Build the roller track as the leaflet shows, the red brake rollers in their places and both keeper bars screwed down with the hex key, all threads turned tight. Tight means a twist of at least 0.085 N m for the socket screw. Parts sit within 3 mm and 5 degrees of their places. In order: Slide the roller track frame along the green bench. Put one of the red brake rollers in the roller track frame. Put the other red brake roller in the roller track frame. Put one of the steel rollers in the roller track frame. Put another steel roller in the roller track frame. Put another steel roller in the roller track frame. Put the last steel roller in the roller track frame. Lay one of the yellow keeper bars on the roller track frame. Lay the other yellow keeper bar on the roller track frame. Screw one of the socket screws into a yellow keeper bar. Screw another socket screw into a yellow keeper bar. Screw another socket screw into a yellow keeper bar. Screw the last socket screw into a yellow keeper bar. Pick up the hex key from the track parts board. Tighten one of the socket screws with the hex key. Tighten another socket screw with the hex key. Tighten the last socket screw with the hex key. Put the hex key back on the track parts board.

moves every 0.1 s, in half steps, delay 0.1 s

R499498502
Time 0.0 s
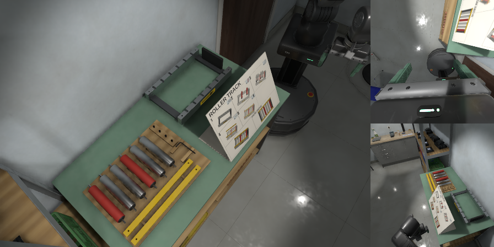C561 R632699414500600500412500547110e652609498

E510502
E533505
E567511
E599516
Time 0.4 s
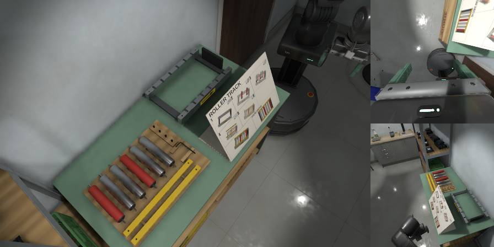C561 R632699414500600500412500547110e652609498

E622520
E630521
E621519
E596515
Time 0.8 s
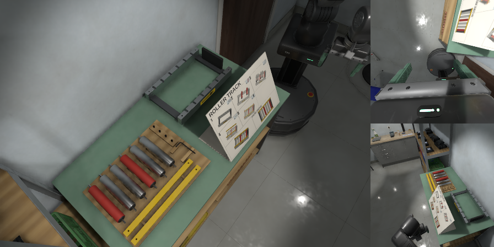C561 R632699414500600500412500547110e652609498

E560509
hold
hold
hold
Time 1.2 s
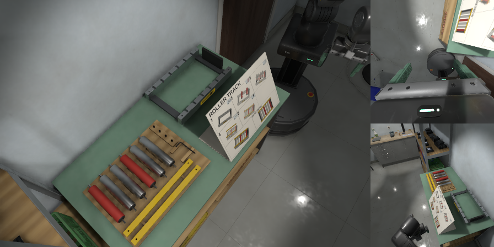C561 R632699414500600500412500547110e652609498

hold
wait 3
R501492502e500492500
R501476502e500476500
R499458503e500462500
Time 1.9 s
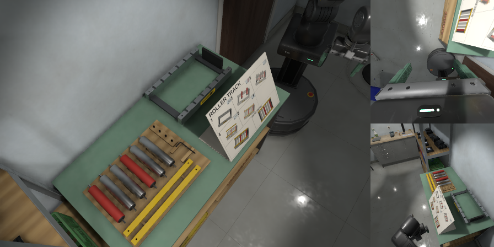C561 R632698414500600500412500547110e652608498

R499450503e501456502
R499450503e501456502
R501458502e500458500
R501472502e500464496
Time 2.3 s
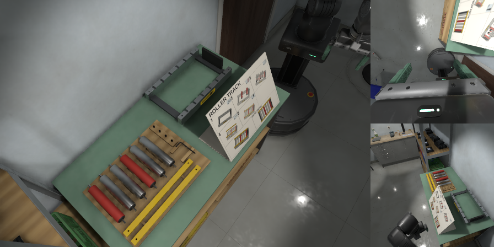C561 R632689414500600500412500547110e652600499

hold
hold
hold
hold
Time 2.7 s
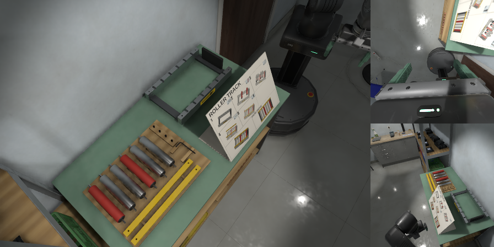C561 R633685414500600500412500547110e652595498

hold
B500501499
B502505496
B504511490
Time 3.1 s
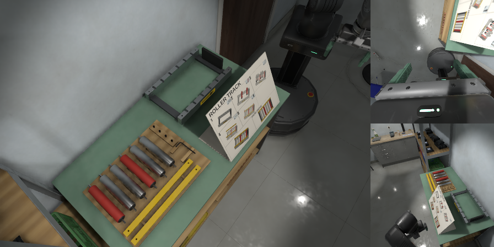C561 R632685414500600500412500547110e652595498

B507518484
B510525477
B512532471
B515539465
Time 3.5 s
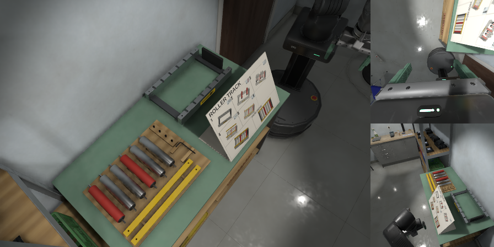C561 R631685408500600500415500552110e656595493

B517544461
B520549456
B522553451
B524557447
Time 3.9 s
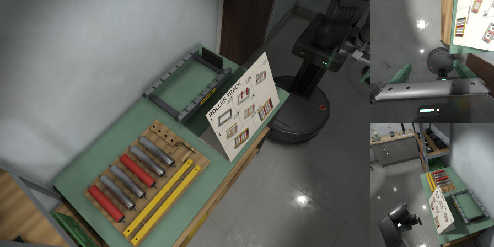C561 R629685396500600500422500562110e663595478

B525561445
B526564442
B527565440
B528566439
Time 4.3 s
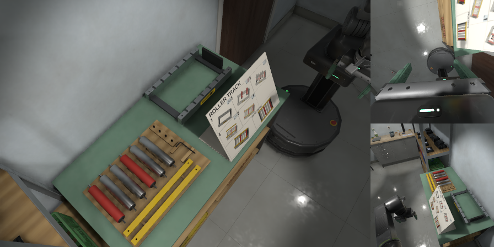C561 R624685381500600500433500575110e671595457

B528567439
B528566439
B528565441
B527564442
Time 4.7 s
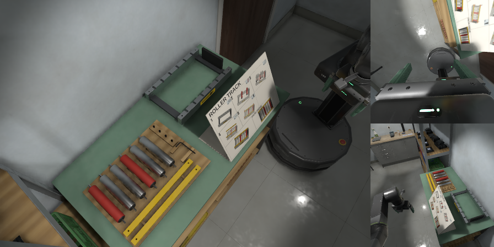C561 R614685365500600500448500586110e674595431

B525561444
B523557447
B522554451
B520550455
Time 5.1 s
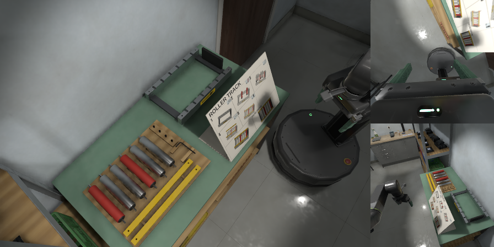C561 R604685353500600500463500593110e674595408

B518544460
B515538465
B513533470
B510527476
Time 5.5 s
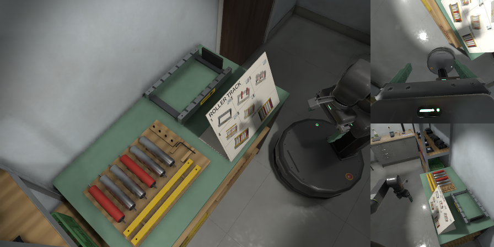C561 R595685345500600500474500597110e671595391

R501498503 B507519483
B504512489
B502506495
B503504496
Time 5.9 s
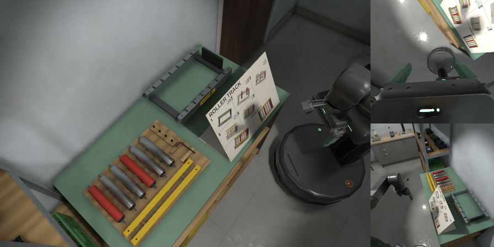C561 R591685343500600500479500598110e669595383

B506507492
B510514484
B515521477
B519527471
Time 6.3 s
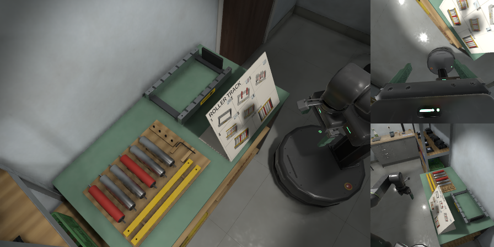C561 R587685342500600500482500598110e667595380

B524533465
B528537459
B531541453
B534545449
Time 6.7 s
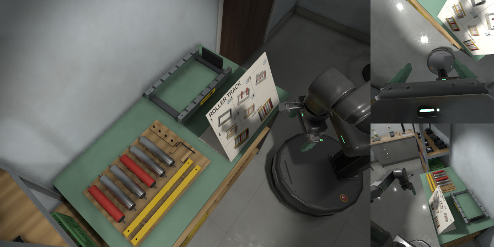C561 R574685339500600500493500600110e658595369

B538549445
B540552441
B542555439
B543556437
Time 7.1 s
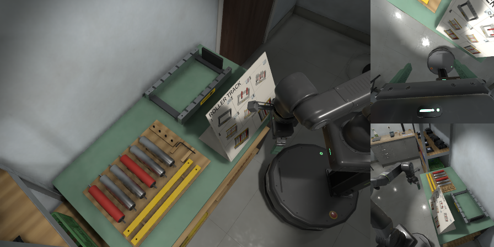C561 R553685337500600500510500600110e641595353

B544557436
B545557435
B545556436
B543555437
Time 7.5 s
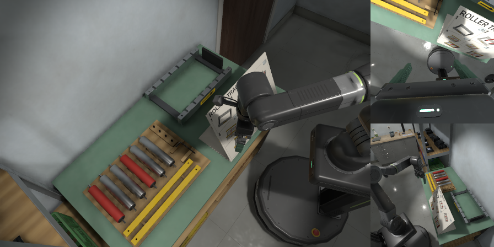C561 R529685340500600500529500596110e619595339

B541554439
B540552442
B538549446
B534545449
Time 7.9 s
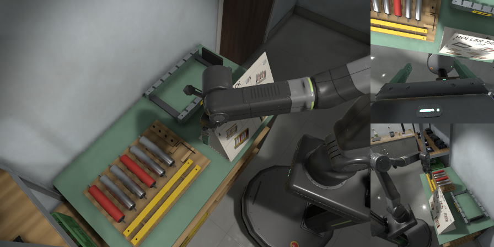C561 R507685346500600500545500589110e595595329

B531541454
B527537459
B523532465
B519526471
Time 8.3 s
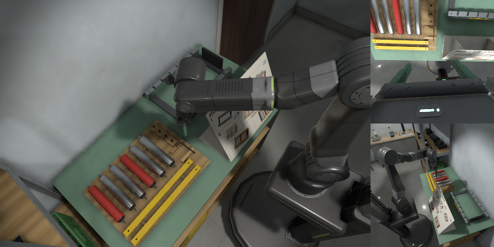C561 R492685354500600500557500582110e576595325

B515520478
B510514484
B505508491
hold
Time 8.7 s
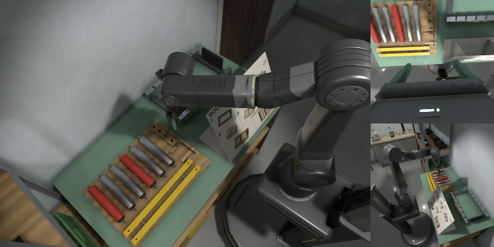C561 R485685358500600500562500579110e566595323

hold
hold
hold
R505508511500506500500
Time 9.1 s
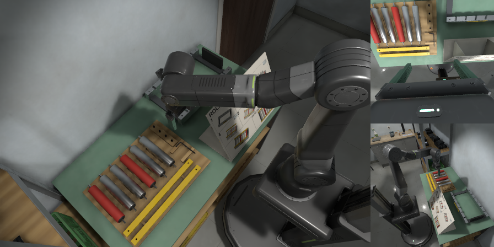C561 R486685358500600500562500578110e565595323

R511518526500516500500
R520536549500530500500
R525550570500542500491
R528562585500550500500
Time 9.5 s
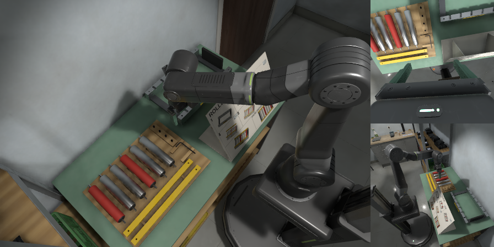C561 R488691365500600500574500567110e564596325

R530568594501556502481
R532572597501558502500
R530572599500558500480
R529570600502558499500
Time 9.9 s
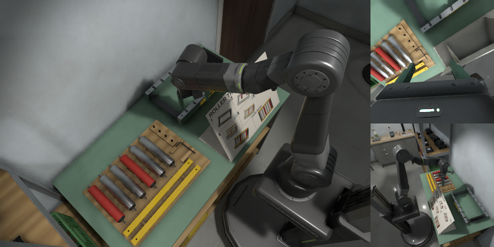C561 R494706386500600499595500532081e557599334

R526570599502558499488
R528570598503558500500
R528570598503558500488
R528570598501558502500
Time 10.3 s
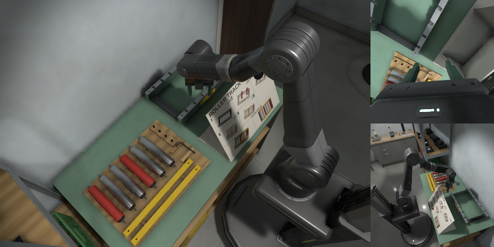C561 R500721407500600500599500489058e548605349

R526572599500558500489
R526572599502556499500
R524574593503554500495
R521578571503542500500
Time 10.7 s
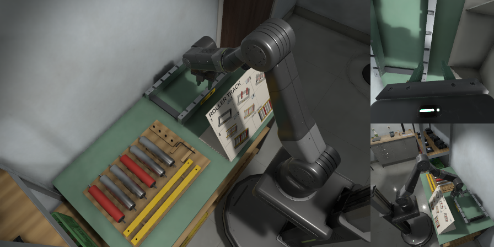C561 R506737429500600499586499449040e542616366

R513582547503528500500
R505566521500514500500
R502542506
R499516498503500500500
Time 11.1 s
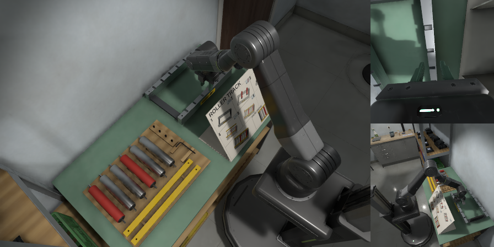C561 R508753438500600499575499434040e538628379

R500504497
R500498497
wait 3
R500496497
hold
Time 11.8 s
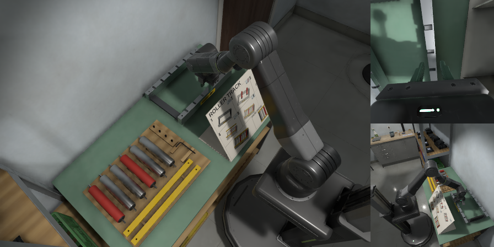C561 R508754437500600500575500434040e537629379

hold
hold
R500506497
R500516497
R500530497
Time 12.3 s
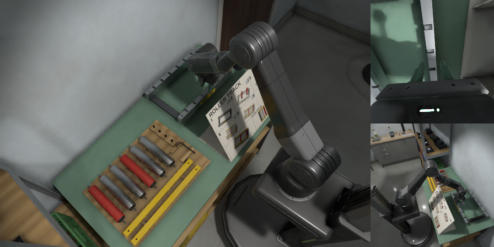C561 R508755437500600500575500434040e537629379

R500538497
R500532497
R502520499
hold
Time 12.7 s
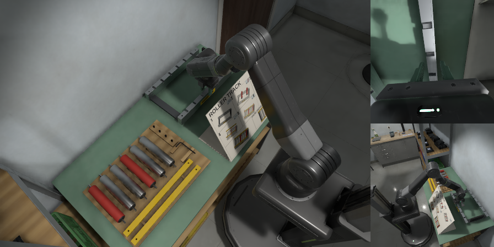C561 R508762437500600500575500434040e534633382

R502502499
hold
R500500497500500500460
hold
hold
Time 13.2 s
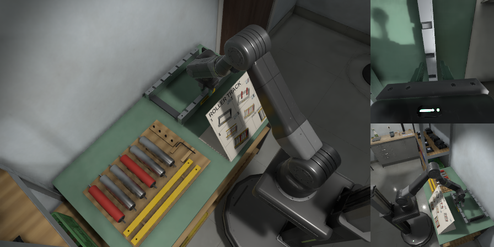C561 R508763437500600500575500434040e534634382

hold
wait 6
R510498493
R518498487
R525498480
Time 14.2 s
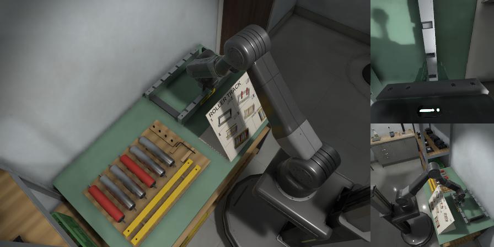C561 R508763437500600500575500434024e534634382

R535498473499498498500
R543498467
R548498464495498496500
R550498463
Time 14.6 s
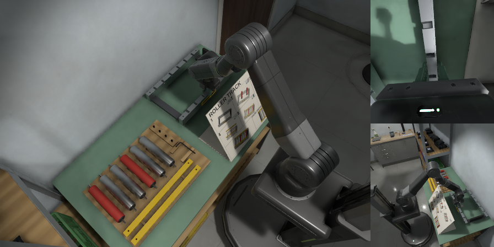C561 R510763436498600502576503435024e536631381

R550498463494500495500
R548498464
R543498467494502495500
hold
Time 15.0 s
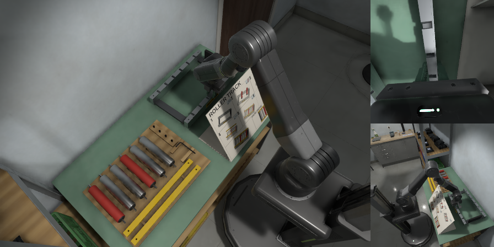C561 R514763433498600502577503437024e538629380

R528500478495502493514
R517500486
R509500491
R504500495
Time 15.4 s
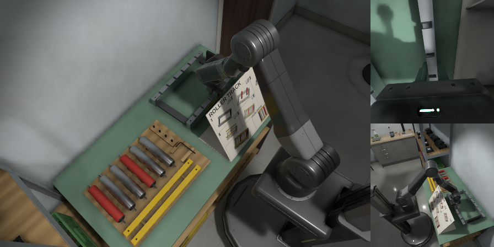C561 R517763431498600502578503437024e539628380

R500500497
hold
hold
hold
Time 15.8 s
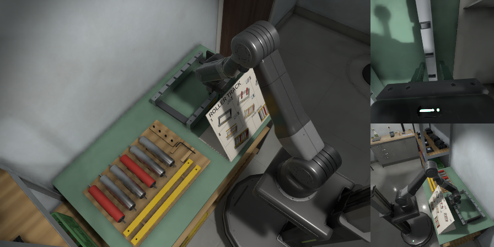C561 R517763431500600500577501436038e538629380

hold
hold
hold
R502484499
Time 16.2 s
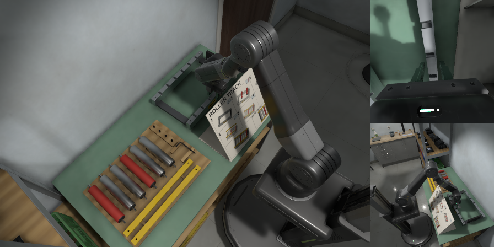C561 R516763431500600500577500436038e538629380

R499468498
R492446489500496500500
R479434473500488500500
R452450446500476500500
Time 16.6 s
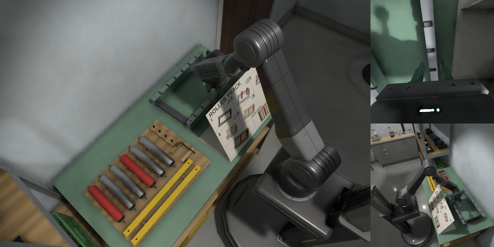C561 R515755430500600500578500438038e539626377

R429478423500466500503
R418494411499460498500
R419498410499458498500
R419498410500458500500
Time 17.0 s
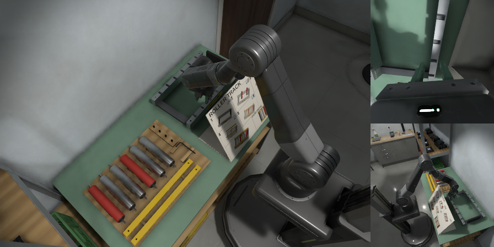C561 R500750414501600500592500460038e535621366

R421498412500458503505
R419496413498460501500
R419496413498460501500
R418498411500458500500
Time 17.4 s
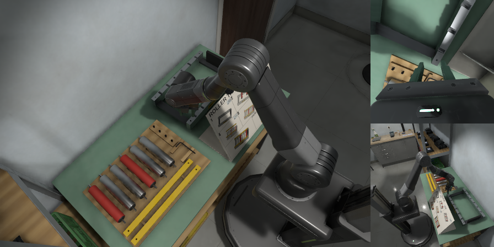C561 R482750395500600500599500490043e526621354

R419498410500458500500
R421498412498460501500
R421498412498460501503
R421498412498458501500
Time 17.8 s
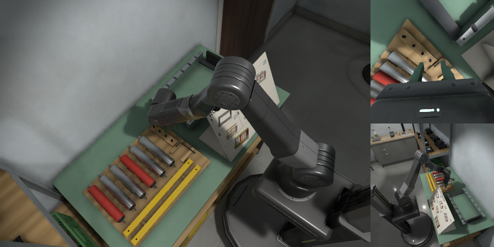C561 R464750376500600500598500521043e519623343

R419496413500458503505
R420496414498460501500
R422498413500460500500
R421498412500458500500
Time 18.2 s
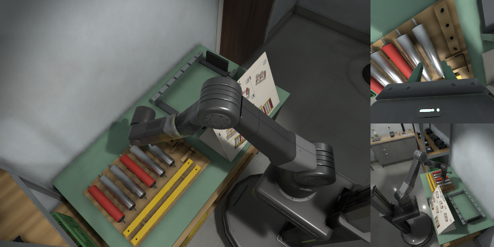C561 R446750357500600500587500550048e511628332

R422498413498460501500
R433510425498464501500
R446522440500470503500
R469528466500484503500
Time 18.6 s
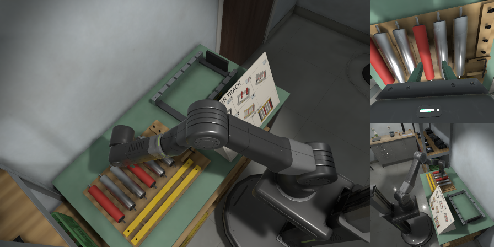C561 R430751340501600500569500572048e503636322

R489526488500494500500
R502516499
hold
hold
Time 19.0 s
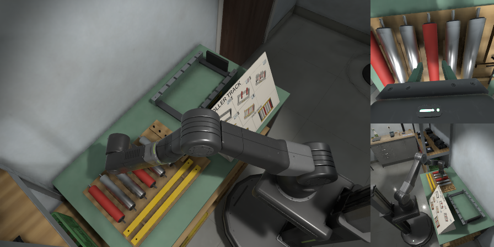C561 R427756337501600500565499576048e499642319

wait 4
R504498502
hold
hold
hold
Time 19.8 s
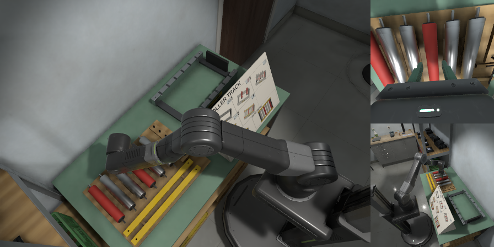C561 R427756337500600500565500576048e499642319

R503512500
R504528499
R504548499
R503558500
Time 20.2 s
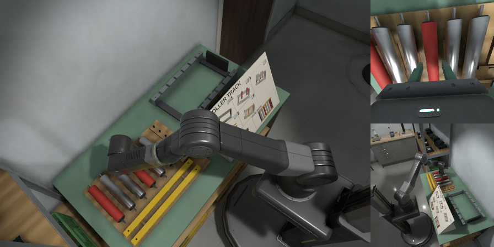C561 R427760337500600500565500576048e498643319

R503552500
R503534500
R503516500
hold
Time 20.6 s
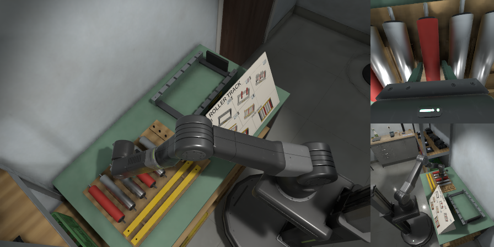C561 R428770337501600500565500576048e495649319

hold
R503498500500500500472
hold
hold
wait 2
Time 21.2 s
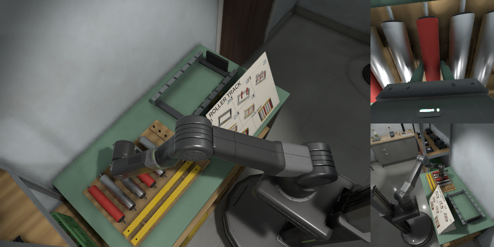C561 R427771337501600500565500576039e494650319

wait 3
R503484500
R504466502
R502432503500500503500
R506406508
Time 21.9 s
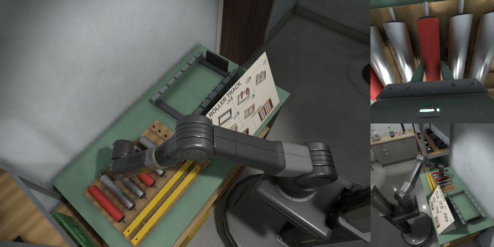C561 R428768337501600500565499576039e495648319

R525408536502500499500
R546432568
R560464592502500499500
R565486603503500498500
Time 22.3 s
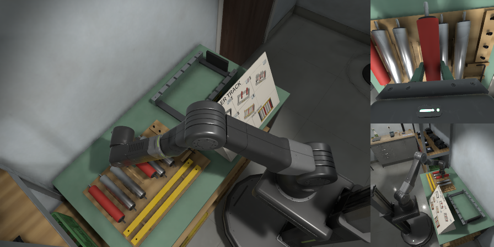C561 R433751345501600501565499576039e503636323

R569496605
R569496605503500498500
R569494605505498497500
R571496604
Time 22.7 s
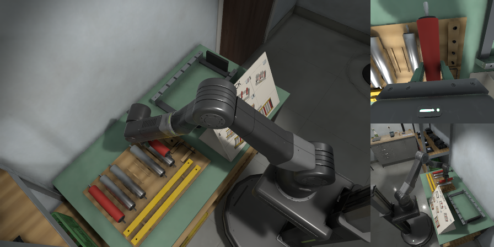C561 R447750367502600502565497576039e509631335

R569496605503500498500
R570496607503500498500
R569496605505500497500
R569496605
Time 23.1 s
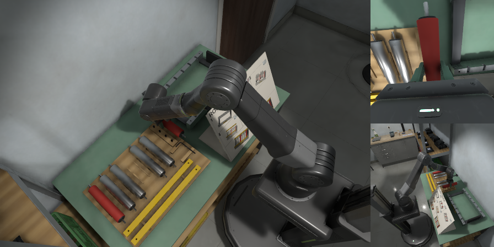C561 R461750390504600504564494576039e515628347

R569496605503498498500
R569498605503498498500
R568498604505500497500
R567496605
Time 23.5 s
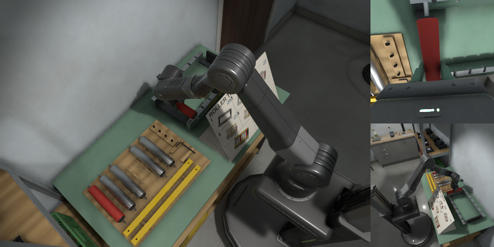C561 R476750412505600507563491577039e521629360

R567496605503500498500
R569496605503498498500
R568496604505498497500
R568496604
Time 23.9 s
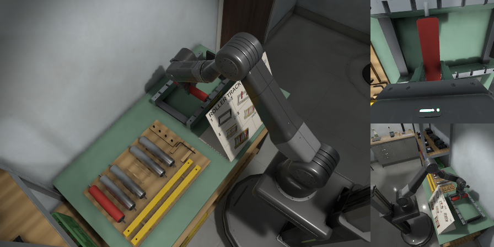C561 R491750435507599509563489577039e527631373

R568496604503500498500
R568496604505500497500
R568496604
R566498600503500498500
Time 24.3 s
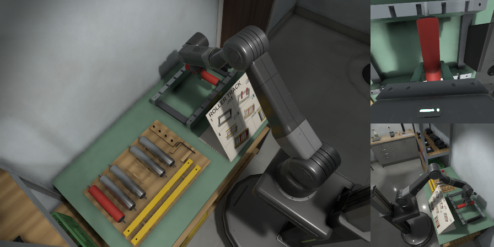C561 R505750458509599511562486577039e534637385

R557514587503500498500
R543530568504498499500
R525536536
R509528509502500499500
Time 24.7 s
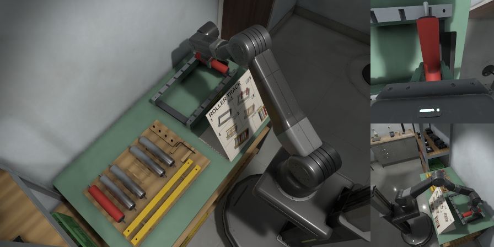C561 R518754478510599513562484577039e539646397

R498514497
R498504497
hold
hold
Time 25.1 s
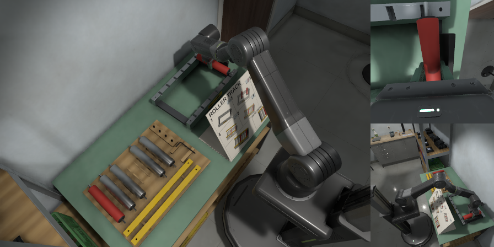C561 R519758479511599513562483577039e539650399

hold
R499496496
R498496494
R497496492
hold
R500494497
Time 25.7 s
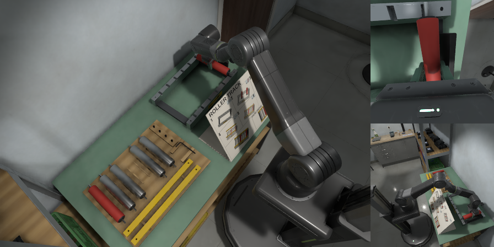C561 R518759479511599513562483577039e539649398

hold
hold
R499502498
R499510498
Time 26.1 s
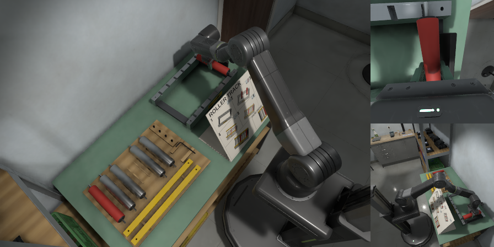C561 R518758479511599513562483577039e539649398

R499518498
R500520497
R500518497
R500516497501500502510
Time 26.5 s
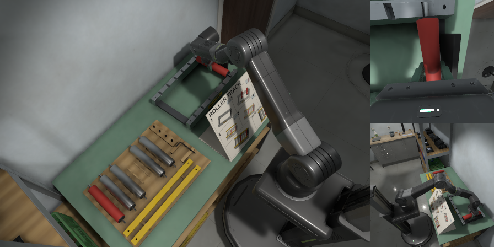C561 R518763479511599513562483577039e538652399

R500510497501500502505
hold
R500496497502500499500
hold
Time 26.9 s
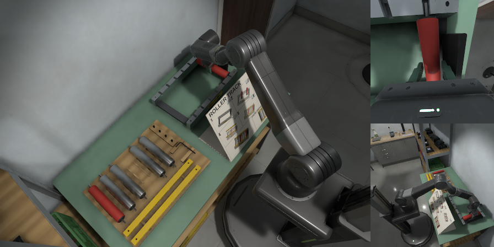C561 R518765479510599513562483577049e538653400

hold
hold
hold
R499484496
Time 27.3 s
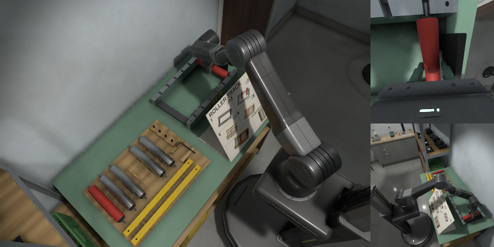C561 R518765479511598514562483577044e538653400

R497466492
R492434489
R486412480
R472416456498500501500
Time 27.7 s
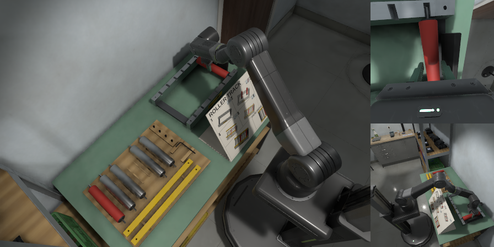C561 R517758478511598514562482577044e538649398

R454438427
R438466409498500501500
R432490396498500501500
R430502393497502502500
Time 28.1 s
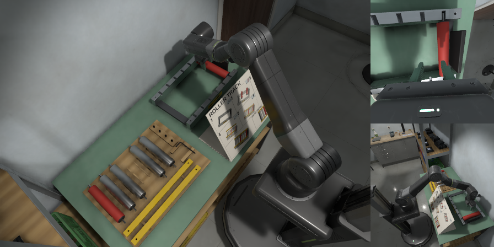C561 R508745464510599513562483577044e536637387

R430502393497502502500
R431500395497500502500
R431500395497500502503
R431502395497500502500
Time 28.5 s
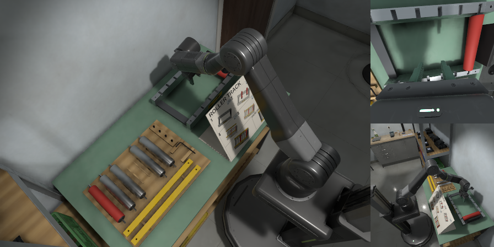C561 R493745442509599511563486577044e529631374

R429502393497500502500
R429502393497500502500
R431500395497502502500
R432502394497502502500
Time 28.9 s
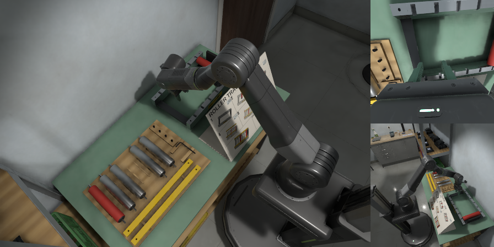C561 R477746419508599510563488577047e522629362

R431502395497500502500
R431502395497500502500
R432502396497500502500
R432502396497500502500
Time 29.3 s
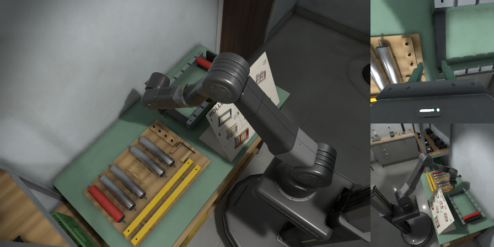C561 R462747397506599508564490576047e515629350

R432500396498500504500
R432502394498500504500
R431502395495502503500
R432502396
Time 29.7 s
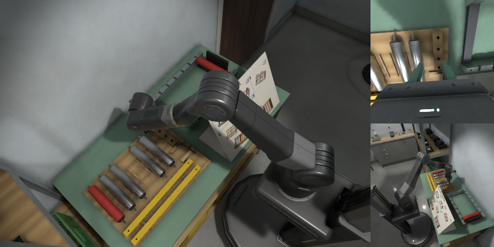C561 R446747374505600507564492577047e509631337

R432500396497500502500
R432502396
R432500396497500502500
R432502396495500503500
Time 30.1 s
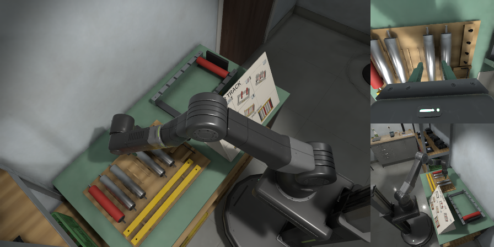C561 R431748351504600505564494576047e502638326

R432502396
R432502396498502504500
R432500396498502504503
R432500396497500502500
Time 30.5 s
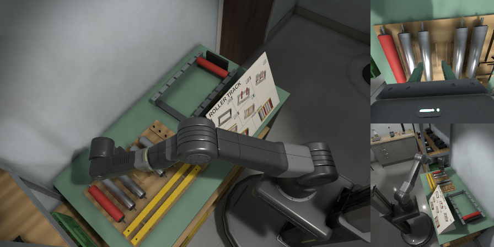C561 R415749329502600503565496576047e496647314

R433502398497500502500
R441514409497500502500
R451524424498500504500
R472530456
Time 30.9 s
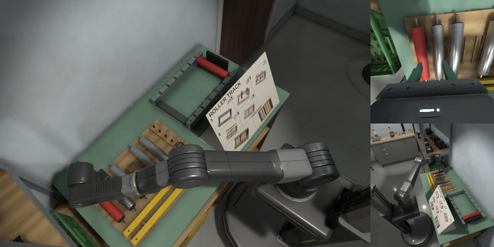C561 R401750307501600501565498576050e489664303

R490528483
R502516499498500501500
hold
hold
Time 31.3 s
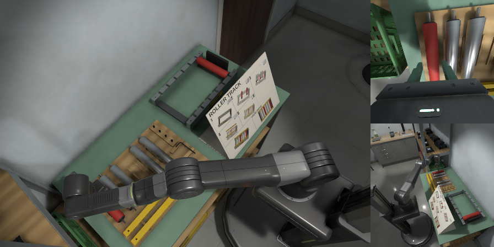C561 R397756301500600501565499576050e487674300

R503498500
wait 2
R504498502
R505498504
hold
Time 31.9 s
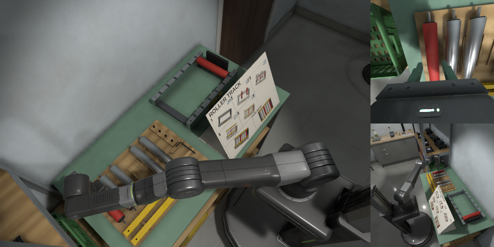C561 R397756301500600500565500576050e487674300

hold
hold
R503512500
R503528500
R503546500
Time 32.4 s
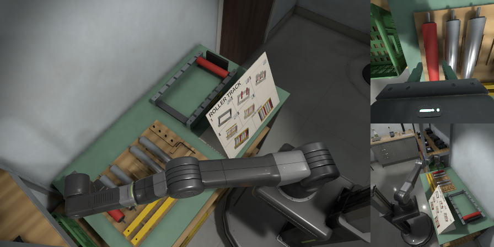C561 R397757302500600500565500576050e487674300

R503554500
R504550502
R503534500
R503516500
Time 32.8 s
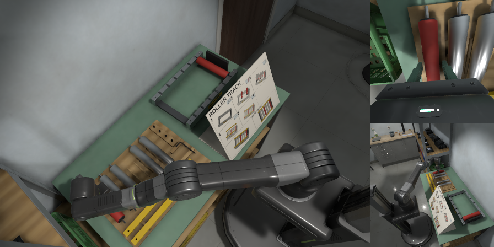C561 R397768302500600500565500576050e485680300

hold
hold
R503498500500500500470
hold
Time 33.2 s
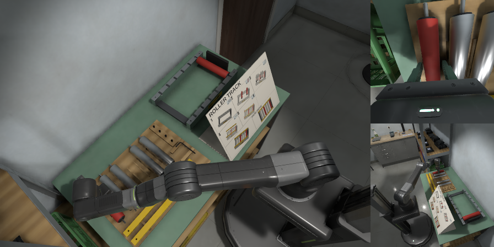C561 R397771302500600500565500576050e485682300

hold
hold
hold
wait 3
R503482500
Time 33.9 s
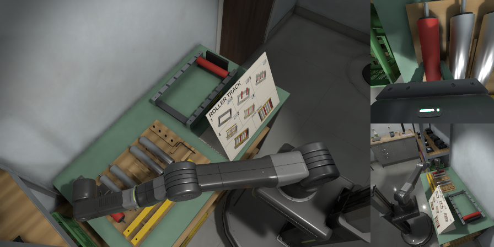C561 R397771302500600500565500576039e485682300

R504464502
R504430502
R509404509
R525408536
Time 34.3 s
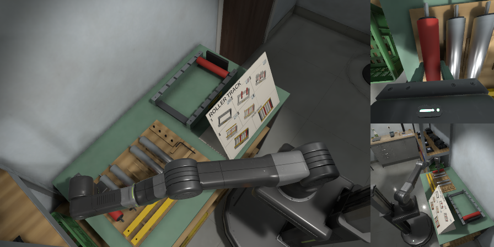C561 R397761302500600500565500576039e486677300

R548432569
R563464593
R569484601500498500500
R571496604
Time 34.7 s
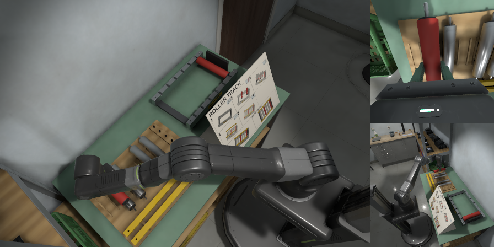C561 R407750318500600500565500576039e492656307

R572494606
R572494606
R569494605
R569496605
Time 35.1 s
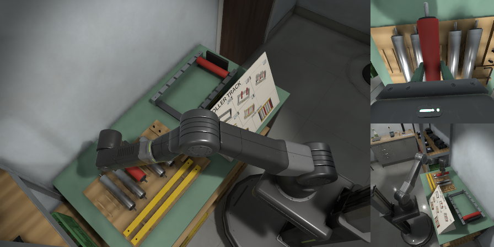C561 R422750340500600500565500576039e498643320

R571496604
R571496604500498500500
R571496604
R572496606
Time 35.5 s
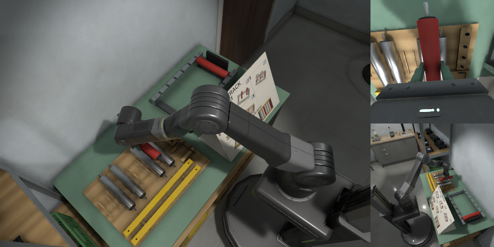C561 R437750363500600500564500577039e505636332

R569494605
R569496605
R569496605
R572494606
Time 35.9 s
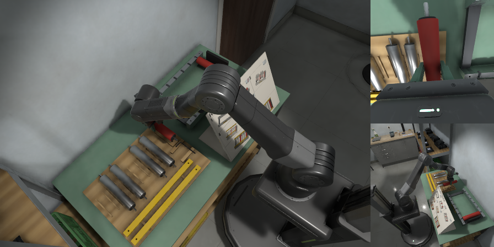C561 R452750386500600500564501577039e511632345

R571496604
R571496604502498499500
R569496605
R569496605
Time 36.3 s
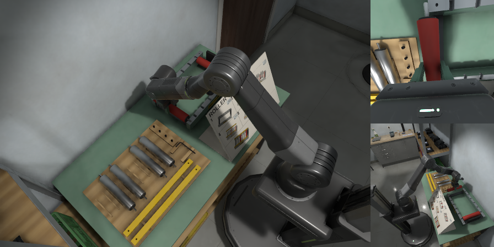C561 R467750409500600500563500578039e518631358

R571498604
R570496602
R567498602
R558514589
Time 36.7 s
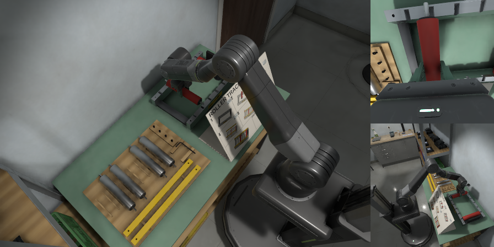C561 R482750431500600500563500578039e525633371

R547532567
R527536538
R511530512
R500516497
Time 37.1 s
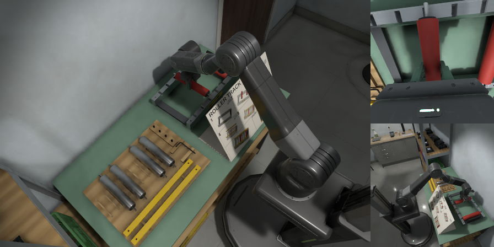C561 R490757444500600500563500578039e528639381

R499502496500498500500
hold
hold
hold
hold
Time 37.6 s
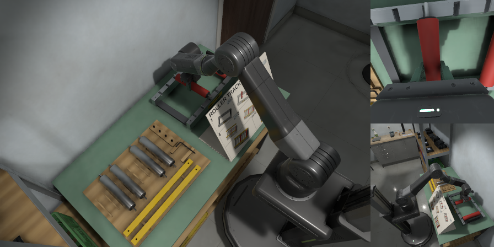C561 R490758444500600500562500578039e527641382

R498496497
hold
R499496496
hold
hold
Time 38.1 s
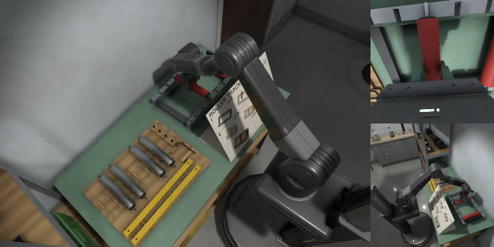C561 R490758443500600500562500578039e527641382

hold
R502504499
R502514499
R502520499
R502520499
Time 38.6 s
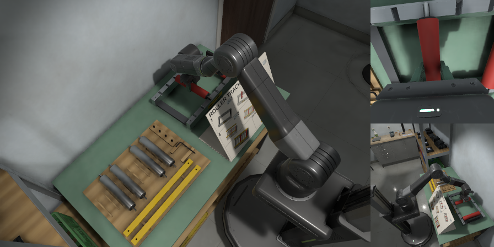C561 R490761443500600500562500578039e526642383

R500518497501500502500
R499516498501500502510
R502508499500500500509
R502500499
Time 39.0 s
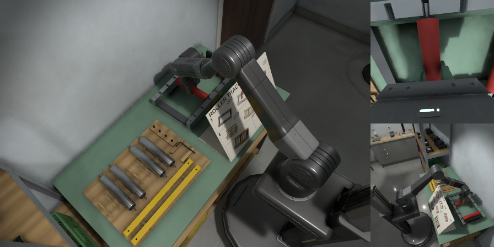C561 R490765443500600500562500578039e525644384

hold
hold
hold
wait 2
R500484497
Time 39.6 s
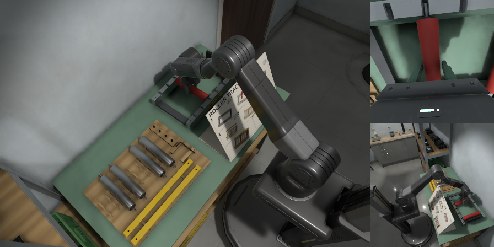C561 R490765443500600500563500578048e525645384

R500466497
R497436492
R492416481
R475434444
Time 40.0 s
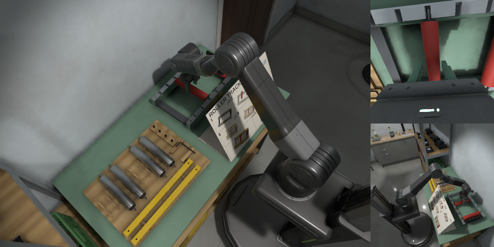C561 R489756443500600500563500578048e527640382

R457468408500502500500
R446490389
R444496385
R445498384500502500500
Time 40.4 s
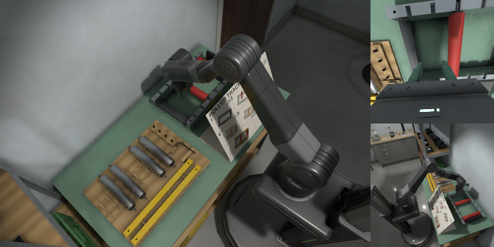C561 R479749423500600500563500578048e525631370

R445498387
R445498387
R445500387
R447500386498502501500
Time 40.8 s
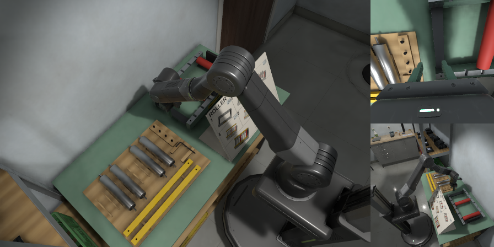C561 R467749399500600501564499577048e519628356

R448498388
R448498388
R447500390
R451510400500502500500
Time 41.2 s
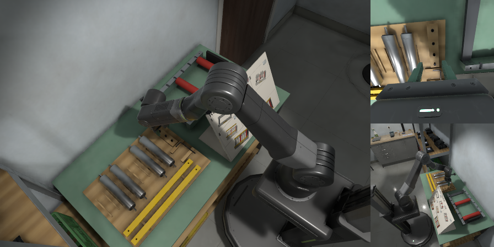C561 R455749375500600500565500576048e514627342

R461522417
R477530450
R492530481498500501500
R502518499
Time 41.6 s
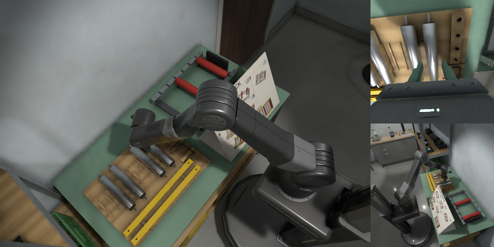C561 R448755360500600501565499576048e509631332

hold
hold
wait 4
R504498502
hold
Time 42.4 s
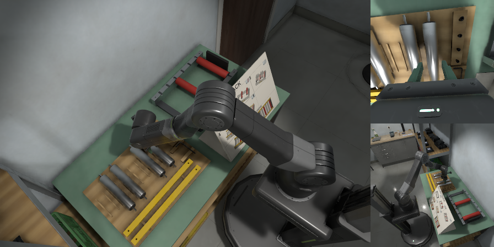C561 R448756360500600500565500576048e508632332

hold
hold
R501512502
R501528502
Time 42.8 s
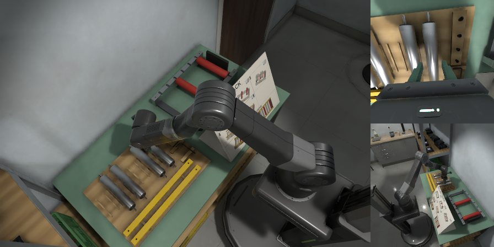C561 R448756360500600500565500576048e508632333

R501548502
R503558500
R503550500
R503534500
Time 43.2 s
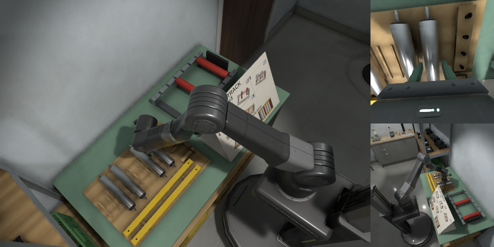C561 R448767360500600500565500576048e503638334

R503516500
hold
hold
R502498499500500500472
hold
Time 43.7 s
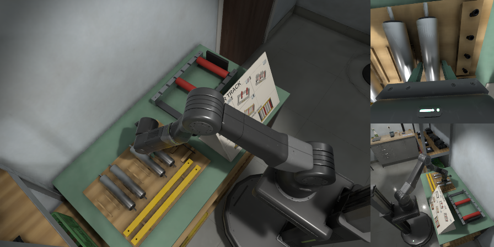C561 R448771360500600500565500576048e501641334

hold
hold
hold
hold
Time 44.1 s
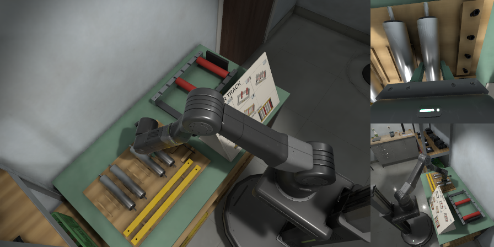C561 R448771360500600500565500576040e501641334

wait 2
R503486500
R503468500
R501436502
R506410508
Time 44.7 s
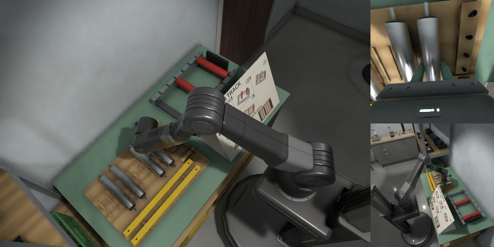C561 R448768360500600500565500576039e503639334

R521410534
R541428564500498500500
R552460588
R559484601
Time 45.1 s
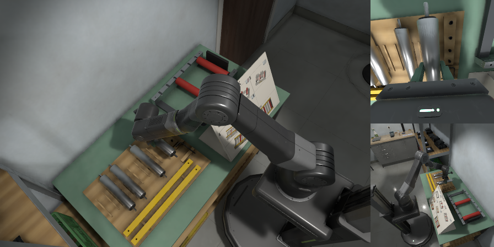C561 R452751367500600500565500576039e512628336

R562498605
R562496605
R562496605
R562496605500498500500
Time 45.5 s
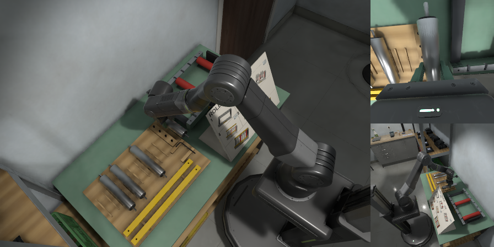C561 R464750390500600500565500576039e518626349

R561498604
R561496604
R562496605
R562496605
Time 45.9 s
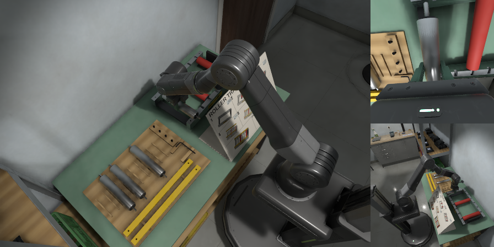C561 R477750412500600499564501577039e524628362

R561498604
R561496604503498500500
R561496604
R561496604
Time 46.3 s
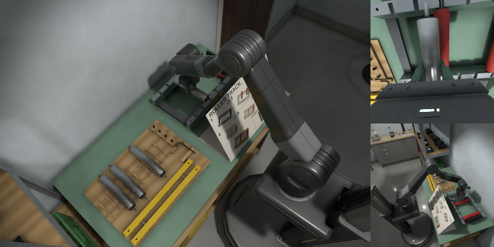C561 R490750435500600500563500577039e530631375

R559496605500500500500
R559500601
R550516585
R539532563
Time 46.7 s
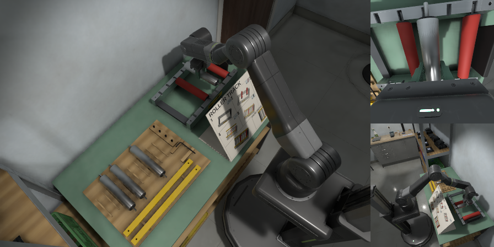C561 R503750458500600499563501578039e536639389

R521536534
R507530510
R499514498
hold
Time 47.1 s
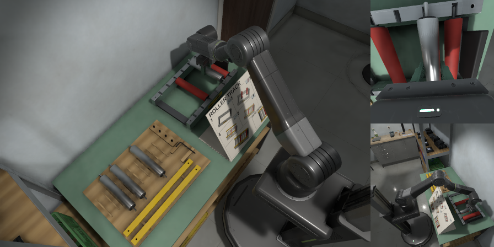C561 R509758467500600500563501578039e538647396

R500496497
hold
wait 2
R499496496
R498494494
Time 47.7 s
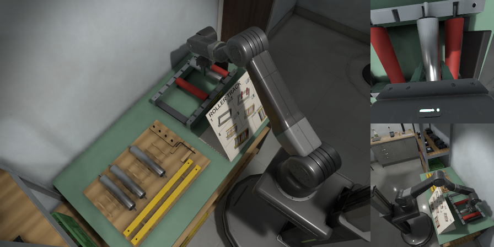C561 R509758467500600500563500578039e537647396

R498494494
hold
hold
R500504497
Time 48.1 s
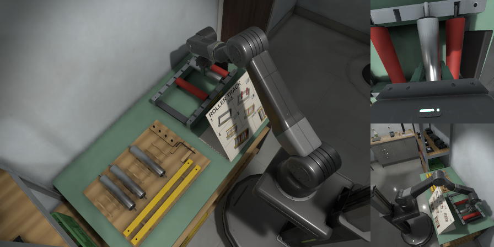C561 R508758467500600500563500578039e537647395

R500514497
R500520497
R499520498
R500518500
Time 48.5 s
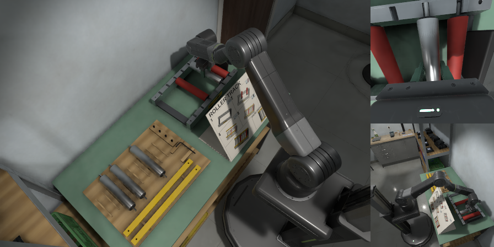C561 R508762467500600500563500578039e537648396

R502516499500498500510
R502508496500500500509
R500500497
hold
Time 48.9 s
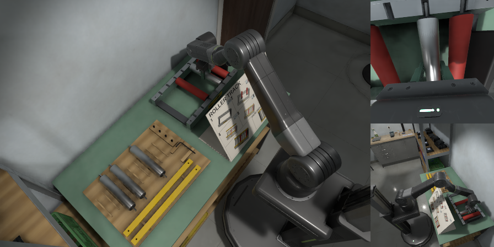C561 R508765467500600500563501578039e536651397

hold
hold
R500500497
hold
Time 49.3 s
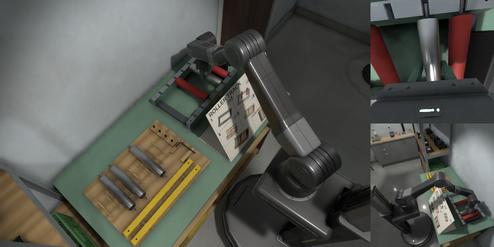C561 R508765467500600500563501578048e536651397

hold
hold
R500482497
R500462497
R496432491
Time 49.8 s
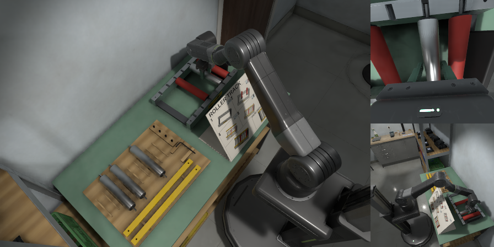C561 R508763467500600500563501578048e536650397

R489416478
R469436441
R446470406
R434490390
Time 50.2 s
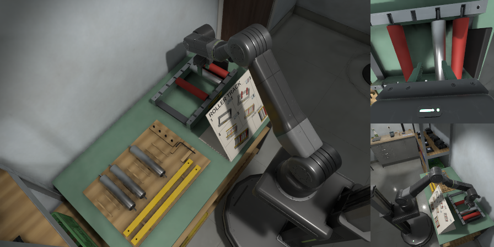C561 R504750458499600500563501578048e537640390

R435496387
R435498387500502500500
R435498387
R436498388
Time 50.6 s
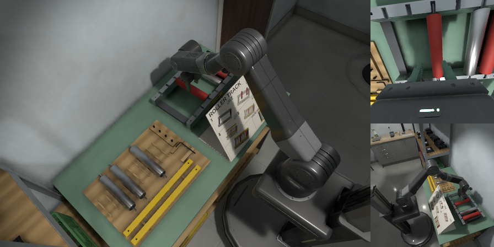C561 R489749434500600500563500577048e530632376

R436500388
R436500388
R436498388
R436498388500502500500
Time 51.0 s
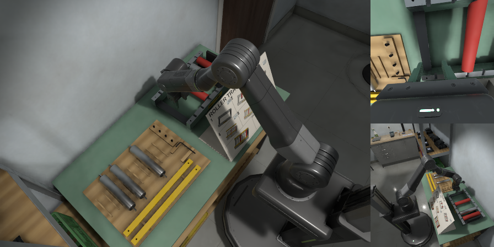C561 R475749411500600501564500577048e523628362

R436500388
R436500388
R437498390498500501500
R437498390
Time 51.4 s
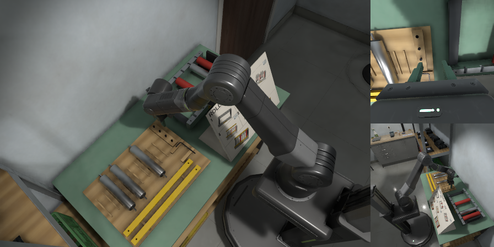C561 R460749387500600501564499577048e517627348

R437498390498502501500
R434498390
R438502392
R444510400
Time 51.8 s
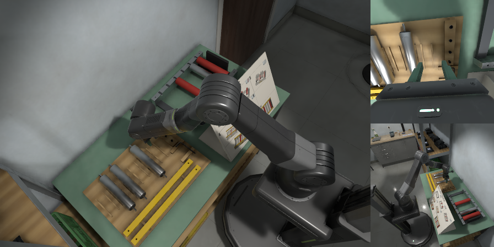C561 R446749363500600501565500576048e511629335

R452520419
R473530451
R492530481
R500518497
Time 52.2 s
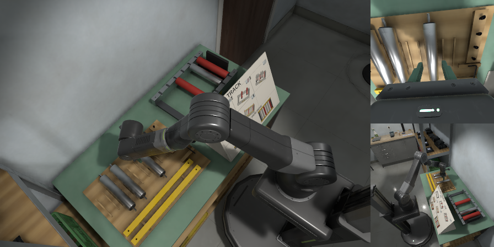C561 R437755348500600501565499576048e505635326

hold
hold
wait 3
R503498505
hold
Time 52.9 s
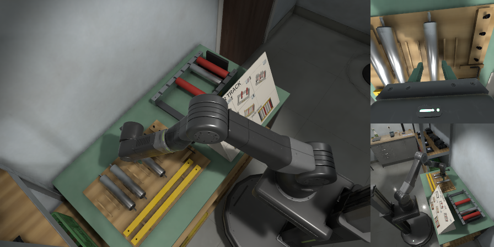C561 R437756348500600500565500576048e504636326

R504498502
hold
hold
R503512500
R503528500
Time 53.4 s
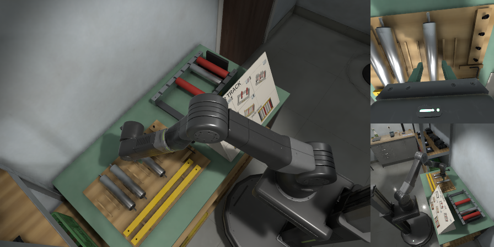C561 R438756349500600500565500576048e504636326

R501548502
R500556500
R503550500
R503534500
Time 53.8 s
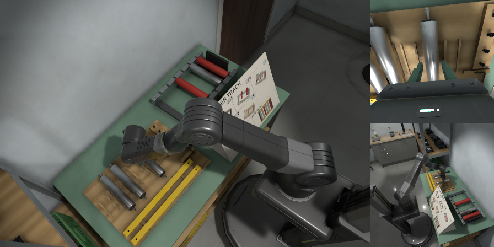C561 R437766349500600500565500576048e500642326

R503516500
hold
hold
R503498500500500500472
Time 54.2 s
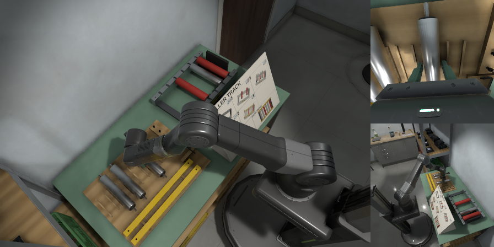C561 R437771349500600500565500576048e498645326

hold
hold
hold
hold
hold
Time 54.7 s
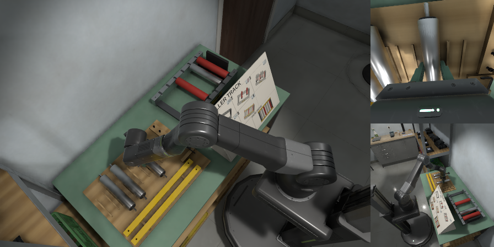C561 R437771349500600500565500576039e498645326

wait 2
R503486500
R503468500
R503434500
R505410507
R521410534
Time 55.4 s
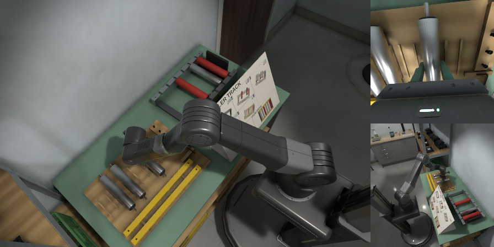C561 R438764349500600500565500576039e501640326

R539428566
R552460588
R559484601
R564498604500498500500
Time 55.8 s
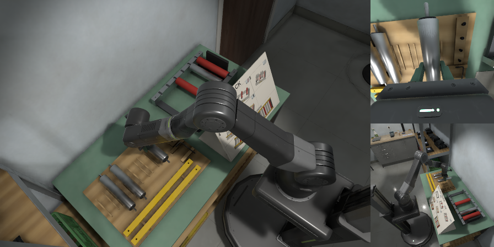C561 R444750361500600500565500576039e509630333

R562496605
R562496605
R562496605
R564496604
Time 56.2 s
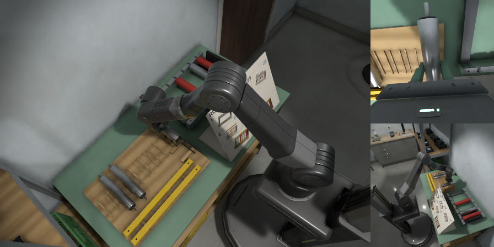C561 R457750384499600500564501577039e515628345

R564496604502498499500
R562496605
R562498605
R562498605
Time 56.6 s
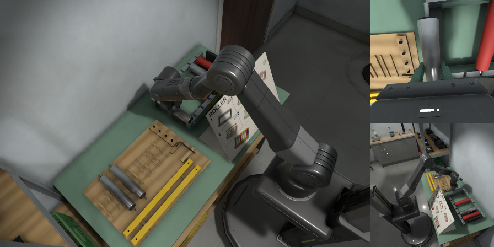C561 R471750406500600500563500577039e520628359

R562496605
R561496604
R561496604500498500500
R561496604
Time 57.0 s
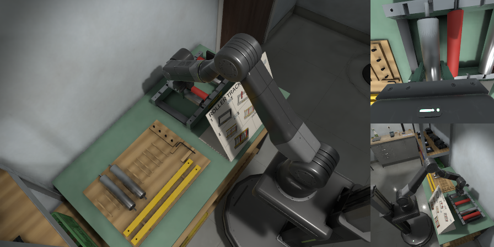C561 R484750429500600500563500577039e527631372

R560498602
R553516585
R541532564
R521536534
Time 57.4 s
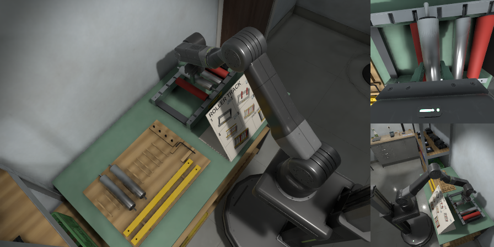C561 R497751451500600499563501578039e532638385

R507530510
R499514498
R499502496
hold
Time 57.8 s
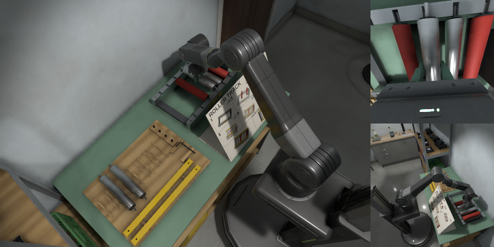C561 R499758456500600499563500578039e532643389

R500496497
hold
hold
R499496496
hold
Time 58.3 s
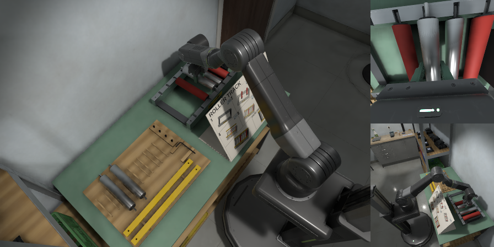C561 R499758455500600500563500578039e532643389

R499496496
hold
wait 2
R500504497
R500514497
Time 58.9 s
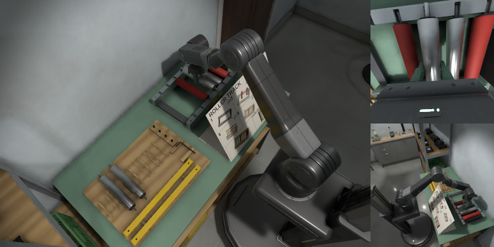C561 R499758455500600500563500578039e532643389

R500520497
R502520499
R502518499
R502516499501500502510
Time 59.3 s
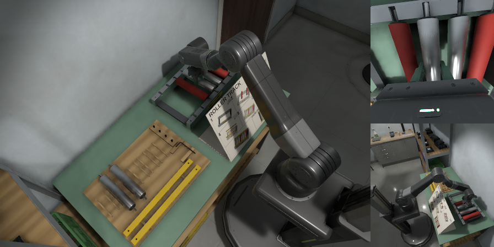C561 R499763455500600500563500578039e531646390

R500508497500500500509
R500500497
hold
hold
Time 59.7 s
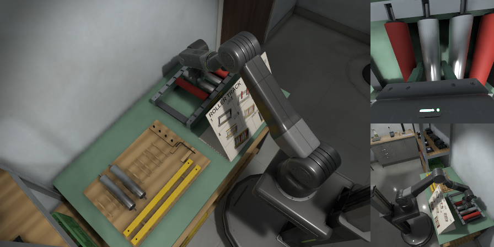C561 R499765455500600500562500578049e531647391

R502500499
hold
hold
R500498497
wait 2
R500484497
R500466497
R498438494
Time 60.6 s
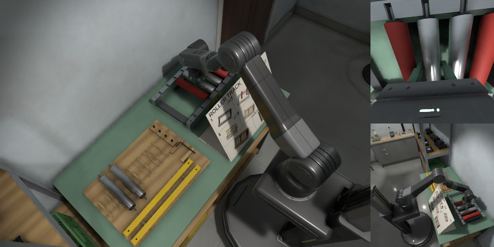C561 R499764455500600499562501578048e531647390

R492422486
R472434454
R452462419
R439484399
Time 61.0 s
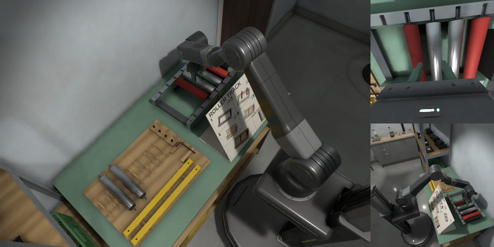C561 R496751451500600500563501578048e532638384

R436494396500502500500
R436498396
R438500395
R438498395500500500500
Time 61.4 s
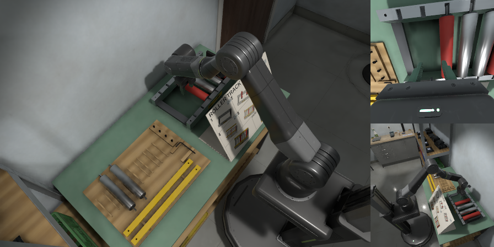C561 R483749429500600500563500577048e526632371

R439500396
R437500397
R437498397
R439498396498502501500
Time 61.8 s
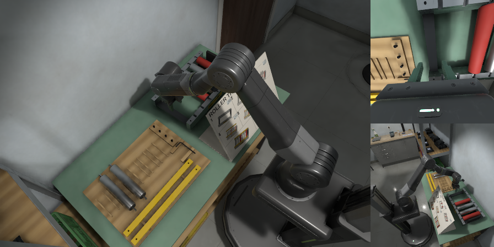C561 R469749407500600500563500577048e519629358

R439498396
R437500397
R437500397500500500500
R437498397
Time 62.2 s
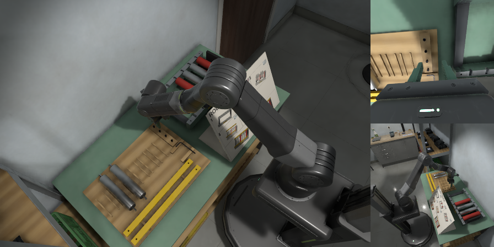C561 R455749385500600500564500577048e513630346

R437498397
R440500398
R440500398498502501500
R437498397
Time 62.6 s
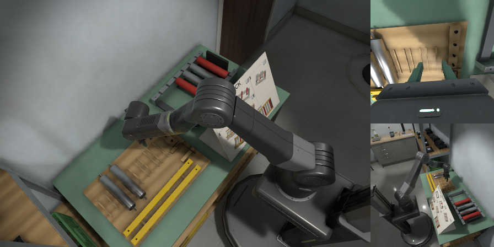C561 R441749362501600501564499577048e507633333

R437498397
R439498399
R441500399
R448510412
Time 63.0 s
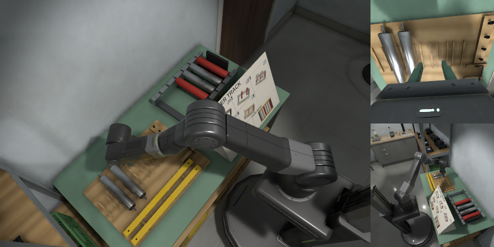C561 R427749340500600500565500576048e501639321

R456524428
R476530458
R494528485
R502514499
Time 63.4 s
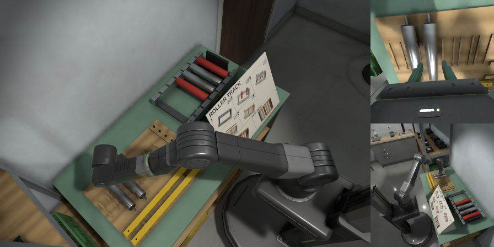C561 R417754325501600500565499576048e496647313

R503504500
hold
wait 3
R504496502500502500500
hold
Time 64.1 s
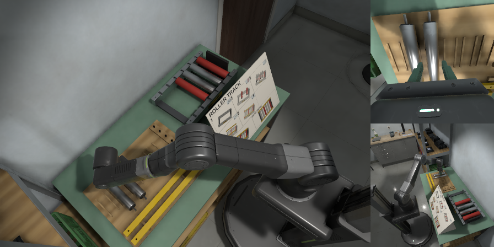C561 R417756325500600500565500576048e495648313

R504498502
hold
hold
R501512502
R501528502
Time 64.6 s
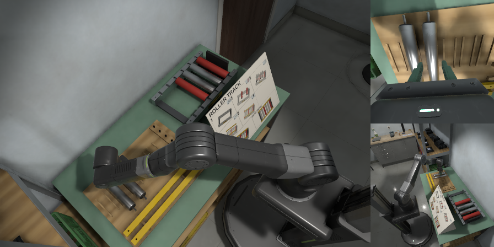C561 R417756325500600500565500576048e495648313

R501546502
R503556500
R503550500
R503534500
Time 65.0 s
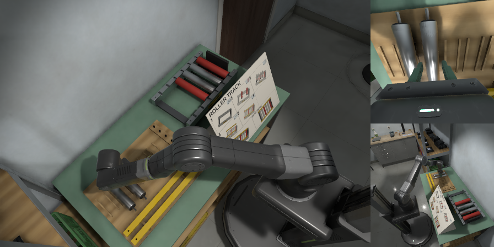C561 R417766325500600500565500576048e493654313

R503516500
hold
hold
R502498499500500500472
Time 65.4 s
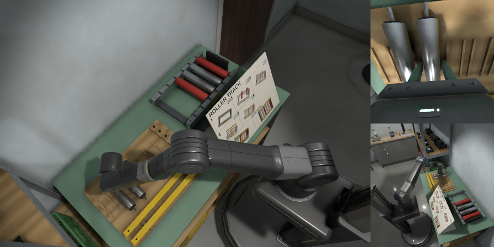C561 R417771325500600500565500576048e491657313

hold
hold
hold
hold
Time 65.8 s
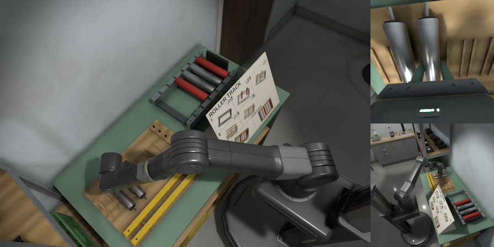C561 R417771325500600500565500576039e491657313

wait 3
R503484500
R503466500
R503434500
R506408508
R523410535
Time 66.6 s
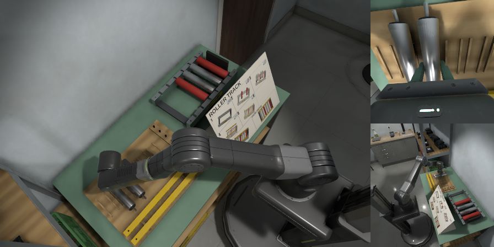C561 R417764325500600500565500576039e493653313

R542430566500498500500
R553460590
R560482599
R564496604
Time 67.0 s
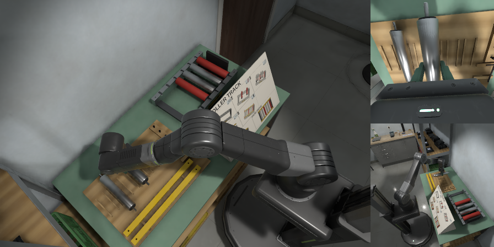C561 R424750337500600500565500576039e500640320

R565496606
R565496606
R565496606500498500500
R564496604
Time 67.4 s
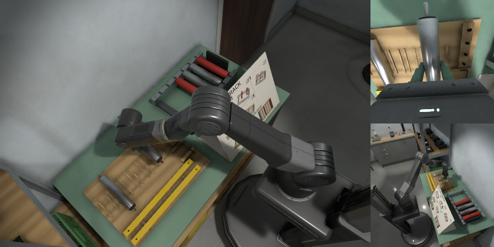C561 R438750360500600500565500576039e506634332

R564496604
R562496605
R565496606
R565496606503498500500
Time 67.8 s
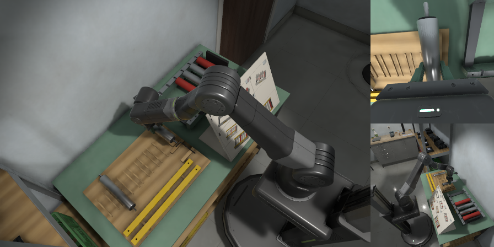C561 R451750383500600499564501577039e512631345

R564496604
R564496604
R564498604
R564498604
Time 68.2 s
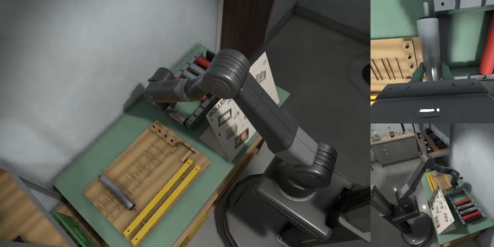C561 R465750406500600500563500578039e518631358

R561500601500498500500
R554514587
R540530567
R523536535
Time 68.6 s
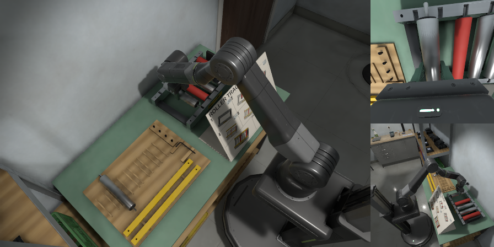C561 R478751427499600500562501578039e523634371

R508530511
R500516497
hold
R500496497
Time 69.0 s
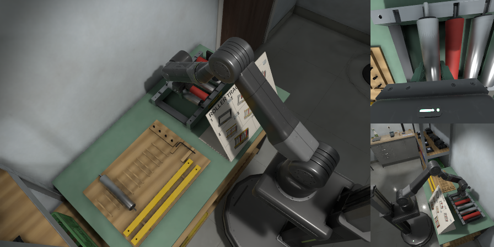C561 R480758432500600500562500578039e522639375

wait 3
R500496497
R499498496
hold
hold
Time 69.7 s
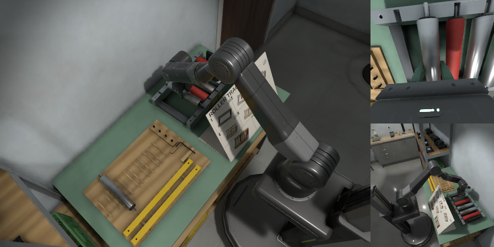C561 R480758432500600500562500578039e522639375

hold
R502504499
R502514499
R502520499
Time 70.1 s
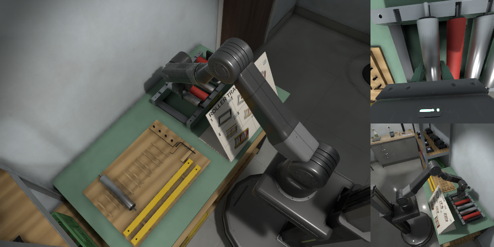C561 R480760432500600500562500578039e522639375

R502520499
R502516499
R502516499500500500510
R502510499500500500509
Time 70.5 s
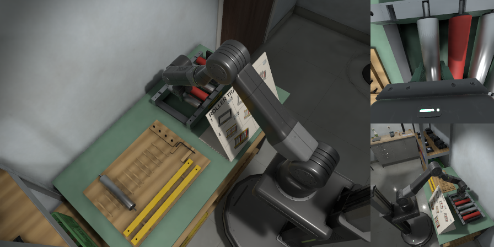C561 R480764432500600500562500578039e521642376

hold
hold
hold
hold
R502484499
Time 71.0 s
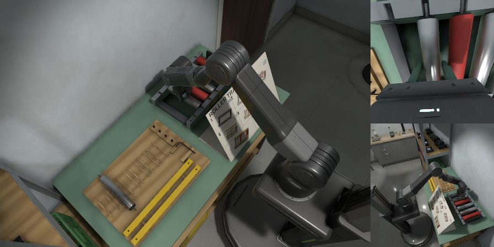C561 R480765432500600500562500578048e520643377

R500462497
R496432491
R488416476
R467436443
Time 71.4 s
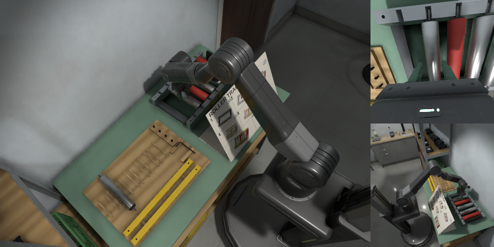C561 R479755430500600500562500578048e522638374

R445470409
R434492390
R433496388500502500500
R435498387
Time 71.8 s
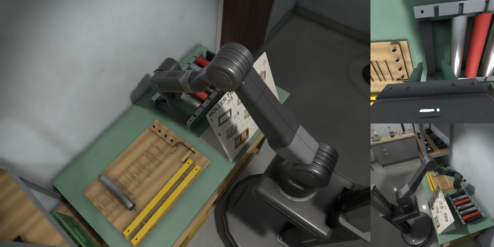C561 R467749411500600500563500578048e520631363

R436500388
R434500390
R434500390500502500500
R434500390
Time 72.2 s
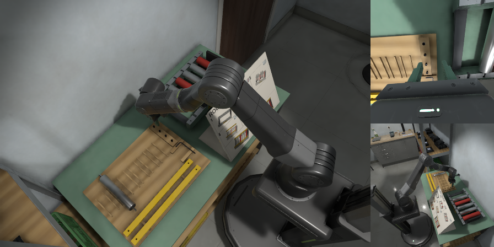C561 R453749387500600501563500577048e513631349

R434498390
R434498390498500501500
R434498390
R436500391498502501500
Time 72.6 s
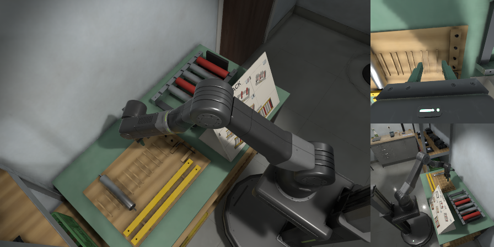C561 R438749363500600501564499577048e507634335

R436498391
R437498390
R434498390
R434498390
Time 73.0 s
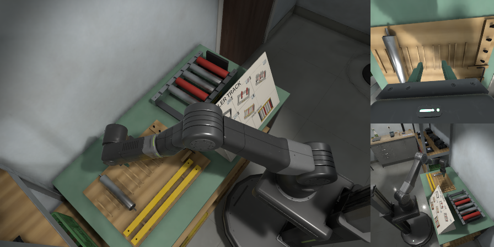C561 R424749340500600500565500576048e501640322

R437500393
R442510401498502501500
R451520417
R473528451
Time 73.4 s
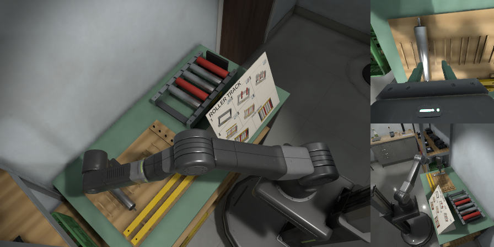C561 R410751317500600500565500576048e494651310

R492530481
R500518497
hold
hold
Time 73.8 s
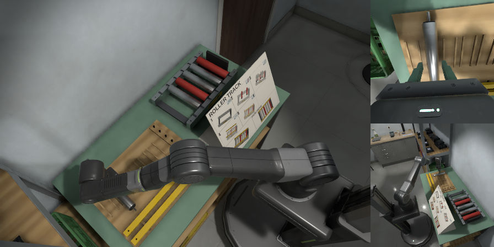C561 R407756313500600500565500576048e491658306

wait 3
R504498502
hold
R504496502
hold
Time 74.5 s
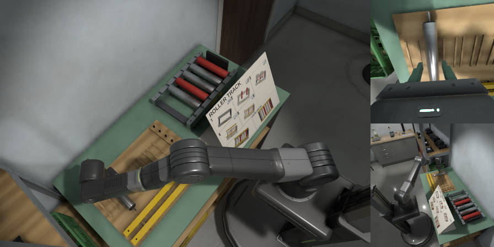C561 R407756313500600500565500576048e491658306

hold
R501512502
R501528502
R501548502
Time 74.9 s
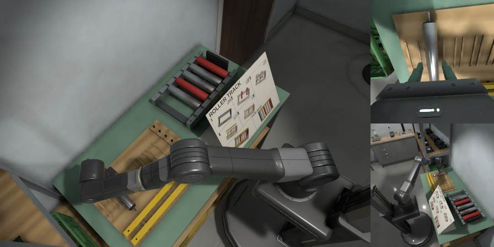C561 R407757313500600500565500576048e491658306

R503556500
R503552500
R503534500
R503516500
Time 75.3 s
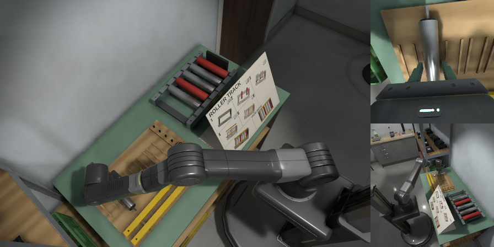C561 R407768313500600500565500576048e489665306

hold
hold
R503498500500500500472
hold
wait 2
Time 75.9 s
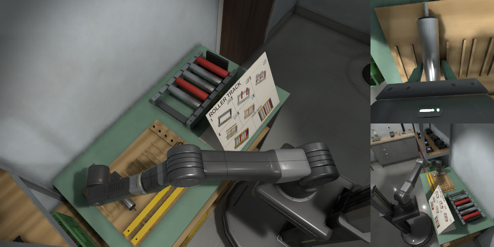C561 R407771314500600500565500576048e488666306

hold
R503498500
hold
hold
R503484500
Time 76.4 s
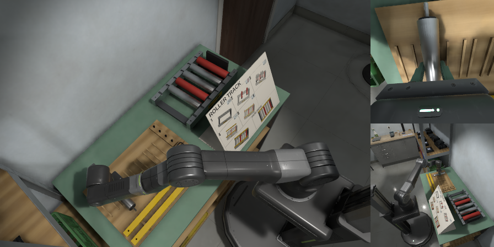C561 R407771313500600500565500576039e488666306

R503466500
R503432500
R505408507
R521410534
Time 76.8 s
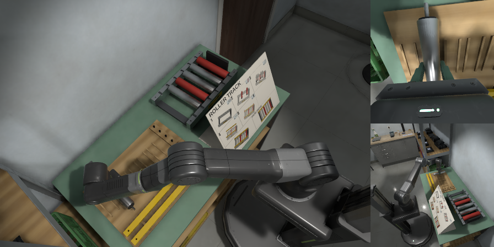C561 R407762314500600500565500576039e490662306

R542430566
R557460592500500500500
R561482601
R564496604502498499500
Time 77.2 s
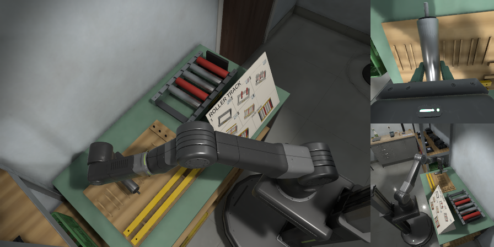C561 R416750329500600500565500576039e496647313

R564496604
R565496606
R565496606500500500500
R567496605
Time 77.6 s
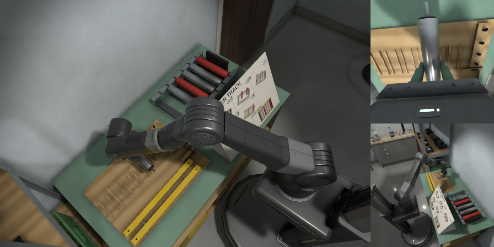C561 R430750351500600500564500576039e502639326

R565496603500498500500
R564494604
R565494606
R565496606
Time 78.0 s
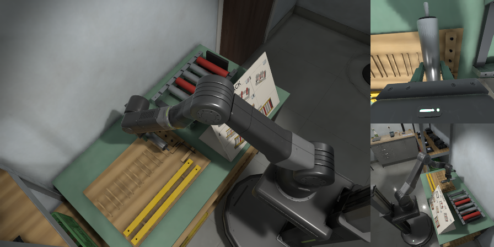C561 R443750374500600500564500577039e507634338

R565498606
R564496604
R564494604502498499500
R564496604
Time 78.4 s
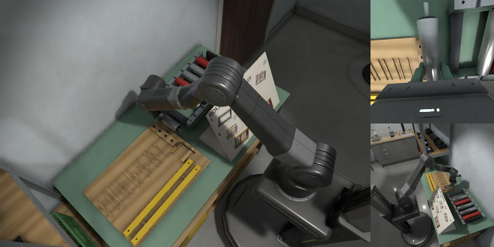C561 R457750397500600500563500577039e513632351

R563500603
R554516587
R542532566501500502500
R525538536
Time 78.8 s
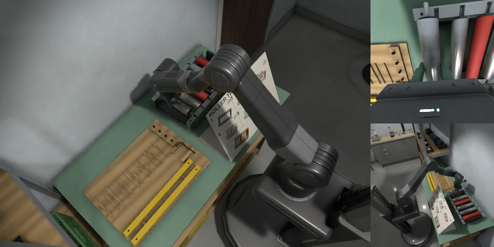C561 R469753417500600500563500578039e518634364

R510530510
R502516499
hold
hold
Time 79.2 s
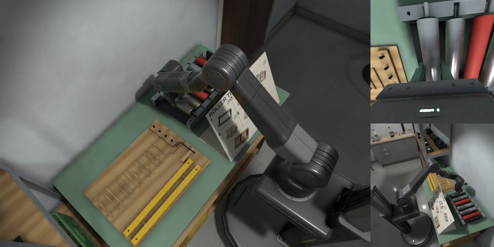C561 R471759420500600500563500578039e518638368

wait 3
R500496497
hold
R500496497
hold
hold
R502506499
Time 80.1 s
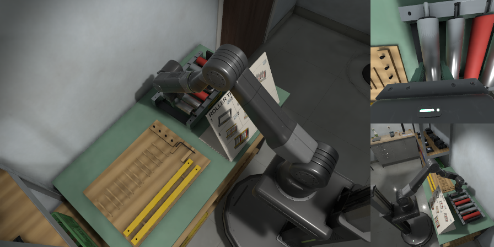C561 R471758420500600500563500578039e517638368

R502514499
R502520499
R502520499
R502520499
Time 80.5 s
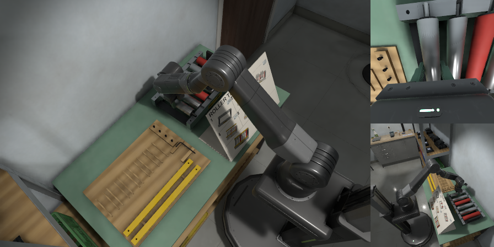C561 R471761420500600500563500578039e516640369

R502516499500500500510
R502508499500500500509
hold
R502498499
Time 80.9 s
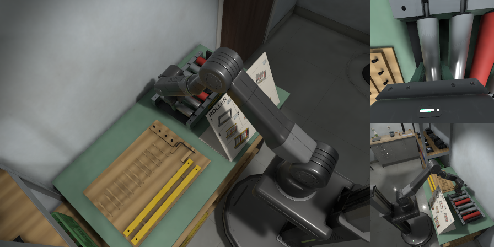C561 R471765420500600500563500578039e515642369

hold
hold
hold
hold
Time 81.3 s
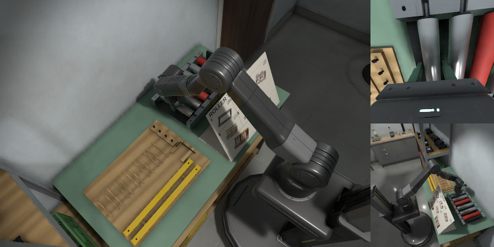C561 R471765420500600500563500578048e515642369

R502486499
R502468499
R501438494
R498420484500506500500
R494436446500522500500
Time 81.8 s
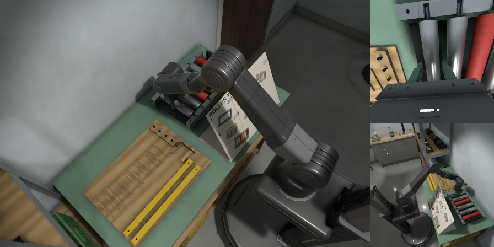C561 R471759420500600500563500578048e517638368

R488466406500538500497
R484488384500548500500
R484496379497550500500
R484500379497550500500
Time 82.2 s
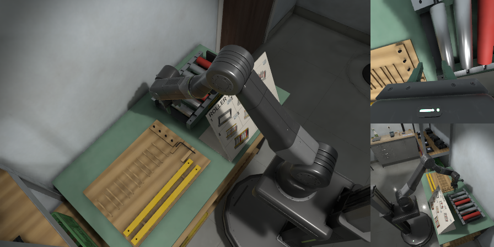C561 R468750403500600501580500560048e519628356

R485502381500550500497
R486502380500550500500
R486502380498550501500
R484502379498550501500
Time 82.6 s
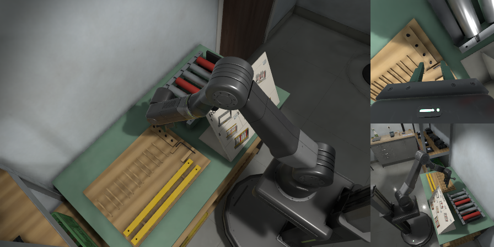C561 R464750377500600501596499526042e517624342

R485502381498550501497
R485500381498550501500
R485500381498550501500
R484502379500550500500
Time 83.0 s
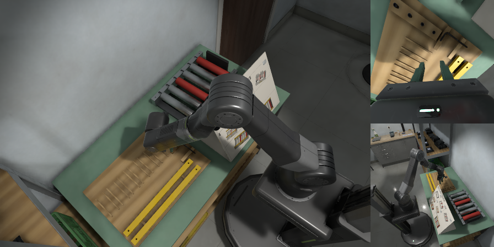C561 R460751351500600500599500489039e516622327

R486502380500550500500
R485502381498550501500
R485504386498548501497
R489524405498540501500
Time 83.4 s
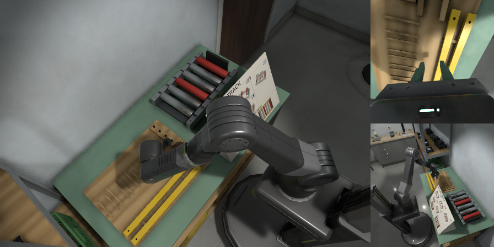C561 R456752325500600501589500454039e515622312

R493544431498530501500
R497548465498516501500
R500534490498506501500
R503516500
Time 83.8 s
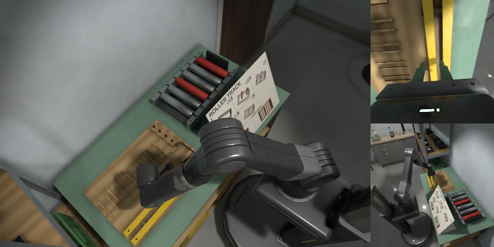C561 R454759309500600501576500435036e511628303

hold
hold
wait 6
R504498502
hold
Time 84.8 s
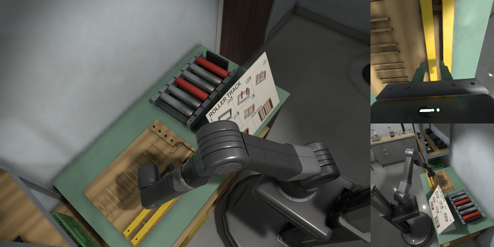C561 R454762309500600500576500435036e510629303

hold
hold
R502508499
R501516502
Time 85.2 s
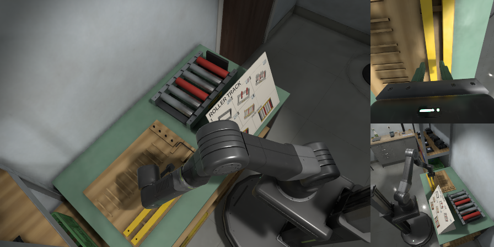C561 R454762309500600500576500435036e510629303

R501528502
R503536500
R503532500
R503520500
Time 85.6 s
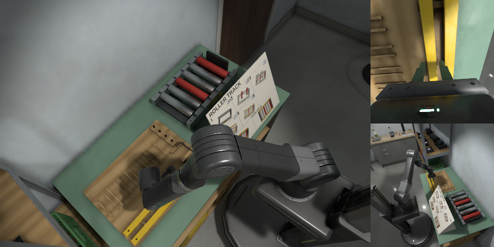C561 R454769310500600500576500435036e507633303

R503510500
hold
hold
R500496500500500500471
hold
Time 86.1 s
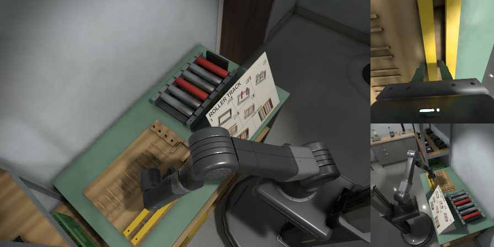C561 R454771310500600500576500435036e506635302

R503498500
hold
hold
hold
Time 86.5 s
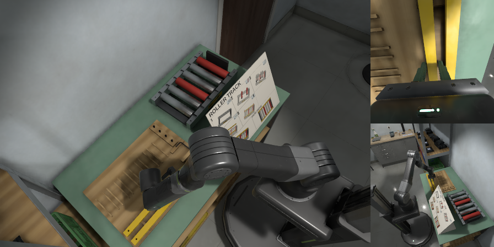C561 R454771310500600500576500435024e506635302

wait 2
R503484500
R503464500
R502430499
R503406508
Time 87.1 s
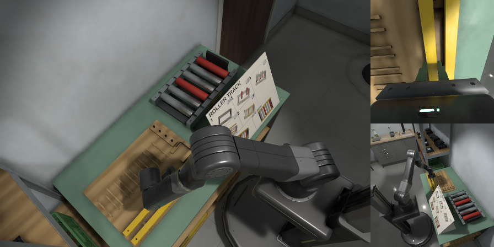C561 R454768310500600500576500435024e507633303

R507410541
R510436581
R513468608
R515488622
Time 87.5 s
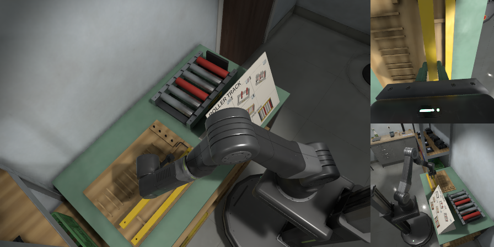C561 R455751318500600500576500435024e516622309

R516496626
R517496628
R517498628502498499500
R517498628
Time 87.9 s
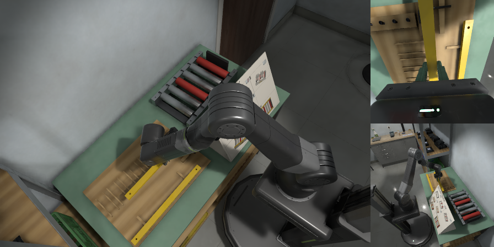C561 R458750345500600499576500435024e516622324

R516498626
R516496626501500502500
R516496626
R516496626
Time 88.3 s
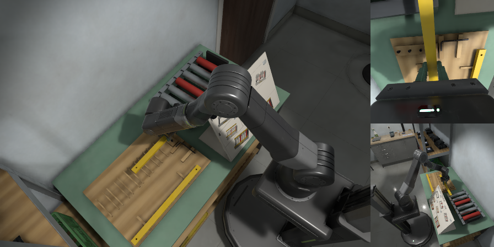C561 R461750372500600500577500436024e516624339

R516498626
R517498628
R517496628500498500500
R516496626
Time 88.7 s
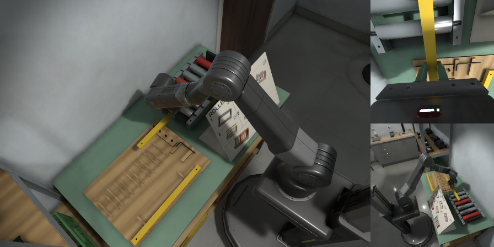C561 R464750400500600500577500436024e517630355

R514498624
R514498624503500500500
R516498626
R516496626
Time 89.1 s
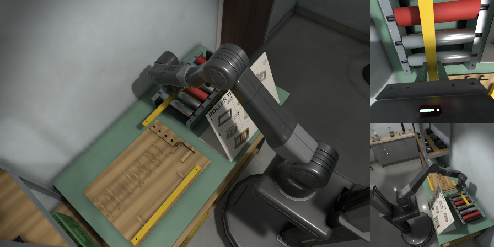C561 R467751427500600500578500437024e518639370

R516496626
R515498622
R514510610500498500500
R512522590
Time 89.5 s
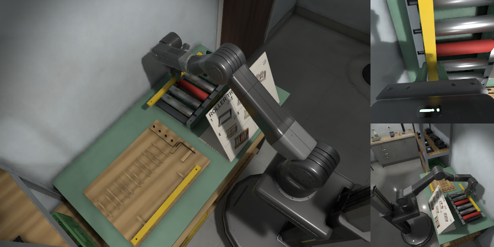C561 R471751455500600500578500437024e520654385

R507528551
R502526516
R500514500
R500502497
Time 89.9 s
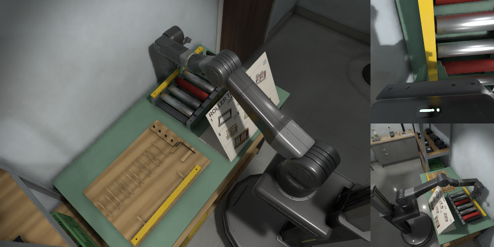C561 R472757467500600499578499438024e519668393

hold
R500496497
hold
R500502497
R499506496
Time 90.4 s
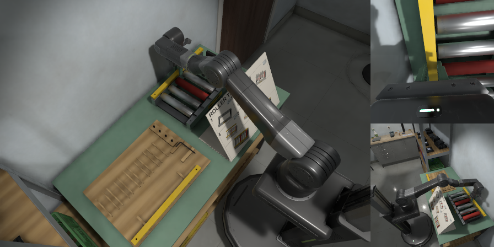C561 R472758468500600500578500438024e519669393

R499508496
R500508497501502502510
R502504499501502502507
R502498499500500500500
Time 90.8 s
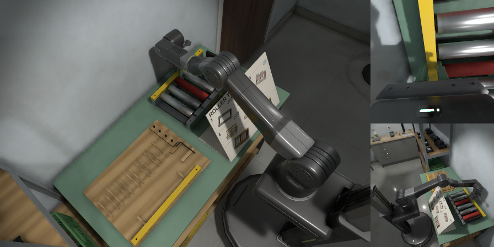C561 R472760467500600500578500437024e519670393

hold
hold
hold
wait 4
R501498494
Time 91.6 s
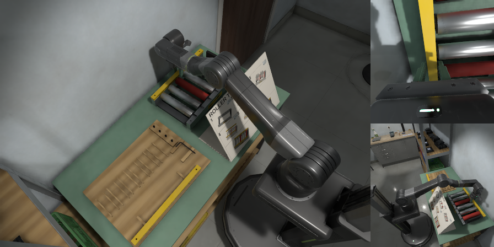C561 R472760467500600500578500437031e519670393

hold
hold
hold
R500484497
R501466494
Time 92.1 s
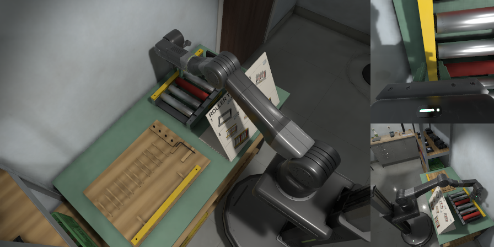C561 R472760467500600500578500437031e519670393

R501442477
R499434454
R496452417
R494484384
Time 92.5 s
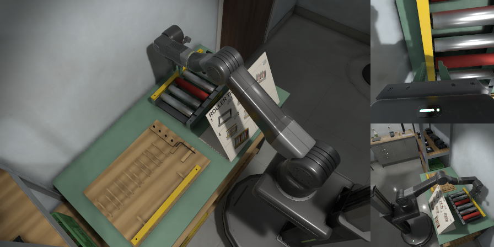C561 R472750462500600500578500437031e520659389

R494500370
R494502370500502500500
R495502371
R495500371
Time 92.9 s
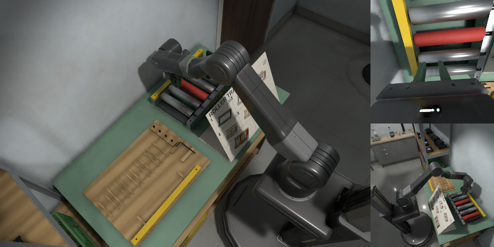C561 R470749437500600500578500437031e520641375

R495500371
R495502371500500500503
R496502373
R496502373499502498500
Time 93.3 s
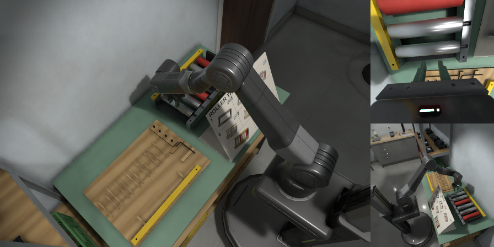C561 R469749409500600501577501437031e519630360

R495502371
R495502371
R496502373498500501500
R496502373
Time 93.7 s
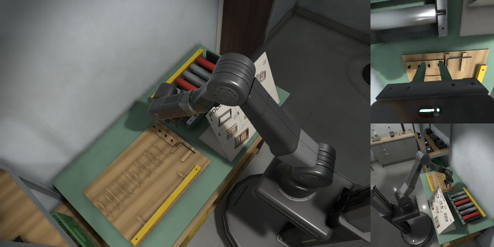C561 R467750381500600501577500436034e519623344

R496502373
R495500371
R496502373
R496502373500502500500
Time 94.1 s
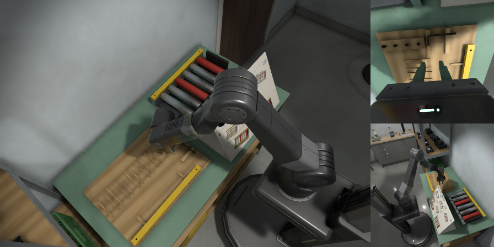C561 R466751354500600500577500436034e519620329

R496502373
R496502373498500501503
R496502373
R497504377
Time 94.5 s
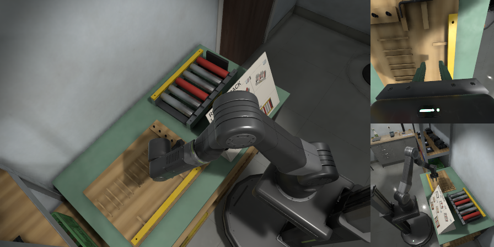C561 R464751326500600501576501435034e519619313

R498522396
R498542421497502500503
R498546455
R500538486
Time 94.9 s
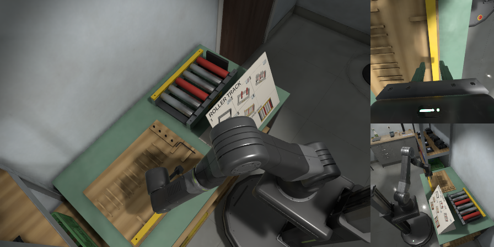C561 R463756303500600501576500435037e517622300

R503520500
hold
hold
hold
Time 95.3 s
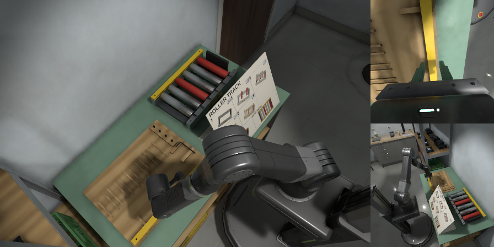C561 R463762301500600500576500435037e514626298

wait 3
R502498503
hold
hold
R503500500
hold
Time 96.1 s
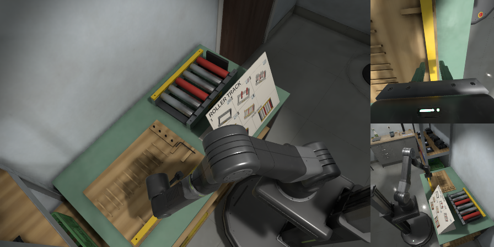C561 R463762302500600500576500435037e514626298

hold
R503506500
R501516502
R501528502
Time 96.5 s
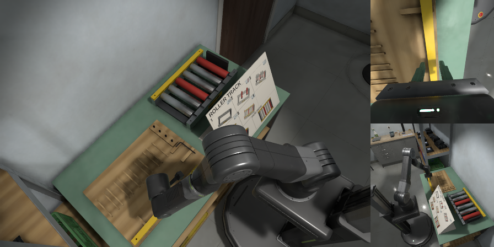C561 R463762302500600500576500435037e514626298

R501536502
R503532500
R503520500
R503508500
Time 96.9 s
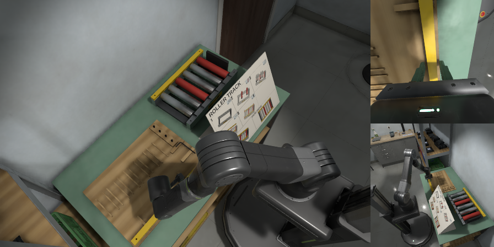C561 R463769302500600500576500435037e510631297

hold
hold
R503498500501500502471
hold
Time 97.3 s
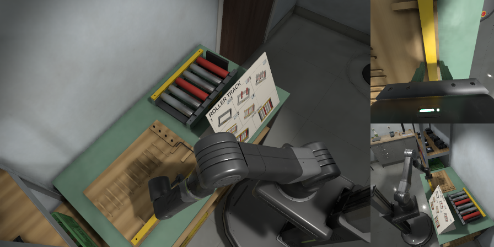C561 R463771302500600500576500435037e509632297

hold
R501500502
hold
hold
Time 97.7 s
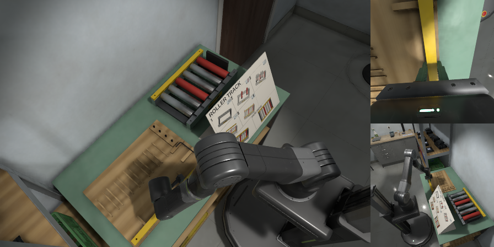C561 R463771302500600500576500435024e509631297

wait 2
R503486500
R503466500
R503432500500500500500
R502406506
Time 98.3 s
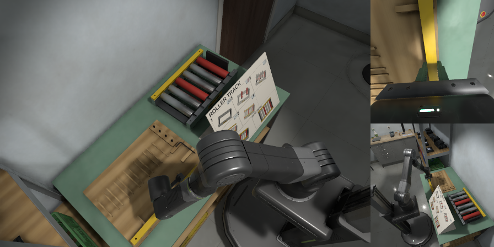C561 R463766302500600500576500435024e511629297

R509410537
R517434573
R524466603
R526488616
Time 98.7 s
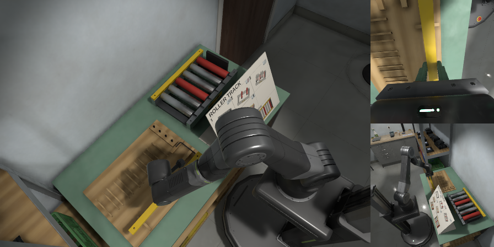C561 R465750313500600500576500435024e521618304

R528496622
R529498624502498499500
R529498624
R530498623
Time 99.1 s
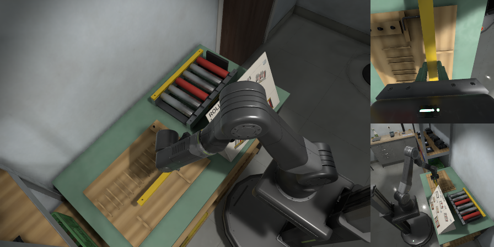C561 R471750339500600500576500436024e522616319

R532498622
R536498621
R543498619
R549498617500498500500
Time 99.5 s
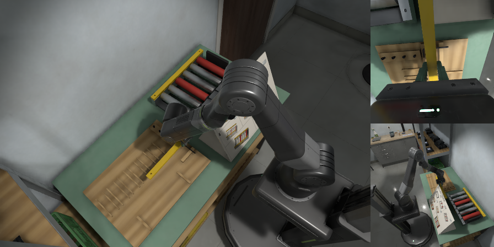C561 R478750365500600500576500436024e524616334

R555498613
R560498612
R564500609503500500500
R569500608
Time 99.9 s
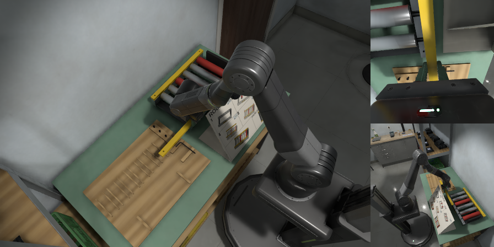C561 R490750389500600499577500436024e529617349

R571498607
R569498605502498499500
R568498606
R567500605
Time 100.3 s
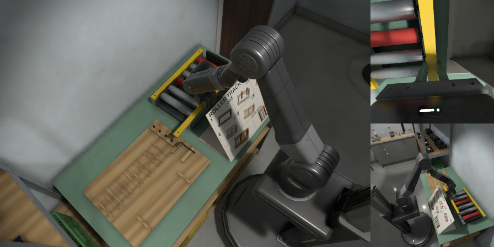C561 R505750412500600500578500437024e535618362

R560510592500500500500
R549522576
R528530544
R510528515
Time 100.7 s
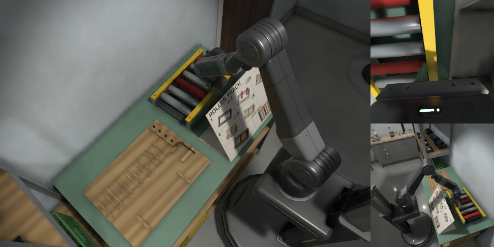C561 R517754431500600499578500437024e541623375

R502516499
hold
hold
hold
hold
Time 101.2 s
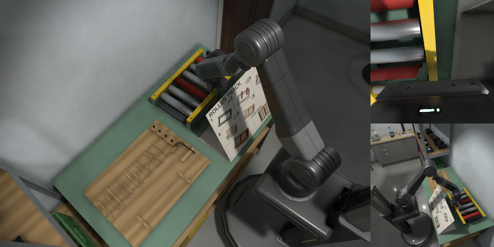C561 R517758431500600500578500437024e540626378

hold
R499498496
hold
R499496496
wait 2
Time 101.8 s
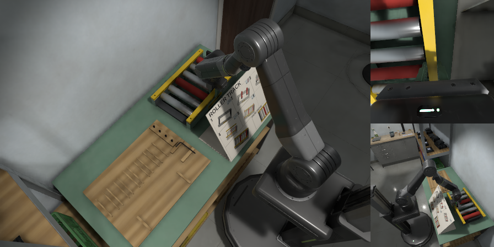C561 R517758431500600500578500437024e540626378

R499502498
R497506500
R499508498
R500508497500500500510
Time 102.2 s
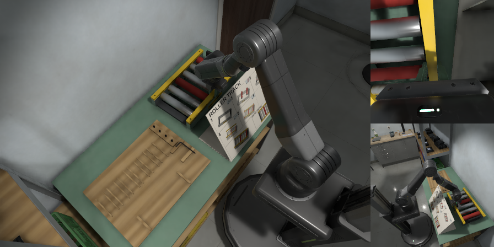C561 R516759431500600500578500437024e539627379

R500506497500500500507
hold
hold
hold
hold
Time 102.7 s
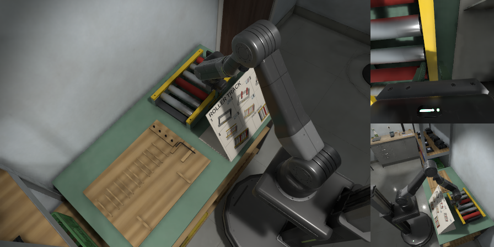C561 R516760431500600500578500437034e538628379

hold
hold
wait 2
R502484499
R499466496
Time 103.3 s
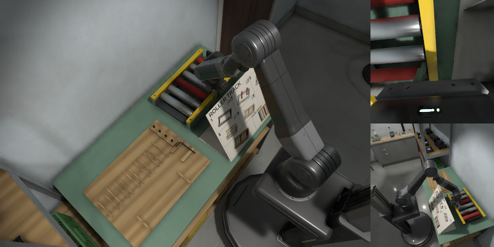C561 R516760431500600500578500437031e538628379

R490444485
R474434467
R450454440
R428484416500502500497
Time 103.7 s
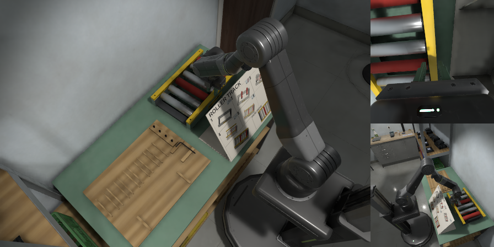C561 R514750428500600500578500437031e541622373

R419502406
R418502404
R420502404501502502500
R420502404500502500497
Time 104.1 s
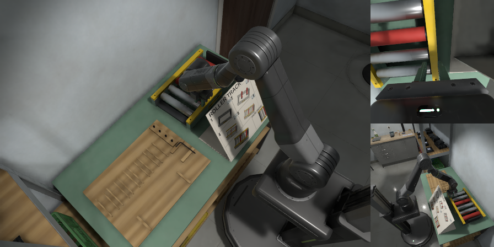C561 R497749409500600500577500437028e533619361

R420502404498502501500
R419504406
R419504406
R422508410498502501497
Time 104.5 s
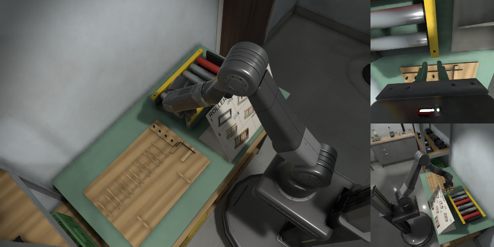C561 R479750389500600500576500435025e525620349

R440534429
R462558453
R482556478
R495538493
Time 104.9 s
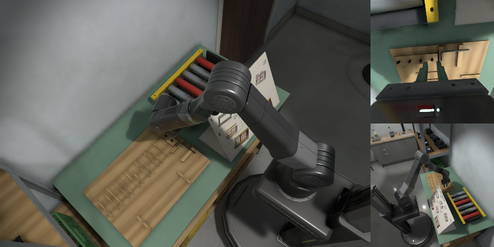C561 R466757373500600500576500435022e515626341

R502518499
R504506499
hold
hold
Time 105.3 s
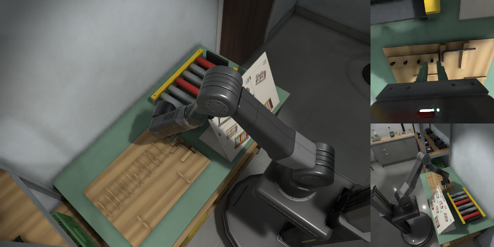C561 R465762373500600500576500435022e512630341

hold
hold
hold
R504498502
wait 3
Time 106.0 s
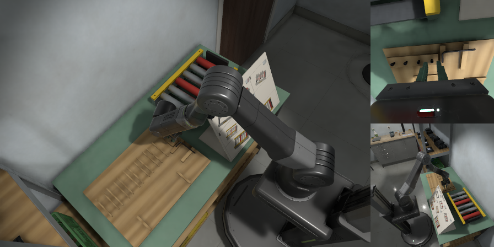C561 R465762373500600500576500435022e512629342

R500510500
R500522500
R500526500
R503522500
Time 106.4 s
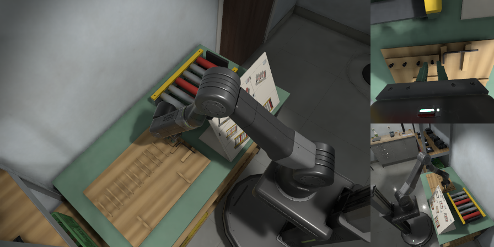C561 R465765373500600500576500435022e511631342

R503512500
R503504500
hold
R502498499500500500478
hold
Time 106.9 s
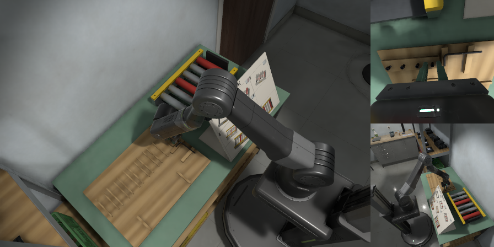C561 R465768373500600500576500435022e509633343

hold
R503500500
hold
hold
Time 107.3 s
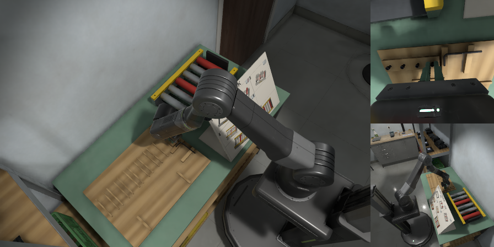C561 R465768373500600500576500435009e509633343

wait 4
R503490500
R503474500
R502448499
R502426499
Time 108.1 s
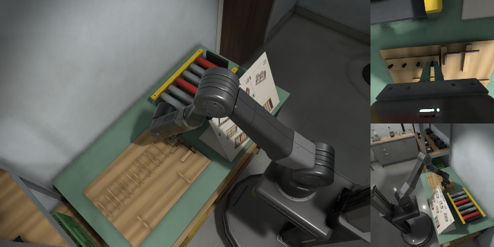C561 R465764373500600500576500435009e510632342

R502416499
R503420500
R501440502
R501464502
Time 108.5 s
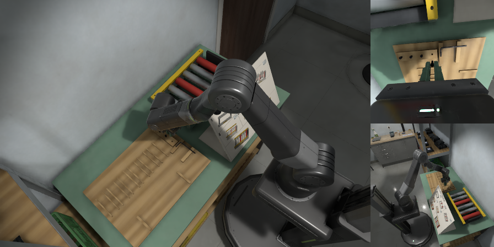C561 R465748373500600500576500435009e519622340

R502484499
hold
hold
hold
B500496500
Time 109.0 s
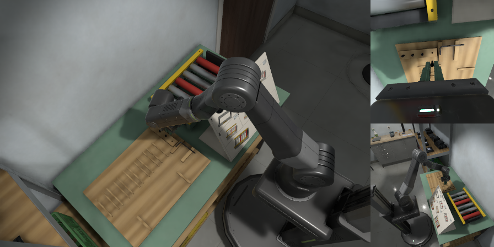C561 R465745373500600500576500435009e521620339

R503498500 B500486500
B499471500
B498457500
B498447500
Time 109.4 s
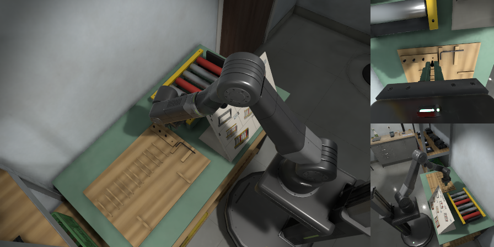C561 R470745379500600500576500435009e525620344

B499442500
B499443500
B499449500
B499459500
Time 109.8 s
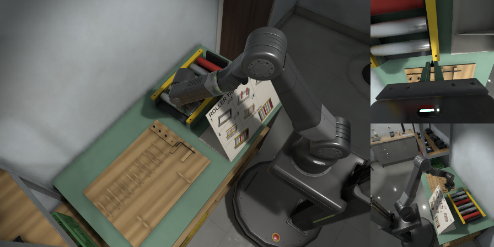C561 R486745398500600500576500435009e540620362

B499472500
B499487500
hold
hold
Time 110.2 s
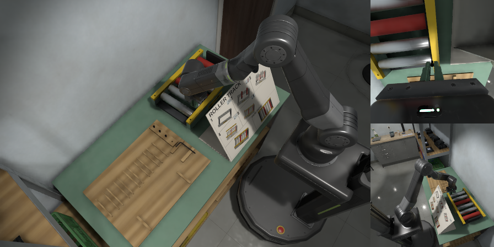C561 R493745406500600499576500435009e548620372

hold
hold
R504498512500486500500
R505498524500468500500
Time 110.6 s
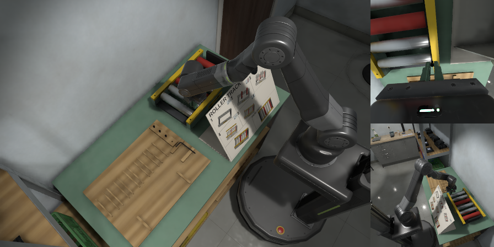C561 R492745406500600500577500436009e548620371

R506498547500444500500
R508496567500420500500
R509496582500402500500
R511496588501392502500
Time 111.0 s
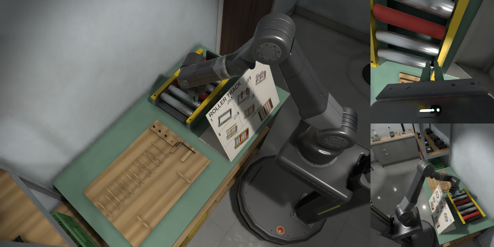C561 R493744417500600500598500479009e548622377

R510496591501388502500
R512496590500386500500
R510496591502386499500
R510496591503386500500
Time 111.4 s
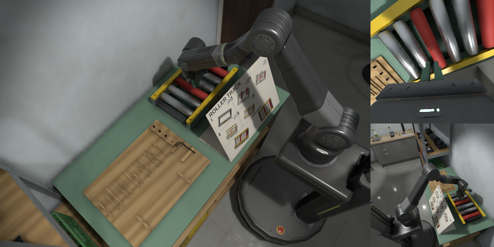C561 R495744437500600499581500558009e549626387

R510498591501386502500
R510498591500388500500
R510496591500388500500
R509496589503386500500
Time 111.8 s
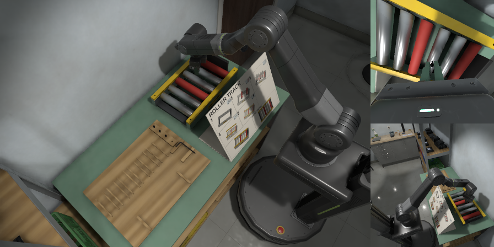C561 R497743457500600499511501599009e549632398

R511496588503386500500
R511496588501386502500
R510496591500388500500
R510496591501388502500
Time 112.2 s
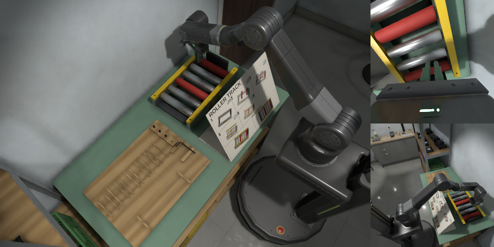C561 R499743476500600499433500574009e549640409

R509496589501386502500
R511496588503388500500
R509500582503394500500
R506506571501408502500
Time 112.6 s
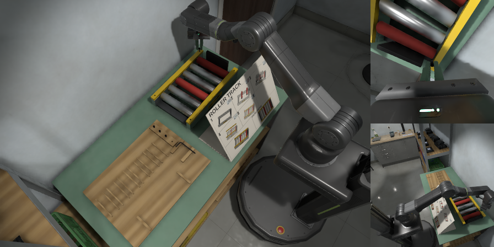C561 R501742496500600500400500500009e549654420

R505518545500442500500
R503526518500476500500
R500518500
R502506496503498500500
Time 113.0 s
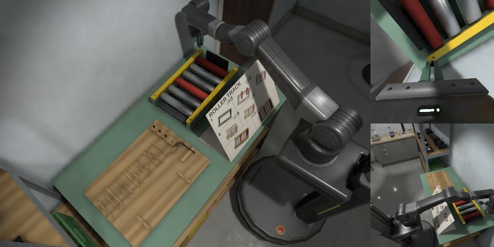C561 R502747504500600499406500465009e549667427

hold
R500496497500500500500
hold
hold
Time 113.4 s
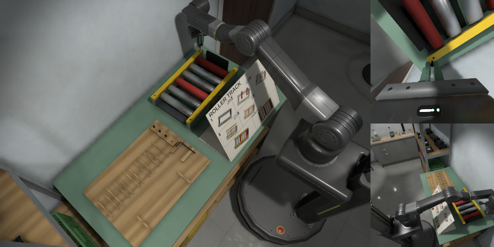C561 R502747504500600500407500464009e549666427

hold
hold
R502498496
R501498494
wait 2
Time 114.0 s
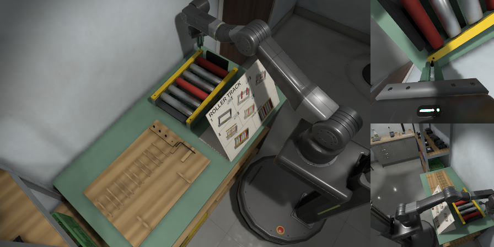C561 R502747504500600500407500464009e549666427

hold
R500502497
R498506497
R498508497
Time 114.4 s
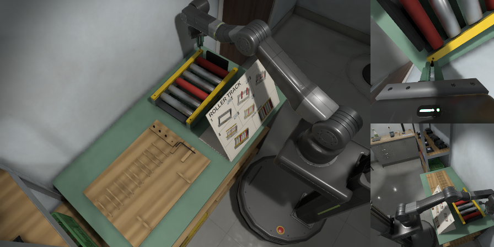C561 R501747504500600500407500464009e549666427

R498508497
R498508497
R498508497
R499508496
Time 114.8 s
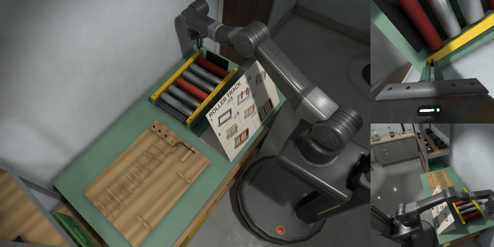C561 R501750504500600500407500465009e548668427

R500510497
R500510497
R502510499
R500510497
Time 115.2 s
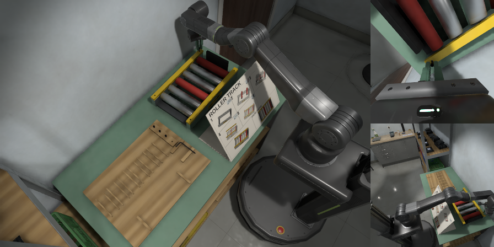C561 R501752503500600500407500465009e548669427

R500510497
R500510497
R500510497
R500510497
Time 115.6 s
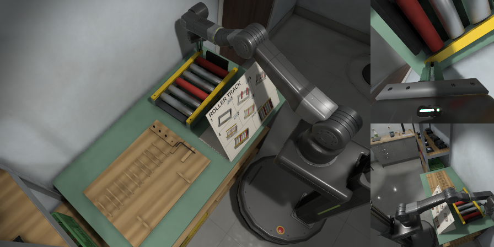C561 R501755503500600500407500464009e548670427

R500506497
hold
hold
R500502497500546500500
R500500497500594500500
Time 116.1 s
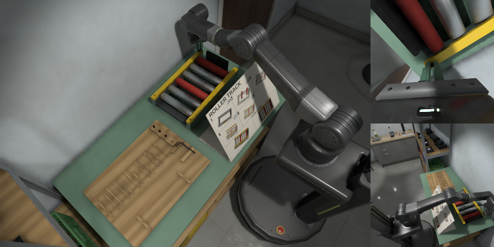C561 R500756503500600500407500464009e547671427

R500500497500612500500
R500500497500612500500
R500500497500614500500
R500500497500614500500
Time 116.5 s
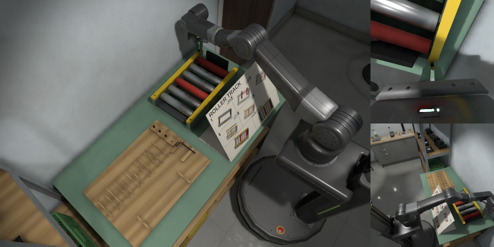C561 R501756503500600500407500538009e547671427

R500500497500614500500
R500500497500614500500
R500500497500614500500
R499500498500614500500
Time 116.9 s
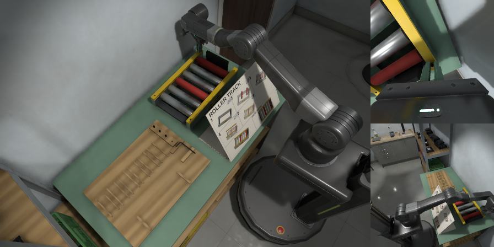C561 R501756503500600500466500594009e547671427

R499500498500614500500
R499500498501614502500
R499500498501614502500
R499500498501614502500
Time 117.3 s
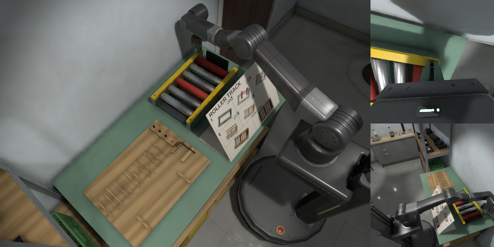C561 R501756503500600500548500588009e547671427

R499500498500614500500
R499500498500614500500
R499500498501614502500
R499500498501614502500
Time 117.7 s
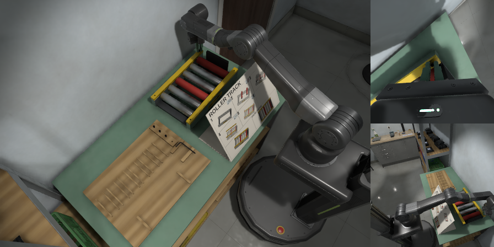C561 R501756503501600500597500523009e547671427

R499500498501614502500
R500500497501612502500
R499500498500612500500
R502500499498614501500
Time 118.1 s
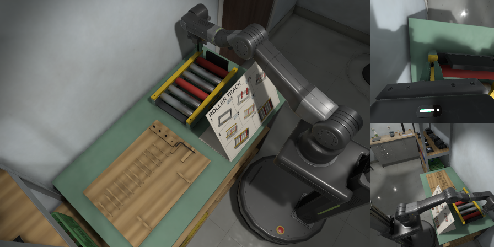C561 R500756503500600500582500442009e547671427

R500500497501614502500
R502498499500606500510
R500498497500566500508
hold
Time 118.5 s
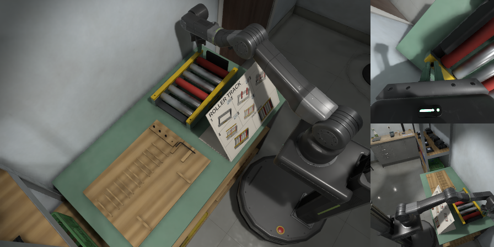C561 R500756503500600500513500401009e547671427

R500500497
R500500497500500500500
hold
hold
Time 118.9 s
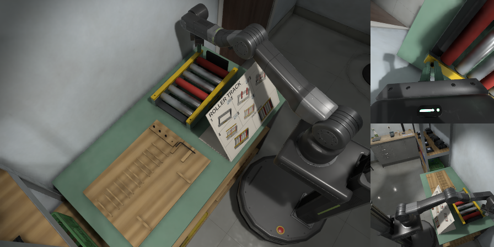C561 R500756503500600500502500400012e547671427

R502496499
hold
hold
hold
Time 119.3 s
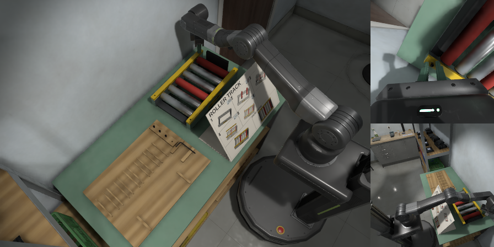C561 R500756503500600500503500400017e547671427

hold
R500484497
R499468496
R494452477500496500500
R487448453500492500500
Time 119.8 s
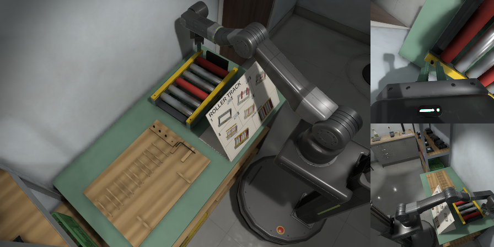C561 R500752503500600500503500400017e548669427

R475464420500484500500
R467488394500480500500
R460502381500478500500
R462502380500478500500
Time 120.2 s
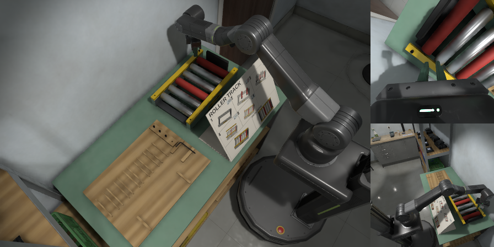C561 R494746485500600500515500401017e546654417

R462502380500476500500
R462502380500476500503
R460502381500478500500
R461502383500478500500
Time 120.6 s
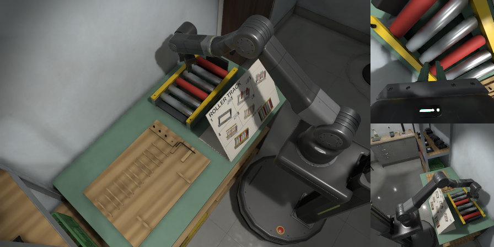C561 R485747459500600500532500405017e542643403

R463502382500478500500
R463502382498478501500
R463504382498478501500
R461502383500476500500
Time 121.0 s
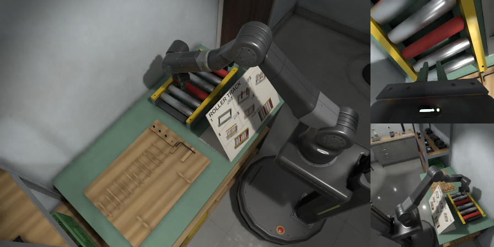C561 R477748434500600500547500412020e538637389

R461502383499476498500
R461502383499478498500
R463504384498478501500
R464502383498478501500
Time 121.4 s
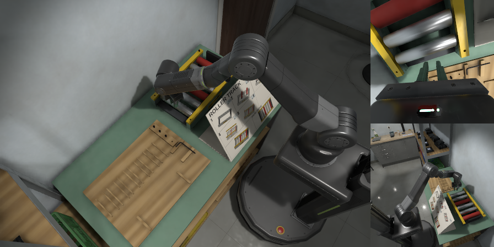C561 R468749408500600500562500421020e534635375

R464502383500478500500
R465508388500478500503
R473534414498482501500
R482558444498488501500
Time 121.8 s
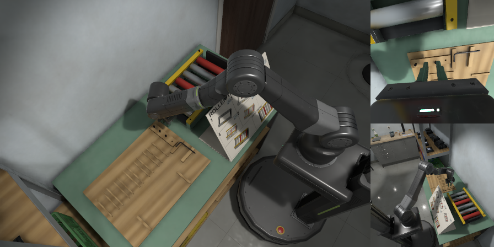C561 R459751384500600500574500433020e531636361

R492558474
R500540493
R504518499
hold
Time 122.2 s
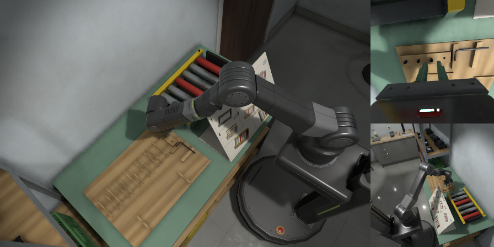C561 R458762379500600500576500435023e526643357

hold
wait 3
R502498503
hold
hold
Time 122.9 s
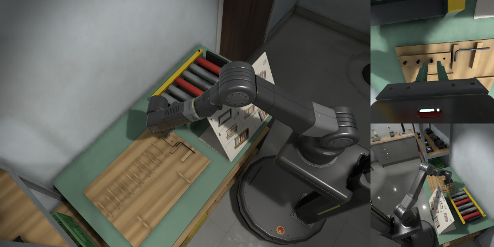C561 R458762379500600500576500435023e526643357

hold
R501510502
R500520503
R500526503
R501524502
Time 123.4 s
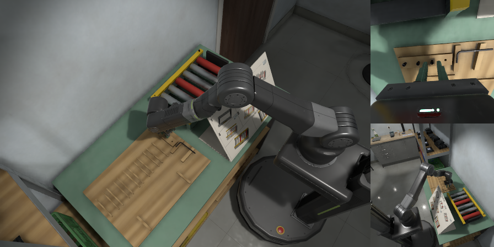C561 R457765379500600500576500435023e525645358

R501512502
hold
R503498500
R503498500500500500477
hold
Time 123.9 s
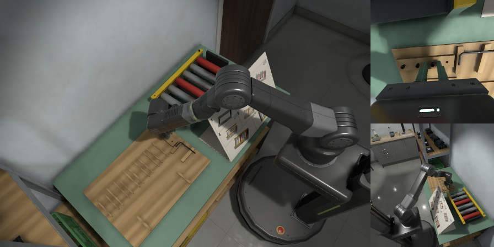C561 R457768380500600500576500435023e523647358

hold
R503500500
hold
hold
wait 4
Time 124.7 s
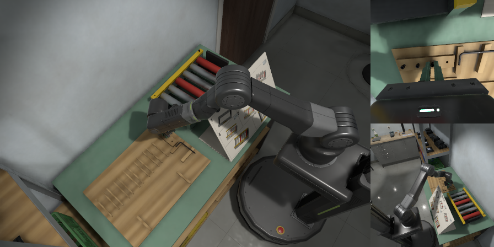C561 R457768380500600500576500435009e523647358

R503486500
R503466500
R503434500
R501410502500492500500
R498406514500464500500
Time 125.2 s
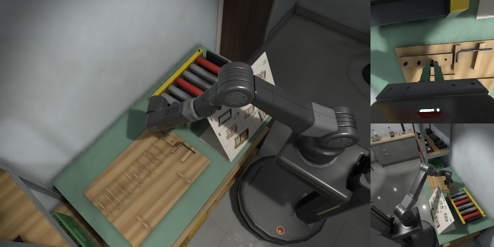C561 R457761380500600500576500435009e526643358

R494418529500432500500
R492448540500410500500
R490478544500398500500
R491496546500392500500
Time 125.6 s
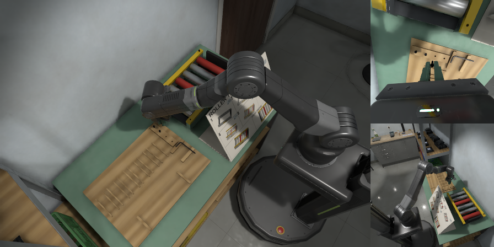C561 R456744385500600500597500474009e531636360

R491498546500392500500
R489496544501392502500
R491496546501392502500
R491496546500392500500
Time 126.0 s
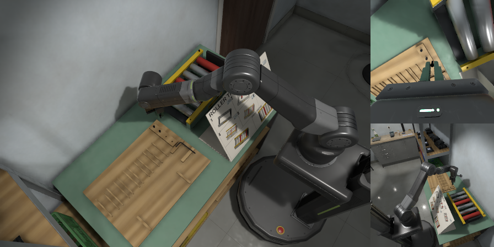C561 R453744395500600500586500552009e529640365

R489494547502392499500
R489496544503390500500
R489496544501390502500
R491496546500392500500
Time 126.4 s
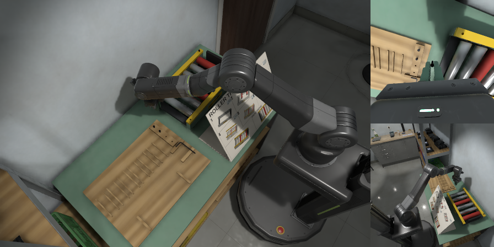C561 R450743405500600500522500598009e527644370

R489496547500392500500
R489496544500392500500
R490496544501390502500
R489496544501390502500
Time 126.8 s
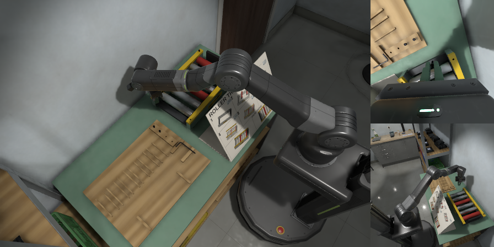C561 R448743414500600500444500583009e525650376

R491496546500392500500
R489496547500392500500
R489498544501392502500
R492504540501402502500
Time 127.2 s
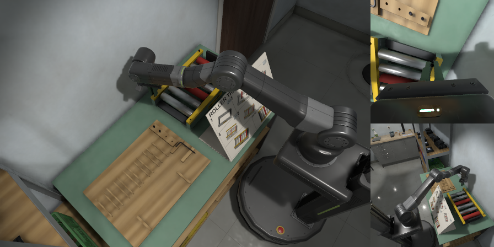C561 R445742424500600500401500517009e523658381

R493512535500418500500
R498522521500450500500
R500528507
R503516500501496502500
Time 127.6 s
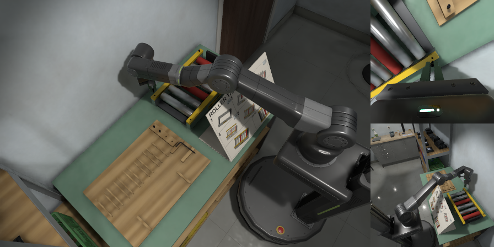C561 R443745431500600500409500459009e521666385

hold
hold
hold
R502500499
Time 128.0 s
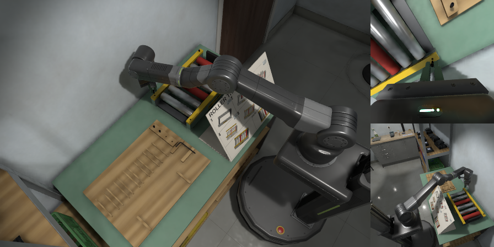C561 R443748431500600500409500458009e521667385

R503504498
R504508499
R506508501
R504510502
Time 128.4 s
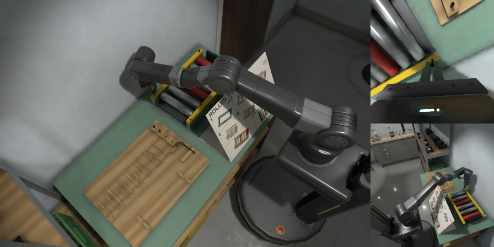C561 R443749431500600500409500458009e521667385

R503510500
R502510499
R503508498
R504508499
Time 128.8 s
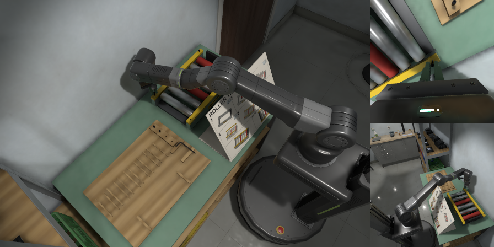C561 R443752431500600500409500458009e520668386

R503508500
R502510499
R502510499
R503510498
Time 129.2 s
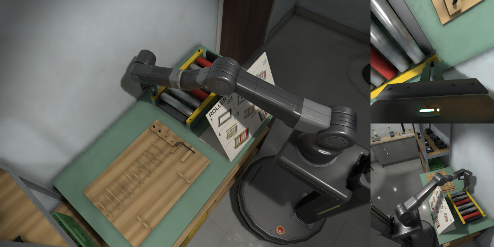C561 R443754431500600500409500458009e520669386

R503510500
R503506500
hold
R503498500
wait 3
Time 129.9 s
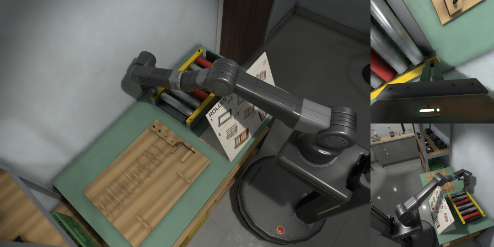C561 R443756431500600500409500458009e520670386

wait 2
R503498500500548500500
R503500500500596500500
R502500499500614500500
R502500499500614500500
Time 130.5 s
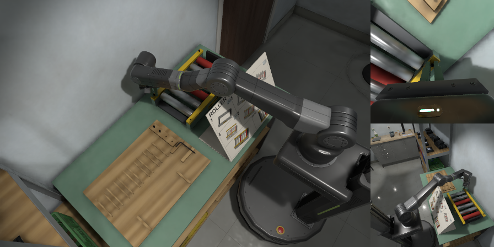C561 R443756431500600500400500502009e520670386

R503500500498616501500
R503500500498616501500
R501500502500616500500
R501500502500616500500
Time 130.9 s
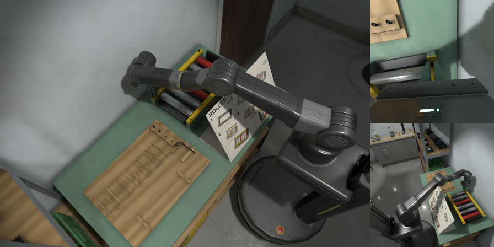C561 R443756431500600500436500577009e520670386

R501500502500616500500
R501500502500616500500
R501500502500616500500
R501500502500616500500
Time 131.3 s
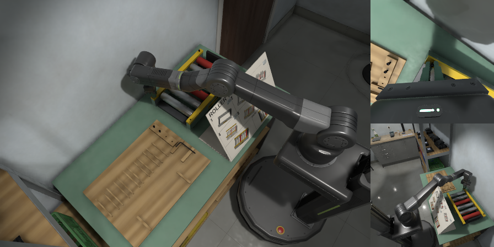C561 R443756431500600500517500598009e519671386

R501500502501616502500
R501500502501616502500
R503500500501614502500
R501498502500614500500
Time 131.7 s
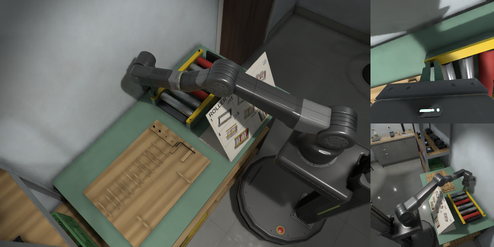C561 R443756431500600500586500551009e519671386

R503500500500616500500
R503498500501616502500
R503498500501616502500
R503498500501616502500
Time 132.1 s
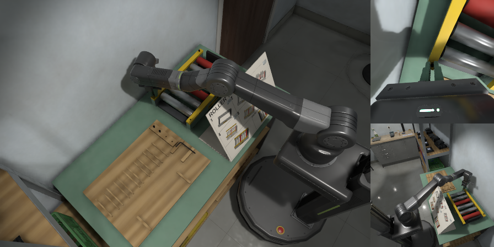C561 R443756431500600500595500468009e520671386

R503498500500616500500
R503498500500616500500
R503498500501616502500
R503498500501608502510
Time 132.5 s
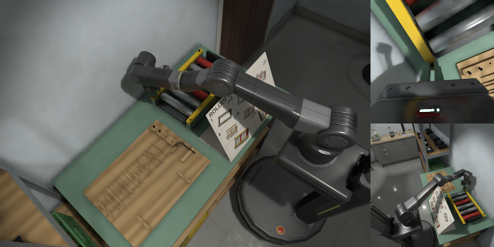C561 R443756431500600500537500407009e520671386

R503498500500568500508
R503498500500524500500
hold
hold
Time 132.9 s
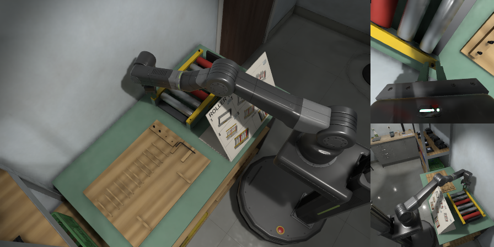C561 R443756431500600500496500400017e520671386

hold
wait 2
R503486500
R503472498
R506452484500492500500
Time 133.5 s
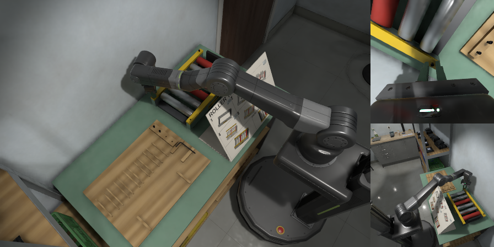C561 R443754431500600500497500400017e520670386

R510446461500478500503
R514466429500460500500
R517494400500444500500
R520510386500436500500
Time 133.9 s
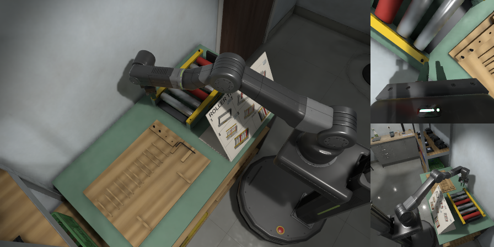C561 R445747420500600500518500402017e522659381

R521510385500434500500
R521512385500434500500
R520518390500438500500
R517540420500454500500
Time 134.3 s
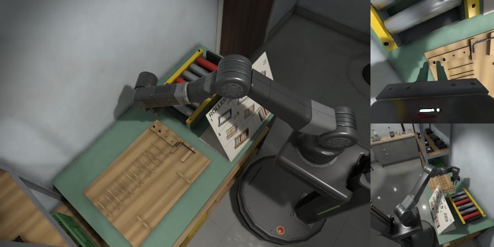C561 R448750395500600501563501422020e525647367

R511560453497472500500
R506556481497488500500
R502536496
R503516500
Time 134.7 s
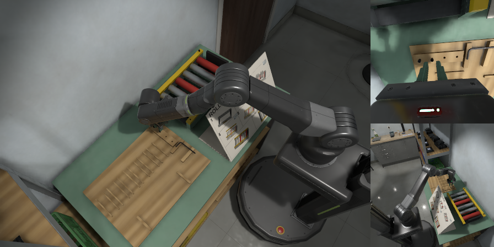C561 R450761386500600500576500435020e523649361

hold
hold
hold
R502510499
R502522499
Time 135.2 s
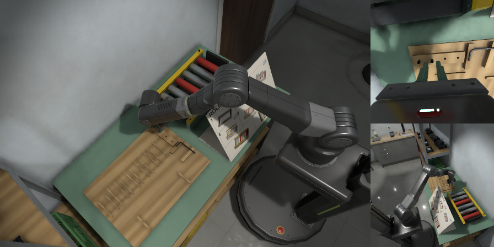C561 R450762386500600500576500435020e522650361

R502526499
R500522500
hold
R503502500
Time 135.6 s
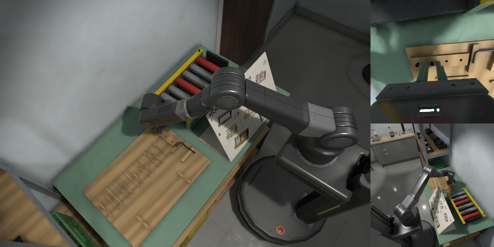C561 R450768386500600500576500435020e521653361

hold
R503498500500500500480
hold
hold
hold
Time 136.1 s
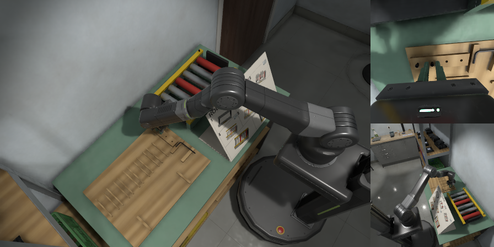C561 R450768386500600500576500435009e520654361

hold
hold
R503500500
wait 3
R503486500
R503466500
R503432500500498500500
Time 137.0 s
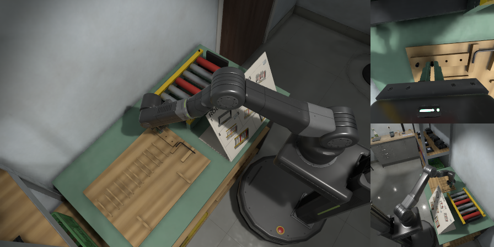C561 R450766386500600500576500435009e521653361

R508408504500492500500
R531406523500466500500
R554420545500434500500
R571450563500410500500
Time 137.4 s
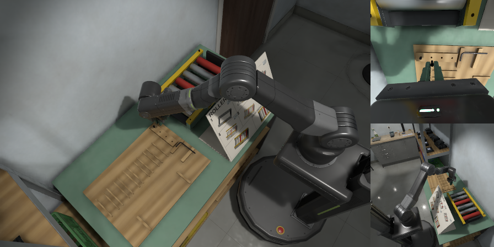C561 R454749389500600500586500450009e527642362

R582478567500396500500
R587494571502392499500
R586496574502390499500
R585496572502390499500
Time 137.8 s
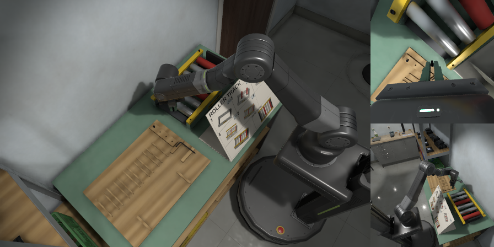C561 R471744404500600500597500523009e537631369

R585496572500390500500
R587496571500390500500
R587496571502388499500
R585496572502388499500
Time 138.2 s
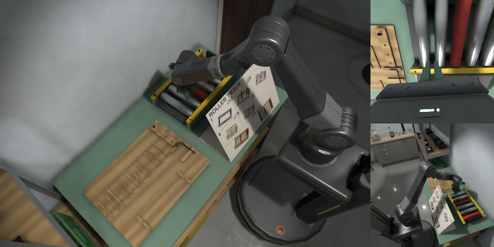C561 R489744419499600499549501587009e545624378

R585496572502390499500
R585496572502390499500
R585496572502388499500
R585498572500388500500
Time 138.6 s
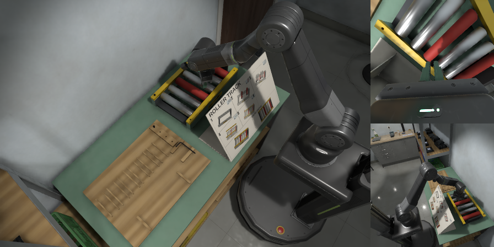C561 R507743435500600500469500595009e554621386

R586498569500390500500
R584496570502390499500
R585496572503390500500
R587496571500390500500
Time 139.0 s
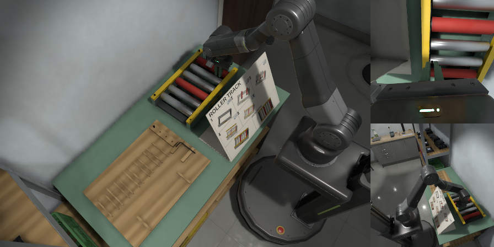C561 R525743450500600500409500542009e562619395

R584498568500390500500
R575504562502400499500
R564514553502416499500
R537522532502448499500
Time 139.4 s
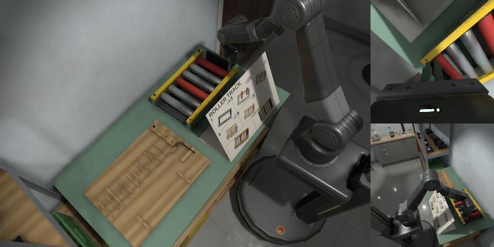C561 R542743465500600500405500468009e570619404

R512526511501480502500
R502518499
hold
hold
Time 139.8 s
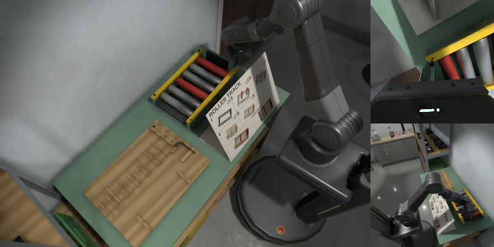C561 R545748468500600500412500453009e571622409

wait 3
R498498497
hold
R499500496
hold
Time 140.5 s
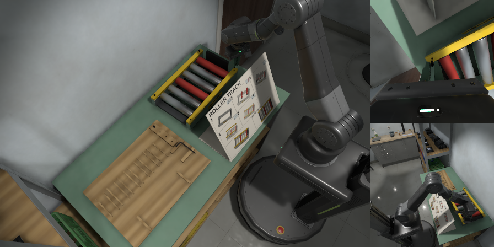C561 R545748468500600500412500453009e571622409

hold
hold
R500502497
R500508497
R500510497
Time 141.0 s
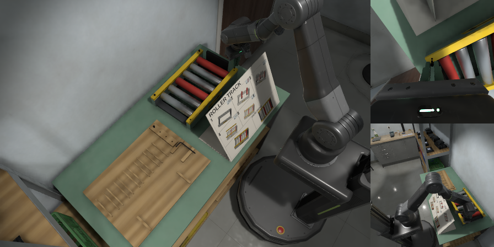C561 R545748467500600500411499453009e571622409

R502510499
R502510499
R500510497
R500510497
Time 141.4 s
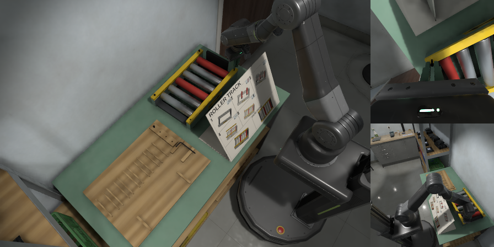C561 R545751467500600500412499453009e570623410

R500510497
R502510499
R502510499
R500510500
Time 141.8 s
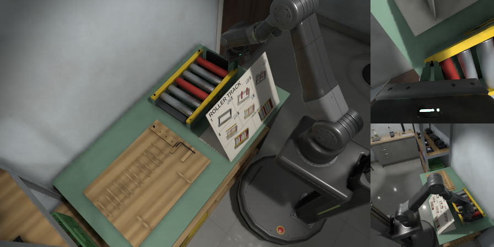C561 R545753467500600500412500453009e569625411

R500510500
R502510499
R500506497
R500498497
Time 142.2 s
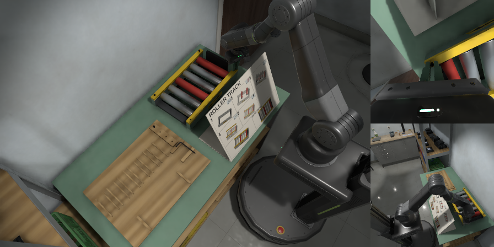C561 R545756468499600500411499453009e569626412

hold
hold
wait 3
R500498497500546500500
R500500497500594500500
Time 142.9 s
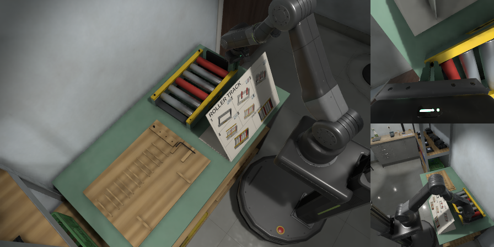C561 R545756468499600500410499457009e569626412

R502500499500612500500
R500500497499614498500
R500500497499614498500
R500500497500612500500
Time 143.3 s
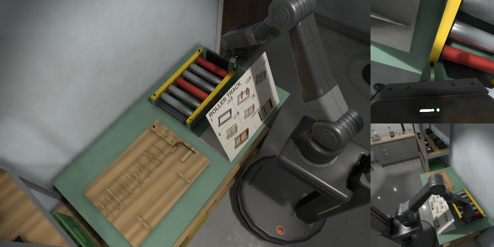C561 R546756468500600500407500537009e569626412

R500500497500612500500
R500500497500614500500
R499500498500614500500
R499500498500614500500
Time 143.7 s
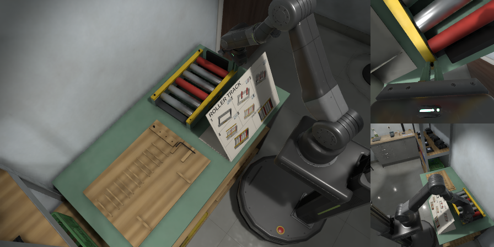C561 R546756467500600500466500594009e569626412

R499500498501612502500
R499500498501612502500
R499500498500614500500
R499500498500614500500
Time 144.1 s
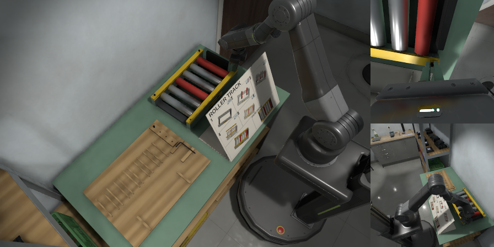C561 R546756467500600500548500588009e568626412

R499500498501612502500
R499500498501612502500
R499500498500614500500
R499500498500614500500
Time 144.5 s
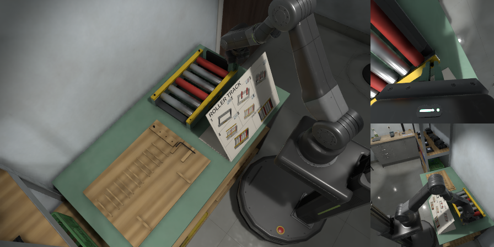C561 R545756467500600500597500523009e568626412

R499500498501614502500
R499500498501614502500
R499500498500612500500
R499500498500612500500
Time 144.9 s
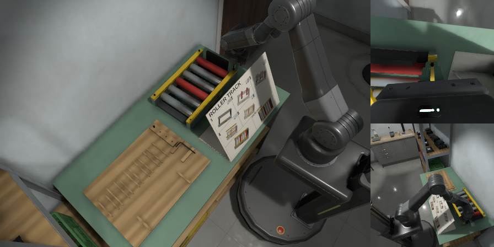C561 R545756467500600500581500442009e568626412

R500500500500614500500
R500500500500614500500
R500500500500614500500
R500500500500612500500
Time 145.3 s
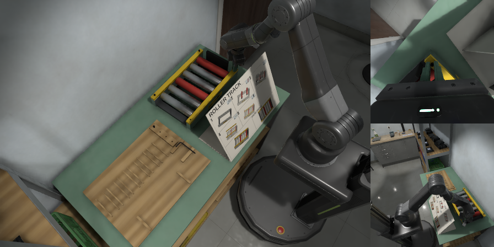C561 R545756467500600499511499401009e568626412

R500498500500612500500
R500498500502606499510
R499498498502568499508
R499498498501524502500
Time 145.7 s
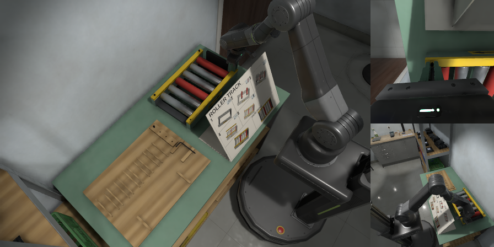C561 R545756468501600500437500422009e568626412

hold
hold
hold
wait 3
R502486499
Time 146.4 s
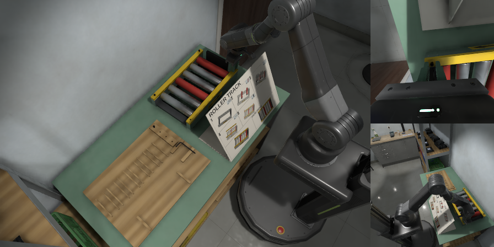C561 R545756468500600500434500425017e568626412

R499470496
R485452486500494500500
R466446473500484500500
R438464453500472500500
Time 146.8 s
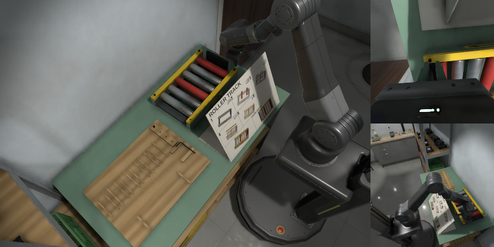C561 R543749466500600500437500422017e570623409

R415490435500462500500
R404504426500458500500
R404504426500458500500
R405502428500458500500
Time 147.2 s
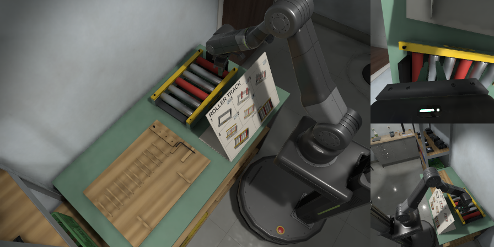C561 R524746452500600500461500408017e563621400

R404502426500456500503
R404504426500456500500
R405504428498458501500
R405504428498458501500
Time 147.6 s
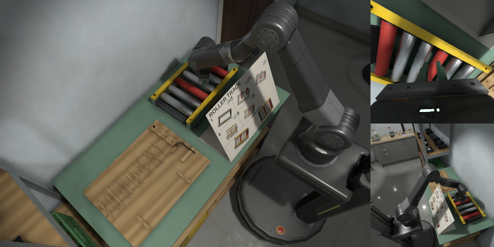C561 R503747437501600500492500400020e552624391

R405502428500456503500
R405502428500456503500
R405502428500458500500
R405504428500458500500
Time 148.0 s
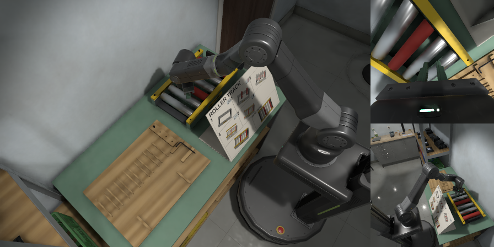C561 R482748422500600500525500403020e542629382

R405504428498458501500
R406502429498458501500
R406502429498456501500
R405504428501456502500
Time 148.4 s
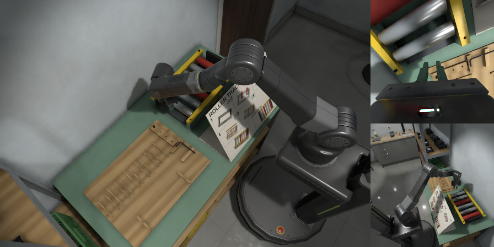C561 R461749406501600500554500416020e532638373

R408510432501460502503
R431536448498470501500
R458560468498480501500
R482556485
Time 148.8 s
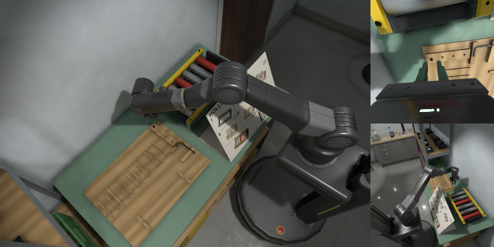C561 R444755393501600500574499433023e522652365

R498536497
R503516500
hold
hold
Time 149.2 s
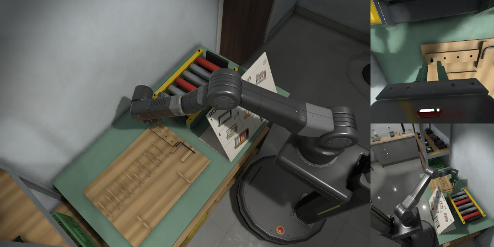C561 R442762392500600500576500435023e519658365

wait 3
R505498504
hold
R504496502
hold
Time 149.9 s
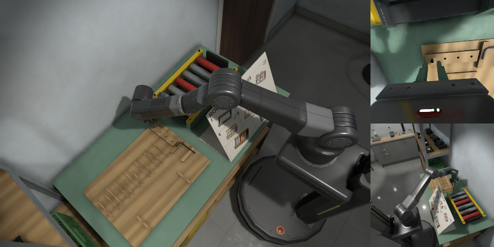C561 R442762393500600500576500435023e519658365

hold
R503510500
R503522500
R503528500500498500500
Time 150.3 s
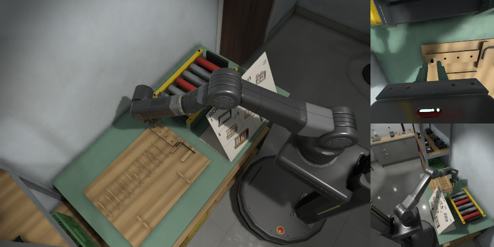C561 R442763393500600500576500435023e519659365

R502524499
R502512499
hold
hold
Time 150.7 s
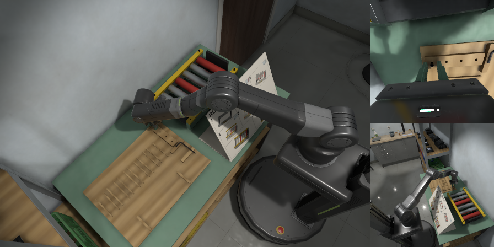C561 R442768392501600500576500435023e517662365

R503498500500500500477
hold
hold
hold
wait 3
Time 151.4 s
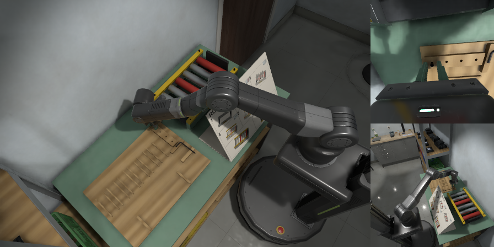C561 R442768392501600500576500435022e517662365

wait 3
R503500500
hold
hold
R503486500
R503468500
R503436500
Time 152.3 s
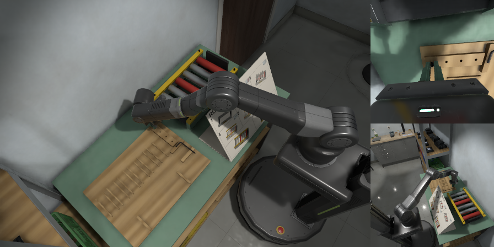C561 R442767392501600500576499435009e518661365

R506412501500494500500
R513404501500466500500
R523414501500434500500
R531446503500412500500
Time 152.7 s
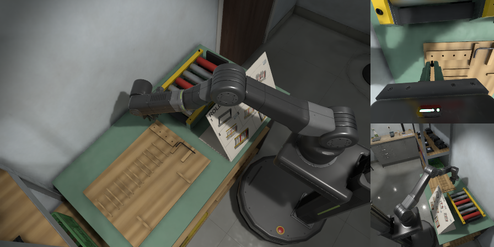C561 R443751393500600500583500444009e522651364

R536478502500400500500
R536496502500394500500
R536498502500392500500
R537496503500392500500
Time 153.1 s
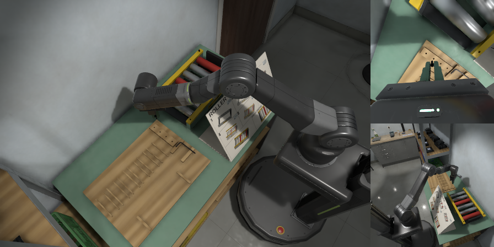C561 R450744393500600500599500512009e527642364

R537496503500394500500
R537496503502394499500
R536496502502392499500
R536496502500392500500
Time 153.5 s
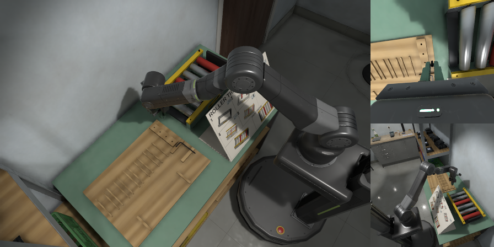C561 R457744393500600500561500579009e531637365

R536496502499394498500
R536496502500394500500
R536496502500392500500
R537496503500392500500
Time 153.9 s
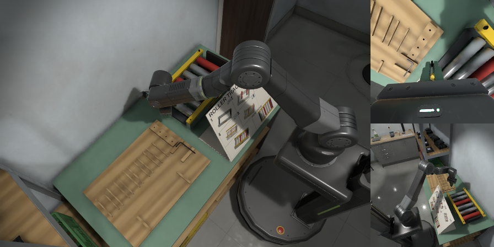C561 R464744394500600500485500599009e535632365

R537496503500392500500
R536496502500392500500
R536496502500392500500
R536496502500394500500
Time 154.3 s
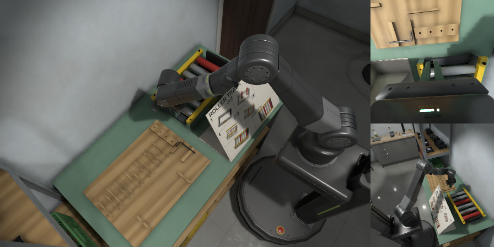C561 R471743394500600500418500558009e539627365

R537496503500394500500
R537496503501392502500
R536496502501392502500
R536496502500392500500
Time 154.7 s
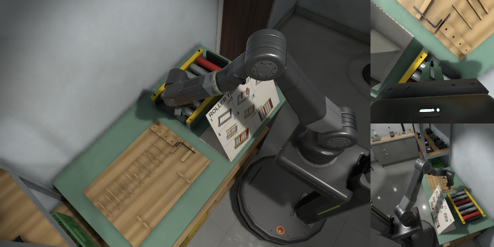C561 R479743395500600500402500482009e543623365

R536498502500394500500
R531506503500404500500
R527514500500420500500
R517522500500452500500
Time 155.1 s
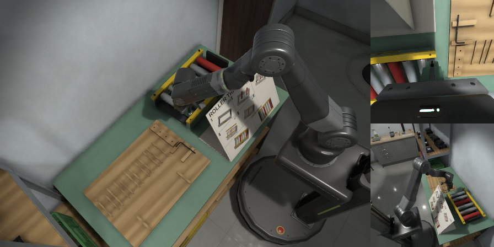C561 R486743395500600500442500419009e546620365

R508526501500482500500
R503518500
hold
hold
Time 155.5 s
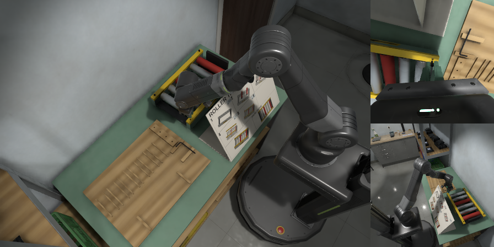C561 R488748395500600500461500408009e545622366

R503498500
R503500500
R503504500
R502508499
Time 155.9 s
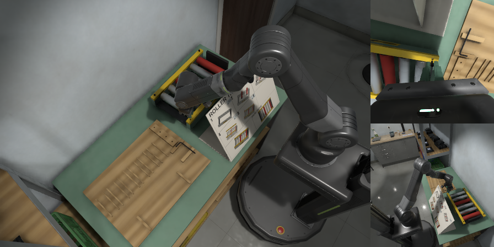C561 R488748395500600500461500408009e545622366

R502510499
R502510499500498500500
R504510499
R503510500
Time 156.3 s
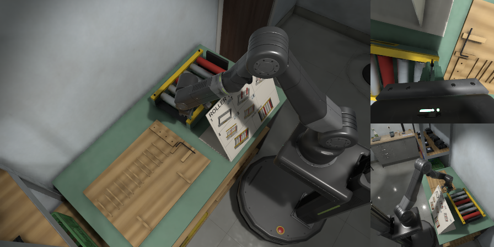C561 R487750395500600500461500408009e543623366

R502510499
R502510499
R503508500
R504508502
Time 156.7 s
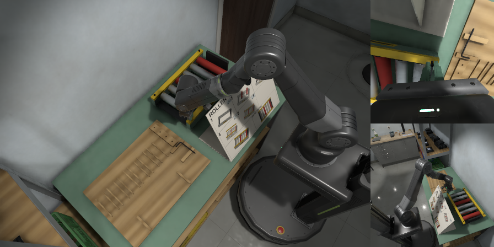C561 R487753395500600500462500408009e542624366

R503510500
R503510500
R503510500
R503506500
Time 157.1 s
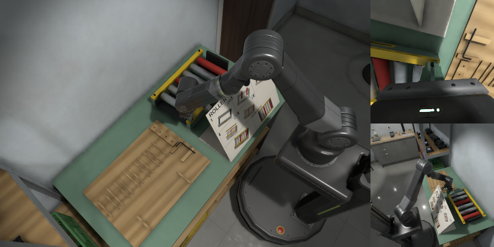C561 R488755395500600500462500408009e541626367

hold
hold
R503502500500546500500
R503500500500592500500
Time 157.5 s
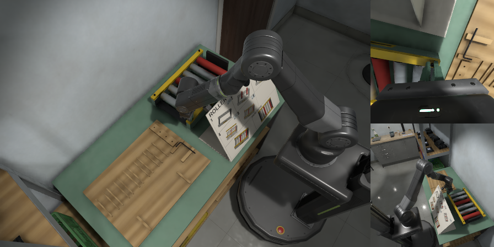C561 R488756395500600500458500409009e540626367

R503500500500610500500
R503500500500612500500
R503500500500610500500
R503500500500610500500
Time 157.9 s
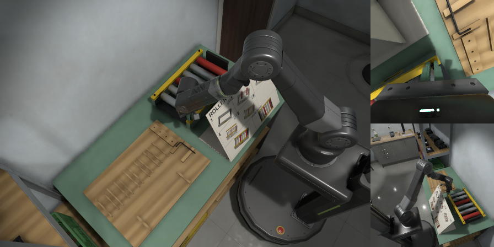C561 R488756395500600500405500467009e540626367

R503500500500610500500
R503500500500610500500
R503500500500610500500
R503500500500610500500
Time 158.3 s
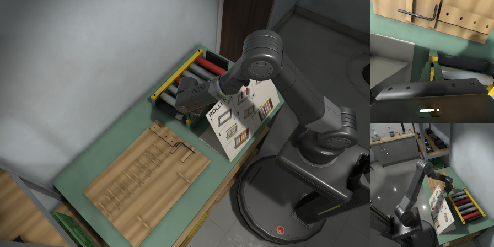C561 R488756395500600500412500547009e540626367

R503500500500610500500
R504500499500610500500
R504500499500610500500
R504498499500604500510
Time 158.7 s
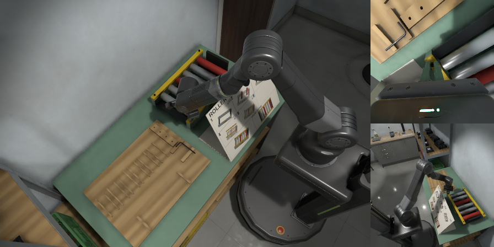C561 R488756395500600500474500597009e541626367

R504498499500566500508
hold
hold
R503500500
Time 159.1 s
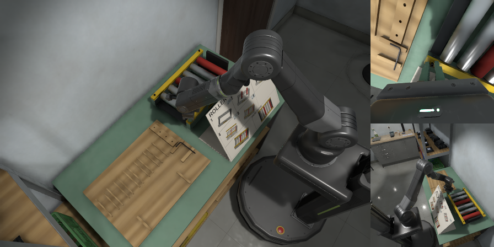C561 R488756395500600500514500599017e541626367

hold
R503498500500500500500
R503498500
hold
hold
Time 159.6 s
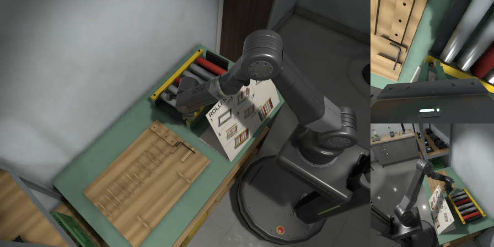C561 R488756395500600500513500599017e541626367

hold
R503484500500490500500
R502468499500476500500
R501452494500452500500
R498448487500428500500
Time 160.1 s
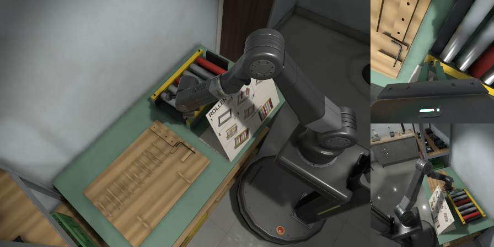C561 R488753395500600500505500600017e542624367

R493466473500410500500
R490492461500398500503
R489508456500394500500
R489508456500392500504
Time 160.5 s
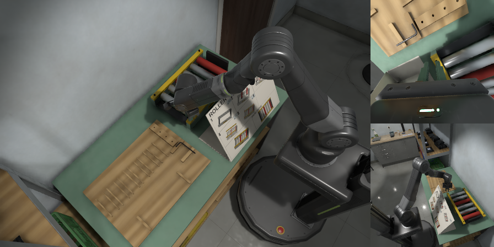C561 R486746390500600500445500583017e545621363

R491506455500392500500
R491506455498392501500
R490506458498392501500
R489506456500392500503
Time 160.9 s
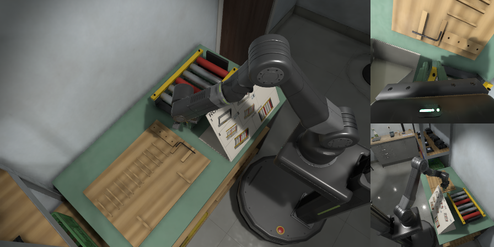C561 R483748380501600500402501518021e543622358

R489508456501392502500
R490516458498398501500
R493542469498420501500
R496568481500446500500
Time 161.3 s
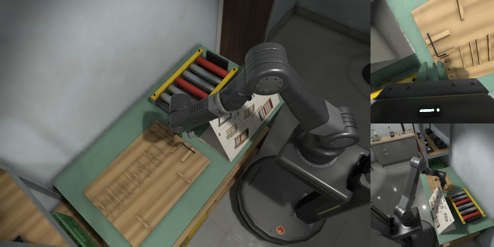C561 R481751371500600500418500442024e541624353

R500562490500474500500
R502540496
R503516500
hold
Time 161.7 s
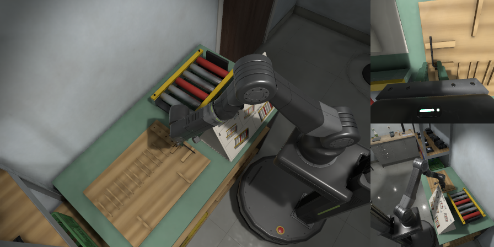C561 R480763368501600500435500424024e534631351

hold
hold
R503506500
R502516499
R500526500
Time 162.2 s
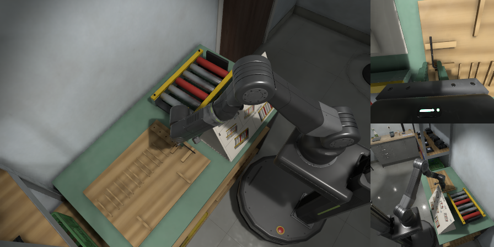C561 R480764368500600500435500424024e534632351

R500532500
R503528500
R503518500
R503508500
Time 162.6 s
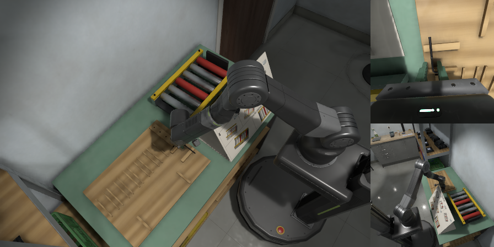C561 R479771368501600500435500424024e530636351

hold
hold
R503498500500500500476
hold
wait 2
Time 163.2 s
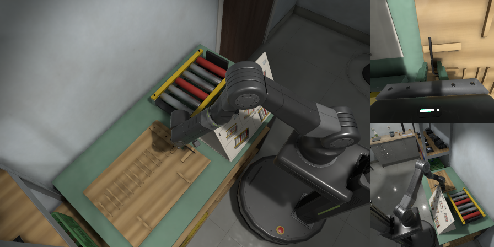C561 R480772368501600500435500424024e530637351

hold
hold
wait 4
R501484502501500502508
R500464503
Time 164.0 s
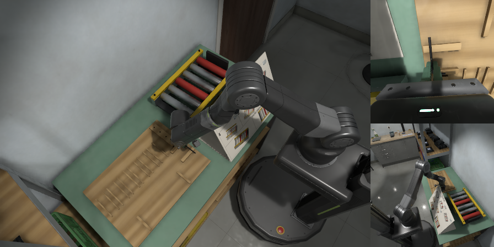C561 R480772368501600500435500424005e530637351

R499432508500504500500
R501410519500512500500
R522412545500542500508
R545430571499572498500
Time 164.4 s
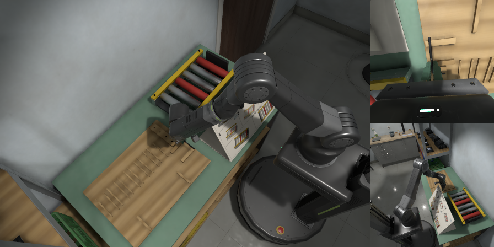C561 R479759370500600500432500427006e536629352

R553456575494588492500
R552478564492588481500
R544488545490580473500
R537490532490572468500
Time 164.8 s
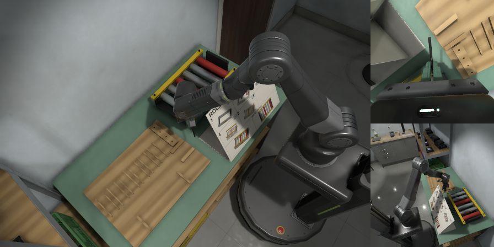C561 R489749385505600496403504478006e544622362

R533492526491568467500
R533492526492566464500
R532492524495562462500
R531494523497556461500
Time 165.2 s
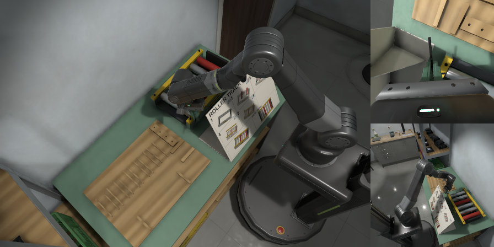C561 R496747391524595481408528528006e541626370

R525500514495540462500
R519508506490524465500
R514514500485510472500
R512516496483504475500
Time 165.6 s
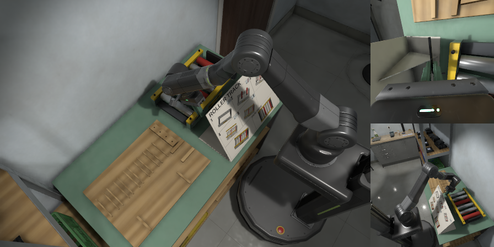C561 R501747394541585468432553552006e536635377

R510518493481500477500
R508520494483500480500
R505526497489500488500
R504526499
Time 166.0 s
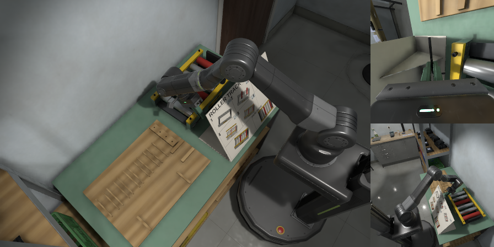C561 R503751393555572457444570545006e529646381

R503518500499500498500
hold
hold
hold
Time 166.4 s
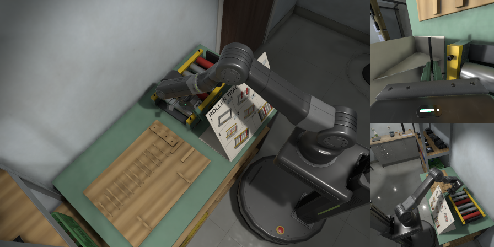C561 R503756393556569455446572543006e527651382

R498498504
R493498507501500502500
R491496509508500511500
R493494507517500520500
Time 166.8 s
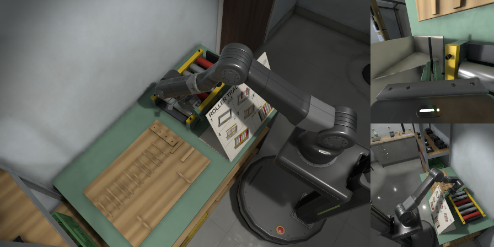C561 R502756394556570456445571544006e527651383

R495494503519500523500
R495494503519500523500
R493494507520500525500
R493494507518500526500
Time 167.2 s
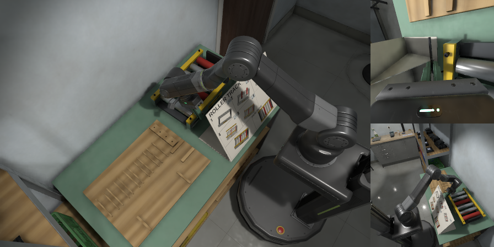C561 R500755395542584466435554553006e531642380

R495496506518500526500
R495496506520500525500
R493494507519500523500
R493494507519500523500
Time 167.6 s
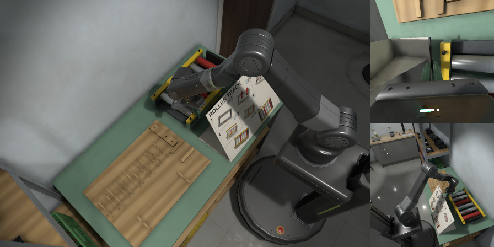C561 R498754397526594479426533559006e537632376

R492496506520500525500
R492496506520498525500
R495498506520500525500
R495498506518500522500
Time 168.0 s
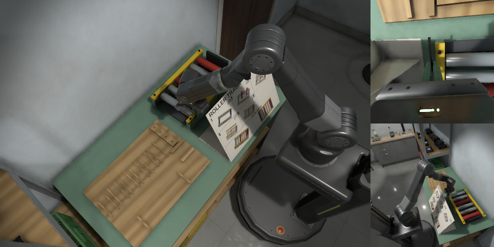C561 R496754398509599493422511562005e542625371

R498498504510500515500
hold
R501498502501500502500
hold
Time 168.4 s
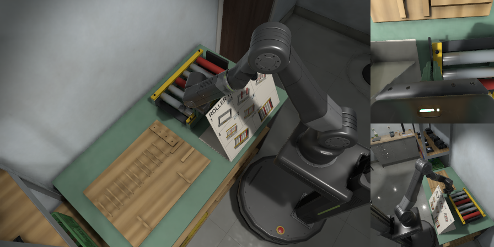C561 R495754399500600500422500562005e545622369

hold
R502498499500500500490
R502496499
R504486499
R503472498
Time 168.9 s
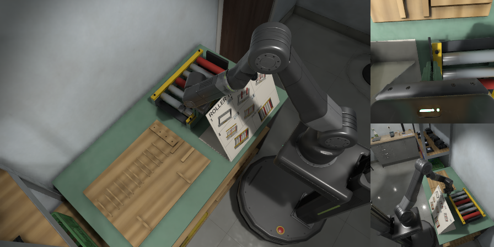C561 R495753399500600500422500562004e545622369

R486450500500498500500
R471438504500490500500
R476456497500454500500
R491484487500418500500
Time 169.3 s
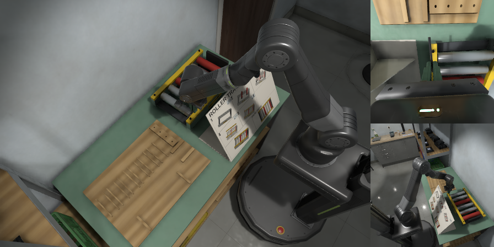C561 R491743399500600500417500556004e549619368

R502498482500400500500
R506502481500398500500
R508504480500398500500
R508504480500400500500
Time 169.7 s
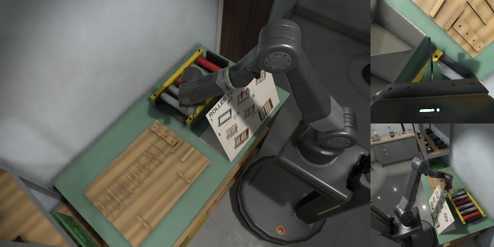C561 R491743395500600500401500487004e549618366

R507502483500408500500
R507502485500420500500
R505508489498444501500
R504514495498470501500
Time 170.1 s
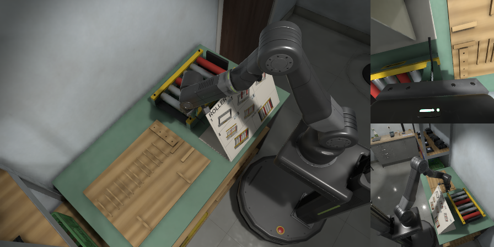C561 R492744392500600500429500430004e549617364

R504510499500488500500
hold
hold
R502498499
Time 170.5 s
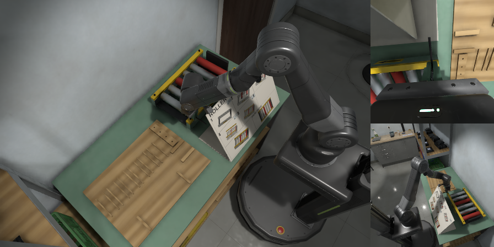C561 R493746391500600500435500424004e548618364

hold
hold
R503500500
R502500499
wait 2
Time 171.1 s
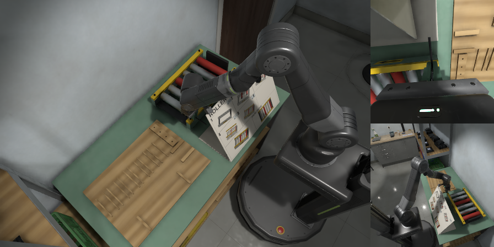C561 R492746391500600500435500424004e548618364

hold
R500504503
R498508504
R500506503
R501502502
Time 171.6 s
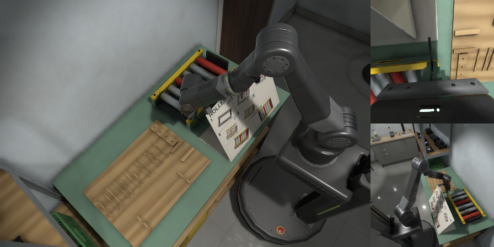C561 R492747392500600500435500424004e547619364

R503504500
R503508500
hold
hold
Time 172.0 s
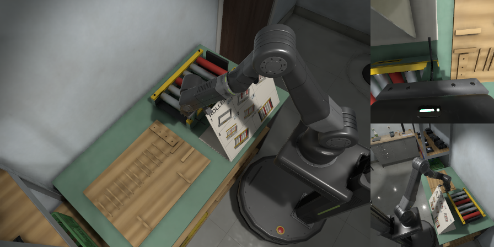C561 R492748392500600500435500424004e546620364

R503502500500498500511
hold
R502500499500500500500
hold
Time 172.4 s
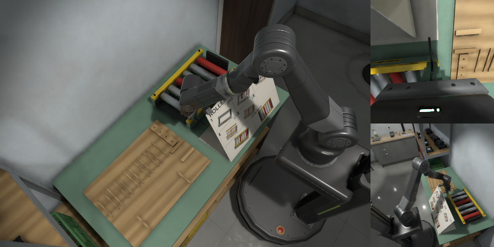C561 R492748392500600500435500424005e546620364

hold
R504498499
hold
R503498500
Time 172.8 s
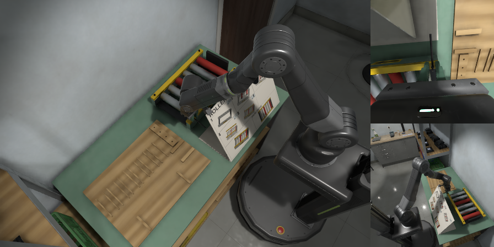C561 R492749392500600500435500424015e546620364

hold
R500500503502500503500
R496504505506500508500
R493508507510500510500
R491510509511500512500
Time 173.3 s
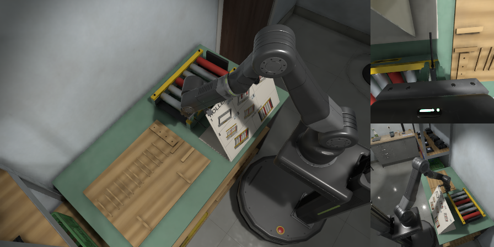C561 R491749392497600503435500424015e546620364

R493508507508500511500
R495504506507500510500
hold
hold
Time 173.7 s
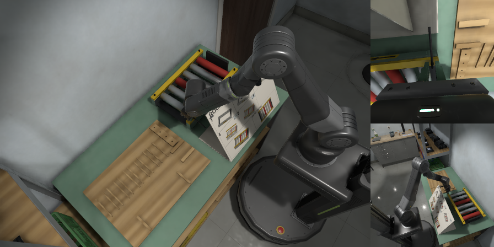C561 R489751394490599509435500424015e546620363

hold
R503500500501500502485
hold
hold
hold
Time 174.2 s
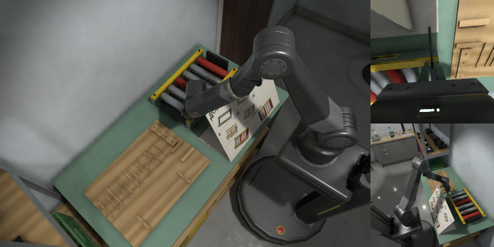C561 R489751394489599509435500424015e546620363

hold
hold
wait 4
R501498502489500488500
R500498503479508478500
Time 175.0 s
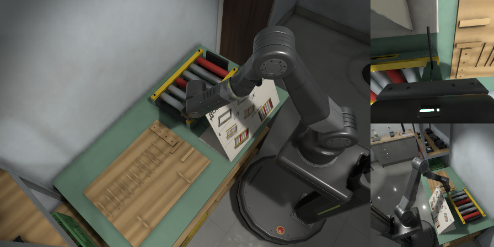C561 R489751394489599510435500424004e546620363

R498498501482550485500
R498498497494594495500
R498498497500614500500
R496498498501618502500
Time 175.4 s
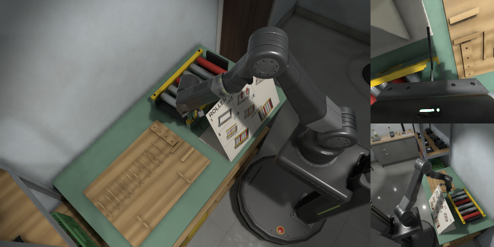C561 R488751394500600500413500452004e543623366

R496498498500620500500
R496498501500620500500
R497498502498620501500
R498498504498620501500
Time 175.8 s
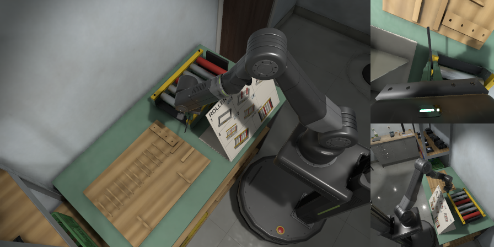C561 R487751394501600500407500537004e543624365

R498498504500620500500
R501500504500620500500
R501498504501620502500
R502498506498620501500
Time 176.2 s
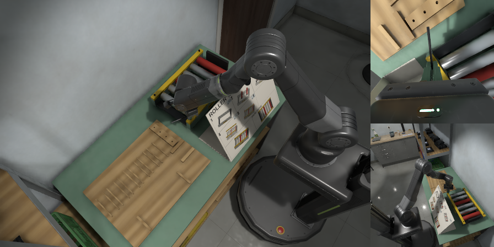C561 R486751395500600500471500596004e542624366

R503498505498618501500
R505498504500610500500
R504498502500570500500
R503498500500526500500
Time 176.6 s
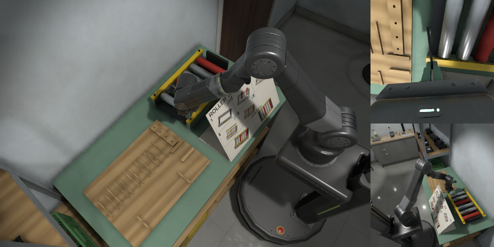C561 R486751396500600500554500584004e542624367

hold
hold
R504498502498546501500
R507498503498592501500
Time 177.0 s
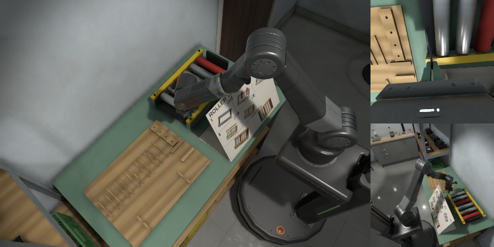C561 R487751396500600501563499577004e542624367

R507498503500610500500
R507498500500610500500
R507498500500610500500
R509500499498612501500
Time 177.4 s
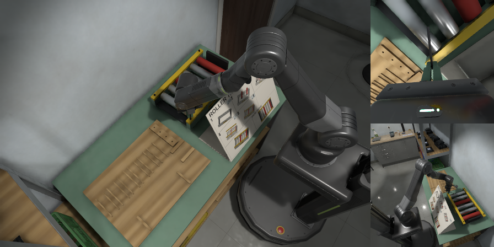C561 R487751397500600500599500514004e543624367

R508498497498612501500
R507498495500610500500
R507498495500610500500
R507498495498612501500
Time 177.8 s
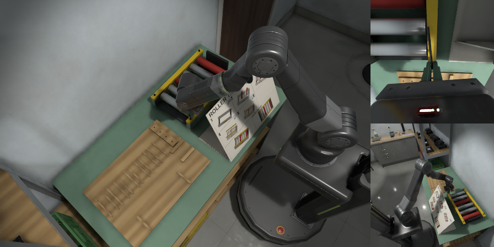C561 R489751396500600500577500436004e543623367

R504498495498612501500
R503498493500602500500
R502494496500564500500
R502488499498516501500
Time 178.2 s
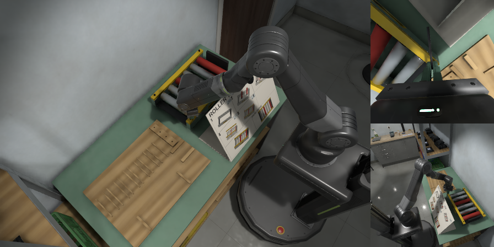C561 R489751395500600500507500400004e543623366

R501488502498454501500
R501494504500406500500
R501498504502386499500
R499498506500382500500
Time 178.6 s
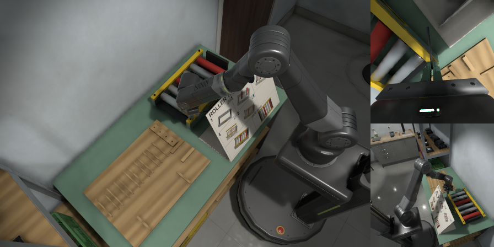C561 R489750395500600500532500405004e544622367

R498498504500380500500
R498498504500380500500
R497500502500382500500
R497500500500382500500
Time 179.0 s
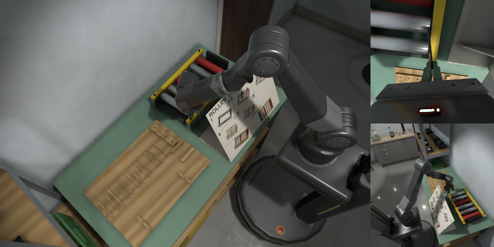C561 R488750396500600500594500465004e544623367

R497498500500382500500
R496498498500380500500
R498498497500380500500
R499498496500382500500
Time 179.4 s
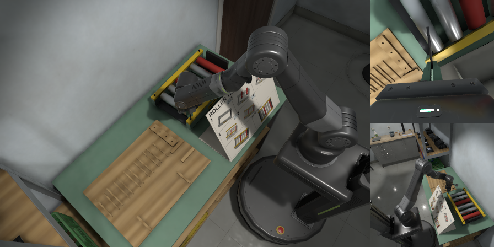C561 R487750396500600500586500551004e543623367

R499498496500382500500
R501500494500380500500
R501500494500380500500
R504498495501382502500
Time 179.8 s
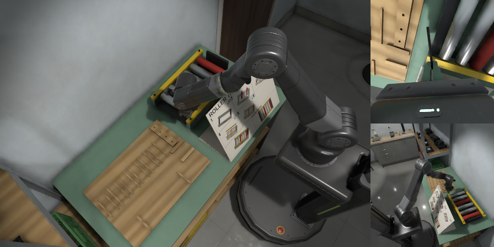C561 R486750395500600500515500599004e543624366

R505498494501382502500
R507498495500380500500
R505498497500380500500
R506498498500382500500
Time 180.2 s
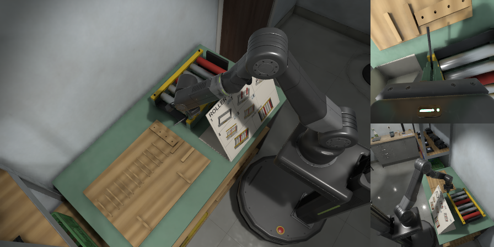C561 R487750394500600500433500574004e543623366

R508498497500382500500
R509498499500380500500
R508498501501380502500
R508498501501388502500
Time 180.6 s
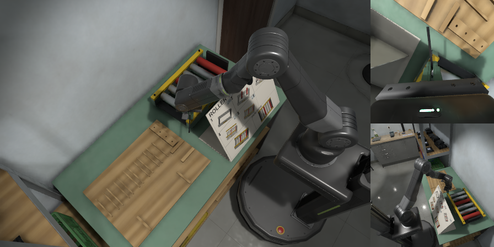C561 R488750394500600500400500495004e543623366

R506500501500430500500
hold
R501504502500496500500
R503508500
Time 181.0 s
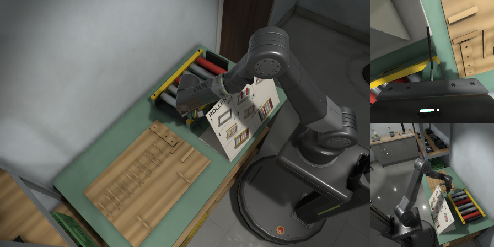C561 R488751394500600500417500445004e544623366

R502506499
R502502499
hold
hold
R500500500498550501500
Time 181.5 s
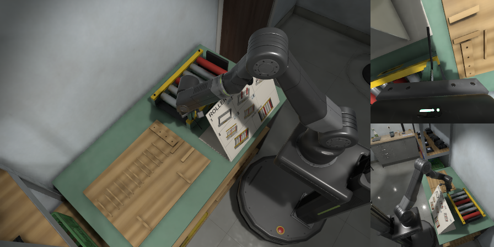C561 R488751394500600500417500444004e543623366

R499498498498598501500
R496498498500618500500
R497498500500620500500
R496498501500620500500
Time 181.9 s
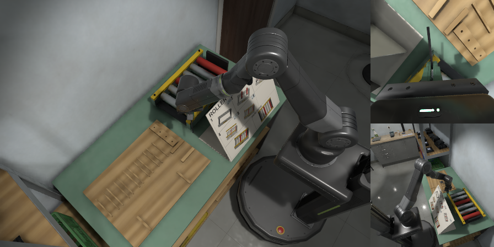C561 R488751394500600500400500499004e543623366

R497498502498618501500
R498498504500618500500
R498498504500620500500
R499498506500618500500
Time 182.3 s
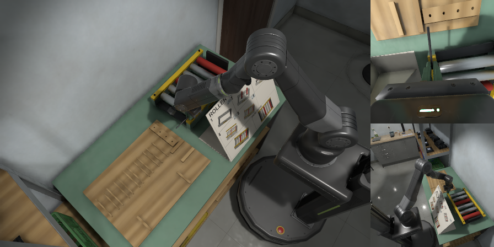C561 R487751394500600500436500577004e542624366

R502498506500618503500
R503498505501620502500
R503498505500620500500
R503498505499618498500
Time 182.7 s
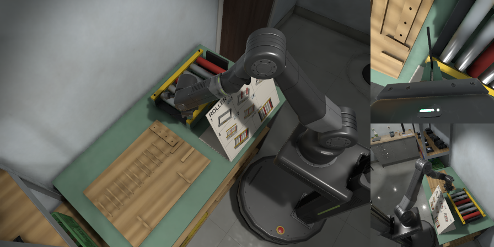C561 R486752395500600500519500598004e542624366

R506498505498618501500
R508498504500620503500
R507498503500620500500
R508498501499618498500
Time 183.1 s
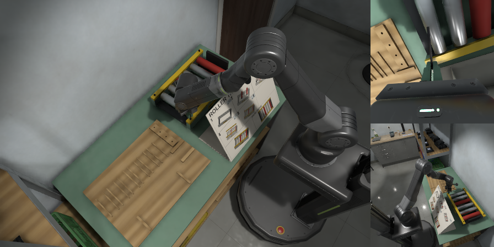C561 R487752396499600500588501547004e543624367

R509498499500618500500
R508498497501620502500
R508498497500620500500
R507498495498620501500
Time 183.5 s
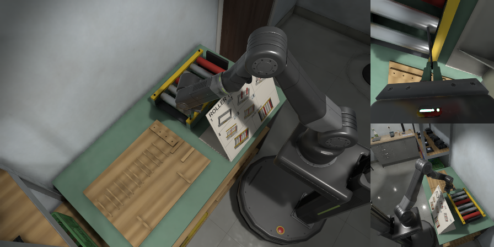C561 R488752396500600501592500461004e543624367

R507498495498618501500
R505498494500618500500
R503498493500612500500
R502494496500570500500
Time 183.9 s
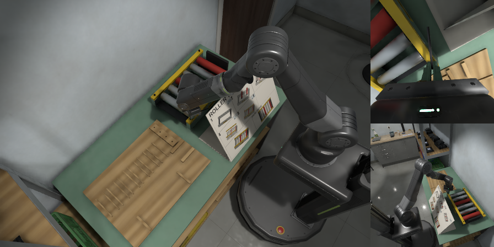C561 R489752396500600500528500404004e543623367

R502488499498518501500
R501488502498454501500
R501494504500406500500
R502498506500386500500
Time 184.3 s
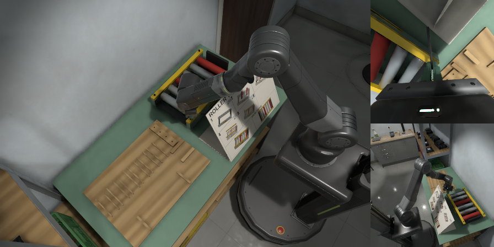C561 R489750395500600500512500401004e544622366

R499498506500382500500
R498498504500382500500
R497500502500382500500
R497500502500382500500
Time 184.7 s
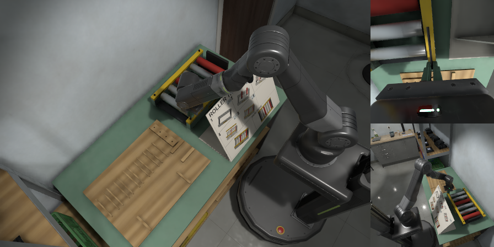C561 R488750396500600500584500445004e544623367

R498498501500380500500
R497498500500380500500
R496498498500382500500
R498500497500382500500
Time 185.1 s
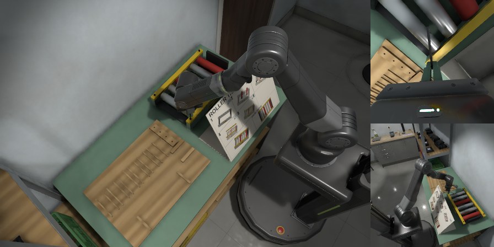C561 R487750397500600500595500530004e543623367

R499498496500380500500
R499498496500380500500
R501498494501382502500
R503498493501382502500
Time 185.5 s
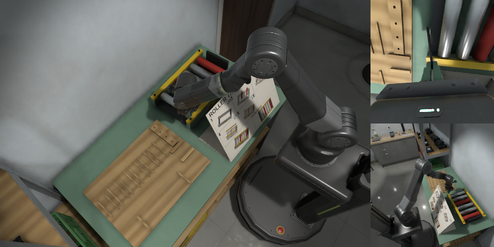C561 R486750396500600500536500593004e543624367

R503498493500380500500
R504498495500380500500
R505500497500382500500
R507498495500382500500
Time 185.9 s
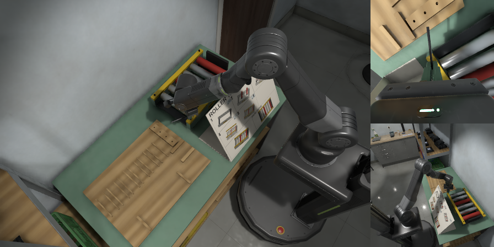C561 R486750394500600500451500587004e543624366

R508498497500380500500
R509498499501380502500
R509498499501380502500
R507498500500380500500
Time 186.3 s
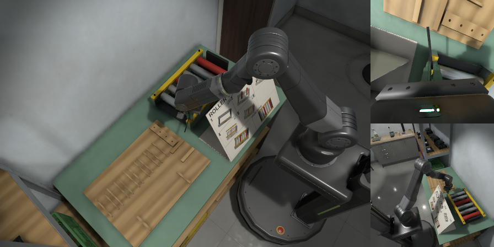C561 R487750394500600500401500517004e543623366

R507498503500390500500
R504500502500432500500
R503500500500474500500
R503506500
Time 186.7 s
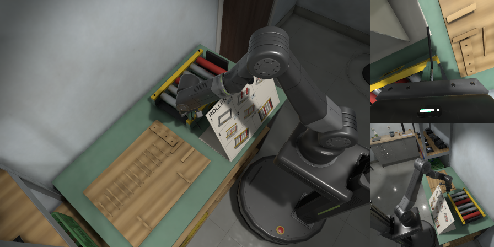C561 R488751394500600500416500446004e544623366

R503508500
R502506499
hold
hold
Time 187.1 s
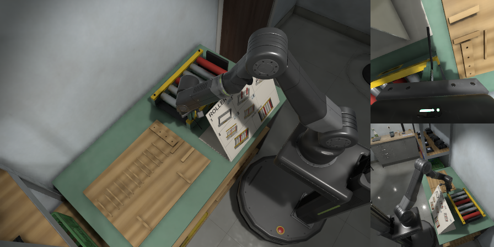C561 R488752394500600500417500444004e543623366

R500500500498550501500
R499498498498598501500
R496498498500618500500
R497498500500618500500
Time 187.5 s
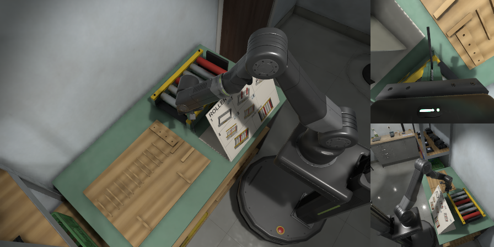C561 R488752394500600500401500487004e543623366

R496498501500620500500
R497498502500620500500
R498498504500618500500
R499498506498618501500
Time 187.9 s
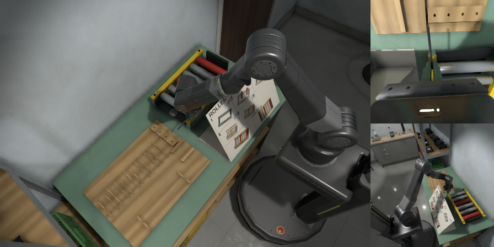C561 R487752394500600500428500569004e542624366

R501498504500618500500
R501498504500618500500
R503498505500620500500
R503498505500620500500
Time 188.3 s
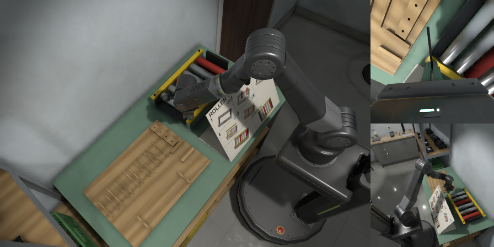C561 R486752395500600500507500600004e542624366

R505498504500620500500
R505498504500620500500
R507498503498618501500
R508498501498618501500
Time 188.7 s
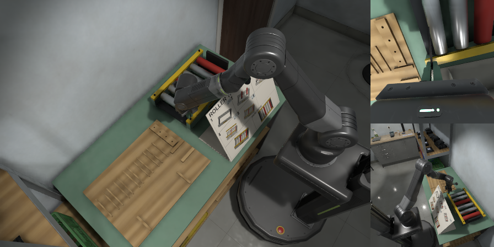C561 R487752396500600500582500557004e542624367

R507498500500620500500
R509498499500620500500
R509498499498618501500
R508498497498618501500
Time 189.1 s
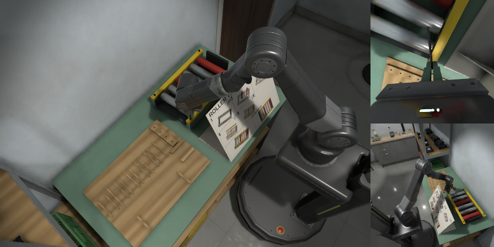C561 R488752397500600500596500472004e543624367

R507498495500620500500
R505498494500620500500
R505498494498620501500
R504498495498610501500
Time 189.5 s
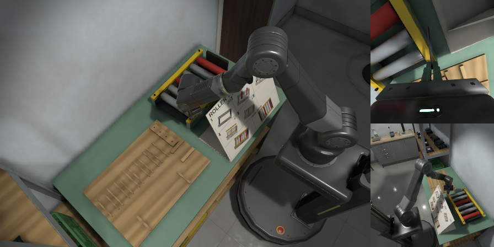C561 R489752396500600500538500408004e543623367

R502494496500570500500
R502488499500518500500
R501488502500454500500
R502494503500406500500
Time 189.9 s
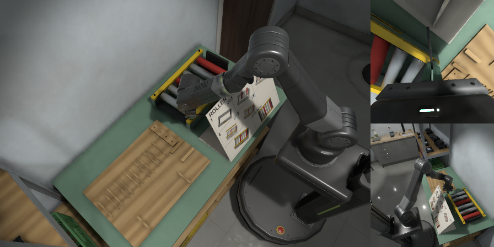C561 R489751395500600500504500400004e544623366

R501498504500386500500
R499498506500382500500
R498498504500382500500
R498498504500382500500
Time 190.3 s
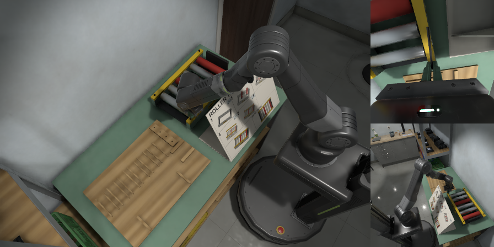C561 R489750396500600500577500436004e544623367

R497498502500380500500
R496500501500380500500
R497500500500382500500
R498498497500382500500
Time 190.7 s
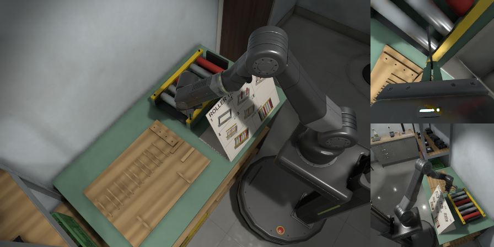C561 R487751396500600500598500519004e543623367

R498498497500380500500
R498498497500380500500
R499498496500382500500
R501498494501382502500
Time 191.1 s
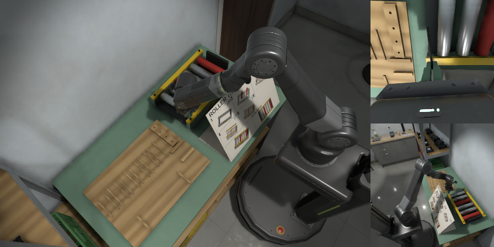C561 R486750396500600500547500588004e543624367

R503498493501380502500
R504498495500380500500
R504500495502380499500
R505500497500382500500
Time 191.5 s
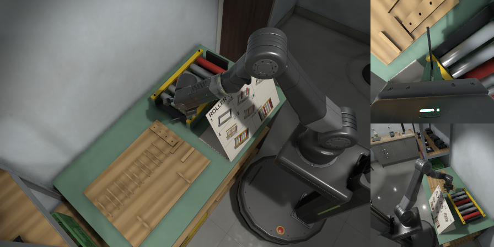C561 R486750395500600500461500592004e543624366

R507498495500382500500
R508498497501380502500
R508498497501380502500
R507498500500382500500
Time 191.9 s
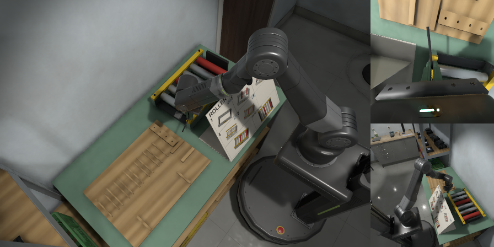C561 R487751394500600500404500527004e543623366

R508498501500382500500
R508498501500388500500
R506500501500430500500
R503502500500474500500
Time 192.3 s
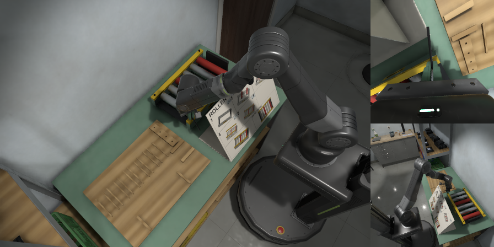C561 R488751394500600500414500448004e544623366

R503506500
R503508500
hold
hold
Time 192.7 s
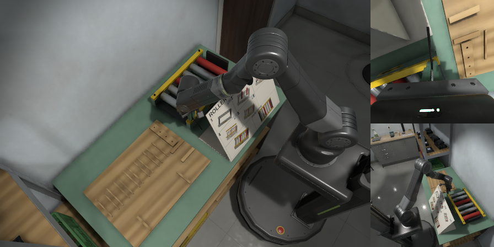C561 R488752394500600500417500444004e543623366

R499500498500550500500
R498498497500600500500
R497498500498618501500
R497498500498618501500
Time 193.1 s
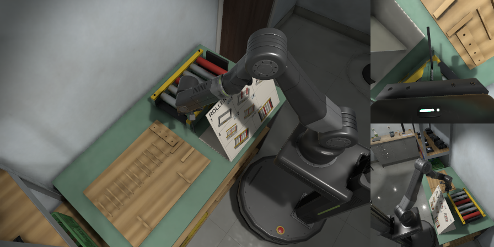C561 R488752394500600500401500488004e543624366

R496498501500618500500
R497498502500618500500
R497498502500618500500
R498498504498620501500
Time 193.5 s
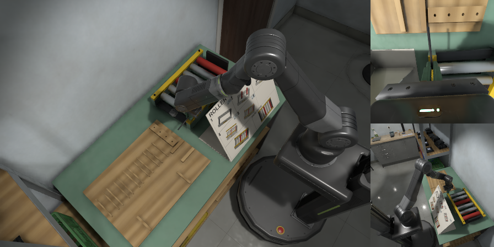C561 R487752394500600500427500569004e542624366

R499498506498620501500
R501498504500620500500
R502498506500618500500
R503498505500618500500
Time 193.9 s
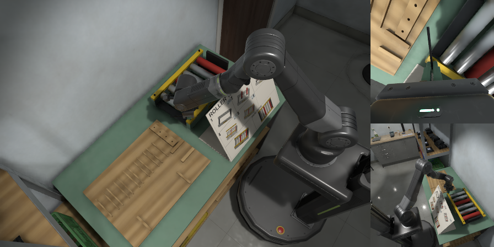C561 R486752395501600500508500600004e542625366

R503498505500620500500
R505498504500620500500
R507498503500620503500
R508498501500618503500
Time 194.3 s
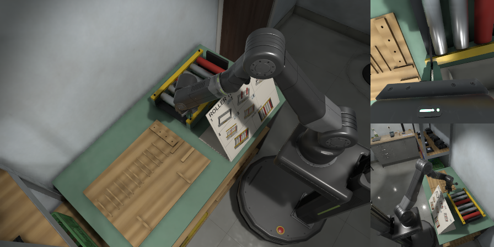C561 R487752396500600500582500557004e542625367

R507498500500618500500
R507498500499620498500
R509498499498620501500
R508498497498620501500
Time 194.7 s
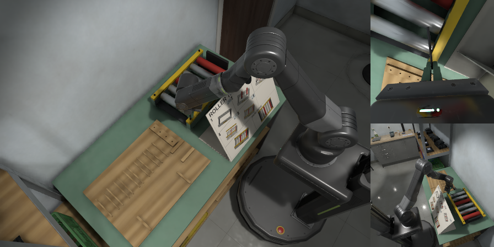C561 R488752397500600500596500472004e542624367

R507498495500618500500
R505498494500618500500
R505498494500620500500
R504498495498612501500
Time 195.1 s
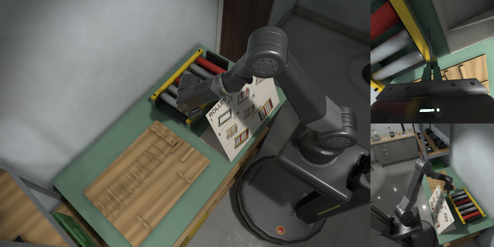C561 R489752396500600500539500408004e543623367

R502494496498570501500
R502488499500516500500
R501488502500454500500
R501494504500406500500
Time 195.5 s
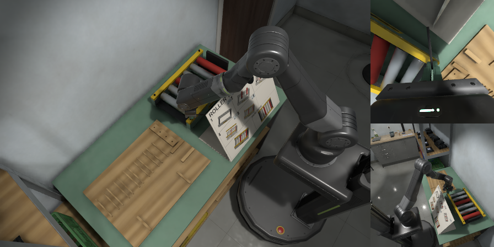C561 R489751395500600500504500400004e544623366

R502498506500386500500
R499498506500382500500
R498498504500382500500
R497500502500382500500
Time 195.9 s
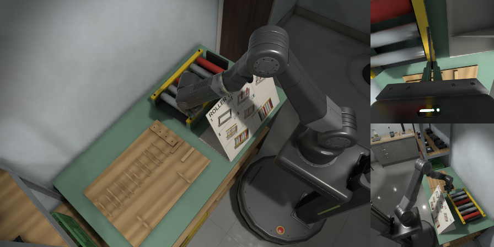C561 R488750396500600500577500436004e544623367

R498500501500382500500
R497498500500380500500
R497498500500380500500
R496498498500382500500
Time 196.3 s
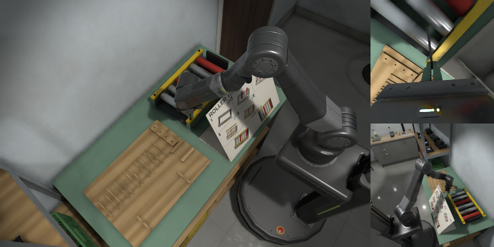C561 R487751396500600500598500520004e543623367

R498498497500382500500
R498498497500380500500
R499498496500380500500
R501498494500382500500
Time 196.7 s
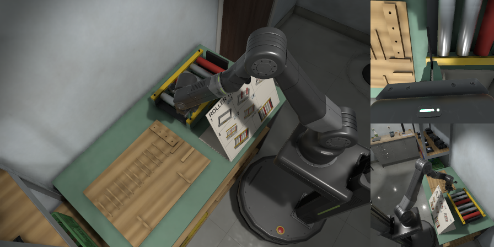C561 R486751396500600500547500589004e543624367

R503498493501382502500
R504498495501380502500
R504498495500380500500
R504500495500382500500
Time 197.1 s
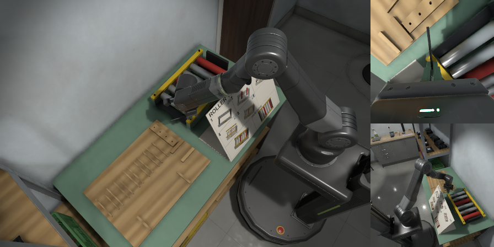C561 R486751395500600500461500592004e543624366

R507500495500382500500
R508498497500380500500
R509498499500380500500
R509498499500380500500
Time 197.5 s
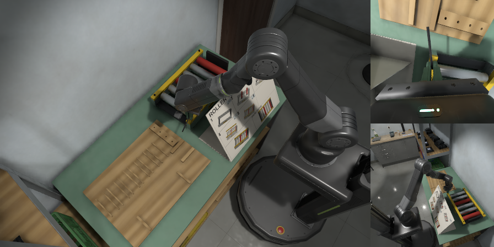C561 R487751394500600500404500527004e543623366

R508498501501382502500
R507498503501390502500
R506500501500430500500
R503502500500474500500
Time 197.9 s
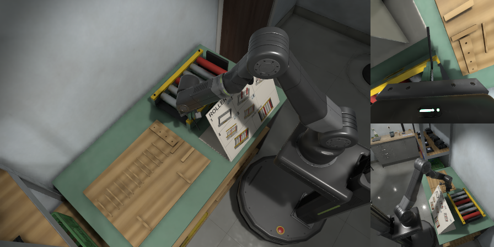C561 R488751394500600500414500448004e544623366

R503506500
R503508500
hold
hold
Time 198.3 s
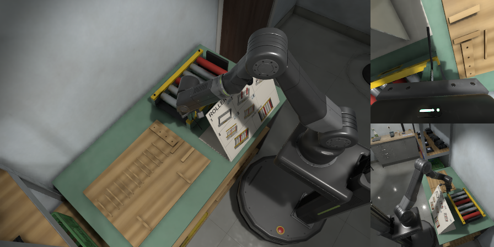C561 R488752394500600500417500444004e543623366

R499500498500550500500
R499498498498598501500
R496498498498616501500
R497498500500618500500
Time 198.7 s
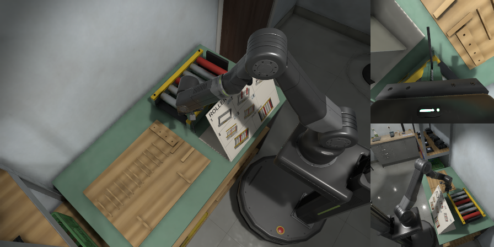C561 R488752394499600500401499487004e543624366

R496498501500620500500
R497498502498620501500
R498498504498618501500
R498498504500618500500
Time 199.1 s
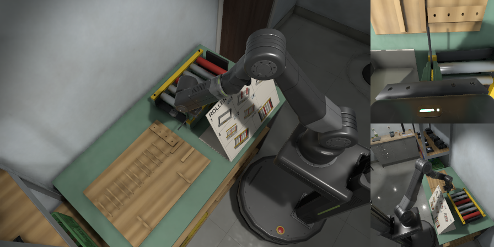C561 R487752394500600500428500569004e542624366

R501498504500618500500
R502498506498620501500
R502498506498620501500
R503498505500620500500
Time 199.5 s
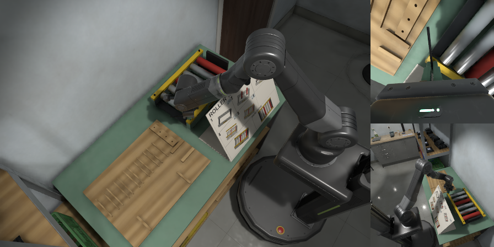C561 R486752395500600500508500600004e542625366

R505498504500618500500
R505498504500618500500
R507498503498620501500
R508498501498620501500
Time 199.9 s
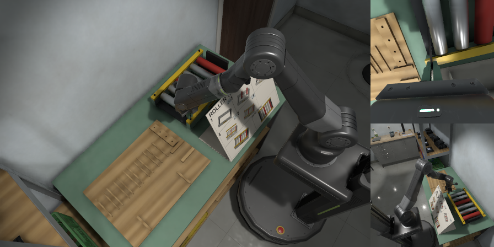C561 R487752396500600500582500557004e542625367

R508498501498620501500
R509498499500618500500
R508498497500618500500
R508498497498620501500
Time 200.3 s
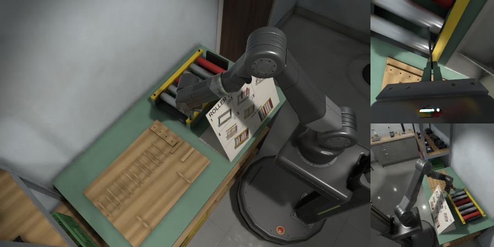C561 R488752397500600501596500472004e543624367

R507498495498620501500
R507498495497618500500
R504498495499618498500
R503498493500612500500
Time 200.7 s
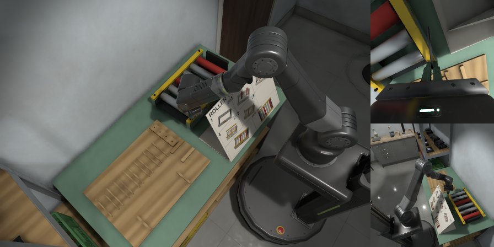C561 R489752396500600500539500408004e543624367

R502492496500570500500
R502488499498518501500
R501490502498460501500
R502496503501414502500
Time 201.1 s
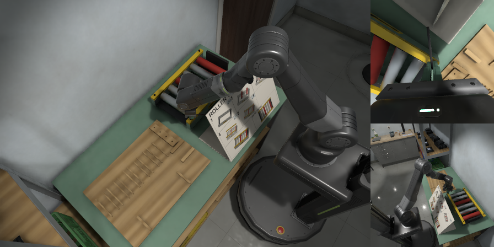C561 R489751395500600500503500400004e544623367

R502498506501396502500
R499498506500392500500
R498498504500392500500
R500500503500392500500
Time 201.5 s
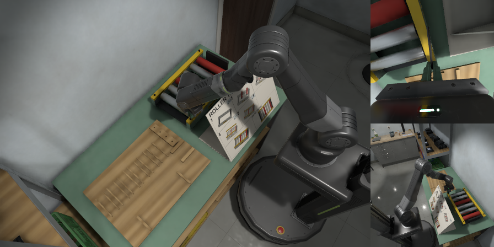C561 R488751396500600500572500430004e544623367

R498498501500392500500
R497498502500392500500
R496500501500392500500
R497500500500392500500
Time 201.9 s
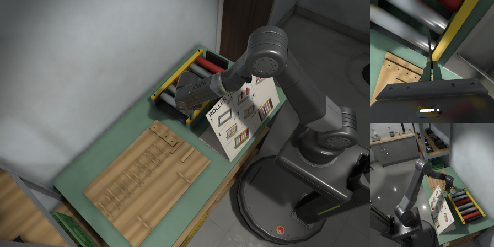C561 R488751397500600500600500504004e543624367

R498498497501392502500
R499496496501392502500
R499498496500390500500
R498498497500390500500
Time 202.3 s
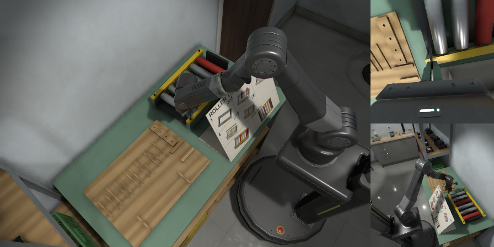C561 R487751396500600500566500575004e543624367

R499500496500392500500
R502498496501400502500
R503500498501436502500
hold
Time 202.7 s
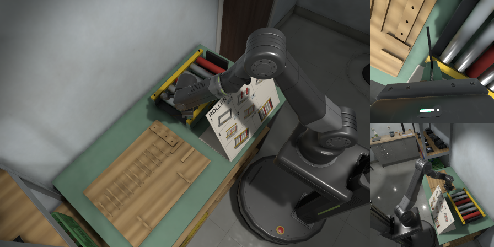C561 R486751395500600500498500600004e542624366

R502504499
R502508499500500500500
R503506500
hold
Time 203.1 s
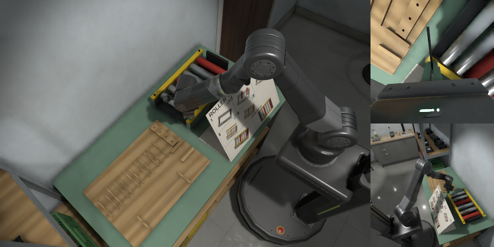C561 R486752395500600500493500600004e542625366

hold
R501500502500546500500
R502498503500590500500
R503498505500608500500
R505498504498608501500
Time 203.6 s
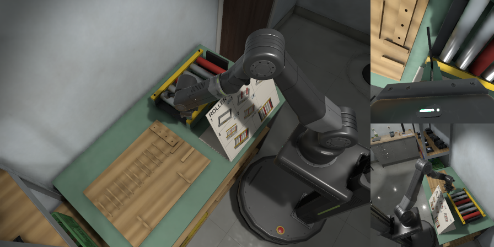C561 R486752396500600500525500597004e542625367

R505498504498608501500
R507498503500610500500
R507498503500610500500
R507498500500608500500
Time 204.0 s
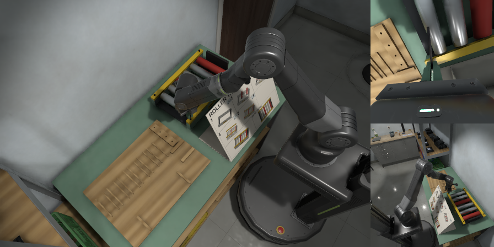C561 R487752396500600500588500548004e542625367

R507498500500608500500
R506498498500608500500
R506498498498610501500
R507498495500610503500
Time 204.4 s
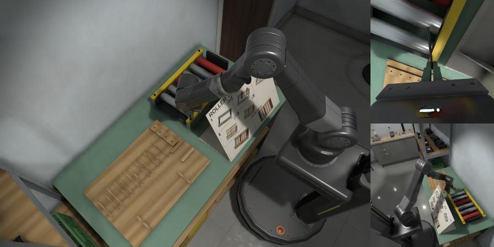C561 R488752397501600500595500470004e542624367

R507498495501608502500
R504498495500602500500
R503498498498566501500
hold
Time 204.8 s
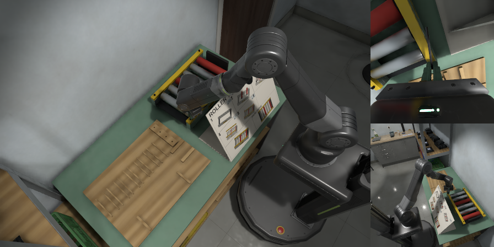C561 R489752396500600500546500411005e543624367

R502498499
R502498499501504502500
hold
hold
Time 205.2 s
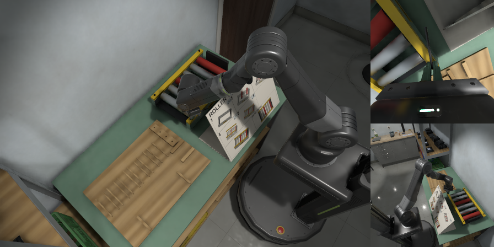C561 R489752396500600500536500407005e543624367

R500498500500482500500
R501498502500466500500
R501498502498474501500
hold
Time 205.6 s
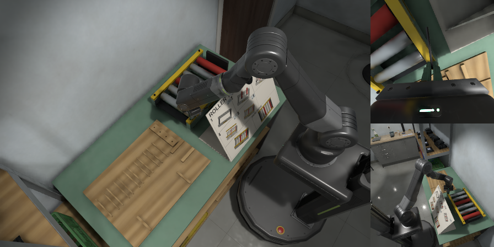C561 R489752396500600500547500412005e543624367

R503492500
R503486500
R503476500501498502500
R503470505500492500500
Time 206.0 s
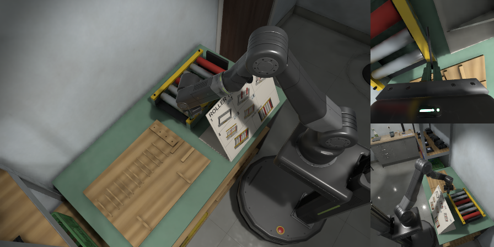C561 R489751396500600499551500414004e544623367

R511472522502466499500
R520478542500436500500
R529488558500412500500
R530494567500400500500
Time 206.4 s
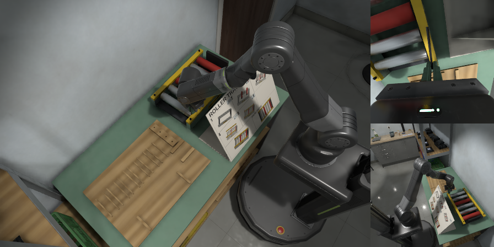C561 R491746400500600500571500430004e547620369

R530498570500394500500
R531498571500394500500
R531498571502394499500
R531496569503394500500
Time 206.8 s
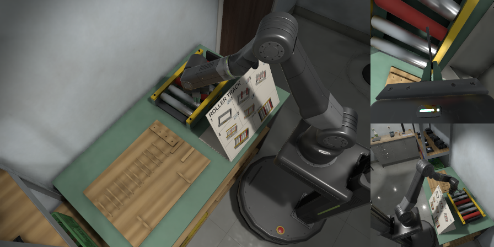C561 R497745415500600499600500498004e550620377

R533498567501394502500
R533498567500394500500
R538498564502392499500
R541498559502392499500
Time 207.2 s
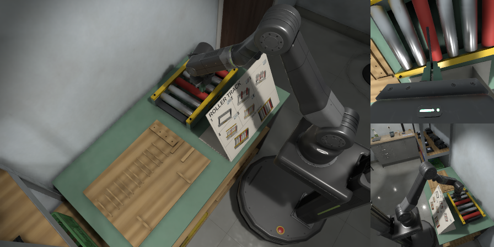C561 R503745430500600499572501570004e552621386

R546498555502394499500
R550498553500394500500
R555498550500394500500
R559496546501394502500
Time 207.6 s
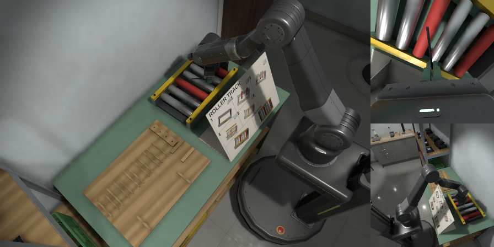C561 R513745443500600500500500600004e557621393

R563498544501394502500
R563498541502392499500
R563498541502392499500
R563496541502394499500
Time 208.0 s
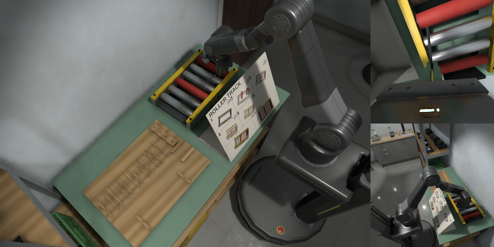C561 R526745453500600500429500570004e563620398

R563498541500394500500
R562498539500396500500
R556504538500404500500
R547510533500418500500
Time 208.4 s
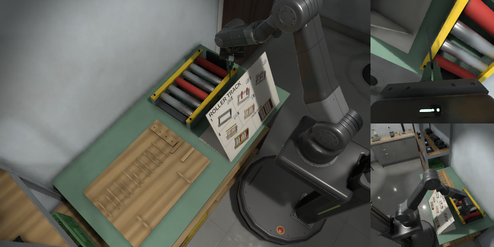C561 R539745462500600499400500499004e569620404

R529520516502448499500
R512524504503480500500
R503518498
R502506499500500500500
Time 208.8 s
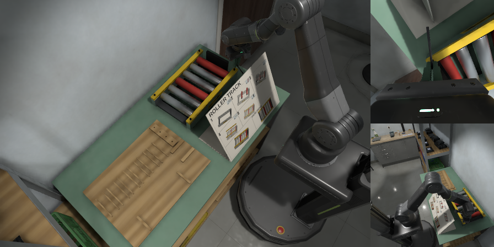C561 R546749466500600500408500460004e571622408

R499498498
hold
hold
hold
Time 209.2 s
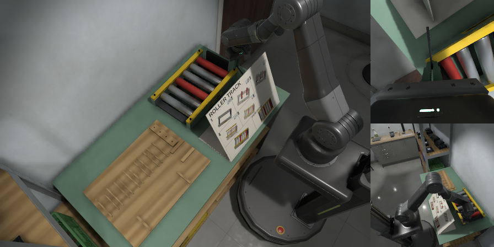C561 R546750466500600500408500460004e571622409

hold
R500498497
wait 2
R500500497
R500502497
R500502497
R500502497
R500506497
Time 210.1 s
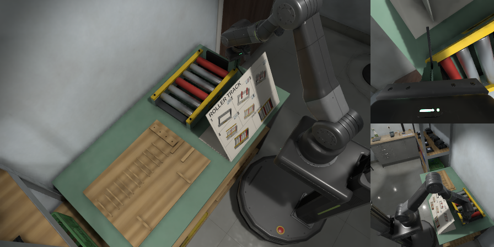C561 R546750466500600500408500460004e571622409

R500508497
R500506497
hold
hold
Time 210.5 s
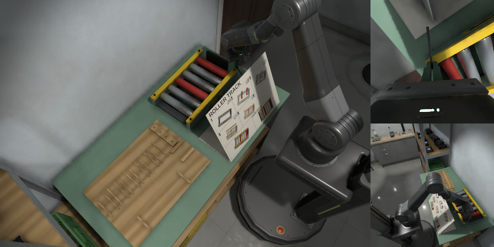C561 R546751466500600500408500460004e570623409

R499500498498546501500
R496498498498592501500
R496498498500610500500
R494498499502610499500
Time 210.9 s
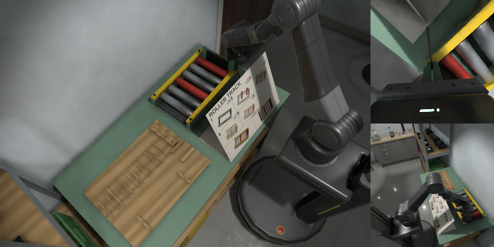C561 R545751466500600499400500492004e570623410

R494498499501612502500
R496498501501612502500
R496498501500612500500
R497498502500612500500
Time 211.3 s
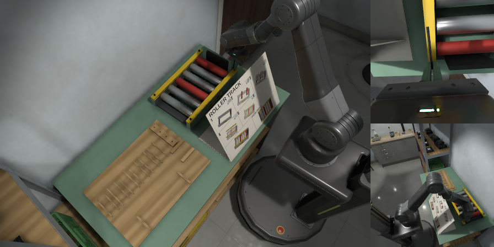C561 R544751466500600500427500568004e569623409

R497498502501612502500
R500498503500612503500
R501498504498612501500
R501498504500612500500
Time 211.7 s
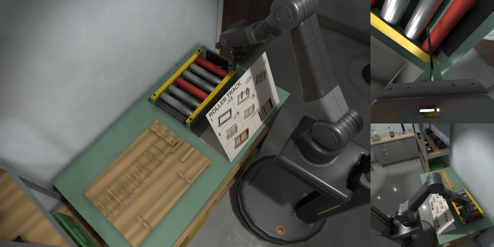C561 R544751467500600500502500600004e569624410

R502498503500612500500
R504498502501612502500
R504498502501612502500
R503498500500612500500
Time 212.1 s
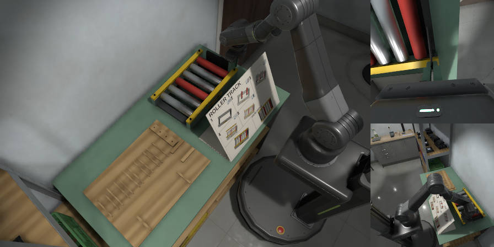C561 R544751468500600500575500566004e569624411

R504498499500612500500
R506498498501612502500
R505498497501612502500
R505498497500612500500
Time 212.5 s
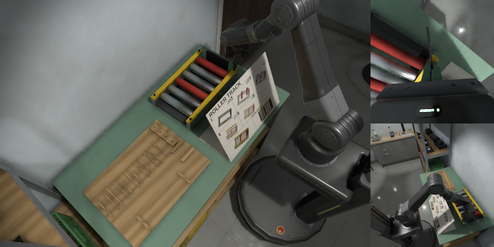C561 R546751469500600500599500488004e570624411

R504498495500612500500
R504498495501612502500
R503498493501612502500
R503498493498612501500
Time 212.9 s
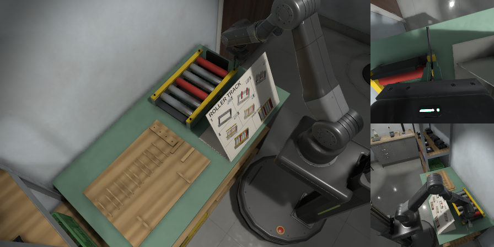C561 R547752468500600500558500418004e570624411

R501498494498610501500
R500498493500612500500
R497498492502612499500
R498496494501604502500
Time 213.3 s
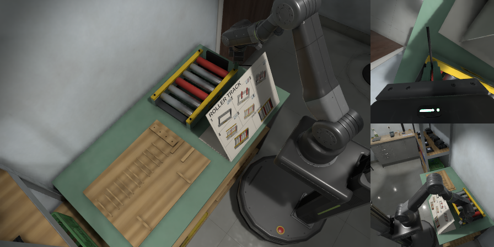C561 R547752467500600499478499402004e570624410

R498492494501566502500
R499488498500516500500
R500490500500454500500
R504494502500406500500
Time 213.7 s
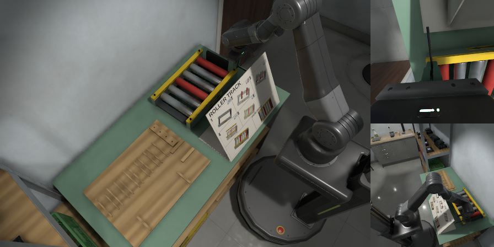C561 R546750467500600500436500423004e571623409

R504498502500386500500
R502498503500382500500
R501500504500380500500
R498498504500380500500
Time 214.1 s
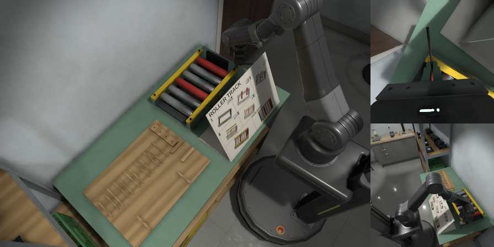C561 R547750467500600500508500400004e571623410

R497498502500382500500
R497498502500382500500
R497500502500382500500
R496500501500380500500
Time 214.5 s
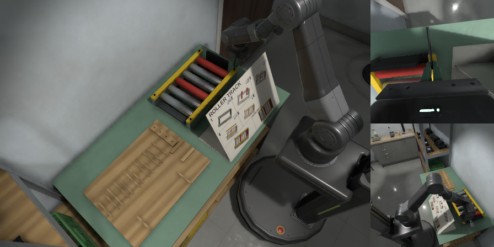C561 R546750469500600500582500443004e571623410

R496498498500380500500
R495498496500382500500
R495498496500382500500
R495500493502380499500
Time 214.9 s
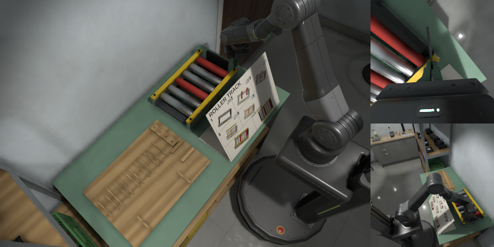C561 R545750469500600500596500528004e570624410

R497498492503380500500
R497498492500380500500
R500498493500382500500
R500500493500382500500
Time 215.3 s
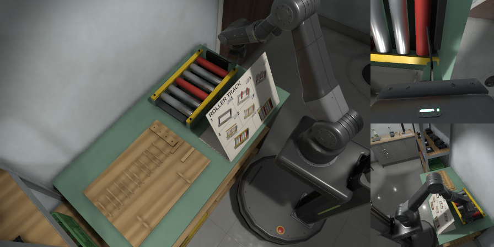C561 R544750468500600500538500592004e570624410

R501498492500380500500
R503498493500380500500
R504498495500382500500
R505498494500382500500
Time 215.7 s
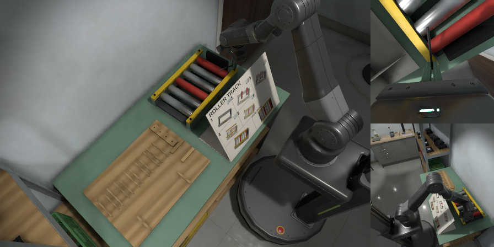C561 R544750467500600500453500588004e570623409

R505498494501380502500
R507500495501388502500
R504500499500430500500
R502500499
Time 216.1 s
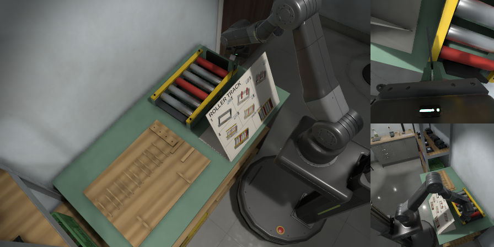C561 R545750466500600500402500521004e570623409

R500504497500496500500
R500508497
hold
hold
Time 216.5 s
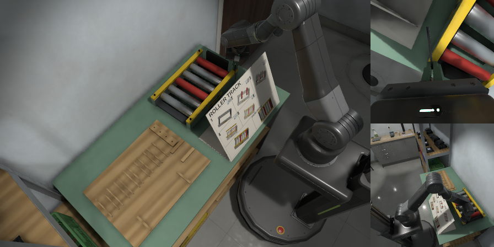C561 R545751466500600500400500510004e570623409

hold
R499500498501550502500
R497498500501598502500
R496498501500616500500
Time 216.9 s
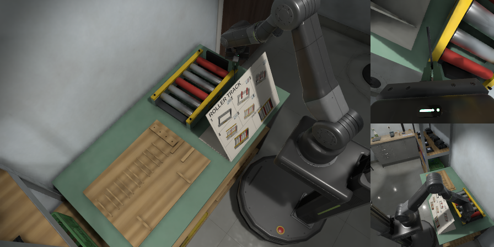C561 R545752466500600500403500524004e570623410

R494498502499618498500
R497498502500620500500
R497498502501620502500
R500498503501618502500
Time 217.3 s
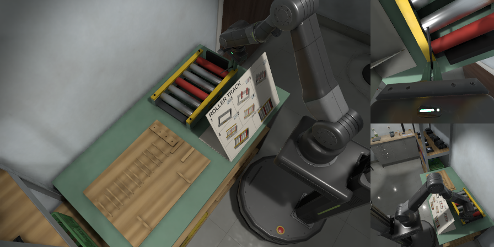C561 R544752467501600500456500590004e569624410

R501498504498618501500
R501498504498620501500
R502498503500620500500
R504498502500618500500
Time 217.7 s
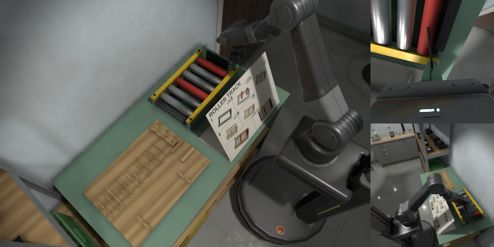C561 R544752468500600499542501591004e569624411

R504498502501618502500
R506498501500620500500
R504498499500620500500
R506498498500620500500
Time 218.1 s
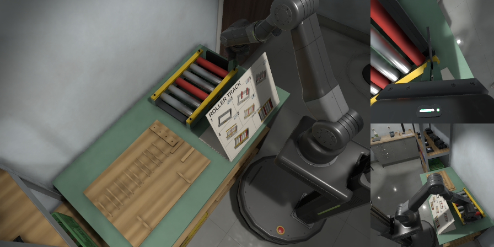C561 R545752469500600500597500525004e570625411

R505498497501620502500
R505498497501618502500
R504498495500618500500
R503498493500620500500
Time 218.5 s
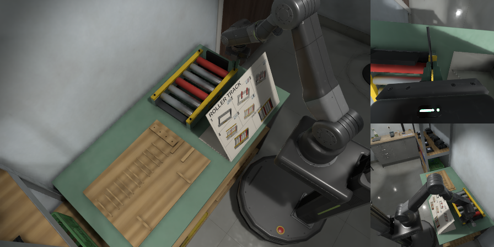C561 R546752469500600500580500440004e570624411

R503498493501620502500
R501498492501618502500
R500498493500618500500
R499498491500620500500
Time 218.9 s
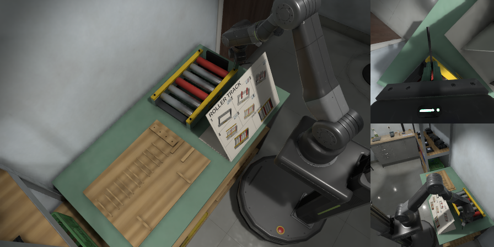C561 R547752467500600500504500400004e570624410

R497496492501612502500
R498492494501570502500
R499488498498516501500
R501490502498454501500
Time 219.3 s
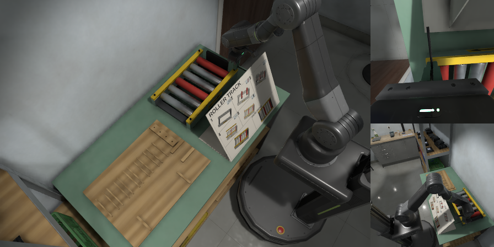C561 R546751466500600500436500424004e570623410

R504494502500408500500
R504498502502386499500
R502498503500382500500
R500500503500382500500
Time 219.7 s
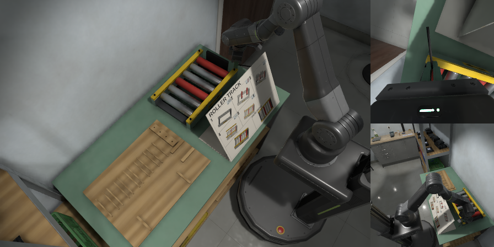C561 R547750467500600500486500401004e571623410

R498498504500382500500
R497498502500380500500
R497500502500380500500
R498500501500382500500
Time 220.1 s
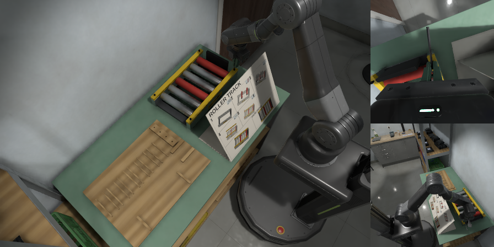C561 R546750468500600500568500426004e571623410

R496498501500382500500
R494498499500380500500
R495498496500380500500
R497498495500380500500
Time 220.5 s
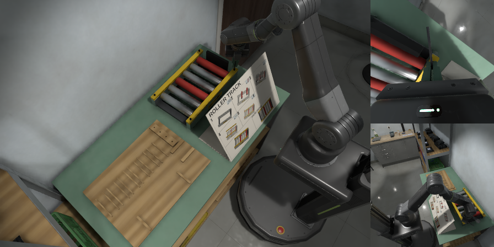C561 R545750469500600500600500506004e570624411

R495498493502382499500
R495498493503382500500
R498498494500380500500
R500498493500380500500
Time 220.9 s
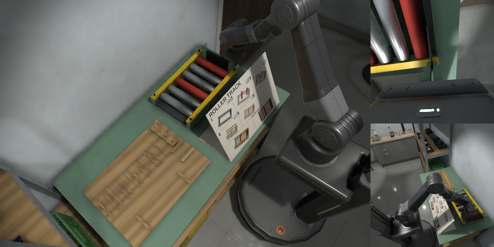C561 R544750468500600500558500581004e570624410

R500500493500382500500
R500498493500382500500
R503498493500380500500
R504498492500380500500
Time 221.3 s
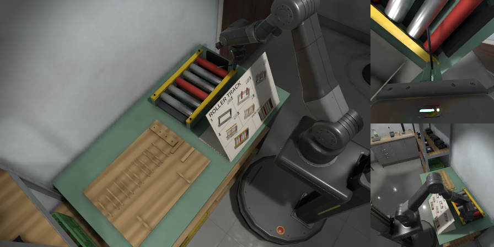C561 R544750467500600500474500596004e569623409

R505500494501382502500
R507500495501382502500
R505498497500388500500
R503498498502430499500
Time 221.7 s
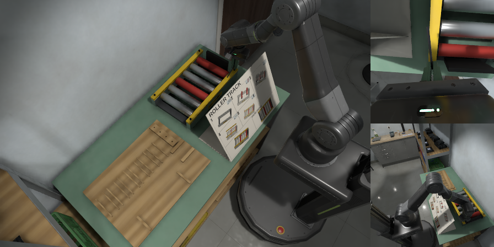C561 R545751466500600500409500540004e570623409

R502500499500474500500
R502506499
R502508499
R500506497
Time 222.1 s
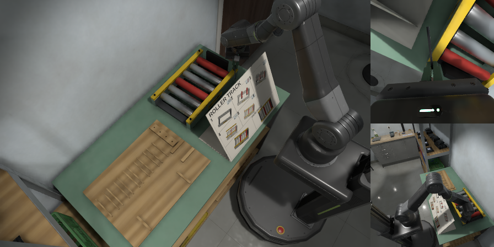C561 R545751466500600500400500510004e570623409

hold
hold
R499500498501550502500
R496498501500598500500
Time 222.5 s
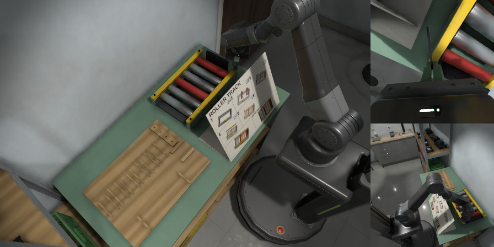C561 R545752466500600500400500510004e570624410

R496498501500618500500
R496498501500618500500
R497498502501618502500
R498498504500620500500
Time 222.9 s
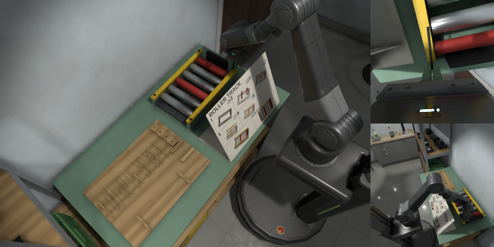C561 R544752467500600500438500578004e569624410

R498498504500620500500
R501498504500620500500
R501498504501618502500
R502498503501618502500
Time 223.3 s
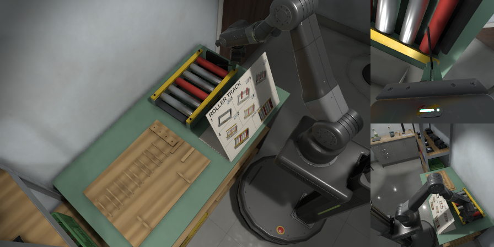C561 R544752468500600500522500598004e569624410

R504498502501618502500
R504498502500620500500
R506498501500620500500
R504498499500620500500
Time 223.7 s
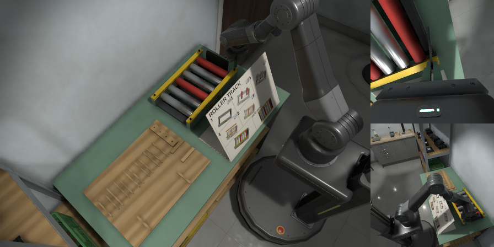C561 R545752469500600500589500545004e569625411

R506498498501618502500
R505498497501618502500
R505498497501620502500
R504498495498620501500
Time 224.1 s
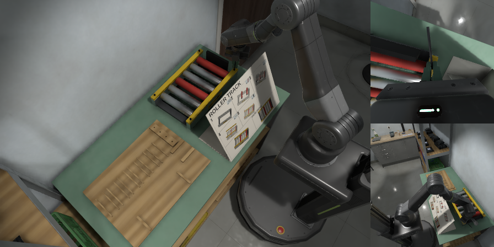C561 R546752469500600500591500459004e570624411

R504498495498620501500
R503498493501620502500
R501498492503618500500
R500498493500618500500
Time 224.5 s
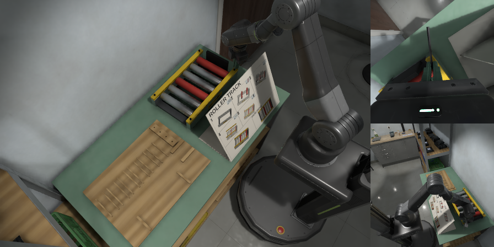C561 R547752468500600500525500403004e570624411

R500498493498620501500
R497496492500612500500
R497492495500570500500
R500488497501516502500
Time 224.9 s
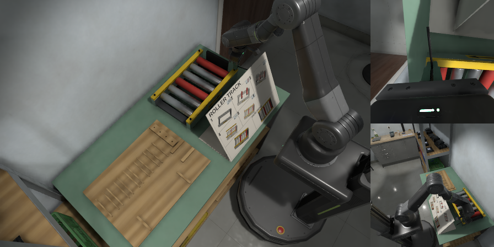C561 R547752467500600500443500418004e570623410

R502488499501454502500
R503494500500406500500
R502498503500386500500
R502500506500382500500
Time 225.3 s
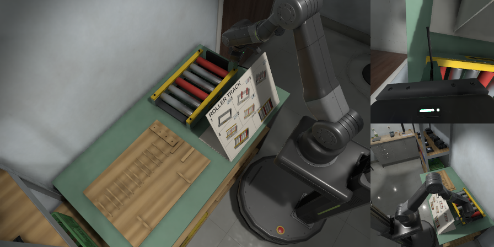C561 R547750467500600500465500406004e571623409

R501498504500382500500
R500498503500382500500
R497500502500380500500
R497500502502380499500
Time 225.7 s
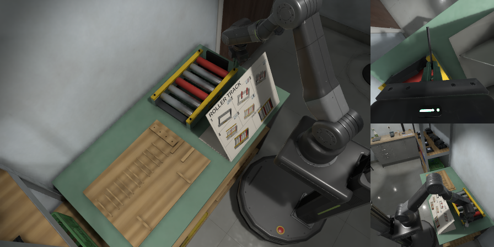C561 R546750468500600500550500413004e571623410

R496498501502382499500
R496498501500382500500
R494498499500380500500
R496500498500380500500
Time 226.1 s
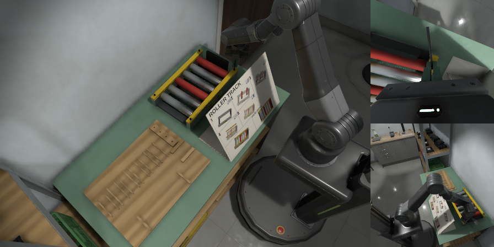C561 R545750469500600500599500484004e570624411

R497498495500380500500
R497498495500382500500
R495498493500382500500
R497498492502380499500
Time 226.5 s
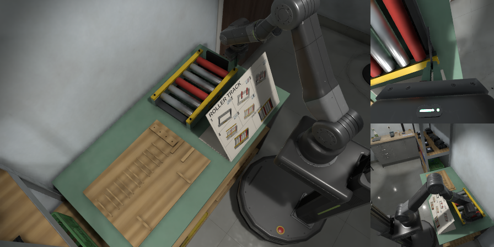C561 R544750469500600500575500567004e570624410

R499498491502380499500
R500498493500382500500
R500500493500382500500
R503500493500380500500
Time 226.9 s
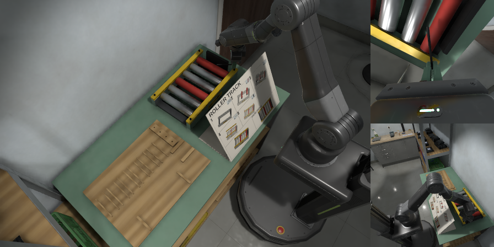C561 R544750467500600500495500600004e569624410

R504498492501380502500
R505498494501382502500
R507498495500382500500
R508498497500388500500
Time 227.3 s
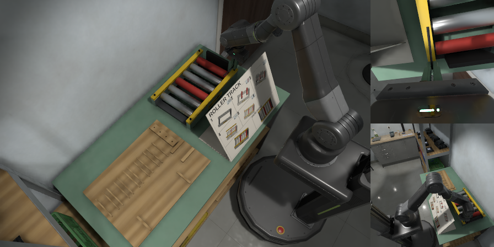C561 R544751466500600500420500559004e570623409

R503500498500430500500
R502502499500474500500
R500504497
R500508497
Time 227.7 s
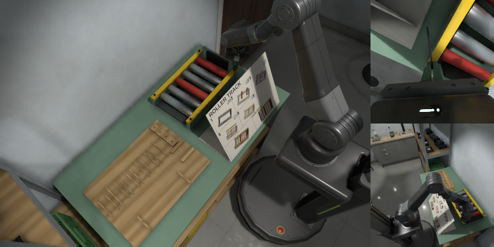C561 R545751466500600500400500510004e570623409

R500506497
hold
hold
R497498500500550500500
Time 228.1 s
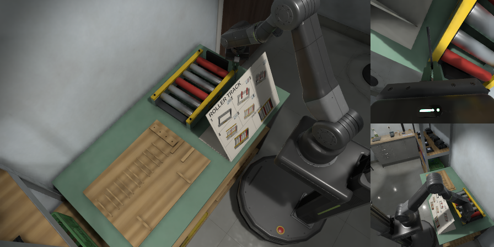C561 R545752466500600500400500510004e570624410

R496498501500598500500
R496498501500618500500
R496498501501618502500
R497498502501618502500
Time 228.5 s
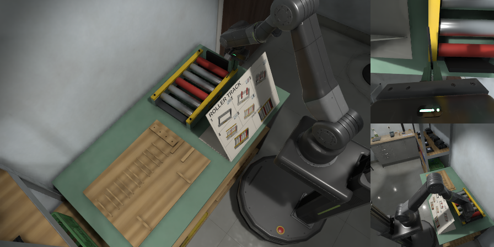C561 R545752466500600499422501563004e569624410

R498498504500620500500
R498498504500620500500
R500498503500618500500
R502498503501618502500
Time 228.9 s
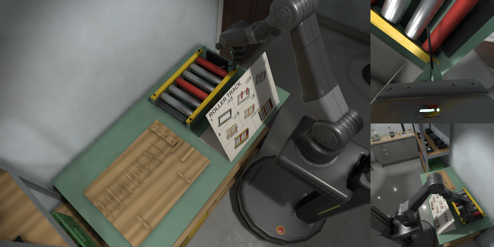C561 R544752467500600500499500600004e569624410

R502498503501620502500
R504498502500620500500
R504498502498618501500
R504498499501618502500
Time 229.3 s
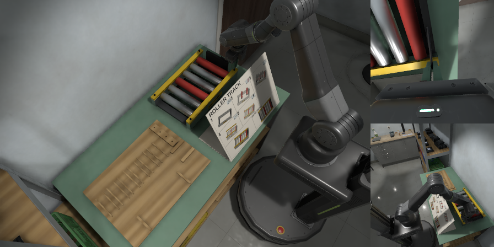C561 R544752468500600500577500564004e569625411

R504498499500620500500
R506498498500620500500
R505498497500620503500
R505498497501620502500
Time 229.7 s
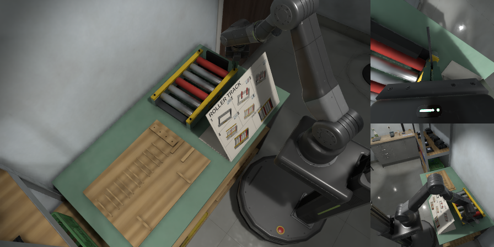C561 R546752469501600500598499480004e570625411

R504498495500620500500
R503498493500618500500
R503498493501618502500
R501498492501620502500
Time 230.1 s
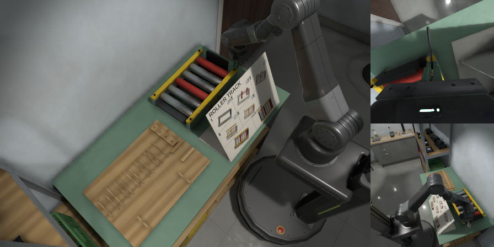C561 R547752468501600500546500411004e570624411

R500498493498620501500
R498498494498618501500
R497496492500610500500
R498492494503570500500
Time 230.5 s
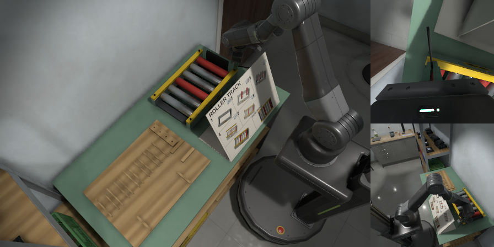C561 R547752467500600499461499408004e570624411

R500488497501518502500
R500488500500454500500
R502496503500406500500
R502498503500386500500
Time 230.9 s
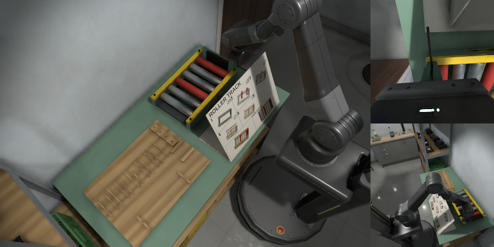C561 R546751467500600500446500416004e571623409

R502498503500382500500
R501498504500382500500
R500500503500382500500
R498500501500380500500
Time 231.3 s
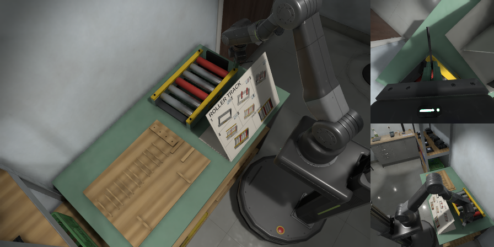C561 R546750468500600500530500404004e571623410

R497498502500380500500
R497498502500382500500
R496500501500382500500
R493498497502380499500
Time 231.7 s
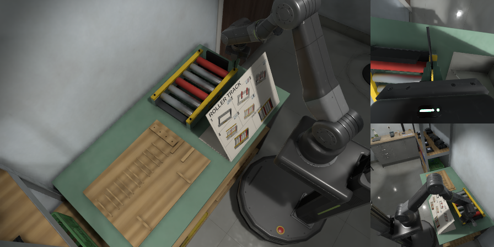C561 R546751469500600500593500463004e570624411

R495498496502380499500
R497498495500382500500
R497498495500382500500
R497498495500380500500
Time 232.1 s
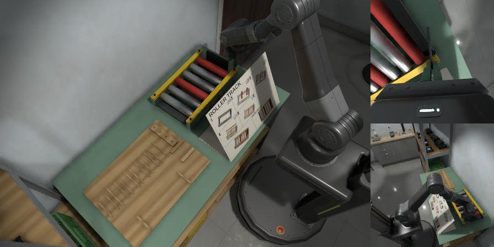C561 R545751469500600500588500548004e570624410

R497498492500380500500
R497498492500380500500
R500498493500382500500
R503500493501382502500
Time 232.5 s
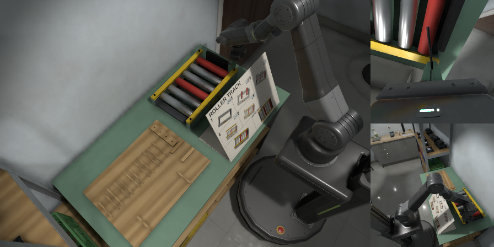C561 R544751468500600500517500599004e569624410

R504500492501380502500
R504498492502380499500
R504498495502382499500
R504498495500382500500
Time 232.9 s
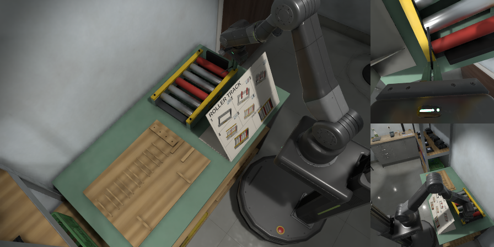C561 R544751466500600500434500575004e570623409

R507498495500388500500
R505500497500430500500
R502502499500474500500
R502506499
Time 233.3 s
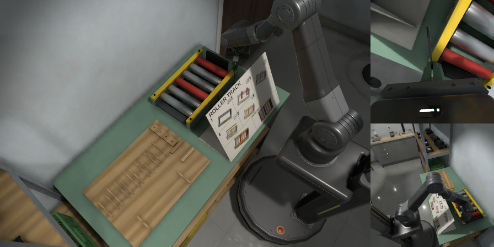C561 R545751466500600500401500512004e570623409

R502508499
R500506497
hold
hold
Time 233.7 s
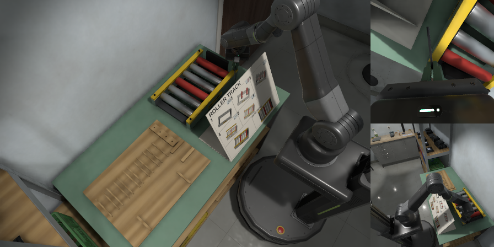C561 R545752466500600500400500510004e569624410

R497498500500548500500
R494498499500598500500
R496498501501616502500
R496498501501616502500
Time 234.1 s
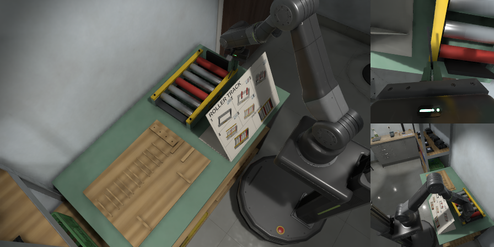C561 R545752466501600500415501553004e569624410

R497498502500616503500
R498498504498616501500
R498498504500618500500
R501498504500618500500
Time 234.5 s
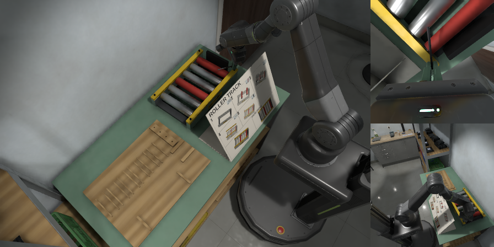C561 R544752467500600499486501599004e569624410

R502498503501616502500
R502498503500616500500
R504498502500616500500
R504498502500618500500
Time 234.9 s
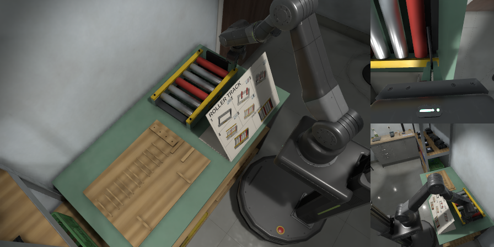C561 R544752468500600500566500575004e569625411

R506498501500618500500
R504498499500616500500
R506498498501616502500
R505498497501618502500
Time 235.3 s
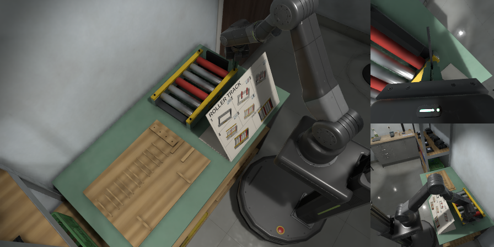C561 R545752469500600500600500497004e569625411

R505498497500618500500
R504498495500616500500
R503498493501616502500
R503498493501618502500
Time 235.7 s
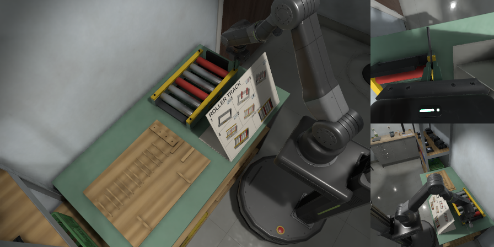C561 R546752468500600500562500422004e570624411

R503498493498618501500
R500498493498610501500
R501498494501570502500
hold
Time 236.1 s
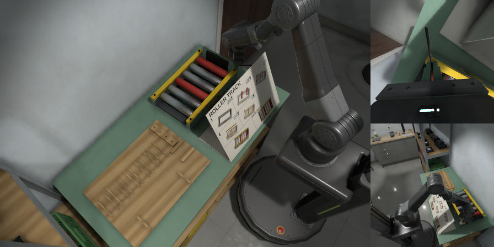C561 R547752467500600499487499401005e570624411

hold
hold
R500498500500484500500
R500498500500468500500
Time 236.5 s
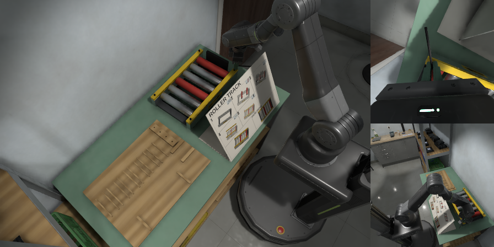C561 R547752467500600500484500401005e570624411

R500498500500474500500
R500496500
R499492498
R500486497
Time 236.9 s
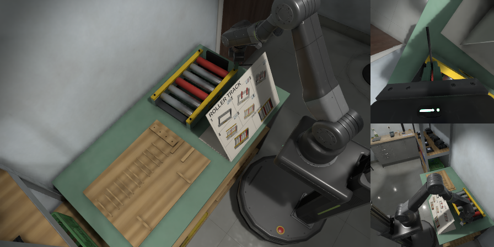C561 R547752467500600499499499400004e570624411

R500476497501498502500
R500468500500492500500
R489470508502462499500
R476480515502430499500
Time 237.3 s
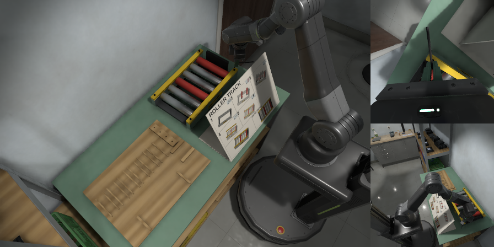C561 R546747468500600500505500400004e572622409

R468490520500408500500
R466494524500396500500
R464496525500390500500
R464498525500390500500
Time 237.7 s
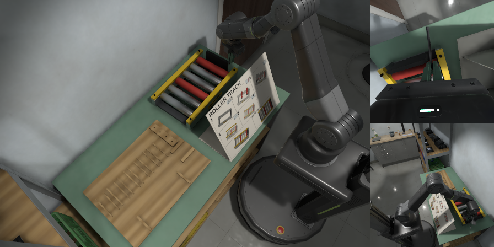C561 R539745473500600500568500427004e569624410

R464498525500390500500
R464498525500390500500
R464498525501390502500
R464498525501390502500
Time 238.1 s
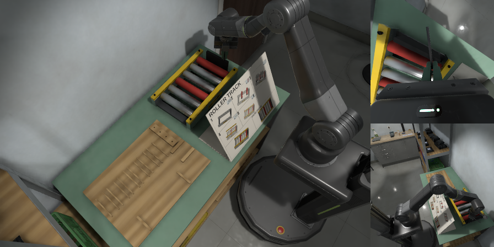C561 R531745479500600500600500501004e565629413

R464496525502390499500
R464498525502390499500
R464498525500390500500
R464498525500390500500
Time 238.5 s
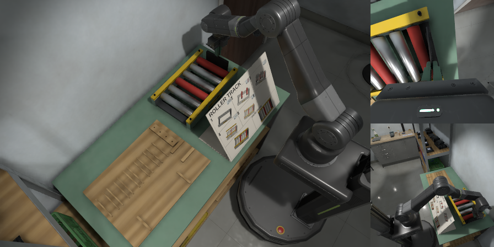C561 R523745485500600500568500574004e561635416

R464498525501390502500
R464496525501390502500
R464496525500390500500
R464498525502388499500
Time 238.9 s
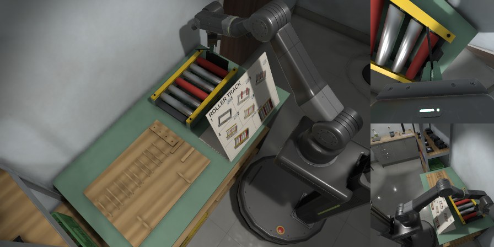C561 R515744491500600500492500600004e557642419

R464498525503388500500
R464498525501390502500
R464498525500390500500
R464498525500392500500
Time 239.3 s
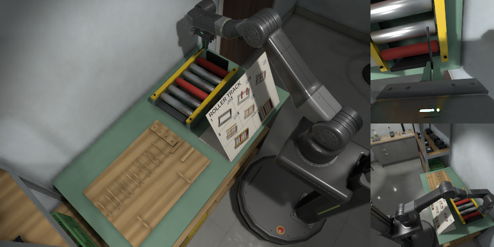C561 R507744497500600500421500562004e553651422

R467502523501398502500
R472508520501412502500
R484518512501446502500
R494526502500478500500
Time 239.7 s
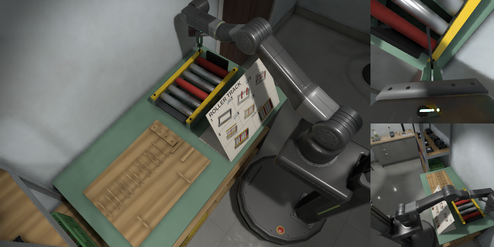C561 R501746502500600500400500497004e549663425

R499518498
hold
hold
R503498498
hold
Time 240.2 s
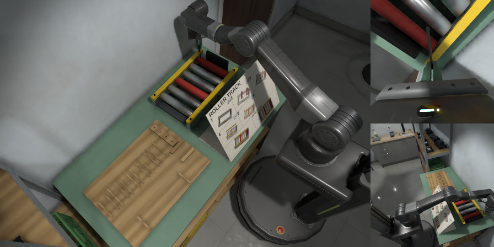C561 R500749502500600500400500492004e548666426

R503500498
R502502496
R502504496
R500502497
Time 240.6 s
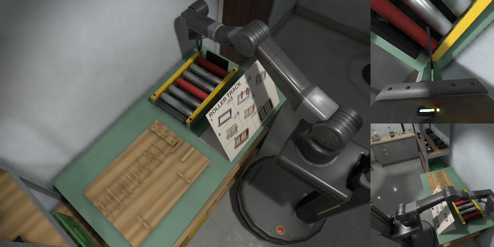C561 R501750502500600500400500492004e548666426

R502506499
R502508499
R500506497
hold
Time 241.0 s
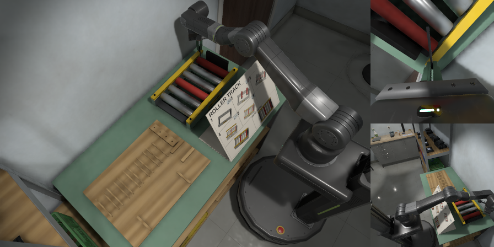C561 R501751502500600500400500492004e548667426

hold
R499498498500546500500
R496496498500592500500
R494496499500610500500
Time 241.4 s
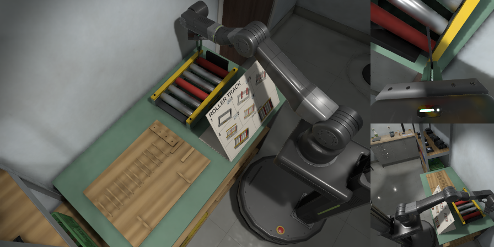C561 R500751502500600500401500516004e548667426

R496496501501610502500
R497496502501612502500
R497496502501612502500
R498496504500612500500
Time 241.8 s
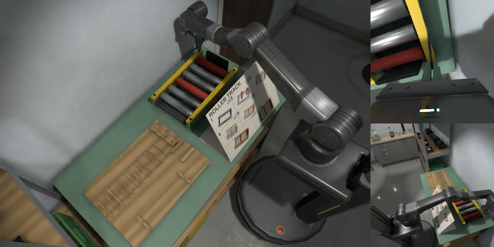C561 R499751503500600500445500583004e547668426

R498498504500612500500
R500498503501612502500
R501498504501612502500
R502498503501612502500
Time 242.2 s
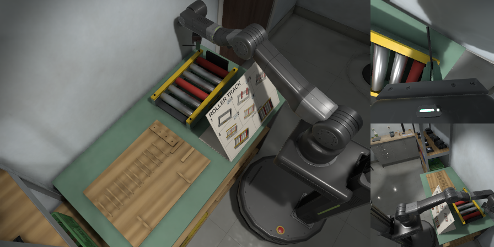C561 R499751504500600500525500597004e547671427

R502498503500612500500
R504498502500612500500
R506498501501612502500
R506498501501612502500
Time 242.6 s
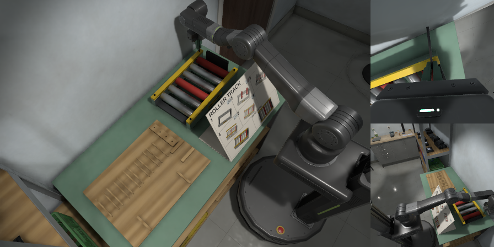C561 R500751505501600499589500546004e547672428

R506498498501612502500
R506498498500612500500
R505498497500612500500
R505498497500614500500
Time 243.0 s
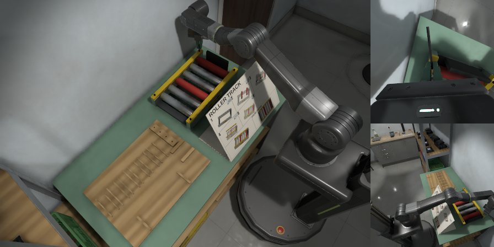C561 R501751505500600500594500465004e548670428

R504498495501612502500
R504498495501612502500
R503498493500612500500
R503498493500612500500
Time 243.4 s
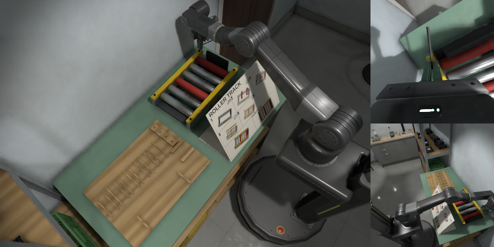C561 R502751504500600500537500407004e548668427

R500498493500612500500
R500498493501612502500
R500496493501604502500
R501494494493570500500
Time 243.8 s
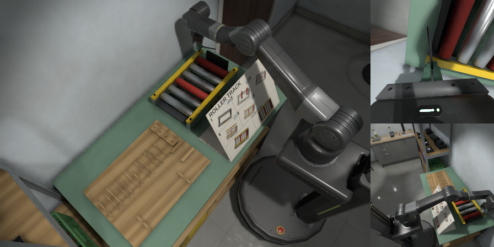C561 R502750502499600502457502410005e549665426

R500494500497518500500
R501496502495458496500
R504494502497408495500
R501498502500384497500
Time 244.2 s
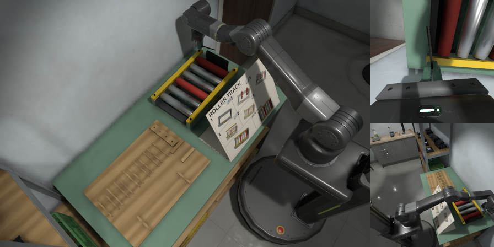C561 R502750503498600500460499409004e549665426

R498500501502378496500
R500496503502380499500
R500496503500382500500
R500496503500382500500
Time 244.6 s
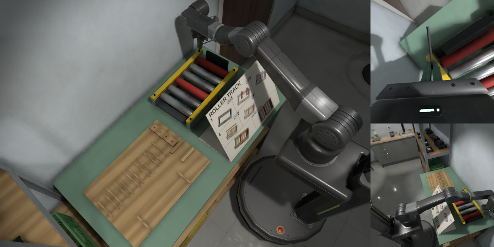C561 R501750504500600500547500412004e548668427

R497498502500382500500
R496498501500380500500
R496498498500380500500
R496498498500382500500
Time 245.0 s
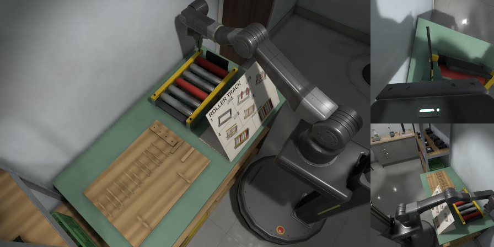C561 R500750505500600500598500480004e548670428

R495498496500382500500
R497498495500380500500
R495498493500380500500
R497498492500382500500
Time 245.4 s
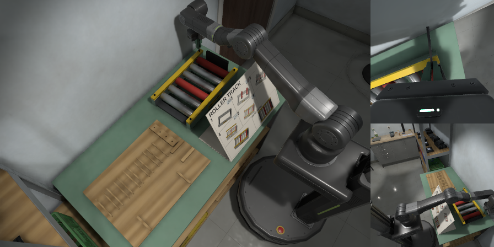C561 R500750504500600500577500564004e547671427

R497498492500382500500
R500496493501380502500
R501498492501380502500
R504498492500382500500
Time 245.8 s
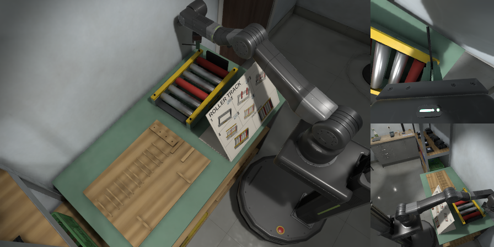C561 R499750503500600500499500600004e547670427

R504500492502382499500
R504498495500380500500
R505496494500380500500
R507498495500380500500
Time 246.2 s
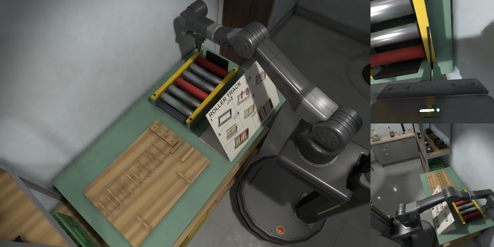C561 R499750502500600500422500562004e547668426

R507498495501390502500
R505500497501430502500
R503500498
R500506497500496500500
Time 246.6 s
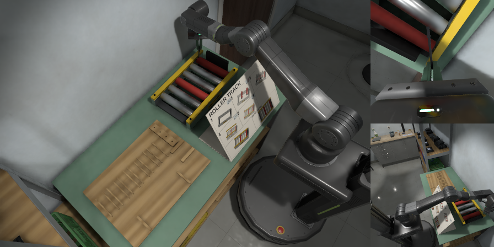C561 R500750502500600500400499503004e548666426

R500508497
R500506497
hold
hold
R500498497
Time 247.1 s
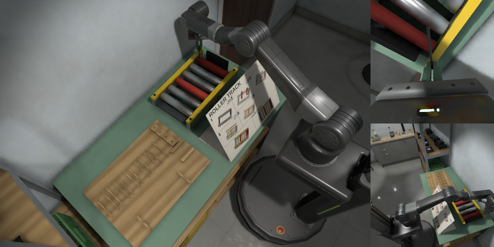C561 R500751502500600500400500503004e548666426

R500492497
R500490497
R502490499
R502498496
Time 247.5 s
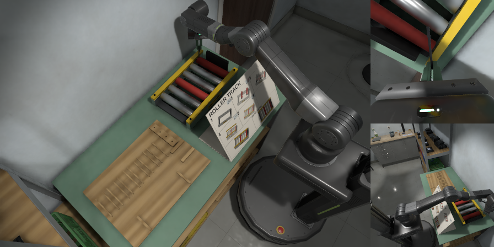C561 R500750502500600500400500503004e548666426

R502504496
R500508497
R502510499
hold
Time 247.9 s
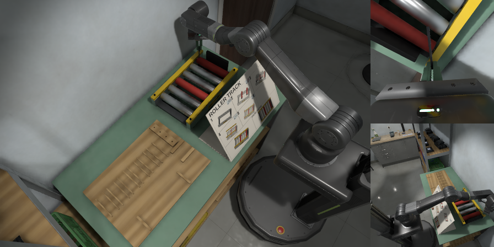C561 R500751502500600500400500503004e548666426

hold
R500498497
R500492497
R500490497
R503490498
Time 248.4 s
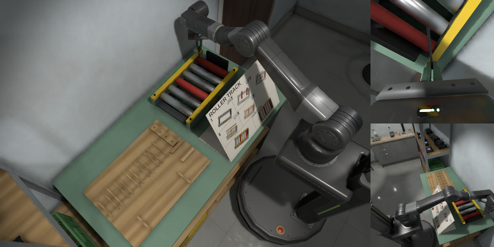C561 R500751502500600500400500503004e548666426

R503498498
R502504499
R502508499
R502508499
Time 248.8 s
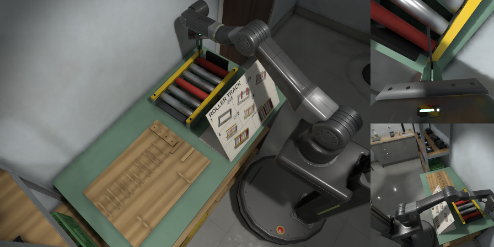C561 R501750502500600500400500503004e548666426

R502506499
hold
hold
R502498499
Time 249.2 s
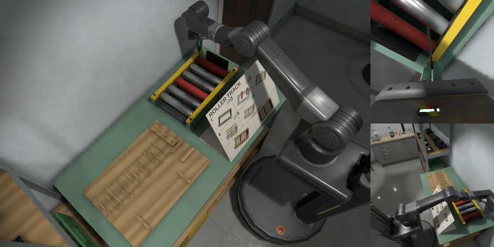C561 R501751502500600500400500503004e548666426

R502492499
R500490497
R502490496
R500498497
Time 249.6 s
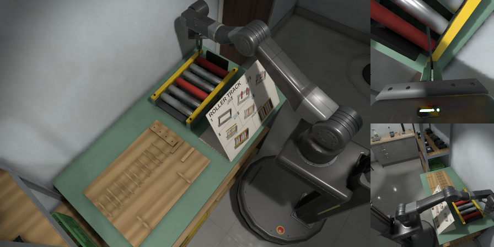C561 R501750502500600500400500503004e548666426

R500504500
R500508500
R502508499
R500506497
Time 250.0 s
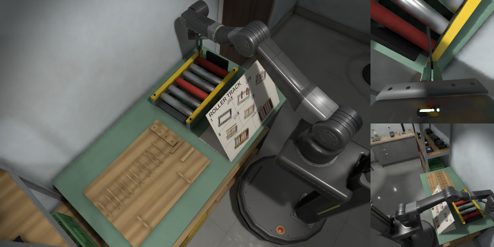C561 R500751502500600500400500503004e548667426

R500504497
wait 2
R500496497
R500490497
R500488497
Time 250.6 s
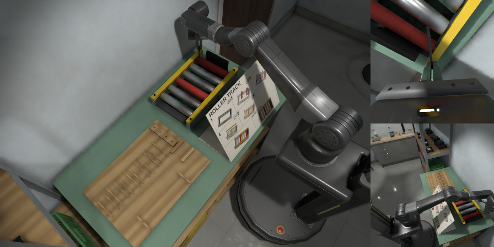C561 R500751502500600500400500503004e548667426

R500490497
R500496497500510500500
R500502497500520500500
R502504499500516500500
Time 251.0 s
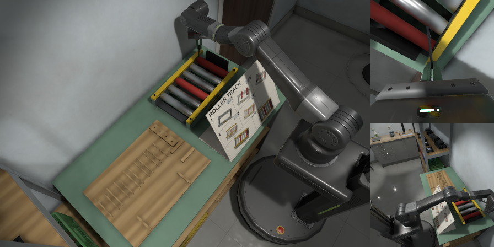C561 R500750502500600500400500506004e548666426

R502502499
R502504499
R500508497
hold
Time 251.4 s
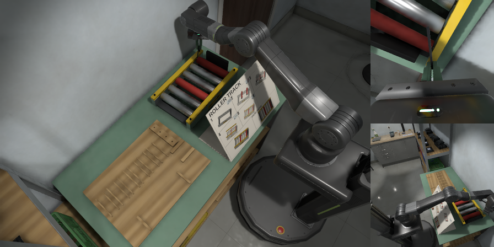C561 R500751502500600500401500513004e548667426

R500504497
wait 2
R500496497
R500490497
R500488497
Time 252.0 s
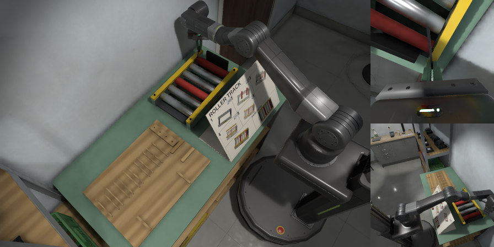C561 R500751502500600500401500513004e548667426

R502490499500496500500
R503496498500474500500
R503502498500454500500
R503502498500464500500
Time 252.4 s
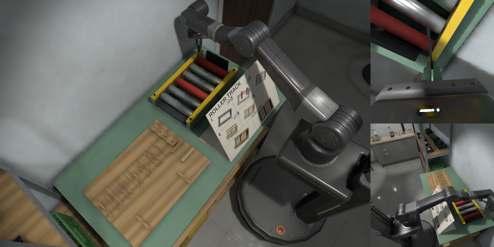C561 R500750502500600500400500505004e548666426

R502502499
R500506497
R500508497
R500506497
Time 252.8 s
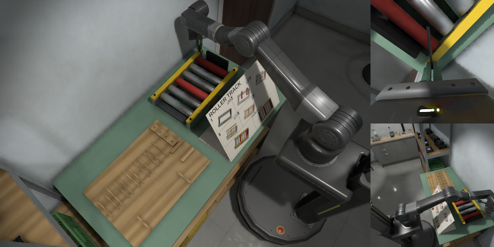C561 R501751502500600500401500489004e548667426

hold
hold
R499498498500546500500
R496496498500592500500
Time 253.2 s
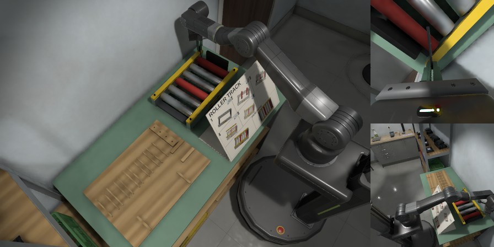C561 R501752502500600500400500493004e548667426

R496496498500610500500
R496496501500612500500
R496496501501614502500
R497496502501614502500
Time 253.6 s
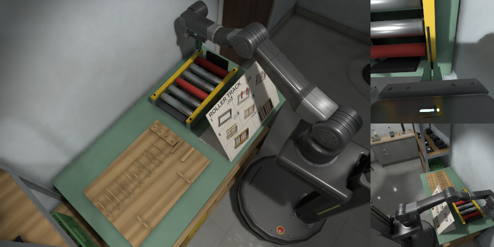C561 R500752503500600499427501568004e547669427

R498496501501612502500
R498496504500612500500
R498496504500612500500
R500496503501612502500
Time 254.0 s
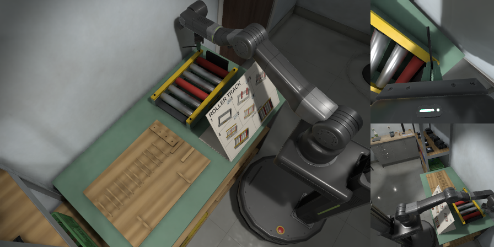C561 R499752503501600499502501600004e547670427

R501496504501614502500
R502496503501614502500
R502498503501612502500
R504498502501612502500
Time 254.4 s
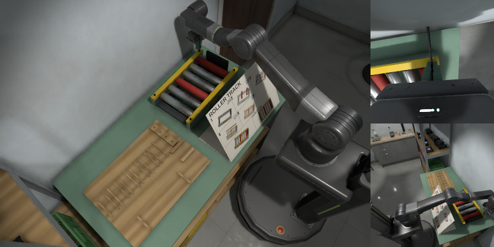C561 R500752504500600500576500565004e547671427

R504498502501614502500
R504498502500614500500
R506498501500612500500
R504498499503612500500
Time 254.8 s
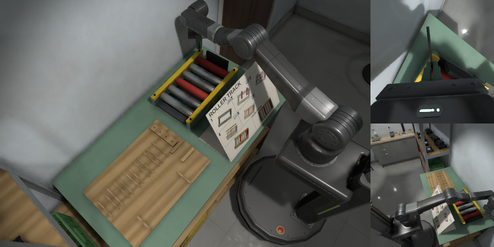C561 R501752504500600499599500486004e548671428

R506498498503614500500
R505498497501614502500
R503498498500612500500
R504498495500612500500
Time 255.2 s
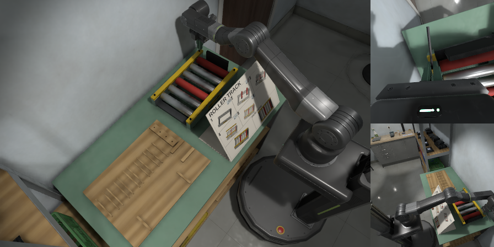C561 R501752504500600500556500417004e548669427

R502496496502614499500
R501498494502614499500
R501498494500612500500
R501496494501604502500
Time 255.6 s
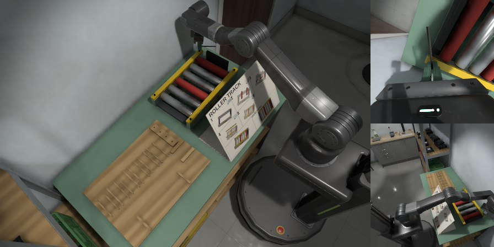C561 R501752503499600502477502403005e548668427

R500498497494570499500
R502492499496518498500
R502496503495458496500
R504496502495408496500
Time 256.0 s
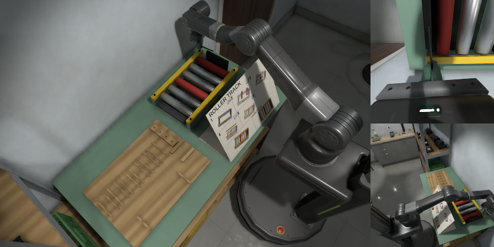C561 R501750503498600503446501416004e549664426

R502498499495384493500
R500502500499380496500
R500500500500378497500
R500496503501380502500
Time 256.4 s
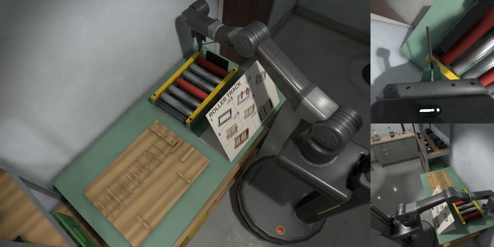C561 R501751504500600500526499403004e548668427

R498496501501382502500
R497498500500382500500
R497498500500380500500
R497500500500380500500
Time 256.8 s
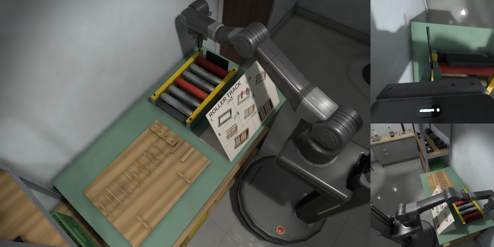C561 R501750505500600500591500459004e548669427

R496498498500382500500
R495498496502382499500
R497498495503380500500
R498498494500380500500
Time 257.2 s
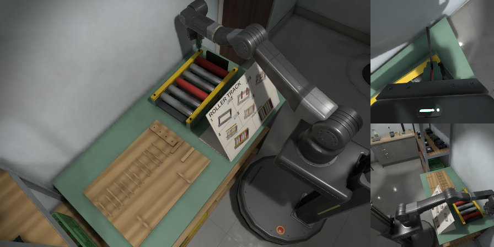C561 R500750505500600500589500545004e548671428

R498496494500382500500
R498498494500382500500
R500498493500380500500
R501498492500380500500
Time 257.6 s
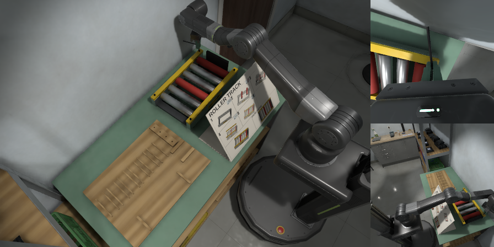C561 R499750504500600500522500598004e547670427

R501498492501382502500
R503498493501382502500
R504498495502380499500
R504498495502380499500
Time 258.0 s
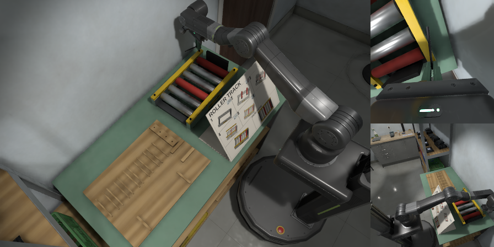C561 R500750503500600500438500578004e548668426

R504498495500380500500
R507498495500390500500
R506500498500430500500
R503500498
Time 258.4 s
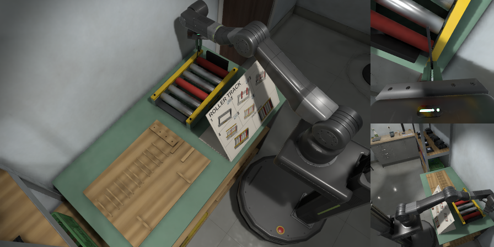C561 R500750502500600500400500508004e548667426

R500504497
R500508497500500500500
hold
hold
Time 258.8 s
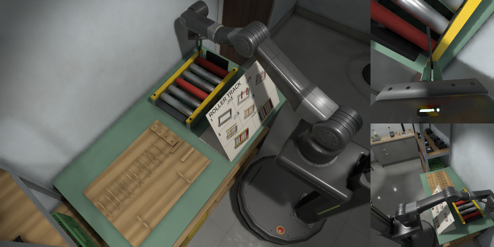C561 R500751502500600500400500503004e548667426

R500498497
R500490497
R500488497
R503490498501502502500
R502498499500512500500
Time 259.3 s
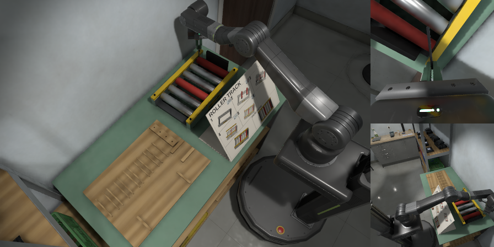C561 R500750502500600500400500503004e548667426

R500502497500520500500
R500504497500514500500
R500500497
R500504497
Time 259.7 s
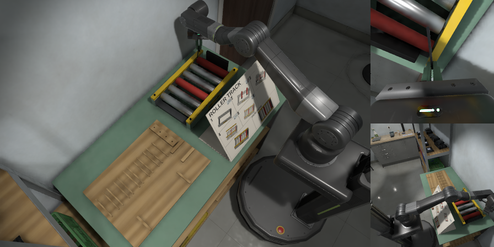C561 R500751502500600500401500513004e548667426

R500508497
R502506499
hold
hold
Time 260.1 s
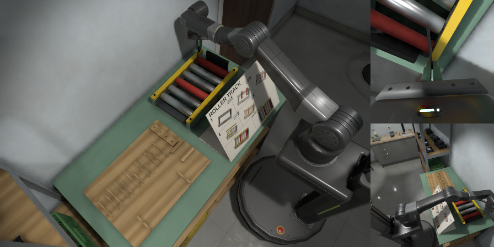C561 R500751502500600500401500513004e548667426

R500498497
R500490497
R500488497
R502490499500498500500
R503498498500478500500
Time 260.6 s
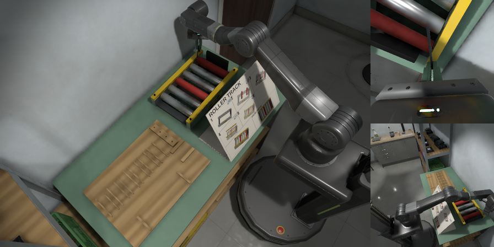C561 R500750502500600500401500513004e548667426

R503502498500460500500
R503502498500468500500
R502502499
R500506497
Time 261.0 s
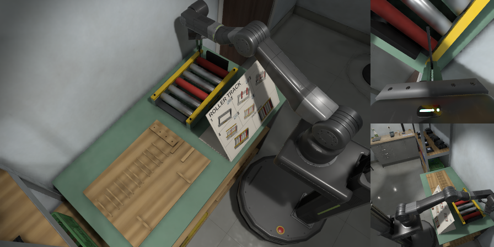C561 R500750502500600500400500493004e548667426

R500508497
hold
hold
R500498497
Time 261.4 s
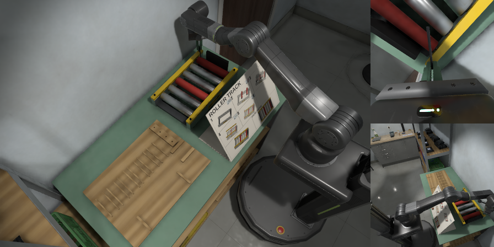C561 R500751502500600500400500492004e548667426

R500490497
R500488497
R500490497500508500500
R500498497500542500500
R499502498500574500500
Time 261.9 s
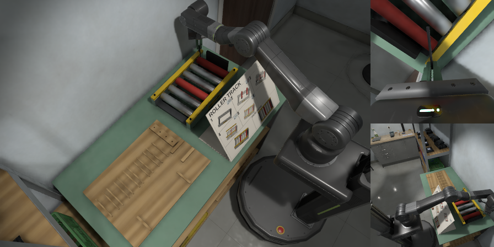C561 R500750502500600500400500494004e548667426

R499502498500556500500
R499502498
R500504497
R502508496501500502500
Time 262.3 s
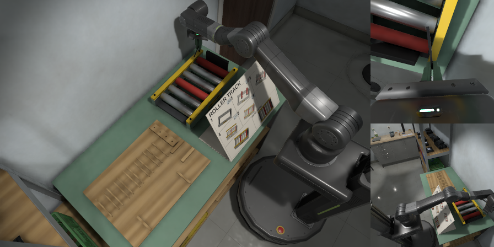C561 R500751502500600500405500530004e548668426

hold
hold
R502506499499500498500
hold
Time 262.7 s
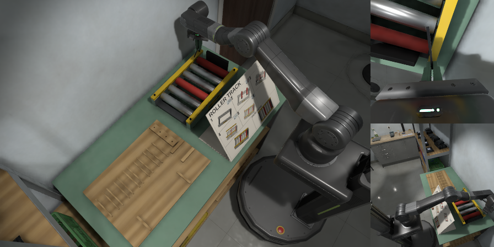C561 R500751502499600500405499530004e548667426

hold
R500498497
R500490497
R500488497
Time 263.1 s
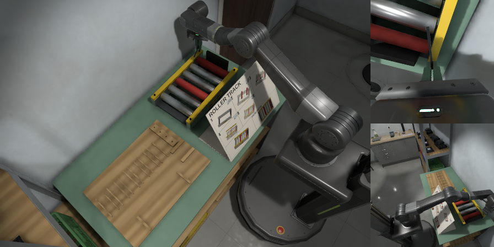C561 R500751502500600500405500530004e548668426

R502490499500504500500
R502496499500528500500
R499500498500552500500
R499500498500562500500
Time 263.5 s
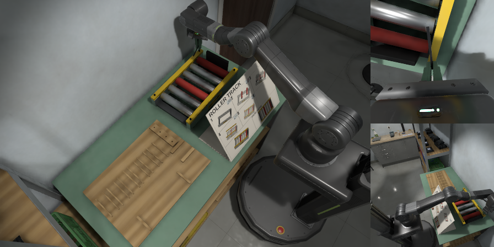C561 R500750502500600500408500538004e548668426

R499500498500560500500
R500500500500538500500
R502502499
R500506497
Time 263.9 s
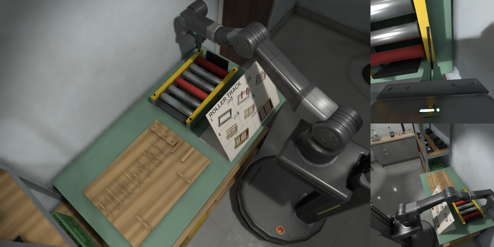C561 R499750503500600500429500571004e547669426

R500510497
hold
hold
R502498496
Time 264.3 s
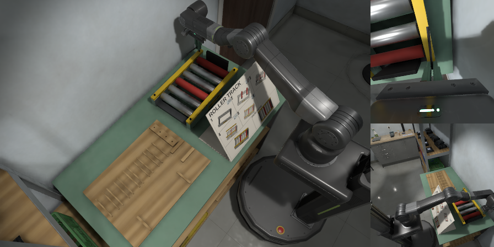C561 R499751503500600500430500571004e547669427

R502492496
R502488499
R502490499501496502500
R502498496501474502500
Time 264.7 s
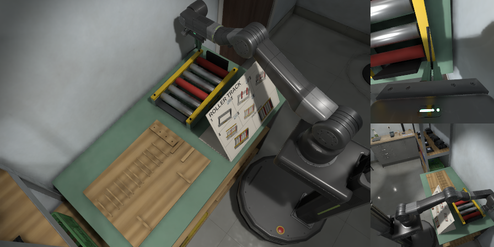C561 R499750503500600499430500571004e547669426

R502502496500454500500
R502500496502464499500
R500502497
R500504497500498500500
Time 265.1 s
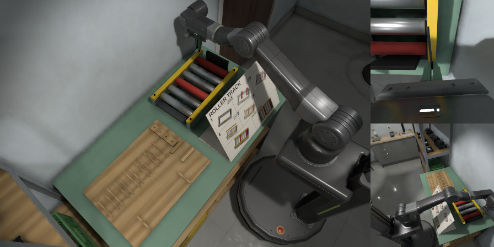C561 R500751502500600500415500553004e548668426

R502508499
R502506499
hold
hold
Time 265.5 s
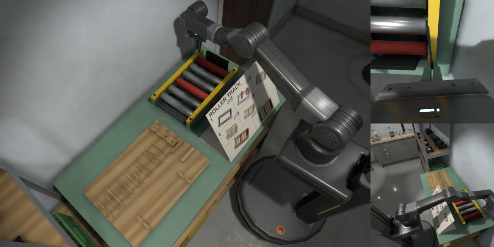C561 R500751502500600500415500552004e547669426

R502498499
R502492499
R502488499
R502490496501496502500
R502496496500472500500
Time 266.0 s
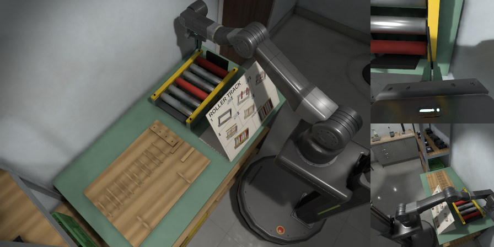C561 R500750503500600500415500552004e547668426

R503498498500448500500
R503502498500438500500
R505500497501440502500
R502500496500462500500
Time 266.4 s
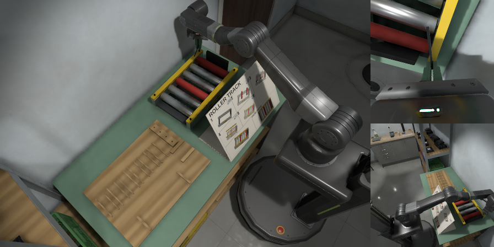C561 R500750503500600500403500523004e548667426

R500500497
R500506497
R503508498
R503506498
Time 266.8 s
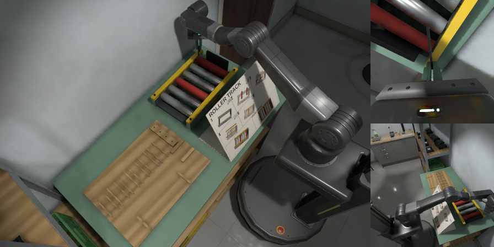C561 R500751502500600500400500506004e548668426

R503506498500500500500
hold
hold
R500498497
R500492497
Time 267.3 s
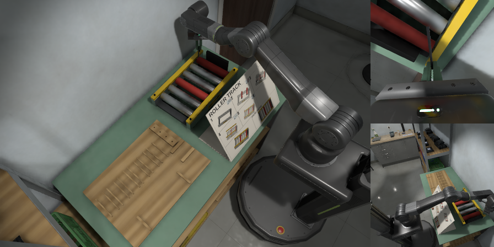C561 R500751502500600500400500506004e548667426

R500488497
R503490498500498500500
R503496498500480500500
R503502498500466500500
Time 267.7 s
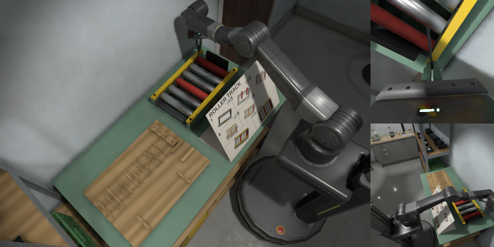C561 R500750502500600500400500505004e548667426

R502504499500474500500
hold
R500504497
R500508497
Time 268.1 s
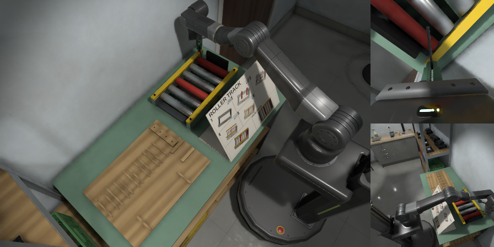C561 R500751502500600499401500489004e548668426

hold
hold
hold
R499496496
R499488496
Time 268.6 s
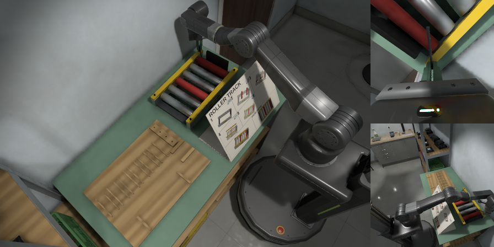C561 R501751503500600500401500489004e548668427

R500486497
R503490498501494502500
R503498498500470500500
R503502498500448500500
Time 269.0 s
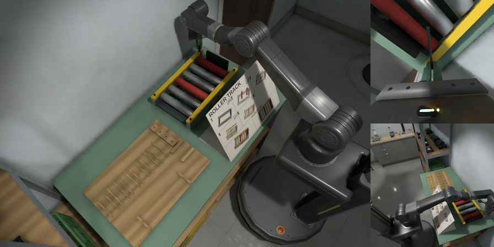C561 R500750502500600500401500487004e548666426

R502504499500458500500
R502502499
R502504499
R503508498
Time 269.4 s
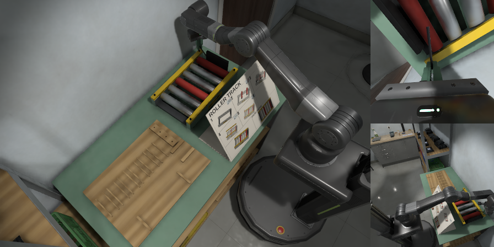C561 R501751502500600500408500462004e548667426

hold
hold
R500496497
R500488497
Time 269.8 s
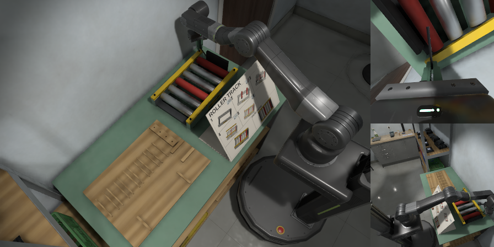C561 R501751503500600500408500462004e548667426

R500486497
R502490496500504500500
R500498497500528500500
R499500498500556500500
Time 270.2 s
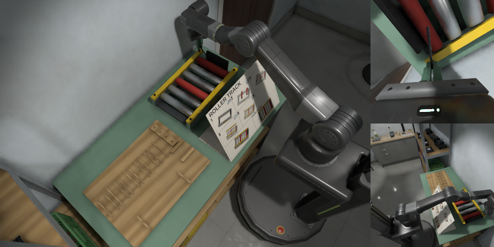C561 R501750502500600500407500463004e548667426

R498502497500568500500
R498500497502564499500
R499500496502540499500
R500502497500514500500
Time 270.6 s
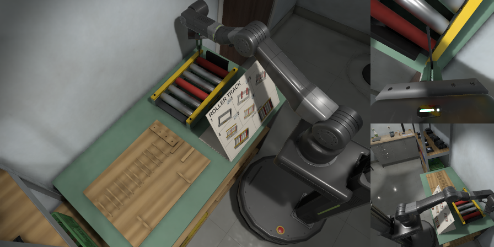C561 R500750502500600500400500506004e548667426

R502504499
R502508499
hold
hold
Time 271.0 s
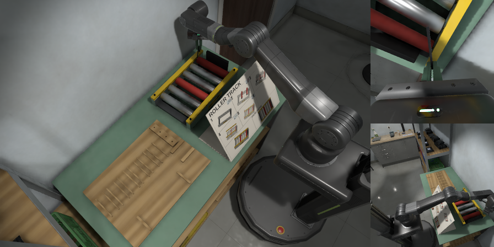C561 R500751502500600500401500513004e548668426

R500498497500500500500
R500490497
R500488497
R500490497500506500500
R500498497500536500500
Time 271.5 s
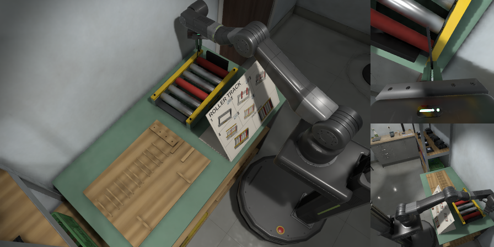C561 R500750502500600500401500513004e548667426

R499502498500560500500
R499502498500546500500
R500502497
R502504499
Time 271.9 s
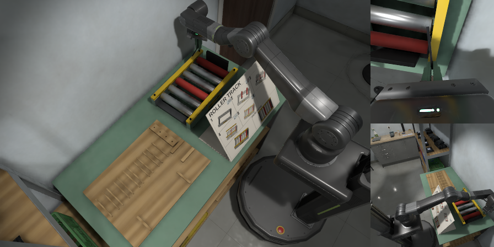C561 R500750502500600500409500542004e547668426

R502508499
hold
hold
R500498497
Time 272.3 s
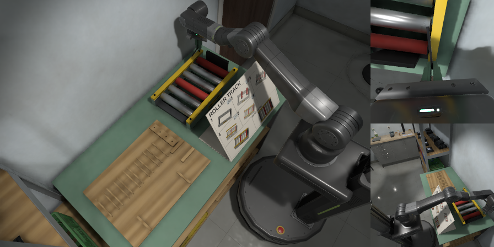C561 R500751503500600500410500543004e547668426

R500490497
R500488497
R503490498501496502500
R503496498501476502500
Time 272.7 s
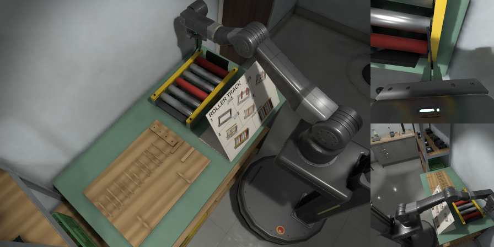C561 R500750502500600500409500543004e547668426

R503500498500452500500
R503502498500442500500
R503502498500444500500
R503500498500464500500
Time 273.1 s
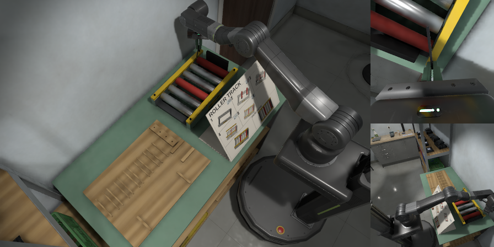C561 R500750503500600500400500510004e548667426

R502502496
R500504497
R500508497
hold
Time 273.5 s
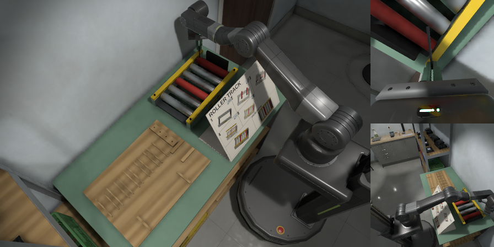C561 R500751502500600500400500499004e548667426

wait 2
R500496497
R500490497
R500486497
R500490497500504500500
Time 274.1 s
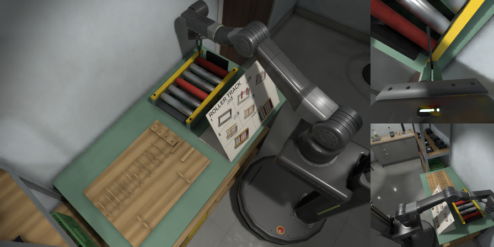C561 R500750503500600500400500499004e548667426

R500498497500526500500
R499502498500548500500
R499502498500536500500
R500502497
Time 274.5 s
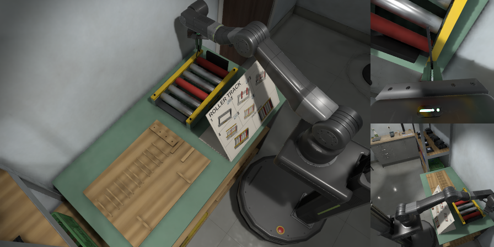C561 R500750503500600500402500521004e548667426

R502504499500502500500
R502508499
hold
hold
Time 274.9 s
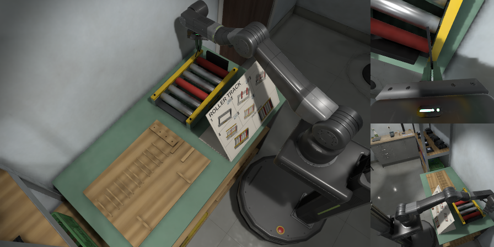C561 R500751503500600500403500523004e548668427

R500498497
R500490497
R500488497
R502490496503496500500
R503496498503474500500
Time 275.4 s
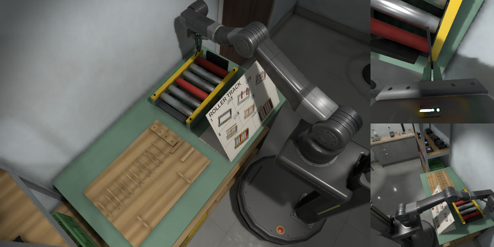C561 R500750503500600499403500523004e548668426

R503500498500452500500
R503502498499442498500
R503502498500444500500
R503500498500466500500
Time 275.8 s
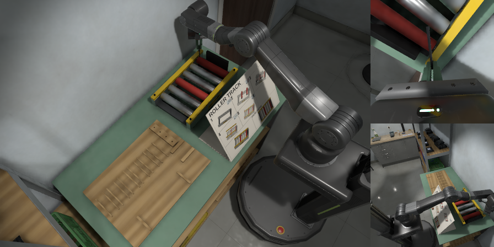C561 R500750503500600500400500494004e548667426

R503500498500488500500
R500506497
R500508497
hold
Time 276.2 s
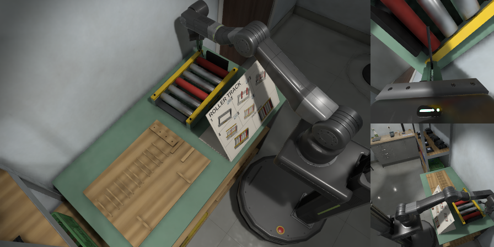C561 R501751503500600500402500478004e548667426

R500502497
hold
hold
R499496498500548500500
R496496498500596500500
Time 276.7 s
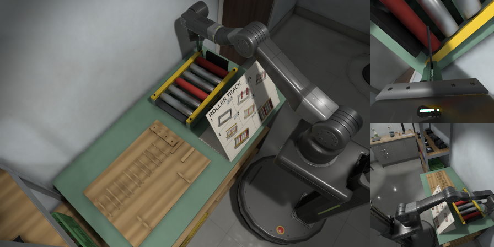C561 R501752503500600500402500478004e548668426

R496496498501614502500
R497496500501614502500
R497496500501614502500
R496496501500614500500
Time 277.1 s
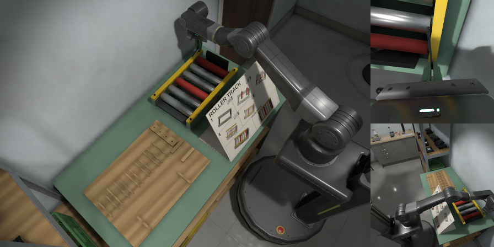C561 R500752503500600500415500553004e547668427

R497496502500616500500
R497496502501616502500
R498496504501614502500
R498496504501614502500
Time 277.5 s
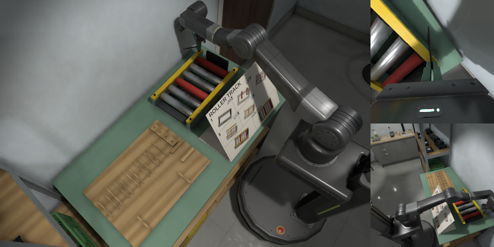C561 R500752503501600500485500599004e547670427

R500496503501616502500
R501496504502616503500
R501496504501614502500
R502496503501614502500
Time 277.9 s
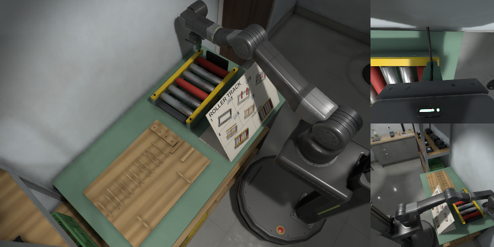C561 R500752504500600499565500576004e547671427

R502496503503616500500
R502496503503616500500
R504496502503614500500
R503496500503614500500
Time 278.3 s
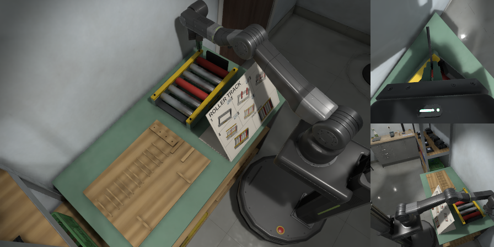C561 R500752504501600499600499501004e547672428

R503496500503616500500
R504496499501616502500
R504496499501616502500
R503496498503616500500
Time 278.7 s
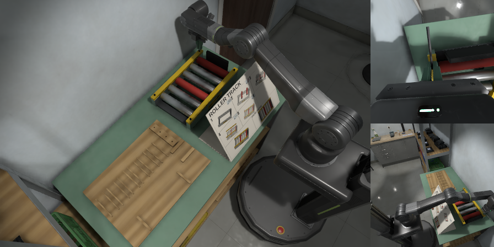C561 R501752504500600499566499425004e548670428

R503496498503614500500
R502496496503614500500
R502496496500616500500
R502496496500608500500
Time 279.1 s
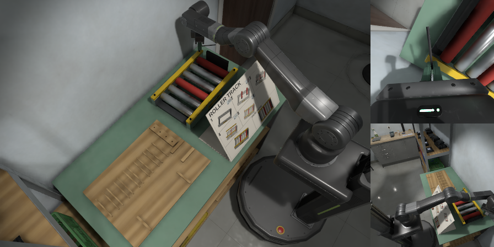C561 R501752503500600500487500401004e548668427

R502498496494570499500
R501494502493520497500
R500500500500502500500
hold
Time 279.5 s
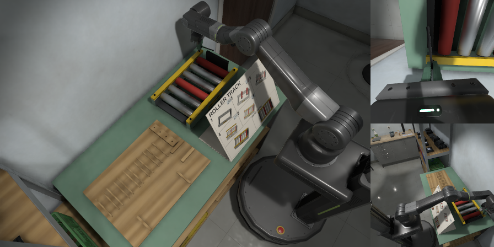C561 R501751503498600503447501415005e549665426

hold
hold
hold
R502496496
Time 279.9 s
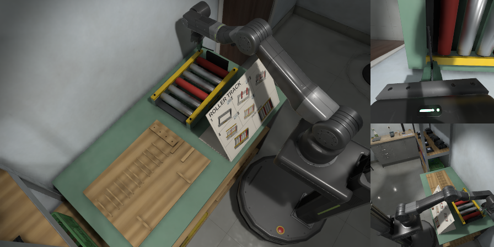C561 R501752503498600503446501416004e549664426

R504494495499498498500
R507490493499492498500
R510486490500482500500
R511486488498458497500
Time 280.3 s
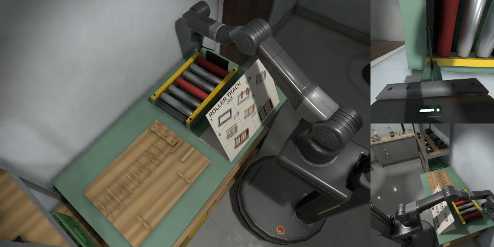C561 R502751503499600502448501414004e549664426

R509488491494434495500
R502490499495410496500
R498494504497394500500
R493496505500386500500
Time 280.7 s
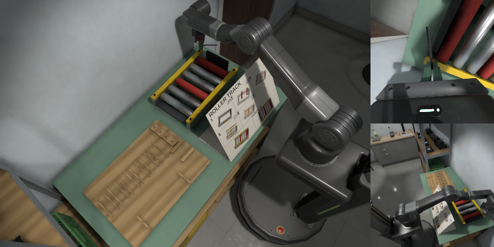C561 R503748501501600499492499400004e549663426

R492496506500384500500
R492496506498388501500
R493498505498392501500
R495498503498394501500
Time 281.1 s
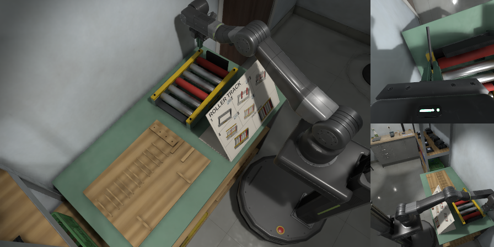C561 R501748503501600499569499428004e548667427

R496496498500394500500
R499498496500394500500
R500498497498394501500
R500498497498394501500
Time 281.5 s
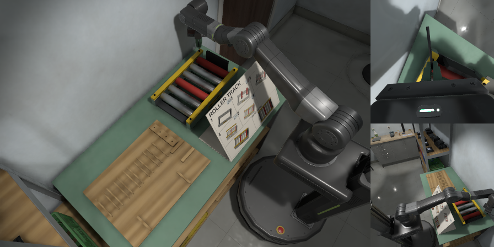C561 R500748504501600499600499499004e548669427

R500500497498396501500
R499498496500396500500
R499498496500394500500
R499498496500394500500
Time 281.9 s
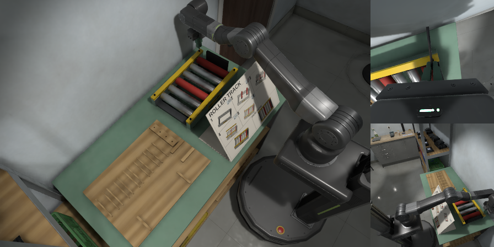C561 R500748504501600499572500570004e548669427

R500498497498394501500
R502498496498394501500
R502498496498394501500
R501498494500394500500
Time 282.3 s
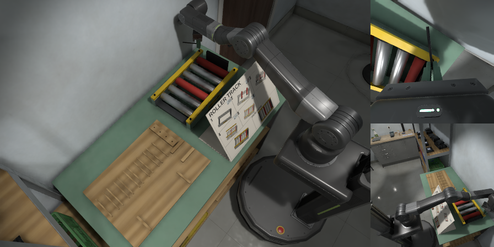C561 R500748503501600499500501600004e547669427

R501498494500402500500
R500496497500438500500
R502496499
hold
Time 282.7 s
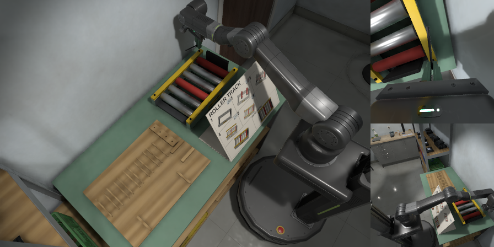C561 R500748503502600499439502579004e547668426

hold
hold
hold
R500502497503496498500
R502504499505494494500
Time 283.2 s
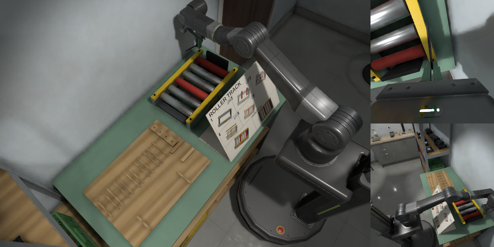C561 R500748503502600500438502579004e547668426

R500506497509492491500
R500508497509494491500
R500508497507496493500
R500506497505496494500
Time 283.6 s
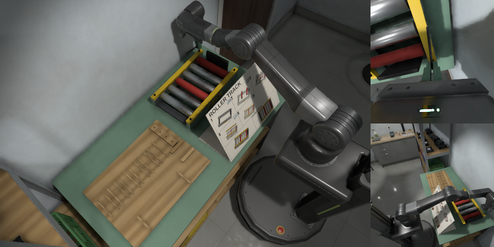C561 R500750503508600505434501576004e546669425

R500504497
R502504496
R503506498
R502508499
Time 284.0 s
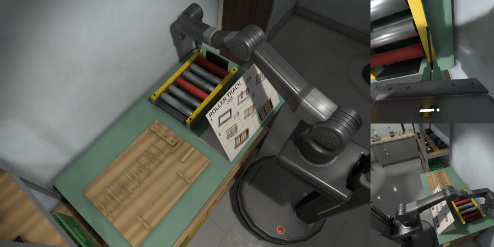C561 R500751503510599507433501575004e545669424

R500506497
hold
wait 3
R502498496
hold
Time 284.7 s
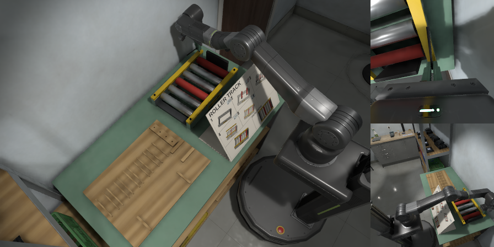C561 R500753503510599507433501575004e544670424

R503498493
hold
hold
R500498497500500500500
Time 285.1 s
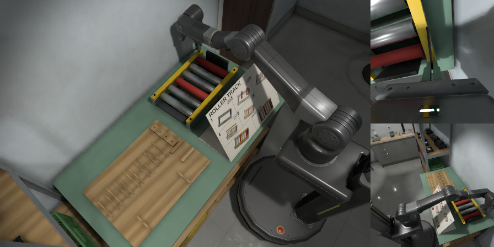C561 R500753503509599508433500574004e545669424

hold
hold
hold
R502498496500500500511
hold
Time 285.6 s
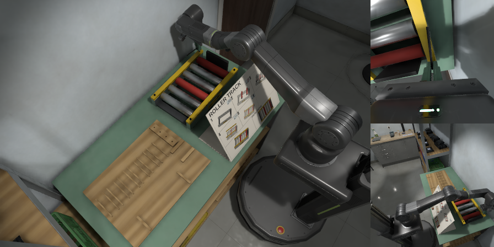C561 R500753503510599508433500574004e545669424

R503498493
hold
hold
hold
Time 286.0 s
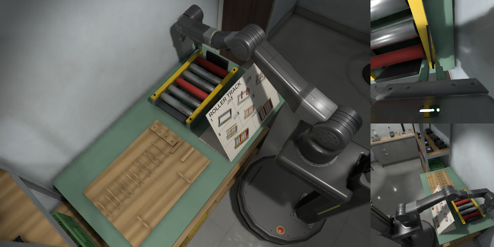C561 R500753502510599508433500574015e545668424

hold
R500496497
R499496496500500497500
R497496495
R497496495502500499500
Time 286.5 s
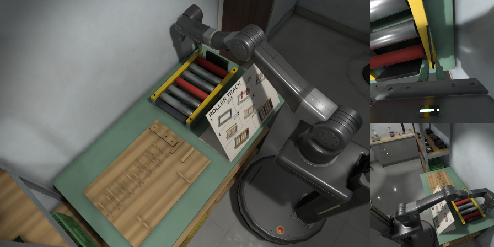C561 R500752502511599508433501574015e544669424

R499496496502500499500
hold
hold
R502498499500500500485
hold
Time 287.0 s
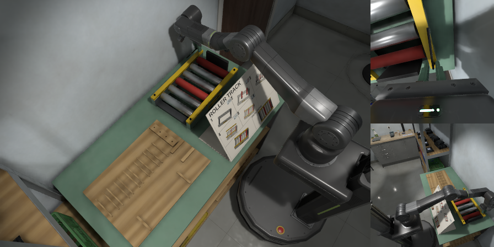C561 R499752501511599508433501574015e544669423

hold
hold
hold
hold
hold
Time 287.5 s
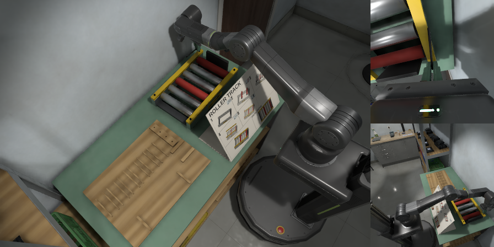C561 R499752502511599509433501574005e544669423

hold
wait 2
R505498497488500511500
R505496497481508521500
R503496498485540518500
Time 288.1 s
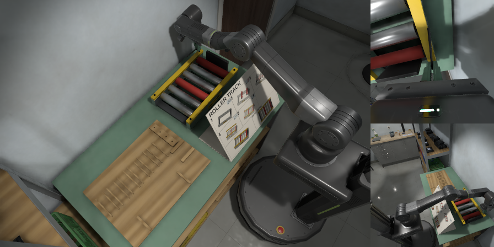C561 R499752502508600506433501574004e545669424

R500498497496574505500
R499498498499592498500
R499498498499594498500
R500498500499596498500
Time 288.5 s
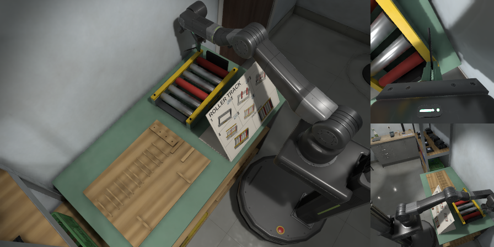C561 R499752503501600500473500596004e547669426

R502498499500590500500
R502494496500556500500
R504488495498512501500
R501488492497456500500
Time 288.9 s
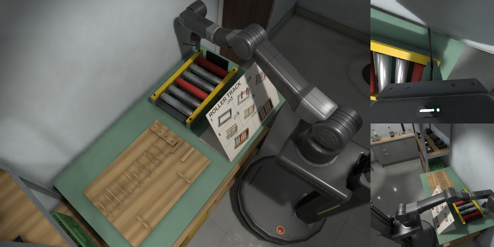C561 R499752504500600500530500595004e547671427

R500492490499408498500
R500500490500386500500
R503498490500384503500
R506498491500384503500
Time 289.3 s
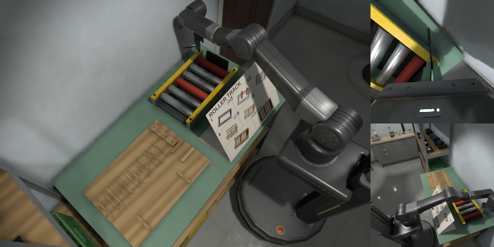C561 R499750502501600499475501597004e547670426

R507498493500382500500
R505498494500382500500
R507498495500384500500
R508498497500384503500
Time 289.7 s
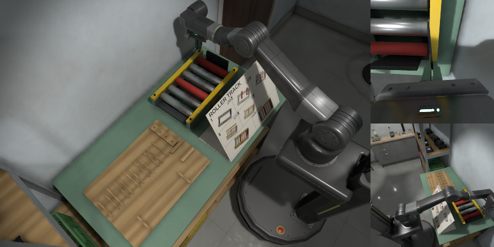C561 R500750501501600499410501543004e547667426

R509498499500390503500
R506500498500430500500
R500500497
R499504498500496500500
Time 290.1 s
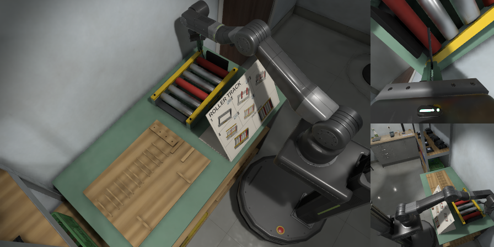C561 R501751501501600499404500473004e548665426

R500508497
hold
hold
R502500499
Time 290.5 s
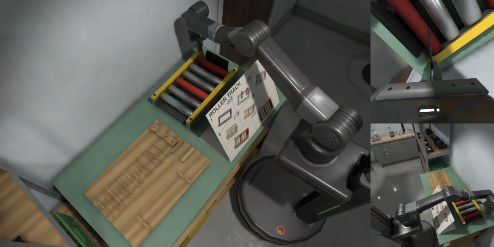C561 R501751501500600500404500471004e548666426

R502494499
R503492498
R502490496
R500498497
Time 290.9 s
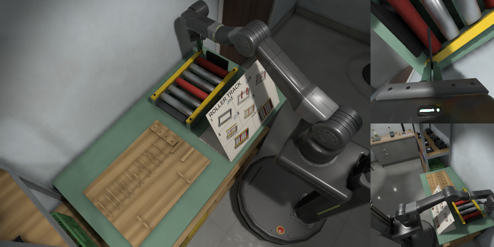C561 R501750501501600499404500471004e548666426

R500504497
R500508497
R500508497
R500508497
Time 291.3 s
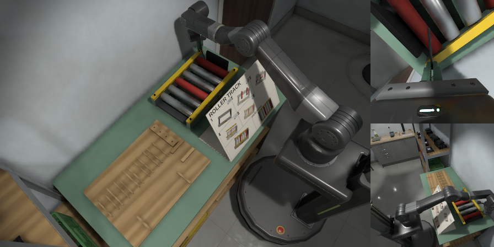C561 R501751501501600499404500471004e548666426

hold
hold
R500500497
R500494497
R500490497
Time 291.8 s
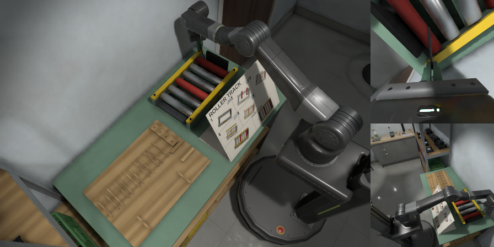C561 R501751501501600499404501471004e548666426

hold
R503498498
R503504498
R502508499
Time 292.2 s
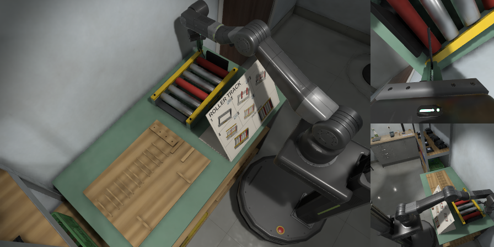C561 R501750501501600499404500471004e548665426

R500510497
hold
hold
R500500497
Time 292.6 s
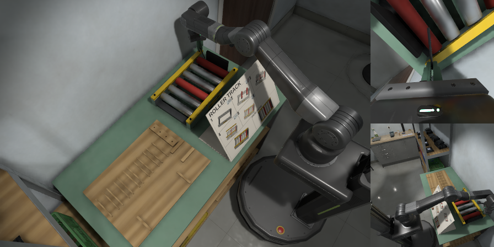C561 R501751501501600500404500471004e548666426

R500494497
R500490497
hold
R502498499
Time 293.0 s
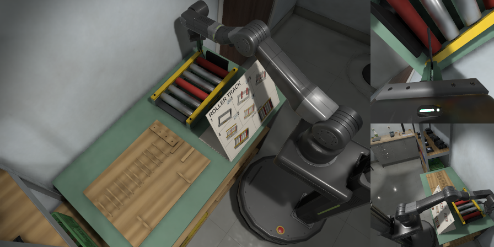C561 R501750501501600499404500471004e548666426

R502504499
R500508497
R502510496
hold
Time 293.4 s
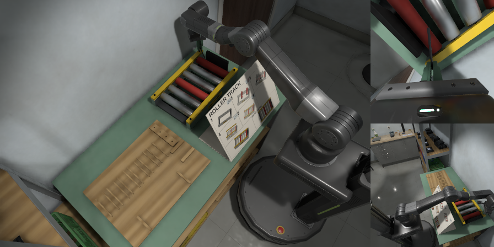C561 R501751501501600499404500471004e548666426

hold
R500500497
R500494497
R500490497
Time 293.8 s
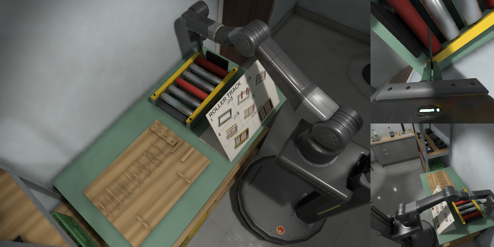C561 R501751501501600499404500471004e548666426

hold
R503498498
R503504498
R500508497
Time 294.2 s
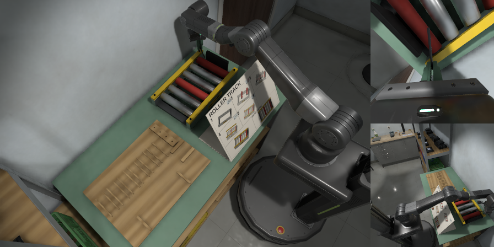C561 R501750501501600499404500471004e548665426

R500510497
hold
hold
R500500497
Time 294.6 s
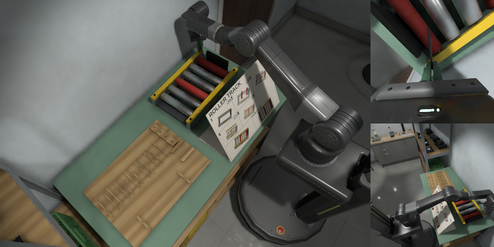C561 R501751501501600499404500471004e548666426

R500494497
R500490497
hold
R502498499
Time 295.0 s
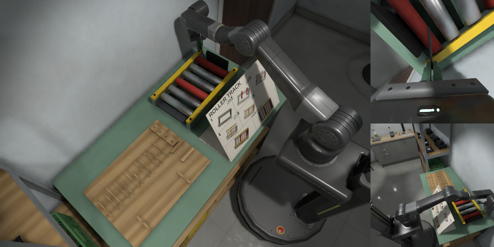C561 R501750501501600499404500471004e548665426

R502504499
R500508497
R500510497
hold
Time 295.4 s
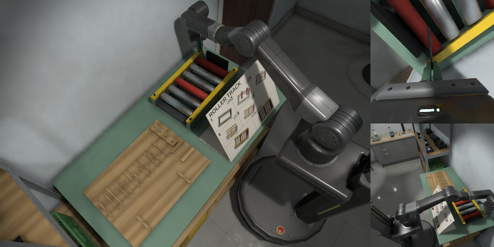C561 R501751501501600499404500471004e548666426

hold
R500500497
R500494497
R500490497
hold
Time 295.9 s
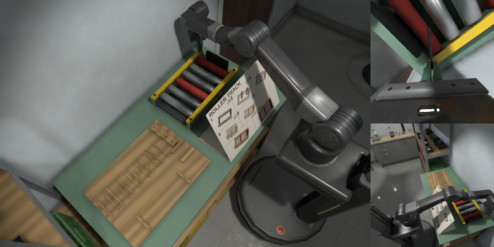C561 R501751501501600499404500471004e548666426

R502498496
R503504498
R502508499
R502510499
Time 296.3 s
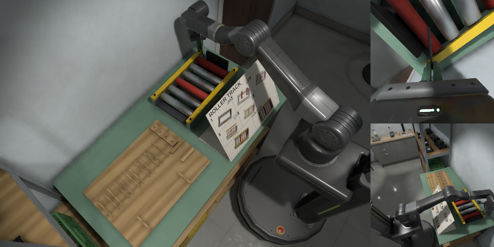C561 R501750501501600499404500471004e548666426

R500508497
hold
hold
R500500497
R500494497
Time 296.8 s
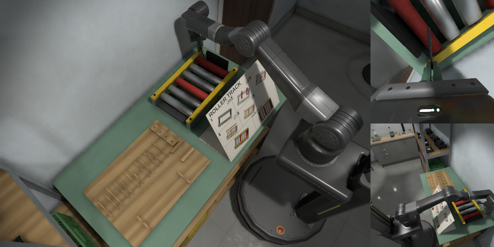C561 R501751501501600499404500471004e548666426

R500490497
hold
R500498497
R502504499
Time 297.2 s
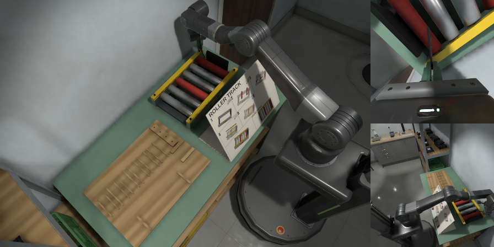C561 R501750501501600499404500471004e548665426

R502508499
R503510498
hold
R500508497
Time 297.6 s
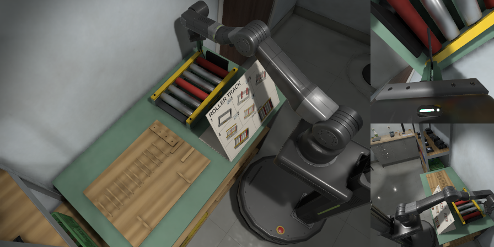C561 R501751501500600499404500471004e548666426

hold
hold
R500500497
R500494497
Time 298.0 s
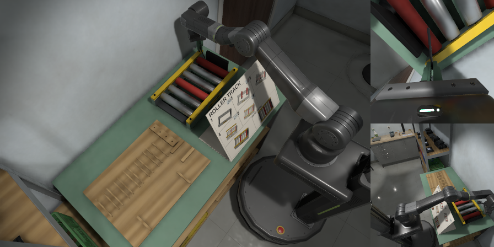C561 R501751501501600499404500471004e548666426

R500490497
hold
R502498496
R503504498
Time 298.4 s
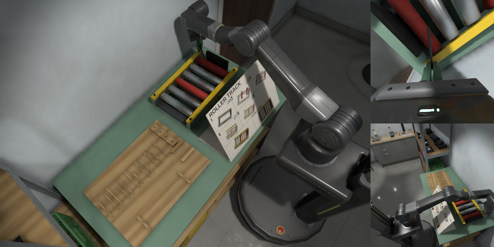C561 R501750501501600499404500471004e548666426

R502508499
R502510499
R500508497
hold
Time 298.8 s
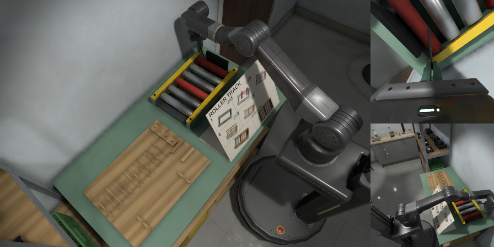C561 R501751501501600499404500471004e548666426

hold
R500500497
R500494497
R500490497
hold
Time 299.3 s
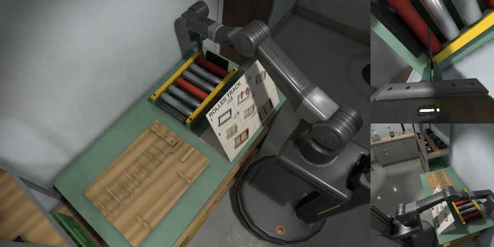C561 R501751501501600499404500471004e548666426

R502498496
R500504497
R502508499
R502510499
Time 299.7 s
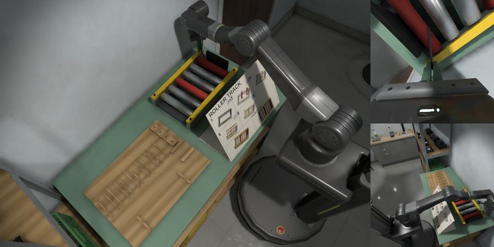C561 R501750501501600499404500471004e548666426

hold
hold
R502500499
R502494499
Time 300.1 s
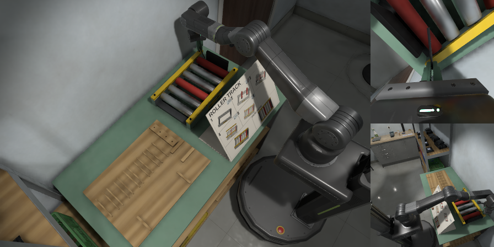C561 R501751501500600499404500471004e548666426

R500492497
R502490496
R502498496
R502504499
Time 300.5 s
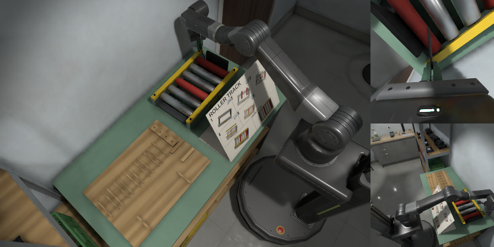C561 R501750501501600499404500471004e548665426

R502508499
R500508497
R500508497
hold
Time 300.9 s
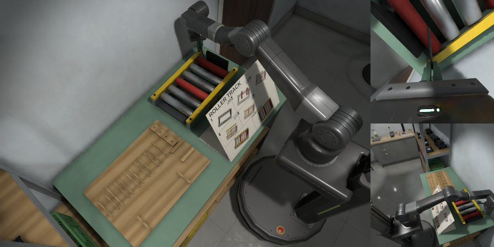C561 R501751501501600499404500471004e548666426

hold
R500500497
R500494497
R500490497
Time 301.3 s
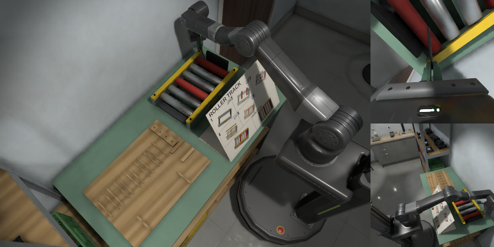C561 R501751501501600499404501471004e548666426

hold
R503498498
R503504498
R500508497
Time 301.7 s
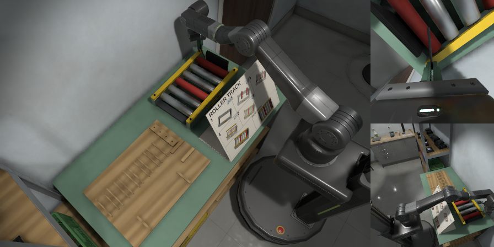C561 R501750501501600499404500471004e548665426

R500510497
hold
hold
R500500497
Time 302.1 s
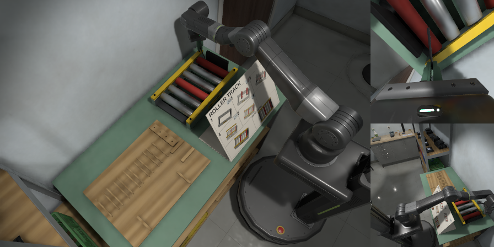C561 R501751501501600499404500471004e548666426

R500494497
R500490497
hold
R502498499
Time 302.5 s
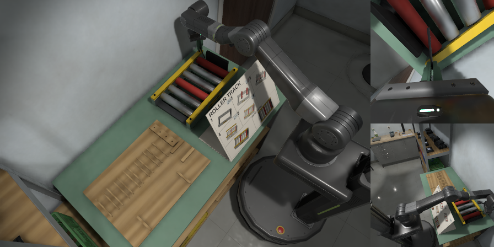C561 R501750501501600499404500471004e548665426

R502504499
R500508497
R500510497
hold
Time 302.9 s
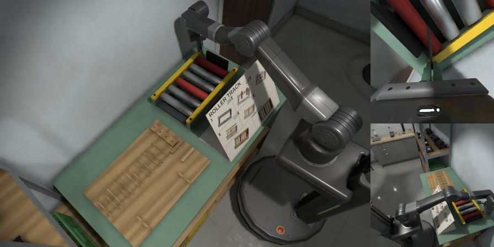C561 R501751501501600499404500471004e548666426

R500508497
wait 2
R500500497
R500494497
R500490497
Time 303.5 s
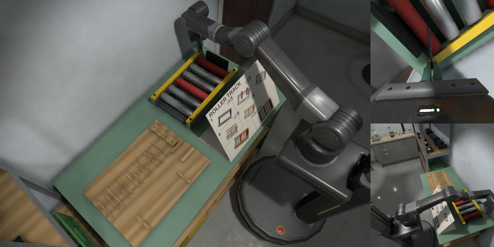C561 R501751501501600499404501471004e548666426

hold
R502498496
R503504498
R502508499
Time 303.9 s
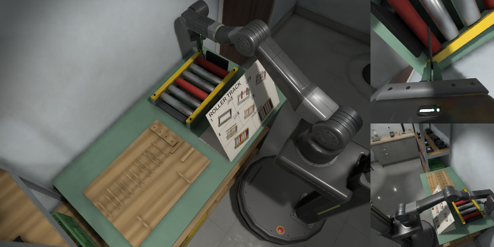C561 R501750501501600499404500471004e548665426

R502510499
R500508497
hold
hold
R500500497
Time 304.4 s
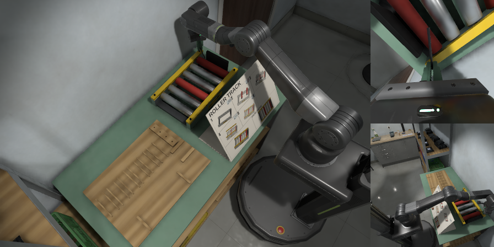C561 R501751501501600499404500471004e548666426

R500494497
R500490497
hold
R502498496
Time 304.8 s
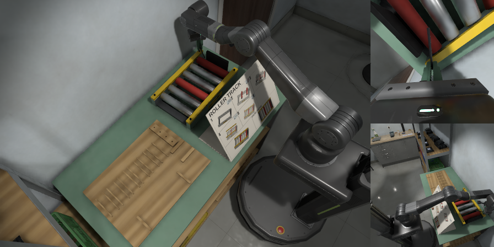C561 R501750501501600499404500471004e548666426

R502504499
R502508499
R500510497
hold
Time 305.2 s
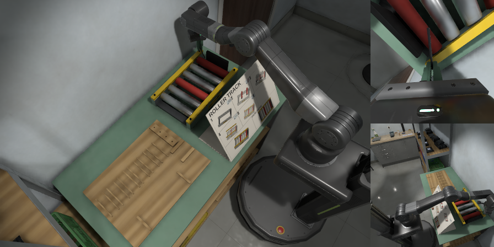C561 R501751501501600499404500471004e548666426

R500508497
hold
hold
R500500497
R500494497
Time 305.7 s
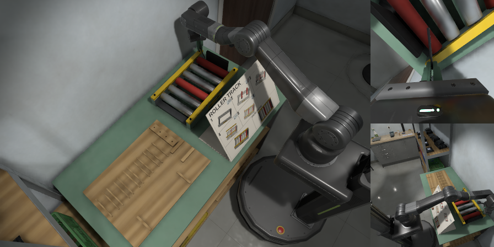C561 R501751501501600499404501471004e548666426

R500490497
hold
R502498496
R503504498
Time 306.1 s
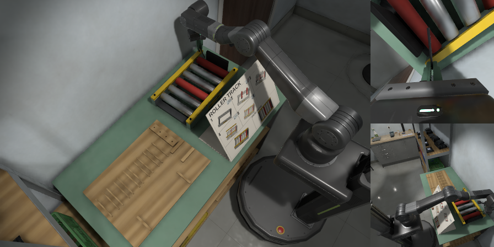C561 R501750501501600499404500471004e548665426

R502508499
R502510499
R500508497
hold
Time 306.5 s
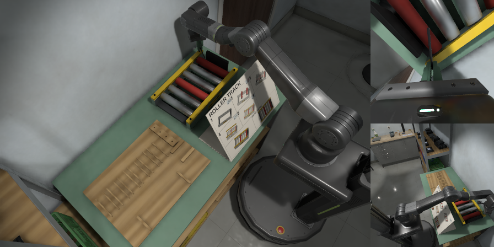C561 R501751501501600499404500471004e548666426

hold
R500500497
R500494497
R500490497
hold
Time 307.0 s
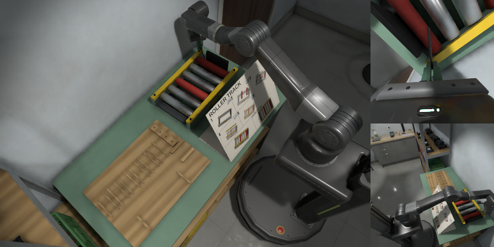C561 R501751501501600499404500471004e548666426

R500498497
R500504497
R502508499
R503510498
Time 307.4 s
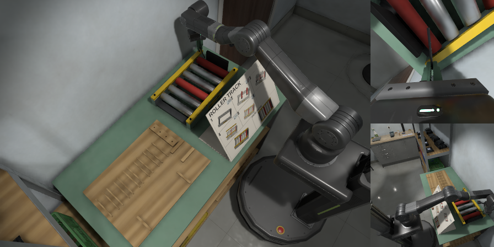C561 R501750501501600499404500471004e548666426

hold
hold
R500500497
R500494497
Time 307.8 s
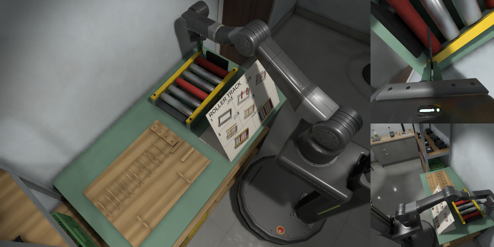C561 R501751501500600499404500471004e548666426

R502490499
R503490498
hold
hold
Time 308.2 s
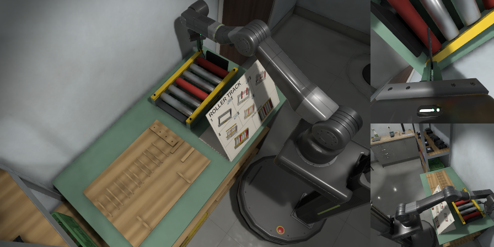C561 R501750501501600499404500471004e548665426

hold
hold
hold
R500498500
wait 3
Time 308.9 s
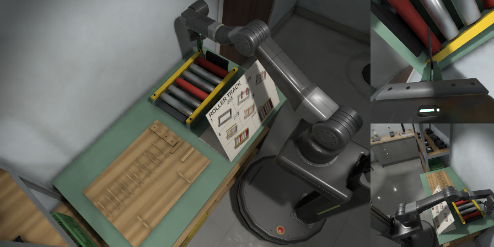C561 R501750501501600499404500471004e548666426

R500498500
R501500502501502502500
R501502502
R502500499
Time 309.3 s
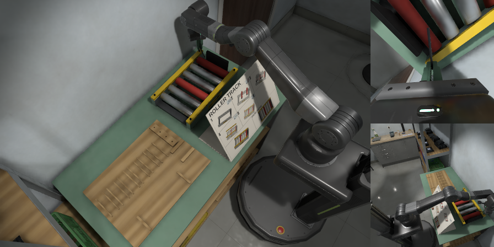C561 R501750502500600499404500472004e548666426

R500502497
hold
R500504497
R500508497
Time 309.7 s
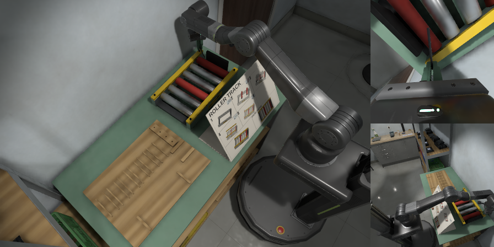C561 R501751502500600499404500472004e548666426

hold
R502506499
hold
hold
R497498500502548499500
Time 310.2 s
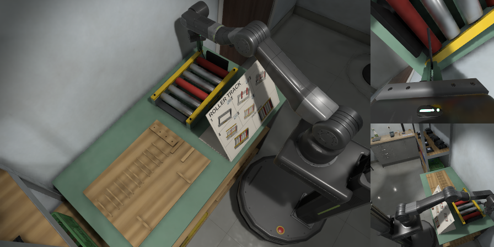C561 R501752502500600499404500472004e548667426

R494498499502596499500
R493498500500616500500
R494496502501618502500
R495496503501618502500
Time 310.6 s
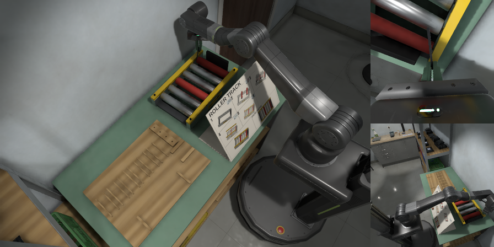C561 R500752502501600499404501527004e547668426

R495496503503618500500
R496498505502618499500
R497498507500618500500
R500498507501618502500
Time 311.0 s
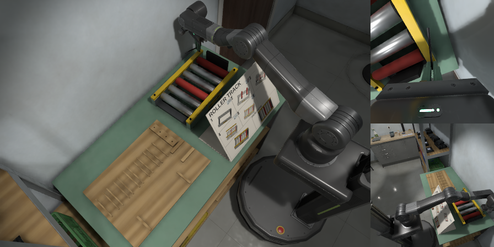C561 R499752503501600500459501591004e547670427

R502496506503610500500
R502492503503568500500
R500486500500516500500
R500486497500456500500
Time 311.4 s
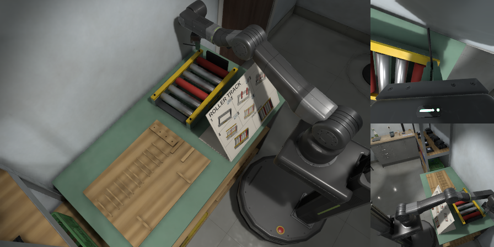C561 R499752504500600500531500595004e547672427

R501494492501408502500
R500498490500386500500
R501496492500382500500
R504500492500382500500
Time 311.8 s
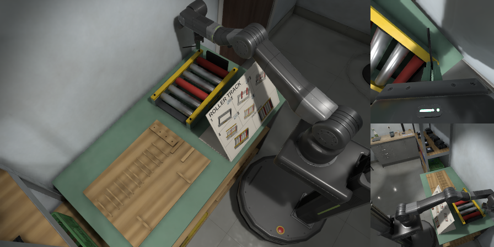C561 R499750503500600500476500597004e547670427

R507500493501384502500
R507498493500384500500
R507498495500382500500
R508498497500382500500
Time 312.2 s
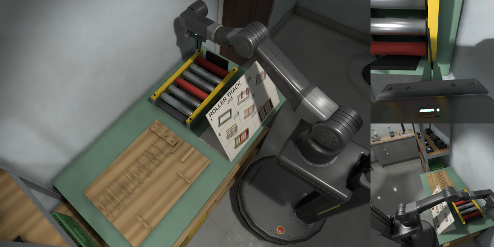C561 R500750502500600500410500544004e547667426

R509498499501390502500
R506498498501432502500
R503500498500476500500
R500506497
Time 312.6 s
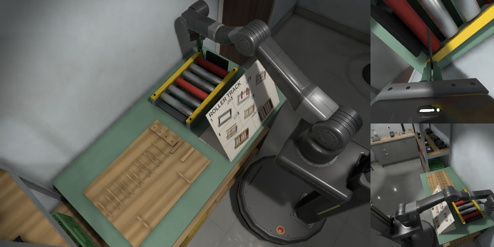C561 R501750502500600500404500473004e548666426

R500510497
R500506497500500500500
hold
hold
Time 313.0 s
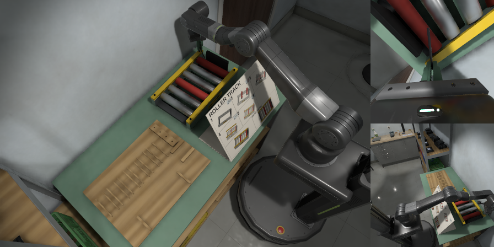C561 R501752502500600500404500471004e548667426

hold
R497498500500548500500
R494498499500596500500
R494498499503616500500
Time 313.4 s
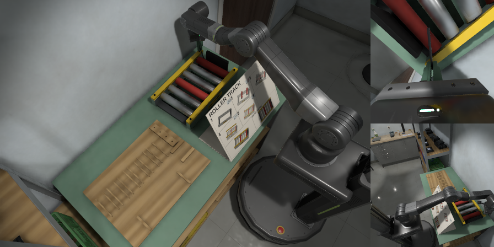C561 R501752502500600499401500484004e548667426

R494498502503618500500
R495496503500620500500
R495498503500618500500
R496498505503618500500
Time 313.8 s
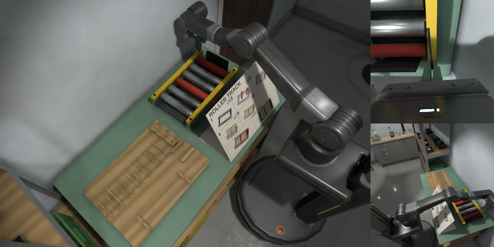C561 R499752502500600499425501566004e547669426

R499498506503618500500
R499498506501618502500
R502496506500608500500
R502492503500568500500
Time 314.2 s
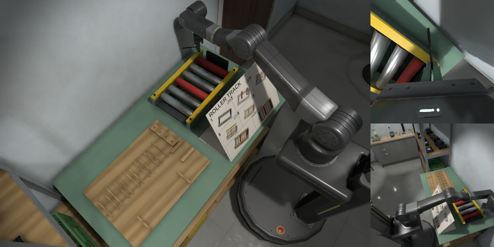C561 R499752503500600500503500600004e547671427

R502486499501518502500
R500486497501456502500
R501492494500406500500
R500500490502386499500
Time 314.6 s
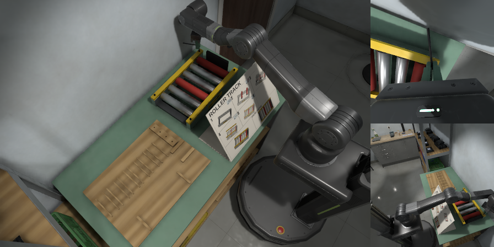C561 R499750504500600500518500598004e547671427

R502498489503384500500
R504498492500382500500
R507500493500382500500
R507500495500382500500
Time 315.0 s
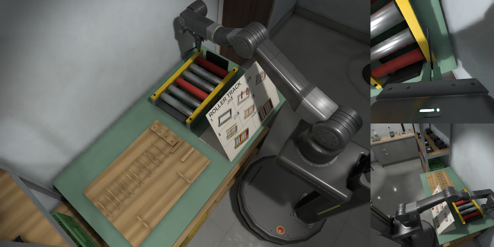C561 R499750502500600500437500578004e547669426

R507496495500382500500
R508498497500384500500
R508498497500392500500
R506500498500430500500
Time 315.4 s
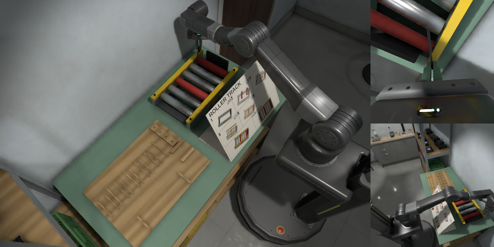C561 R500750502500600500400500502004e548667426

hold
R500506497
R500508497
hold
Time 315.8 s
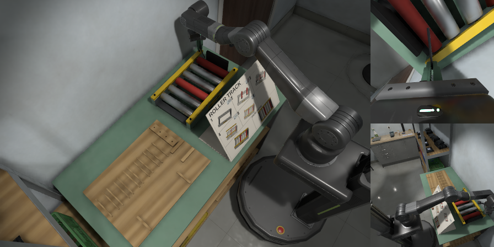C561 R501751502500600500404500471004e548666426

R500508497
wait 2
R500500497
R500494497
R500490497
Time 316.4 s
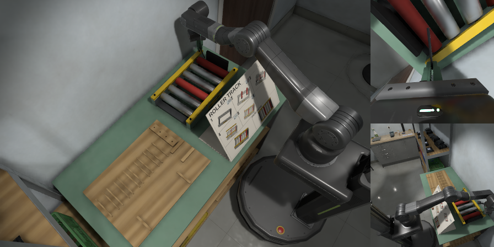C561 R501751502500600500404500471004e548667426

hold
R502498496
R502504496
R500508497500498500500
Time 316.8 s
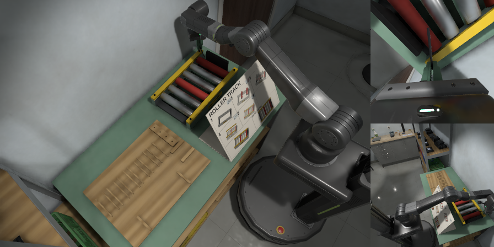C561 R501750502500600500404500471004e548666426

R502510499
hold
hold
R500494500
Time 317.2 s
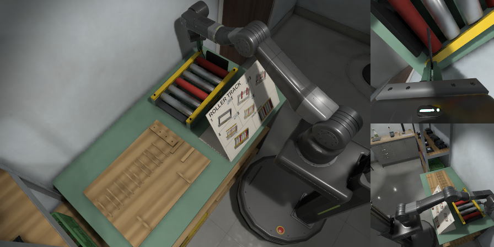C561 R501752502500600500404500471004e548667426

R502486499
R502484499
R502490499501502502500
R500498497500512500500
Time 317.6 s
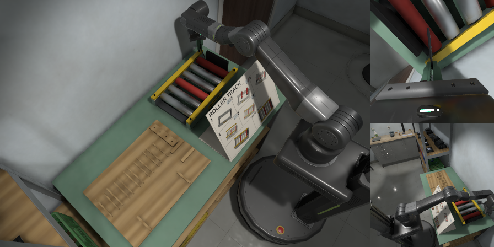C561 R501750502500600500404500471004e548666426

R499500498500520500500
R499502498500516500500
R500502497
R500506497
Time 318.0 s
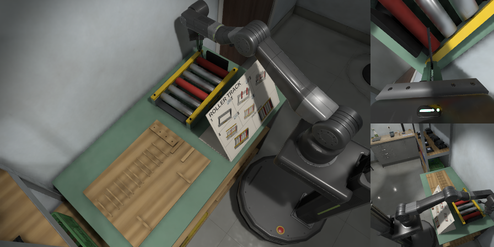C561 R501751502500600500402500481004e548666426

R500508497
hold
hold
R500500497
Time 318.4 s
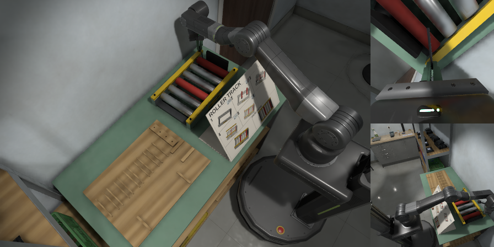C561 R501751502500600500402500481004e548667426

R500494497
R500490497
hold
R503494498
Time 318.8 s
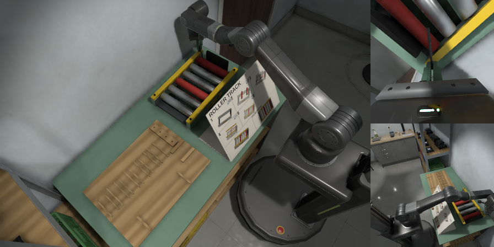C561 R501750502500600500402500481004e548666426

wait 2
R500498497
R500498497500498500500
R502500496500488500500
R502502496501480502500
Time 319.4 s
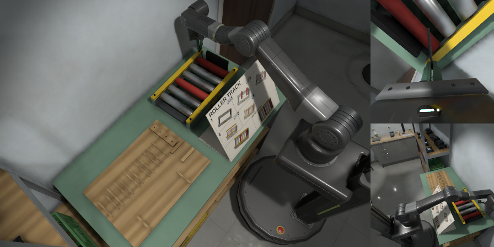C561 R501750502500600500402500481004e548666426

R502502496501486502500
R502502499500494500500
R502504499
R500508497
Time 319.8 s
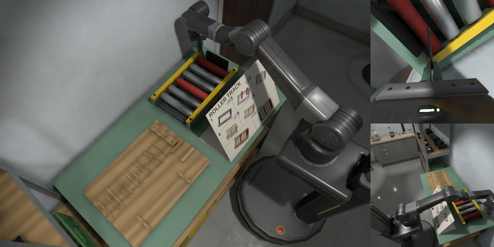C561 R501751502500600500404500471004e548666426

R500506497
hold
hold
R498498497500548500500
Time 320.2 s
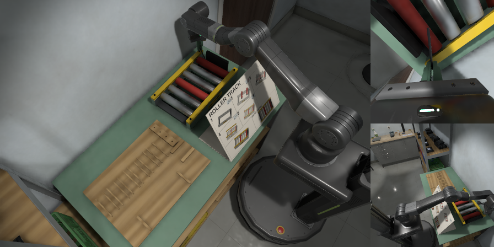C561 R501752502500600500404500471004e548667426

R496498498500598500500
R494498499500616500500
R494496499500618500500
R494498502502618499500
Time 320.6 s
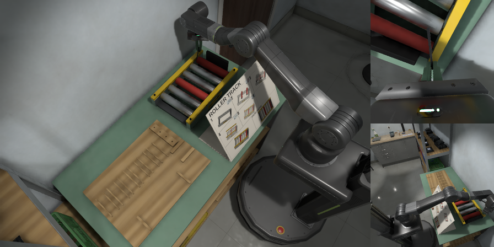C561 R500752502500600499404500527004e548667426

R497498502500616500500
R497496502501616502500
R498498504501618502500
R501498504500618500500
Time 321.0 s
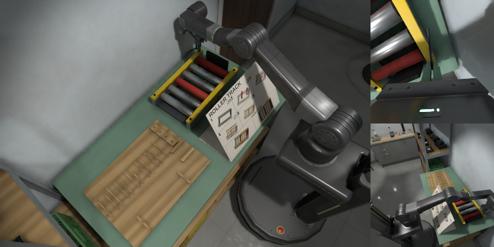C561 R499752503500600500459500591004e547669426

R501496504500610500500
R501492502500568500500
R502486499500516500500
R501486494501456502500
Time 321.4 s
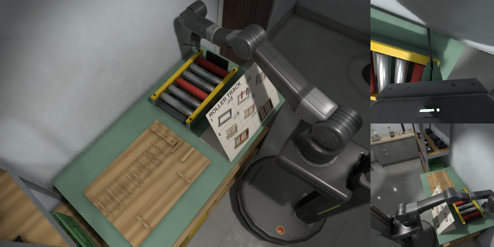C561 R499752504500600500530500595004e547671427

R501494492501408502500
R500500490502386499500
R501500492502384499500
R504500492500384500500
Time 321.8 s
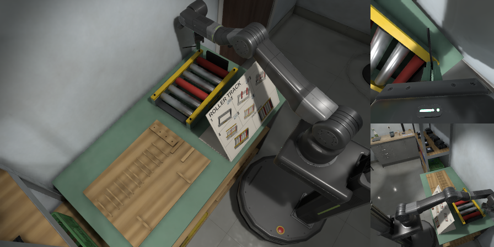C561 R499750503500600500476500597004e547669426

R507498493500384500500
R508498494500382500500
R507498495500382500500
R508498497500384500500
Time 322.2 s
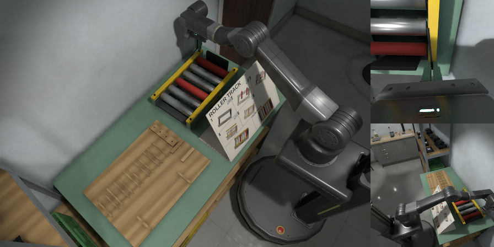C561 R500750502500600500410500544004e548667426

R508498497500392500500
R506500498501430502500
hold
R502504499500496500500
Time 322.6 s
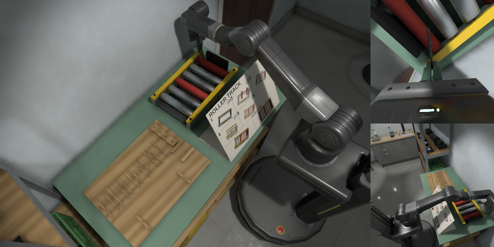C561 R501751502500600500404500473004e548665426

R500508497
hold
hold
hold
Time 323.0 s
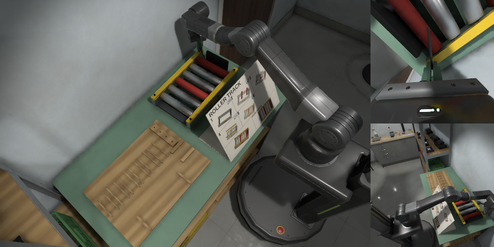C561 R501752502500600500404500471004e548666426

R498498497500548500500
R496498498500598500500
R494496499500616500500
R494496499500616500500
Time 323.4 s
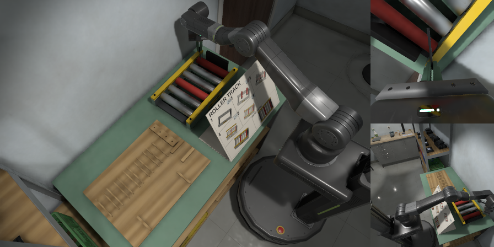C561 R500752502500600500400500506004e548667426

R496496501500616500500
R495496503500618500500
R498498504500618500500
R498498504501618502500
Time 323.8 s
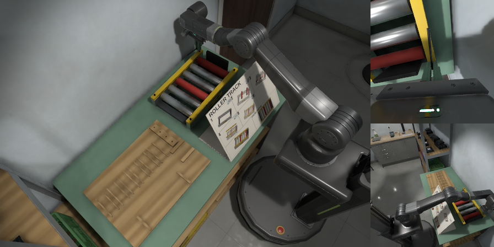C561 R499752502500600500440500580004e547669426

R501498504501618502500
R501496504500608500500
R501492502500568500500
R502488499500518500500
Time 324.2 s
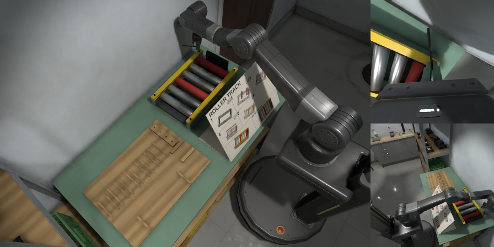C561 R499752504500600500521500598004e547671427

R501486494500456500500
R501494492500408500500
R500500490502386499500
R503500490502382499500
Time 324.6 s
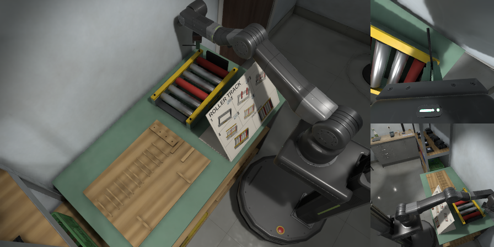C561 R499750503500600500498500600004e547670427

R504498492500382500500
R505498494500384500500
R507498495500384500500
R508498494500382500500
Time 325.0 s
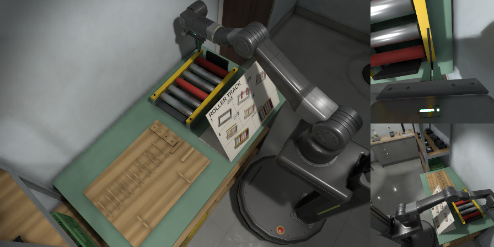C561 R499751502500600500422500562004e547668426

R509498496500382500500
R508498497501392502500
R503500498500432500500
R502500499500474500500
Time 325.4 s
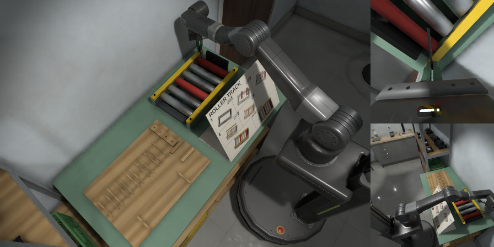C561 R501751502500600500402500482004e548665426

R500504497
R502508499
R500506497
R500502497
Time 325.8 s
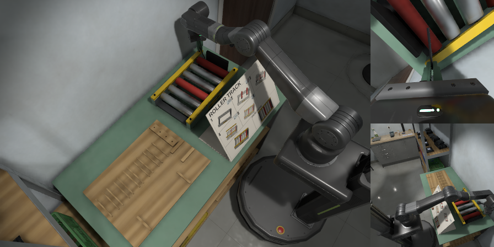C561 R501752502500600500404500471004e548666426

hold
hold
R498498497500540500500
R496496498500582500500
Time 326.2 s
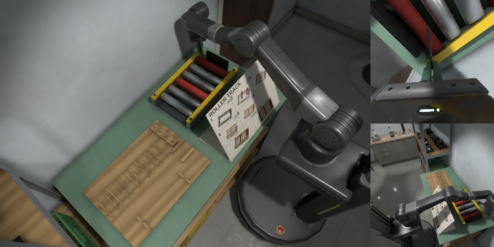C561 R501752502500600500403500474004e548666426

R494496499500598500500
R496496498501598502500
R496496501501598502500
R496496501500598500500
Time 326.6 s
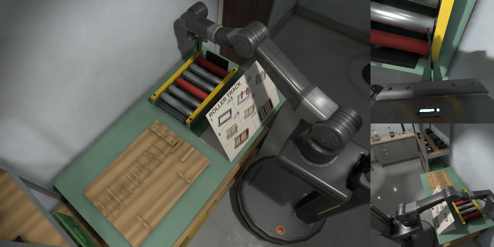C561 R500752502500600501410500544004e547667426

R497498502500598500500
R497498502501598502500
R500498503501598502500
R500498503500590500500
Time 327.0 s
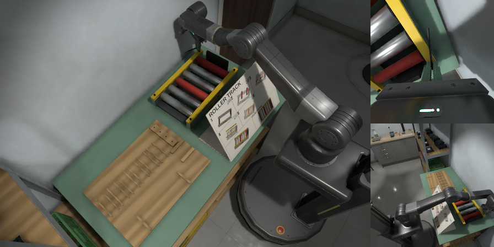C561 R499752503500600500463500593004e547669426

R500498500500556500500
R502498499501522502500
hold
hold
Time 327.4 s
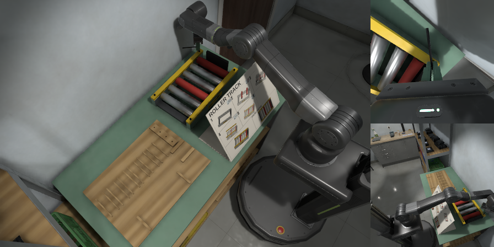C561 R499752503500600501496499600004e547670427

R502498499498530501500
R501498502498554501500
R502498499500540500500
R502498499500516500500
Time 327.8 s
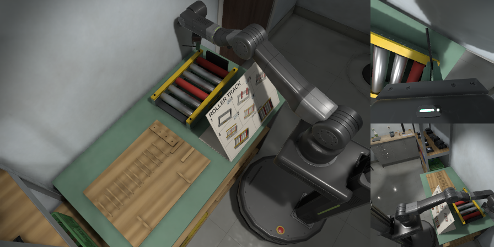C561 R499752504500600500519500598005e547671427

hold
hold
R500498497500514500500
R502498499500520500500
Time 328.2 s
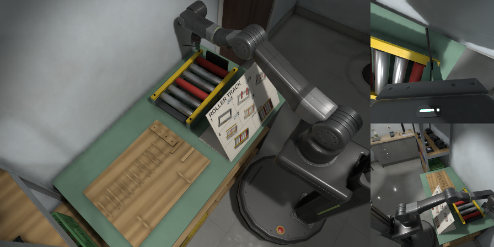C561 R499752504500600500523500597005e547671427

R500498497500500500500
R499498496500478500500
R500496497500480500500
R502496496501490502500
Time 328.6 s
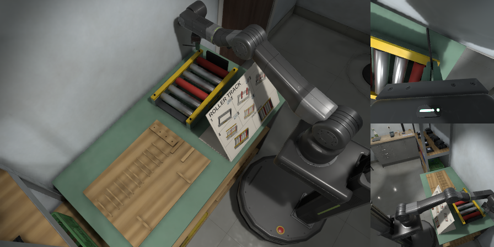C561 R499752504501600500520500598004e547671427

R502492496
R500488497500492500500
R501490494499462498500
R501496494500428500500
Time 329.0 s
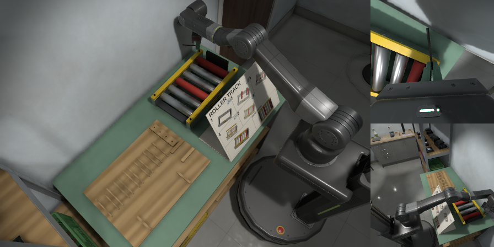C561 R499751504500600500512500599004e547670427

R503498493500412500500
R503498493500408500500
R503500493500408500500
R504500492500414500500
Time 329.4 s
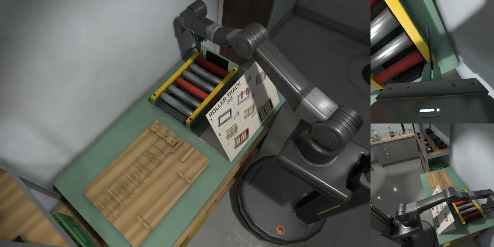C561 R499751503500600500449500586004e547669426

R504500495501446502500
R503498498501480502500
R503504498
R500508497
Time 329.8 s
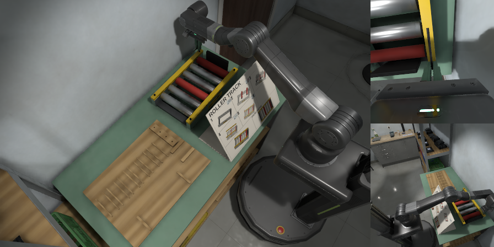C561 R500751502500600500424500565004e548667426

hold
hold
hold
R500498500500536500500
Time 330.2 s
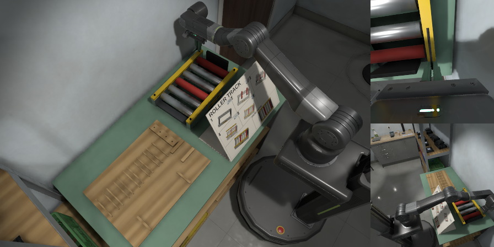C561 R499752502500600500424500565004e547668426

R498496501500566500500
R500496500500550500500
hold
hold
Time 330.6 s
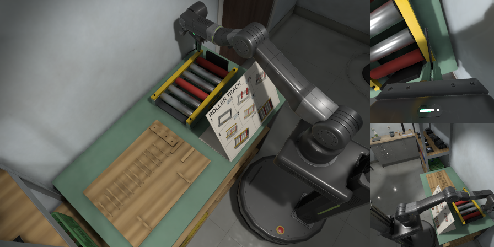C561 R499752502500600500447500585005e547669426

hold
R502496496500484500500
R502496496500468500500
R502496496500474500500
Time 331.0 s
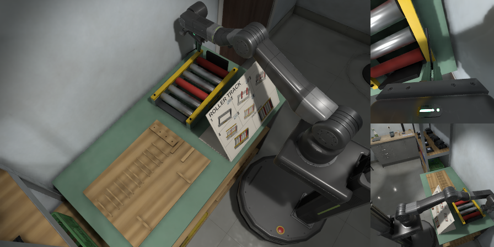C561 R499752502500600500440500580005e547668426

hold
R500492497
R500486497
R500474497
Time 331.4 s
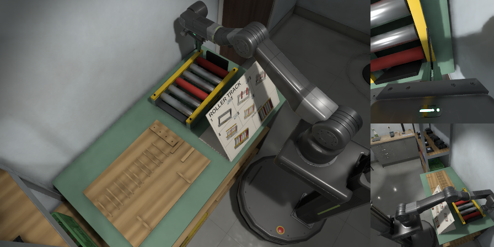C561 R499751502500600500434500575004e547668426

R496468491500498500500
R475470461500488500500
R452480431500476500500
R432488411502470499500
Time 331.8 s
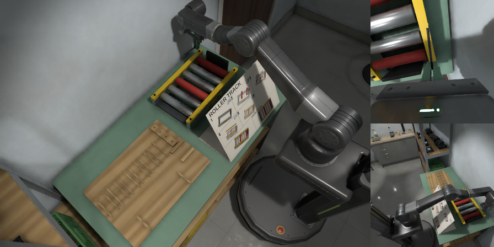C561 R495746497499600500430500571004e547664424

R427494400500466500500
R423496395500464500500
R425496397500464500500
R423498398500466500500
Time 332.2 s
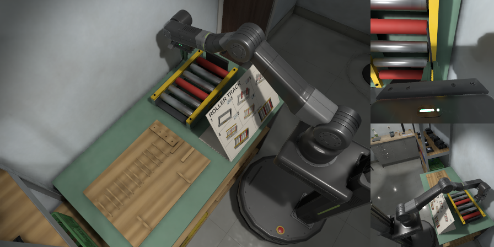C561 R479744476500600501414500551004e540657412

R423498398498466501500
R423496398498464501500
R425496397500464500500
R425498397500466500500
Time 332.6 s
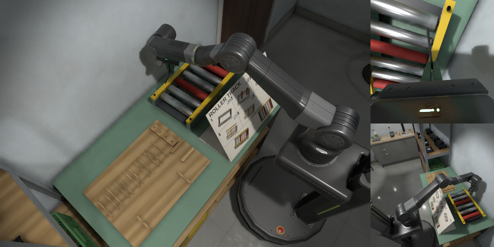C561 R462744454500600500404500527004e532656399

R424498399500466500500
R430502408500468500500
R441508419498472501500
R465520451498484501500
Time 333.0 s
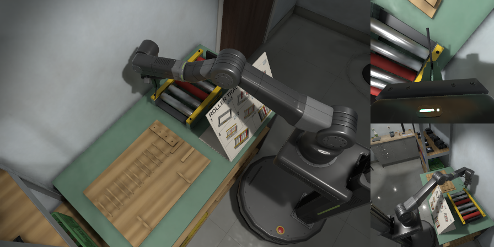C561 R446745433501600501400501502004e524662387

R489526481498494501500
R502516499
R503504500
hold
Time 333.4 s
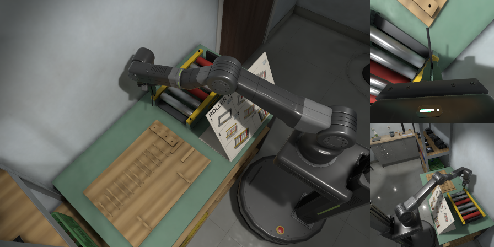C561 R443749429500600500400500497004e521666384

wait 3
R504498502
R505498504
hold
hold
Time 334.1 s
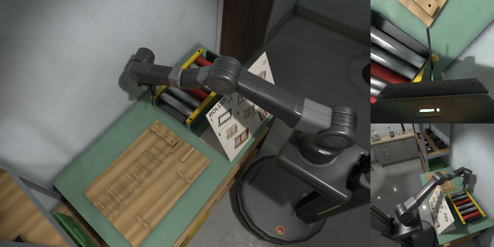C561 R443749429500600500400500497004e521666385

hold
R504500499
R504502499
R503502500
R503502500
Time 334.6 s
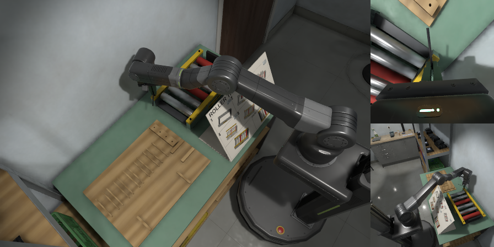C561 R443750429500600500400500497004e521666385

R503504500
R503506500
R503506500
hold
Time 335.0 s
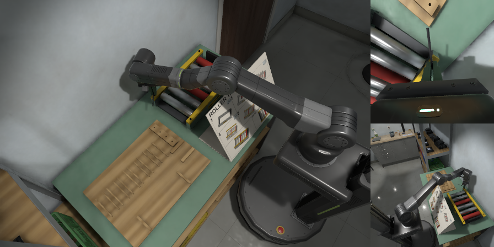C561 R443750429500600500400500497004e521667385

hold
R501498502500548500500
R498496501500598500500
R496496501502618499500
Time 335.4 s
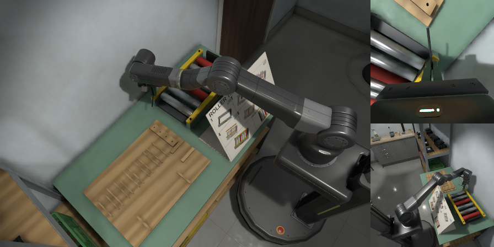C561 R443751429500600499401500511004e520667385

R497496502502620499500
R499496506500620500500
R500496507500620503500
R500498507500620500500
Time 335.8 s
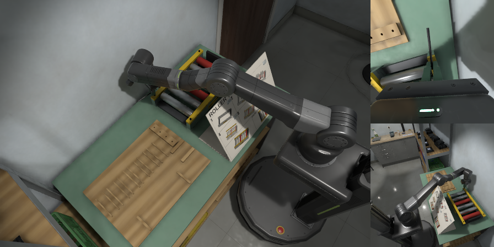C561 R441751430500600500446500584004e520670385

R503498508500620500500
R504498509500620500500
R506498508500620500500
R507498507500618500500
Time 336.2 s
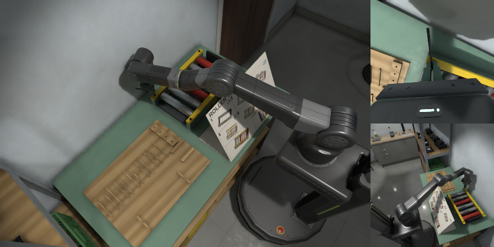C561 R441751432500600500532500595004e519671386

R509498506501618502500
R511498505501620502500
R510498503500612500500
R508498501499570498500
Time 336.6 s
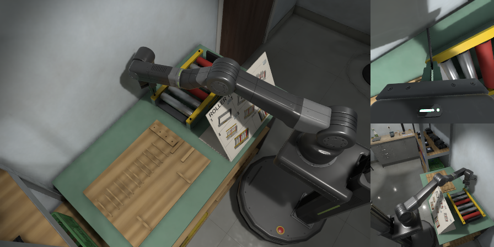C561 R442751433499600500594501535004e520670386

R506498501500526500500
hold
hold
R507496500502544499500
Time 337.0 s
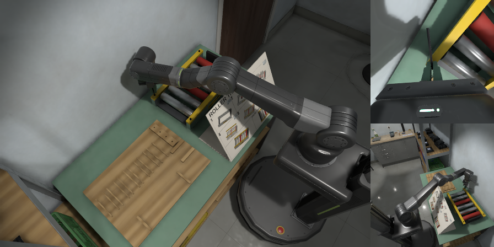C561 R443751433499600500600501504004e520669387

R509498499500588500500
R510498498500606500500
R509498496500608500500
R509498496500608500500
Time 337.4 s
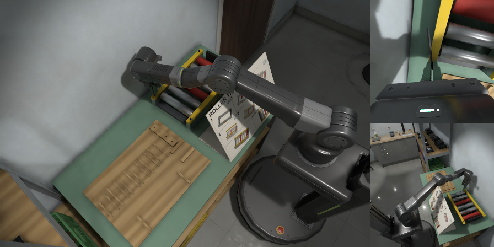C561 R444751433499600500589501454004e521667386

R508496494500600500500
R505492497499564498500
R504486499499516498500
R504488502500456500500
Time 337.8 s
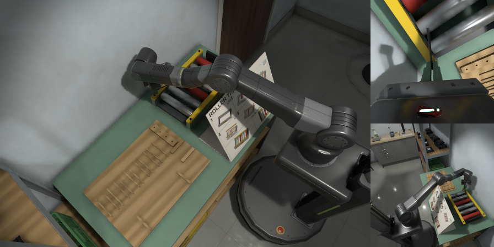C561 R444751432500600500541500409004e521666386

R500494503500408500500
R496498505500388500500
R495498503500386500500
R497498502500386500500
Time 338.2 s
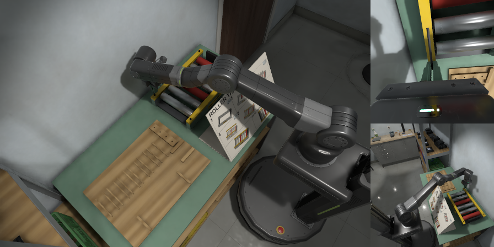C561 R444750433500600500582500443004e521667386

R496498501500386500500
R496498498500386500500
R498500497500386500500
R498498497500386500500
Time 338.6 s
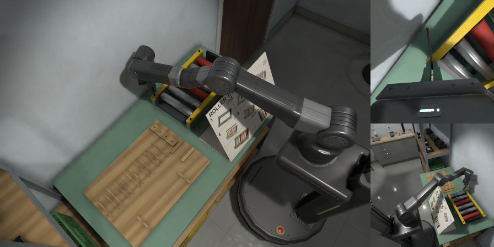C561 R442750433500600500597500524004e520669386

R497498495500384500500
R498498494500384500500
R500498493500386500500
R503498493501386502500
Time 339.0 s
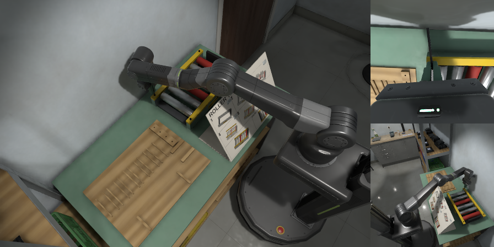C561 R441750432500600500545500589004e520671386

R503498493501386502500
R505496494500384500500
R505498494502384499500
R507498495500386500500
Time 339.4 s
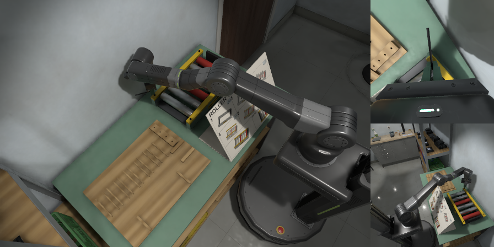C561 R441750430500600500462500592004e520669385

R509498496500386500500
R510498498500386500500
R508498497501392502500
R506500498500432500500
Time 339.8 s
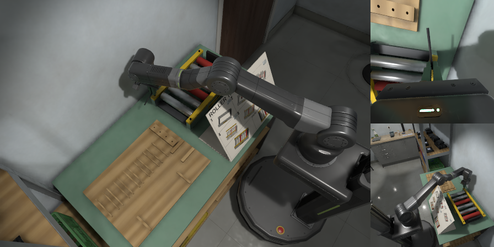C561 R442750429500600500405500532004e520667384

R504500499500476500500
R503504500
R503508500
R503506500500500500500
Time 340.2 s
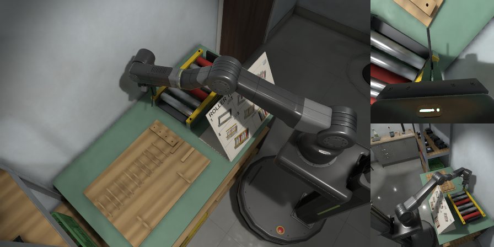C561 R443750429500600500400500502004e521666384

hold
hold
R500498500500548500500
R498498501500596500500
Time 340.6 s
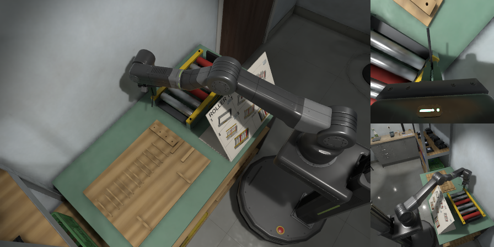C561 R443751429500600500400500502004e520667384

R498496501498612501500
R498496504498614501500
R498496504500616500500
R501496504500616500500
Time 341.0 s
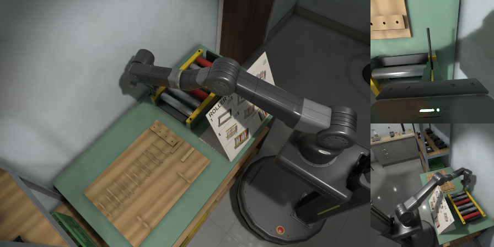C561 R442751430500600500430500571004e520669385

R502496506500614500500
R503496508498614501500
R505498507498614501500
R506498505500616500500
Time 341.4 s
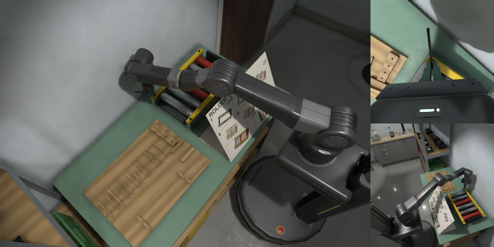C561 R441751431500600500508500600004e519671385

R509498506500616500500
R508498504500614500500
R510498503500614500500
R511498502500614500500
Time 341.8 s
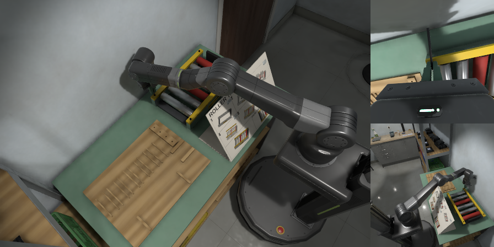C561 R442751432500600501581500559004e520670386

R511498502498616501500
R512498499498616501500
R510498498499614498500
R509498496499614498500
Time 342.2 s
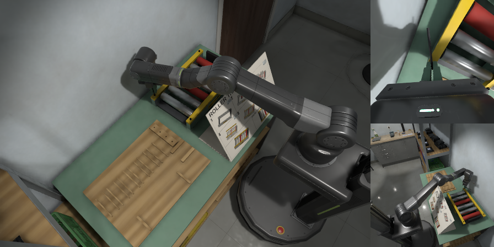C561 R443751433499600500597501477004e521668386

R508498494500614500500
R508496494500608500500
R507492495500568500500
R504488499500516500500
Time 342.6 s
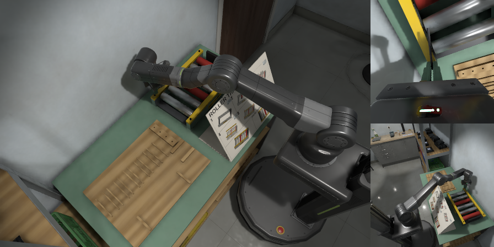C561 R444751432500600500549500413004e521666386

R503486500500456500500
R501492504500410500500
R496498505500388500500
R496500505500386500500
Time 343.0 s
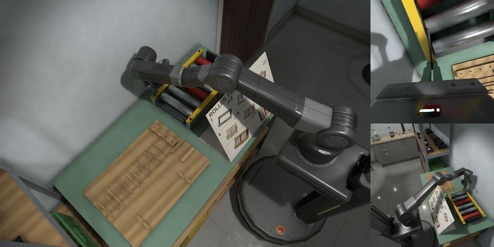C561 R444750432500600500568500427004e521666386

R497498502500386500500
R497498500500386500500
R494498499500384500500
R496498498500384500500
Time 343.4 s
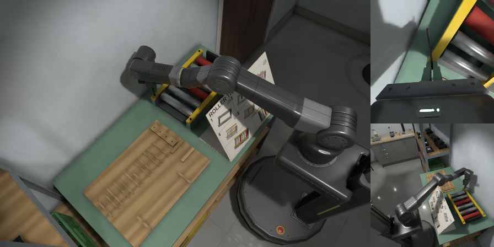C561 R443750433500600500600500503004e521668386

R498498497500386500500
R498498494500386500500
R498498494500386500500
R498498494500384500500
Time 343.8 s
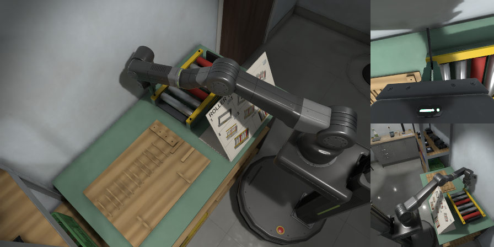C561 R442750432500600500563500578004e520670386

R503498493501384502500
R504498492501386502500
R505496494500386500500
R505500494502386499500
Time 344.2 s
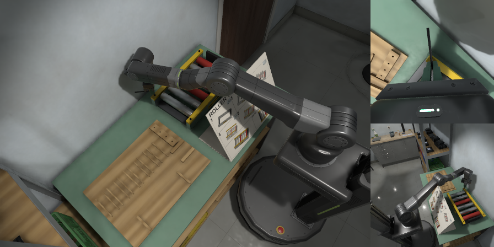C561 R441750431500600500483500598004e520669385

R507500495500384500500
R508496494500384500500
R509496499500386500500
R509498499501394502500
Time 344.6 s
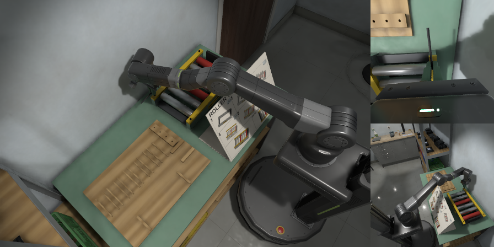C561 R442750429500600500414500551004e520668385

R507500500501432502500
R504500499
R502504499500496500500
R502508499
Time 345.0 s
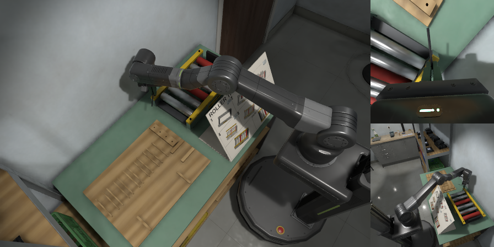C561 R443750429500600500400500502004e521666384

R504506499
R504502499
hold
hold
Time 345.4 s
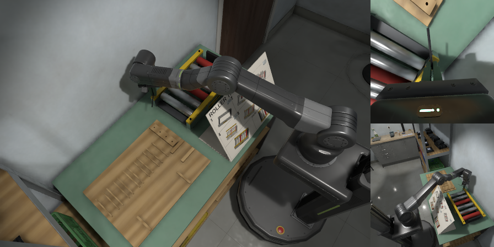C561 R443751429499600501400499502004e521666384

R500498500499548498500
R498496501497596500500
R497496502498614501500
R498496504500614500500
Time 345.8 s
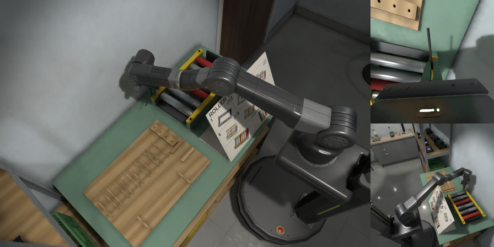C561 R442751430500600500411500546004e520668385

R499496506500614500500
R499496506500614500500
R502498506500616500500
R503498508500616500500
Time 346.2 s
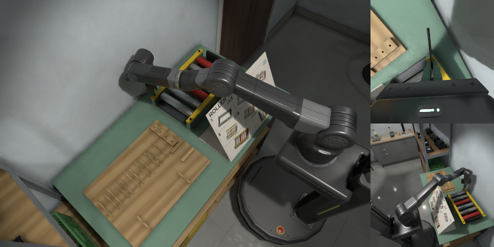C561 R441751431500600500476500597004e520670385

R505498507500614500500
R506498505500614500500
R506498505500614500500
R508498504500616500500
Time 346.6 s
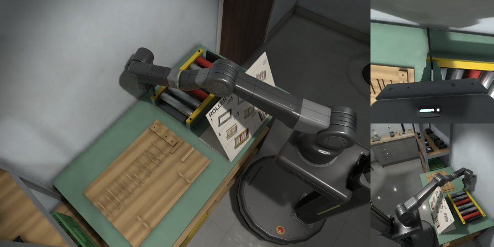C561 R441751432500600500558500582004e519671386

R510498503500616500500
R511498502500614500500
R510498500500614500500
R512498499500614500500
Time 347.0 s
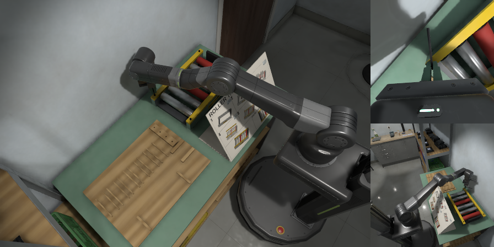C561 R443751433500600500600500510004e520670386

R510498498500614500500
R510498498498616501500
R511498495498616501500
R508496494500606500500
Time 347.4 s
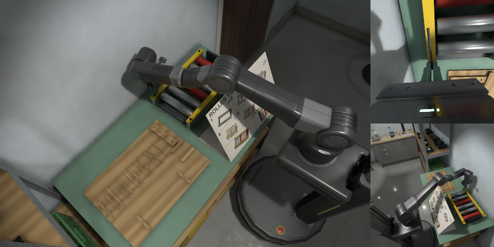C561 R444752432499600500572500431004e521667386

R507492495500566497500
R506486498500518500500
R503488500500458500500
R499492506500410500500
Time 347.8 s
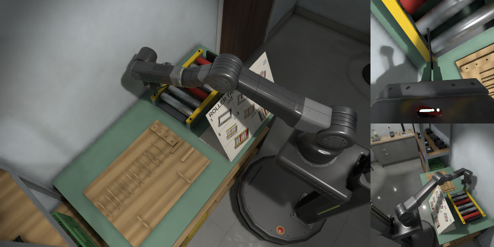C561 R445750432500600500545500410004e521665386

R496498505500388500500
R496500505500384500500
R497498502500386500500
R496498501500386500500
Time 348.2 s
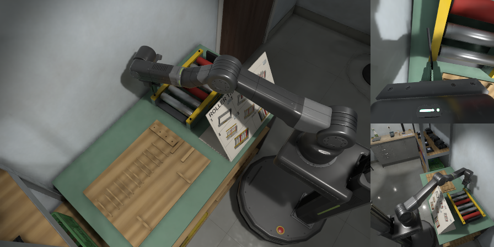C561 R443750433500600500596500472004e521667386

R494496499500384500500
R495500496500384500500
R497500495500386500500
R499498496500386500500
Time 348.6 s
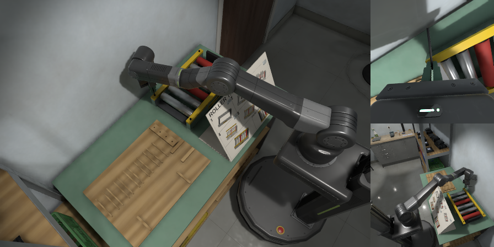C561 R442750433500600500584500554004e520670386

R499496496501386502500
R500498493501386502500
R501498492502384499500
R504498492502384499500
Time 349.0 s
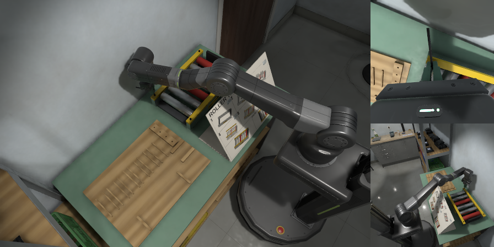C561 R441750431500600500515500599004e520670386

R505498494500386500500
R505498494500386500500
R507498495500386500500
R508498497500384500500
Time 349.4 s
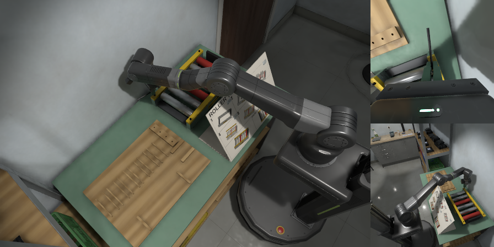C561 R442750430500600500435500576004e520669385

R509498496500384500500
R508498497500394500500
R506498498500434500500
R506500501500476500500
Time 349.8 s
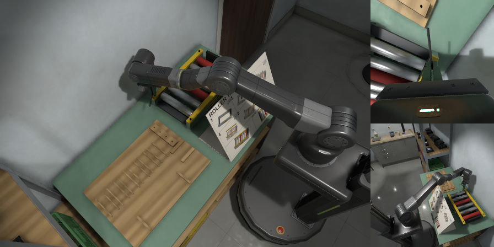C561 R443750429500600500400500507004e520667384

R503504500
R503508500
hold
hold
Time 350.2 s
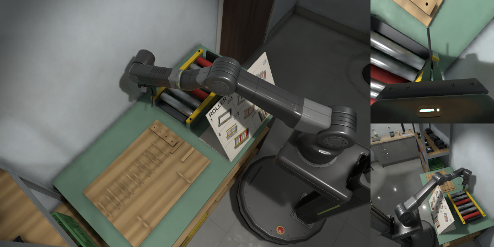C561 R443752429500600500400500503004e520667384

R504500499
R504500499500498500500
hold
hold
R500498500498548501500
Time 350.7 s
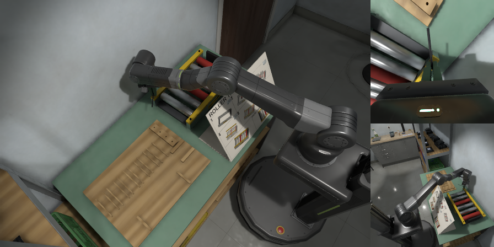C561 R443752429500600501400500502004e520667384

R498496501498596501500
R497496502500614500500
R498496504500614500500
R498496504500614500500
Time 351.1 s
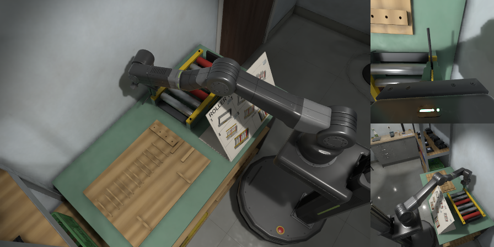C561 R442752430500600500422500563004e520668385

R502496506498616501500
R502498506498616501500
R503498508500616500500
R505498507500614500500
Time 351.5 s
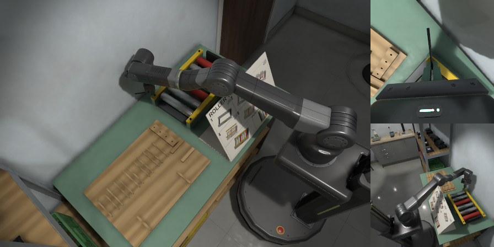C561 R441752431499600500497500600004e520670385

R506498505500614500500
R508498504500614500500
R508498504500616500500
R511498505498616501500
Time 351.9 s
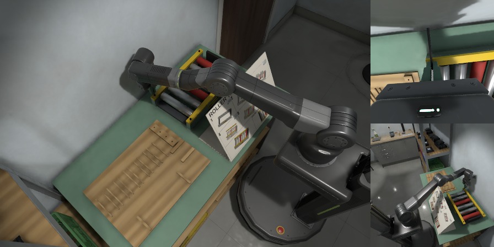C561 R442752432500600501574500568004e520671386

R511498502498614501500
R512498499500614500500
R512498499499614498500
R510498498497614500500
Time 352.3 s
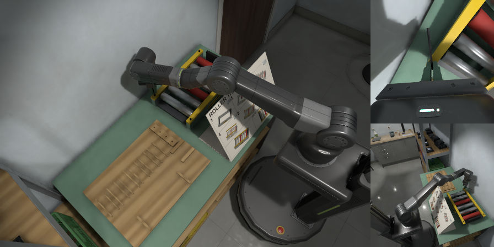C561 R443752433499600501599501489004e520669386

R509498496500616500500
R511498495500616500500
R508496494500606500500
R507492495499566498500
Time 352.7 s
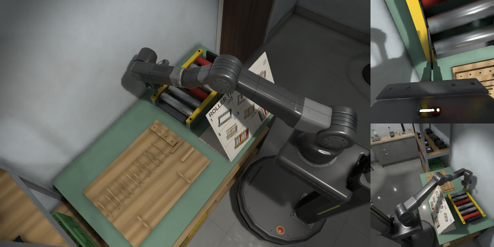C561 R444752432499600500557501418004e521666386

R504488499499518498500
R503488500500458500500
R500492503500410500500
R498498504500388500500
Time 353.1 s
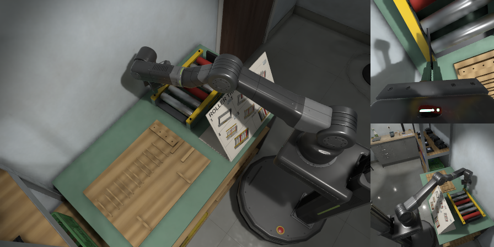C561 R444750432500600500560500420004e521666386

R496500505500384500500
R495498503500386500500
R496498501500386500500
R496498498500386500500
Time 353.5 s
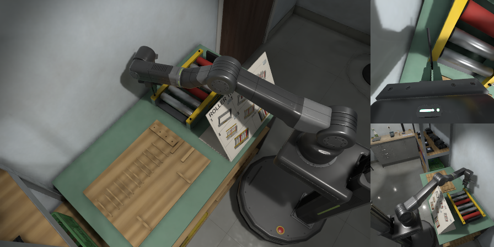C561 R443750433500600500600500492004e521668386

R496498498500384500500
R498498497500384500500
R499498496500386500500
R498498494500386500500
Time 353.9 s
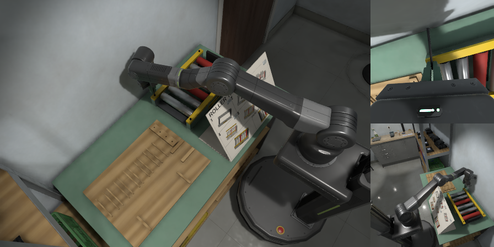C561 R442750432500600500571500571004e520670386

R498498494500386500500
R500498493500384500500
R504496492501384502500
R505498494501386502500
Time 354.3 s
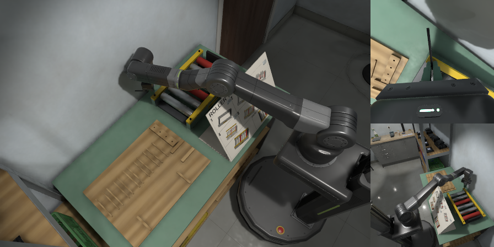C561 R441750431500600500493500600004e519671386

R507498495500386500500
R507500495502386499500
R508498494500384500500
R509496496500384500500
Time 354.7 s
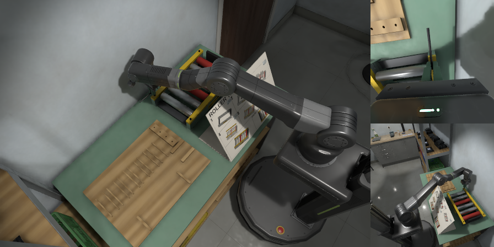C561 R442751430500600500420500560004e520669385

R509498499500394500500
R507500500500434500500
R504500499500476500500
R503504500
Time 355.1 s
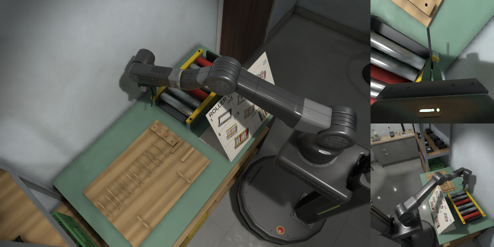C561 R443751429500600500400500503004e520667384

R502508499
R503506500
hold
hold
R500498500500546500500
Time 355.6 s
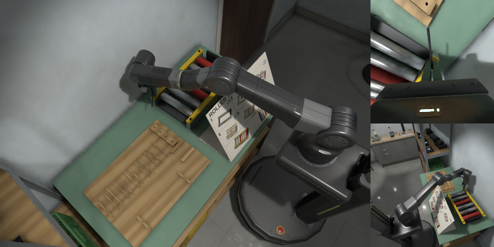C561 R443752429500600500400500503004e520667384

R498498501500594500500
R497498502500614500500
R498496504498614501500
R499496506498614501500
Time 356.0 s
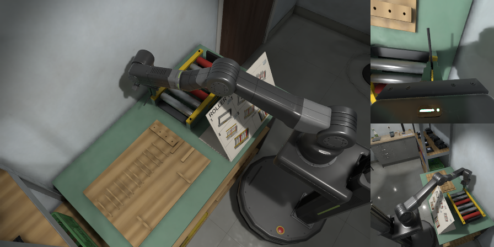C561 R442752430500600500416500555004e520669385

R499498506500616500500
R502498506502616499500
R503498508500614500500
R505498507500614500500
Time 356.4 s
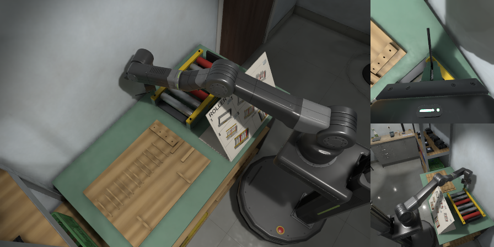C561 R441752431500600500487500599004e519671385

R506498505500616500500
R509498506500616500500
R508498504500614500500
R510498503500614500500
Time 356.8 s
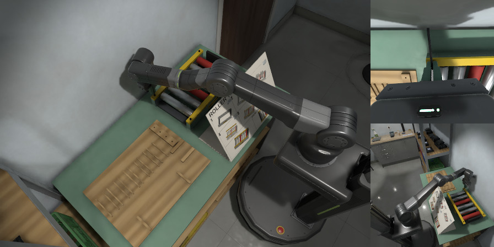C561 R441752432500600500566500575004e520671386

R511498502500614500500
R510498500500614500500
R512498499500616500500
R510498498500616500500
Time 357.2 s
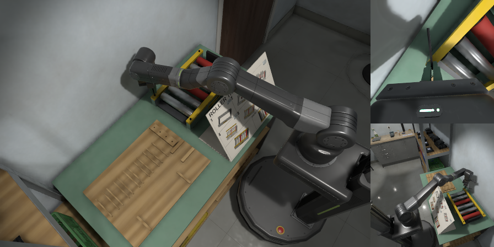C561 R443752433500600500600500499004e520670386

R510498498498614501500
R511498495498614501500
R508496494500608500500
R507492495499568498500
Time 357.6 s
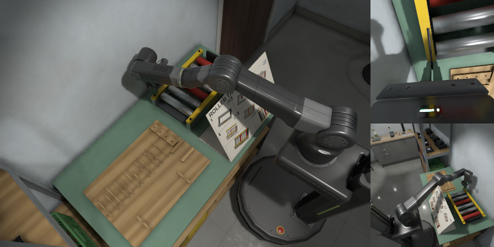C561 R444752432499600500565501424004e521666386

R504486499499516498500
R503486500500456500500
R501494504500410500500
R496498505500388500500
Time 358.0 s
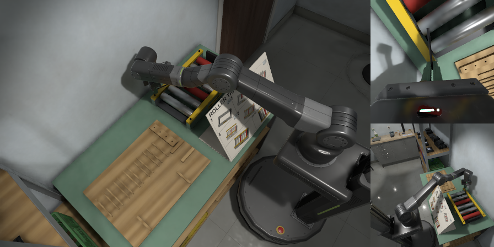C561 R445750432500600500552500415004e521665386

R495500503500384500500
R496498501500386500500
R496498501500386500500
R497498500501386502500
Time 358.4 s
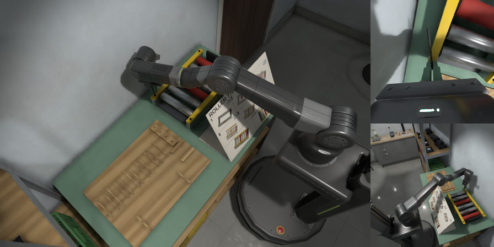C561 R443750433500600500598500482004e521669386

R496498498500384500500
R495496496500384500500
R497500495500386500500
R501498494501386502500
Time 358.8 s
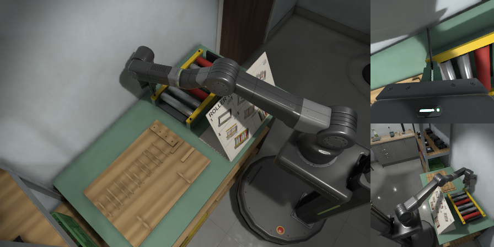C561 R442750432500600500578500563004e520671386

R501498494501386502500
R501496494500386500500
R504500492502384499500
R504498492502384499500
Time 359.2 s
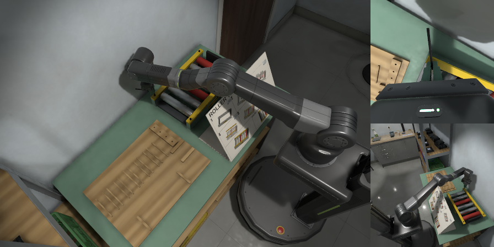C561 R441750431500600500504500600004e520671386

R505496494500386500500
R507498495500386500500
R509498496500386500500
R509498496500384500500
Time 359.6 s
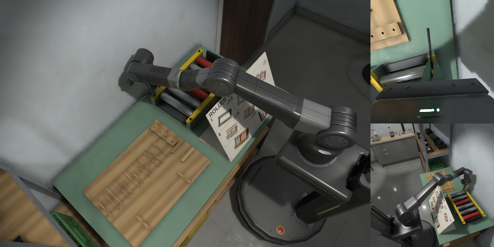C561 R442750430500600500427500569004e520669385

R508498497500392500500
R506500498500432500500
R504500499
R503504500
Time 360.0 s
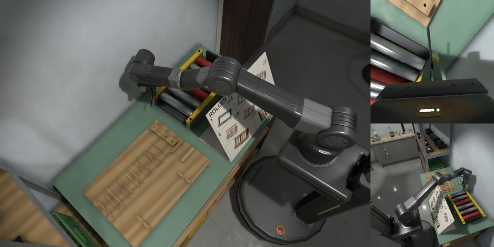C561 R443751429500600500400500504004e520667384

R503508500
hold
hold
hold
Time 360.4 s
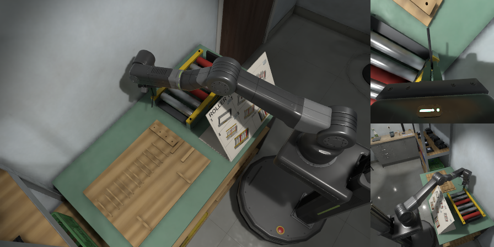C561 R443752429500600500400500503004e520667384

R500498500498546501500
R498498501498594501500
R497498502500614500500
R498498504500614500500
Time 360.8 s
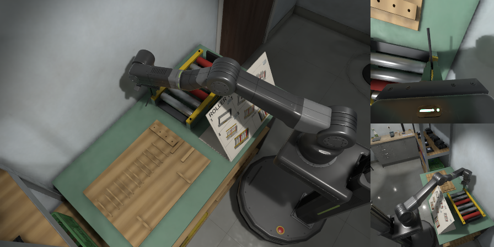C561 R442752429500600500411500545004e520668385

R499498506500614500500
R499498506500616500500
R502498506500616500500
R503498508500614500500
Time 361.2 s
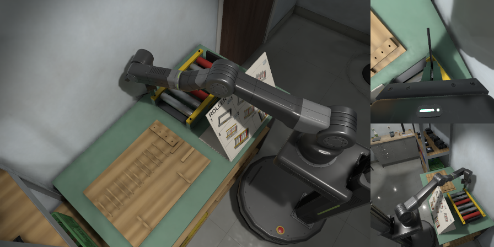C561 R441752431500600500476500597004e519671385

R505498507498614501500
R506498505500616500500
R509498506500616500500
R508498504500614500500
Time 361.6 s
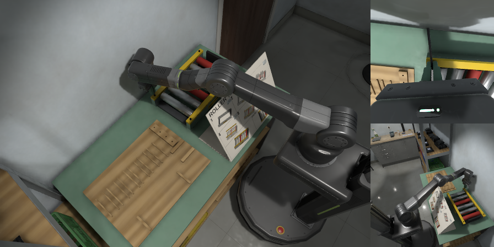C561 R441752432500600500558500581004e519672386

R510498503500614500500
R511498502500614500500
R510498500500614500500
R512498499500616500500
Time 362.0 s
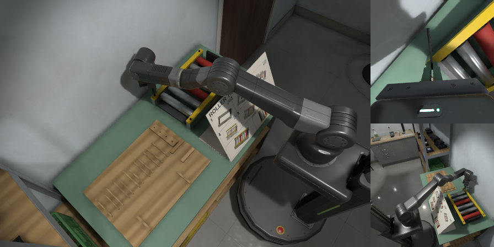C561 R443752433500600500599500510004e520670386

R510498498500616500500
R512498496498614501500
R511498495498614501500
R508496494499608498500
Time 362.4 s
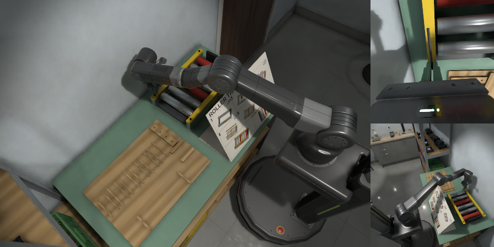C561 R444752432499600500573501431004e521667386

R507492495499568498500
R504488499500516500500
R503486500500454500500
R501492504500406500500
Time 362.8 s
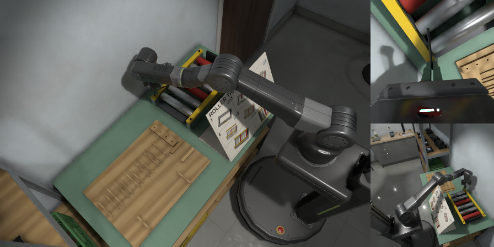C561 R445751432500600500545500411004e521665386

R496498505500386500500
R496500505500384500500
R494498502500384500500
R496498501500382500500
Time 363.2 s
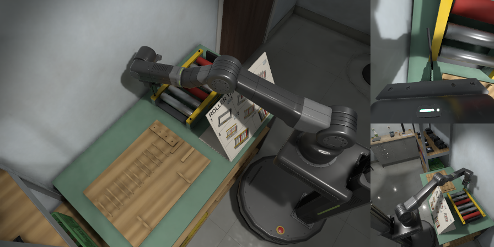C561 R443751433500600500596500473004e521668386

R494498499500382500500
R496500498500382500500
R498500494501382502500
R498498494501390502500
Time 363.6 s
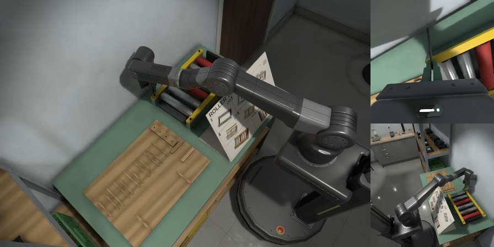C561 R442751433500600500582500557004e520671387

R499496496502432499500
R502502499502476499500
R503506500
R504506502
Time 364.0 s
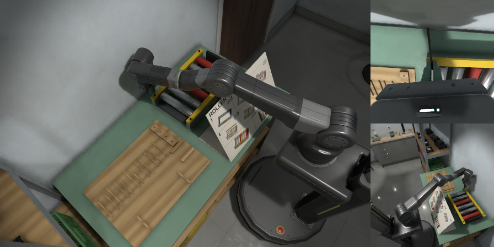C561 R441751432500600501552499585004e519671386

R504506499
hold
hold
R506498501498540501500
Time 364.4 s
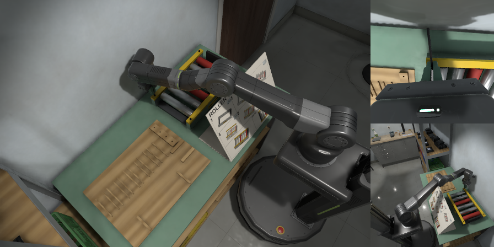C561 R441752432500600501552499585004e519671386

R508498504498580501500
R510498503500596500500
R510498503499598498500
R508498501499598498500
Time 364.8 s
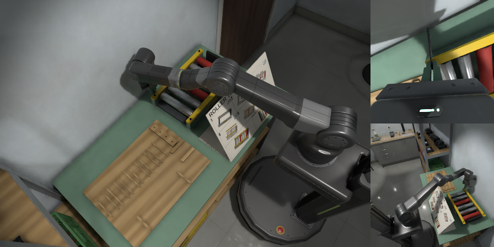C561 R442752433500600501589500545004e520670386

R510496500500598500500
R510496500500598500500
R509496499500596500500
R509496496500596500500
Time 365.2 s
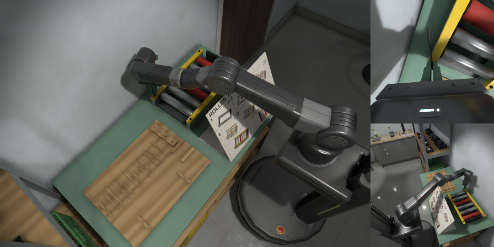C561 R443752433500600500597500474004e520669386

R508496497500592500500
R508498497498558501500
R504496499500522500500
hold
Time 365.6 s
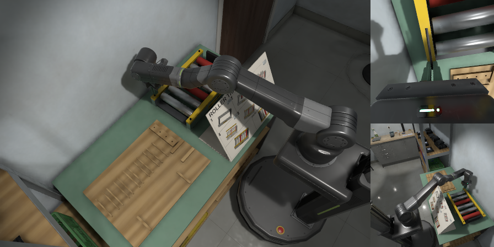C561 R444752432500600500571500430005e521668386

hold
R503496500501482502500
R503496500501466502500
R503496500500474500500
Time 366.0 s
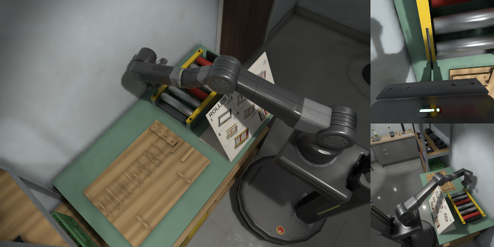C561 R444752432500600500577500436005e521667386

R503498500500490500511
hold
hold
hold
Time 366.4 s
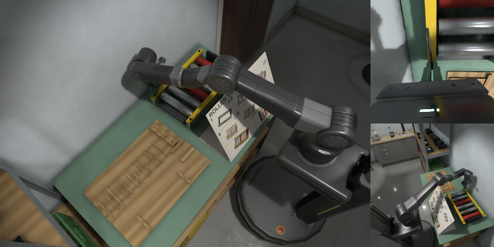C561 R444752433500600500582501443006e521667386

hold
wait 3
R503496500
R505496504497500502500
R509496509492500506500
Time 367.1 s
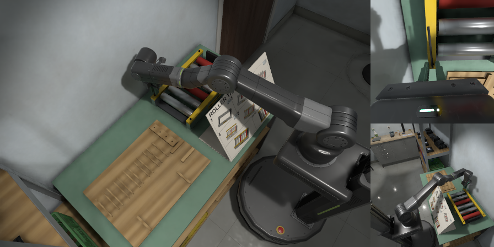C561 R444752433500600500582500443016e521667386

R512494514489500508500
R516494516487500509500
R515494514489500508500
R510494510490500507485
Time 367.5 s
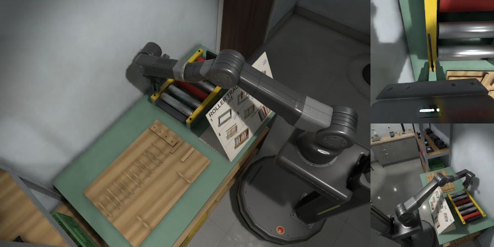C561 R446751436494599492582500442016e523665390

R506496505
hold
hold
hold
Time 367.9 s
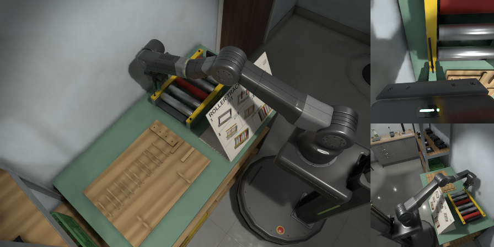C561 R447751437492599489582500442010e525664392

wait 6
R503494500
R503486500
R503472500
R503466500
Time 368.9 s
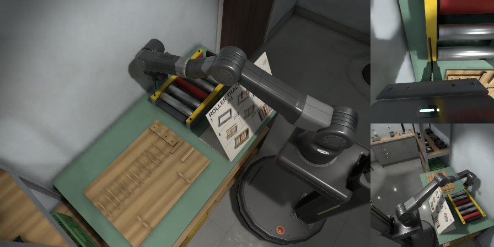C561 R447750437492599489582500443004e525663392

R502468499
R502476499
hold
hold
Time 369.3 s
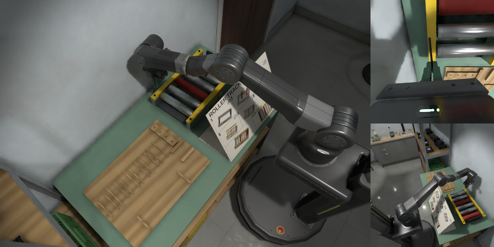C561 R447744437492599489582500442004e526661392

hold
hold
R506498491501486502508
R508498480502470503500
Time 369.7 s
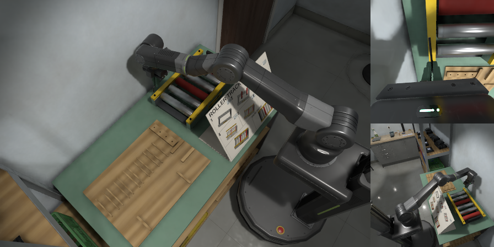C561 R447744436492599489582500443004e526661392

R511498463506446505500
R513498449507422507500
R518498438510406508500
R519500433511396509508
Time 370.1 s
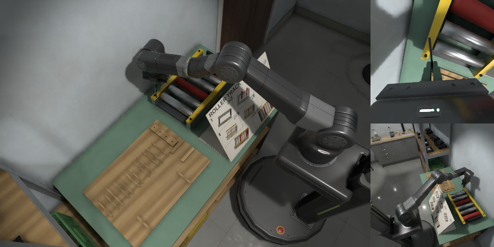C561 R449744428493599490599506487005e527654388

R519500430510392508500
R519500430510390508500
R520502432509390506500
R519500430509390506500
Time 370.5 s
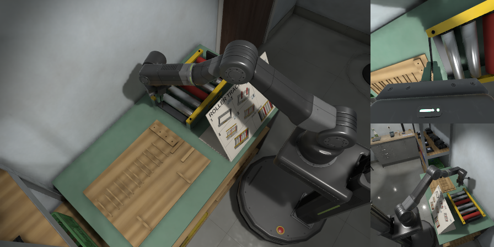C561 R452744413494600492577510563005e529645379

R518500431507390507500
R519500430506390505500
R520500432508390504500
R519500430508390504500
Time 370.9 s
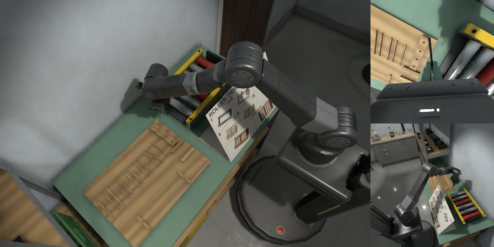C561 R456745398496600494506507600005e531638370

R520500432508390504500
R520500432507390503500
R518500431505390504500
R518500431504390502500
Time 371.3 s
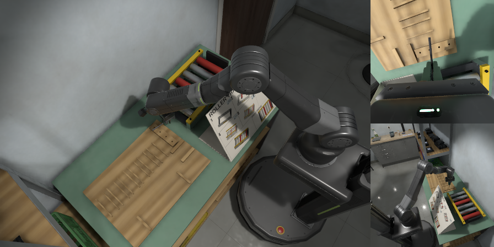C561 R460745383497600496431501572005e533633361

R520500432506392501500
R520500432506392501500
R519500430504390502500
R520504432503390500500
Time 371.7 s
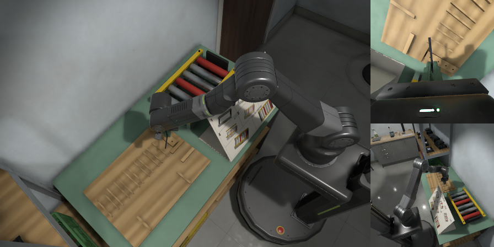C561 R463746368499600498400499499005e535630352

R519518433503392500500
R518538438502400499500
R516566460502432499500
R510584483500466500500
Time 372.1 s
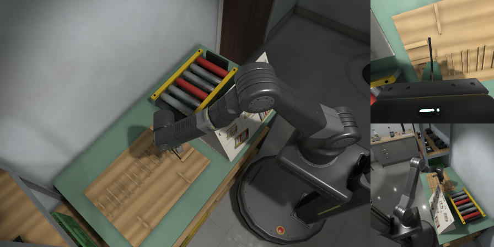C561 R467752354500600500428500430005e535630344

R505572497500488500500
R503544500
R503518500
hold
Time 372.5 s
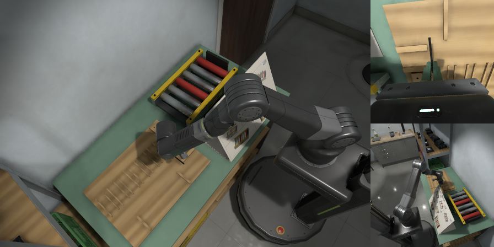C561 R467766353500600500435500424005e529638342

hold
R509500509
R516502516
R521504522
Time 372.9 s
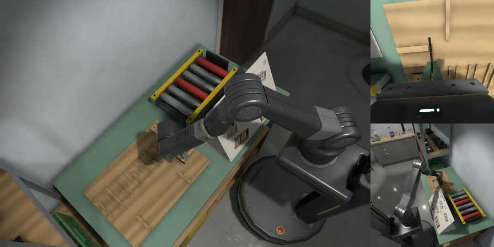C561 R468766354500600500435500424005e529638343

R522506524
R524510527500500500508
R523512525
R523512525
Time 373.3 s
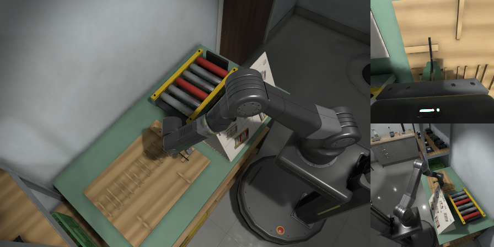C561 R472768359500600500435500424005e530637345

R523510525
R526508526
R523506525
R521506522
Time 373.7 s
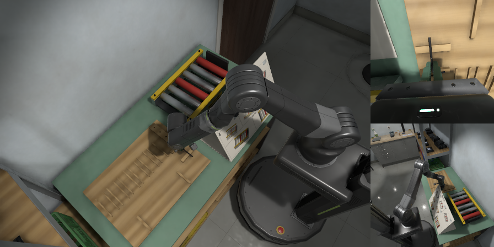C561 R477770365500600500435500424006e530637349

R518504519501500502512
R512504511
R505500504
hold
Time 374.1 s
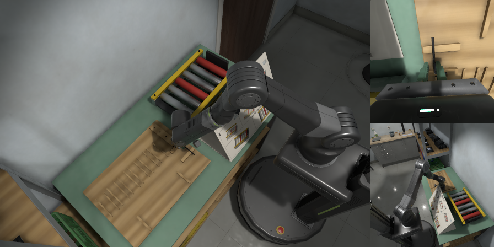C561 R480771368499600500435500424018e530636351

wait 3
R503484500
R503464498500500500505
R505436489
R507414475500500500523
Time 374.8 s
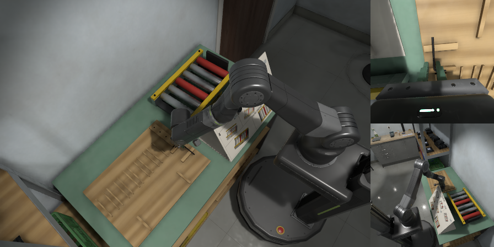C561 R480766367500600500435500424018e532634351

R514408446
R518412421500500500540
R519414406500500500525
R519416406499500498519
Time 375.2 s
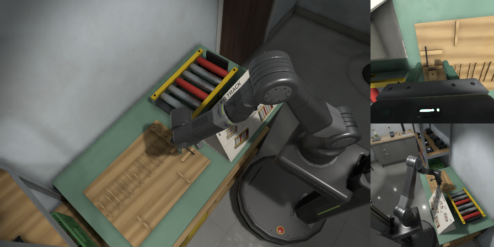C561 R482747354499600500435500424060e543622345

R518422411
R517430420500500500505
R515448441
R509468464
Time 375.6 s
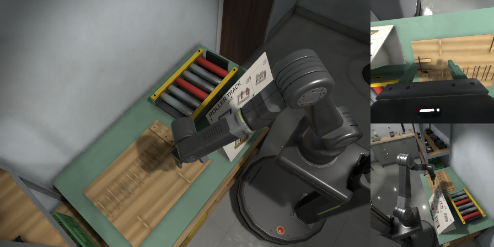C561 R486732336499600501435500424080e555613336

R504486485
hold
hold
hold
hold
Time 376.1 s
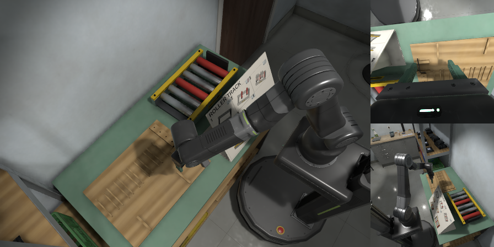C561 R486729333500600500435500424080e558611335

hold
R501500502
hold
hold
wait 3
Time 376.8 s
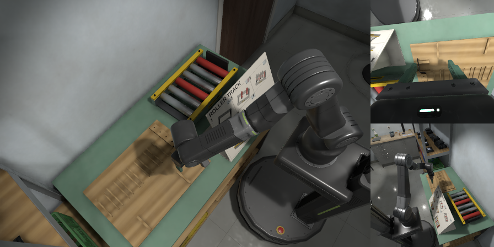C561 R486729333500600500435500424080e558611335

hold
hold
hold
hold
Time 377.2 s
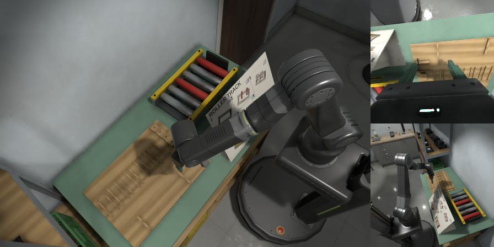C561 R486729333500600500435500424080e558611335

done
